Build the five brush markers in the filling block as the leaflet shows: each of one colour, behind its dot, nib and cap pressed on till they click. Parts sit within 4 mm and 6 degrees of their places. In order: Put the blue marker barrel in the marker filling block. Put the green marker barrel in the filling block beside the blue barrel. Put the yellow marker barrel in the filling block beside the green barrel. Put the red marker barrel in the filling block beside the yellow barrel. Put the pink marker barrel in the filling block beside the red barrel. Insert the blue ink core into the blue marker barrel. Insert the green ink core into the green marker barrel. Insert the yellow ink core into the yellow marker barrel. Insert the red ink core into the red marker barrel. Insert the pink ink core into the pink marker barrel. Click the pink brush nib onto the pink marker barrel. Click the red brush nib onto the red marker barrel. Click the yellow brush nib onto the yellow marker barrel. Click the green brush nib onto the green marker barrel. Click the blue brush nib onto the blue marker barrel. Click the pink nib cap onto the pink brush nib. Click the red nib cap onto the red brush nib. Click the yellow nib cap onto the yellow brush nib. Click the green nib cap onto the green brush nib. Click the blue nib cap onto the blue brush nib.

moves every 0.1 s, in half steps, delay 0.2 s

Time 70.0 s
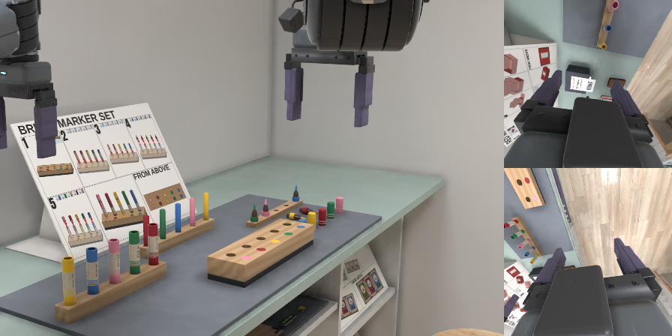C513 R527537490500600500586500449094e523494400 L415550495500600500586500450094e402516410

hold
B501499501
B503497504
B507494508
B510490513
B514486517
B517483521
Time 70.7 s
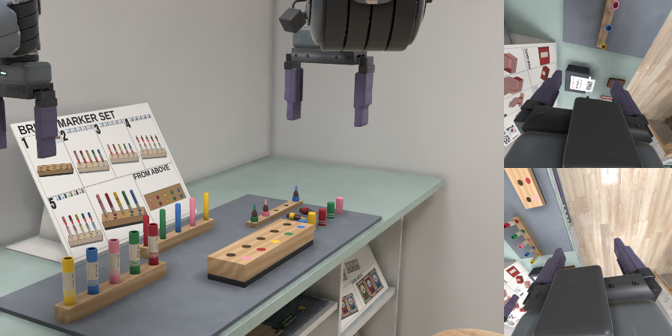C513 R527537491500600500587500451094e525494402 L415550495500600500587500451094e403516410

B521481524
B524478528
B527476532
B529473535
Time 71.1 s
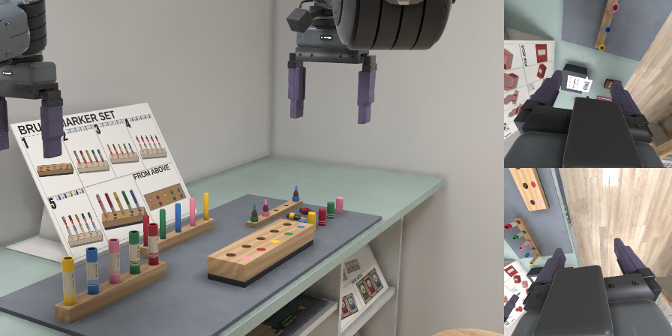C513 R529537498500600500590500456094e532494408 L417550495500600500590500456094e410516409

B532470539
B535468542
B538466545
B541463548
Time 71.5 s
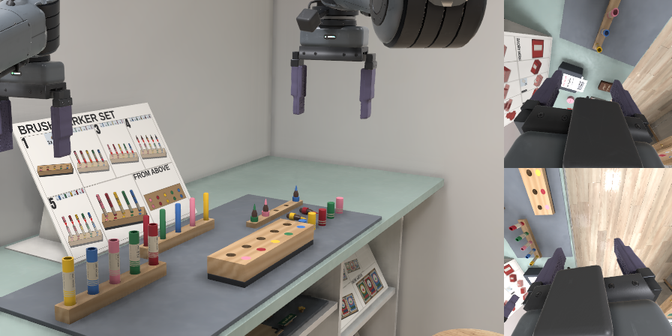C513 R531537510500600500594500466094e544494421 L419550495500600500594500466094e422516408

B544461551
B546460553
B547458556
B549457558
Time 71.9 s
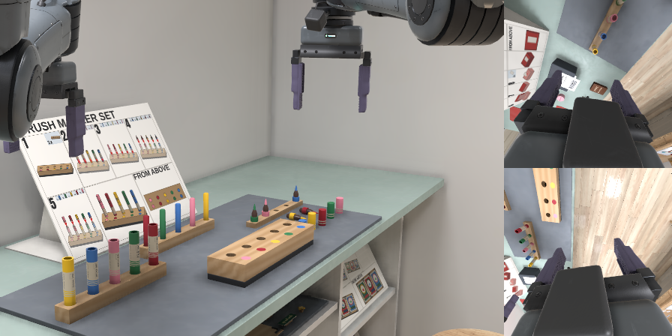C513 R531537526500600500598500480094e557494440 L424550495500600500598500480094e439516410

B551455559
B552454561
B553453562
B554453563
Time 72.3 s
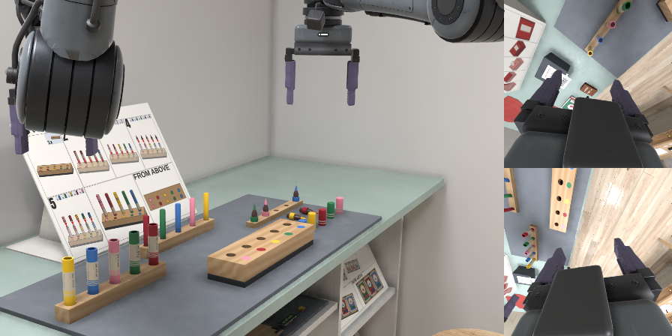C513 R529537546500600500600500498094e569494466 L428550496500600500600500498094e459516415

B555453564
B555452565
B555451565
B556451565
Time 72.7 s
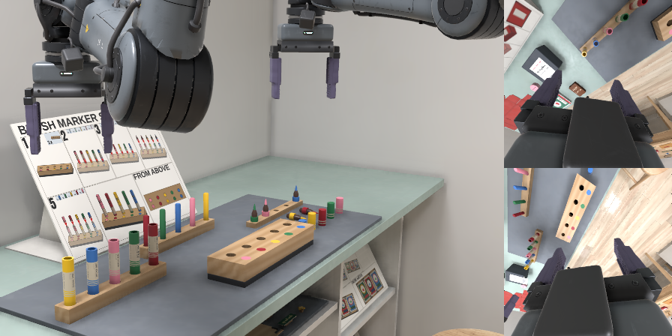C513 R522537566500600500599500517094e577494496 L433550498500600500598500517094e478516425

B556452564
B555452564
B554453563
B553454562
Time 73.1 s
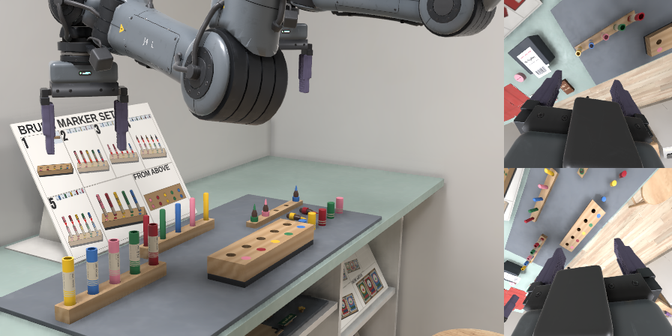C513 R511537586500600500593500537094e580494528 L438550501500600500593500537094e497516438

B552455561
B550455560
B549456558
B547458555
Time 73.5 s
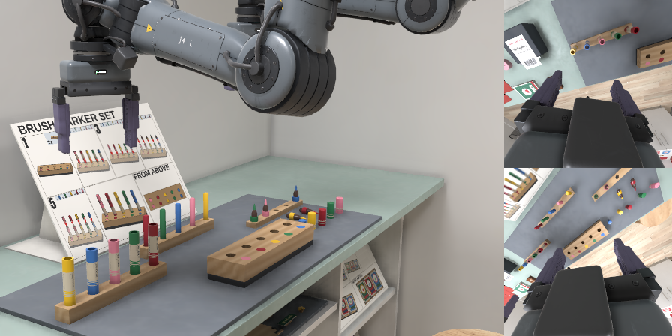C513 R497537602500600500584500554094e575494558 L441550505500600500584500554094e511516454

B545460553
B543462551
B541464548
B538465545
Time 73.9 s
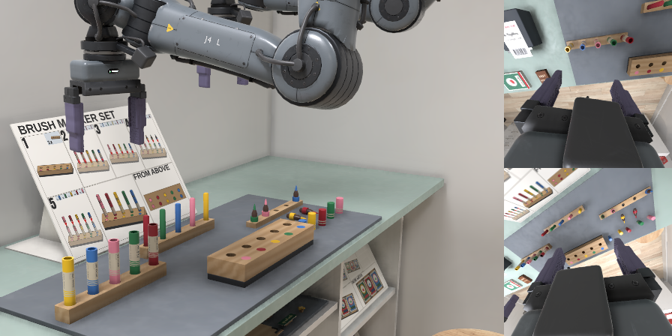C513 R482537614500600500574500567094e567494584 L444550509500600500574500568094e522516471

B535468542
B532470538
B530473535
B527475532
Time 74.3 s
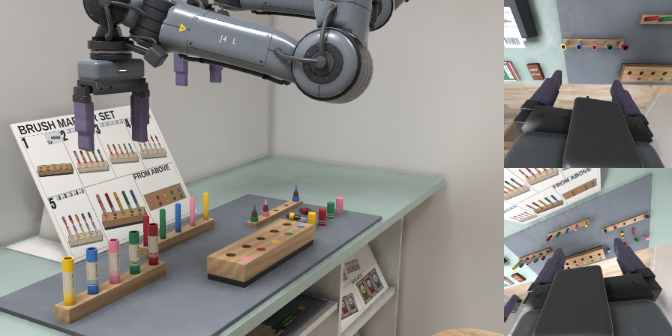C513 R469537622500600500564500577094e557494604 L446550512500600500563500577094e528516486

B523478528
B520481524
B517484520
B514487517
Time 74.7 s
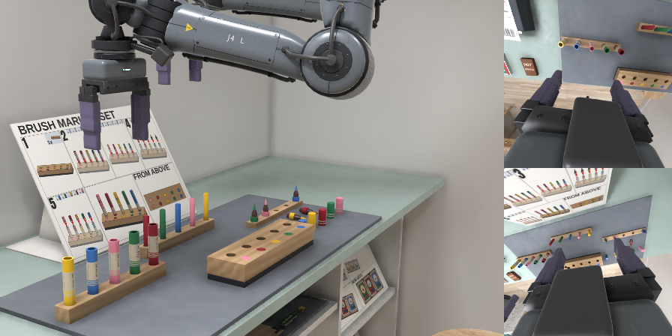C513 R458537626500600500556500583094e548494618 L446550515500600500555500583094e531516497

B510491513
B506494508
B503497504
hold
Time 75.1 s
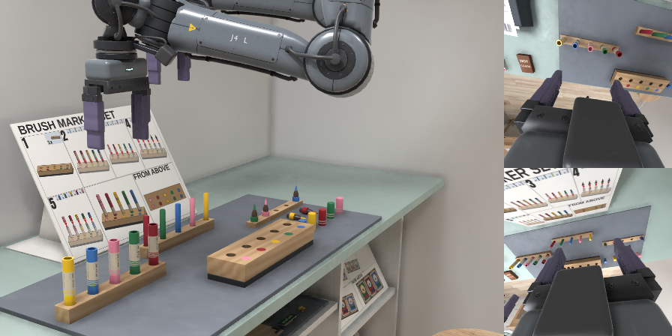C513 R453537628500600500551500586094e542494624 L447550516500600500551500586094e532516503

hold
hold
hold
hold
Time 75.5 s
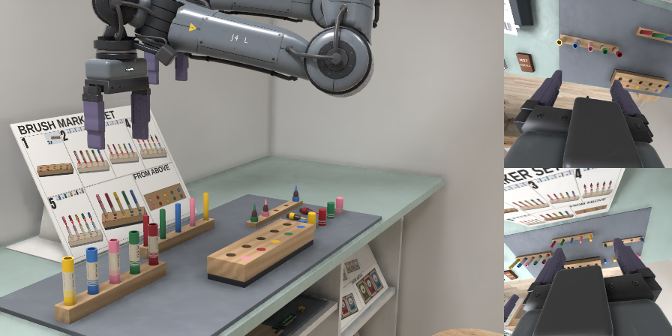C513 R452537628500600500550500586094e542494625 L447550516500600500550500586094e532516503

L495500496
L482498486498500504500e496502516
L469498476500498506500e492504529
L461500469501498509500e488504540
L459504463502498510500e487502547
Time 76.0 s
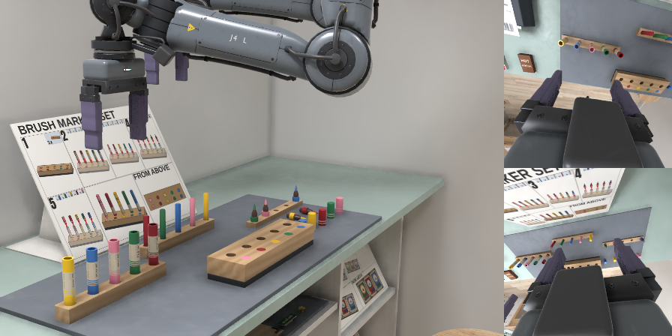C513 R452537628500600500550500586094e542494625 L445550515499600499550501586094e532516505

L463510465504500510500e487500553
L469516470504500510500e486500555
L478522480507502509500e487498553
L485524489508502508500e489496547
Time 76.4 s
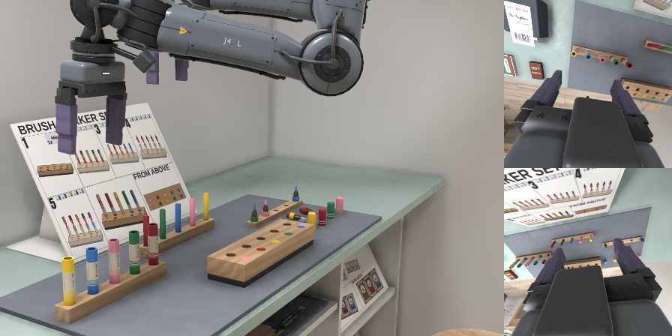C513 R452537628500600500550500586094e542494625 L436551507492600502549502587094e528517515

L491522496508502508500e493496538
L496518500e498498525
L500508500503500503500e499498513
L500502500
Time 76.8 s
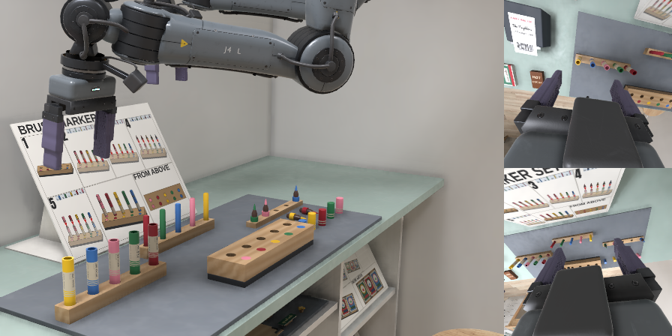C513 R452537628500600500550500586094e542494625 L433556505486599508550500586094e526516526

L500500500
hold
hold
R510506508506500511500 L501514503500500500460
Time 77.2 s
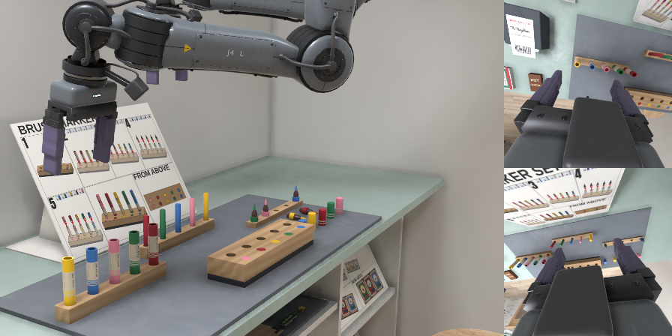C513 R452537628500600500550500586094e542494625 L433557505485598509550500586094e526516527

R524514516514500523500 L503534508500500500460
R546528524516500528500 L510560513500500500460
R562534528515500526500 L509574515499500497500
R576538530509500515500 L509582515495500491460
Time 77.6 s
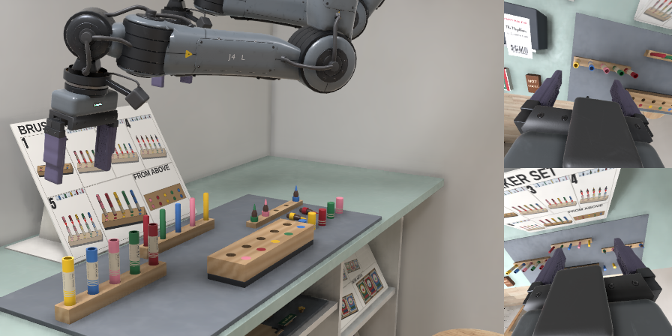C513 R457539631486599508551500586094e554504629 L433564506485598509550500586089e528516526

R579538529502500505500 L510580513491500485466
R579538529 L510572506488500482500
R581540529 L507560503488500482500
R582540532 L506540500494500489500
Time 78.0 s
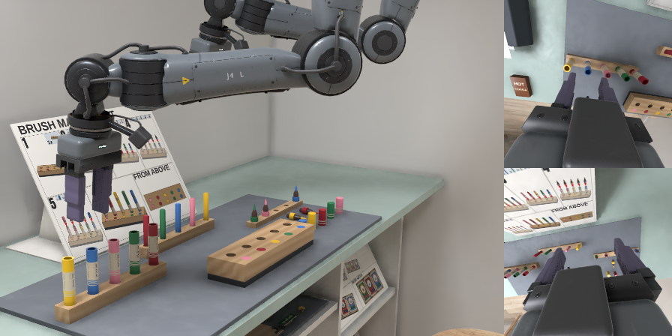C513 R472547637479597512550500586094e570511633 L435580509493600504550500586040e528517520

R581540529 L503520499
R583542530499500497500 L500510500
R583540530497500492500 L498502499
R584540528491500485500
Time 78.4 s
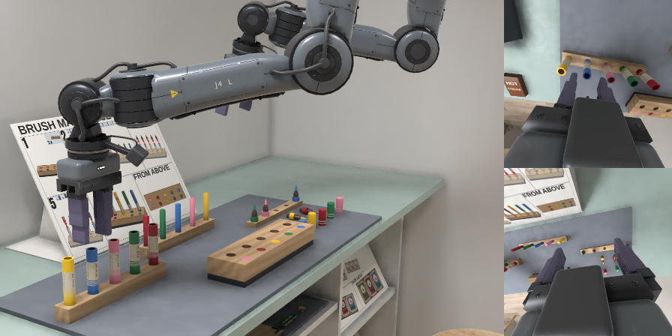C513 R491556643479597512550500586094e589516633 L436588509500600500550500586040e525516514

R585542525487500479500
R586546523487500475500
R579546524488500476500
R559546520494502484500
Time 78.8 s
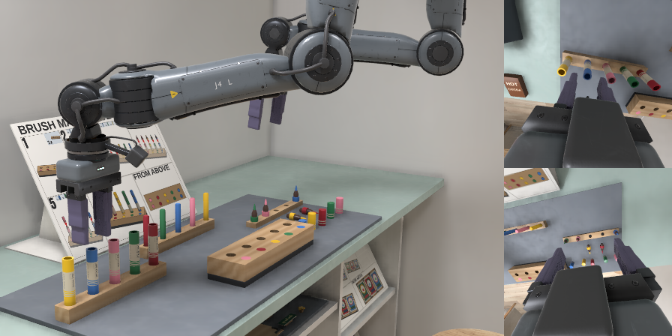C513 R509565649491599504550501586094e601517625 L436588509500600500550500586040e525516514

R537544511
R517528507
R506510502500500500500
hold
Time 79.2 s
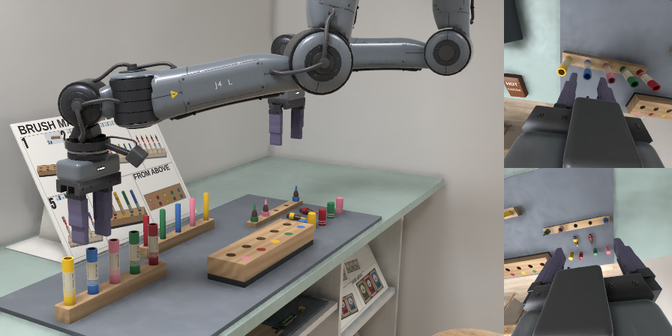C513 R521575653500600500551500586094e605517621 L436588509500600500550500586040e525516514

hold
hold
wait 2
L500514500
L499524497
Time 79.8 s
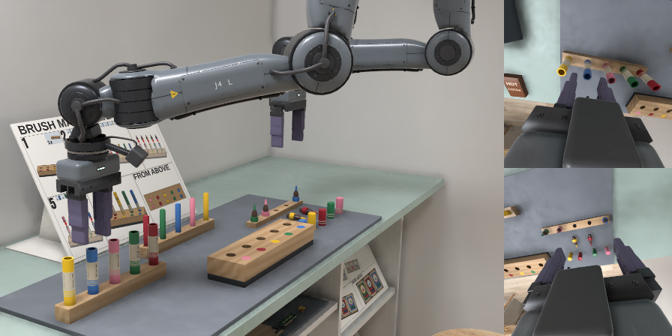C513 R521575653500600500551500586094e606517621 L436588509500600500550500586040e525516514

L499516497
hold
L499500502
hold
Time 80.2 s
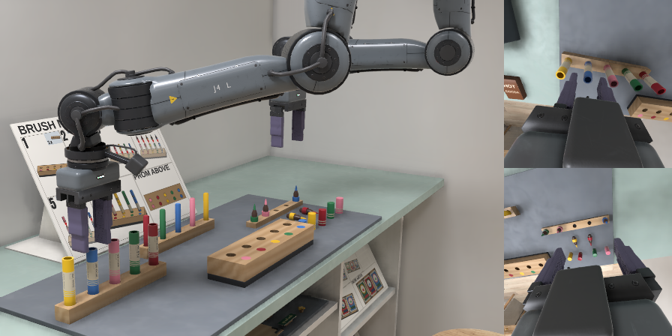C513 R521575653500600500551500586094e606517621 L436591508500600500551500586040e524516514

L502506501498500499489
L500526500
L500546500
L500540500
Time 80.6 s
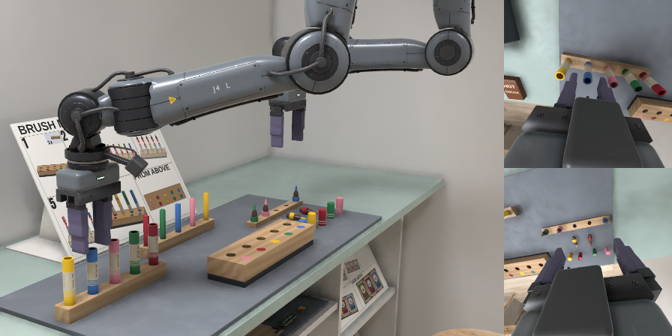C513 R521575653500600500551500586094e606517621 L436592509500600499550500586040e524516513

L500522500
hold
hold
hold
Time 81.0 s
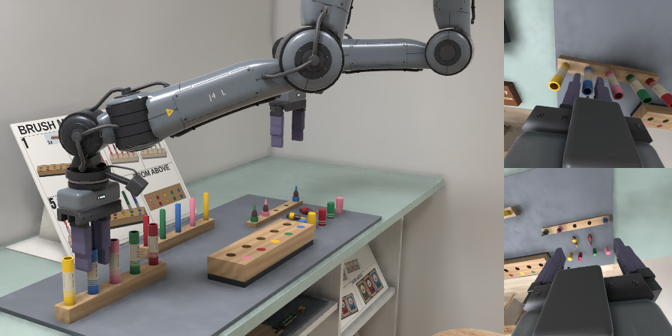C513 R521575653500600500551500586094e606517621 L436600509500600499551500586029e521516512

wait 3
L500502500500500500480
L500504500
hold
hold
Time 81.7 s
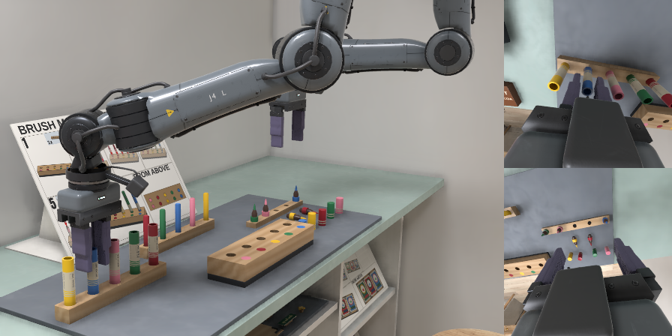C513 R521575653500600500551500586094e606517621 L436600509500600499551500586029e521516512

hold
hold
hold
L500486500
L500466500
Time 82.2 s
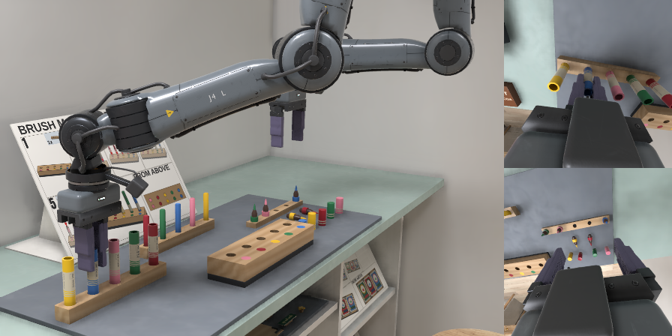C513 R521575653500600500551500586094e606517621 L436600509500600499550500586017e521516512

L502440501
L509422504
L539428516
L571446527
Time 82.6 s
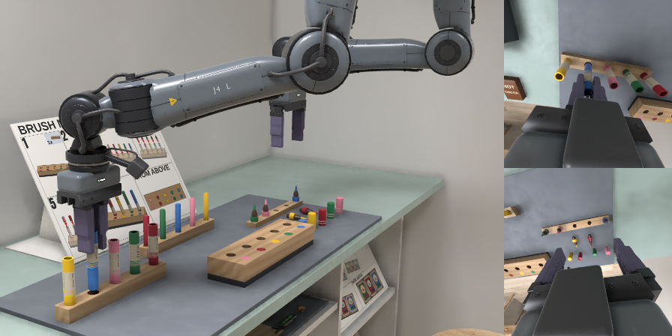C513 R521575653500600500551500586094e606517621 L436590509500600499551501586017e524516513

L591472536
L596490540
L597498543
L597500549
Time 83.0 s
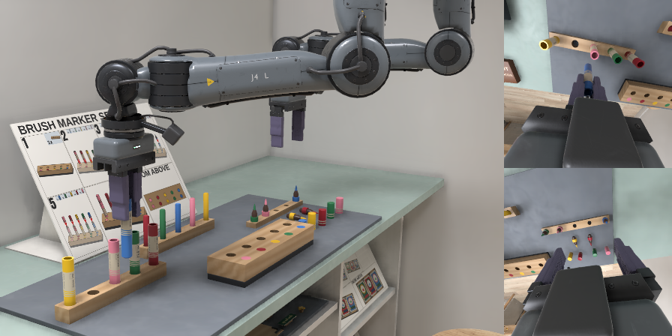C513 R521575653500600500551500586094e606517621 L452580515500600499551501586017e539517516

L591502557
L586502564
L577500569
L572500576
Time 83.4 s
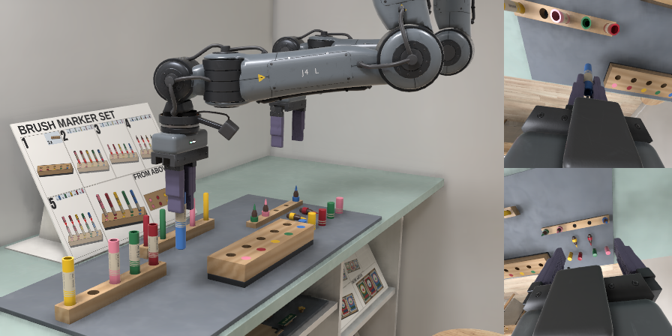C513 R521575653500600500551500586094e606517621 L473580526500600499550501586017e559515513

L568500582
L564500585
L559500587
L556500588
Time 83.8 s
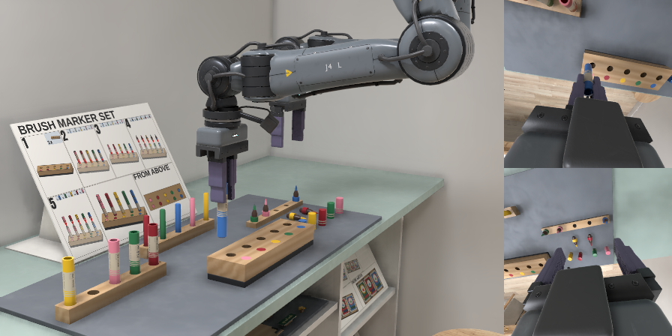C513 R521575653500600500551500586094e606517621 L489580543500600499550501586017e567511501

L556500590
L555500592
L555500592
L554500590
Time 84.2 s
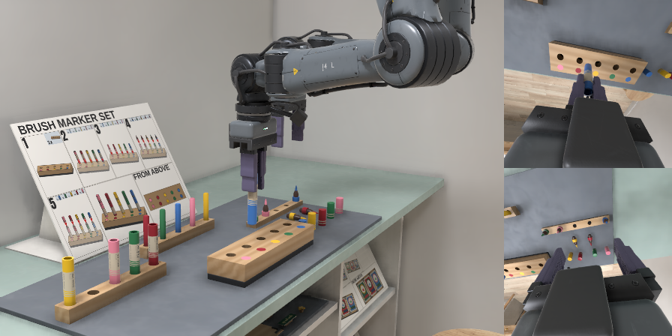C513 R521575653500600500551500586094e606517621 L502580563500600499550501586017e557511492

L553504585
L549510581
L537520563
L524528542
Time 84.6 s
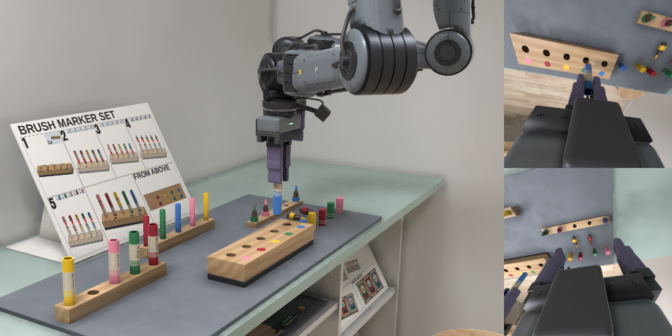C513 R521575653500600500551500586094e606517621 L514581582500600499550501586017e545515496

L512526518
L504518506
hold
hold
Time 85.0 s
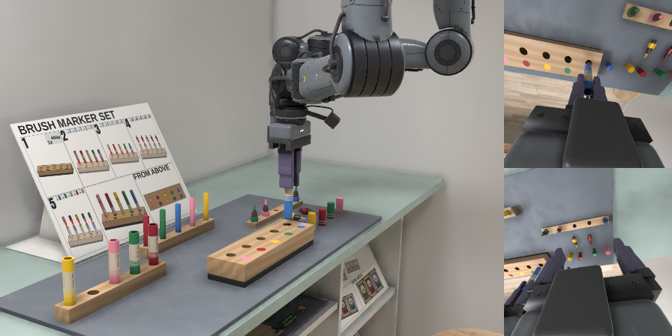C513 R521575653500600500551500586094e606517621 L519586590500600499550500586017e542516504

L498500499
hold
hold
hold
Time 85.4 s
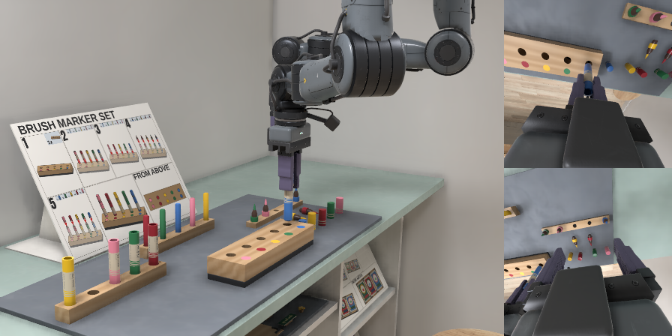C513 R521575653500600500551500586094e606517621 L519587589500600499551500586017e542516504

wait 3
L500502500
L499506502
L498510504
L498510504
L499510502
L500510500
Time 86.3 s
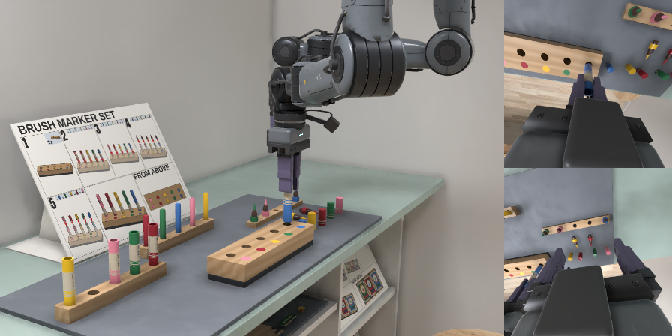C513 R521575653500600500551500586094e606517621 L519588590500600499550500586017e543517505

L502512501
L503512499
L500512500
L500512500
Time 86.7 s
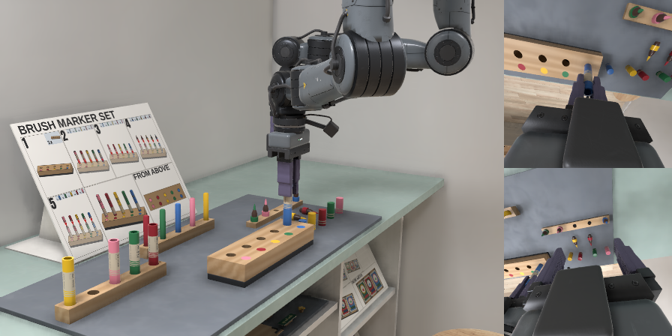C513 R521575653500600500551500586094e606517621 L519590590500600499550500586017e543517506

L500510500
L500510500
L500512500
L500512500
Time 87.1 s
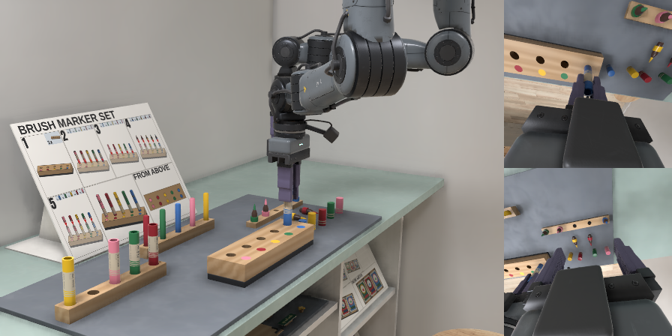C513 R521575653500600500551500586094e606517621 L519593590500600499550500586017e543517506

L500510500
L500510500
L500510500
L500506500
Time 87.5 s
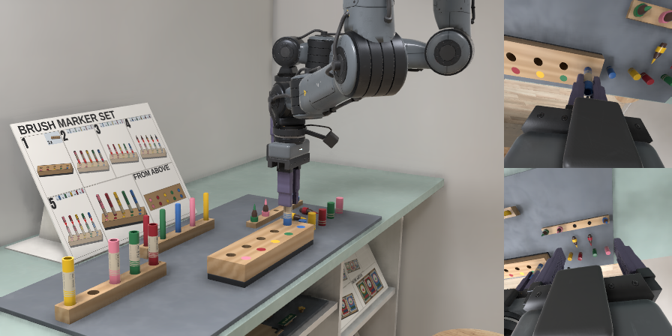C513 R521575653500600500551500586094e606517621 L519596590500600499551500586017e544517507

hold
hold
L500502500500500500523
hold
hold
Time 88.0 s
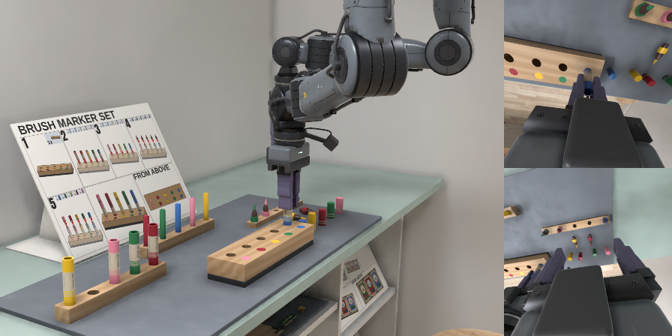C513 R521575653500600500551500586094e606517621 L519597590500600499551500586017e544517507

L500498500
L500490500
L500480500
L500456500
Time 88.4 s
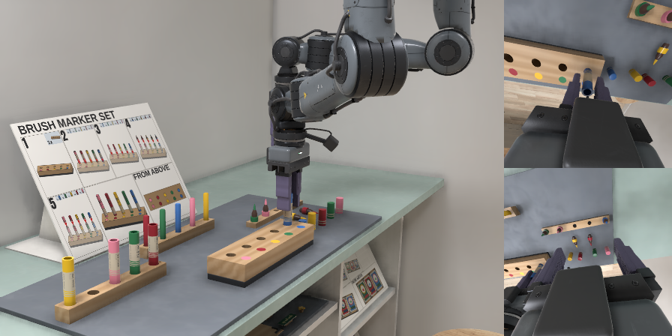C513 R521575653500600500551500586094e606517621 L519597590500600499551500586037e544517507

L497432497
L478426480
L455434462500500500500
L436462445
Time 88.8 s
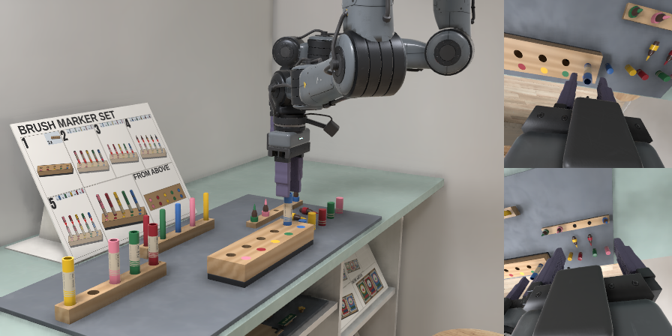C513 R521575653500600500551500586094e606517621 L519587590500600500551500586040e543516504

L425488436
L422502433
L421506435
L419508434
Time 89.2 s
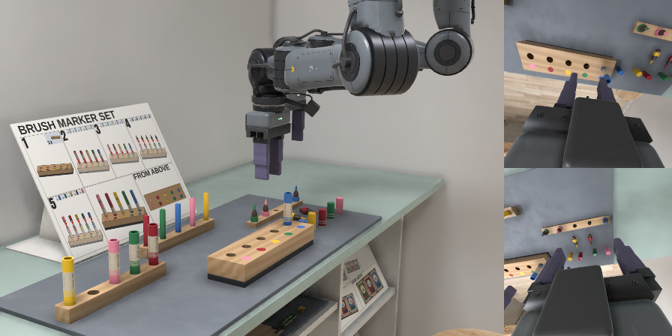C513 R521575653500600500551500586094e606517620 L506578579501600500551500586040e547515499

L420508432
L420508432
L420508432
L420508432
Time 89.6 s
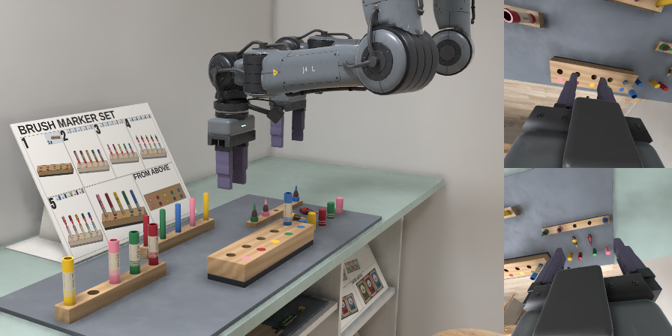C513 R521575653500600500551500586094e606517620 L488580564501600500551500586040e553515502

L420506432
L422506433
L421508435
L423512435
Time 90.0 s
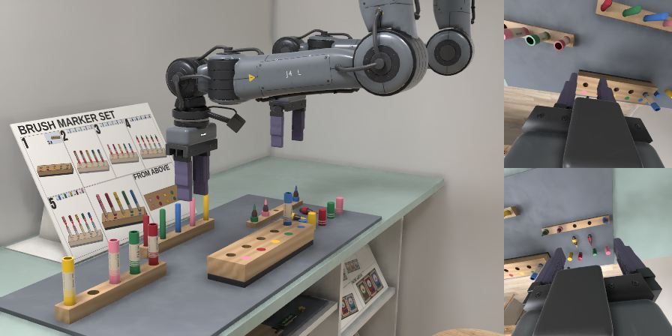C513 R521575653500600500551500586094e606517621 L470582549501600500551500586040e551516511

L428514440
L446524454
L466532468
L485528485
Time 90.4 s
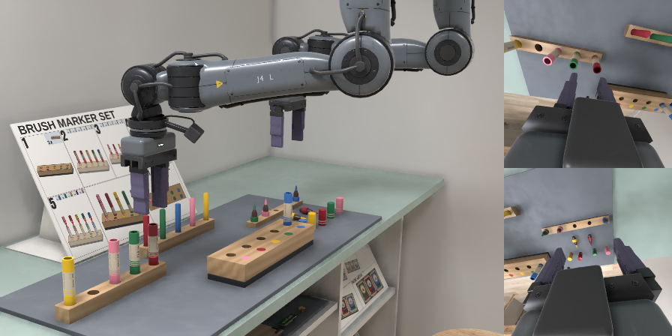C513 R521575653500600500551500586094e606517621 L454584535501600500551500586040e541517516

L495518496
L500508500
hold
L500500500
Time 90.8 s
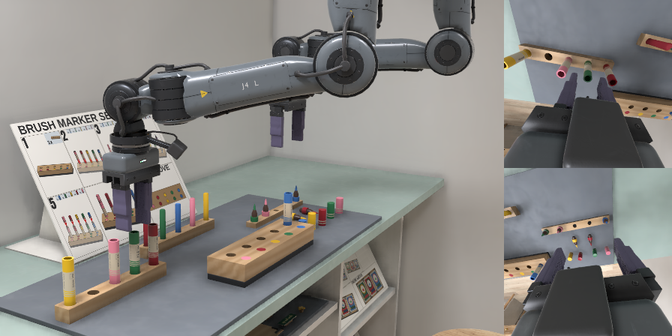C513 R521575653500600500551500586094e606517621 L449590531501600500551500586040e536517516

hold
L500506500502500501489
L500530500
L500552500
L500544500
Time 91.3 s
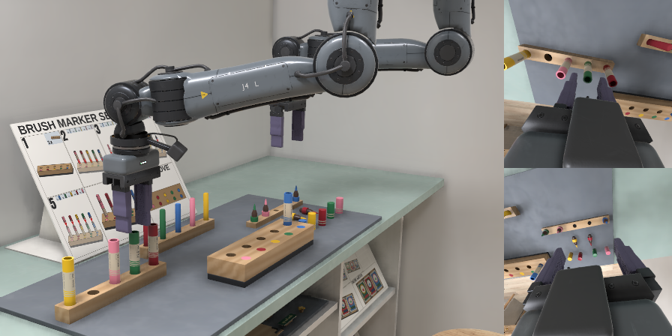C513 R521575653500600500551500586094e606517621 L449591531500600500551500586040e536517516

L500524500
hold
hold
hold
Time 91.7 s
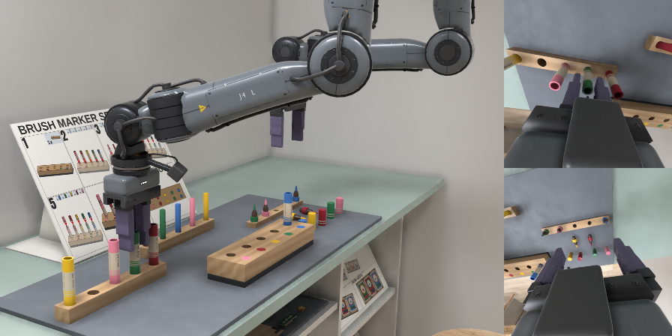C513 R521575653500600500551500586094e606517621 L449599531500600500551500586029e534517516

hold
hold
L500502500500500500480
L500504500
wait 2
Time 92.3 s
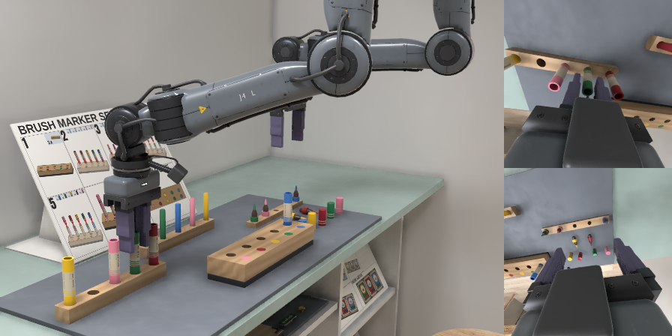C513 R521575653500600500551500586094e606517621 L449600531500600500551500586029e534517516

L500500500
hold
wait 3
L500484500
L500466500
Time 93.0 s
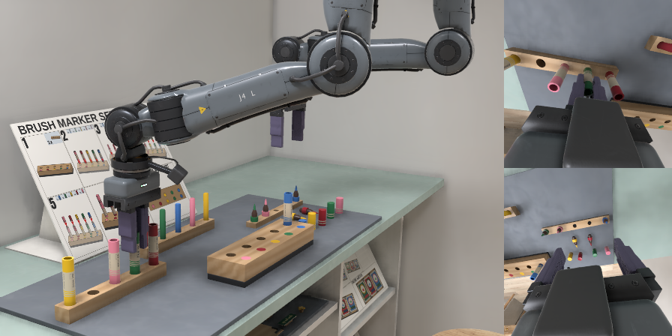C513 R521575653500600500551500586094e606517621 L449600531500600500551500586017e534517516

L504442502
L509424504
L534428512
L564446522
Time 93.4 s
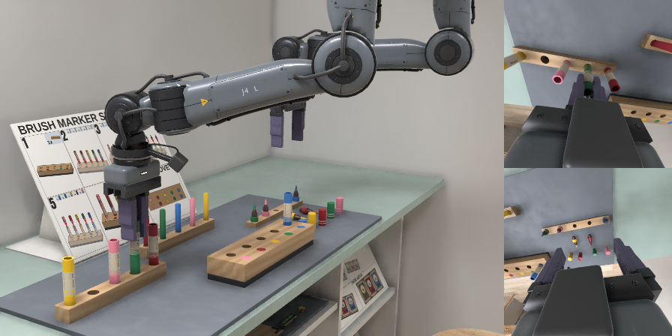C513 R521575653500600500551500586094e606517621 L449593531500600500551500586017e536517516

L584470533
L590488538
L589498546
L584502552
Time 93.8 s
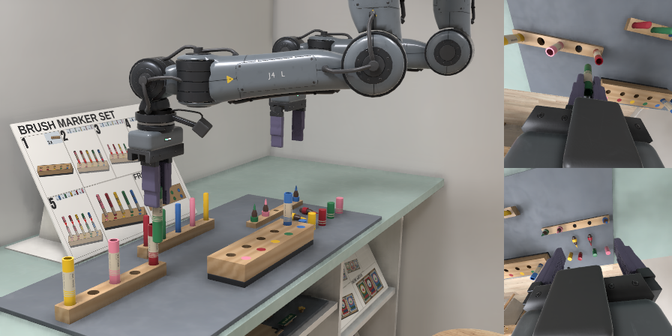C513 R521575653500600500551500586094e606517621 L461580536499600500551500586017e549517514

L579500559
L575500564
L574500568
L570500570
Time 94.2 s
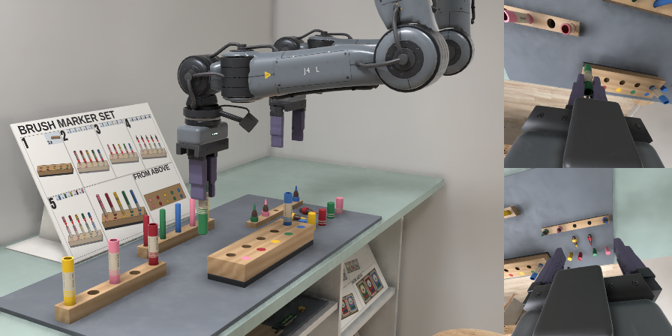C513 R521575653500600500551500586094e606517621 L480580547500600500551500586017e560514505

L568500572
L567500573
L568504572
L563510567
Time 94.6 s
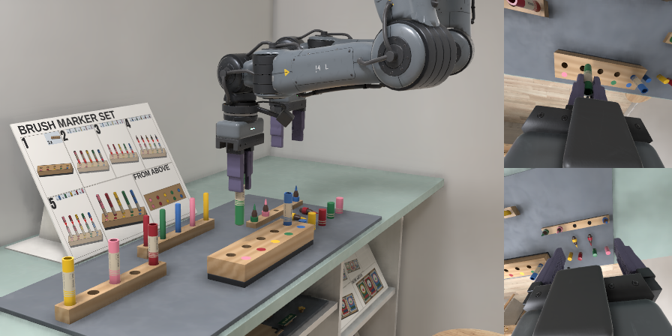C513 R521575653500600500551500586094e606517621 L496580562500600500551500586017e556513495

L548520552
L533528535
L516526518
L506518507
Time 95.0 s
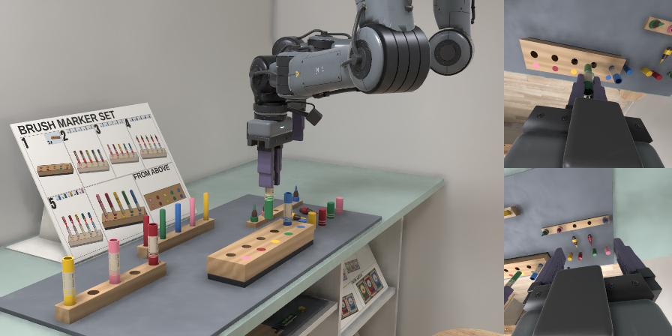C513 R521575653500600500551500586094e606517621 L510583577500600500551500586017e547514496

hold
L498502499
hold
hold
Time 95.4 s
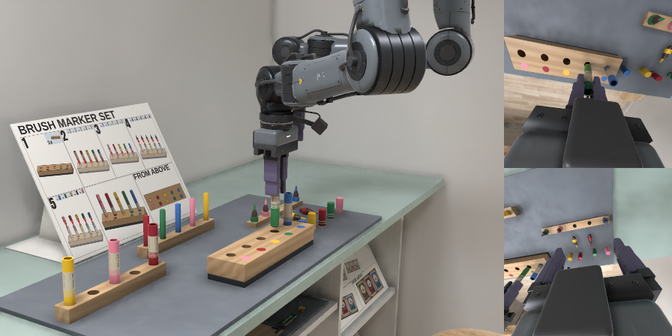C513 R521575653500600500551500586094e606517621 L512587578500600500551500586017e548515497

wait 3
L500502500
L500508500
L500510500
L500510500
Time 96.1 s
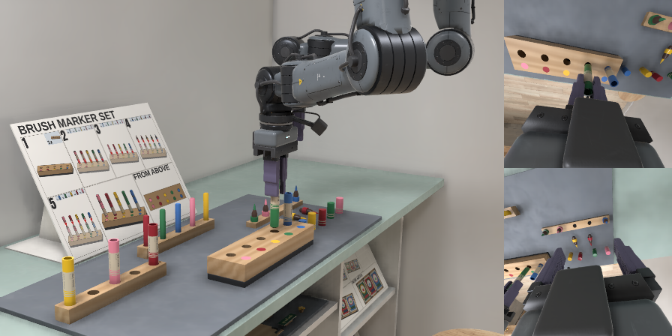C513 R521575653500600500551500586094e606517621 L511587578500600500551500586017e548515497

L500510500
L502512501
L502512501
L500510500
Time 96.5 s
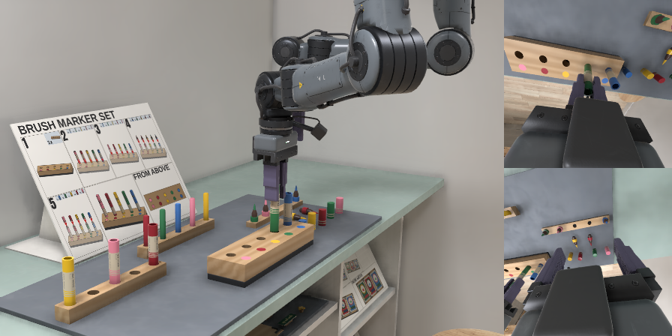C513 R521575653500600500551500586094e606517621 L512590578500600500551500586017e548515498

L500510500
L500512500
L500512500
L500510500
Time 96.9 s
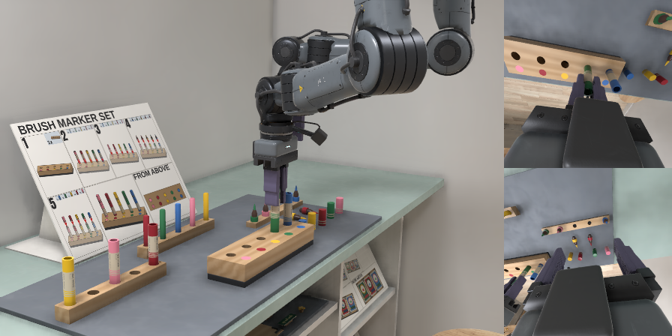C513 R521575653500600500551500586094e606517621 L512592578500600501551500586017e548515498

L500510500
L500512500
L500512500
L500510500
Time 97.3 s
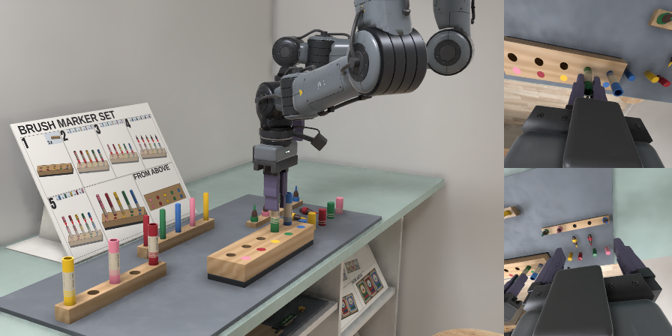C513 R521575653500600500551500586094e606517621 L512595578500600500551500586017e548515499

L500508500
L500506500
hold
hold
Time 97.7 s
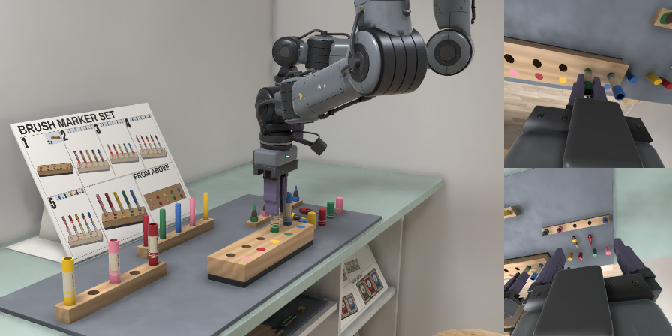C513 R521575653500600500551500586094e606517621 L512597578500600500551500586017e549515500

L500500500500500500523
L500502500
hold
hold
L500496500
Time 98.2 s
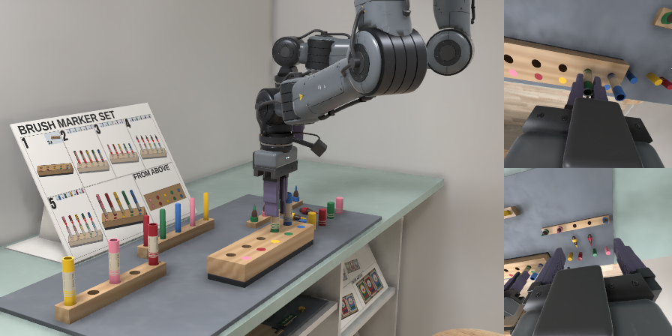C513 R521575653500600500551500586094e606517621 L512597578500600500551500586027e549515500

L500490500
L500480500
L500456500
L495432496
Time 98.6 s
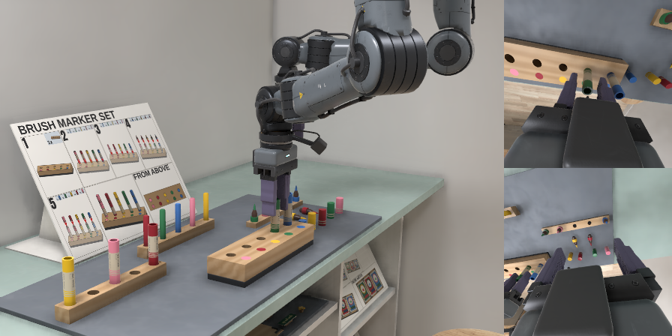C513 R521575653500600500551500586094e606517621 L512596578500600500551500586040e549515500

L479426478
L460434460
L442460441
L429486431
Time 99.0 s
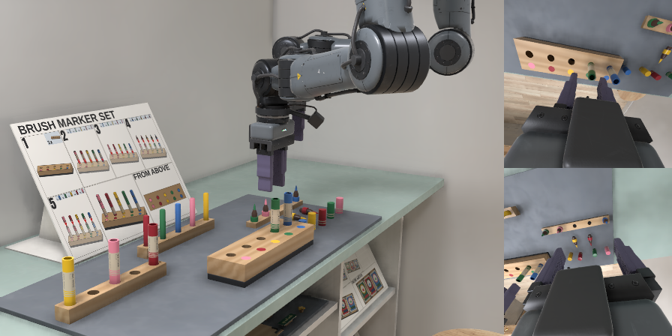C513 R521575653500600500551500586094e606517620 L507580574500600501551499586040e550514494

L426502428
L425506425
L425508425
L423506425
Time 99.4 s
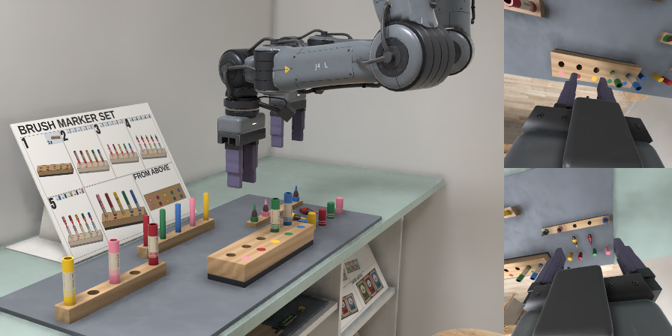C513 R521575653500600500551500586094e606517620 L493578560500600501551499586040e557513497

L424506427
L425508425
L425506425
L424504427
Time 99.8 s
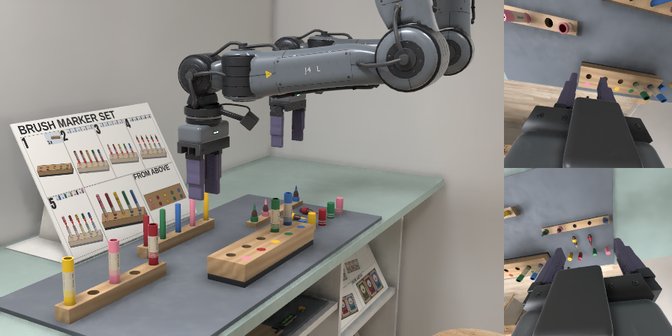C513 R521575653500600500551500586094e606517621 L476580544500600501551499586040e560514507

L424506427
L425506425
L425506425
L427504426
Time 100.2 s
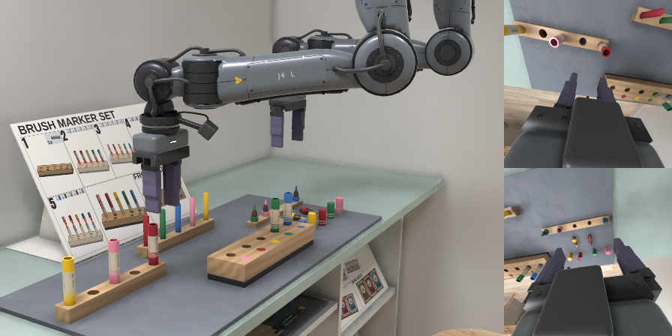C513 R521575653500600500551500586094e606517621 L460581528500600501551499586040e551517515

L427504426
L425506425
L428510429
L434514436
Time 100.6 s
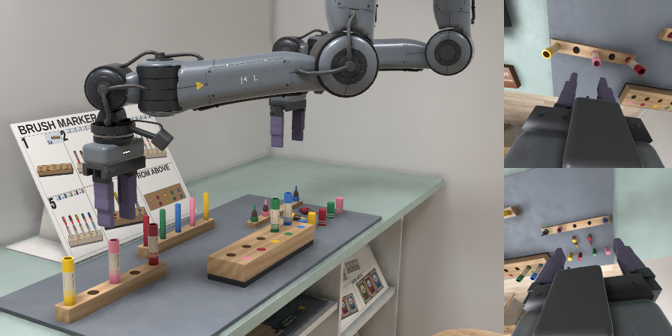C513 R521575653500600500551500586094e606517621 L443582511500600501551499586040e535517517

L450522449
L466530466
L485528485
L495518496
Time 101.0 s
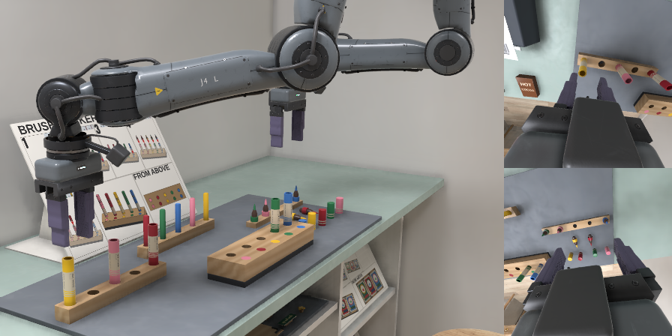C513 R521575653500600500551500586094e606517621 L430587499500600501551499586040e519515512

L500508500
hold
hold
hold
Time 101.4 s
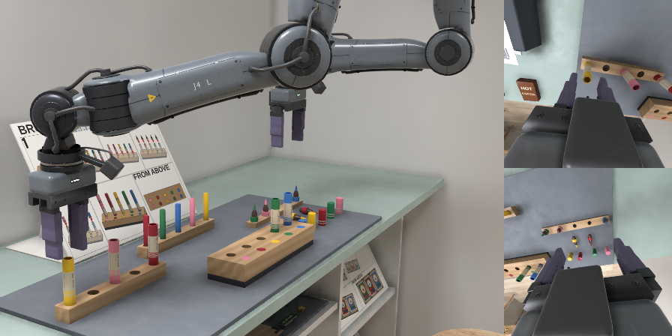C513 R521575653500600500551500586094e606517621 L429590498500600500551500586040e516514510

L500532500498500499489
L500558500
L503546499
L500522500
L500508500
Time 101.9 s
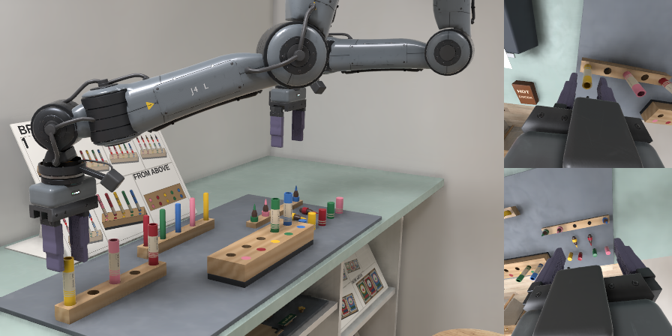C513 R521575653500600500551500586094e606517621 L429597498501600500551500586040e514514509

L500502500
hold
hold
hold
hold
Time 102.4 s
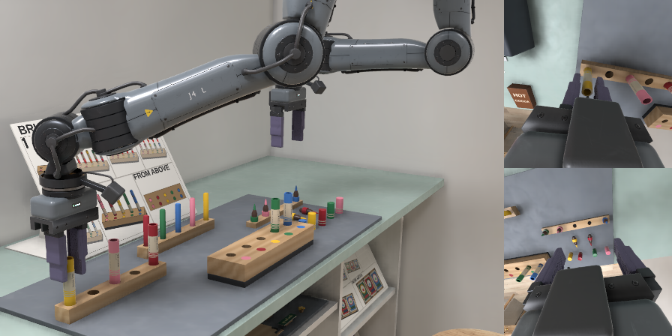C513 R521575653500600500551500586094e606517621 L429600498500600500551500586029e513513509

L500502500500500500480
hold
L500502500
hold
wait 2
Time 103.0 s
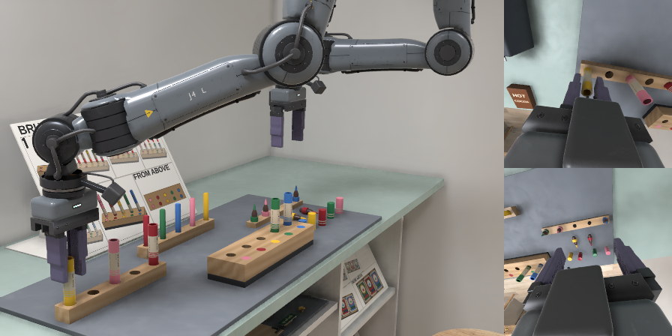C513 R521575653500600500551500586094e606517621 L429600498500600500551500586021e513513509

hold
hold
L500484500
L500466500
L502442501
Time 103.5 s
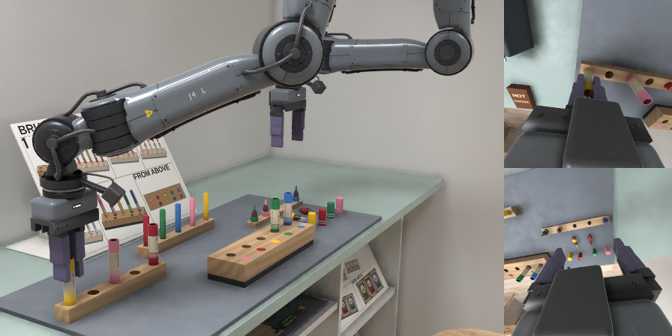C513 R521575653500600500551500586094e606517621 L429600498500600500551500586017e513513509

L510424506
L533428520
L562446534
L581472545
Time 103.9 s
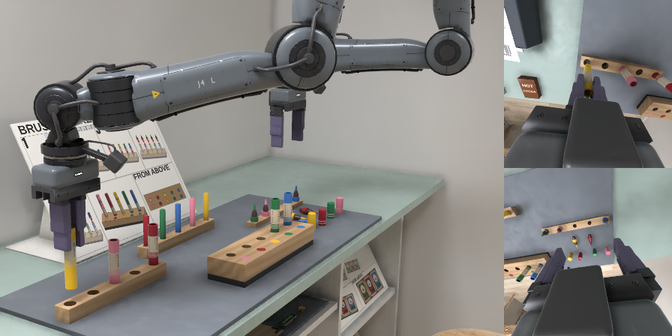C513 R521575653500600500551500586094e606517621 L431586499500600499551501586017e518515511

L586490549
L586498553
L584502559
L580502564
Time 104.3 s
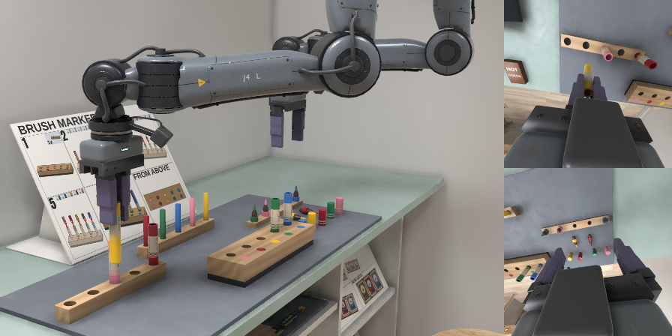C513 R521575653500600500551500586094e606517621 L448580508500600499551501586017e535517516

L576500566
L573500569
L572502571
L570502572
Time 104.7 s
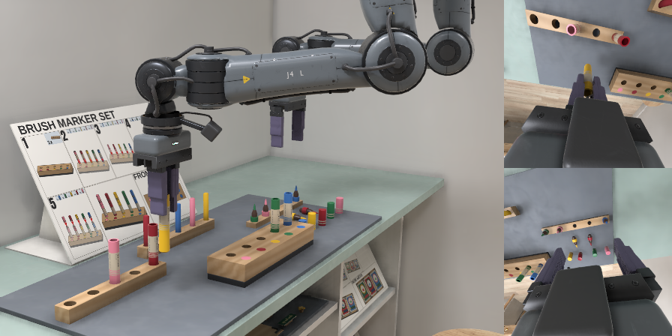C513 R521575653500600500551500586094e606517621 L466580522500600499551501586017e553516515

L566500575
L564500576502500501500
L564500576
L563500578
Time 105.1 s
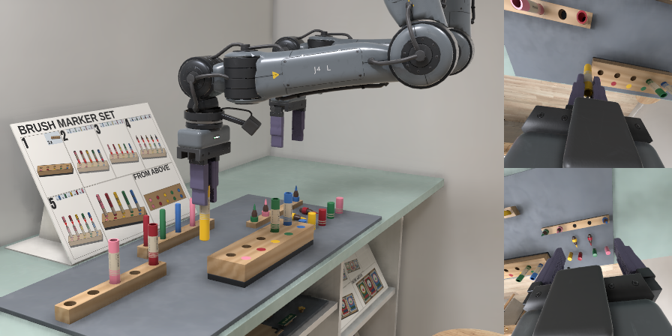C513 R521575653500600500551500586094e606517621 L481580539500600499551501586017e564513507

L563500578
L564504576
L559510572
L544520555
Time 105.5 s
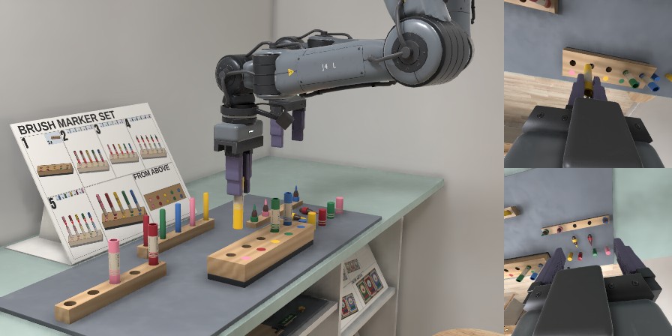C513 R521575653500600500551500586094e606517621 L495580556499600499551501586017e562511495

L530528536
L515528517
L504518506
L499508502
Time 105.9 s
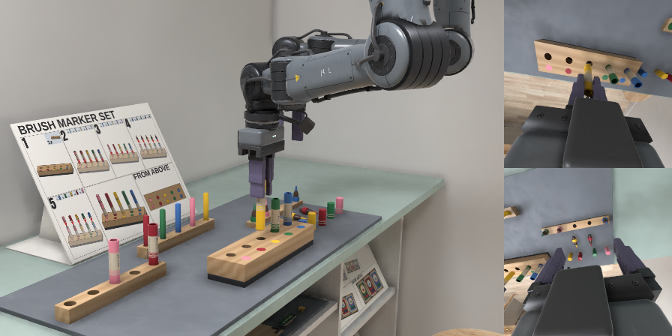C513 R521575653500600500551500586094e606517621 L505585566500600500551500586017e554512492

hold
hold
hold
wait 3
L500504500
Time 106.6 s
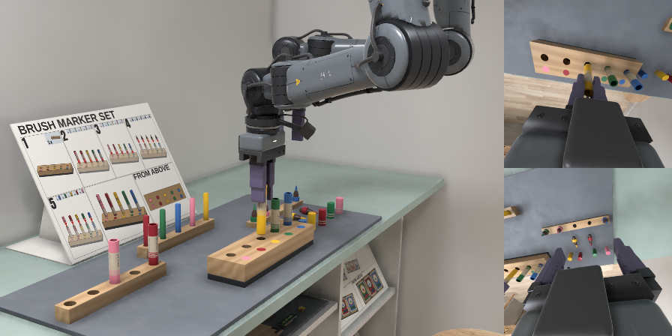C513 R521575653500600500551500586094e606517621 L505587567500600500551500586017e554513493

L498508499
L499510497
L501510498
L500510500
L499510502
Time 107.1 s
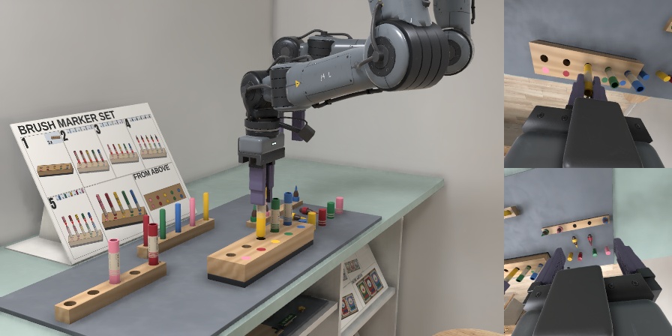C513 R521575653500600500551500586094e606517621 L504588566500600500551500586017e554513493

L500512500
L500512500
L500510500
L500510500
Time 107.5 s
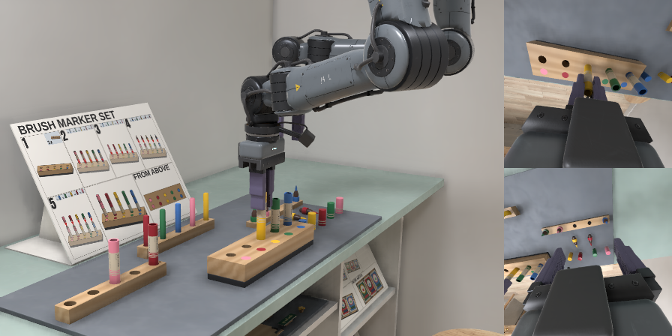C513 R521575653500600500551500586094e606517621 L505591566500600500551500586017e554513494

L500512500
L500512500
L500510500
L500510500
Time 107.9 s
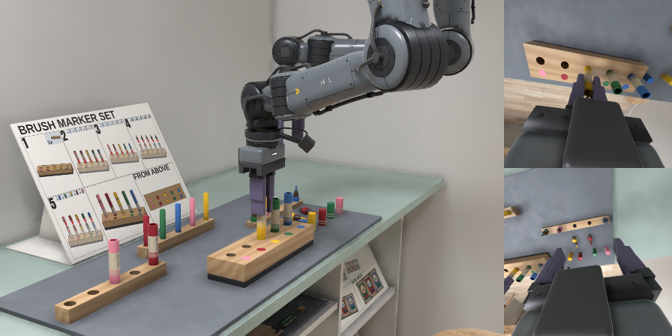C513 R521575653500600500551500586094e606517621 L505593566500600500551500586017e554513495

L500510500
L500510500
L500510500
hold
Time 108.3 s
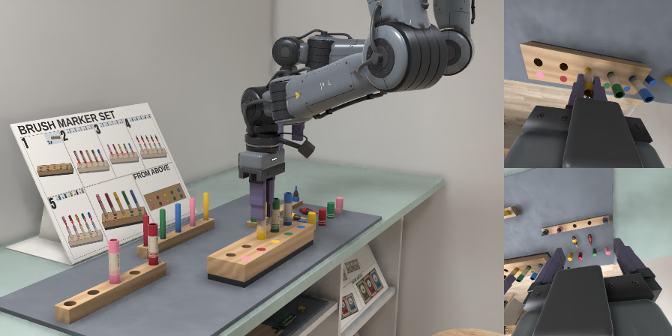C513 R521575653500600500551500586094e606517621 L505596566500600500551500586017e554513495

hold
L498502499500500500523
hold
hold
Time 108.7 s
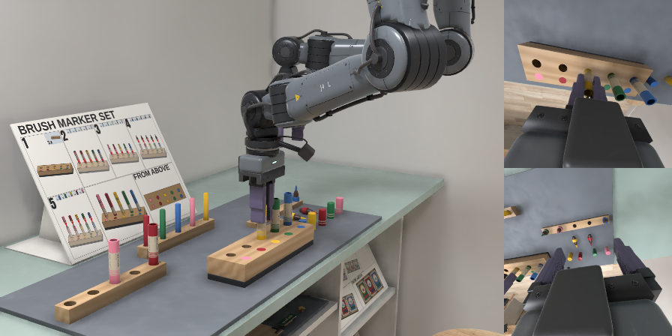C513 R521575653500600500551500586094e606517621 L505597566500600500551500586017e554513496

L500498500
L500492500
L500480500
L500454500
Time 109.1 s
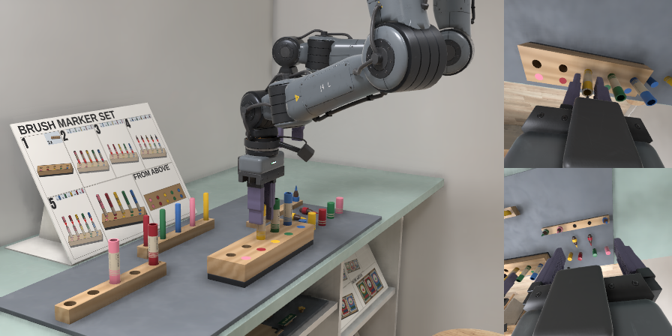C513 R521575653500600500551500586094e606517621 L504597566500600500551500586035e554513496

L496432498
L475428487
L450438475
L430464466
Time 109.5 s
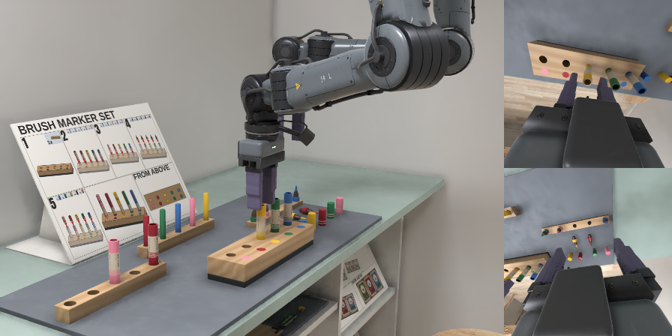C513 R521575653500600500551500586094e606517621 L504587566500600500551500586040e554513493

L417492461
L412506457
L412510457
L412512457
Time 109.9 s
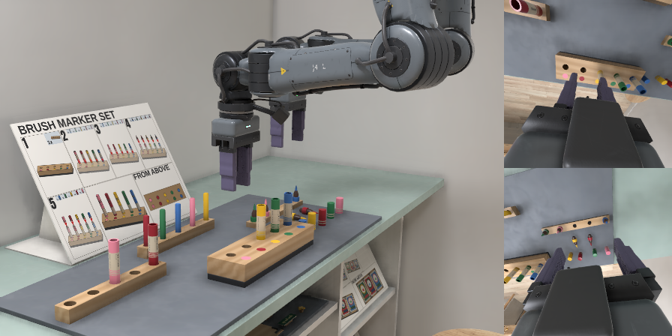C513 R521575653500600500551500586094e606517621 L490579559500600500551500586040e557513500

L412512457
L412516457
L417520459
L437528469
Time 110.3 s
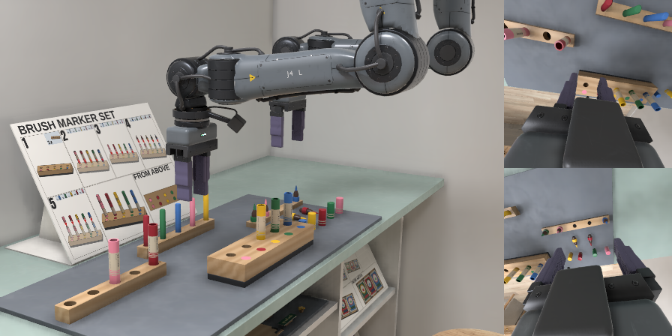C513 R521575653500600500551500586094e606517621 L470582550500600500551500586040e551516510

L459534479
L481530488
L495518496
L500508500
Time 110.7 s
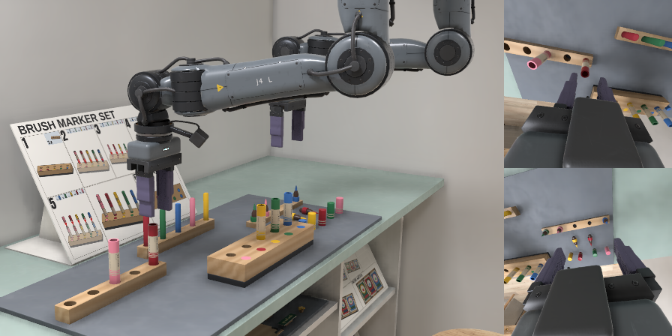C513 R521575653500600500551500586094e606517621 L456588543500600500551500586040e541517515

L500502500
hold
hold
L502530501500500500489
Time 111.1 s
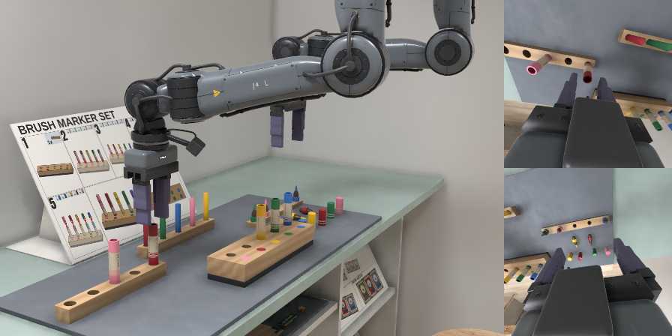C513 R521575653500600500551500586094e606517621 L455590542500600500551500586040e540517515

L500556500
L501546498
L500522500
hold
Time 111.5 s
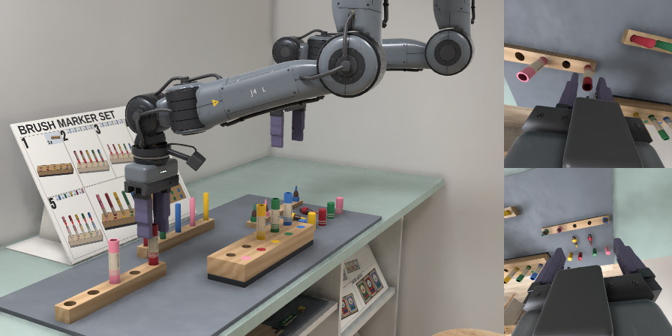C513 R521575653500600500551500586094e606517621 L455598542500600500551500586030e538517515

hold
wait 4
L500502500500500500480
L500504500
hold
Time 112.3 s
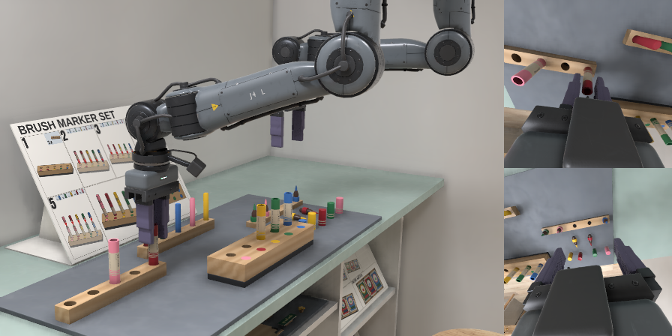C513 R521575653500600500551500586094e606517621 L455599542500600500551500586029e538517515

hold
hold
hold
hold
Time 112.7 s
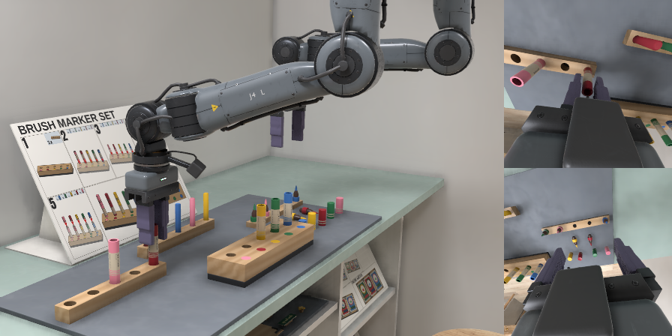C513 R521575653500600500551500586094e606517621 L455600542500600500551500586019e537517515

L500486500
L500466500
L502440501
L509424504
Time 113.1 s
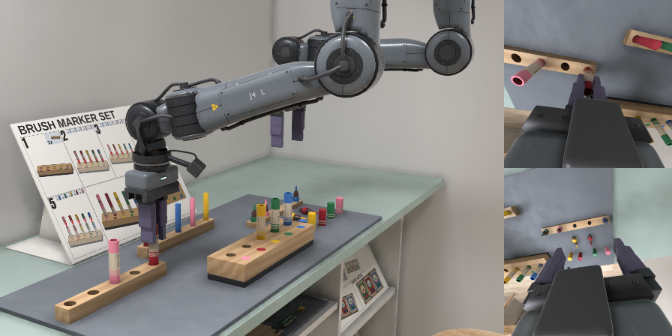C513 R521575653500600500551500586094e606517621 L455599542500600500551500586017e538517515

L535430510
L560446518
L580470522
L585488525
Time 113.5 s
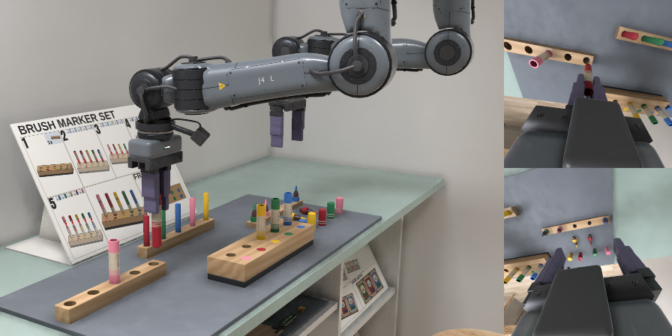C513 R521575653500600500551500586094e606517621 L459584543499600500551500586017e544517514

L589498526
L589500526
L589504526
L585510525
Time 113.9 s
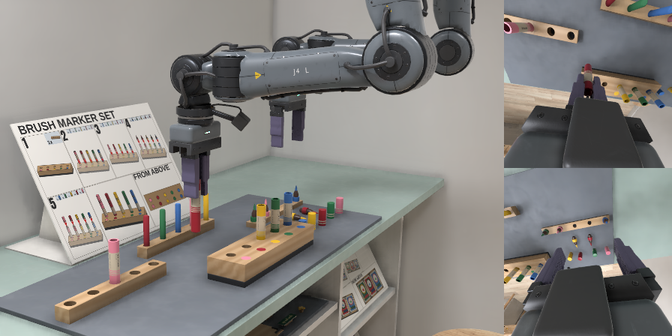C513 R521575653500600500551500586094e606517620 L477580549499600500551501586017e556515506

L568520520
L546528515
L523526507
L507518503
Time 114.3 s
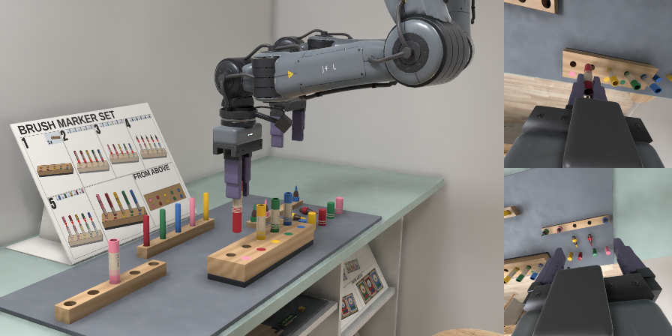C513 R521575653500600500551500586094e606517621 L495582553499600500551501586017e562511495

L500510500
hold
hold
hold
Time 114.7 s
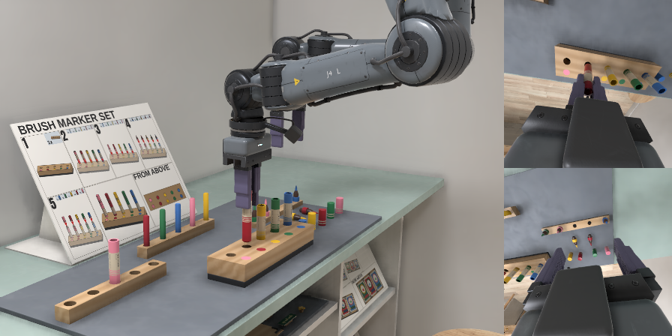C513 R521575653500600500551500586094e606517621 L498587555500600500551500586017e562511494

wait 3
L500502500
L500508500
L500510500
L500510500
L500512500
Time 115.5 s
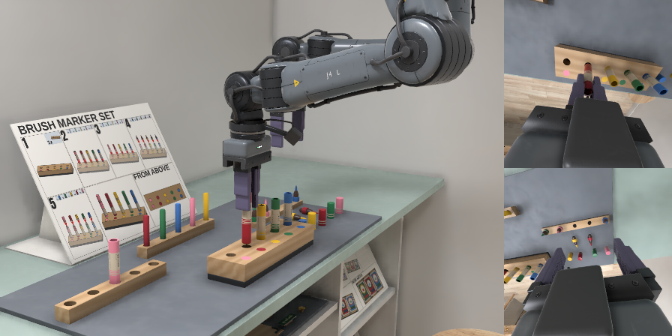C513 R521575653500600500551500586094e606517621 L498588554500600500551500586017e562511494

L500512500
L500510500
L500512500
L500512500
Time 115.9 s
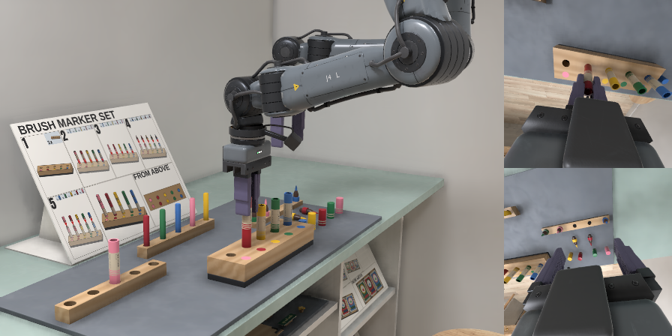C513 R521575653500600500551500586094e606517621 L498590554500600500551500586017e562511495

L500510500
L500510500
L500512500
L500512500
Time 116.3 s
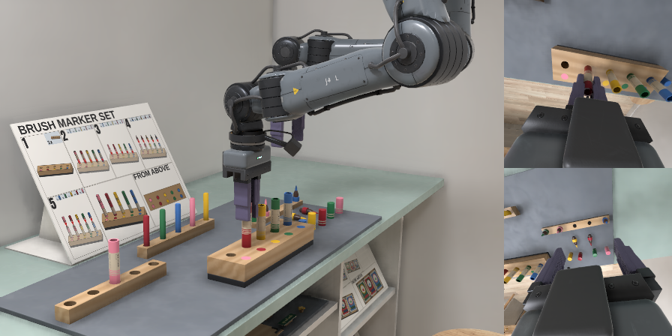C513 R521575653500600500551500586094e606517621 L498593554500600500551500586017e561511495

L500510500
L500510500
L500510500
L500510500
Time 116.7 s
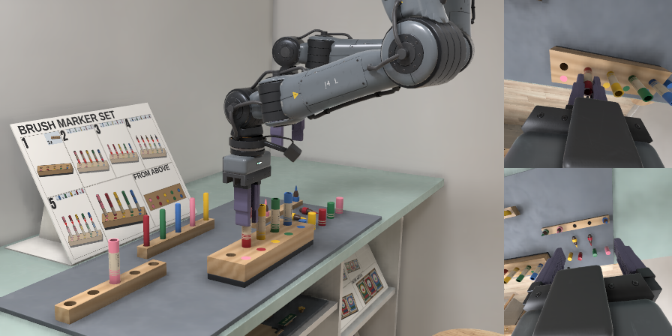C513 R521575653500600500551500586094e606517621 L498595554500600500551500586017e561512496

hold
hold
L498502499500500500523
hold
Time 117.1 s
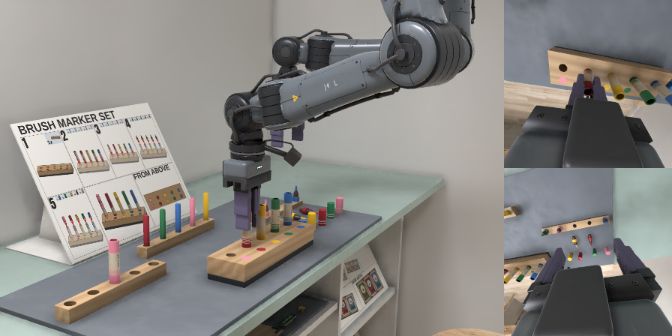C513 R521575653500600500551500586094e606517621 L498597554500600500551500586017e560512496

L500500500
L500498500
L500490500
L500480500
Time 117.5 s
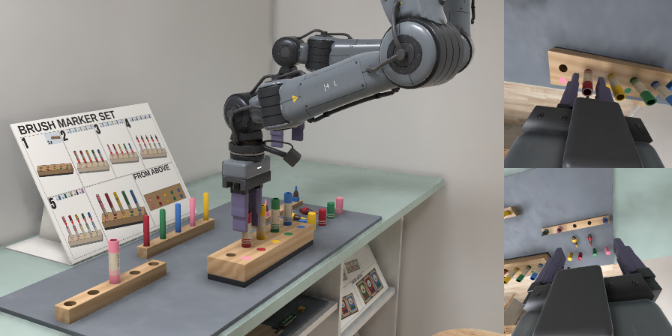C513 R521575653500600500551500586094e606517621 L498597554500600500551500586040e560512496

L500456500
L496432498
L478426486
L453436472
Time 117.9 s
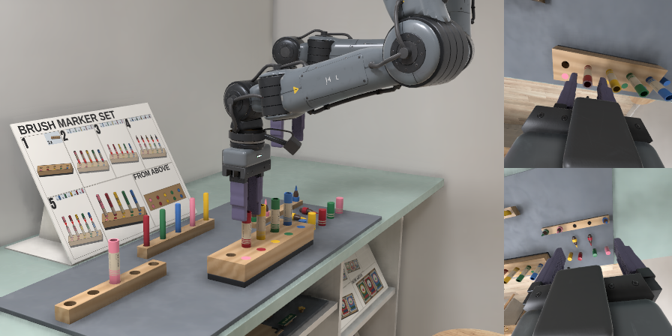C513 R521575653500600500551500586094e606517621 L497587554500600500551500586040e562511494

L434464460
L423490451
L418504448
L416510448
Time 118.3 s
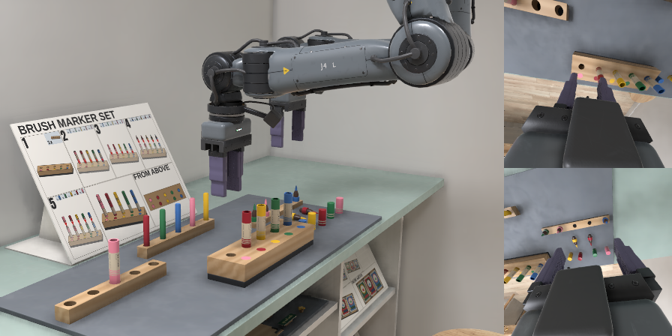C513 R521575653500600500551500586094e606517621 L484579546500600500551500586040e563513503

L416510448
L418510448
L418510448
L418510448
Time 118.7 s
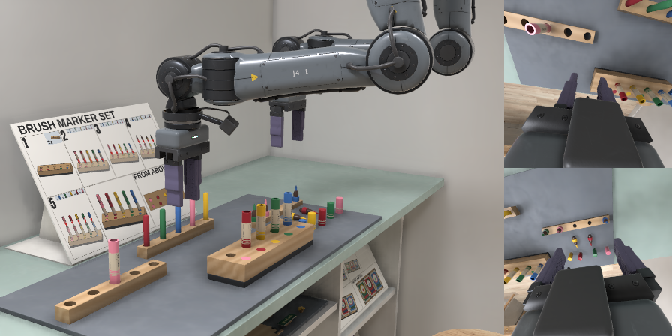C513 R521575653500600500551500586094e606517621 L468581536500600500551500586040e556515512

L418514446
L421518450
L440526462
L461532475
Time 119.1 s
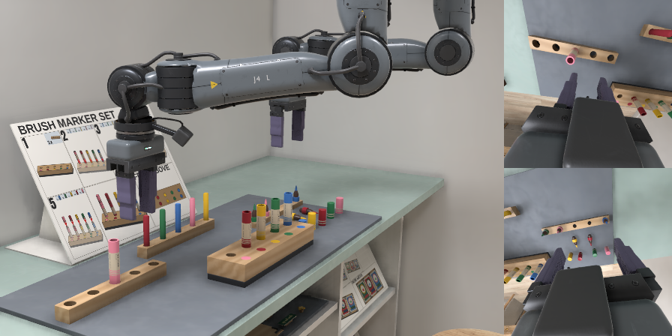C513 R521575653500600500551500586094e606517621 L450584525500600500551500586040e541517516

L484530487
L495518496
L500508500500500500500
hold
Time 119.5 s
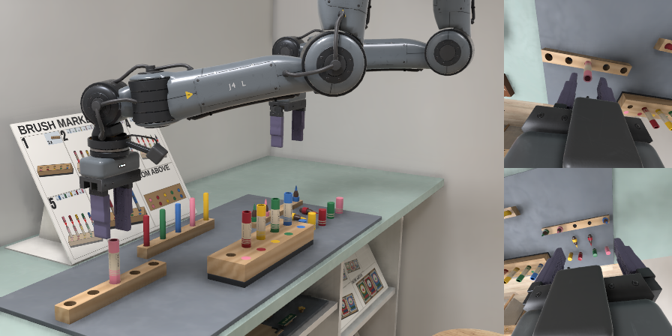C513 R521575653500600500551500586094e606517621 L442590520500600500551500586040e531517515

L500500500
hold
L502506501500500500489
L500530500
L500552500
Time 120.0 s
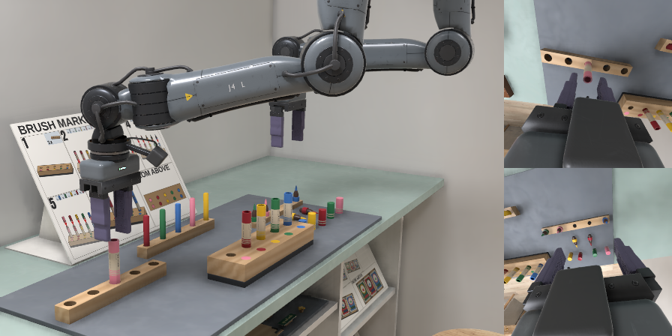C513 R521575653500600500551500586094e606517621 L442590520500600500551500586040e530517515

L500542500
L502522501
L502510501
hold
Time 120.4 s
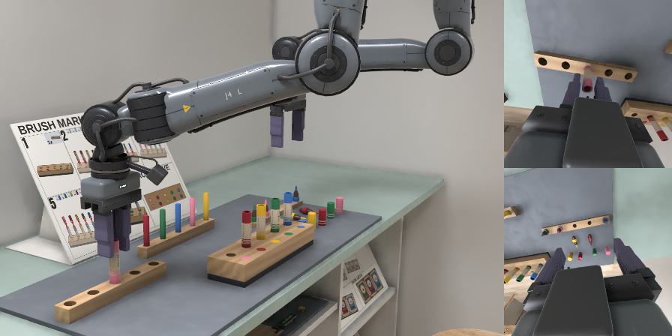C513 R521575653500600500551500586094e606517621 L442598520501600500551500586029e528517514

hold
hold
L500502500500500500480
hold
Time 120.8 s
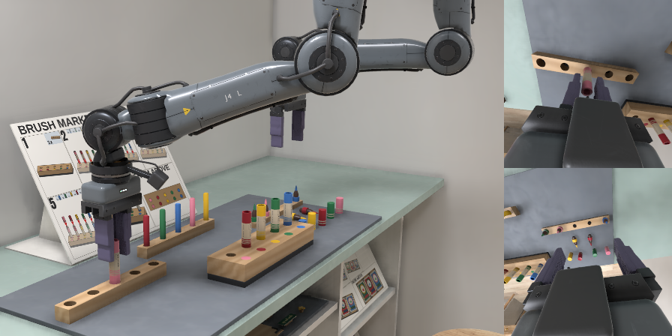C513 R521575653500600500551500586094e606517621 L442600520500600500551500586029e528517514

hold
L500502500
hold
hold
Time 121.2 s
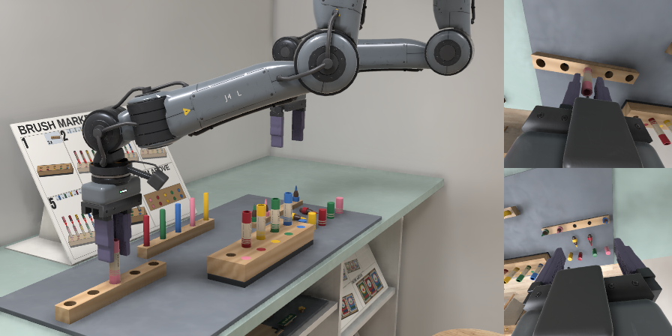C513 R521575653500600500551500586094e606517621 L442600520500600500551500586022e528517514

hold
hold
L500484500
L500466500
L502442501
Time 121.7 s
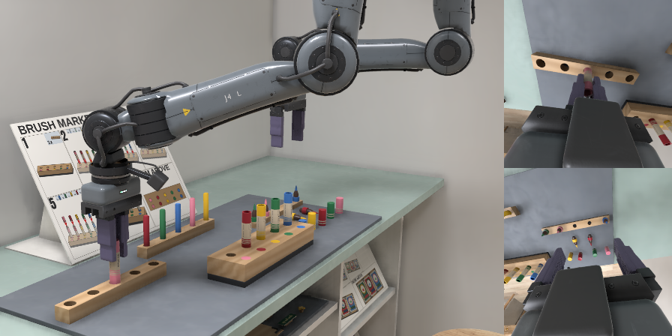C513 R521575653500600500551500586094e606517621 L442599520500600500551500586017e528517514

L509424504
L531428515
L556446528
L572470536
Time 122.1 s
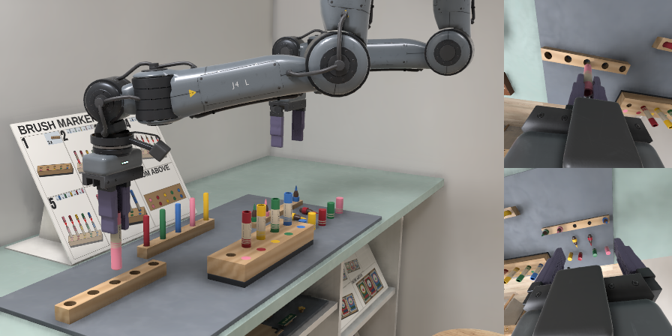C513 R521575653500600500551500586094e606517621 L444586521500600500551500586017e532517515

L579488539
L583496541
L583500539
L583500539
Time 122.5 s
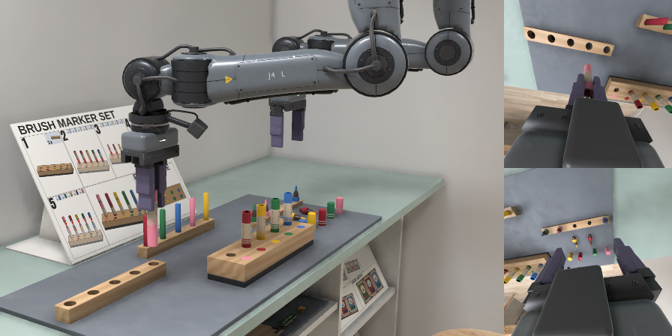C513 R521575653500600500551500586094e606517621 L460580528500600500551500586017e547517516

L583502541
L581504540
L578510537
L562520528
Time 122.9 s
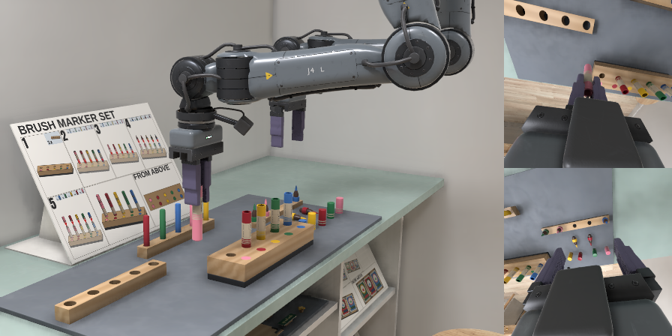C513 R521575653500600500551500586094e606517621 L478580537500600500551500586017e562514509

L544530520
L521528511
L507518505
L499508502
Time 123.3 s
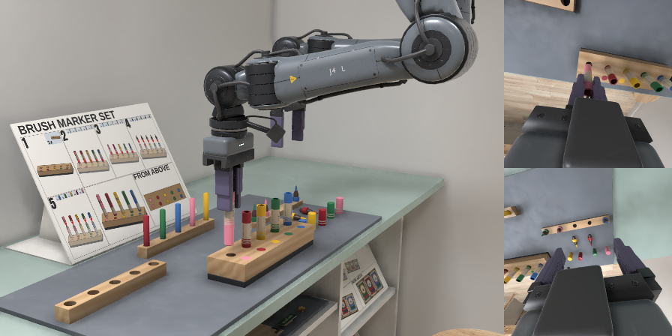C513 R521575653500600500551500586094e606517621 L490585543500600500551500586017e568510500

hold
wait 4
L498502499
L499508497
L499510497
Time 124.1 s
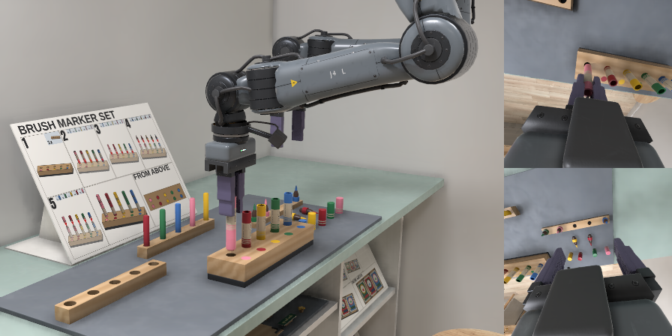C513 R521575653500600500551500586094e606517621 L491587543500600500551500586017e567510500

L501512498
L500512500
L500510500
L500510500
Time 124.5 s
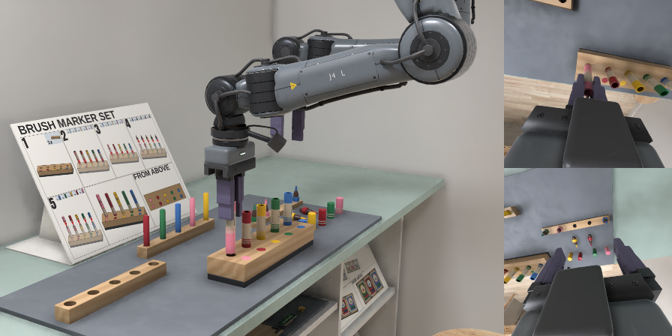C513 R521575653500600500551500586094e606517621 L490589542500600500551500586017e567511500

L500514500
L500514500
L500510500
L500510500
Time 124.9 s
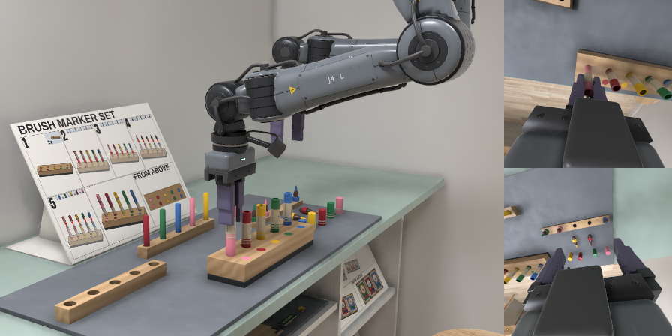C513 R521575653500600500551500586094e606517621 L490591542500600500551500586017e566511501

L500510500
L500510500
L500510500
L500512500
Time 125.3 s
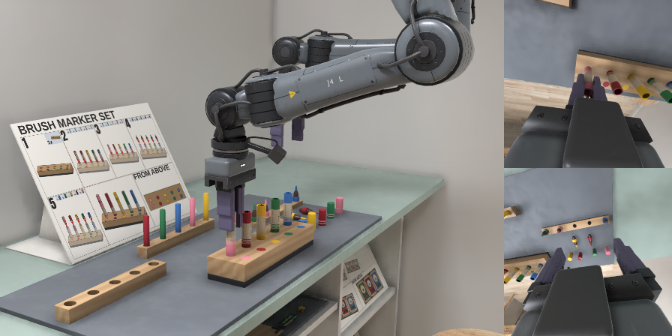C513 R521575653500600500551500586094e606517621 L491594542500600500551500586017e566511501

L500512500
L500510500
hold
hold
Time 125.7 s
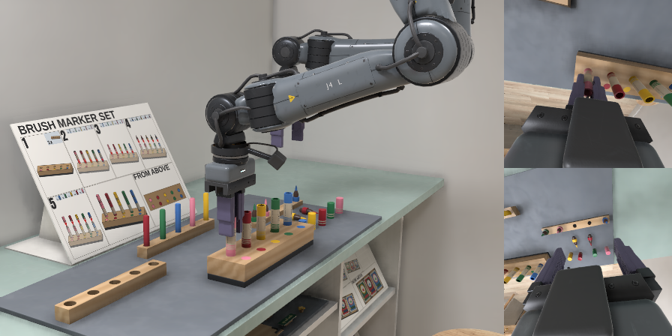C513 R521575653500600500551500586094e606517621 L491596542500600500551500586017e565511501

L500500500500500500519
L500502500
hold
hold
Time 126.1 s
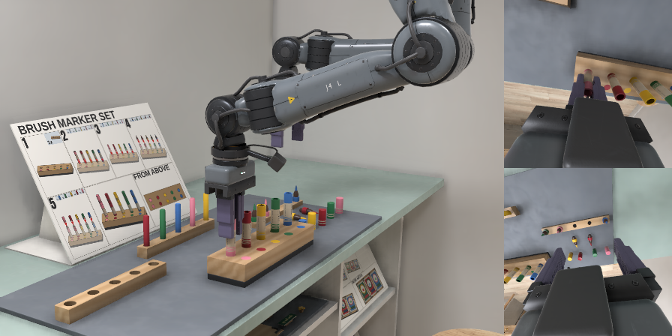C513 R521575653500600500551500586094e606517621 L490597542500600500551500586017e565512501

L500498500
L500490500
L500480500
L500456500
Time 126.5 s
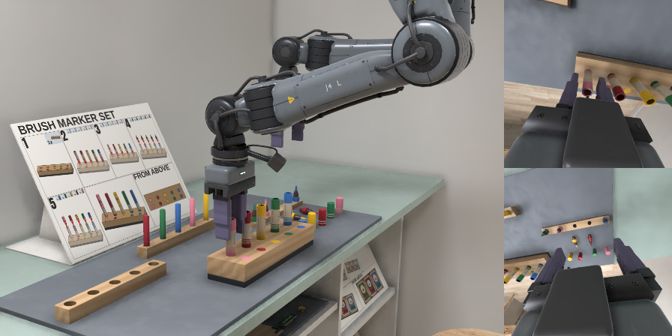C513 R521575653500600500551500586094e606517621 L490597542500600500551500586036e565512501

L498432506
L482428527
L468442552
L454470574
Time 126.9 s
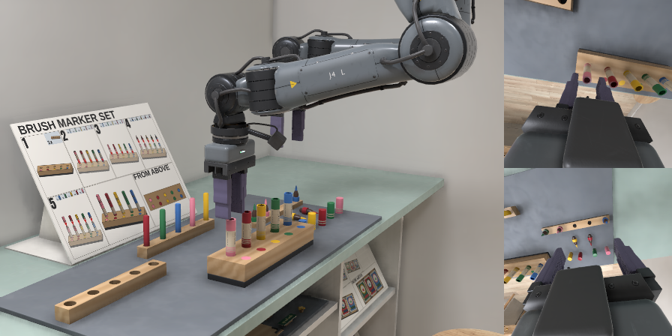C513 R521575653500600500551500586094e606517621 L490585544500600500551500586036e567511500

L449500585
L446514588
L445518590
L445520590
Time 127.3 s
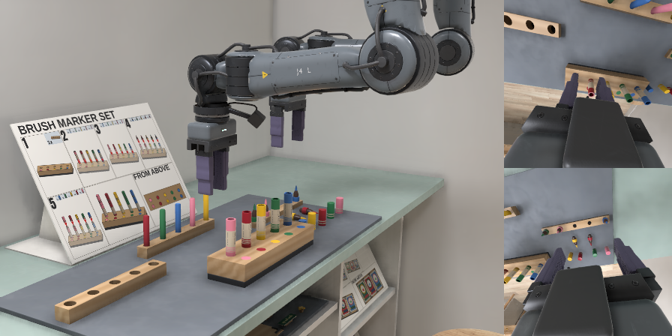C513 R521575653500600500551500586094e606517621 L480581560500600500551500586036e554515505

L448520589
L449522585
L452526578
L465530559
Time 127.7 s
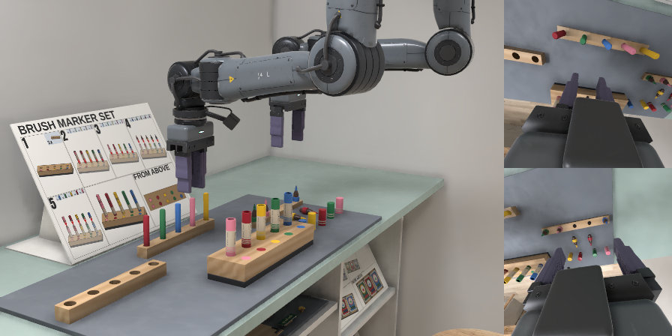C513 R521575653500600500551500586094e606517621 L468585580501600500551500586036e537517518

L478534536
L491530516
L498520506
L500510500
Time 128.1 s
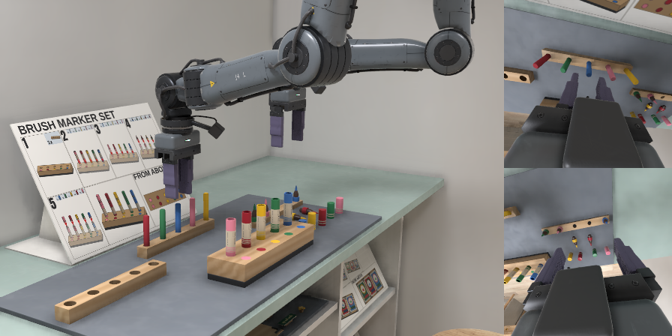C513 R521575653500600500551500586094e606517621 L462592591501600500551500586036e525515530

hold
hold
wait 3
L498514499500500500487
L497526501
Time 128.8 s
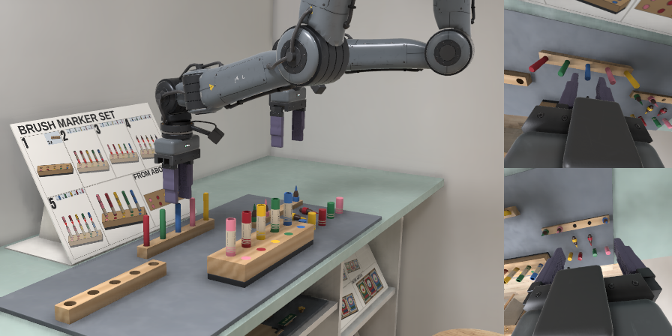C513 R521575653500600500551500586094e606517621 L461594592500600500551500586036e524515531

L499520502
L499508502
hold
hold
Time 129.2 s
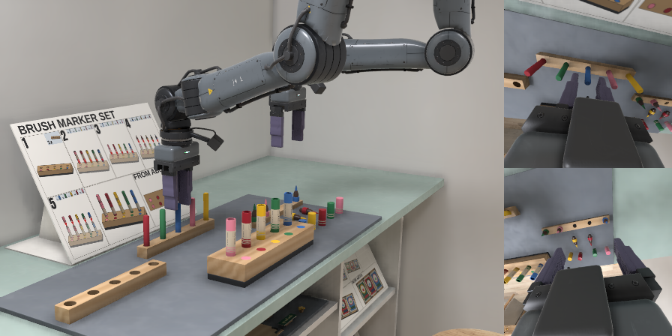C513 R521575653500600500551500586094e606517621 L461598592500600500551500586032e523515532

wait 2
L500502500500500500477
hold
L500502500
hold
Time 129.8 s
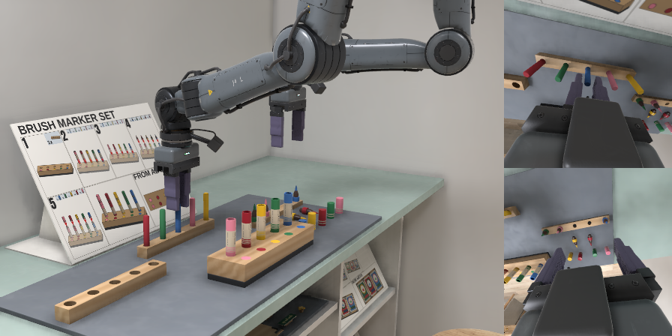C513 R521575653500600500551500586094e606517621 L461599592500600500551500586023e523515532

hold
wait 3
L500486500
L500466500
L502440501
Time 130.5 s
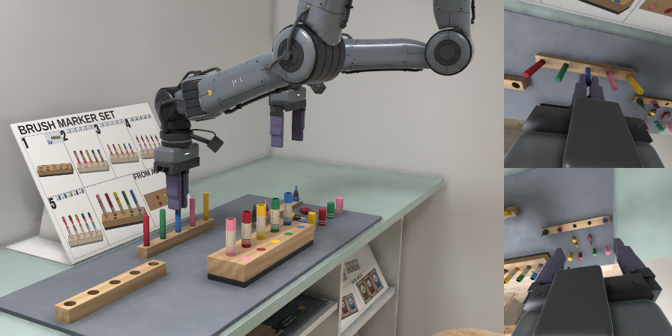C513 R521575653500600500551500586094e606517621 L461599592500600500551500586010e523515532

L509422499
L533420499
L562428498
L585446499
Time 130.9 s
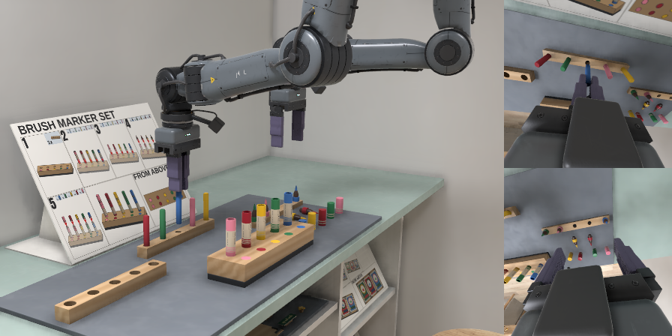C513 R521575653500600500551500586094e606517620 L462586592500600500551500586010e526516529

L596460499
L600468498
L603472497
L603472497
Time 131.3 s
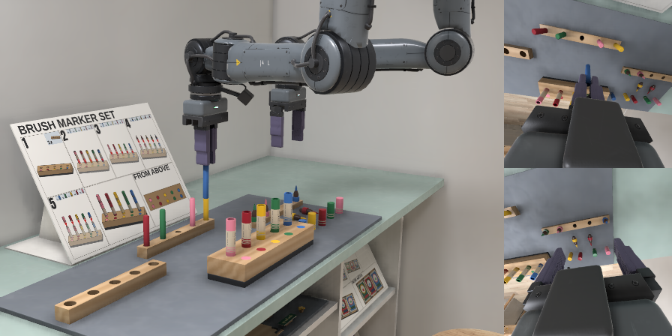C513 R521575653500600500551500586094e606517620 L479573591500600500551500586010e535517520

L601472497
L598476498
L592482497
L574500498
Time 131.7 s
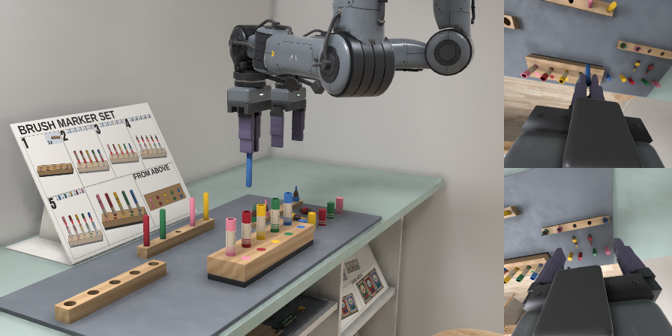C513 R521575653500600500551500586094e606517620 L501567590500600500551500586010e539517508

L552516500500500500500
L528520501
L507518499
L500510500
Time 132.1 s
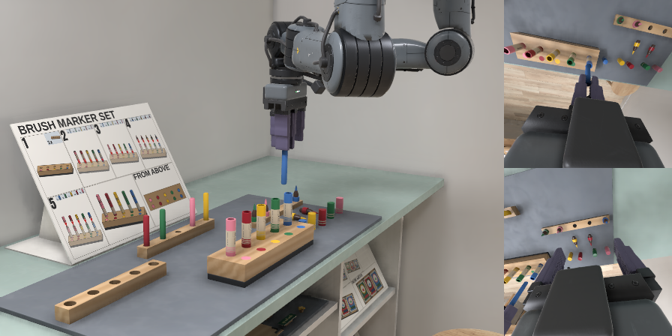C513 R521575653500600500551500586094e606517621 L517566590500600500551500586010e538516502

hold
hold
hold
L500502500
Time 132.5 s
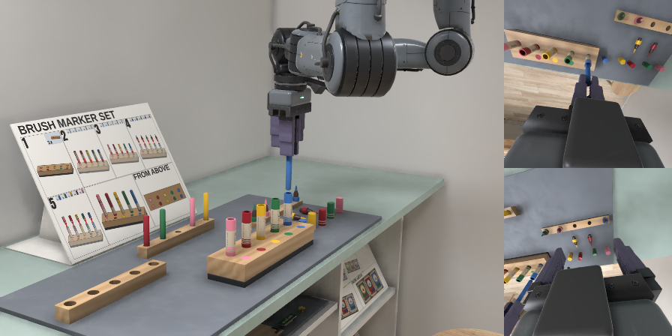C513 R521575653500600500551500586094e606517621 L519569590500600500551500586010e539516502

L500506500
L500508500
L502510501
L500512500
L500510500
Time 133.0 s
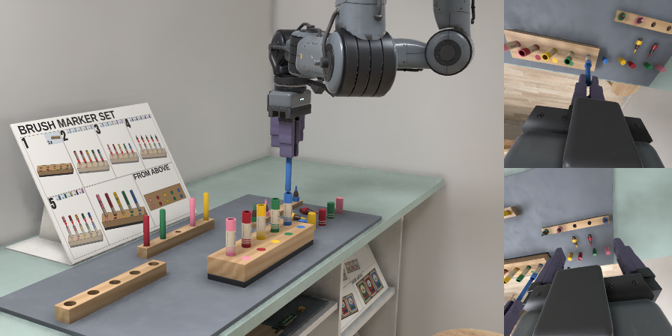C513 R521575653500600500551500586094e606517621 L519570590500600500551500586010e539516502

L500506500
hold
hold
L500524500
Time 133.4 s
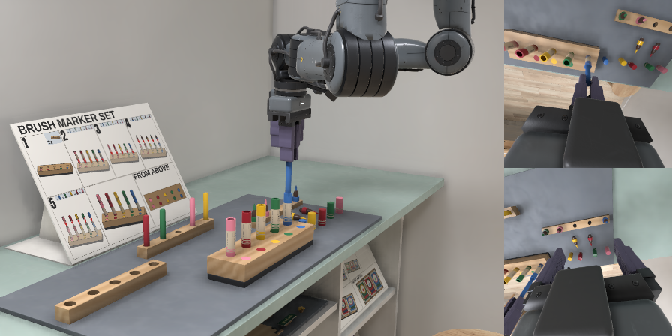C513 R521575653500600500551500586094e606517621 L519572590500600500551500586010e539516502

L500550500
L500558500
L500554500
L500546500
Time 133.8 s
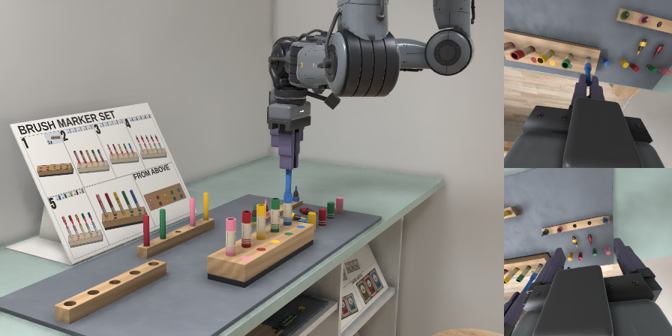C513 R521575653500600500551500586094e606517621 L519577590500600500551500586010e540516503

L501534498
L501518498
hold
hold
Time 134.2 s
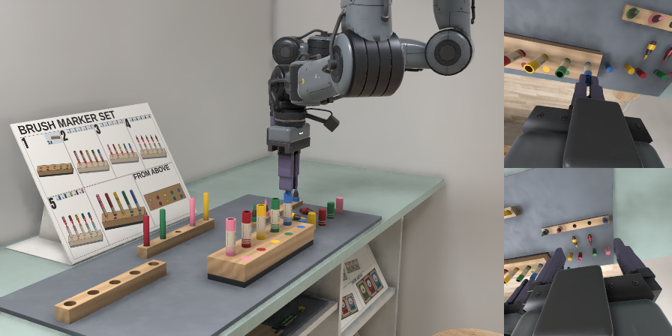C513 R521575653500600500551500586094e606517621 L519588590500600500551500586010e542516504

hold
L500500500500500500526
L500502500
hold
L500496500
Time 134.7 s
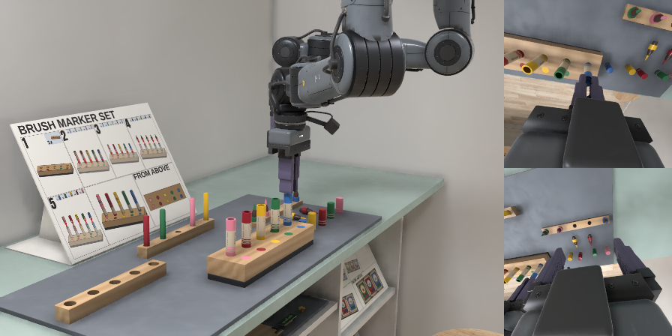C513 R521575653500600500551500586094e606517621 L519588590500600500551500586010e542516504

L497490501
L494484500
L474470496
L449462492
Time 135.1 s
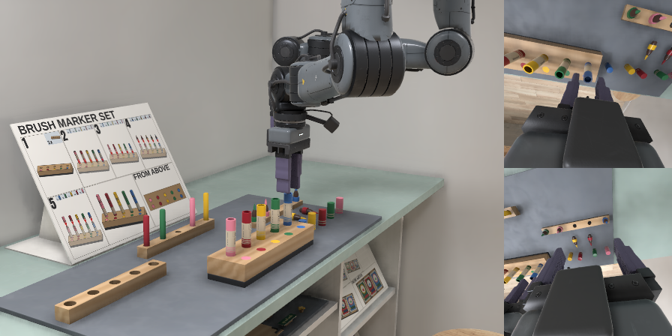C513 R521575653500600500551500586094e606517621 L518587590500600500551500586036e542516504

L424476490
L410496488
L404508486
L402510485
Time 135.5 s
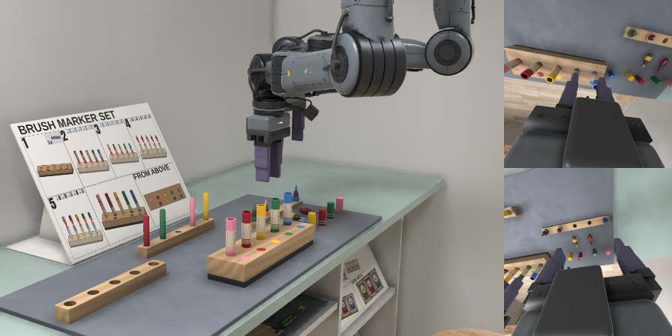C513 R521575653500600500551500586094e606517621 L505581588500600500551500586036e543517505

L402512485
L402512485
L404512486
L404512486
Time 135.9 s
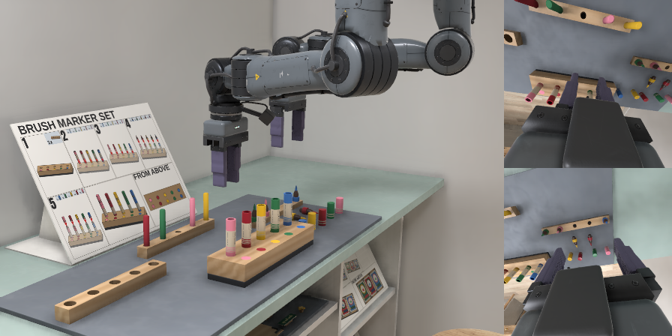C513 R521575653500600500551500586094e606517621 L484584585500600500551500586036e541517513

L405514484
L410520486
L430528490
L455534494
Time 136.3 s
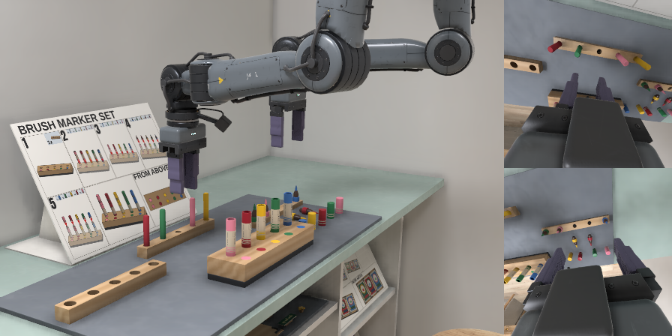C513 R521575653500600500551500586094e606517621 L463587582500600500551500586036e532517522

L479528493
L494518498
L500510500
hold
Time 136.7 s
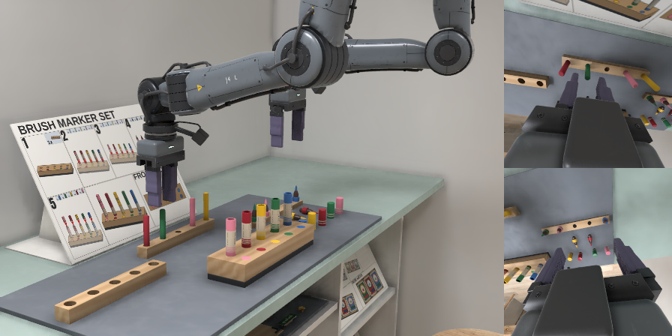C513 R521575653500600500551500586094e606517621 L454593581500600500551500586036e524516527

hold
L500512500500500500487
L500524500
L500518500
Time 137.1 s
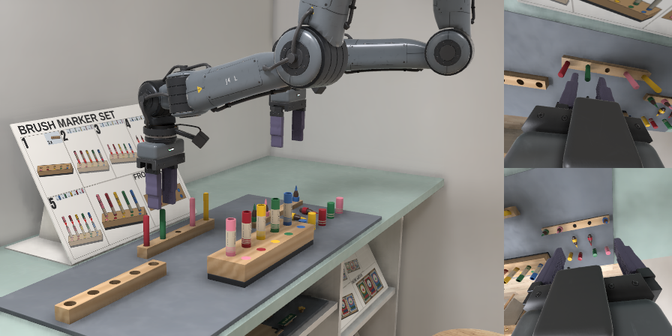C513 R521575653500600500551500586094e606517621 L454595581500600500551500586036e523516527

L502508501
hold
L500502500
hold
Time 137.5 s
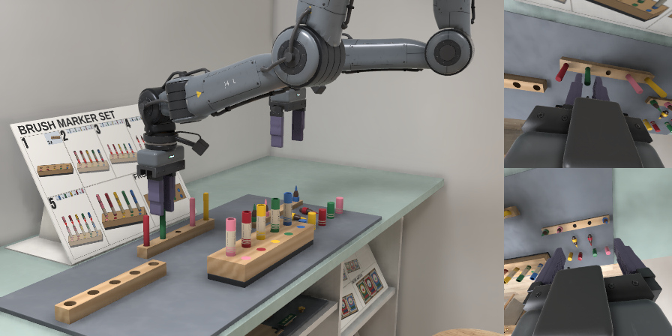C513 R521575653500600500551500586094e606517621 L454598581500600500551500586023e522515527

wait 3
L500500500500500500477
L500502500
hold
L500502500
hold
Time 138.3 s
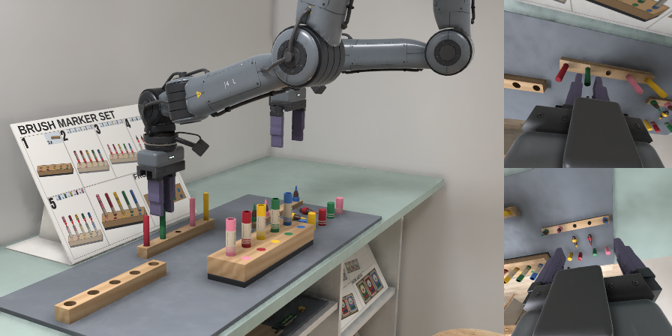C513 R521575653500600500551500586094e606517621 L454598581500600500551500586023e522515527

hold
hold
hold
hold
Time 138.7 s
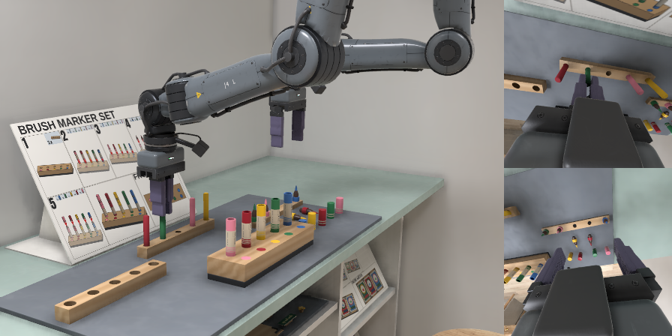C513 R521575653500600500551500586094e606517621 L454599581500600500551500586010e522515527

L500484500
L500466500
L503442499
L509422499
L535420499
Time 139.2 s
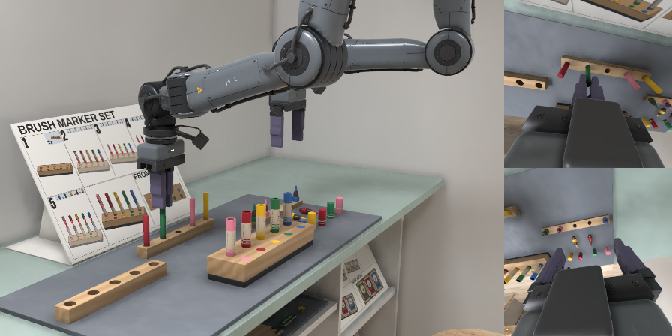C513 R521575653500600500551500586094e606517621 L454593581500600500551500586010e523516527

L561428499
L583446498
L594460498
L601470497
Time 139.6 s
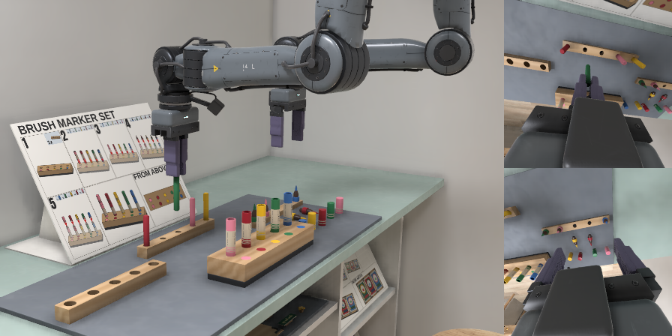C513 R521575653500600500551500586094e606517620 L464576580499600500551500586010e531517522

L601472497
L599472496
L599472496
L599476496
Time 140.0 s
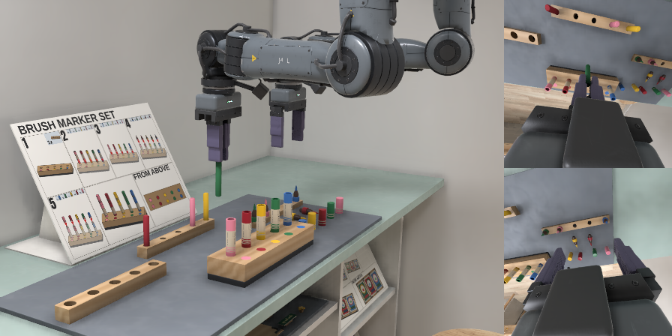C513 R521575653500600500551500586094e606517620 L486569579499600500551500586010e543517511

L592482497
L572500498
L551516497
L527520498
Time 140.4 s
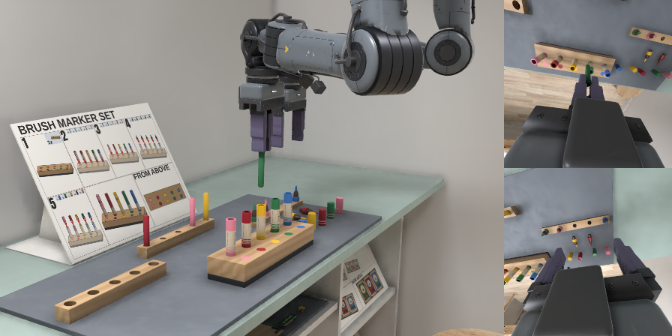C513 R521575653500600500551500586094e606517620 L506565578499600500551500586010e546515498

L508518501
hold
hold
L500500500
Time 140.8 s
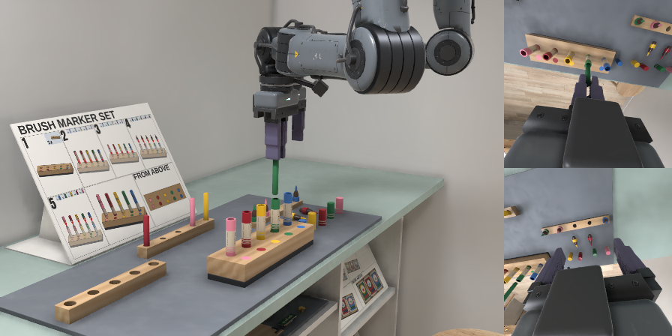C513 R521575653500600500551500586094e606517621 L511569578500600500551500586010e547514495

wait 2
L501504498
L503508499
L503512499
L501512498
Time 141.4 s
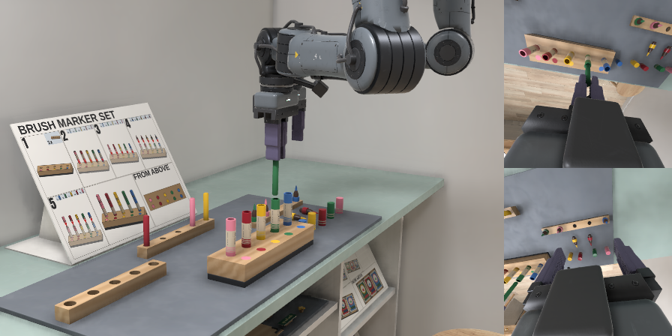C513 R521575653500600500551500586094e606517621 L511569578500600500551500586010e547514495

L500510500
L500508500
hold
hold
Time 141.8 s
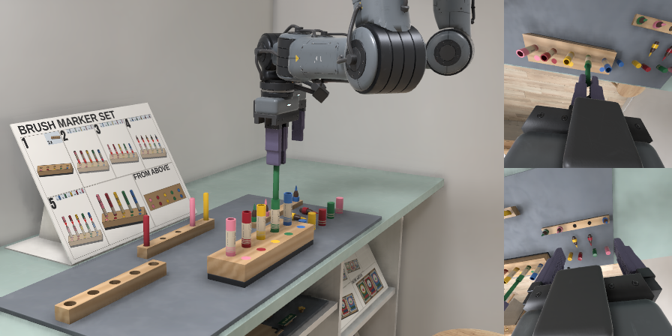C513 R521575653500600500551500586094e606517621 L512571578500600500551500586010e547514494

hold
L500524500
L500550500
L500558500
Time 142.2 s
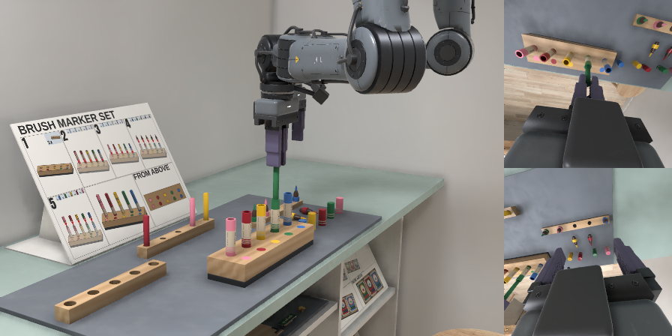C513 R521575653500600500551500586094e606517621 L512572578500600500551500586010e547514494

L500554500
L500546500
L500534500
L500518500
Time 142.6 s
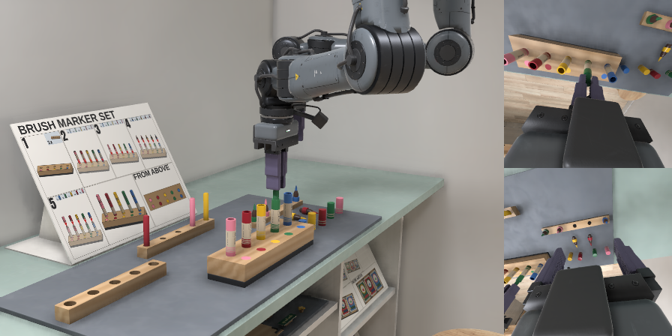C513 R521575653500600500551500586094e606517621 L512585578500600500551500586010e547514496

hold
hold
hold
hold
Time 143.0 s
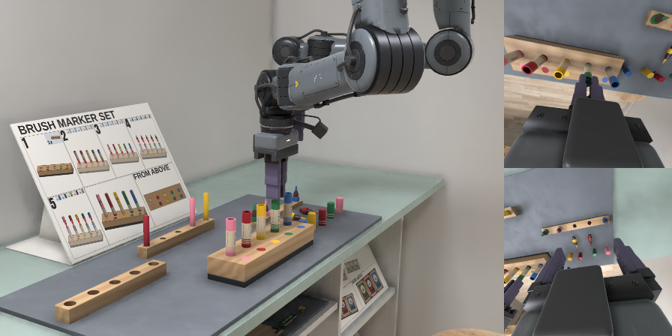C513 R521575653500600500551500586094e606517621 L512588578500600500551500586010e547515496

L500500500500500500526
L500502500
hold
L499498502
L499490502
L496482505
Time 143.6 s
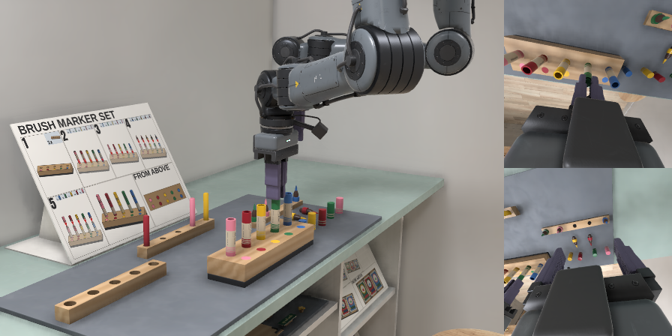C513 R521575653500600500551500586094e606517621 L512589578500600500551500586017e547515496

L480472518
L461464536
L445478553
L436498560
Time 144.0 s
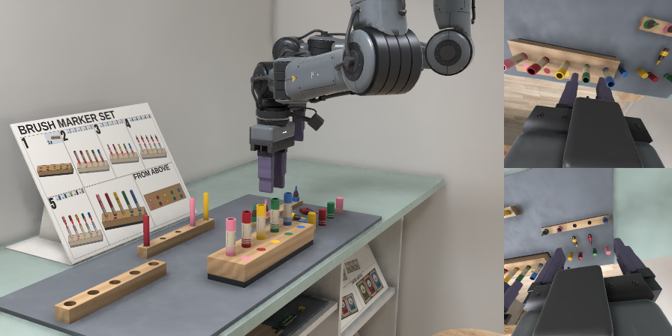C513 R521575653500600500551500586094e606517621 L509584581500600500551500586036e546515498

L432508565
L432512565
L433514563
L434514564
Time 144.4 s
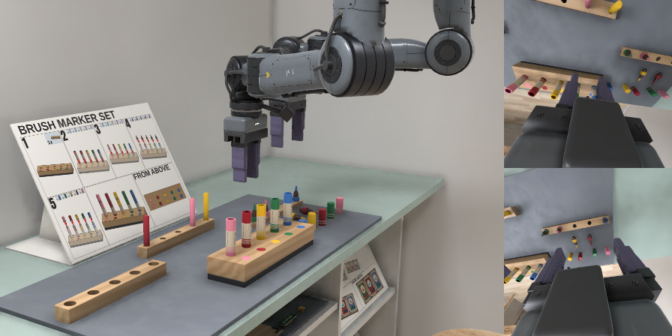C513 R521575653500600500551500586094e606517621 L495583594500600500551500586036e540517514

L434518564
L436522560
L451530545
L468534530
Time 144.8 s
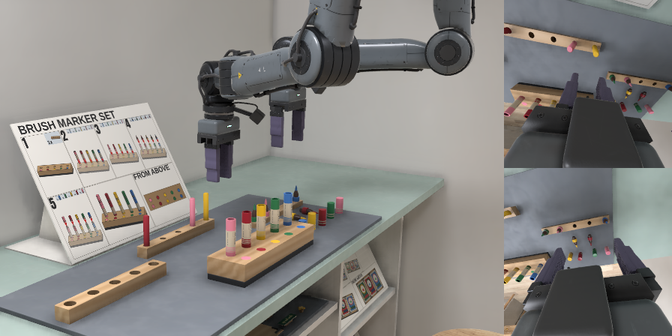C513 R521575653500600500551500586094e606517621 L480587609500600500551500586036e529516531

L486530514
L495518502
L501510498
hold
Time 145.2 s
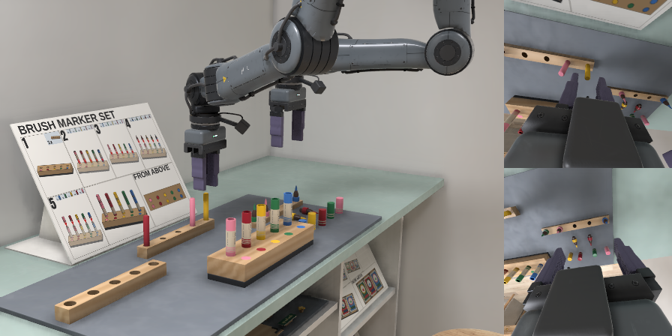C513 R521575653500600500551500586094e606517621 L474594614500600500551500586036e521512542

hold
hold
L500512500500500500487
L500524500
L500518500
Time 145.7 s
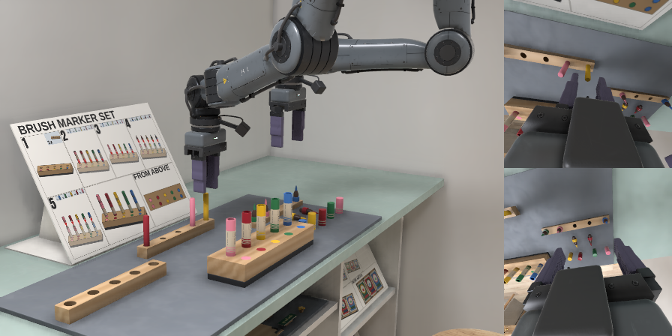C513 R521575653500600500551500586094e606517621 L474594614500600500551500586036e521512542

L500508500
hold
hold
hold
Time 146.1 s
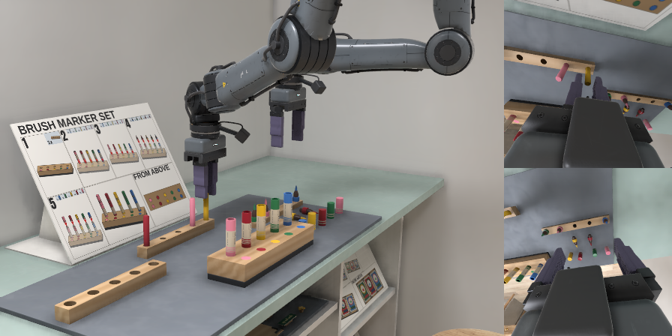C513 R521575653500600500551500586094e606517621 L474598614500600500551500586023e520511543

hold
hold
L500502500500500500477
L500504500
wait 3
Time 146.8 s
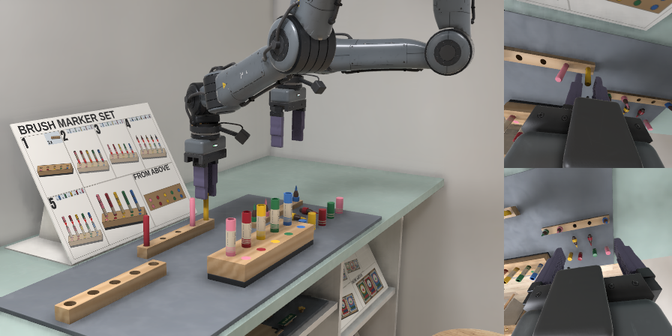C513 R521575653500600500551500586094e606517621 L474599614500600500551500586023e520511543

hold
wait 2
L500486500
L500466500
L503440497
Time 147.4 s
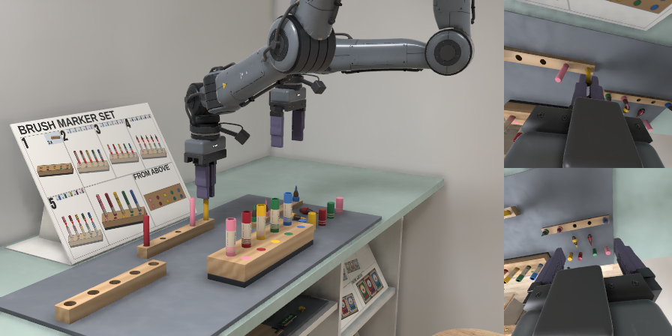C513 R521575653500600500551500586094e606517621 L474599614500600500551500586010e520511543

L506422492
L518420473
L532428450
L544446430
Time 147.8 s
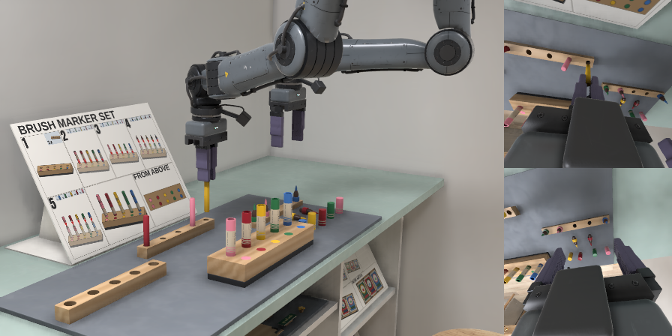C513 R521575653500600500551500586094e606517620 L475586614500600501551500586010e523513539

L551462419
L552470416
L552472416
L555472415
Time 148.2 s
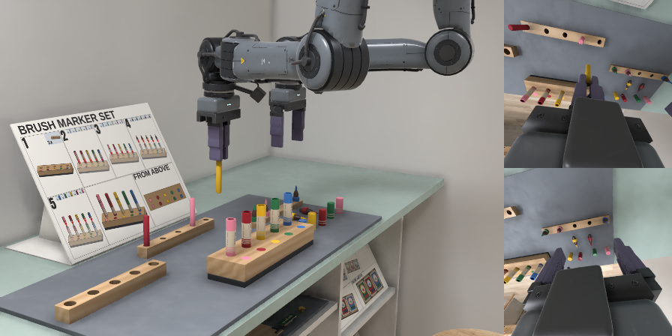C513 R521575653500600500551500586094e606517620 L483573600500600501551500586010e533517524

L555472415
L552476416e558484424
L549482423e555480430
L541500439e544480442
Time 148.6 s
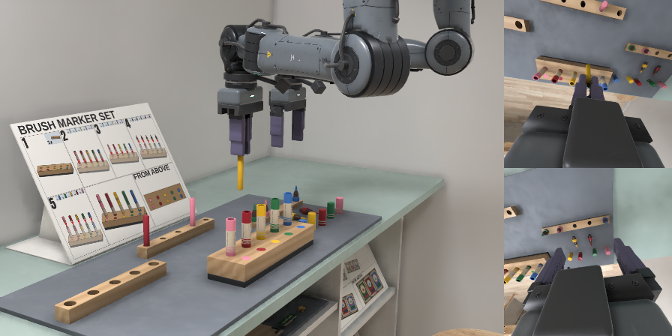C513 R521575653500600500551500586094e606517620 L495567581500600501551500586010e546516505

L527516457e528484458
L514520478e513490479
L503516493e503496493
L500510500
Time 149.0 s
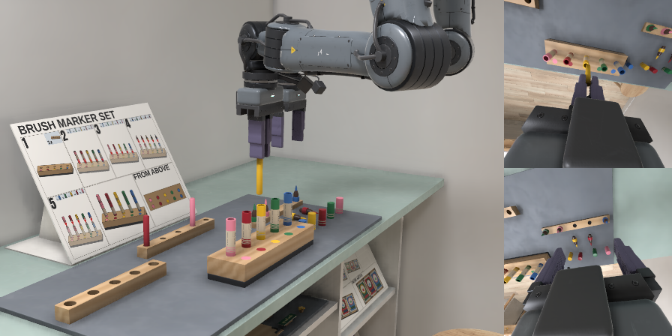C513 R521575653500600500551500586094e606517620 L504566567500600500551500586010e555512493

hold
hold
hold
L500502500
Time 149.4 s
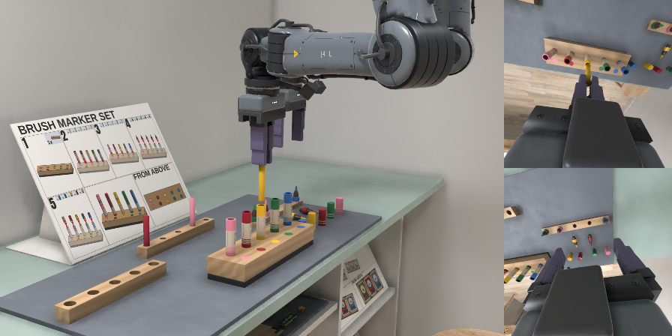C513 R521575653500600500551500586094e606517621 L504569566500600500551500586010e556512492

L499506497
L500510496
L501510498
L500510500
L500510500
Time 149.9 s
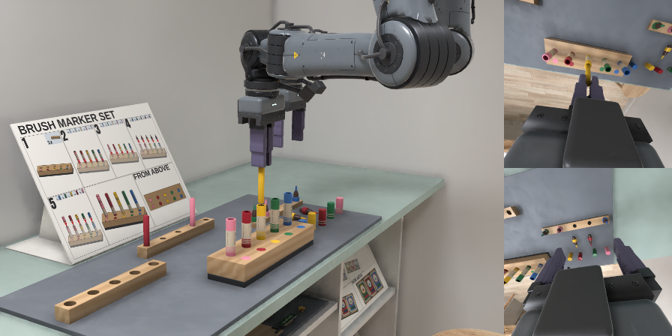C513 R521575653500600500551500586094e606517621 L504570566500600500551500586010e556512491

hold
L500502500
hold
hold
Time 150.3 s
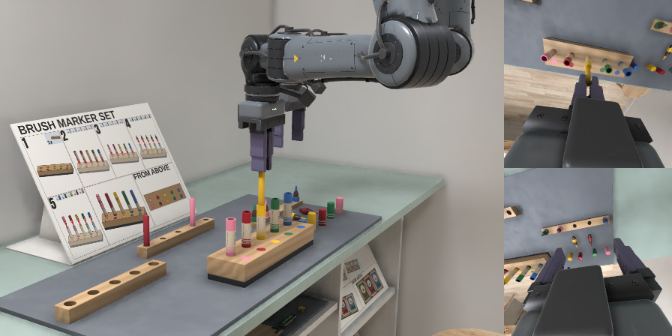C513 R521575653500600500551500586094e606517621 L504572566500600500551500586010e556512491

L500526500
L500550500
L500558500
L500554500
L500544500
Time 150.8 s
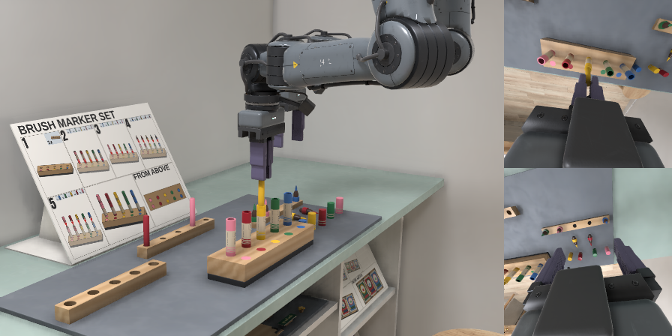C513 R521575653500600500551500586094e606517621 L504579566500600500551500586010e555512492

L500534500
L500518500
hold
hold
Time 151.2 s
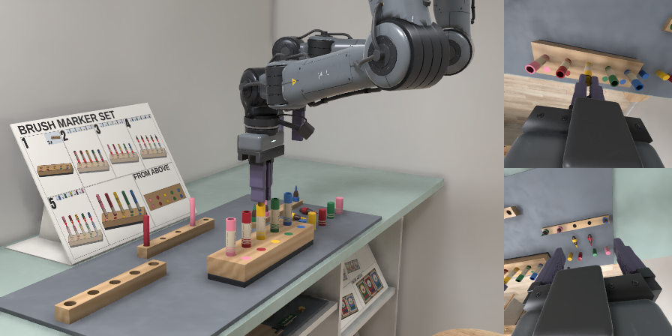C513 R521575653500600500551500586094e606517621 L504587566500600500551500586010e554512493

hold
L500502500500500500526
hold
hold
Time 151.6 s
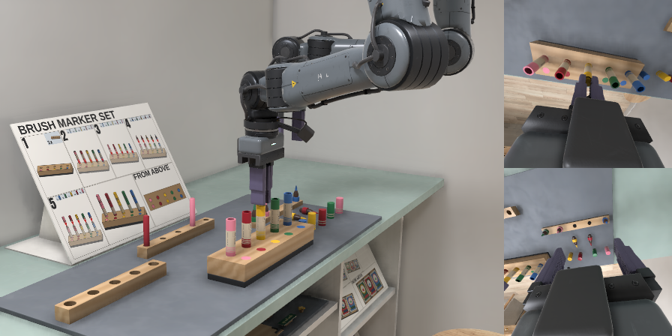C513 R521575653500600500551500586094e606517621 L504588566500600500551500586010e554513493

L500498500
L500490500
L496482500
L471472501
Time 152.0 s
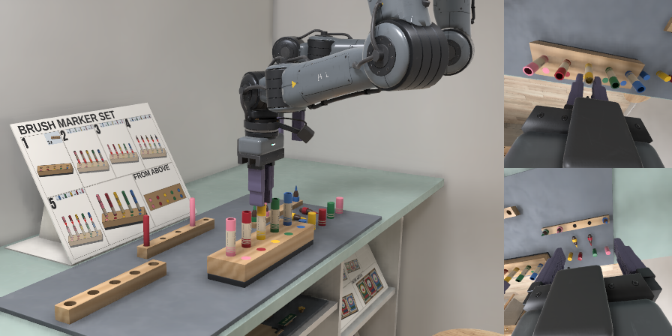C513 R521575653500600500551500586094e606517621 L504588566500600500551500586034e554512493

L446466504
L420478506
L403498505
L396508506
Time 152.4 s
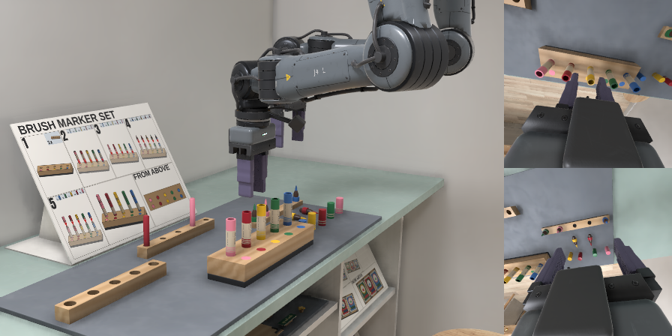C513 R521575653500600500551500586094e606517621 L498582566500600500551500586036e554513496

L394512506
L394514506
L396514506
L401518504
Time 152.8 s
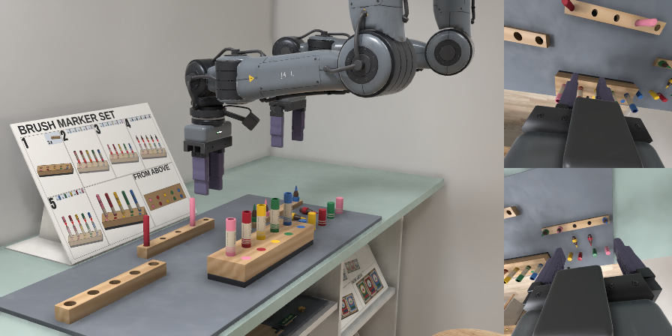C513 R521575653500600500551500586094e606517621 L476584568500600500551500586036e545517511

L407522505
L429528503
L454534500
L481530499
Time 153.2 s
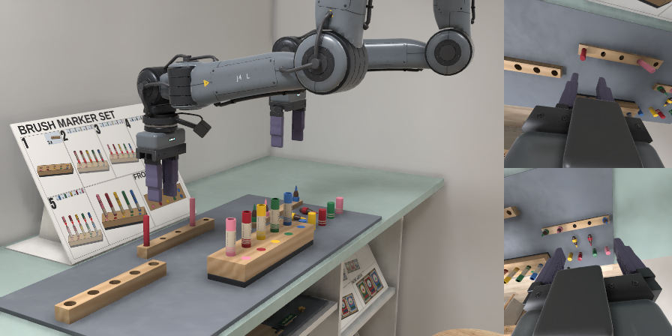C513 R521575653500600500551500586094e606517621 L454588569500600500551500586036e529517521

L494518500
L500510500
hold
hold
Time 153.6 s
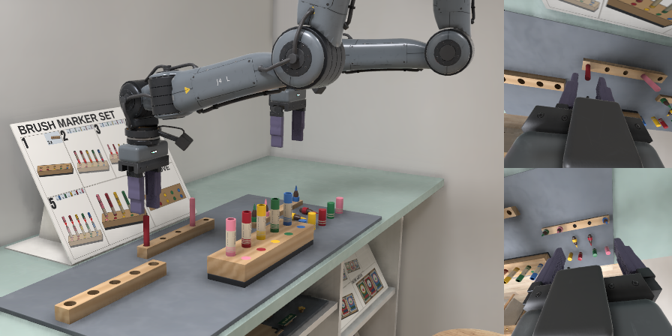C513 R521575653500600500551500586094e606517621 L448594569500600500551500586036e522516523

hold
L502514501500500500487
L502526501
L500520500
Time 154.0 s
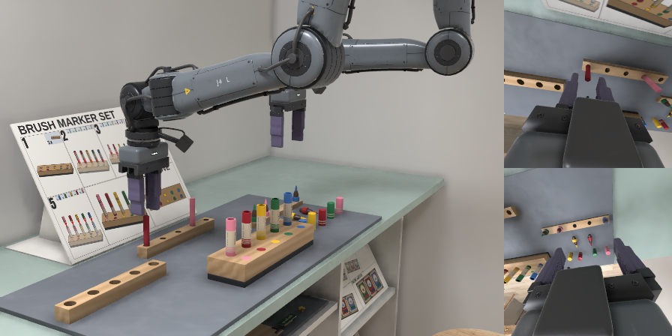C513 R521575653500600500551500586094e606517621 L448595569500600500551500586036e522516523

L500508500
hold
hold
hold
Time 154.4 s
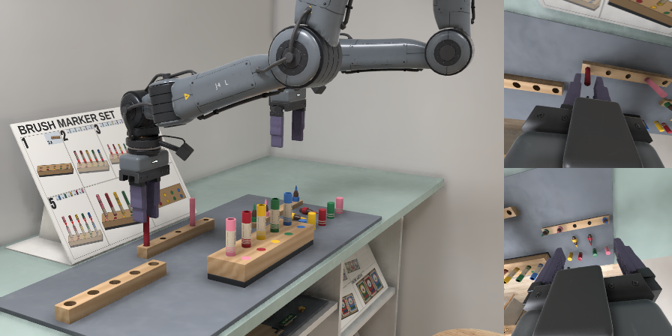C513 R521575653500600500551500586094e606517621 L448598569500600500551500586023e521515524

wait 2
L500502500500500500477
hold
L500502500
hold
L500502500
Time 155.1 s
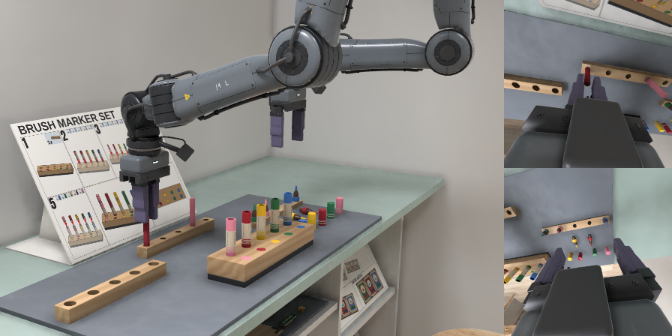C513 R521575653500600500551500586094e606517621 L448598569500600500551500586012e521515524

hold
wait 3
L500486500
L500468500
L502442501
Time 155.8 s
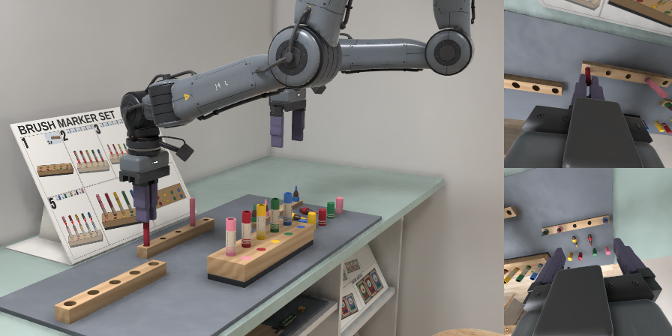C513 R521575653500600500551500586094e606517621 L448598569500600500551500586010e521515524

L507422499
L529420493
L552430485
L569446479
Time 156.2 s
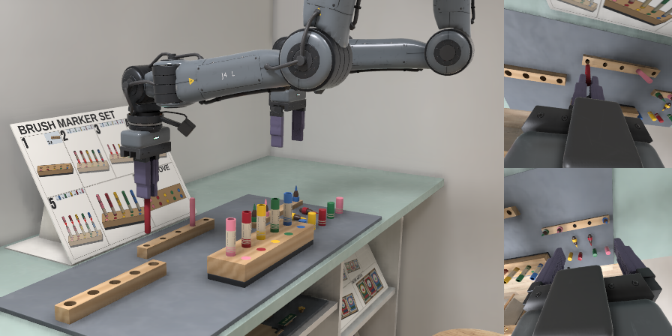C513 R521575653500600500551500586094e606517621 L449584569499600501551500586010e525516523

L579460477
L584468474
L587472473
L588472476
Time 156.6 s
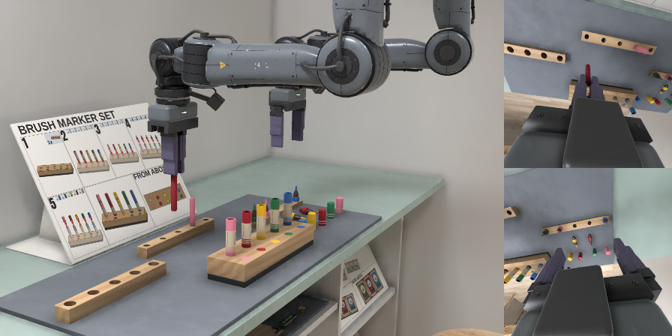C513 R521575653500600500551500586094e606517620 L465573564499600500551500586010e539517517

L586472475
L587474473e569480455
L584480474e565476453
L570498482e547476455
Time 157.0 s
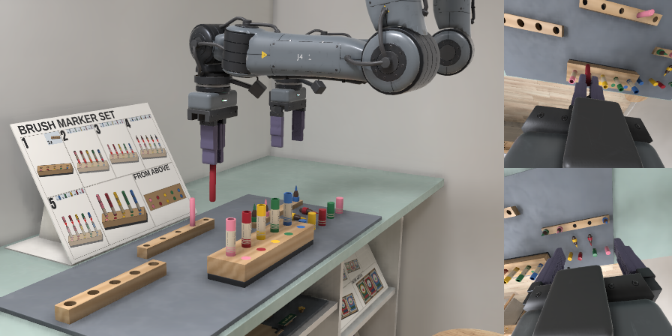C513 R521575653500600500551500586094e606517620 L484566559499600500551500586010e555515507

L549516486
L525520493
L508516497
L500508500
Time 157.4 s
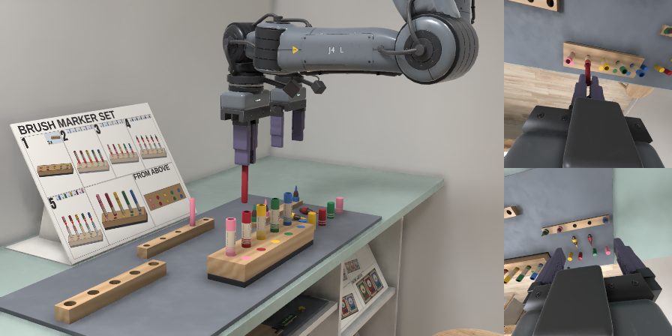C513 R521575653500600500551500586094e606517620 L497567554500600500551500586010e566510496

L500504500
hold
hold
hold
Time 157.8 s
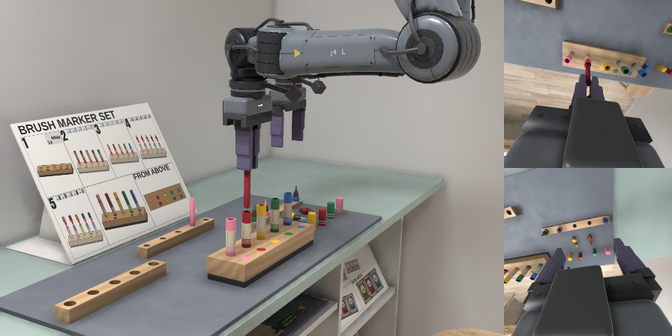C513 R521575653500600500551500586094e606517621 L498569554500600500551500586010e566510495

L500504500
L500508500
L500510500
L500510500
L500510500
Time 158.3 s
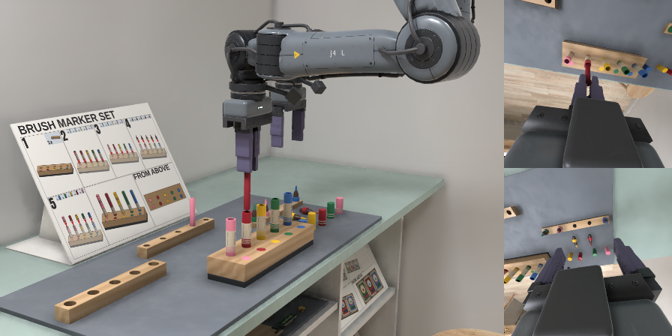C513 R521575653500600500551500586094e606517621 L498570554500600500551500586010e566510495

L500508500
hold
hold
hold
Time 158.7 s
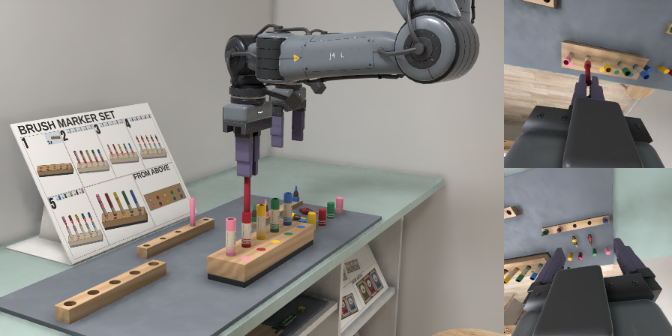C513 R521575653500600500551500586094e606517621 L498572554500600500551500586010e565510495

L500526500
L500550500
L498558499
L500556500
L502546501
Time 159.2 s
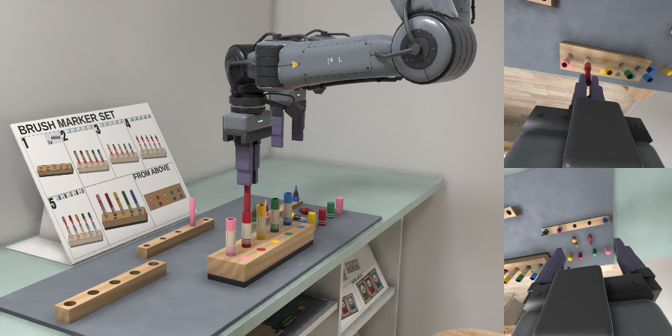C513 R521575653500600500551500586094e606517621 L498577554500600500551500586010e564510494

L500534500
L498518499
hold
hold
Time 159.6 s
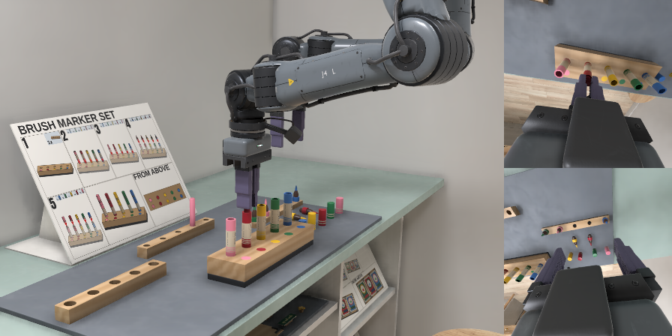C513 R521575653500600500551500586094e606517621 L498587554500600500551500586010e560511493

L501500498500500500526
L500502500
L500500500
L500496500
L500490500
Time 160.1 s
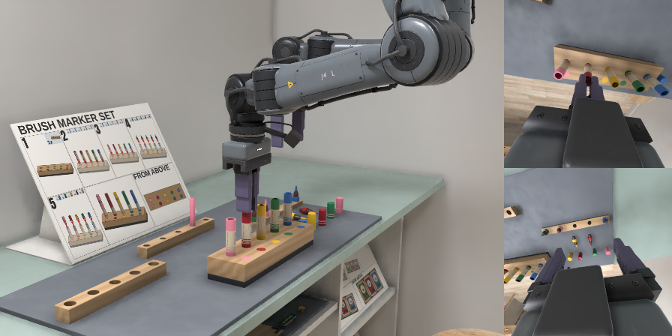C513 R521575653500600500551500586094e606517621 L498588554500600500551500586010e560511493

L498484506
L486472524
L472464547
L456478570
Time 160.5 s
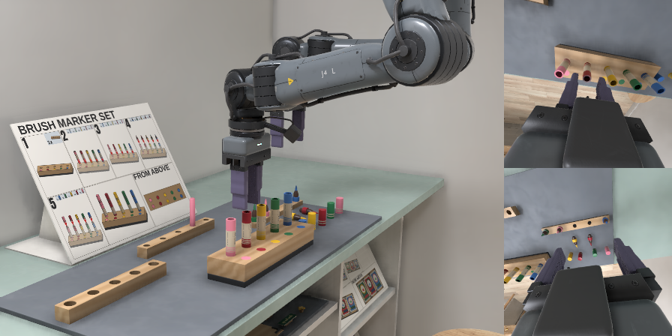C513 R521575653500600500551500586094e606517621 L496585556500600500551500586036e560512495

L448498584
L443510591
L443514591
L443514591
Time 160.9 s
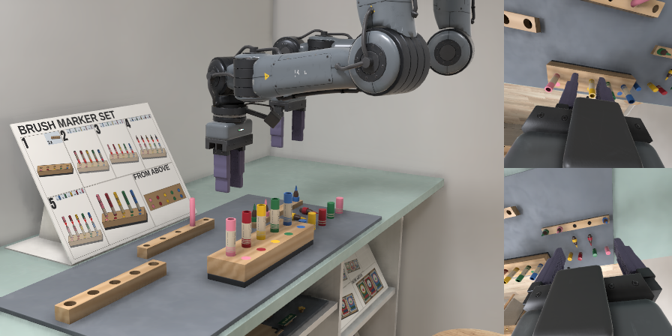C513 R521575653500600500551500586094e606517621 L487582572500600500551500586036e550515503

L443514589
L445518585
L452522578
L465528559
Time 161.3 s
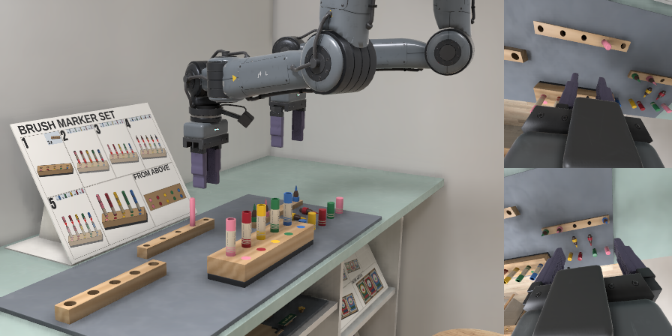C513 R521575653500600500551500586094e606517621 L475586591500600500551500586036e534517521

L476534538
L489530517
L496518505
L500508500
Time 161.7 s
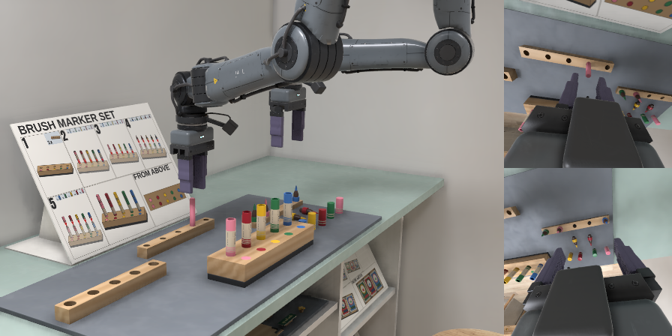C513 R521575653500600500551500586094e606517621 L468593603500600500551500586036e522514534

hold
hold
L501514498500500500487
L501526498
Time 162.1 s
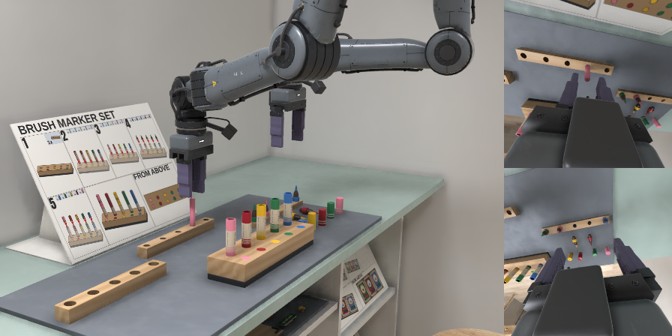C513 R521575653500600500551500586094e606517621 L467594603500600500551500586036e521514535

L503522499
L500510500
hold
hold
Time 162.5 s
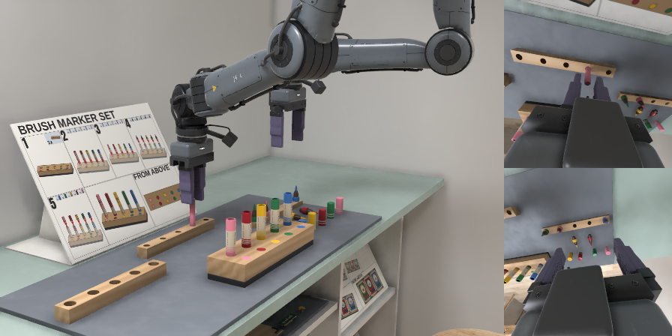C513 R521575653500600500551500586094e606517621 L468598603500600500551500586023e520513536

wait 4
L500502500500500500477
hold
L500502500
hold
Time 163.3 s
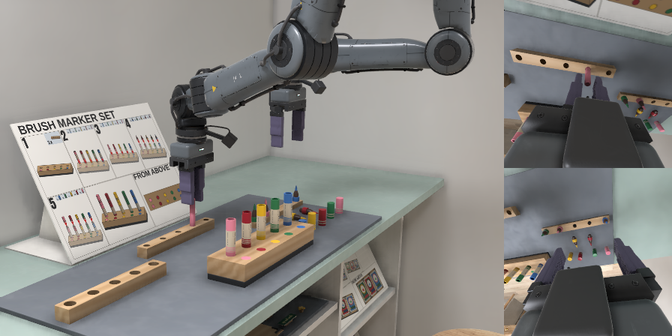C513 R521575653500600500551500586094e606517621 L468599603500600500551500586023e520513536

hold
hold
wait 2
L500486500
L500466500
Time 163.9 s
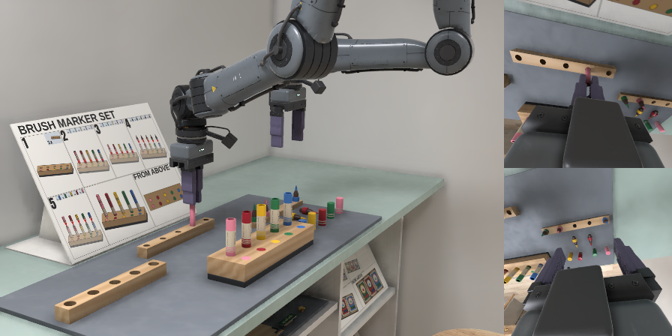C513 R521575653500600500551500586094e606517621 L468599603500600500551500586010e520513536

L501440498
L504424491
L512422470
L522432448
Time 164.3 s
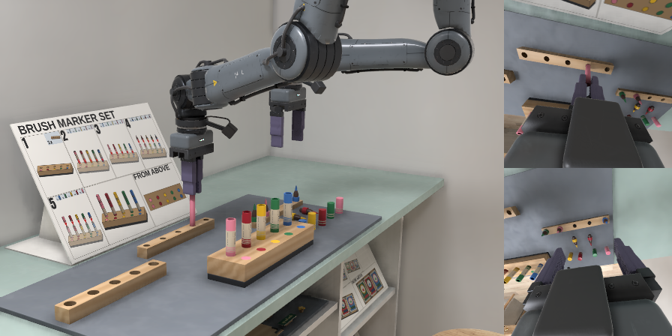C513 R521575653500600500551500586094e606517621 L468591603500600500551500586010e522514534

L528450427
L532464418
L534474412
L534476412
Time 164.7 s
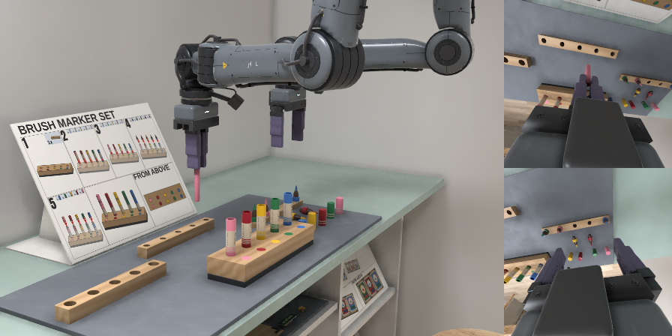C513 R521575653500600500551500586094e606517620 L472576593500600501551500586010e531517524

L534478412
L534478412
L534478412
L534476412
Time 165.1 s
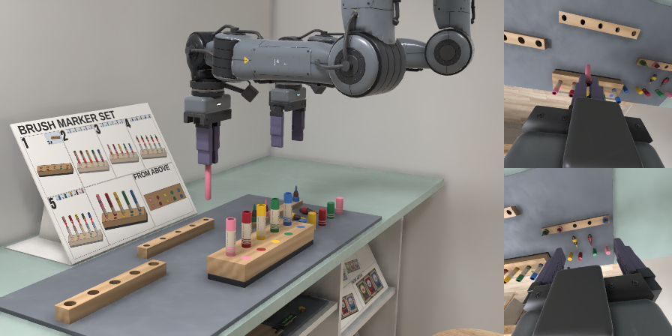C513 R521575653500600500551500586094e606517620 L479570573500600501551500586010e546517512

L534480412e576478478
L533486416e574476488
L527502431e558478490
L518518451e537484489
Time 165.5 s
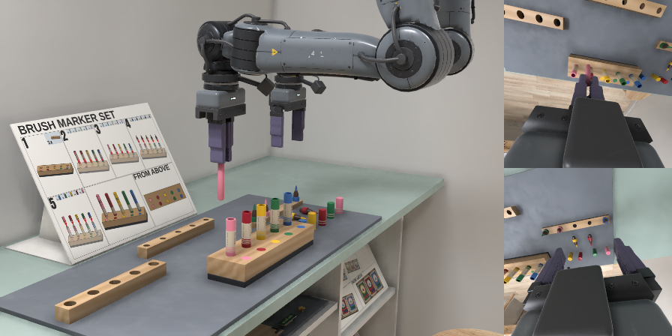C513 R521575653500600500551500586094e606517620 L487565551500600500551500586010e567512504

L510522476e516492492
L503516493
L500508500
hold
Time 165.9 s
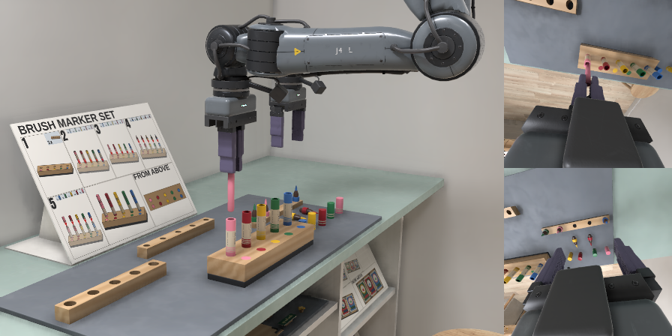C513 R521575653500600500551500586094e606517620 L491568543500600500551500586010e572509503

hold
hold
L500504500
L500508500
L500510500
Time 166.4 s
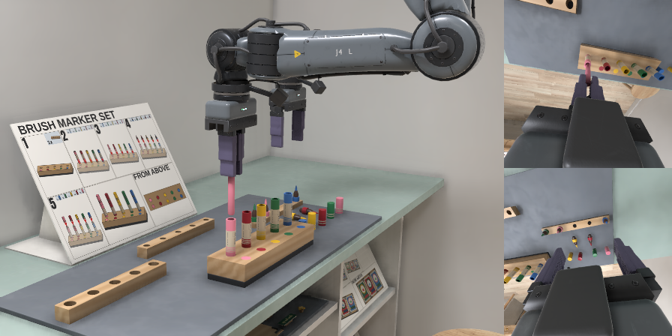C513 R521575653500600500551500586094e606517621 L491569543500600500551500586010e572509503

L500512500
L500512500
L500508500
L500504500
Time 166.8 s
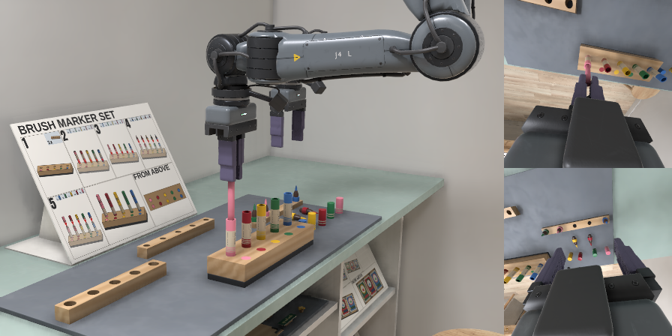C513 R521575653500600500551500586094e606517621 L491571543500600500551500586010e571509502

hold
hold
L500524500
L500550500
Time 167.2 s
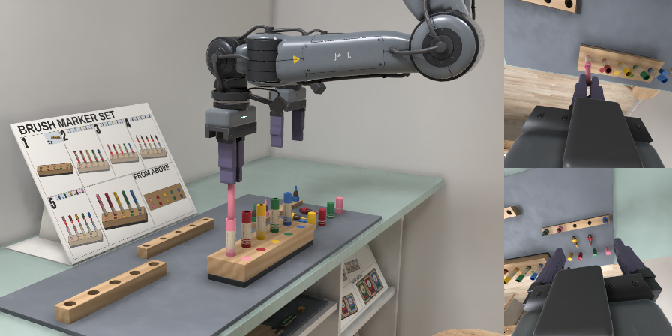C513 R521575653500600500551500586094e606517621 L491572543500600500551500586010e571509502

L500558500
L498554499
L500544500
L500532500
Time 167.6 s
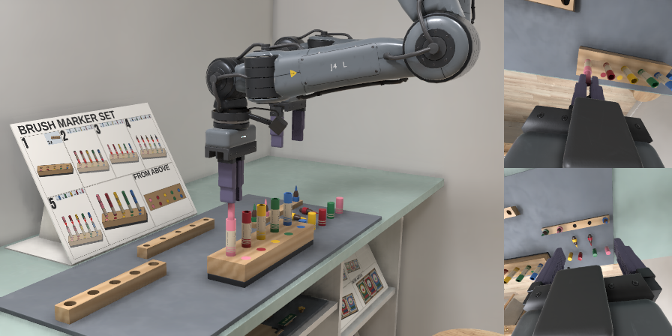C513 R521575653500600500551500586094e606517621 L491582543500600500551500586010e568510500

L500518500
hold
hold
hold
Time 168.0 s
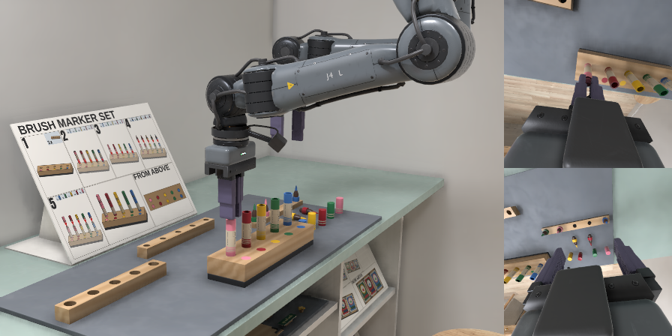C513 R521575653500600500551500586094e606517621 L490588543500600500551500586010e566511499

hold
L501502498500500500530
hold
hold
L499498502
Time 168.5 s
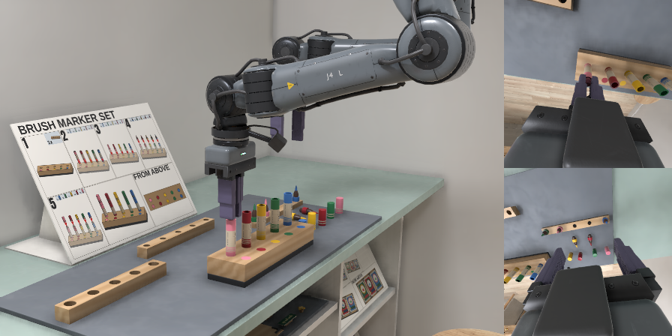C513 R521575653500600500551500586094e606517621 L490588543500600500551500586010e566511499

L499490502
L495480502
L483462510
L467442521
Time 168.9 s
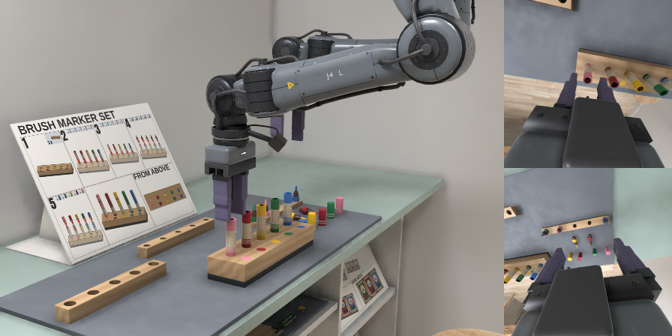C513 R521575653500600500551500586094e606517621 L490587543500600500551500586040e566511499

L451434529
L444442531
L449466529
L462490523
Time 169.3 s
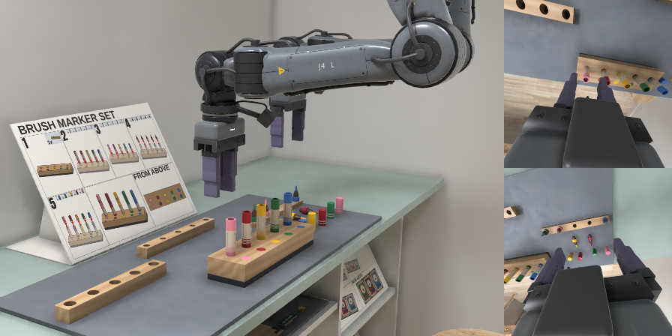C513 R521575653500600500551500586094e606517621 L484576547500600500551500586040e563513504

L479500513
hold
hold
hold
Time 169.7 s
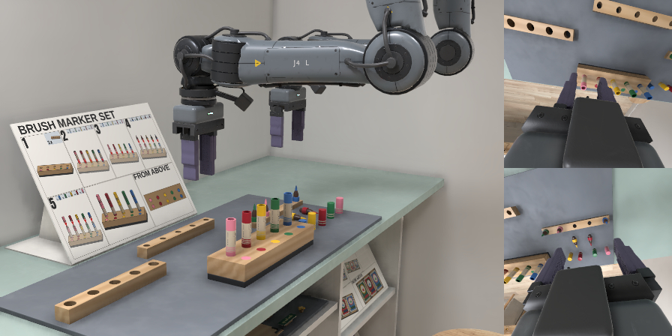C513 R521575653500600500551500586094e606517621 L475572552500600500551500586040e556515510

B500501500
B500507500
B499517500
B499530500
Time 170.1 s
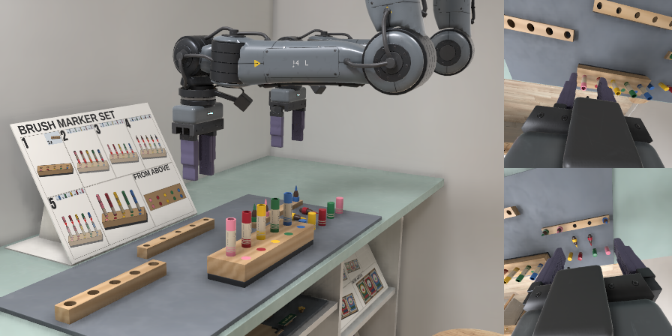C513 R521575653500600500551500586094e606517620 L475572551500600500551500586040e555515510

B499542500
B498551500
B498557500
B498561500
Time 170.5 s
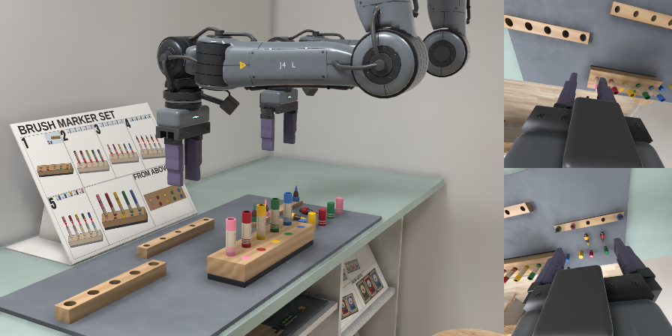C513 R514575640500600500551500586094e600517610 L468572539500600500551500586040e550515499

B498563500
B498562500
L500500500 B498558500
B498552500
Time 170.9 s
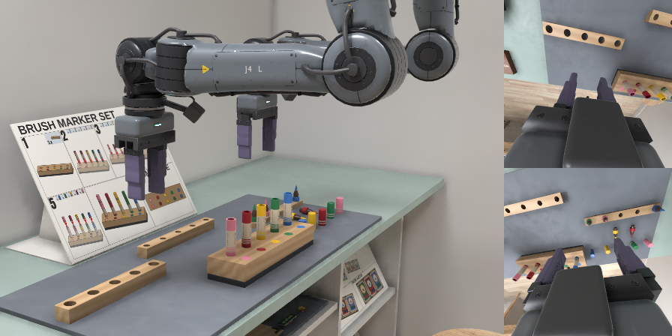C513 R501575615500600500551500586094e587517586 L455572514500600500551500586040e537515475

B498544500
B499534500
B499522499
B499510499
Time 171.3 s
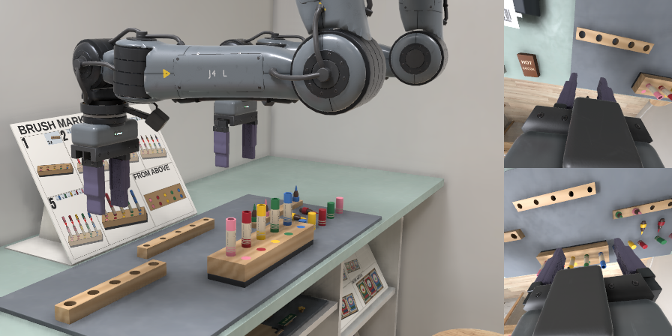C513 R490575596500600500551500586094e576517566 L445572495500600500551500586040e526515455

hold
hold
hold
hold
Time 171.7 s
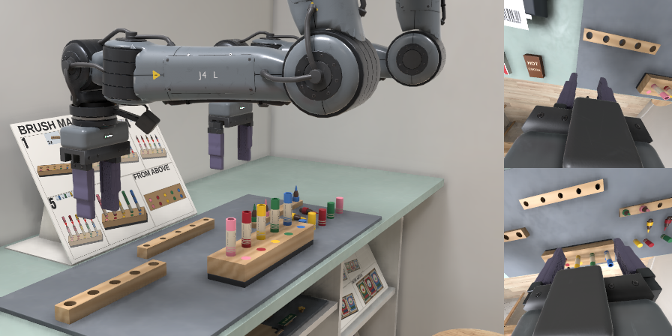C513 R489575593500600500551500586094e573517560 L443572492500600500551500586040e523515450

hold
hold
R505506513500500500460
R514514528500500500460
R525526549500500500460
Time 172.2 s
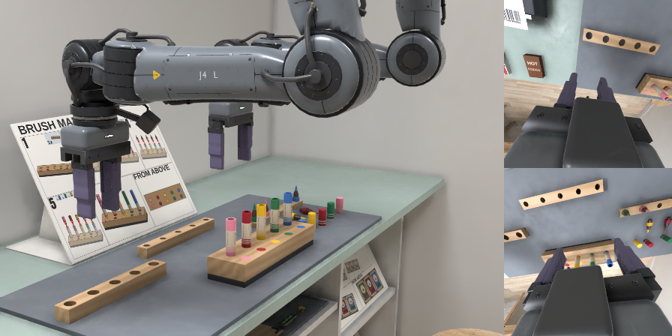C513 R489575593500600500551500586094e574517560 L443572492500600500551500586040e523515450

R531536565
R534538575500500500460
R536538576500500500473
R536538576
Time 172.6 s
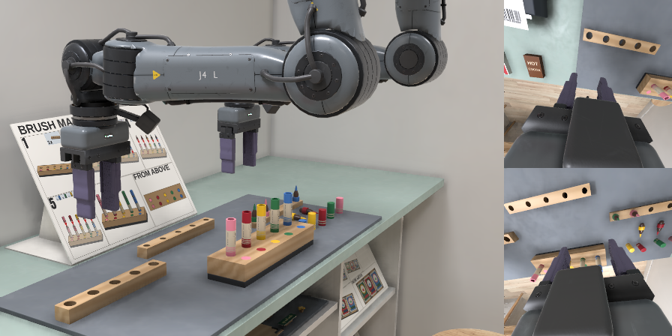C513 R494580603500600500551500586067e573517560 L443572491500600500551500586040e523515450

R538540576
R536542576
R534546570
R525546554
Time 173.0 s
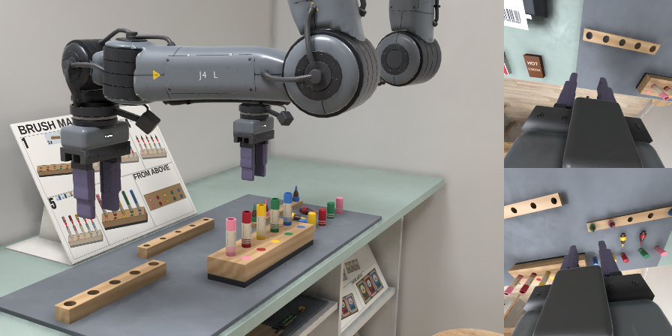C513 R503590622500600499551501586040e569518564 L443572491500600500551500586040e523515450

R517544533
R509534515
R502520505
hold
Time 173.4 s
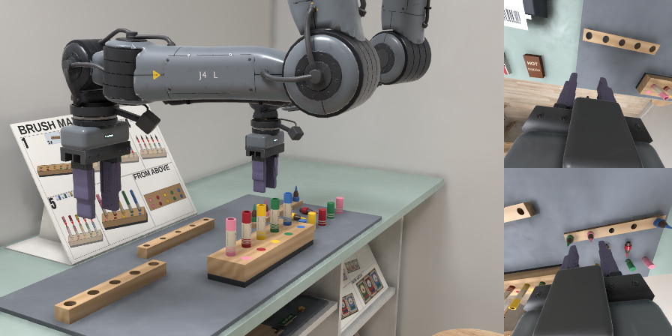C513 R508599631500600499551500586040e567517569 L443572492500600500551500586040e523515450

hold
hold
hold
hold
hold
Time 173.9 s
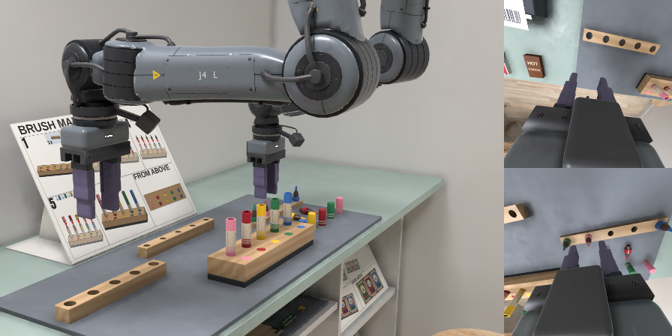C513 R508602632500600500551500586040e567517570 L443572491500600500551500586040e523515450

hold
R499536502500498500489
R498566504
R499554502
R499528502
hold
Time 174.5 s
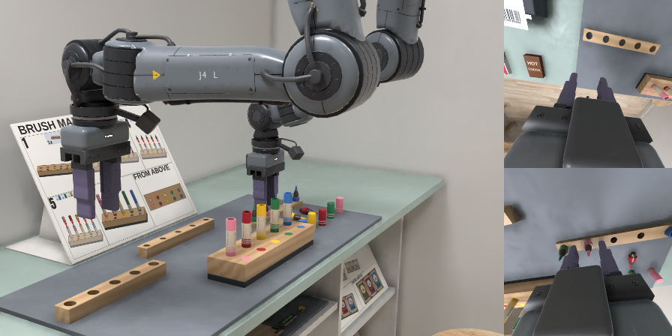C513 R508611632500600500550500586040e565517573 L443572491500600500551500586040e523515450

R500502500
hold
hold
hold
hold
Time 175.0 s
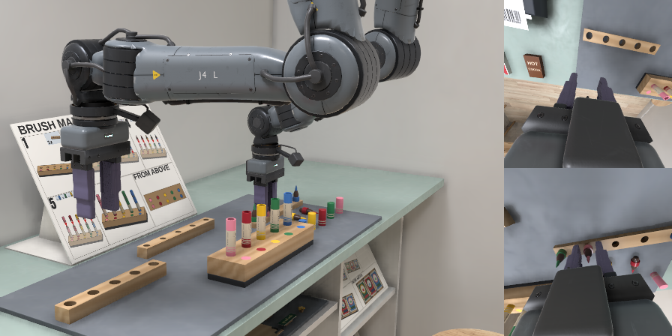C513 R508613632500600500550500586029e564517575 L443572491500600500551500586040e523515450

R500502500500500500479
hold
R500502500
hold
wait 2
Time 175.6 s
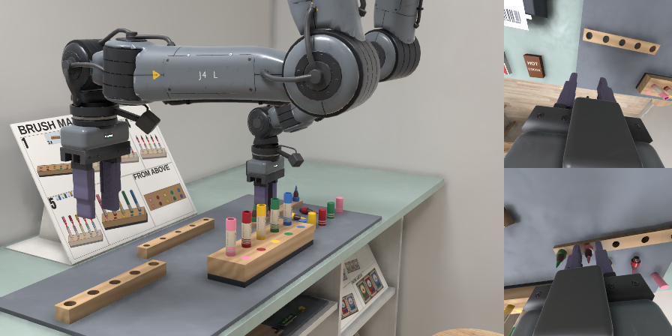C513 R508613632500600500550500586021e564517575 L443572491500600500551500586040e523515450

hold
hold
R500484500
R500466500
R498444490
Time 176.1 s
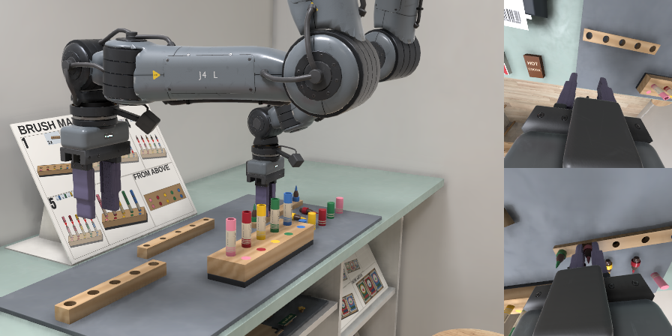C513 R508613632500600500550500586016e564517575 L443572491500600500551500586040e523515450

R495428476
R490434450
R488450426
R486464410
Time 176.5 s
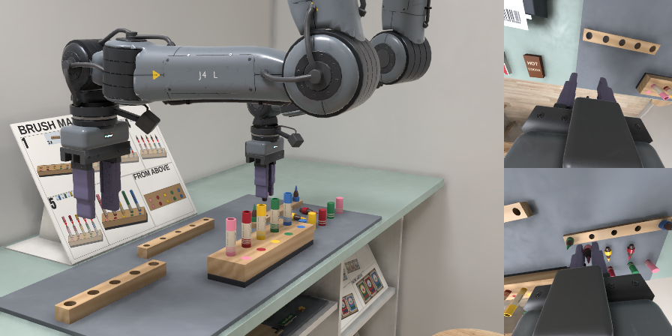C513 R507598627500600500550500586016e569517566 L443572492500600500551500586040e523515450

R483474406
R482480404
R484482404
R484482404
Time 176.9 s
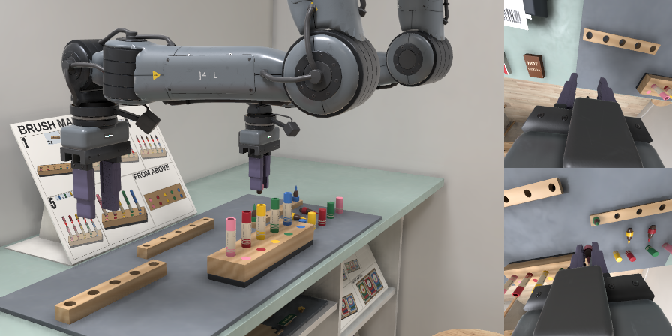C513 R503592609500600500550500586016e575517559 L443572491500600500551500586040e523515450

R483480406
R483480406
R483480406
R484482404
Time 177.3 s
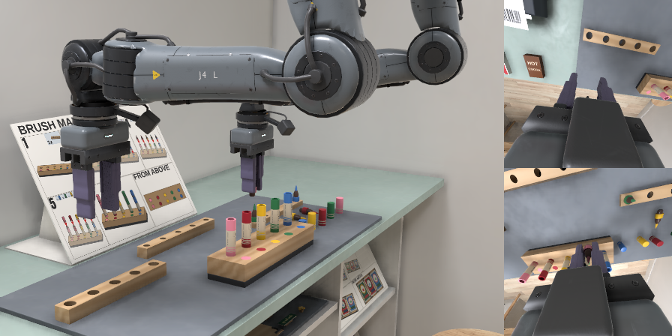C513 R499588588500600500550500586016e582516557 L443572491500600500551500586040e523515450

R483482406
R481480405
R481480405
R483484406
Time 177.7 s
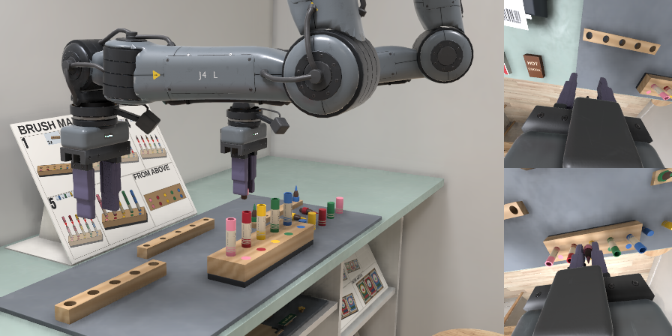C513 R496584567500600500550500586016e585516561 L443572491500600500551500586040e523515450

R483490411
R487504427
R491518449
R496522474
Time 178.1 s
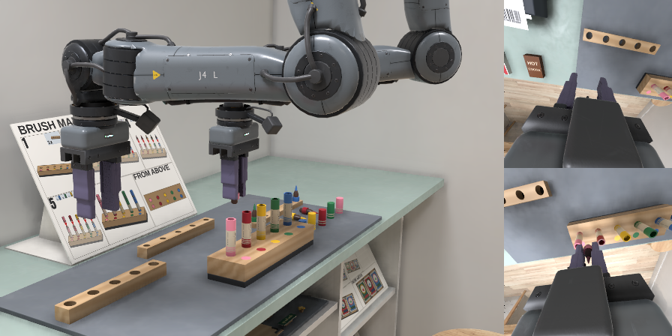C513 R492581547500600500550500586016e580517566 L443572491500600500551500586040e523515450

R499518493
R500510500
hold
hold
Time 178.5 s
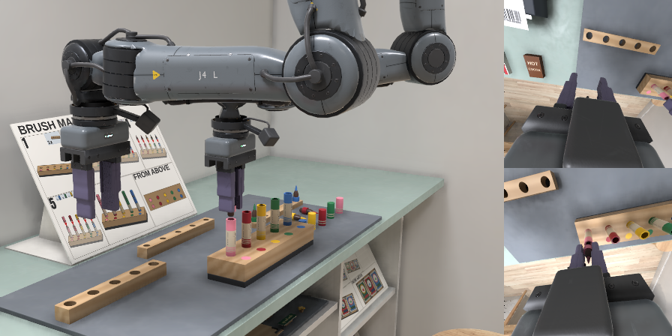C513 R491585542500600500550500586016e577517564 L443572491500600500551500586040e523515450

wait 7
R501502503
R501504503
R500508500
R500510500
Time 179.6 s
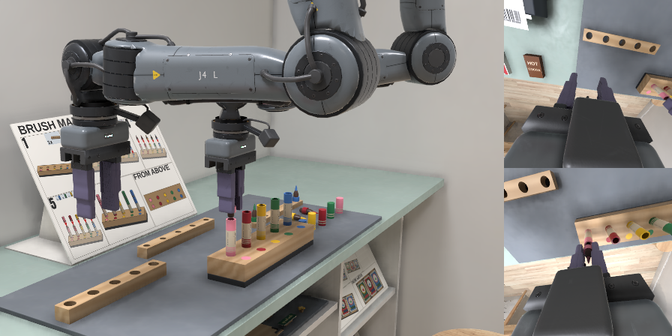C513 R491585543500600500550500586016e577517564 L443572491500600500551500586040e523515450

R500512500
R500512500
R500510500
R500510500
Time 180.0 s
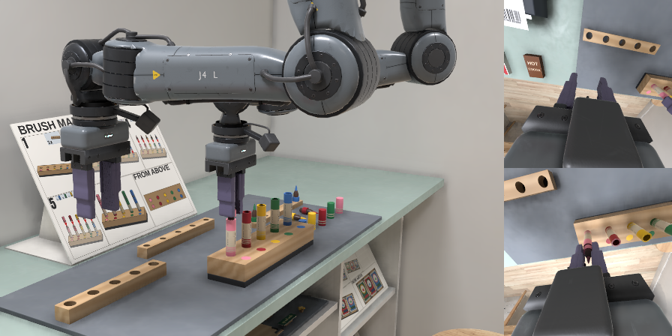C513 R491587543500600500550500586016e577517563 L443572492500600500551500586040e523515450

R501512498
hold
R502510501
hold
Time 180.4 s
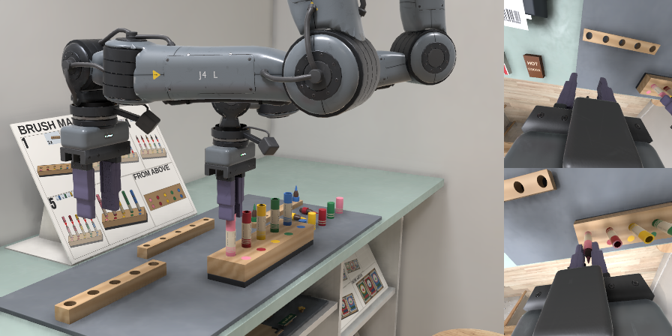C513 R491589543500600500550500586016e577517563 L443572492500600500551500586040e523515450

hold
R502506501502500501524
R502502501
R502500501
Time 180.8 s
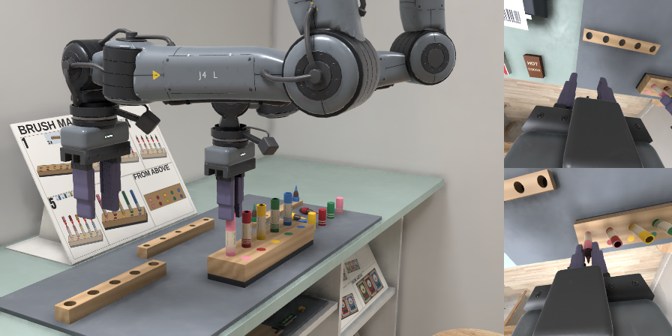C513 R491589543500600500550500586016e577517563 L443572492500600500551500586040e523515450

R502498501
R500492500
R500480500
R497454501503502503500
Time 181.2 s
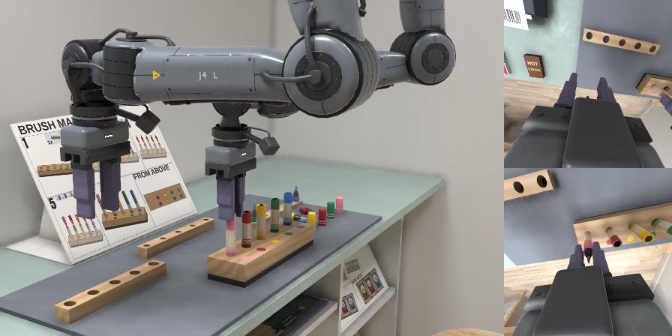C513 R491588543500600500550500586027e577517564 L443572491500600500551500586040e523515450

R498430504503502508500
R504416517505500509500
R512418533505500509500
R524456562505502509500
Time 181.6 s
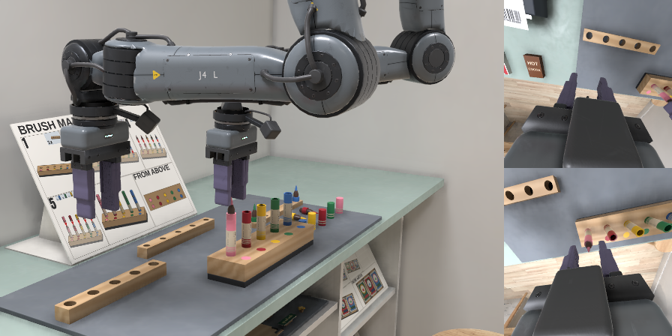C513 R491579543497600502551500586040e578517569 L443572491500600500551500586040e523515450

R536498586505502509500
R540526597505502509500
R538534596507500509500
R538538596507500509500
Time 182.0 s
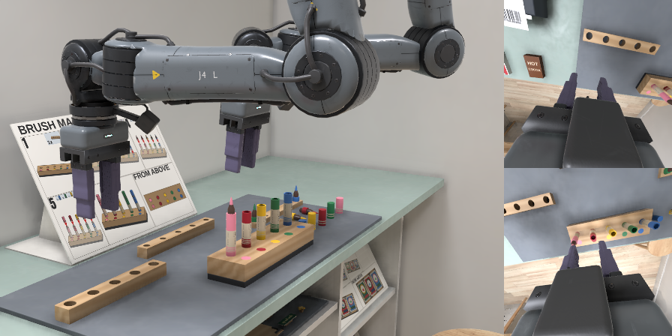C513 R496569556490599506552500586040e587514578 L443572492500600500551500586040e523515450

R537538598507502509500
R538538596507502509500
R537538598507502509500
R539538599507502509500e512492444
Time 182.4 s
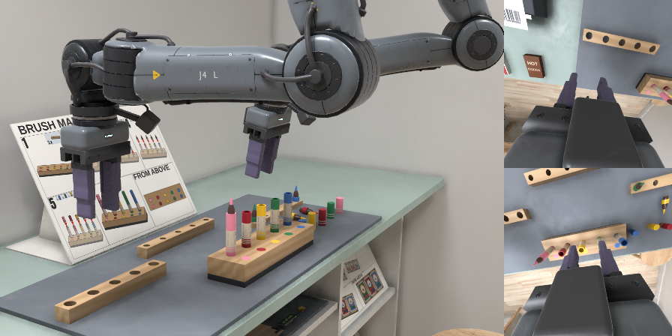C513 R504577577483598510552500585040e603510568 L443572492500600500551500586040e523515450

R540538597507502509500e504496465
R542536596507500509500
R541536595505500509500
R538536596505502509500
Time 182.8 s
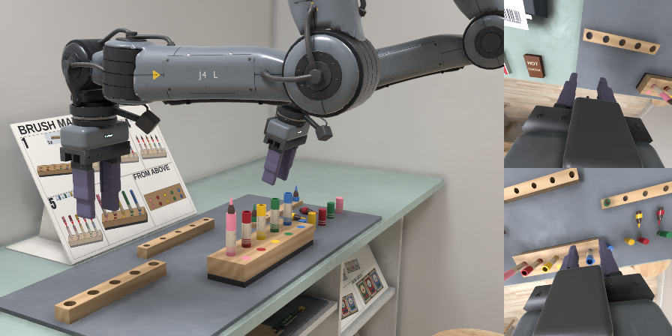C513 R513585598477596515553500585040e606508555 L443572491500600500551500586040e523515450

R536536595507502509500
R541536595507502509500
R540534597505502509500
R536534591505502509500
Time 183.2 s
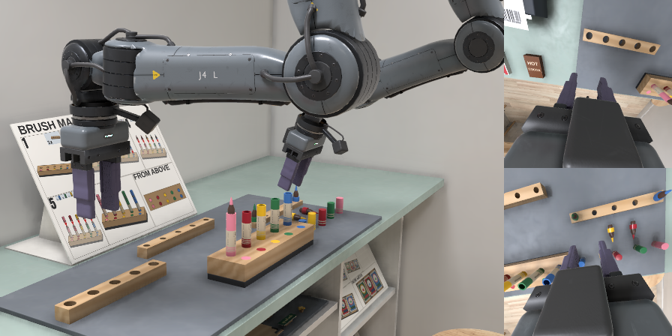C513 R522593619470594519554500584040e604509557 L443572492500600500551500586040e523515450

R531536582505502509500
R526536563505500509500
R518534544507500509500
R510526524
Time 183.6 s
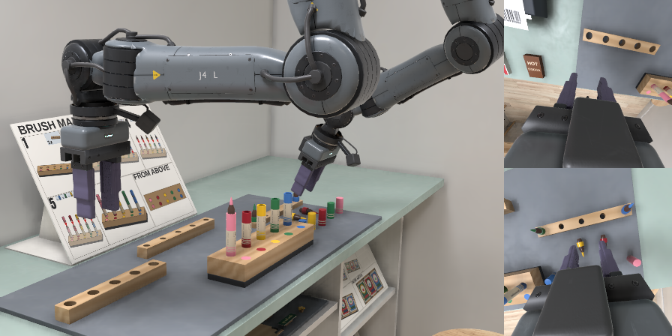C513 R530601639464590523555500584040e602510568 L443572491500600500551500586040e523515450

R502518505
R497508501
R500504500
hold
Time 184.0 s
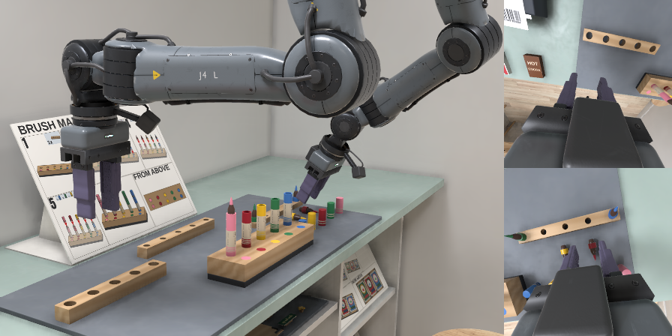C513 R532607645461588526555500584040e600511572 L443572491500600500551500586040e523515450

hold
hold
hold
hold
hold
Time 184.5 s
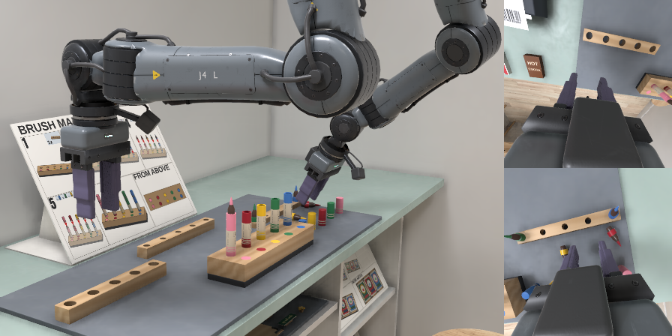C513 R532607645461588526555500584040e600511572 L443572491500600500551500586040e523515450

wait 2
R502496512500500500490
R504492526500498500500
R504490532500488500500
R501492529500476500500
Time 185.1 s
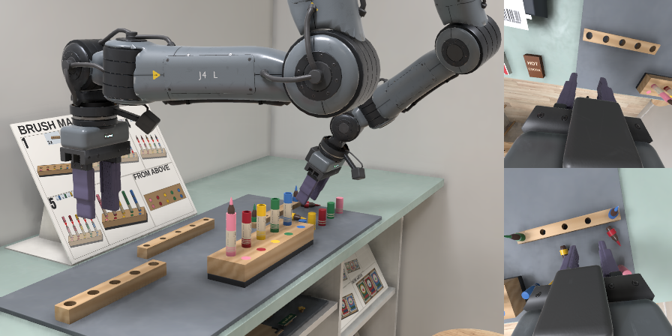C513 R532607646461588526555500584040e600511573 L443572491500600500551500586040e523515450

R502494527500472500500
R502494527500470500500
R502494527498470499500
R503496529498470499500
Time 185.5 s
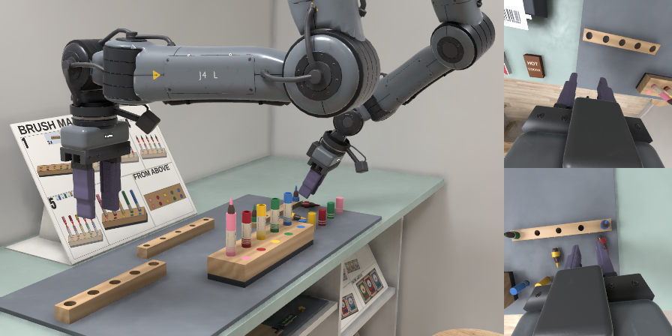C513 R533605653457588521542499591030e600509582 L443572492500600500551500586040e523515450

R504502528500470500500
R504508521500472500500
R502512512500484500500
R500512504
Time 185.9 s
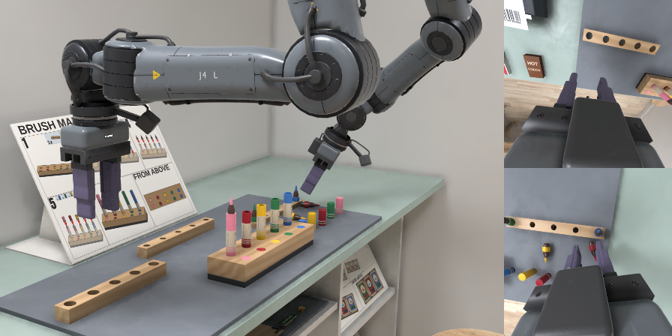C513 R534605659454588510520500598030e597505596 L443572492500600500551500586040e523515450

R501510498
R500504500500500500500
hold
hold
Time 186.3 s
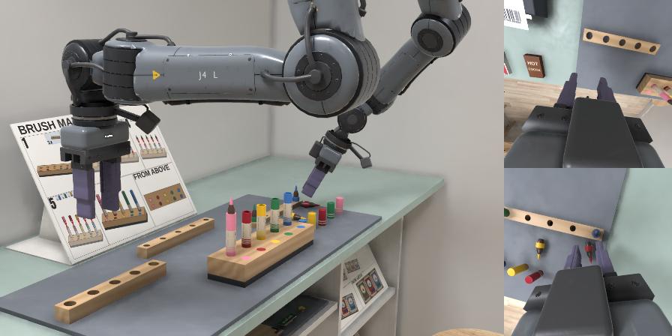C513 R534607660453588507513500599030e594504600 L443572491500600500551500586040e523515450

hold
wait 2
R500520500
R499540497
R497534497
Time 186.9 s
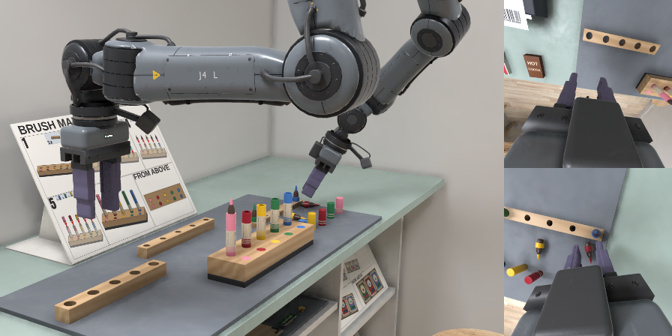C513 R534608660453588507513500599030e594504600 L443572491500600500551500586040e523515450

R498518499
R502508501
hold
hold
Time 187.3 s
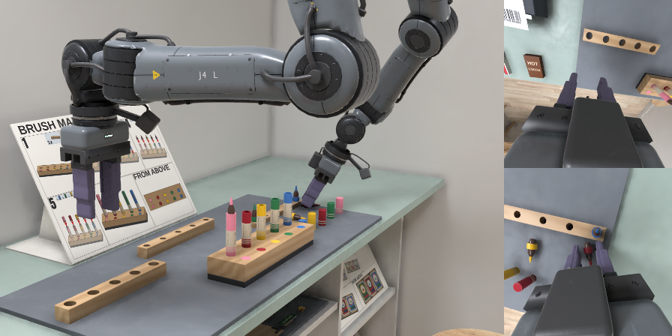C513 R534614660453588506513500599030e589505602 L443572492500600500551500586040e523515450

hold
hold
R500502500498500499478
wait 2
R501502498
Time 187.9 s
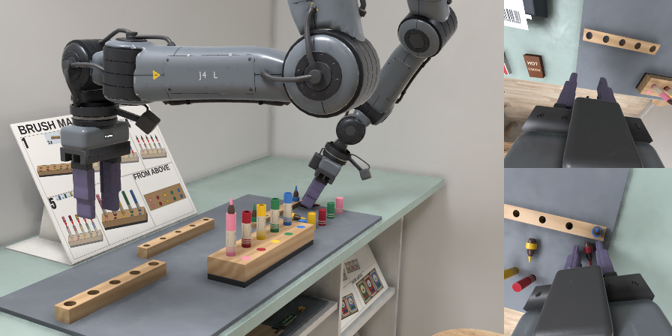C513 R534615660454588506513500599030e588505603 L443572491500600500551500586040e523515450

hold
hold
hold
hold
R498486499
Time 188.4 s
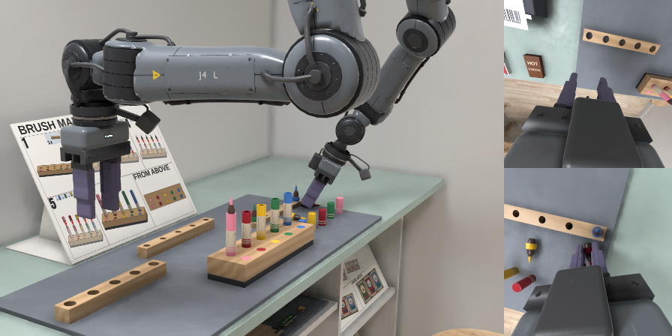C513 R534615660454588506513500599016e588505603 L443572492500600500551500586040e523515450

R498468495498502499500
R495452476492506488500
R487442453486512477500
R479450435482514471500
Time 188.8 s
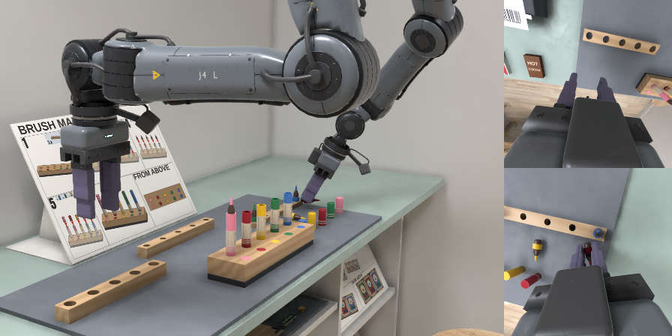C513 R534610659455589505514502599016e591505601 L443572492500600500551500586040e523515450

R475466425480516470500
R472476417480516470500
R471480414480516470500e455524477
R471480414479516472500
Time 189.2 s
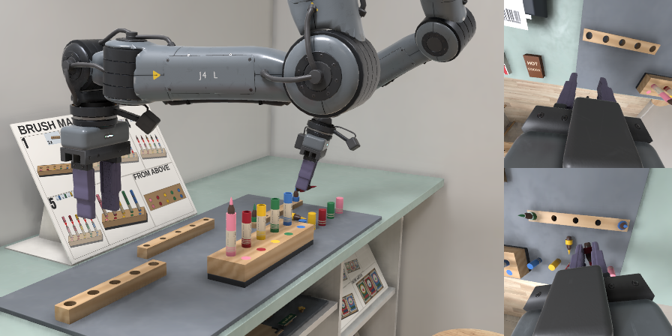C513 R529600644475597497527510596016e595506595 L443572492500600500551500586040e523515450

R472480417479514472500
R480486440485510479500
R486492462491506485500
R493494471491504490500
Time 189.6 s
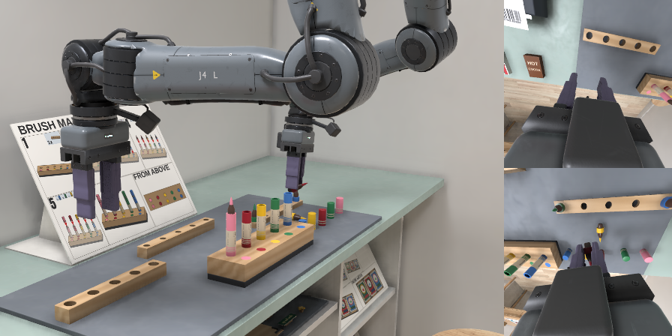C513 R523596626494599485540517590016e585511590 L443572491500600500551500586040e523515450

R479490478494504493500e482490532
R483492478494504493500e510466580
R497494475493504491500e512462581
R502494470491506490500e496470561
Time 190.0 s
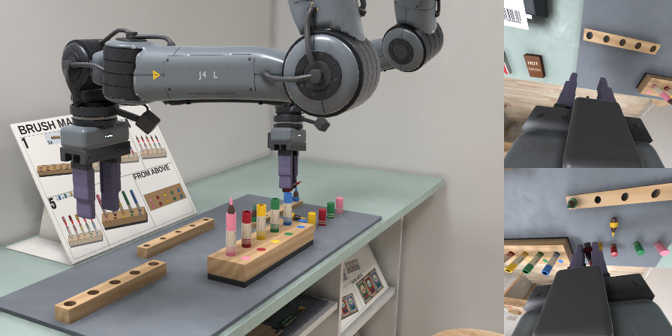C513 R519594620500598480544518588016e579511592 L443572491500600500551500586040e523515450

R488492456488508486500e477464566
R482486449487508484500e458456574
R482484445486510481500e446456566
R480482433484512476500e430458558
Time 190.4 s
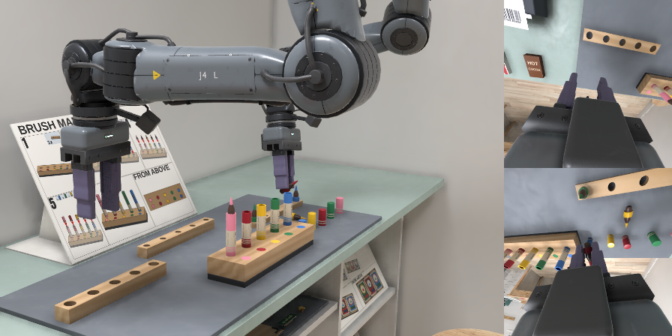C513 R518593612508596473550519584016e578504608 L443572491500600500551500586040e523516450

R477478425481514473500e416462545
R473476419479516472500e408466529
R473474415479516472500e403470514
R469472413480514470500e404476497
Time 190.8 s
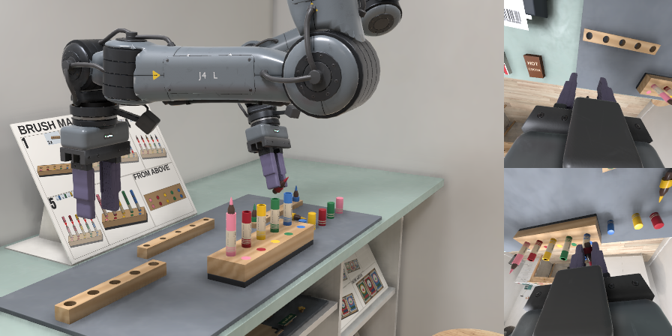C513 R513588597522589460562519576016e564495621 L443572492500600500551500586040e523516450

R469472413480514470500e405482484
R467472413480516470500e410486476
R467474413480516470500e415490465
R467478413480516470500e417496450
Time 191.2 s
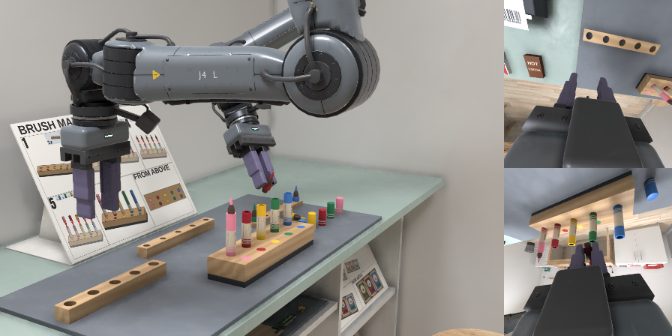C513 R507582578535575444574514566016e544490621 L443572491500600500551500586040e523515449

R469486413481514473500e418498436
R479498437483512478500e430500434
R490508468489508485500e444504442
R495514485493506486500e453502437
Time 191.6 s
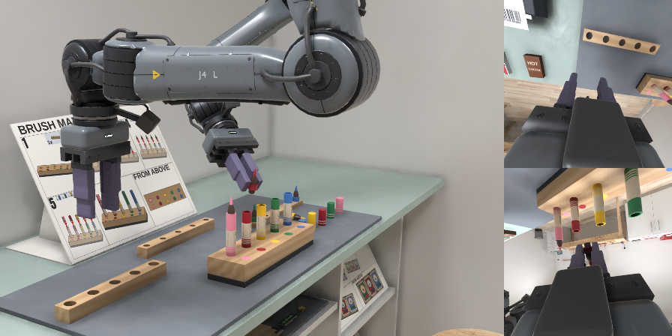C513 R500579559542558430583506555016e525488611 L443572491500600500551500586040e523515449

R499516482493508486500e453504426
R494516484493506491500e459504422
R492514494495504496500e475504446
R494512500e491502479
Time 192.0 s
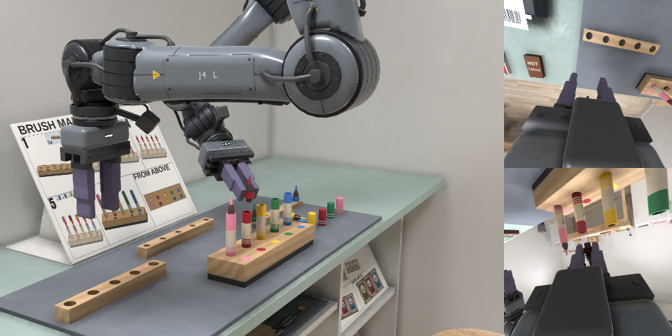C513 R499582555544548424587500550016e513489596 L443572491500600500551500586040e523515450

R501510503e499500497
hold
hold
hold
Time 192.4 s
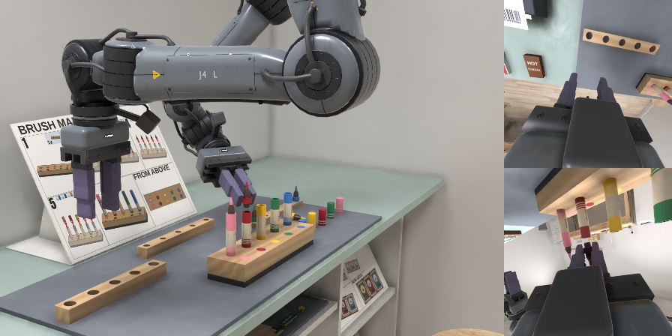C513 R498584555543547423587500549016e510489589 L443572492500600500551500586040e523515450

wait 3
R501502498
R501504498e500500504
R501506498e500500504
R500510500e500502500
R498512499e500502496
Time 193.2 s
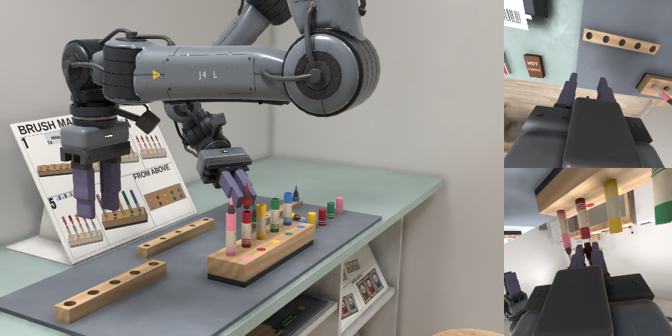C513 R498584554543546423587500549016e510489589 L443572491500600500551500586040e523515450

R498510499
R500510500
R502512501
R500512500
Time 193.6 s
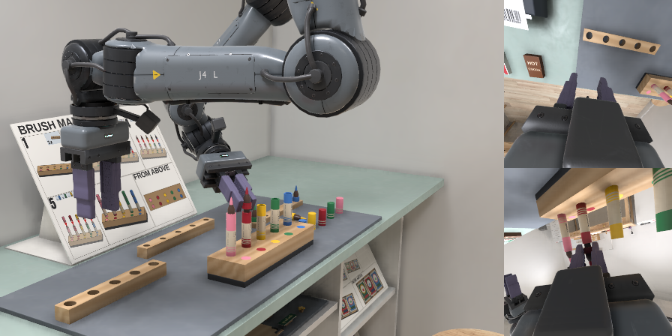C513 R498586554543546423587500549016e510490589 L443572491500600500551500586040e523515450

R500510500
hold
hold
R500504500502500501523
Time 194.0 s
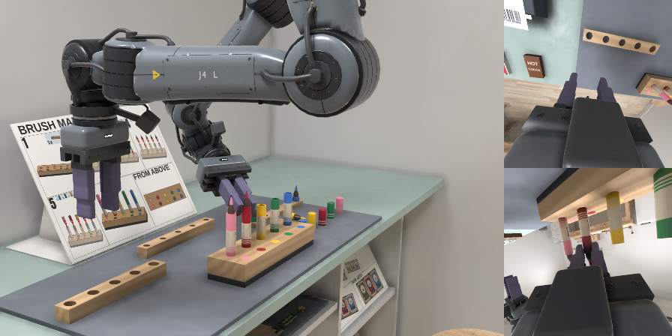C513 R498588554544546422587500549016e511491587 L443572492500600500551500586040e523515450

R500502500
R500500500
R500498500
R500490500
R500484500502500501500
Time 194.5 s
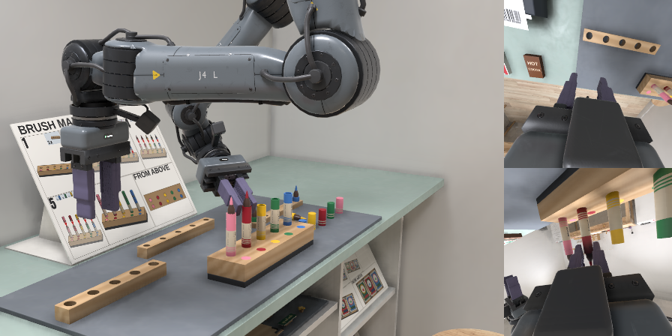C513 R498588554544546423587500549028e511491587 L443572491500600500551500586040e523515450

R504482500505498504500e509490541
R504476500506496507500e526490567
R500468504509494510500e542490582
R498468506511494511500e548492576
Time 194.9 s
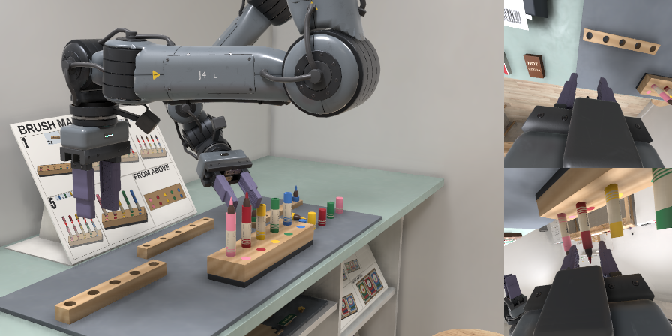C513 R498585554543548424587500549039e511489592 L443572491500600500551500586040e523515450

R499470513512496512500e551490571
R508470532516494518500e561482582
R517474553520492524500
R523494564524490525500
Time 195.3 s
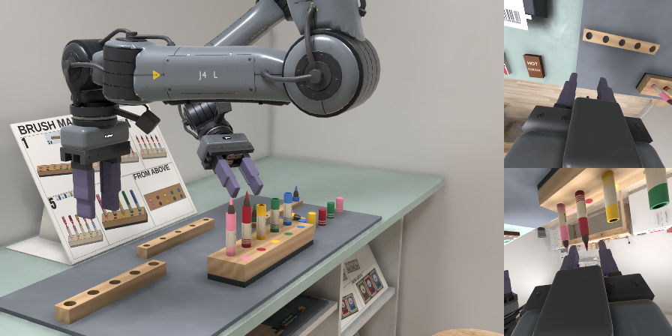C513 R498579555542558430585503553039e522487609 L443572491500600500551500586040e523515450

R524512566522490524500
R524522568522490524500
R525528571524490525500
R525528569524490525500
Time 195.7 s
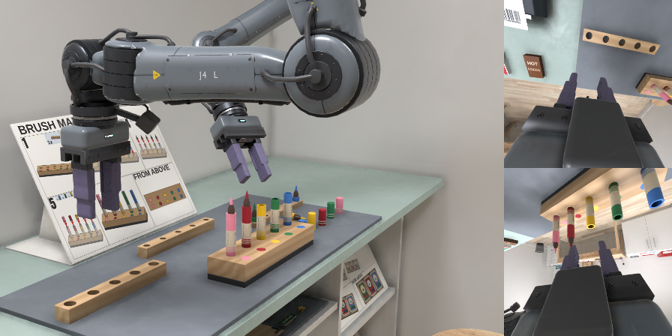C513 R503577569534576444580509560039e536482624 L443572491500600500551500586040e523515450

R526526567522490524500
R525526569522490524500
R523526570524490525500
R523524570524490525500e559476525
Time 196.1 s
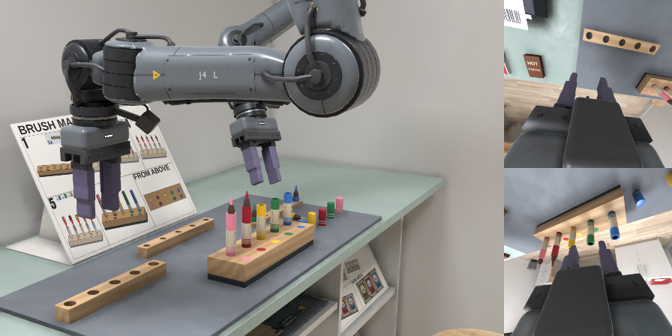C513 R509584586520591464572512569039e552477634 L443572491500600500551500586040e523515450

R523524570524490525500e558476522
R523524570523492527500e562478517
R524524568523490527500
R524522568524490525500
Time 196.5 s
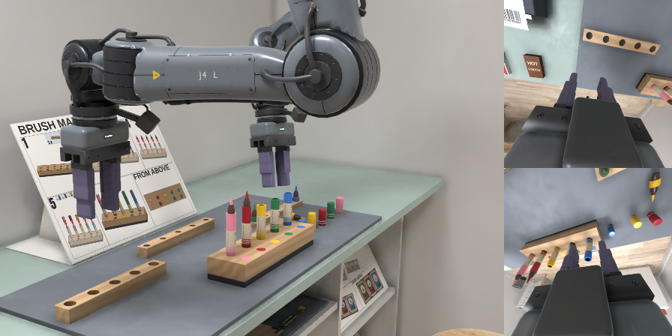C513 R513588600506598480565511575039e561473637 L443572492500600500551500586040e523515450

R522522568524490525500
R521524569524490525500
R522526568523492527500
R521530565523492527500
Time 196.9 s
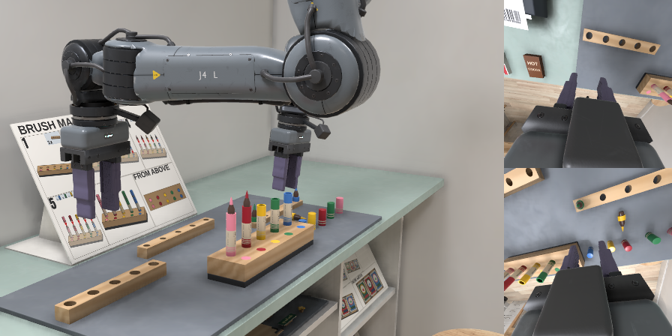C513 R518593615488599498557509582039e575469639 L443572491500600500551500586040e523515450

R519538558524490525500
R510544543524490525500
R504544526520490524500e493540480
R500532511511494515500
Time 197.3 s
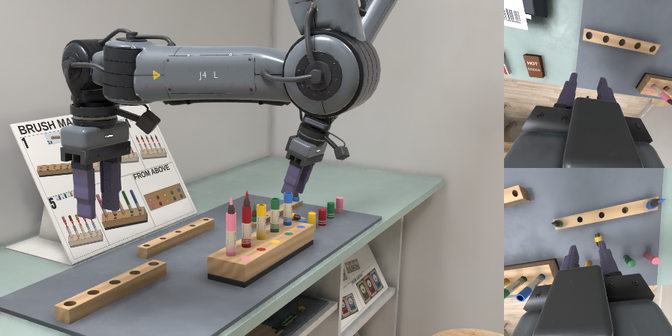C513 R523600629469594514550503587039e583470637 L443572492500600500551500586040e523515450

R497518503
hold
hold
hold
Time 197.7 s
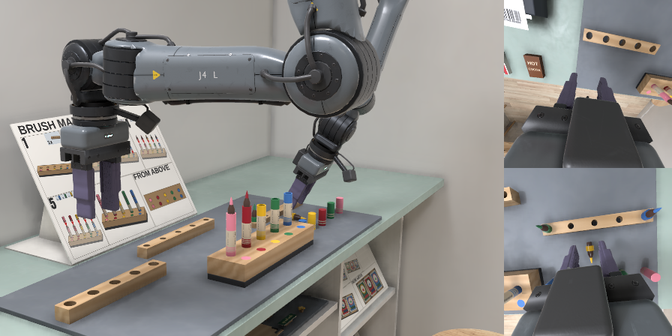C513 R524607633458588521546500589039e582476634 L443572492500600500551500586040e523515450

hold
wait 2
R501508503500506500500
R502516505501510498500
R501524503
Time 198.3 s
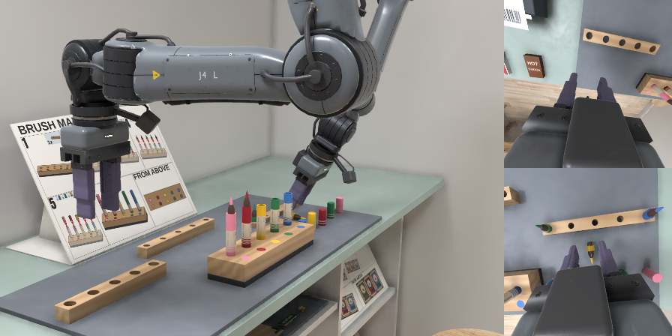C513 R524607633458588522546500589039e581477634 L443572492500600500551500586040e523515450

R499530502500502500500
R500526500
R498516499
R500508500
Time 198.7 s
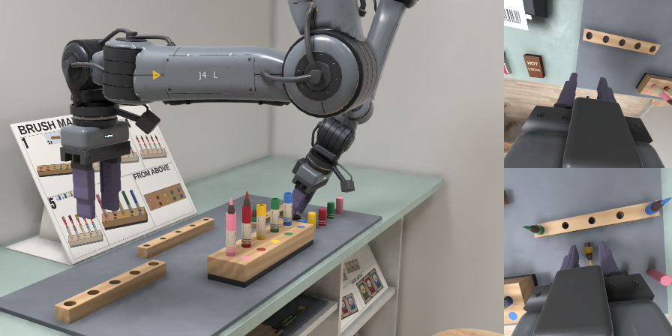C513 R524613633460588523550500587039e579481632 L443572491500600500551500586040e523515450

hold
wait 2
R500500500500500500469
R500502500
hold
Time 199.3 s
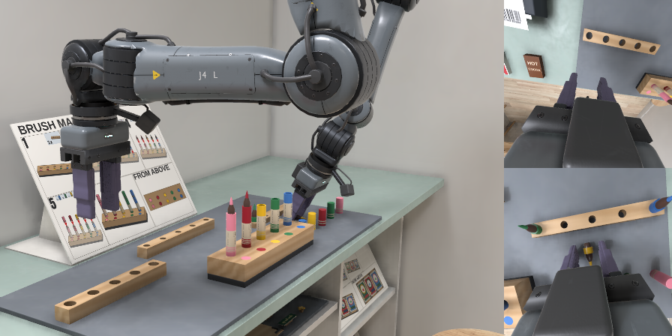C513 R524615633460588523550500587039e579483631 L443572491500600500551500586040e523515450

R500502500
hold
hold
hold
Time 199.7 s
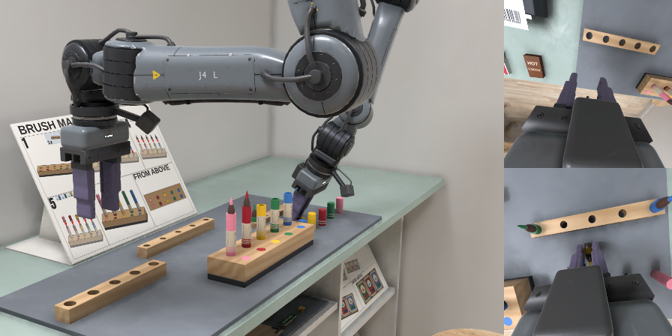C513 R524615633460588523550500587017e578483630 L443572491500600500551500586040e523515450

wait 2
R501484498
R500468496498502499500
R498458488491504490500
R493452475480508481500
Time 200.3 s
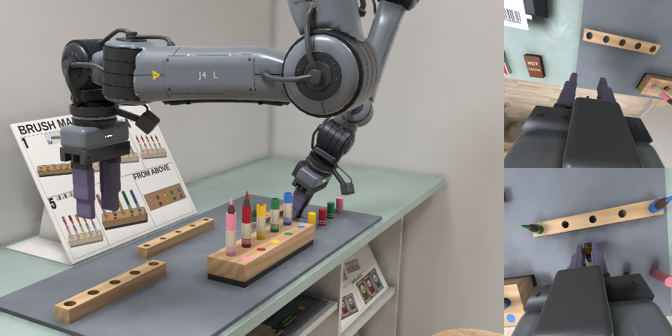C513 R524613633460589523550500586017e579482631 L443572491500600500551500586040e523515450

R489452465475510477500
R489456454476508475500e481468520
R487462447476508475500
R484468446474510474500
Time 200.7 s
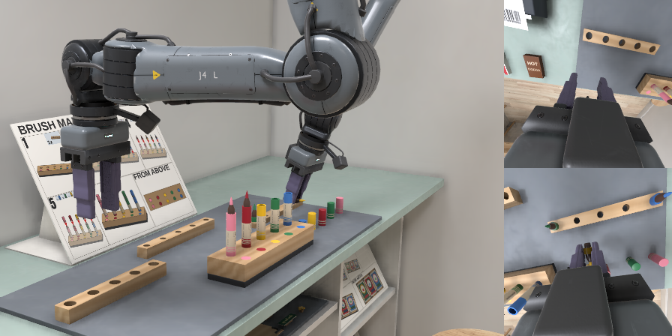C513 R523603627473596512555505583017e581473636 L443572492500600500551500586040e523515450

R485472442474510474500
R485470442474508474500
R483470441474508474500
R483470441475510472500
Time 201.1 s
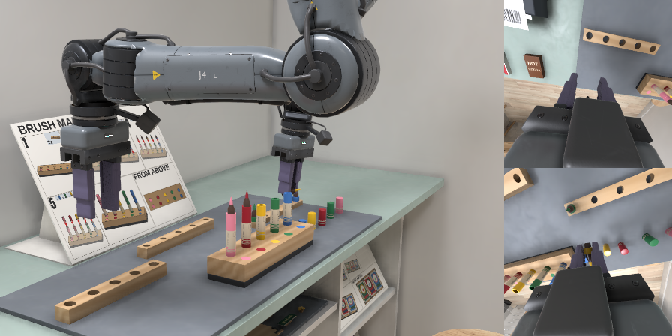C513 R519596615491599495562509578017e574471638 L443572491500600500551500586040e523515450

R483470441477510473500
R483470441476508475500
R483468441474508474500e442510489
R482468440474510474500e441510486
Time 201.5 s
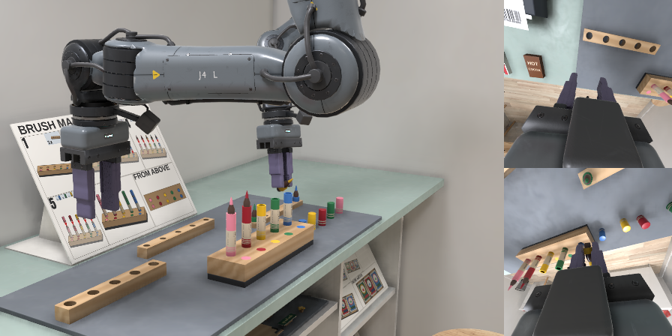C513 R516589602509597476569511571017e564473637 L443572491500600500551500586040e523515450

R482468440476510475500
R483468441476508475500
R483466443476508475500
R481466442475510477500e445508477
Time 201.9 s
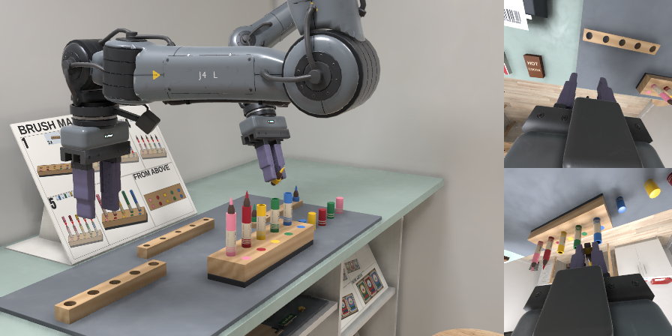C513 R512582589525587457576510564017e552476634 L443572491500600500551500586040e523515450

R480472440475510477500e436500476
R482480440476508475500e431500469
R483500443476508475500e427514452
R486520451475508477500e423524435
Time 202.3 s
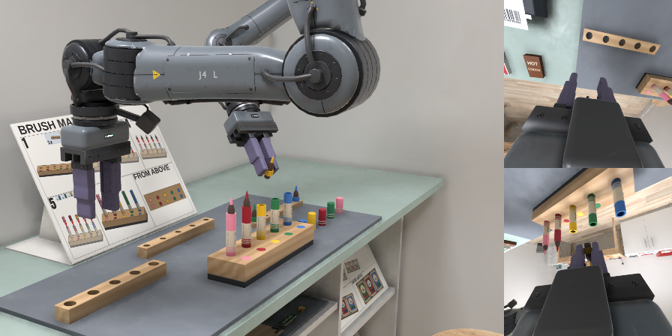C513 R508575576536572440582507557016e540478629 L443572492500600500551500586040e523515450

R492534466477508477500e421526419
R499540482481508479500e422530400
R496534494486506486500e441528408
R494522498e470516446
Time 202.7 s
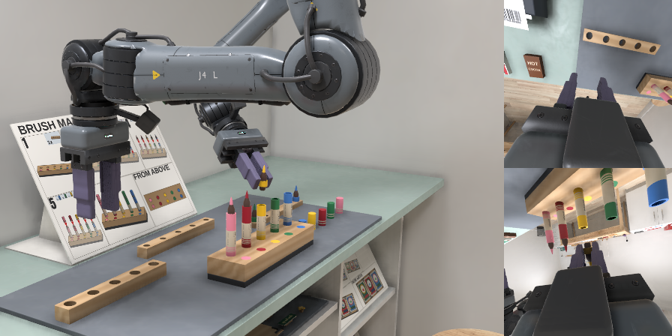C513 R505580567543552426586501551016e523482615 L443572491500600500551500586040e523515450

R497514501e492506482
R501506503e500502496
Re500502500
hold
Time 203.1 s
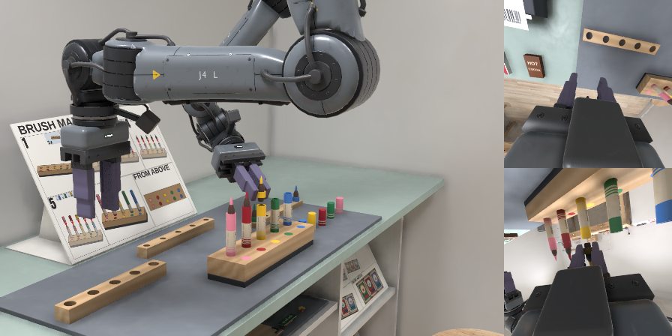C513 R505584566544547423587500550016e515486602 L443572492500600500551500586040e523515450

hold
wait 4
R500502500
R500504500
R502506501
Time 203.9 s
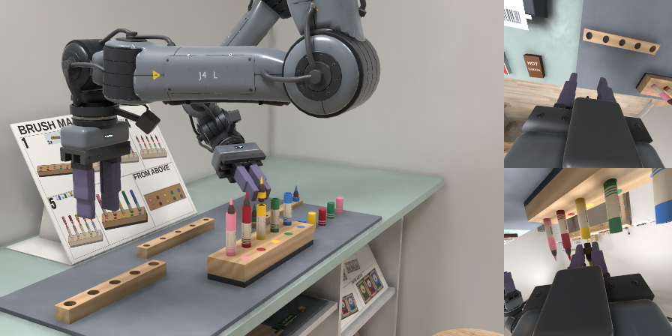C513 R505584566544547423587500550016e515486602 L443572491500600500551500586040e523515450

R500508500
R500510500
R500512500
R500512500
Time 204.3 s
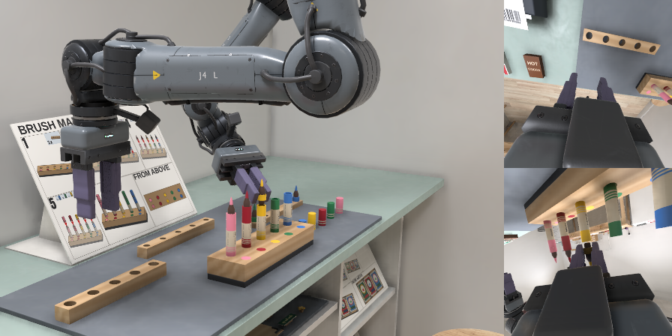C513 R505586566544547423587500550016e514487600 L443572492500600500551500586040e523515450

R500512500
R500512500
R500510500
hold
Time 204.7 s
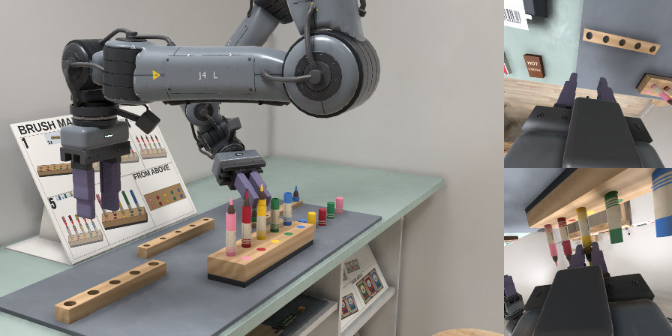C513 R505588566544547423587500549017e514489597 L443572492500600500551500586040e523515450

hold
R502506501502500501523
R502502501
hold
R502498501
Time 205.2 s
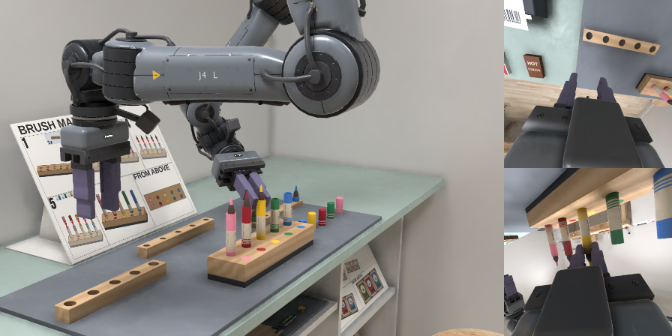C513 R505588566544546423587500549017e514489596 L443572492500600500551500586040e523515450

R500492500
R500484500502500501500
R503474499506496507500e521474565
R503462503512492512500
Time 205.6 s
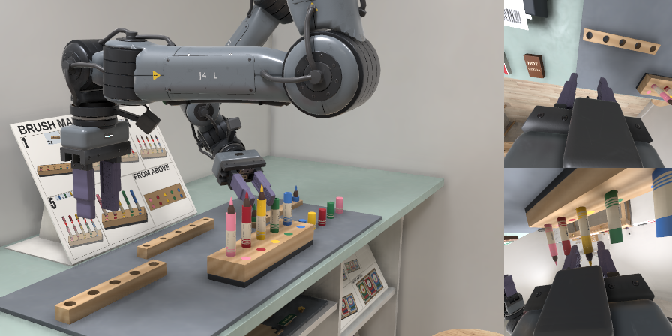C513 R505588566544547423587500549040e514488598 L443572491500600500551500586040e523516450

R496456516516490518500
R494460530519488521500
R496470546521486522500
R497494559521486522500
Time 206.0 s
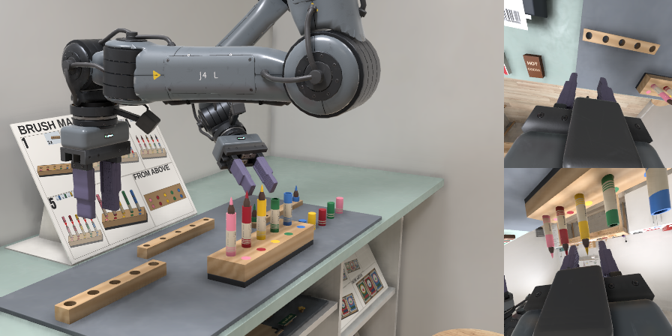C513 R505580567543556430584502554040e522482615 L443572492500600500551500586040e523516450

R496516566521488522500
R496526566521488522500
R496530566523486523500
R496532566523486523500
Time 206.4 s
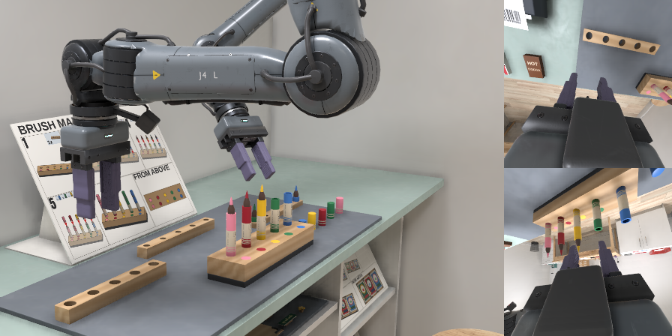C513 R504579581538576447577507564040e530473628 L443572491500600500551500586040e523515450

R496532566523486523500
R495532565523486523500
R495532565523486523500
R496530566523486523500e522488516
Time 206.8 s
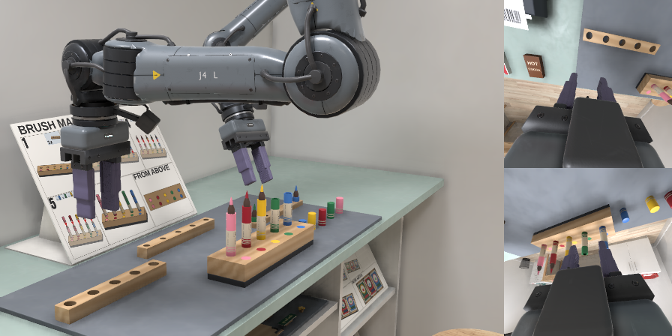C513 R504585594530588463569507572040e534471631 L443572491500600500551500586040e523515450

R495530565521486522500e524488514
R493532564520488524500e525496513
R496534561523488523500
R497536555523486523500
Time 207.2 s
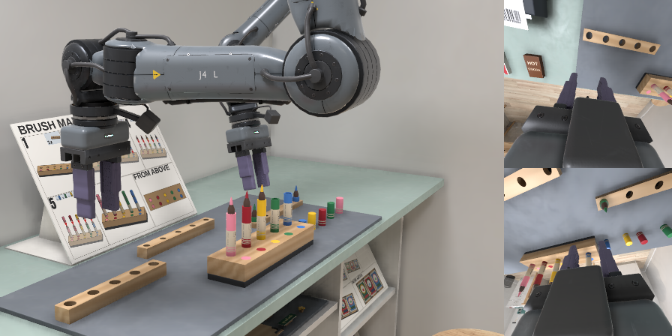C513 R502592609517597481560505580040e539469634 L443572492500600500551500586040e523515450

R494536541519488521500
R498528521512494512500
R500518506
hold
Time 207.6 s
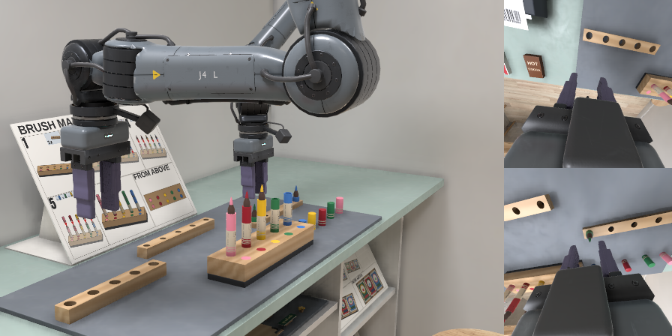C513 R501600620502600498551501586040e544471635 L443572492500600500551500586040e523515450

hold
hold
hold
R501536498500500500489
R501566498
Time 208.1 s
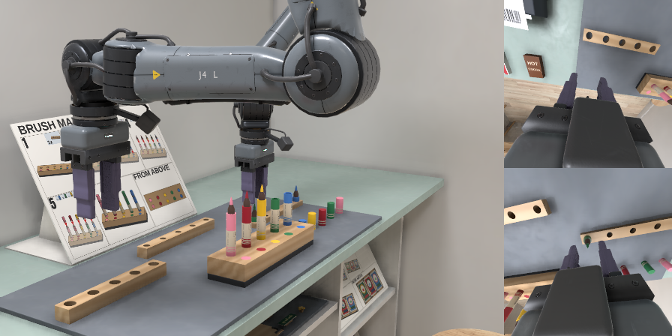C513 R501602621500600500551500586040e544472634 L443572491500600500551500586040e523515450

R500554496
R497526501499500502500
R498510504
Re494498500
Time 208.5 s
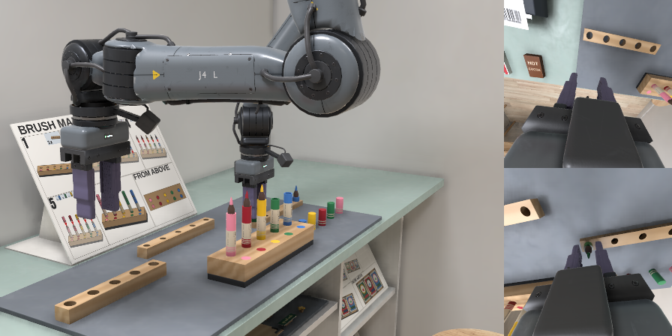C513 R501612621500600500551500586029e541479629 L443572491500600500551500586040e523515450

R501500498
hold
R502500501500500500480
R500502500
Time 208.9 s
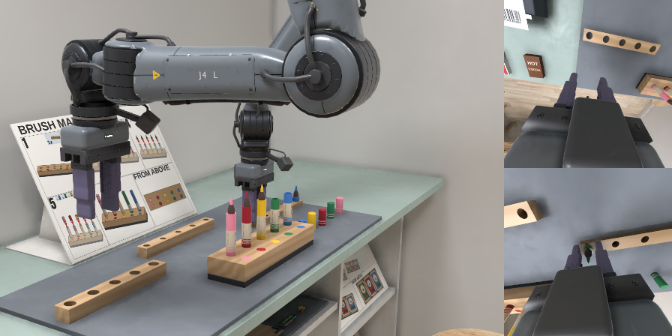C513 R501613621500600500551500586029e540479628 L443572491500600500551500586040e523515450

hold
hold
R500502500
hold
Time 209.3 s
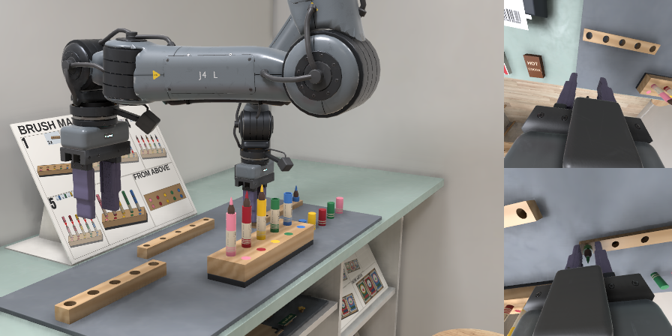C513 R501613621500600500551500586019e540479628 L443572491500600500551500586040e523515450

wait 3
R500486500
R502468496
R504444486
R507430468
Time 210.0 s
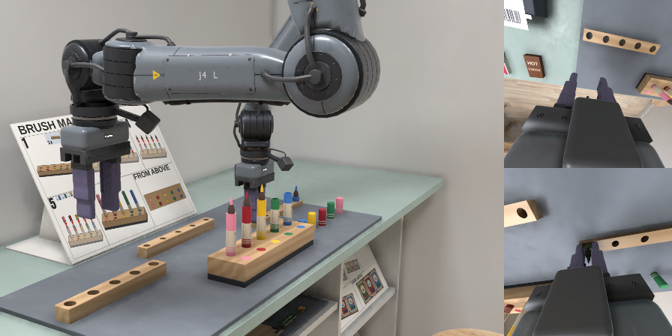C513 R501612621500600500551500586016e541479629 L443572491500600500551500586040e523515450

R512432451e516460528
R516444435
R520452426
R521458424
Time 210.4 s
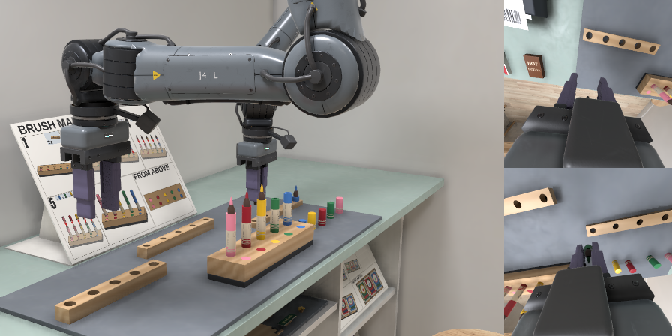C513 R503599615499600500551500586016e545470636 L443572492500600500551500586040e523515450

R519458423
R517458423
R520462422e483500495
R521468424
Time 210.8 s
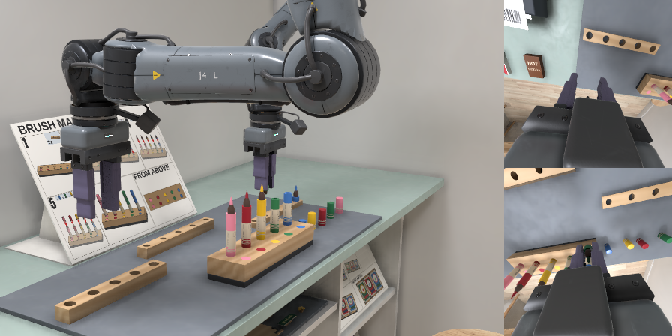C513 R508587596499600500551500586016e547468637 L443572491500600500551500586040e523515450

R516486435
R512506451
R505514472
R501514492
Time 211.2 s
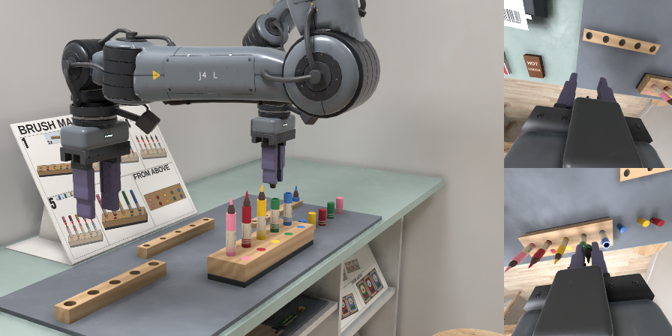C513 R511582582500600500551500586016e544470635 L443572492500600500551500586040e523516450

R500510500
hold
hold
hold
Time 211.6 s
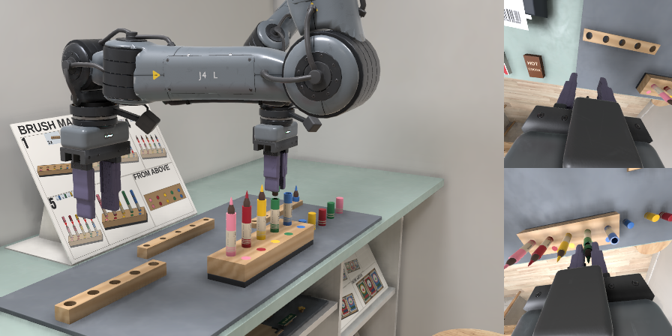C513 R512585578500600500551500586016e542472633 L443572492500600500551500586040e523516450

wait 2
R501502498
R501504498
R501508498
R500510500
R501510498
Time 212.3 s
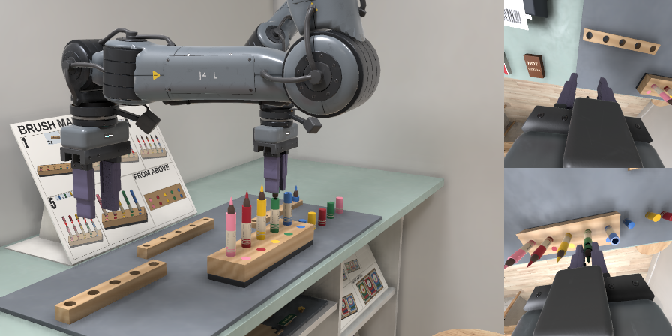C513 R512585578500600500551500586016e542473633 L443572491500600500551500586040e523516450

R500510500
R500512500
R500512500
R500510500
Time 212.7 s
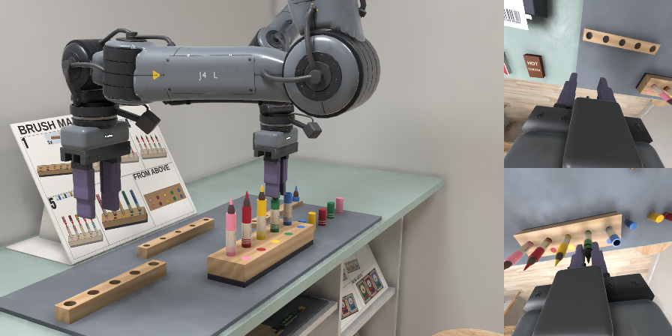C513 R512588578500600500551500586016e542474633 L443572491500600500551500586040e523516450

R500510500
hold
hold
R503506499500500500524
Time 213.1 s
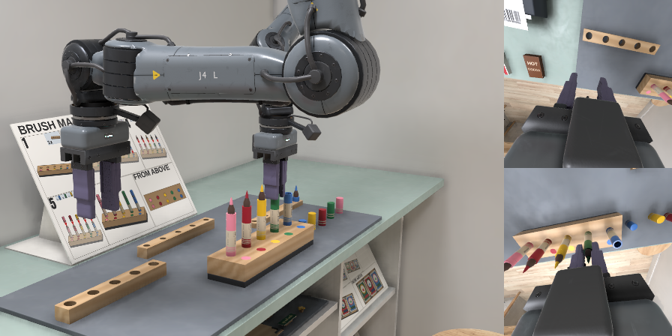C513 R511588578500600500551500586016e542474632 L443572492500600500551500586040e523515450

R503502499
R503500499
R500498500
R500490500
R500480500e496486505
R500456500e497474512
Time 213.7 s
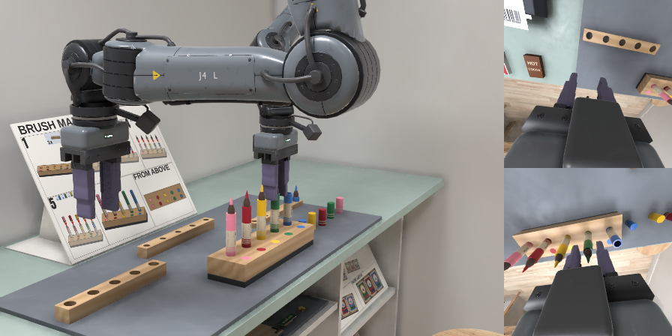C513 R512588578500600500551500586039e542475632 L443572491500600500551500586040e523516450

R499430502e502464520
R501416513e511456526
R506418528e523452529
R511452557e542454530
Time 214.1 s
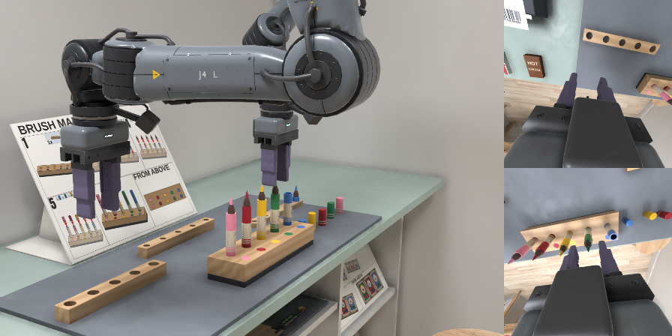C513 R512579578500600499551501586040e543469635 L443572491500600500551500586040e523515450

R515492584
R517520594
R515530593
R515534593
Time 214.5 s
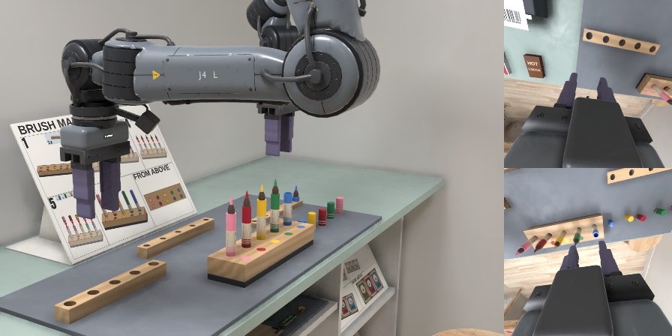C513 R514568590500600500551500586040e552460642 L443572491500600500551500586040e523515450

R515534593
R515534593e528488505
R515534593
R515532593
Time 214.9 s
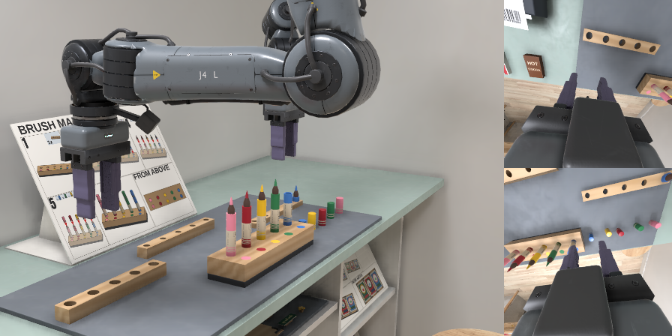C513 R517575610500600499551500586040e564457644 L443572492500600500551500586040e523515450

R518532592
R516534591
R516534591
R515532593e488508497
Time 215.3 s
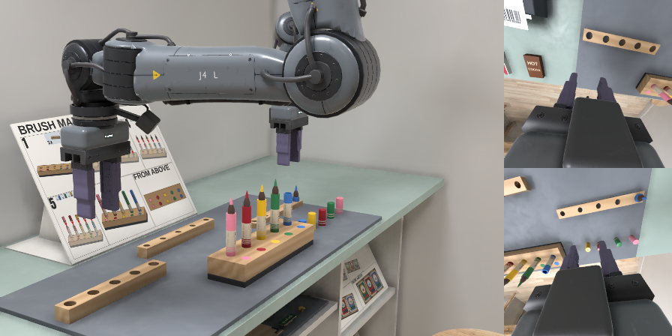C513 R521583631500600499551501586040e568456644 L443572491500600500551500586040e523515450

R515534593
R512536590
R514540580
R511542563
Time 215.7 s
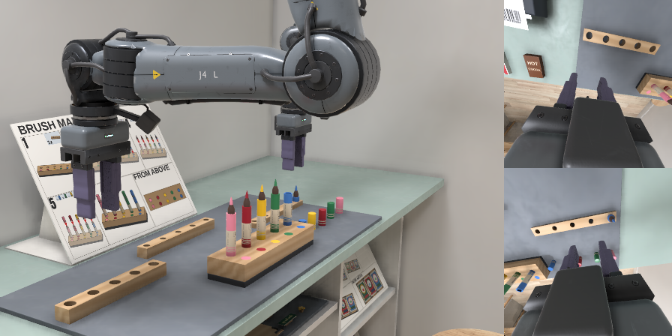C513 R525590652500600499551501586040e566458644 L443572492500600500551500586040e523515450

R507542540
R503532519
R500520504
R499510502
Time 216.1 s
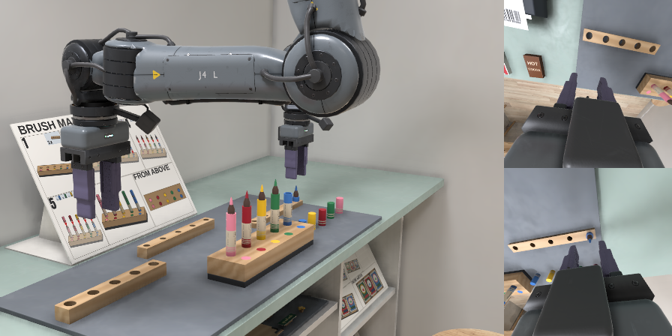C513 R527599665500600499550501586040e560467640 L443572492500600500551500586040e523515450

hold
hold
R501534498500500500489
R501564498
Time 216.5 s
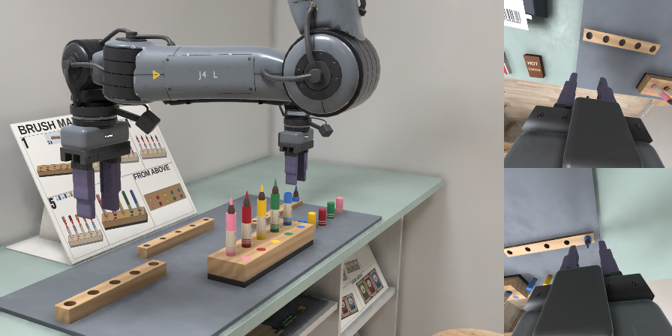C513 R527602666500600499551501586040e559469639 L443572491500600500551500586040e523515450

R500556494
R500526500
R500508504
hold
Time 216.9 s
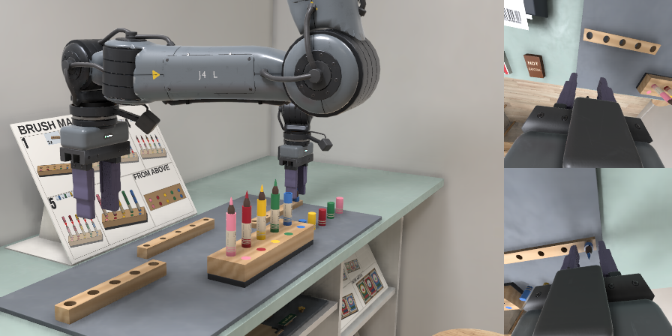C513 R527612665500600499551501586031e553479633 L443572491500600500551500586040e523515450

hold
hold
hold
hold
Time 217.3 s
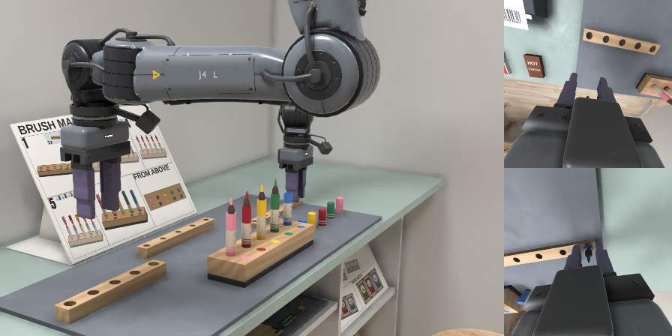C513 R528613666500600499551501586029e553480631 L443572491500600500551500586040e523515450

R500502500500500500479
hold
R500502500
R500502500
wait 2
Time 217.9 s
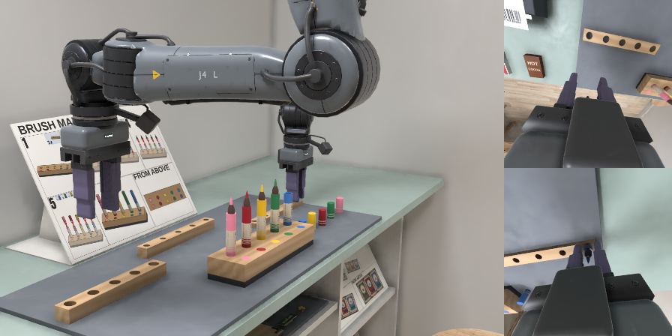C513 R527613666500600499551501586017e552481631 L443572491500600500551500586040e523515450

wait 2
R501486498
R501468498e517458531
R499442493
R498426478
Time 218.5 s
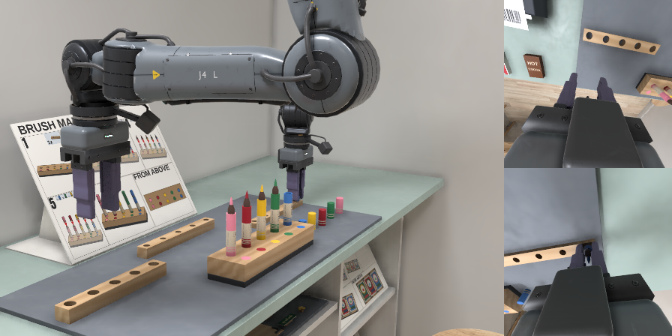C513 R528612666500600500551500586016e553479632 L443572491500600500551500586040e523515450

R496428448
R491442418
R488458400e526464515
R488468393
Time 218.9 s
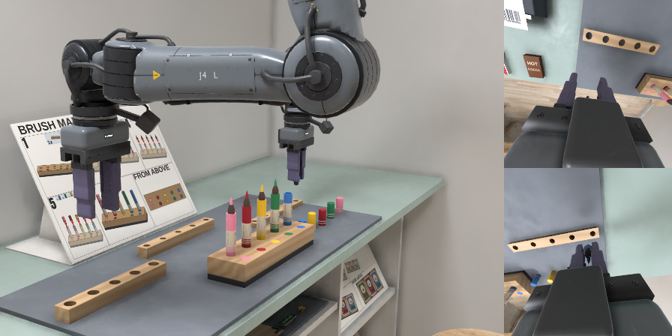C513 R527598660500600500551500586016e563464641 L443572492500600500551500586040e523516450

R489474391
R489474391
R486474392
R488474393e482506497
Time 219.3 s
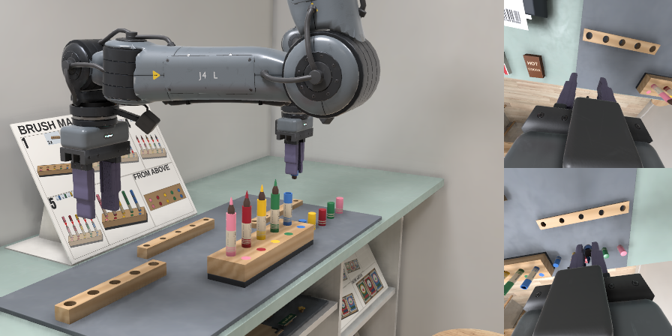C513 R524590637500600500551500586016e568459644 L443572492500600500551500586040e523516450

R488474393500500500500e471506497
R488474393
R488478398
R489486407
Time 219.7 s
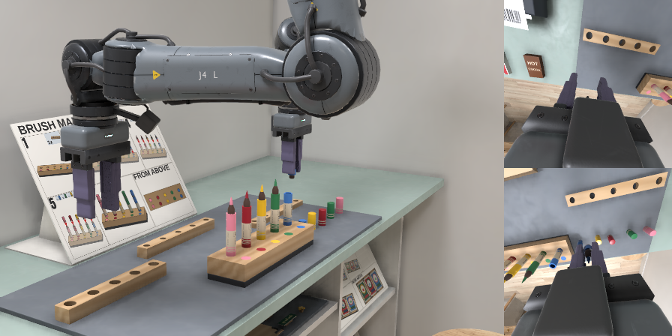C513 R521584614500600500551500586016e565460643 L443572492500600500551500586040e523515450

R491502427
R496518448
R498522473e475518487
R498516490
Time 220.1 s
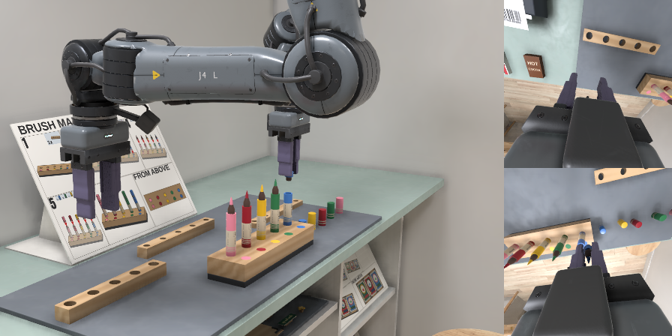C513 R519581594500600500551500586016e557465641 L443572491500600500551500586040e523516450

R499508502
hold
hold
hold
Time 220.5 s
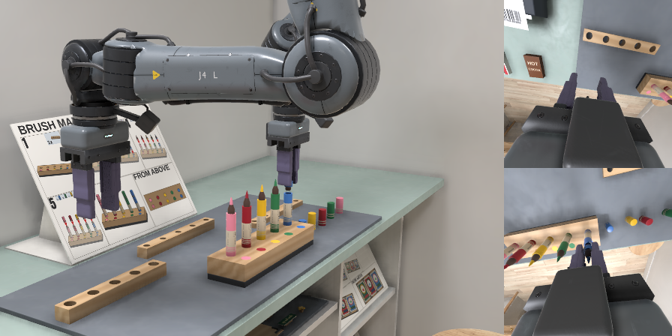C513 R518584590500600500551500586016e554468639 L443572492500600500551500586040e523515450

hold
R501502498
R501506498
R500510500
R500510500
R500510500
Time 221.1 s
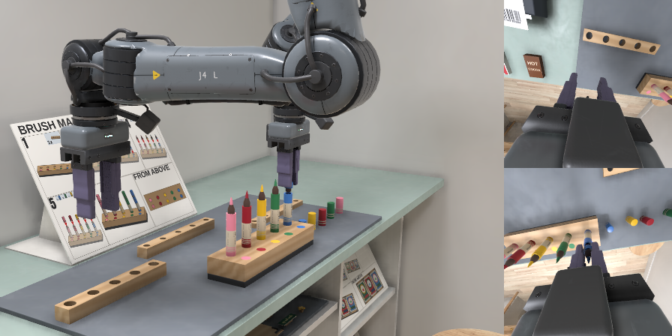C513 R519585590500600500551500586016e554468639 L443572491500600500551500586040e523515450

R500512500
R500512500
R500510500
R500510500
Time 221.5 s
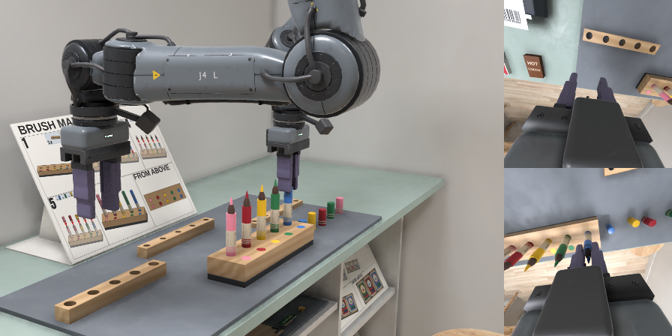C513 R519588590500600500551500586016e553470638 L443572492500600500551500586040e523515450

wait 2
R502506501500500500524
R502502501
R500500500
R500498500
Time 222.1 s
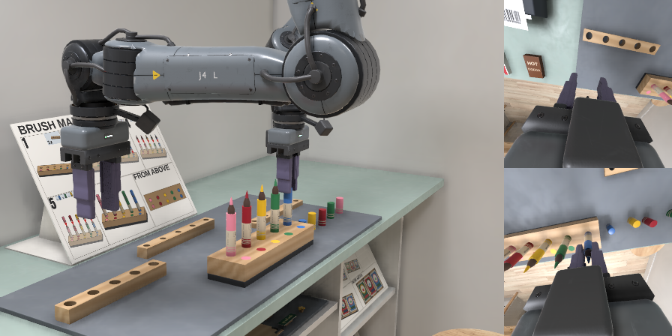C513 R518588590500600500551500586016e553470638 L443572492500600500551500586040e523515450

R500490500
R500480500
R500454500
R501430503501498498500e508462518
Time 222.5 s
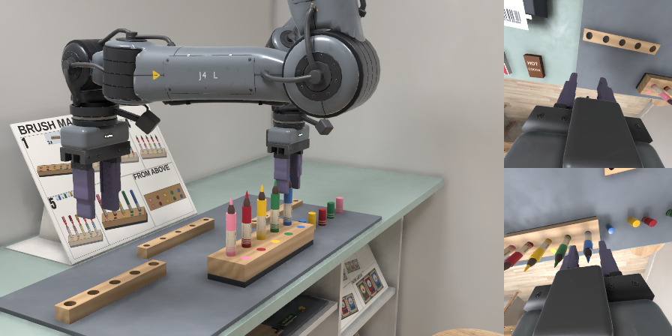C513 R519587590500600500551500586040e554470638 L443572491500600500551500586040e523516450

R507416514501490498500e519450523
R516422530500482500500e538446524
R533464557500478500500e561454521
R546512578501476498500e573472513
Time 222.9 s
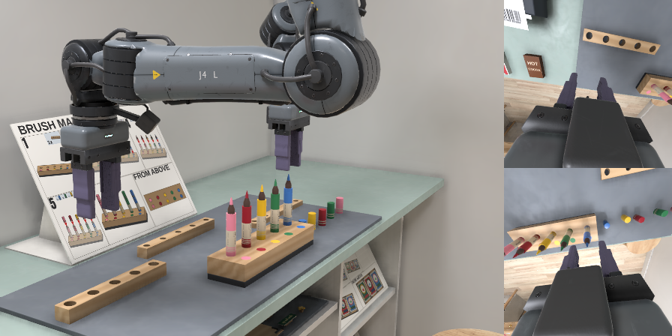C513 R519573591500600500548500588040e557462642 L443572491500600500551500586040e523515450

R552538584501478498500e569480507
R549546585500478500500e559484503
R547548585500476500500e548490500
R548548583500476500500e538494498
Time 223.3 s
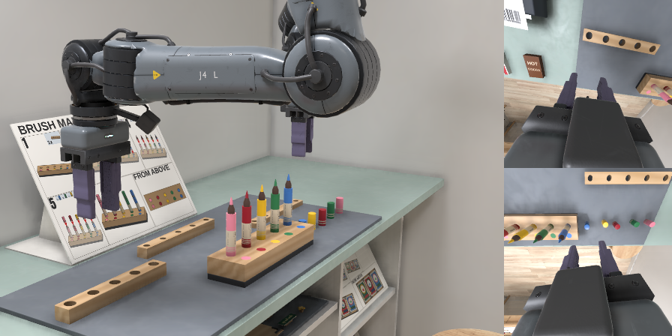C513 R528573606500600500532500595040e571455645 L443572491500600500551500586040e523515450

R547548585499478502500e529496497
R549548585500478500500
R547548585500478500500
R544548581502478501500
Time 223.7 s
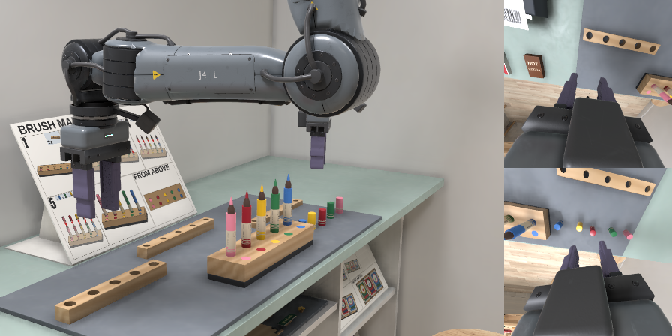C513 R538583625500600500515500599040e579453644 L443572491500600500551500586040e523515450

R544548577502478501500e505522493
R538550570500478500500
R529550551500476500500
R517546533502478501500
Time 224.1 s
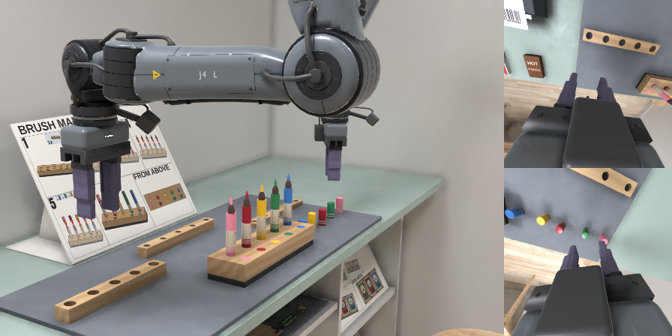C513 R549594643500600500498500600040e581456643 L443572492500600500551500586040e523515450

R509536515500488500500
R503522503
R500512500
hold
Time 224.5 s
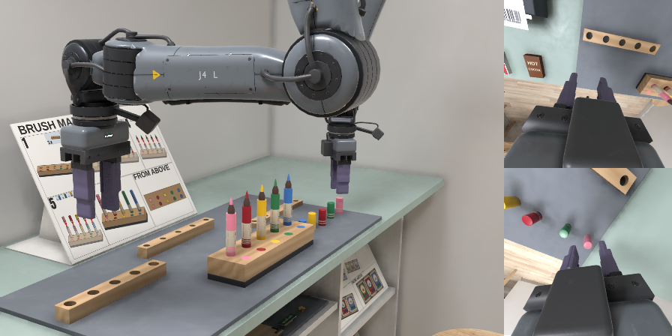C513 R553604651500600500483500599040e577463642 L443572491500600500551500586040e523515450

R500502500
hold
hold
hold
R501524498500500500489
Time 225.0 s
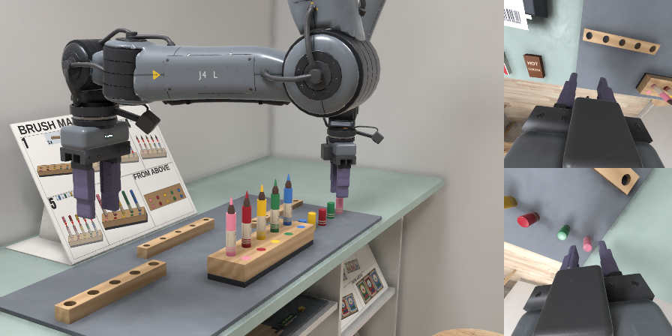C513 R553606651500600500484500599040e576465641 L443572491500600500551500586040e523515450

R501546498
R500540496
R500518500
R501506503
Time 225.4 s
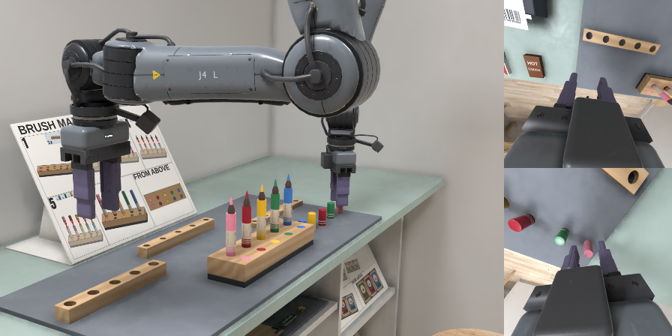C513 R553612650500600499483501599031e573469639 L443572491500600500551500586040e523515450

hold
hold
hold
hold
hold
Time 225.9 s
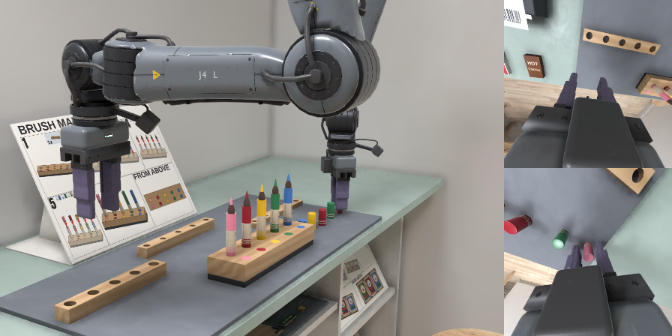C513 R553614651500600500484500599029e572472638 L443572491500600500551500586040e523515450

R500500500500500500480
R500502500
hold
R500502500
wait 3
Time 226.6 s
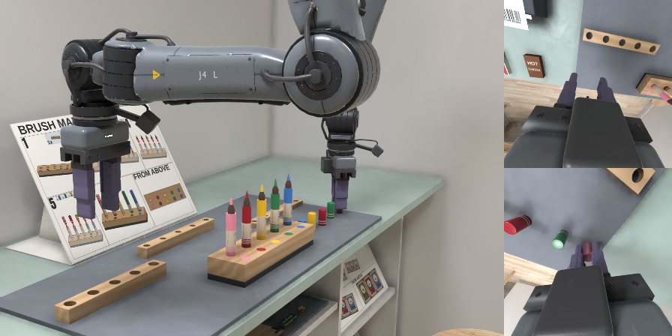C513 R553614651500600500484500599017e572472638 L443572491500600500551500586040e523515450

hold
R500486500
R499468497
R498442490
R497426477
R492430451500502500500
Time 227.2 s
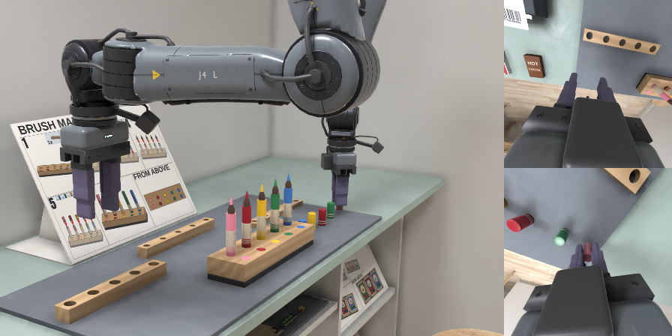C513 R553610650500600500484500599017e574469639 L443572491500600500551500586040e523515450

R489444422500504500500
R488460404500506500500
R486470399500506500500
R482474397498506499500
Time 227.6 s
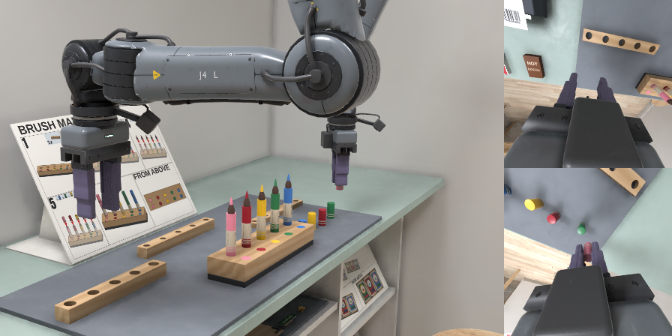C513 R552596640500600500485500599017e583457643 L443572492500600500551500586040e523515450

R478474398
R470472401500504500500
R463472402500506500500
R457474406500506500500e452524500
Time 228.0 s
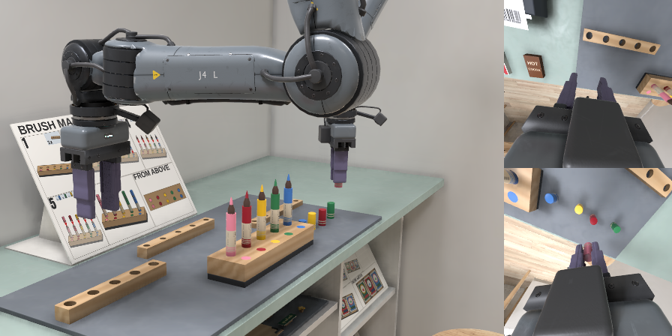C513 R548589618500600500489500599017e584457642 L443572491500600500551500586040e523515450

R451474410500506500500e441528497
R445472414500506500500e434534492
R441472417498506499500e423536487
R436474419498506499500e413536481
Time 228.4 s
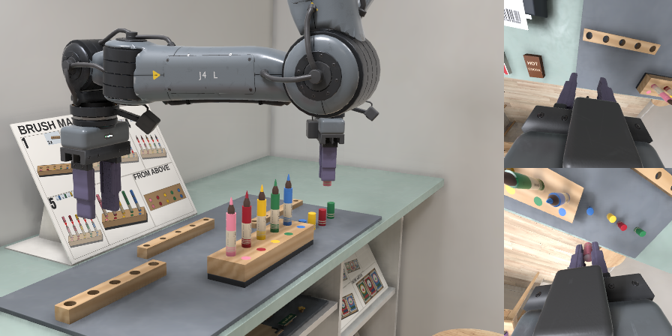C513 R538583597500600501494499600017e575463642 L443572491500600500551500586040e523515450

R433474422500506500500e408538472
R432474424500506500500e402536464
R432472424500506500500e400532458
R430472423500506500500e393522451
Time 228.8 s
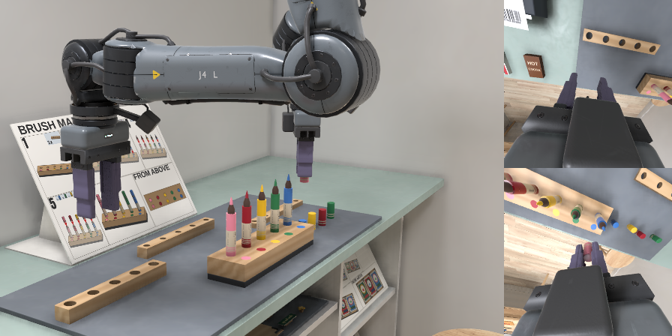C513 R524577579500600500498500600017e557471638 L443572492500600500551500586040e523515450

R430474423501506498500e391514444
R432474424501506498500e401512437
R433474422500506500500e406502435
R436482426500504500500e405488432
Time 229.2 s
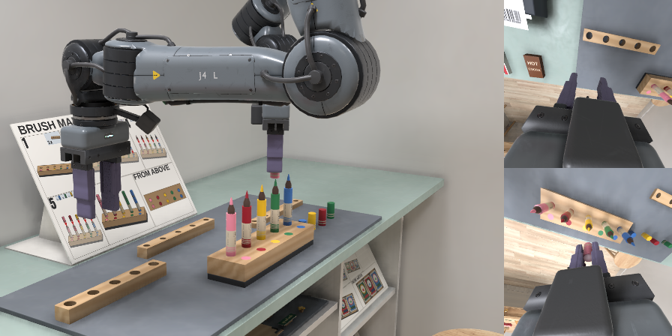C513 R509571563500600500503500600017e534476628 L443572492500600500551500586040e523515450

R440496432500504500500e416484432
R455520451500506500500e451500447
R475536472500506500500e483516467
R492534488e500518485
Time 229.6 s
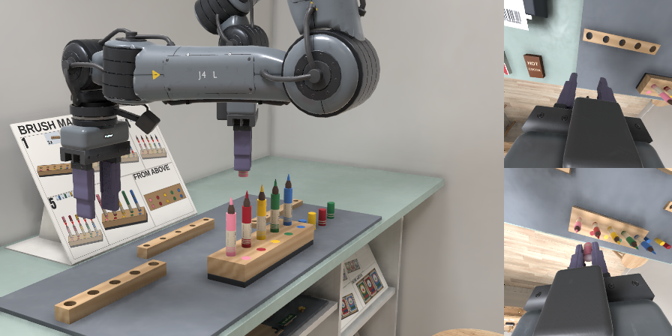C513 R494567546500600500507500600017e514474613 L443572491500600500551500586040e523515449

R497520497
R500510500
hold
hold
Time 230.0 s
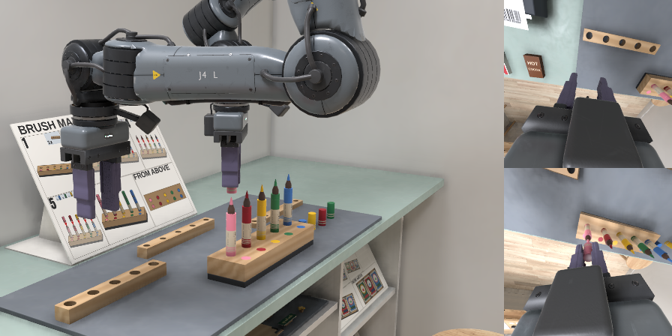C513 R491574542500600500509500600017e511477608 L443572491500600500551500586040e523515450

hold
hold
R499508502
R497518501
R498524499
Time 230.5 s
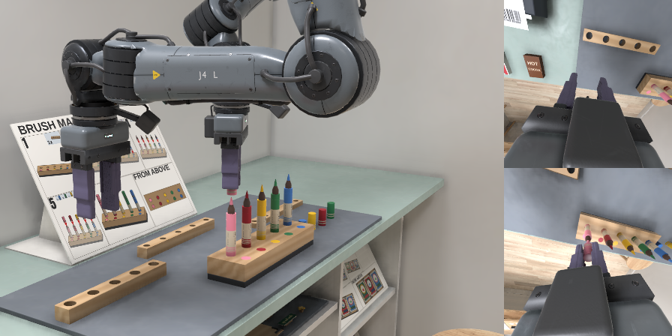C513 R491574543500600500509500600017e512478608 L443572491500600500551500586040e523515450

R498528499
R500528500
R502522501
R500516500
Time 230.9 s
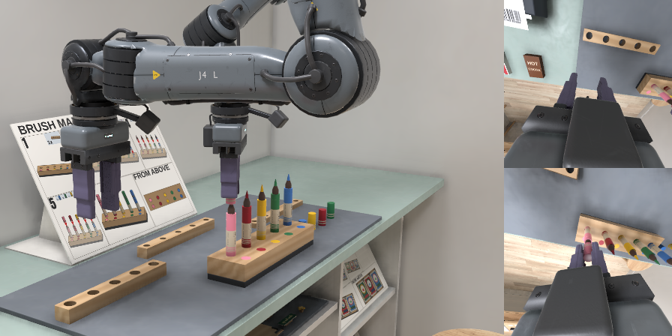C513 R490579543500600500509500600017e512480607 L443572491500600500551500586040e523515450

R499512502
R500510500
R502512501
hold
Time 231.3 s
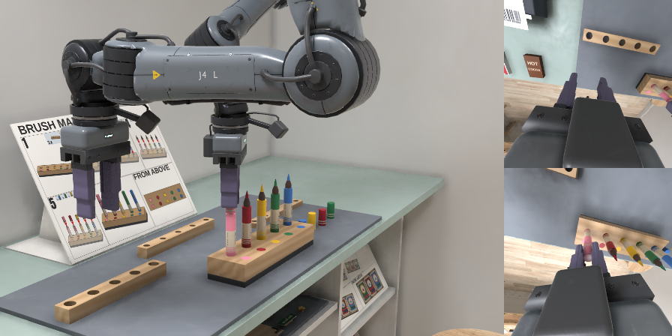C513 R490583543500600500509500600017e513481606 L443572491500600500551500586040e523515450

R502510501
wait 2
R502506501500500500523
R502502501
R502500501
R500498500
R500492500
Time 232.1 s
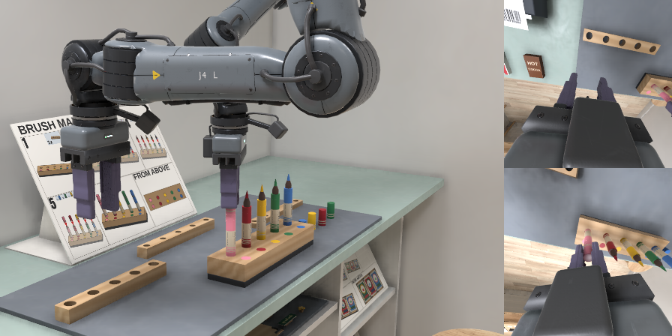C513 R490583543501600500509500600017e513482606 L443572491500600500551500586040e523515450

R500480500
R499454502e488476512
R505432504e488466519
R529432519500498500500e503468534
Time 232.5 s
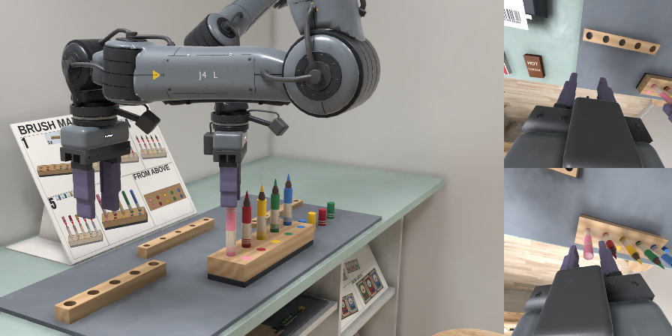C513 R491581543500600500509500600040e513481606 L443572491500600500551500586040e523515450

R557448535500494500500
R577482549500494500500
R585512555500494500500
R585530561501492498500
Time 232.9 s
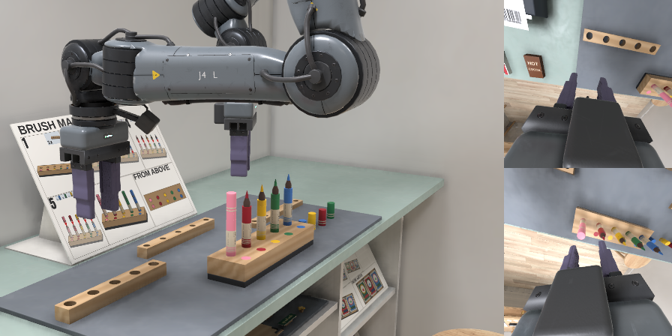C513 R497567547500600500507500600040e514474614 L443572491500600500551500586040e523515450

R578534567501492498500e581492560
R570534577500494500500e589482561
R560534584500494500500e594474561
R551534591500494500500e596468555
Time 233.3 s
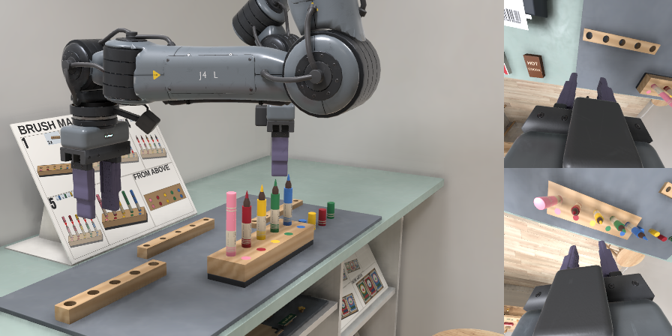C513 R515572560500600500502500600040e531474627 L443572491500600500551500586040e523515450

R543534594500494500500e590466544
R537534598500492500500e581466534
R531532597499492502500e582470526
R528532600499494502500e582478517
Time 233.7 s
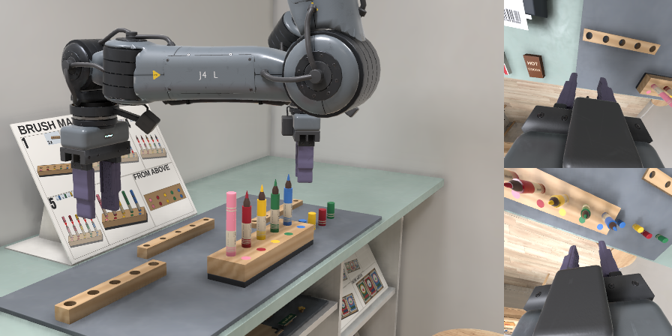C513 R527580579500600500497500600040e551468638 L443572492500600500551500586040e523515450

R528534600500494500500
R526534600500492500500
R525534597500492500500
R525542591500494500500
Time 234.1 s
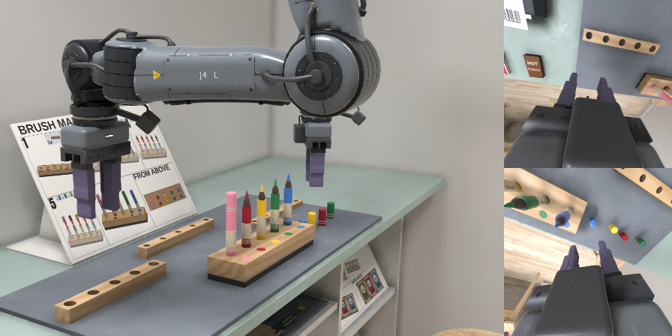C513 R534588604500600500491500600040e570461643 L443572491500600500551500586040e523515450

R520550576500494500500e513514495
R513554551500492500500e500526489
R506550526500494500500
R501538509
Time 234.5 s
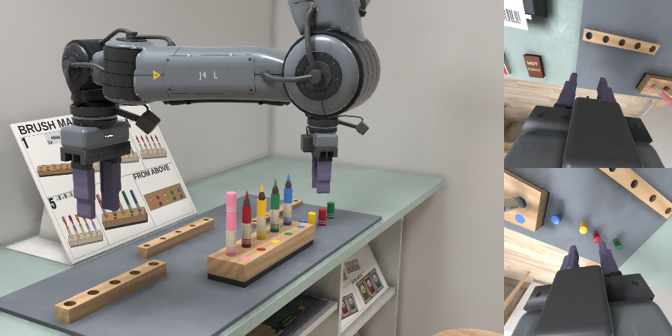C513 R539596621500600500486500599040e573462642 L443572492500600500551500586040e523515450

R502524501
R502512501
R500506500
hold
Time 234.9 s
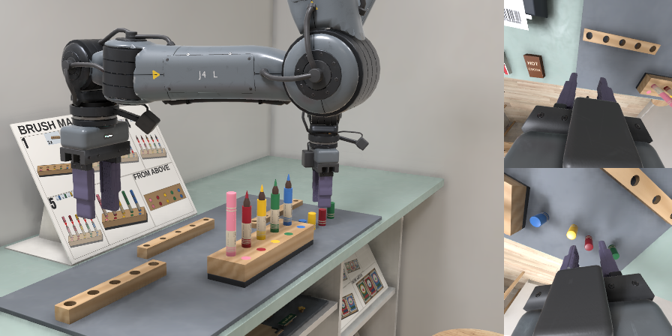C513 R540605624500600500484500599040e570468640 L443572491500600500551500586040e523515450

hold
hold
R502524501500498500489
R503546503
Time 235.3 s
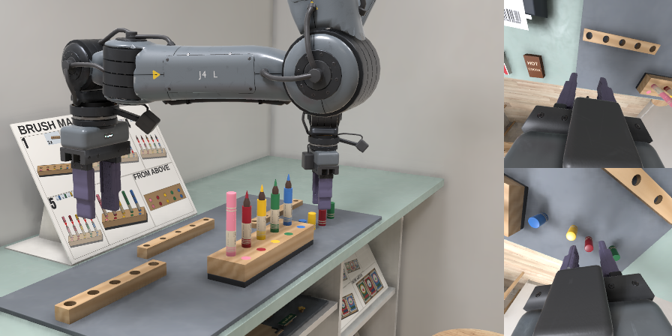C513 R540606624500600500484500599040e570468640 L443572491500600500551500586040e523515450

R502538501
R502518501
hold
R500502500
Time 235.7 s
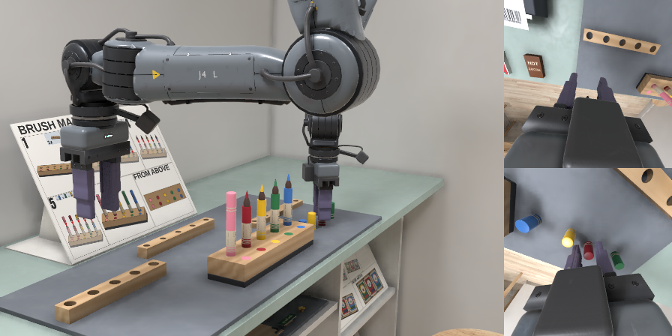C513 R540613625500600500483500599029e567473637 L443572491500600500551500586040e523515450

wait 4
R500502500500500500480
hold
R500502500
R500502500
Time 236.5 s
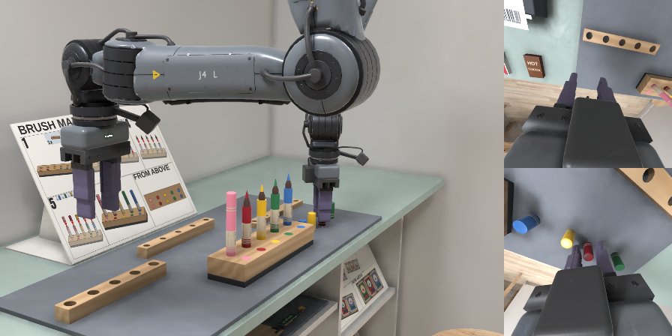C513 R540614625500600500483500599029e567474637 L443572492500600500551500586040e523515450

hold
hold
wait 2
R500486500
R500466500
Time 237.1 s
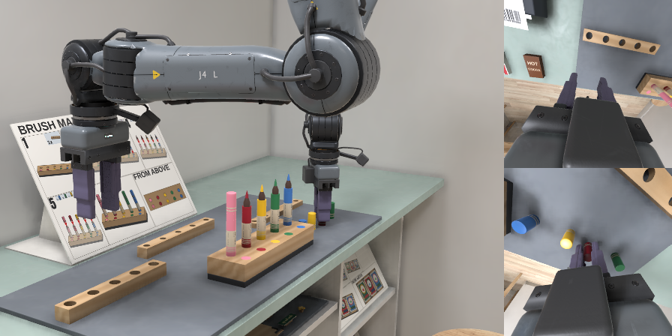C513 R540614625500600500483500599017e567474637 L443572492500600500551500586040e523515450

R500440500e520454524
R499422491500502500500
R500420468500504500500
R501430440500506500500
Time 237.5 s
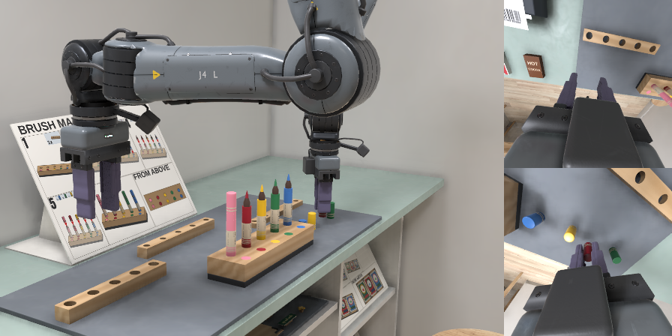C513 R540606625500600500483500599017e570468640 L443572491500600500551500586040e523515450

R501448420500508500500
R499462409500508500500
R490470405500508500500e477512497
R479472405498506499500
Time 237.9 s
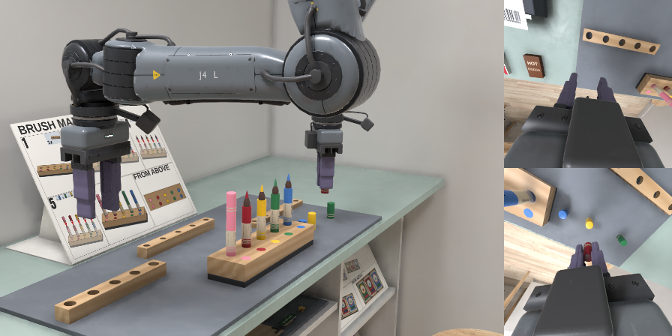C513 R540591613500600500487500599017e577461642 L443572492500600500551500586040e523515450

R465470412498506499500
R457470415501508498500
R447470419501508498500e424534484
R440470425500508500500e416530478
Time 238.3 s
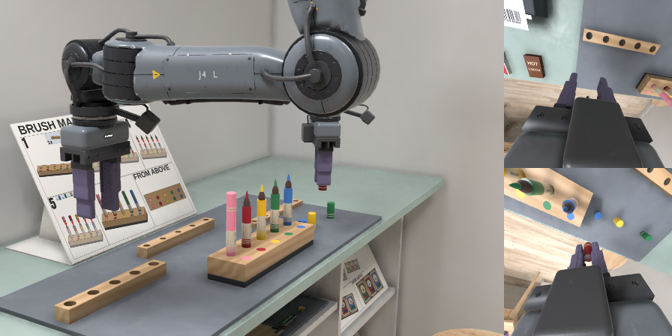C513 R536584593500600500493500600017e570465641 L443572492500600500551500586040e523515450

R435470432500508500500e412528472
R433470433500506500500e411528465
R429472436500506500500e408524460
R427472437500508500500e409518453
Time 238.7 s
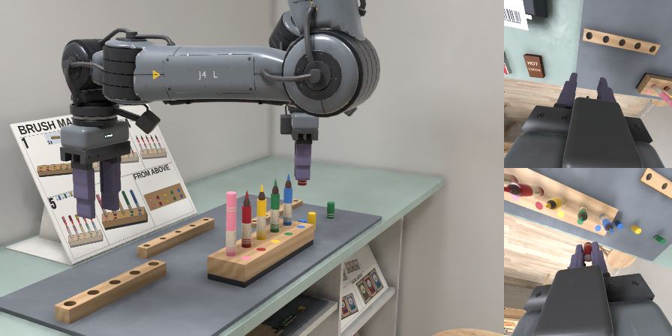C513 R523577576500600500499500600017e553472637 L443572492500600500551500586040e523515450

R428474438501508498500e413516449
R432480439501508498500e420512447
R445498451500508500500
R460514466500508500500
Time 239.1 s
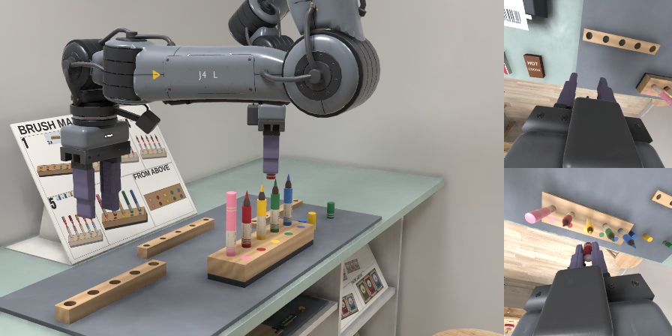C513 R507571562500600500504500600017e533476627 L443572492500600500551500586040e523515450

R481520483
R493516495
R502510501
hold
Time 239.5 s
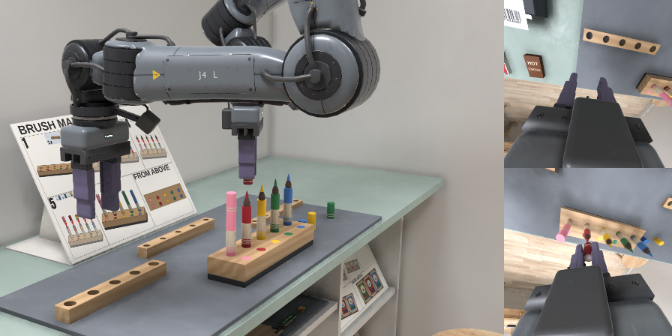C513 R498573554501600500509500600017e524479619 L443572491500600500551500586040e523515450

hold
hold
R498508499
R498518499
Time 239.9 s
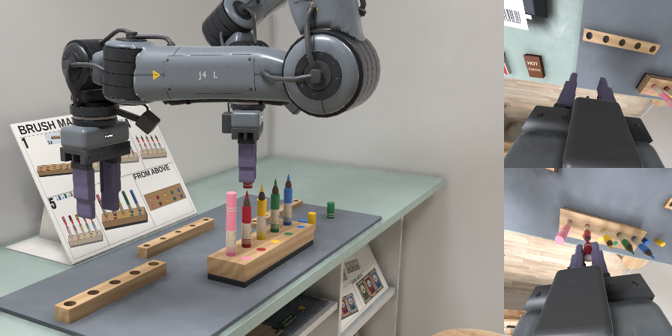C513 R498574555500600500509500600017e524480619 L443572491500600500551500586040e523515450

R498524499
R500528500
R500528500
R500524500
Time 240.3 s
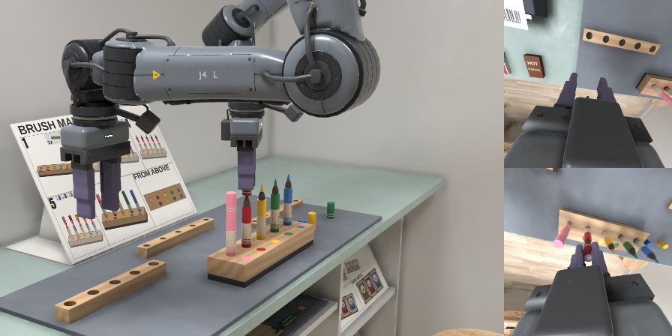C513 R498579554501600500509500600017e525482617 L443572492500600500551500586040e523515450

R499516502
R500512500
R502510501
R502512501
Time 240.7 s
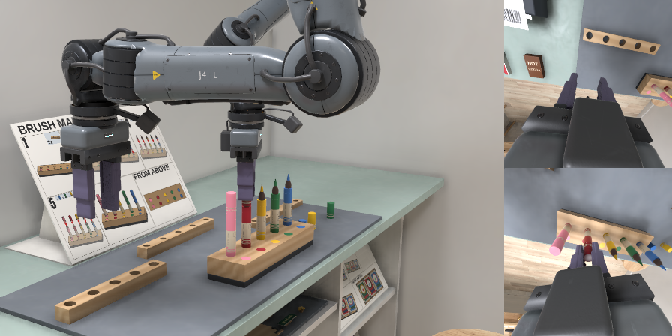C513 R497583554500600500509500600017e526483617 L443572491500600500551500586040e523515450

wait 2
R502506501500500500523
R502502501
R502500501
R502498501
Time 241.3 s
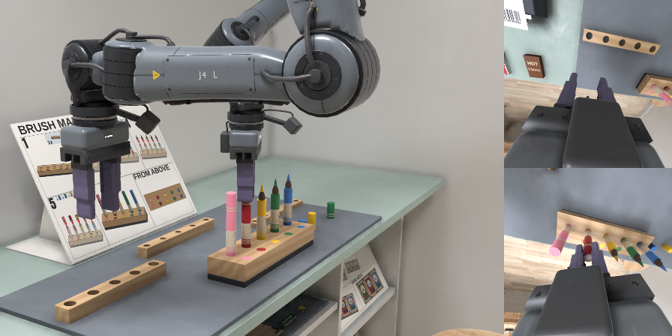C513 R497583554501600500509500600017e526483616 L443572492500600500551500586040e523515450

R502490501
R500480500e493488506
R499456502e489478511
R506432502e492472518
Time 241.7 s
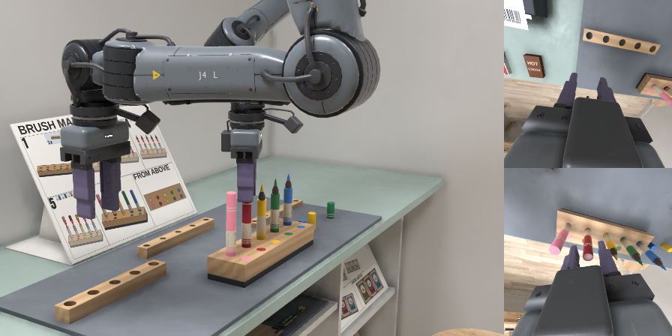C513 R498582554501600500509500600040e526483617 L443572491500600500551500586040e523515450

R532436516e513474531
R561456530e538478544
R582492543e564488548
R585524551e586496549
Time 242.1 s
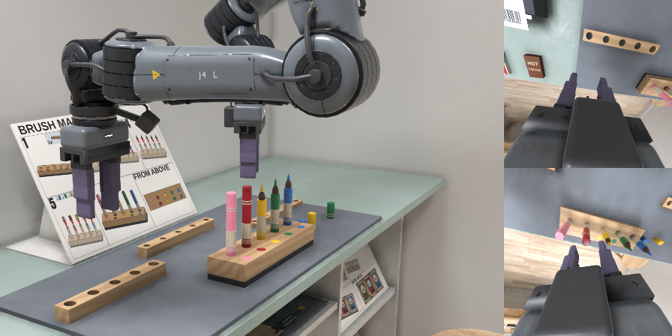C513 R500570556500600500509500600040e526478621 L443572491500600500551500586040e523515450

R580544562500500500500e598492550
R569548574e602482547
R553548585e596474540
R540548590e584470533
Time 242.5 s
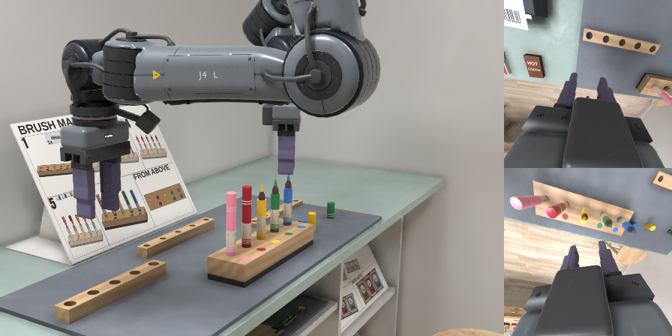C513 R518573567500600500509500600040e544476632 L443572491500600500551500586040e523515450

R530548595e570470525
R524546599e556474517
R519546599e543480511
R516546598e532486507
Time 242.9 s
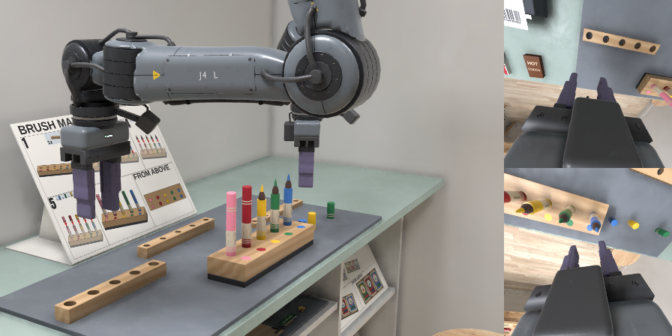C513 R528584586500600500509500600040e562470639 L443572492500600500551500586040e523515450

R514548590e520492504
R514548582
R508548560
R504544538
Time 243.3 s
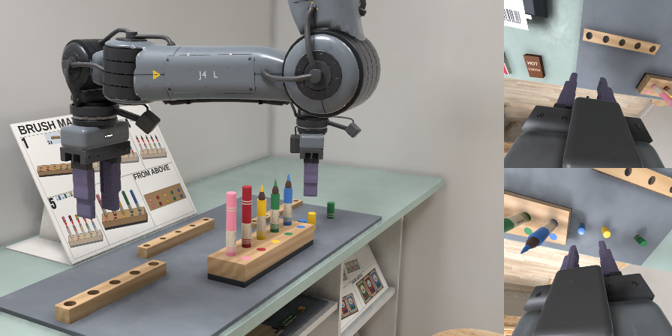C513 R532595608500600500509500600040e569467641 L443572492500600500551500586040e523515450

R502534516
R502522505
R500512500
R500506500
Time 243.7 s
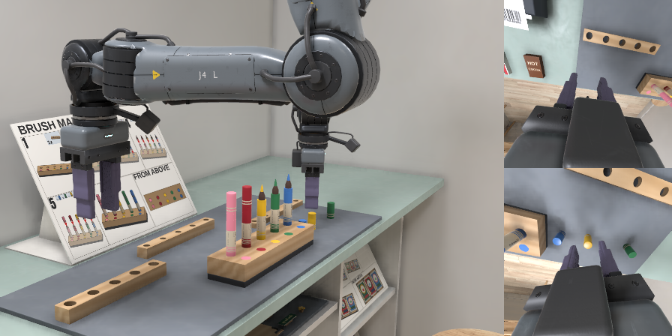C513 R534604617500600500509500600040e568470639 L443572491500600500551500586040e523515450

R500502500
hold
hold
hold
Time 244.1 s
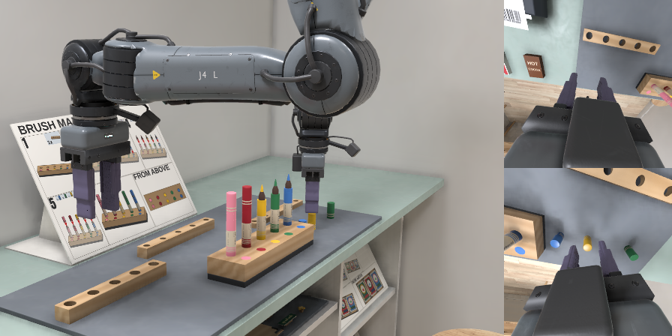C513 R534606617500600500509500600040e567471638 L443572491500600500551500586040e523515450

R501524498500500500489
R501546498
R500540496
R498520499
hold
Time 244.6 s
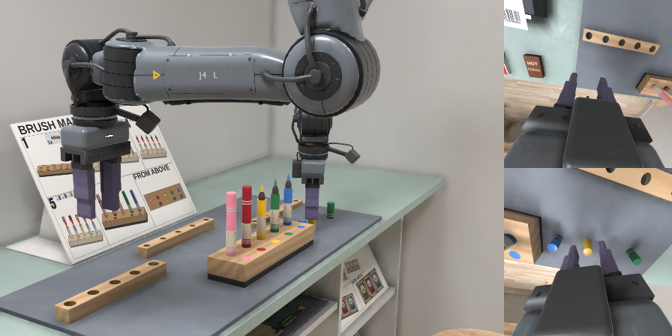C513 R534611617500600500509500600037e565475636 L443572492500600500551500586040e523515450

hold
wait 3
R502502501500500500480
R502504501
hold
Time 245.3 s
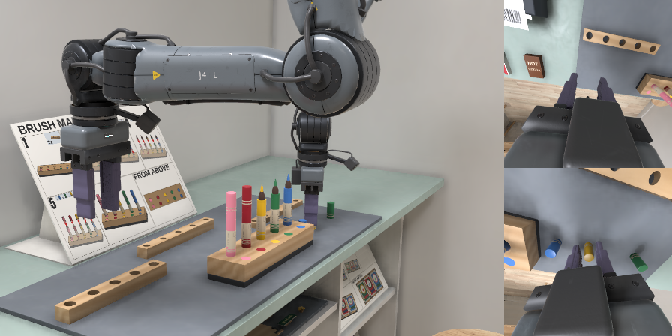C513 R533613617500600500509500600029e564477635 L443572491500600500551500586040e523515450

hold
hold
hold
hold
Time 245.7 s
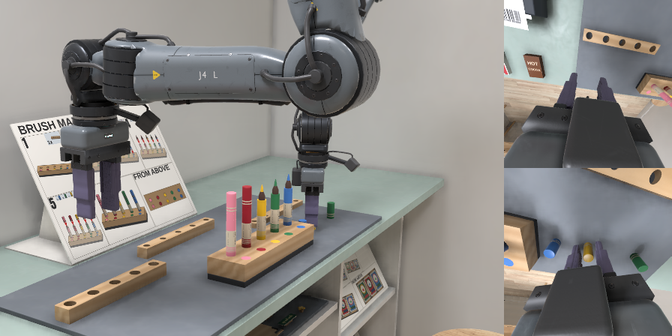C513 R534614617500600500509500600029e564477635 L443572491500600500551500586040e523515450

hold
hold
R500486500e499488508
R498466499e505474515
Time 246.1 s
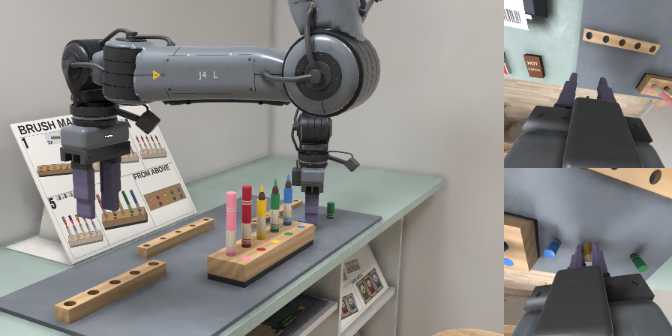C513 R534614617500600500509500600016e564477635 L443572491500600500551500586040e523515450

R492442499
R481424494
R459424485
R435432475
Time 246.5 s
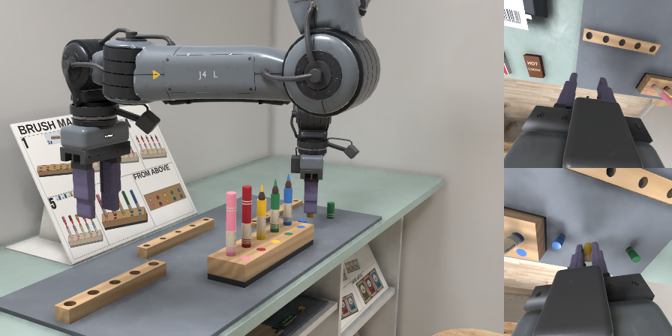C513 R532604616500600500509500600016e566472638 L443572491500600500551500586040e523515450

R422442463e455488503
R421448456e444494498
R433450442e446500495
R450450427e449502492
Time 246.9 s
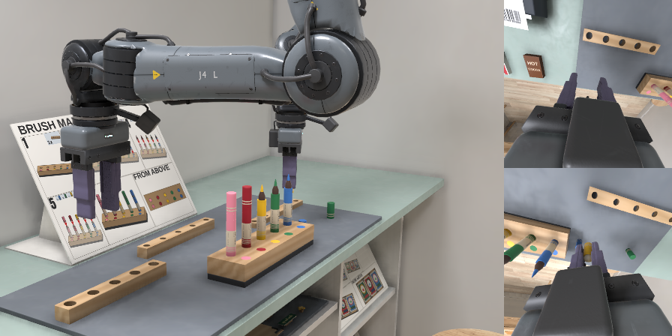C513 R518590610500600500509500600016e563466641 L443572492500600500551500586040e523515450

R465450418
R473450413
R486452410
R491452407
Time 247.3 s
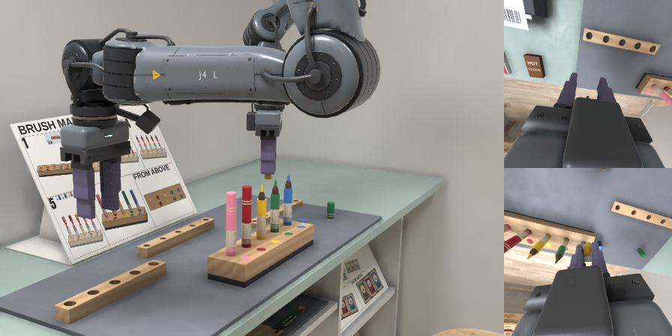C513 R508579594500600500509500600016e552466639 L443572492500600500551500586040e523515450

R493460408e436514471
R493474413e433516463
R495502435
R497528460
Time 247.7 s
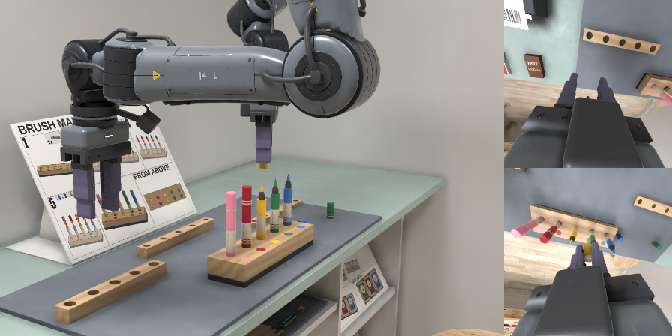C513 R505569574500600500509500600016e540469635 L443572492500600500551500586040e523516450

R501532483
R500520496
R499508502
hold
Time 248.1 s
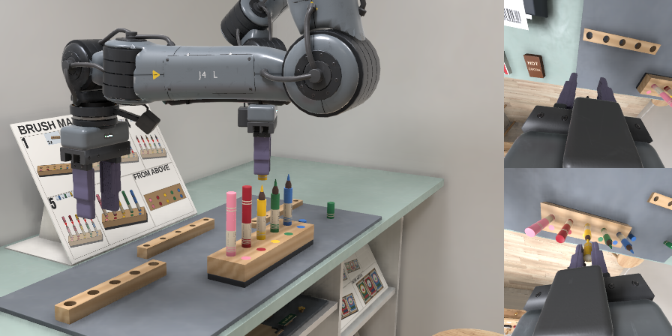C513 R505574566500600500509500600016e534474628 L443572491500600500551500586040e523515450

hold
R501510498
R501518498
R500524500
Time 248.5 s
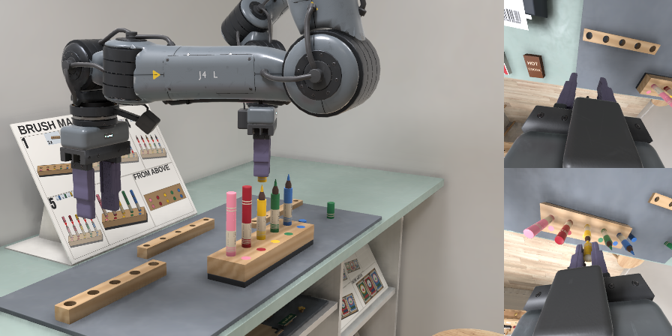C513 R505574566500600500509500600016e534475628 L443572492500600500551500586040e523515450

R499528502
R500528500
R501524498
R500516500
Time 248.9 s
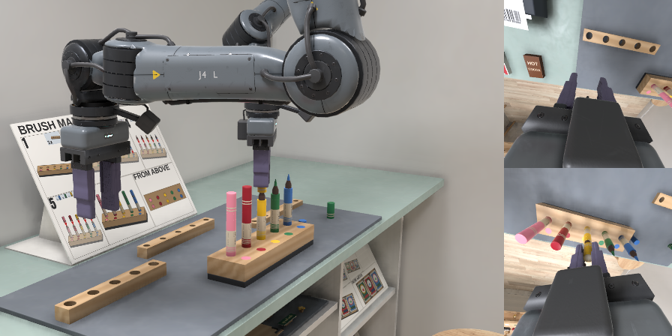C513 R505580567500600500509500600016e535477627 L443572492500600500551500586040e523515450

R499512502
R500510500
R503512499
hold
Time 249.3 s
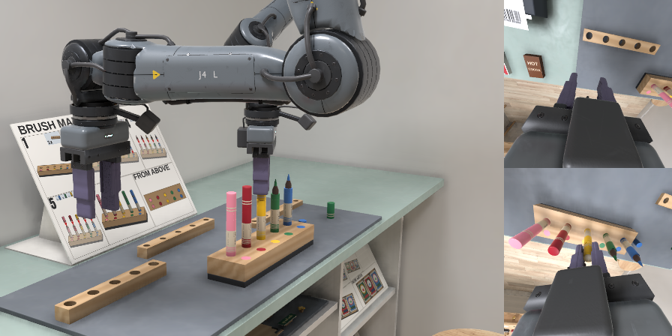C513 R504583567500600500509500600016e535479626 L443572492500600500551500586040e523515450

hold
R502506501500500500524
R502502501
R502500501
R502498501
R502492501
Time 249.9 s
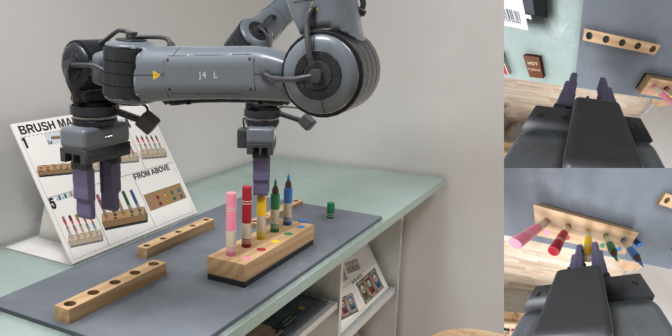C513 R505583566500600499509501600016e535479626 L443572491500600500551500586040e523515450

R500480500e491488505
R499454502
R502432505
R516432528
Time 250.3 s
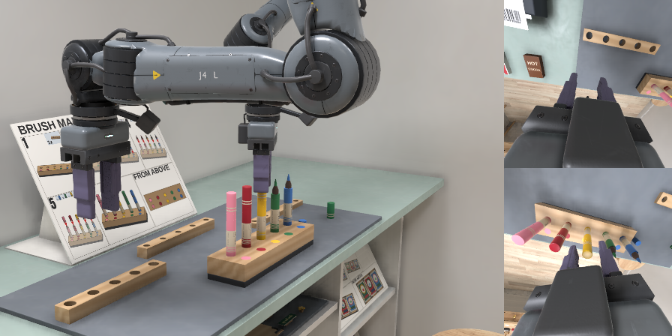C513 R505580566500600500509500600040e535478627 L443572491500600500551500586040e523515450

R533448557
R545482579
R550516588e588464543
R552530589
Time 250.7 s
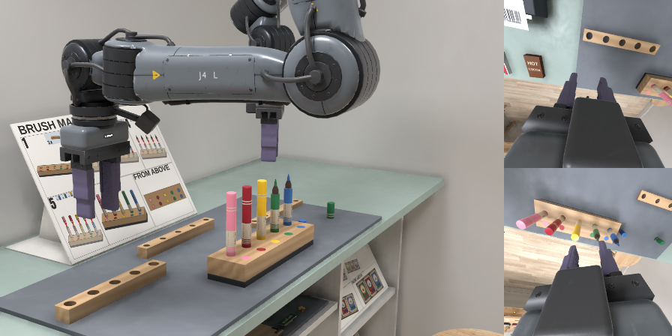C513 R510567575500600500509501600040e540470634 L443572492500600500551500586040e523516450

R549532590
R553534591
R553532591
R551532591
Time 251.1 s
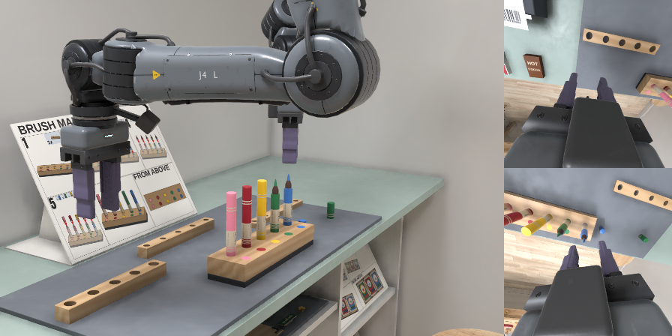C513 R521573595500600500509500600040e560463642 L443572491500600500551500586040e523515450

R550532588e559476505
R552532589e547478502
R549532590e539482501
R550536588
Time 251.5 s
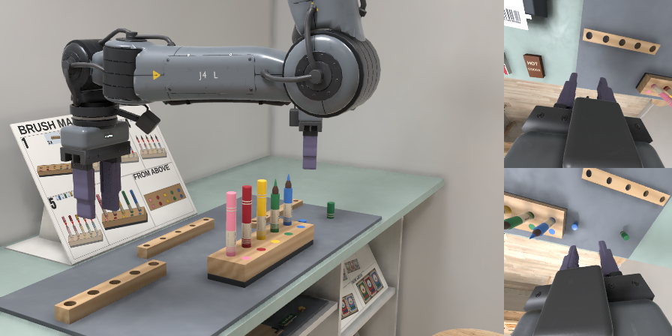C513 R533581614500600499509501600040e576458643 L443572491500600500551500586040e523515450

R547542585
R540556571
R530568552
R518566529
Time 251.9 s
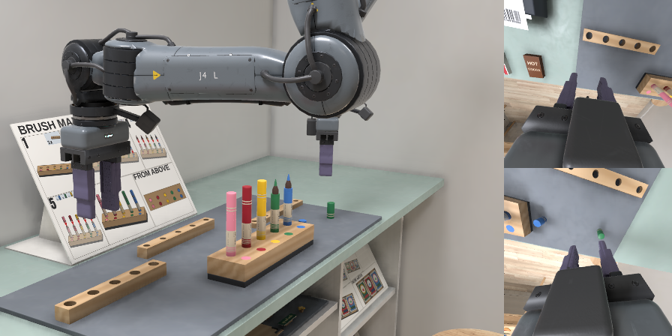C513 R544590633500600499509501600040e583456643 L443572492500600500551500586040e523516450

R509558515
R502540505
R498522499
R500512500
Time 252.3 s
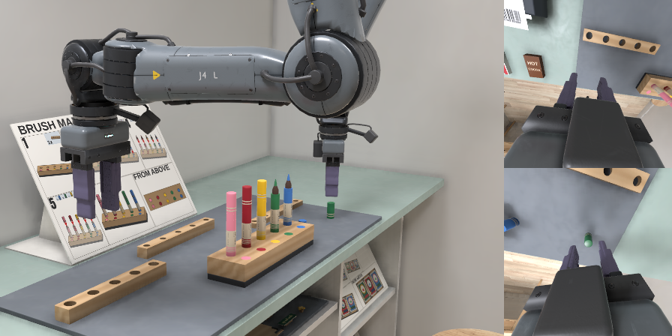C513 R547603639500600499509501600040e578464641 L443572491500600500551500586040e523516450

R500506500
hold
hold
R502526501500500500489e479518493
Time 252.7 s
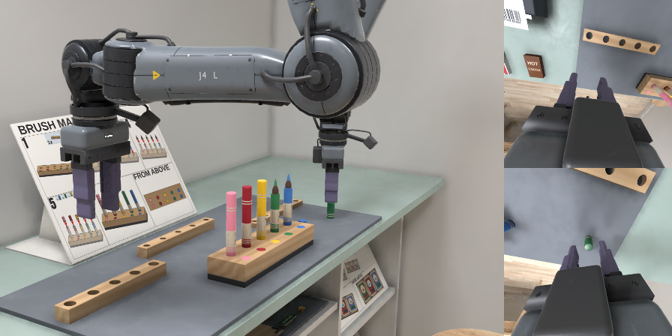C513 R547606639500600499509501600040e577467640 L443572491500600500551500586040e523516450

R502548501
R499540497
R500518500
R501506503
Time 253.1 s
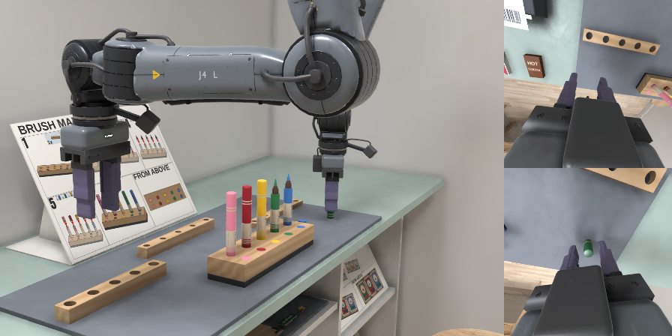C513 R547612639500600499509501600040e573470639 L443572491500600500551500586040e523515450

hold
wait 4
R500502500500500500479
hold
hold
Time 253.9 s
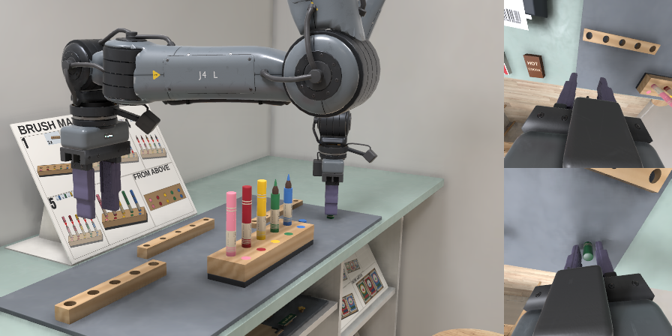C513 R547614639500600499509501600029e572473638 L443572491500600500551500586040e523515450

R500502500
hold
hold
hold
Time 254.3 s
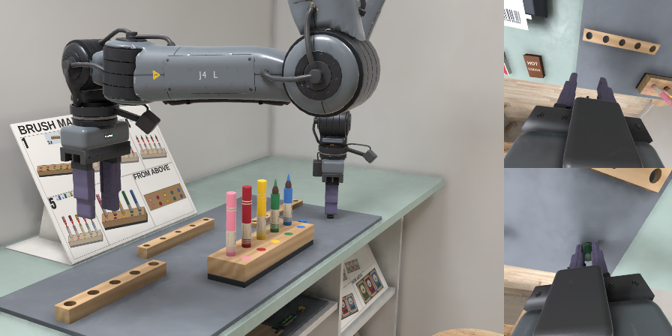C513 R547614640500600499509501600017e572473637 L443572492500600500551500586040e523515450

hold
R498488495
R493470486
R484452472
R472442452
R464440440
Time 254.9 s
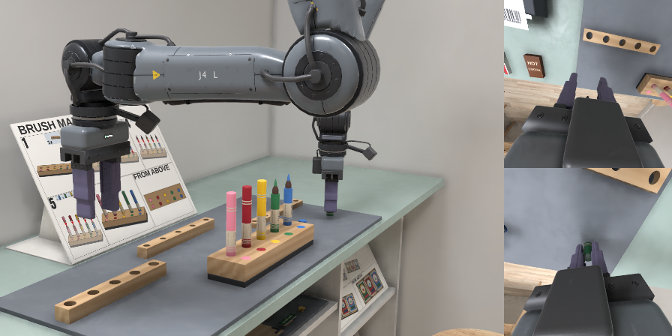C513 R546611638500600500509500600016e573470639 L443572491500600500551500586040e523515450

R462444434
R461446432e492482508
R459446431e486484507
R461444432e481490505
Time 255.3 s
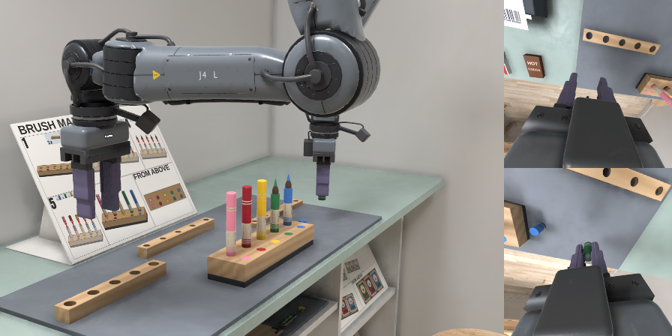C513 R540598626500600500509500600016e576464641 L443572492500600500551500586040e523515450

R463446433
R461446432
R459446431
R461446432
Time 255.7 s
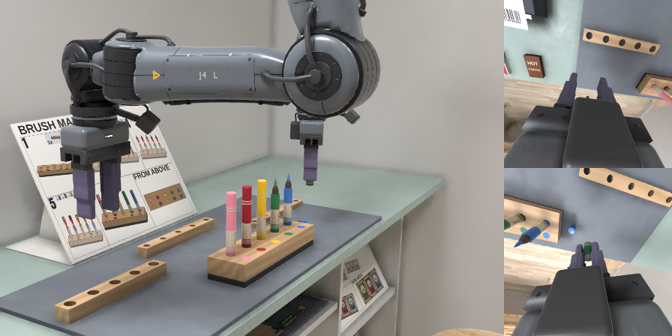C513 R531586611500600500509500600016e573461643 L443572492500600500551500586040e523515450

R460446434
R460446434
R461450432501500498500e427508489
R460468429e415516480
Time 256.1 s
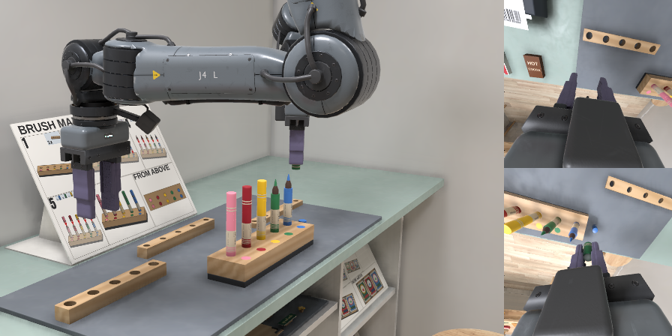C513 R522573596500600500509500600016e565462642 L443572492500600500551500586040e523515450

R461492432e420526473
R476524453e448532474
R489544480e480530481
R498540495e498520490
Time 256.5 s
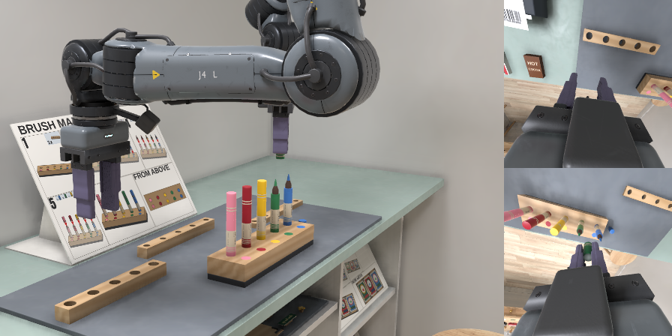C513 R512567580500600500509500600016e546468637 L443572491500600500551500586040e523515450

R501524498
hold
hold
R499500502
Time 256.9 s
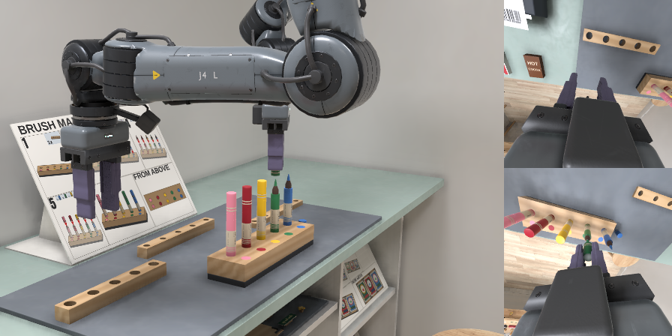C513 R512574578501600500509500600016e546470636 L443572491500600500551500586040e523516450

hold
R500502500
R501508498
R499516497
R499524497
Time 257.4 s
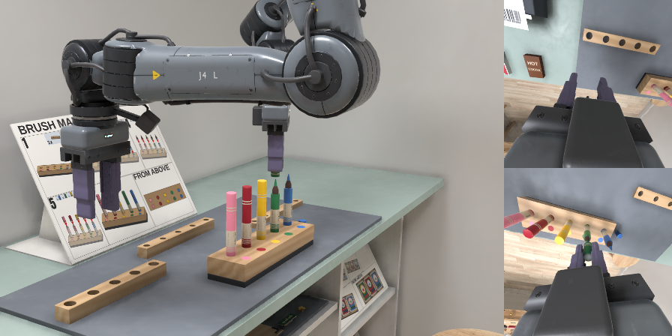C513 R512574578500600500509500600016e546471636 L443572491500600500551500586040e523516450

R500528500
R500528500
R500524500
R500518500
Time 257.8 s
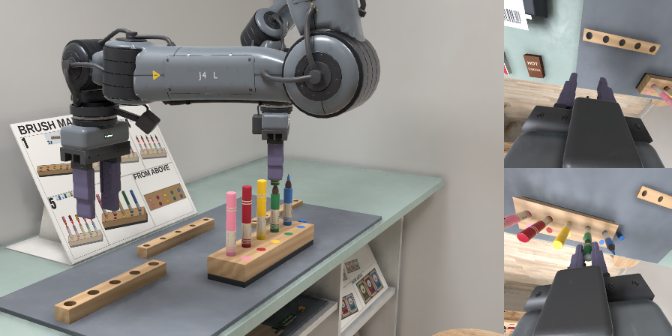C513 R512579578501600500509500600016e546473634 L443572491500600500551500586040e523516450

R500512500
R500510500
R503512499
hold
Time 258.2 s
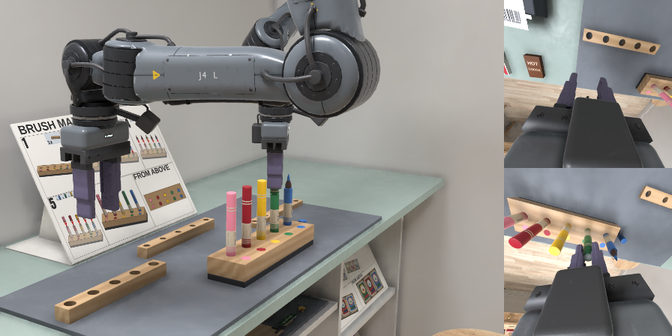C513 R511583578500600500509500600016e546475633 L443572492500600500551500586040e523516450

hold
R502506501500500500524
R502502501
R503500499
R500498500
R500492500
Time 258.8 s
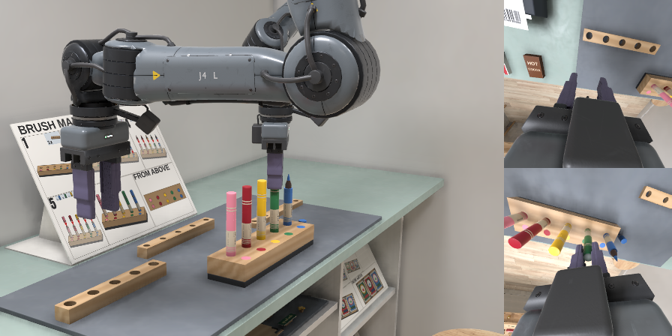C513 R512583578500600500509500600017e546475633 L443572491500600500551500586040e523516450

R500480500
R500456500e495476511
R500432500502498501500
R501422503502486501500
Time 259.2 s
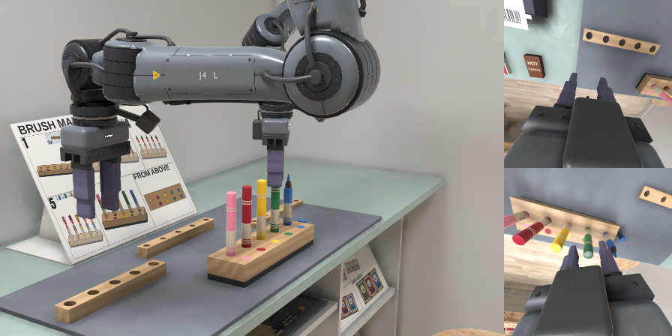C513 R512580578500600500509500600040e546474634 L443572491500600500551500586040e523516450

R507428503500474500500
R528454510499468497500
R549484518501466498500
R556518528500464500500
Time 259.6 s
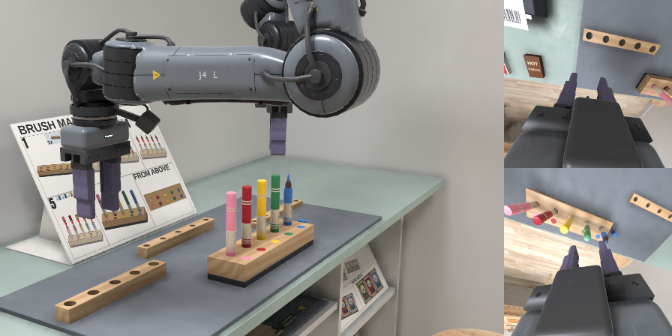C513 R513564578499600500496500600040e546466638 L443572492500600500551500586040e523515450

R547542537500464500500e557490515
R532550548500466500500
R518550555500466500500
R516552556500466500500
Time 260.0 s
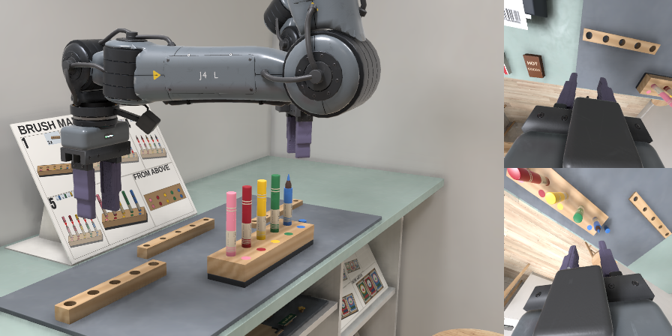C513 R524569585500600500469500595040e557463641 L443572491500600500551500586040e523515450

R511556552500466500500
R508562544500466500500
R502568536500466500500
R503572525500466500500e479524489
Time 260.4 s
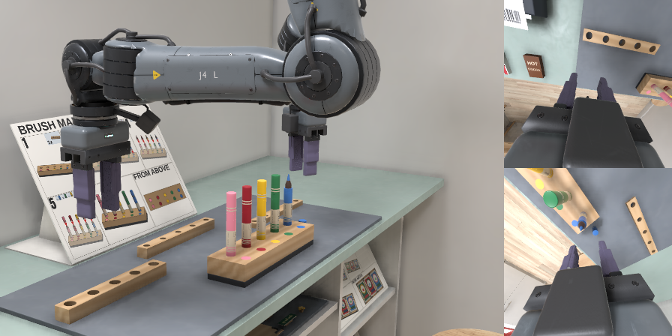C513 R527581597500600500446500584040e564463642 L443572492500600500551500586040e523515450

R502574516499466502500e472530484
R501568509499466502500e471530481
R500558504500468500500
R499540502500480500500
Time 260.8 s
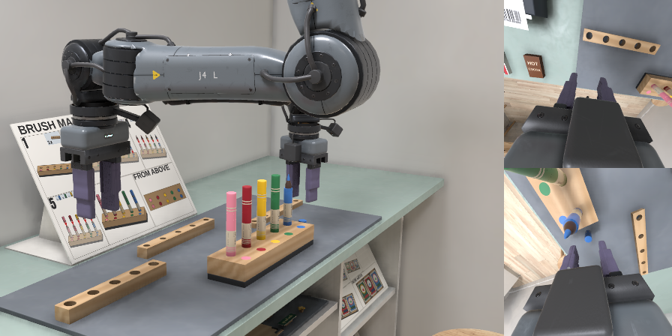C513 R527598602500600500426500567040e560468640 L443572492500600500551500586040e523515450

R500524500
R502512501
hold
R500502500
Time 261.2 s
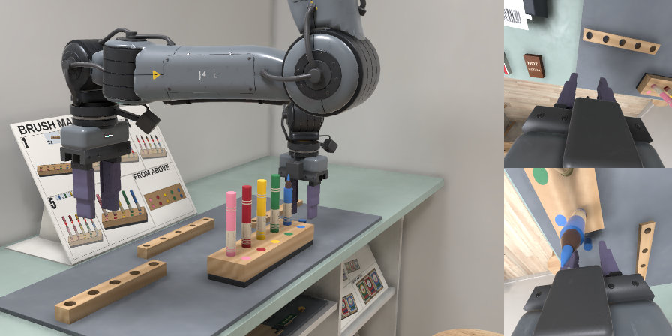C513 R527606603500600500418500557040e556473636 L443572491500600500551500586040e523515450

hold
hold
hold
R500524500500500500489
R500544500
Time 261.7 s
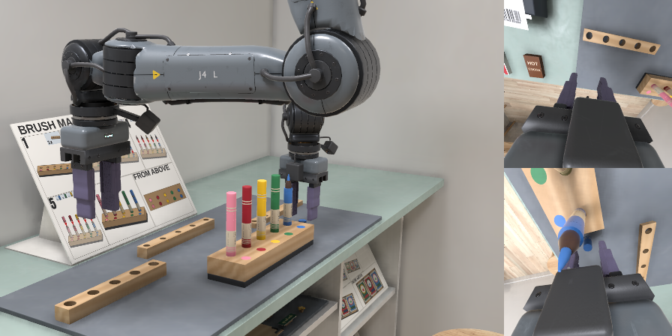C513 R527606603500600500418500558040e556474636 L443572491500600500551500586040e523515450

R502538496
R500518500
R499506502
hold
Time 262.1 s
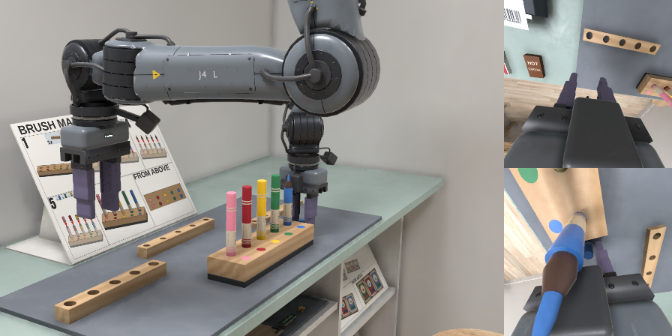C513 R527613602500600500418500558029e554478633 L443572491500600500551500586040e523515450

hold
hold
R500502500500500500479
hold
R500502500
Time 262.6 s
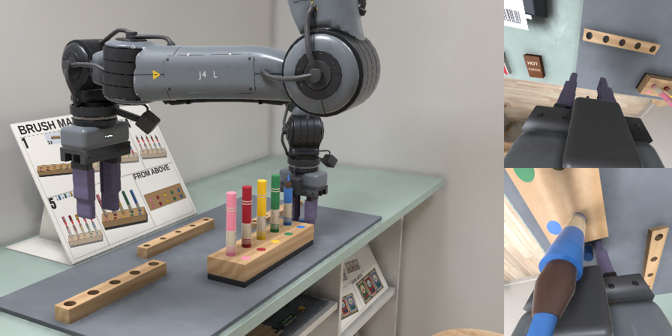C513 R527613602500600500418500558029e554479633 L443572491500600500551500586040e523515450

hold
hold
hold
hold
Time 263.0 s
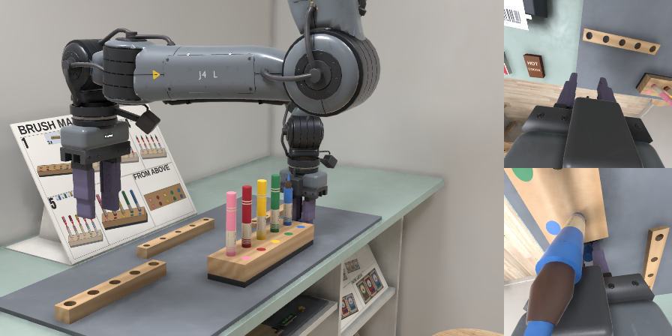C513 R527614603500600500418500558017e554479632 L443572492500600500551500586040e523515450

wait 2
R500486500
R500468500
R499456502
R499452502500502500500e510468522
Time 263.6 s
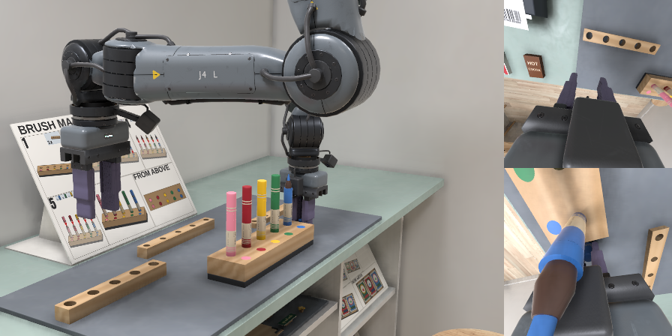C513 R527613602500600500418500558016e554478633 L443572491500600500551500586040e523515450

R500452500500514500500e513470521
R500450500500528500500
R500450500500534500500
R502450501501534498500
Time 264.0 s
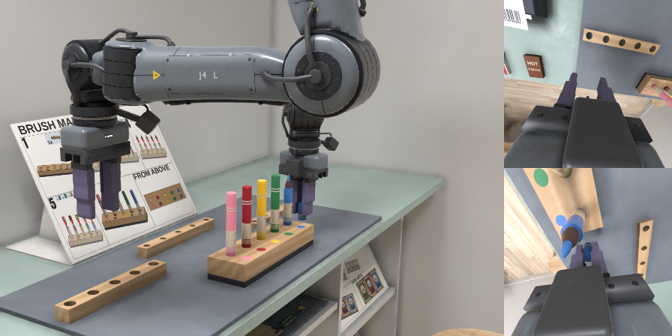C513 R527601602500600500423500564016e559470639 L443572491500600500551500586040e523516450

R500450500500534500500
R498450499500534500500
R501452498500534500500
R497452497500534500500
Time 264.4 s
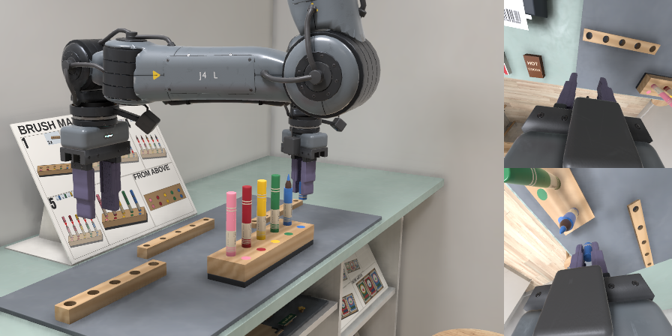C513 R527591603500600500440500580016e564466641 L443572491500600500551500586040e523516450

R492452492500534500500e506480507
R488454486500534500500
R485458479500534500500
R481464473500534500500
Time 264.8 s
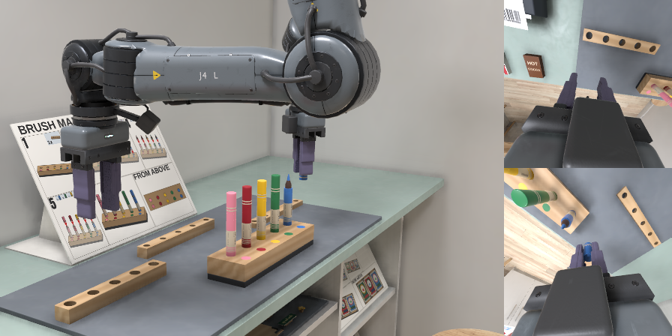C513 R526579601500600500466500594016e568461643 L443572492500600500551500586040e523515450

R476470468500532500500
R475478466498532499500
R477496467498534499500
R480512470501532498500
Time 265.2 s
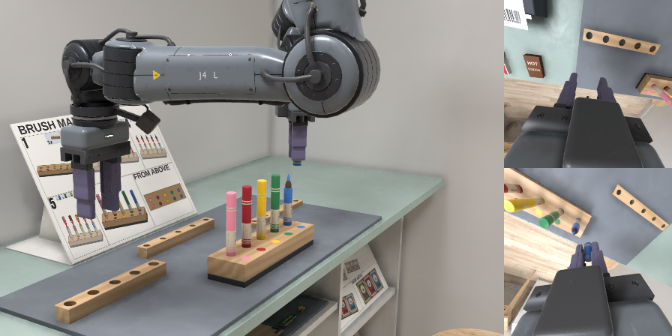C513 R523572596500600500487500599016e565461643 L443572492500600500551500586040e523515450

R488518482500520500500
R496516494
R501510503
hold
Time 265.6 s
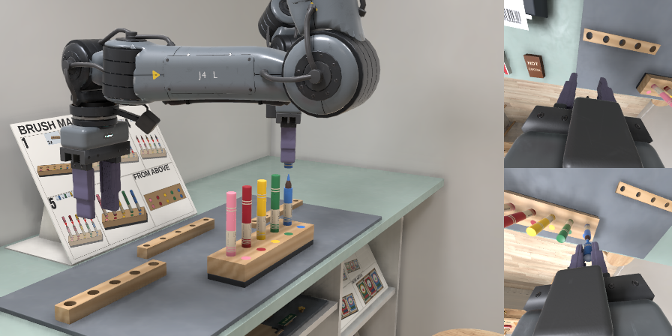C513 R518573590500600500509500600016e559465641 L443572491500600500551500586040e523515450

hold
hold
R501508498e490500498
R501518498
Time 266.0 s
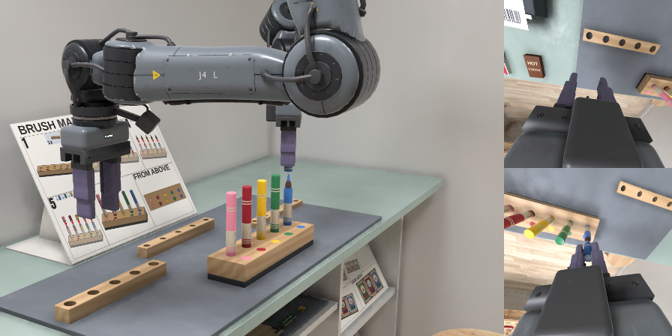C513 R518574590500600500509500600016e560466641 L443572491500600500551500586040e523515450

R500524500
R502528501
R501528498
R500524500
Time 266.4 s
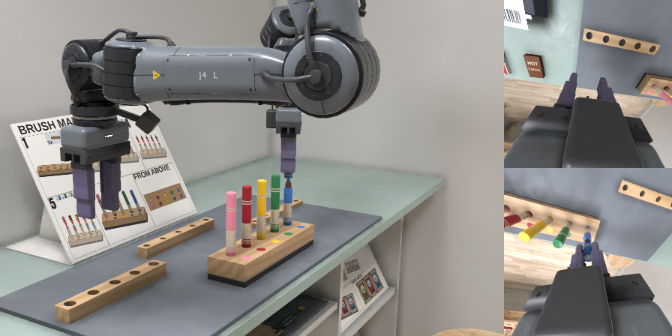C513 R518578590500600500509500600016e558467640 L443572491500600500551500586040e523516450

R500516500
R500512500
R501510498
R502510501
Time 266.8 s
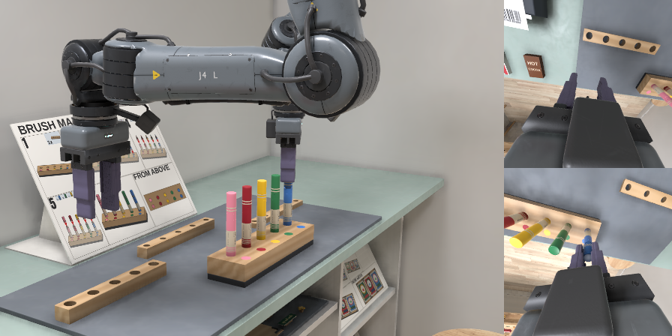C513 R518583590500600500509500600016e558469639 L443572492500600500551500586040e523516450

R503510499
R502510501
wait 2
R502506501503500499524
R502502501
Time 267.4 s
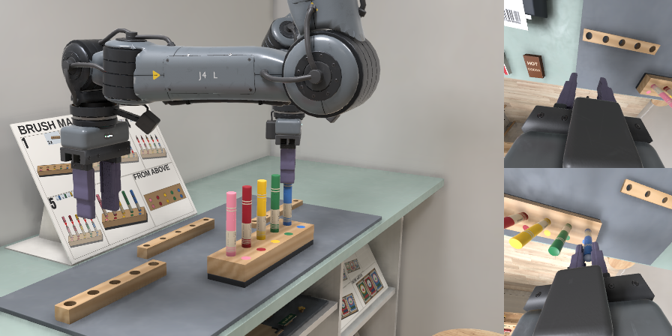C513 R518583590500600499509501600016e558470638 L443572492500600500551500586040e523515450

R502500501
R502496501
R500490500
R498480499
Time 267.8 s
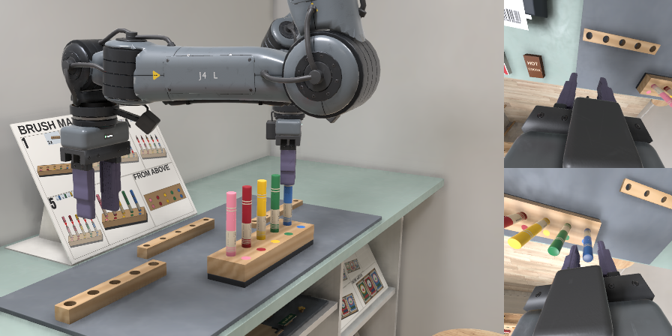C513 R519583590500600500509500600040e557470638 L443572491500600500551500586040e523516450

R500454500
R501432503
R510428517e523454523
R524438530500502500500
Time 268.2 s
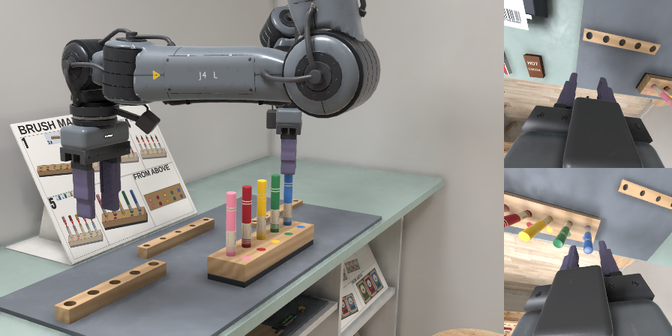C513 R519575590500600500509500600040e559468640 L443572491500600500551500586040e523516450

R537462546
R545488558
R547504563
R546516560500502500500
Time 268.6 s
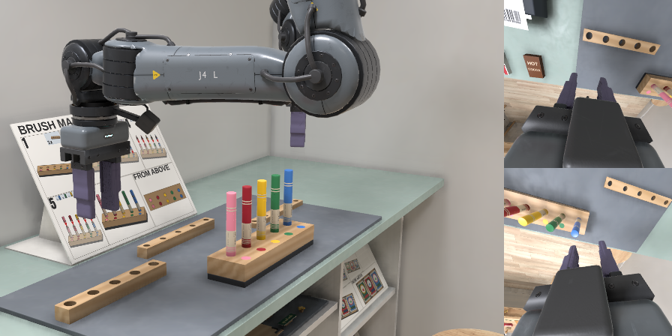C513 R525565598500600501510499600040e568458644 L443572491500600500551500586040e523515450

R538528548
R527534533
R514522519
hold
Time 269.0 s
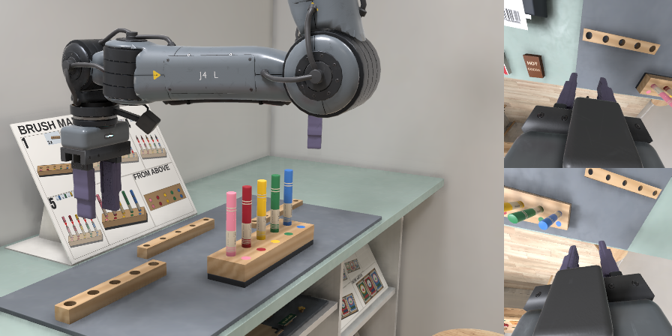C513 R534569610500600500511500599040e582453644 L443572492500600500551500586040e523515450

hold
R498500499
hold
hold
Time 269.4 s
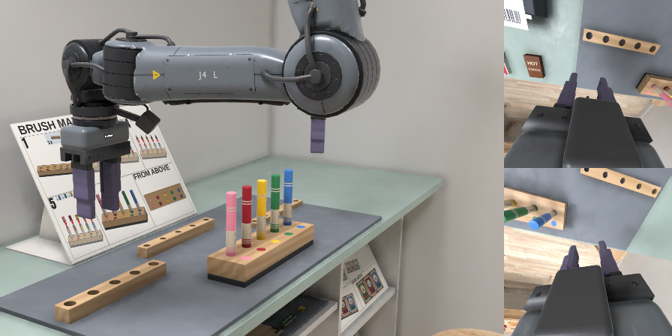C513 R535571611500600501511499599040e584453644 L443572491500600500551500586040e523515450

hold
hold
hold
hold
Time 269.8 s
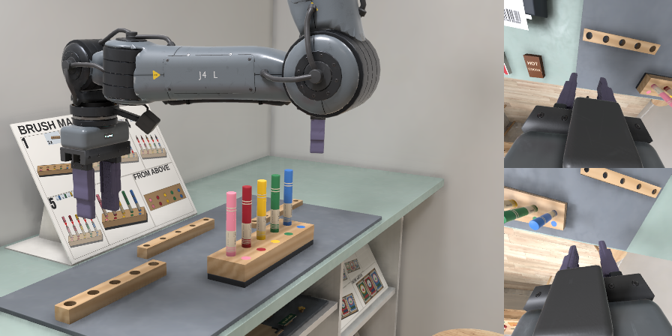C513 R535571611500600501511499599040e583453644 L443572491500600500551500586040e523515450

hold
hold
hold
hold
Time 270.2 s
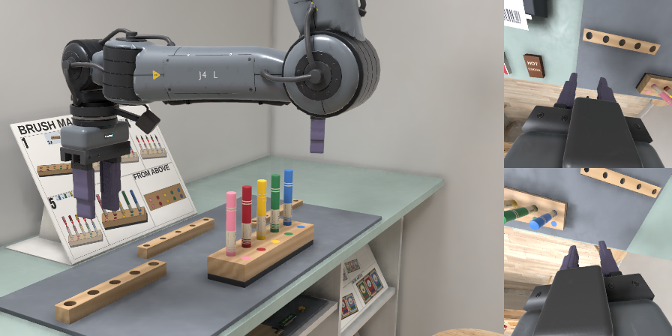C513 R535571611500600501511499599040e583453644 L443572491500600500551500586040e523515450

done
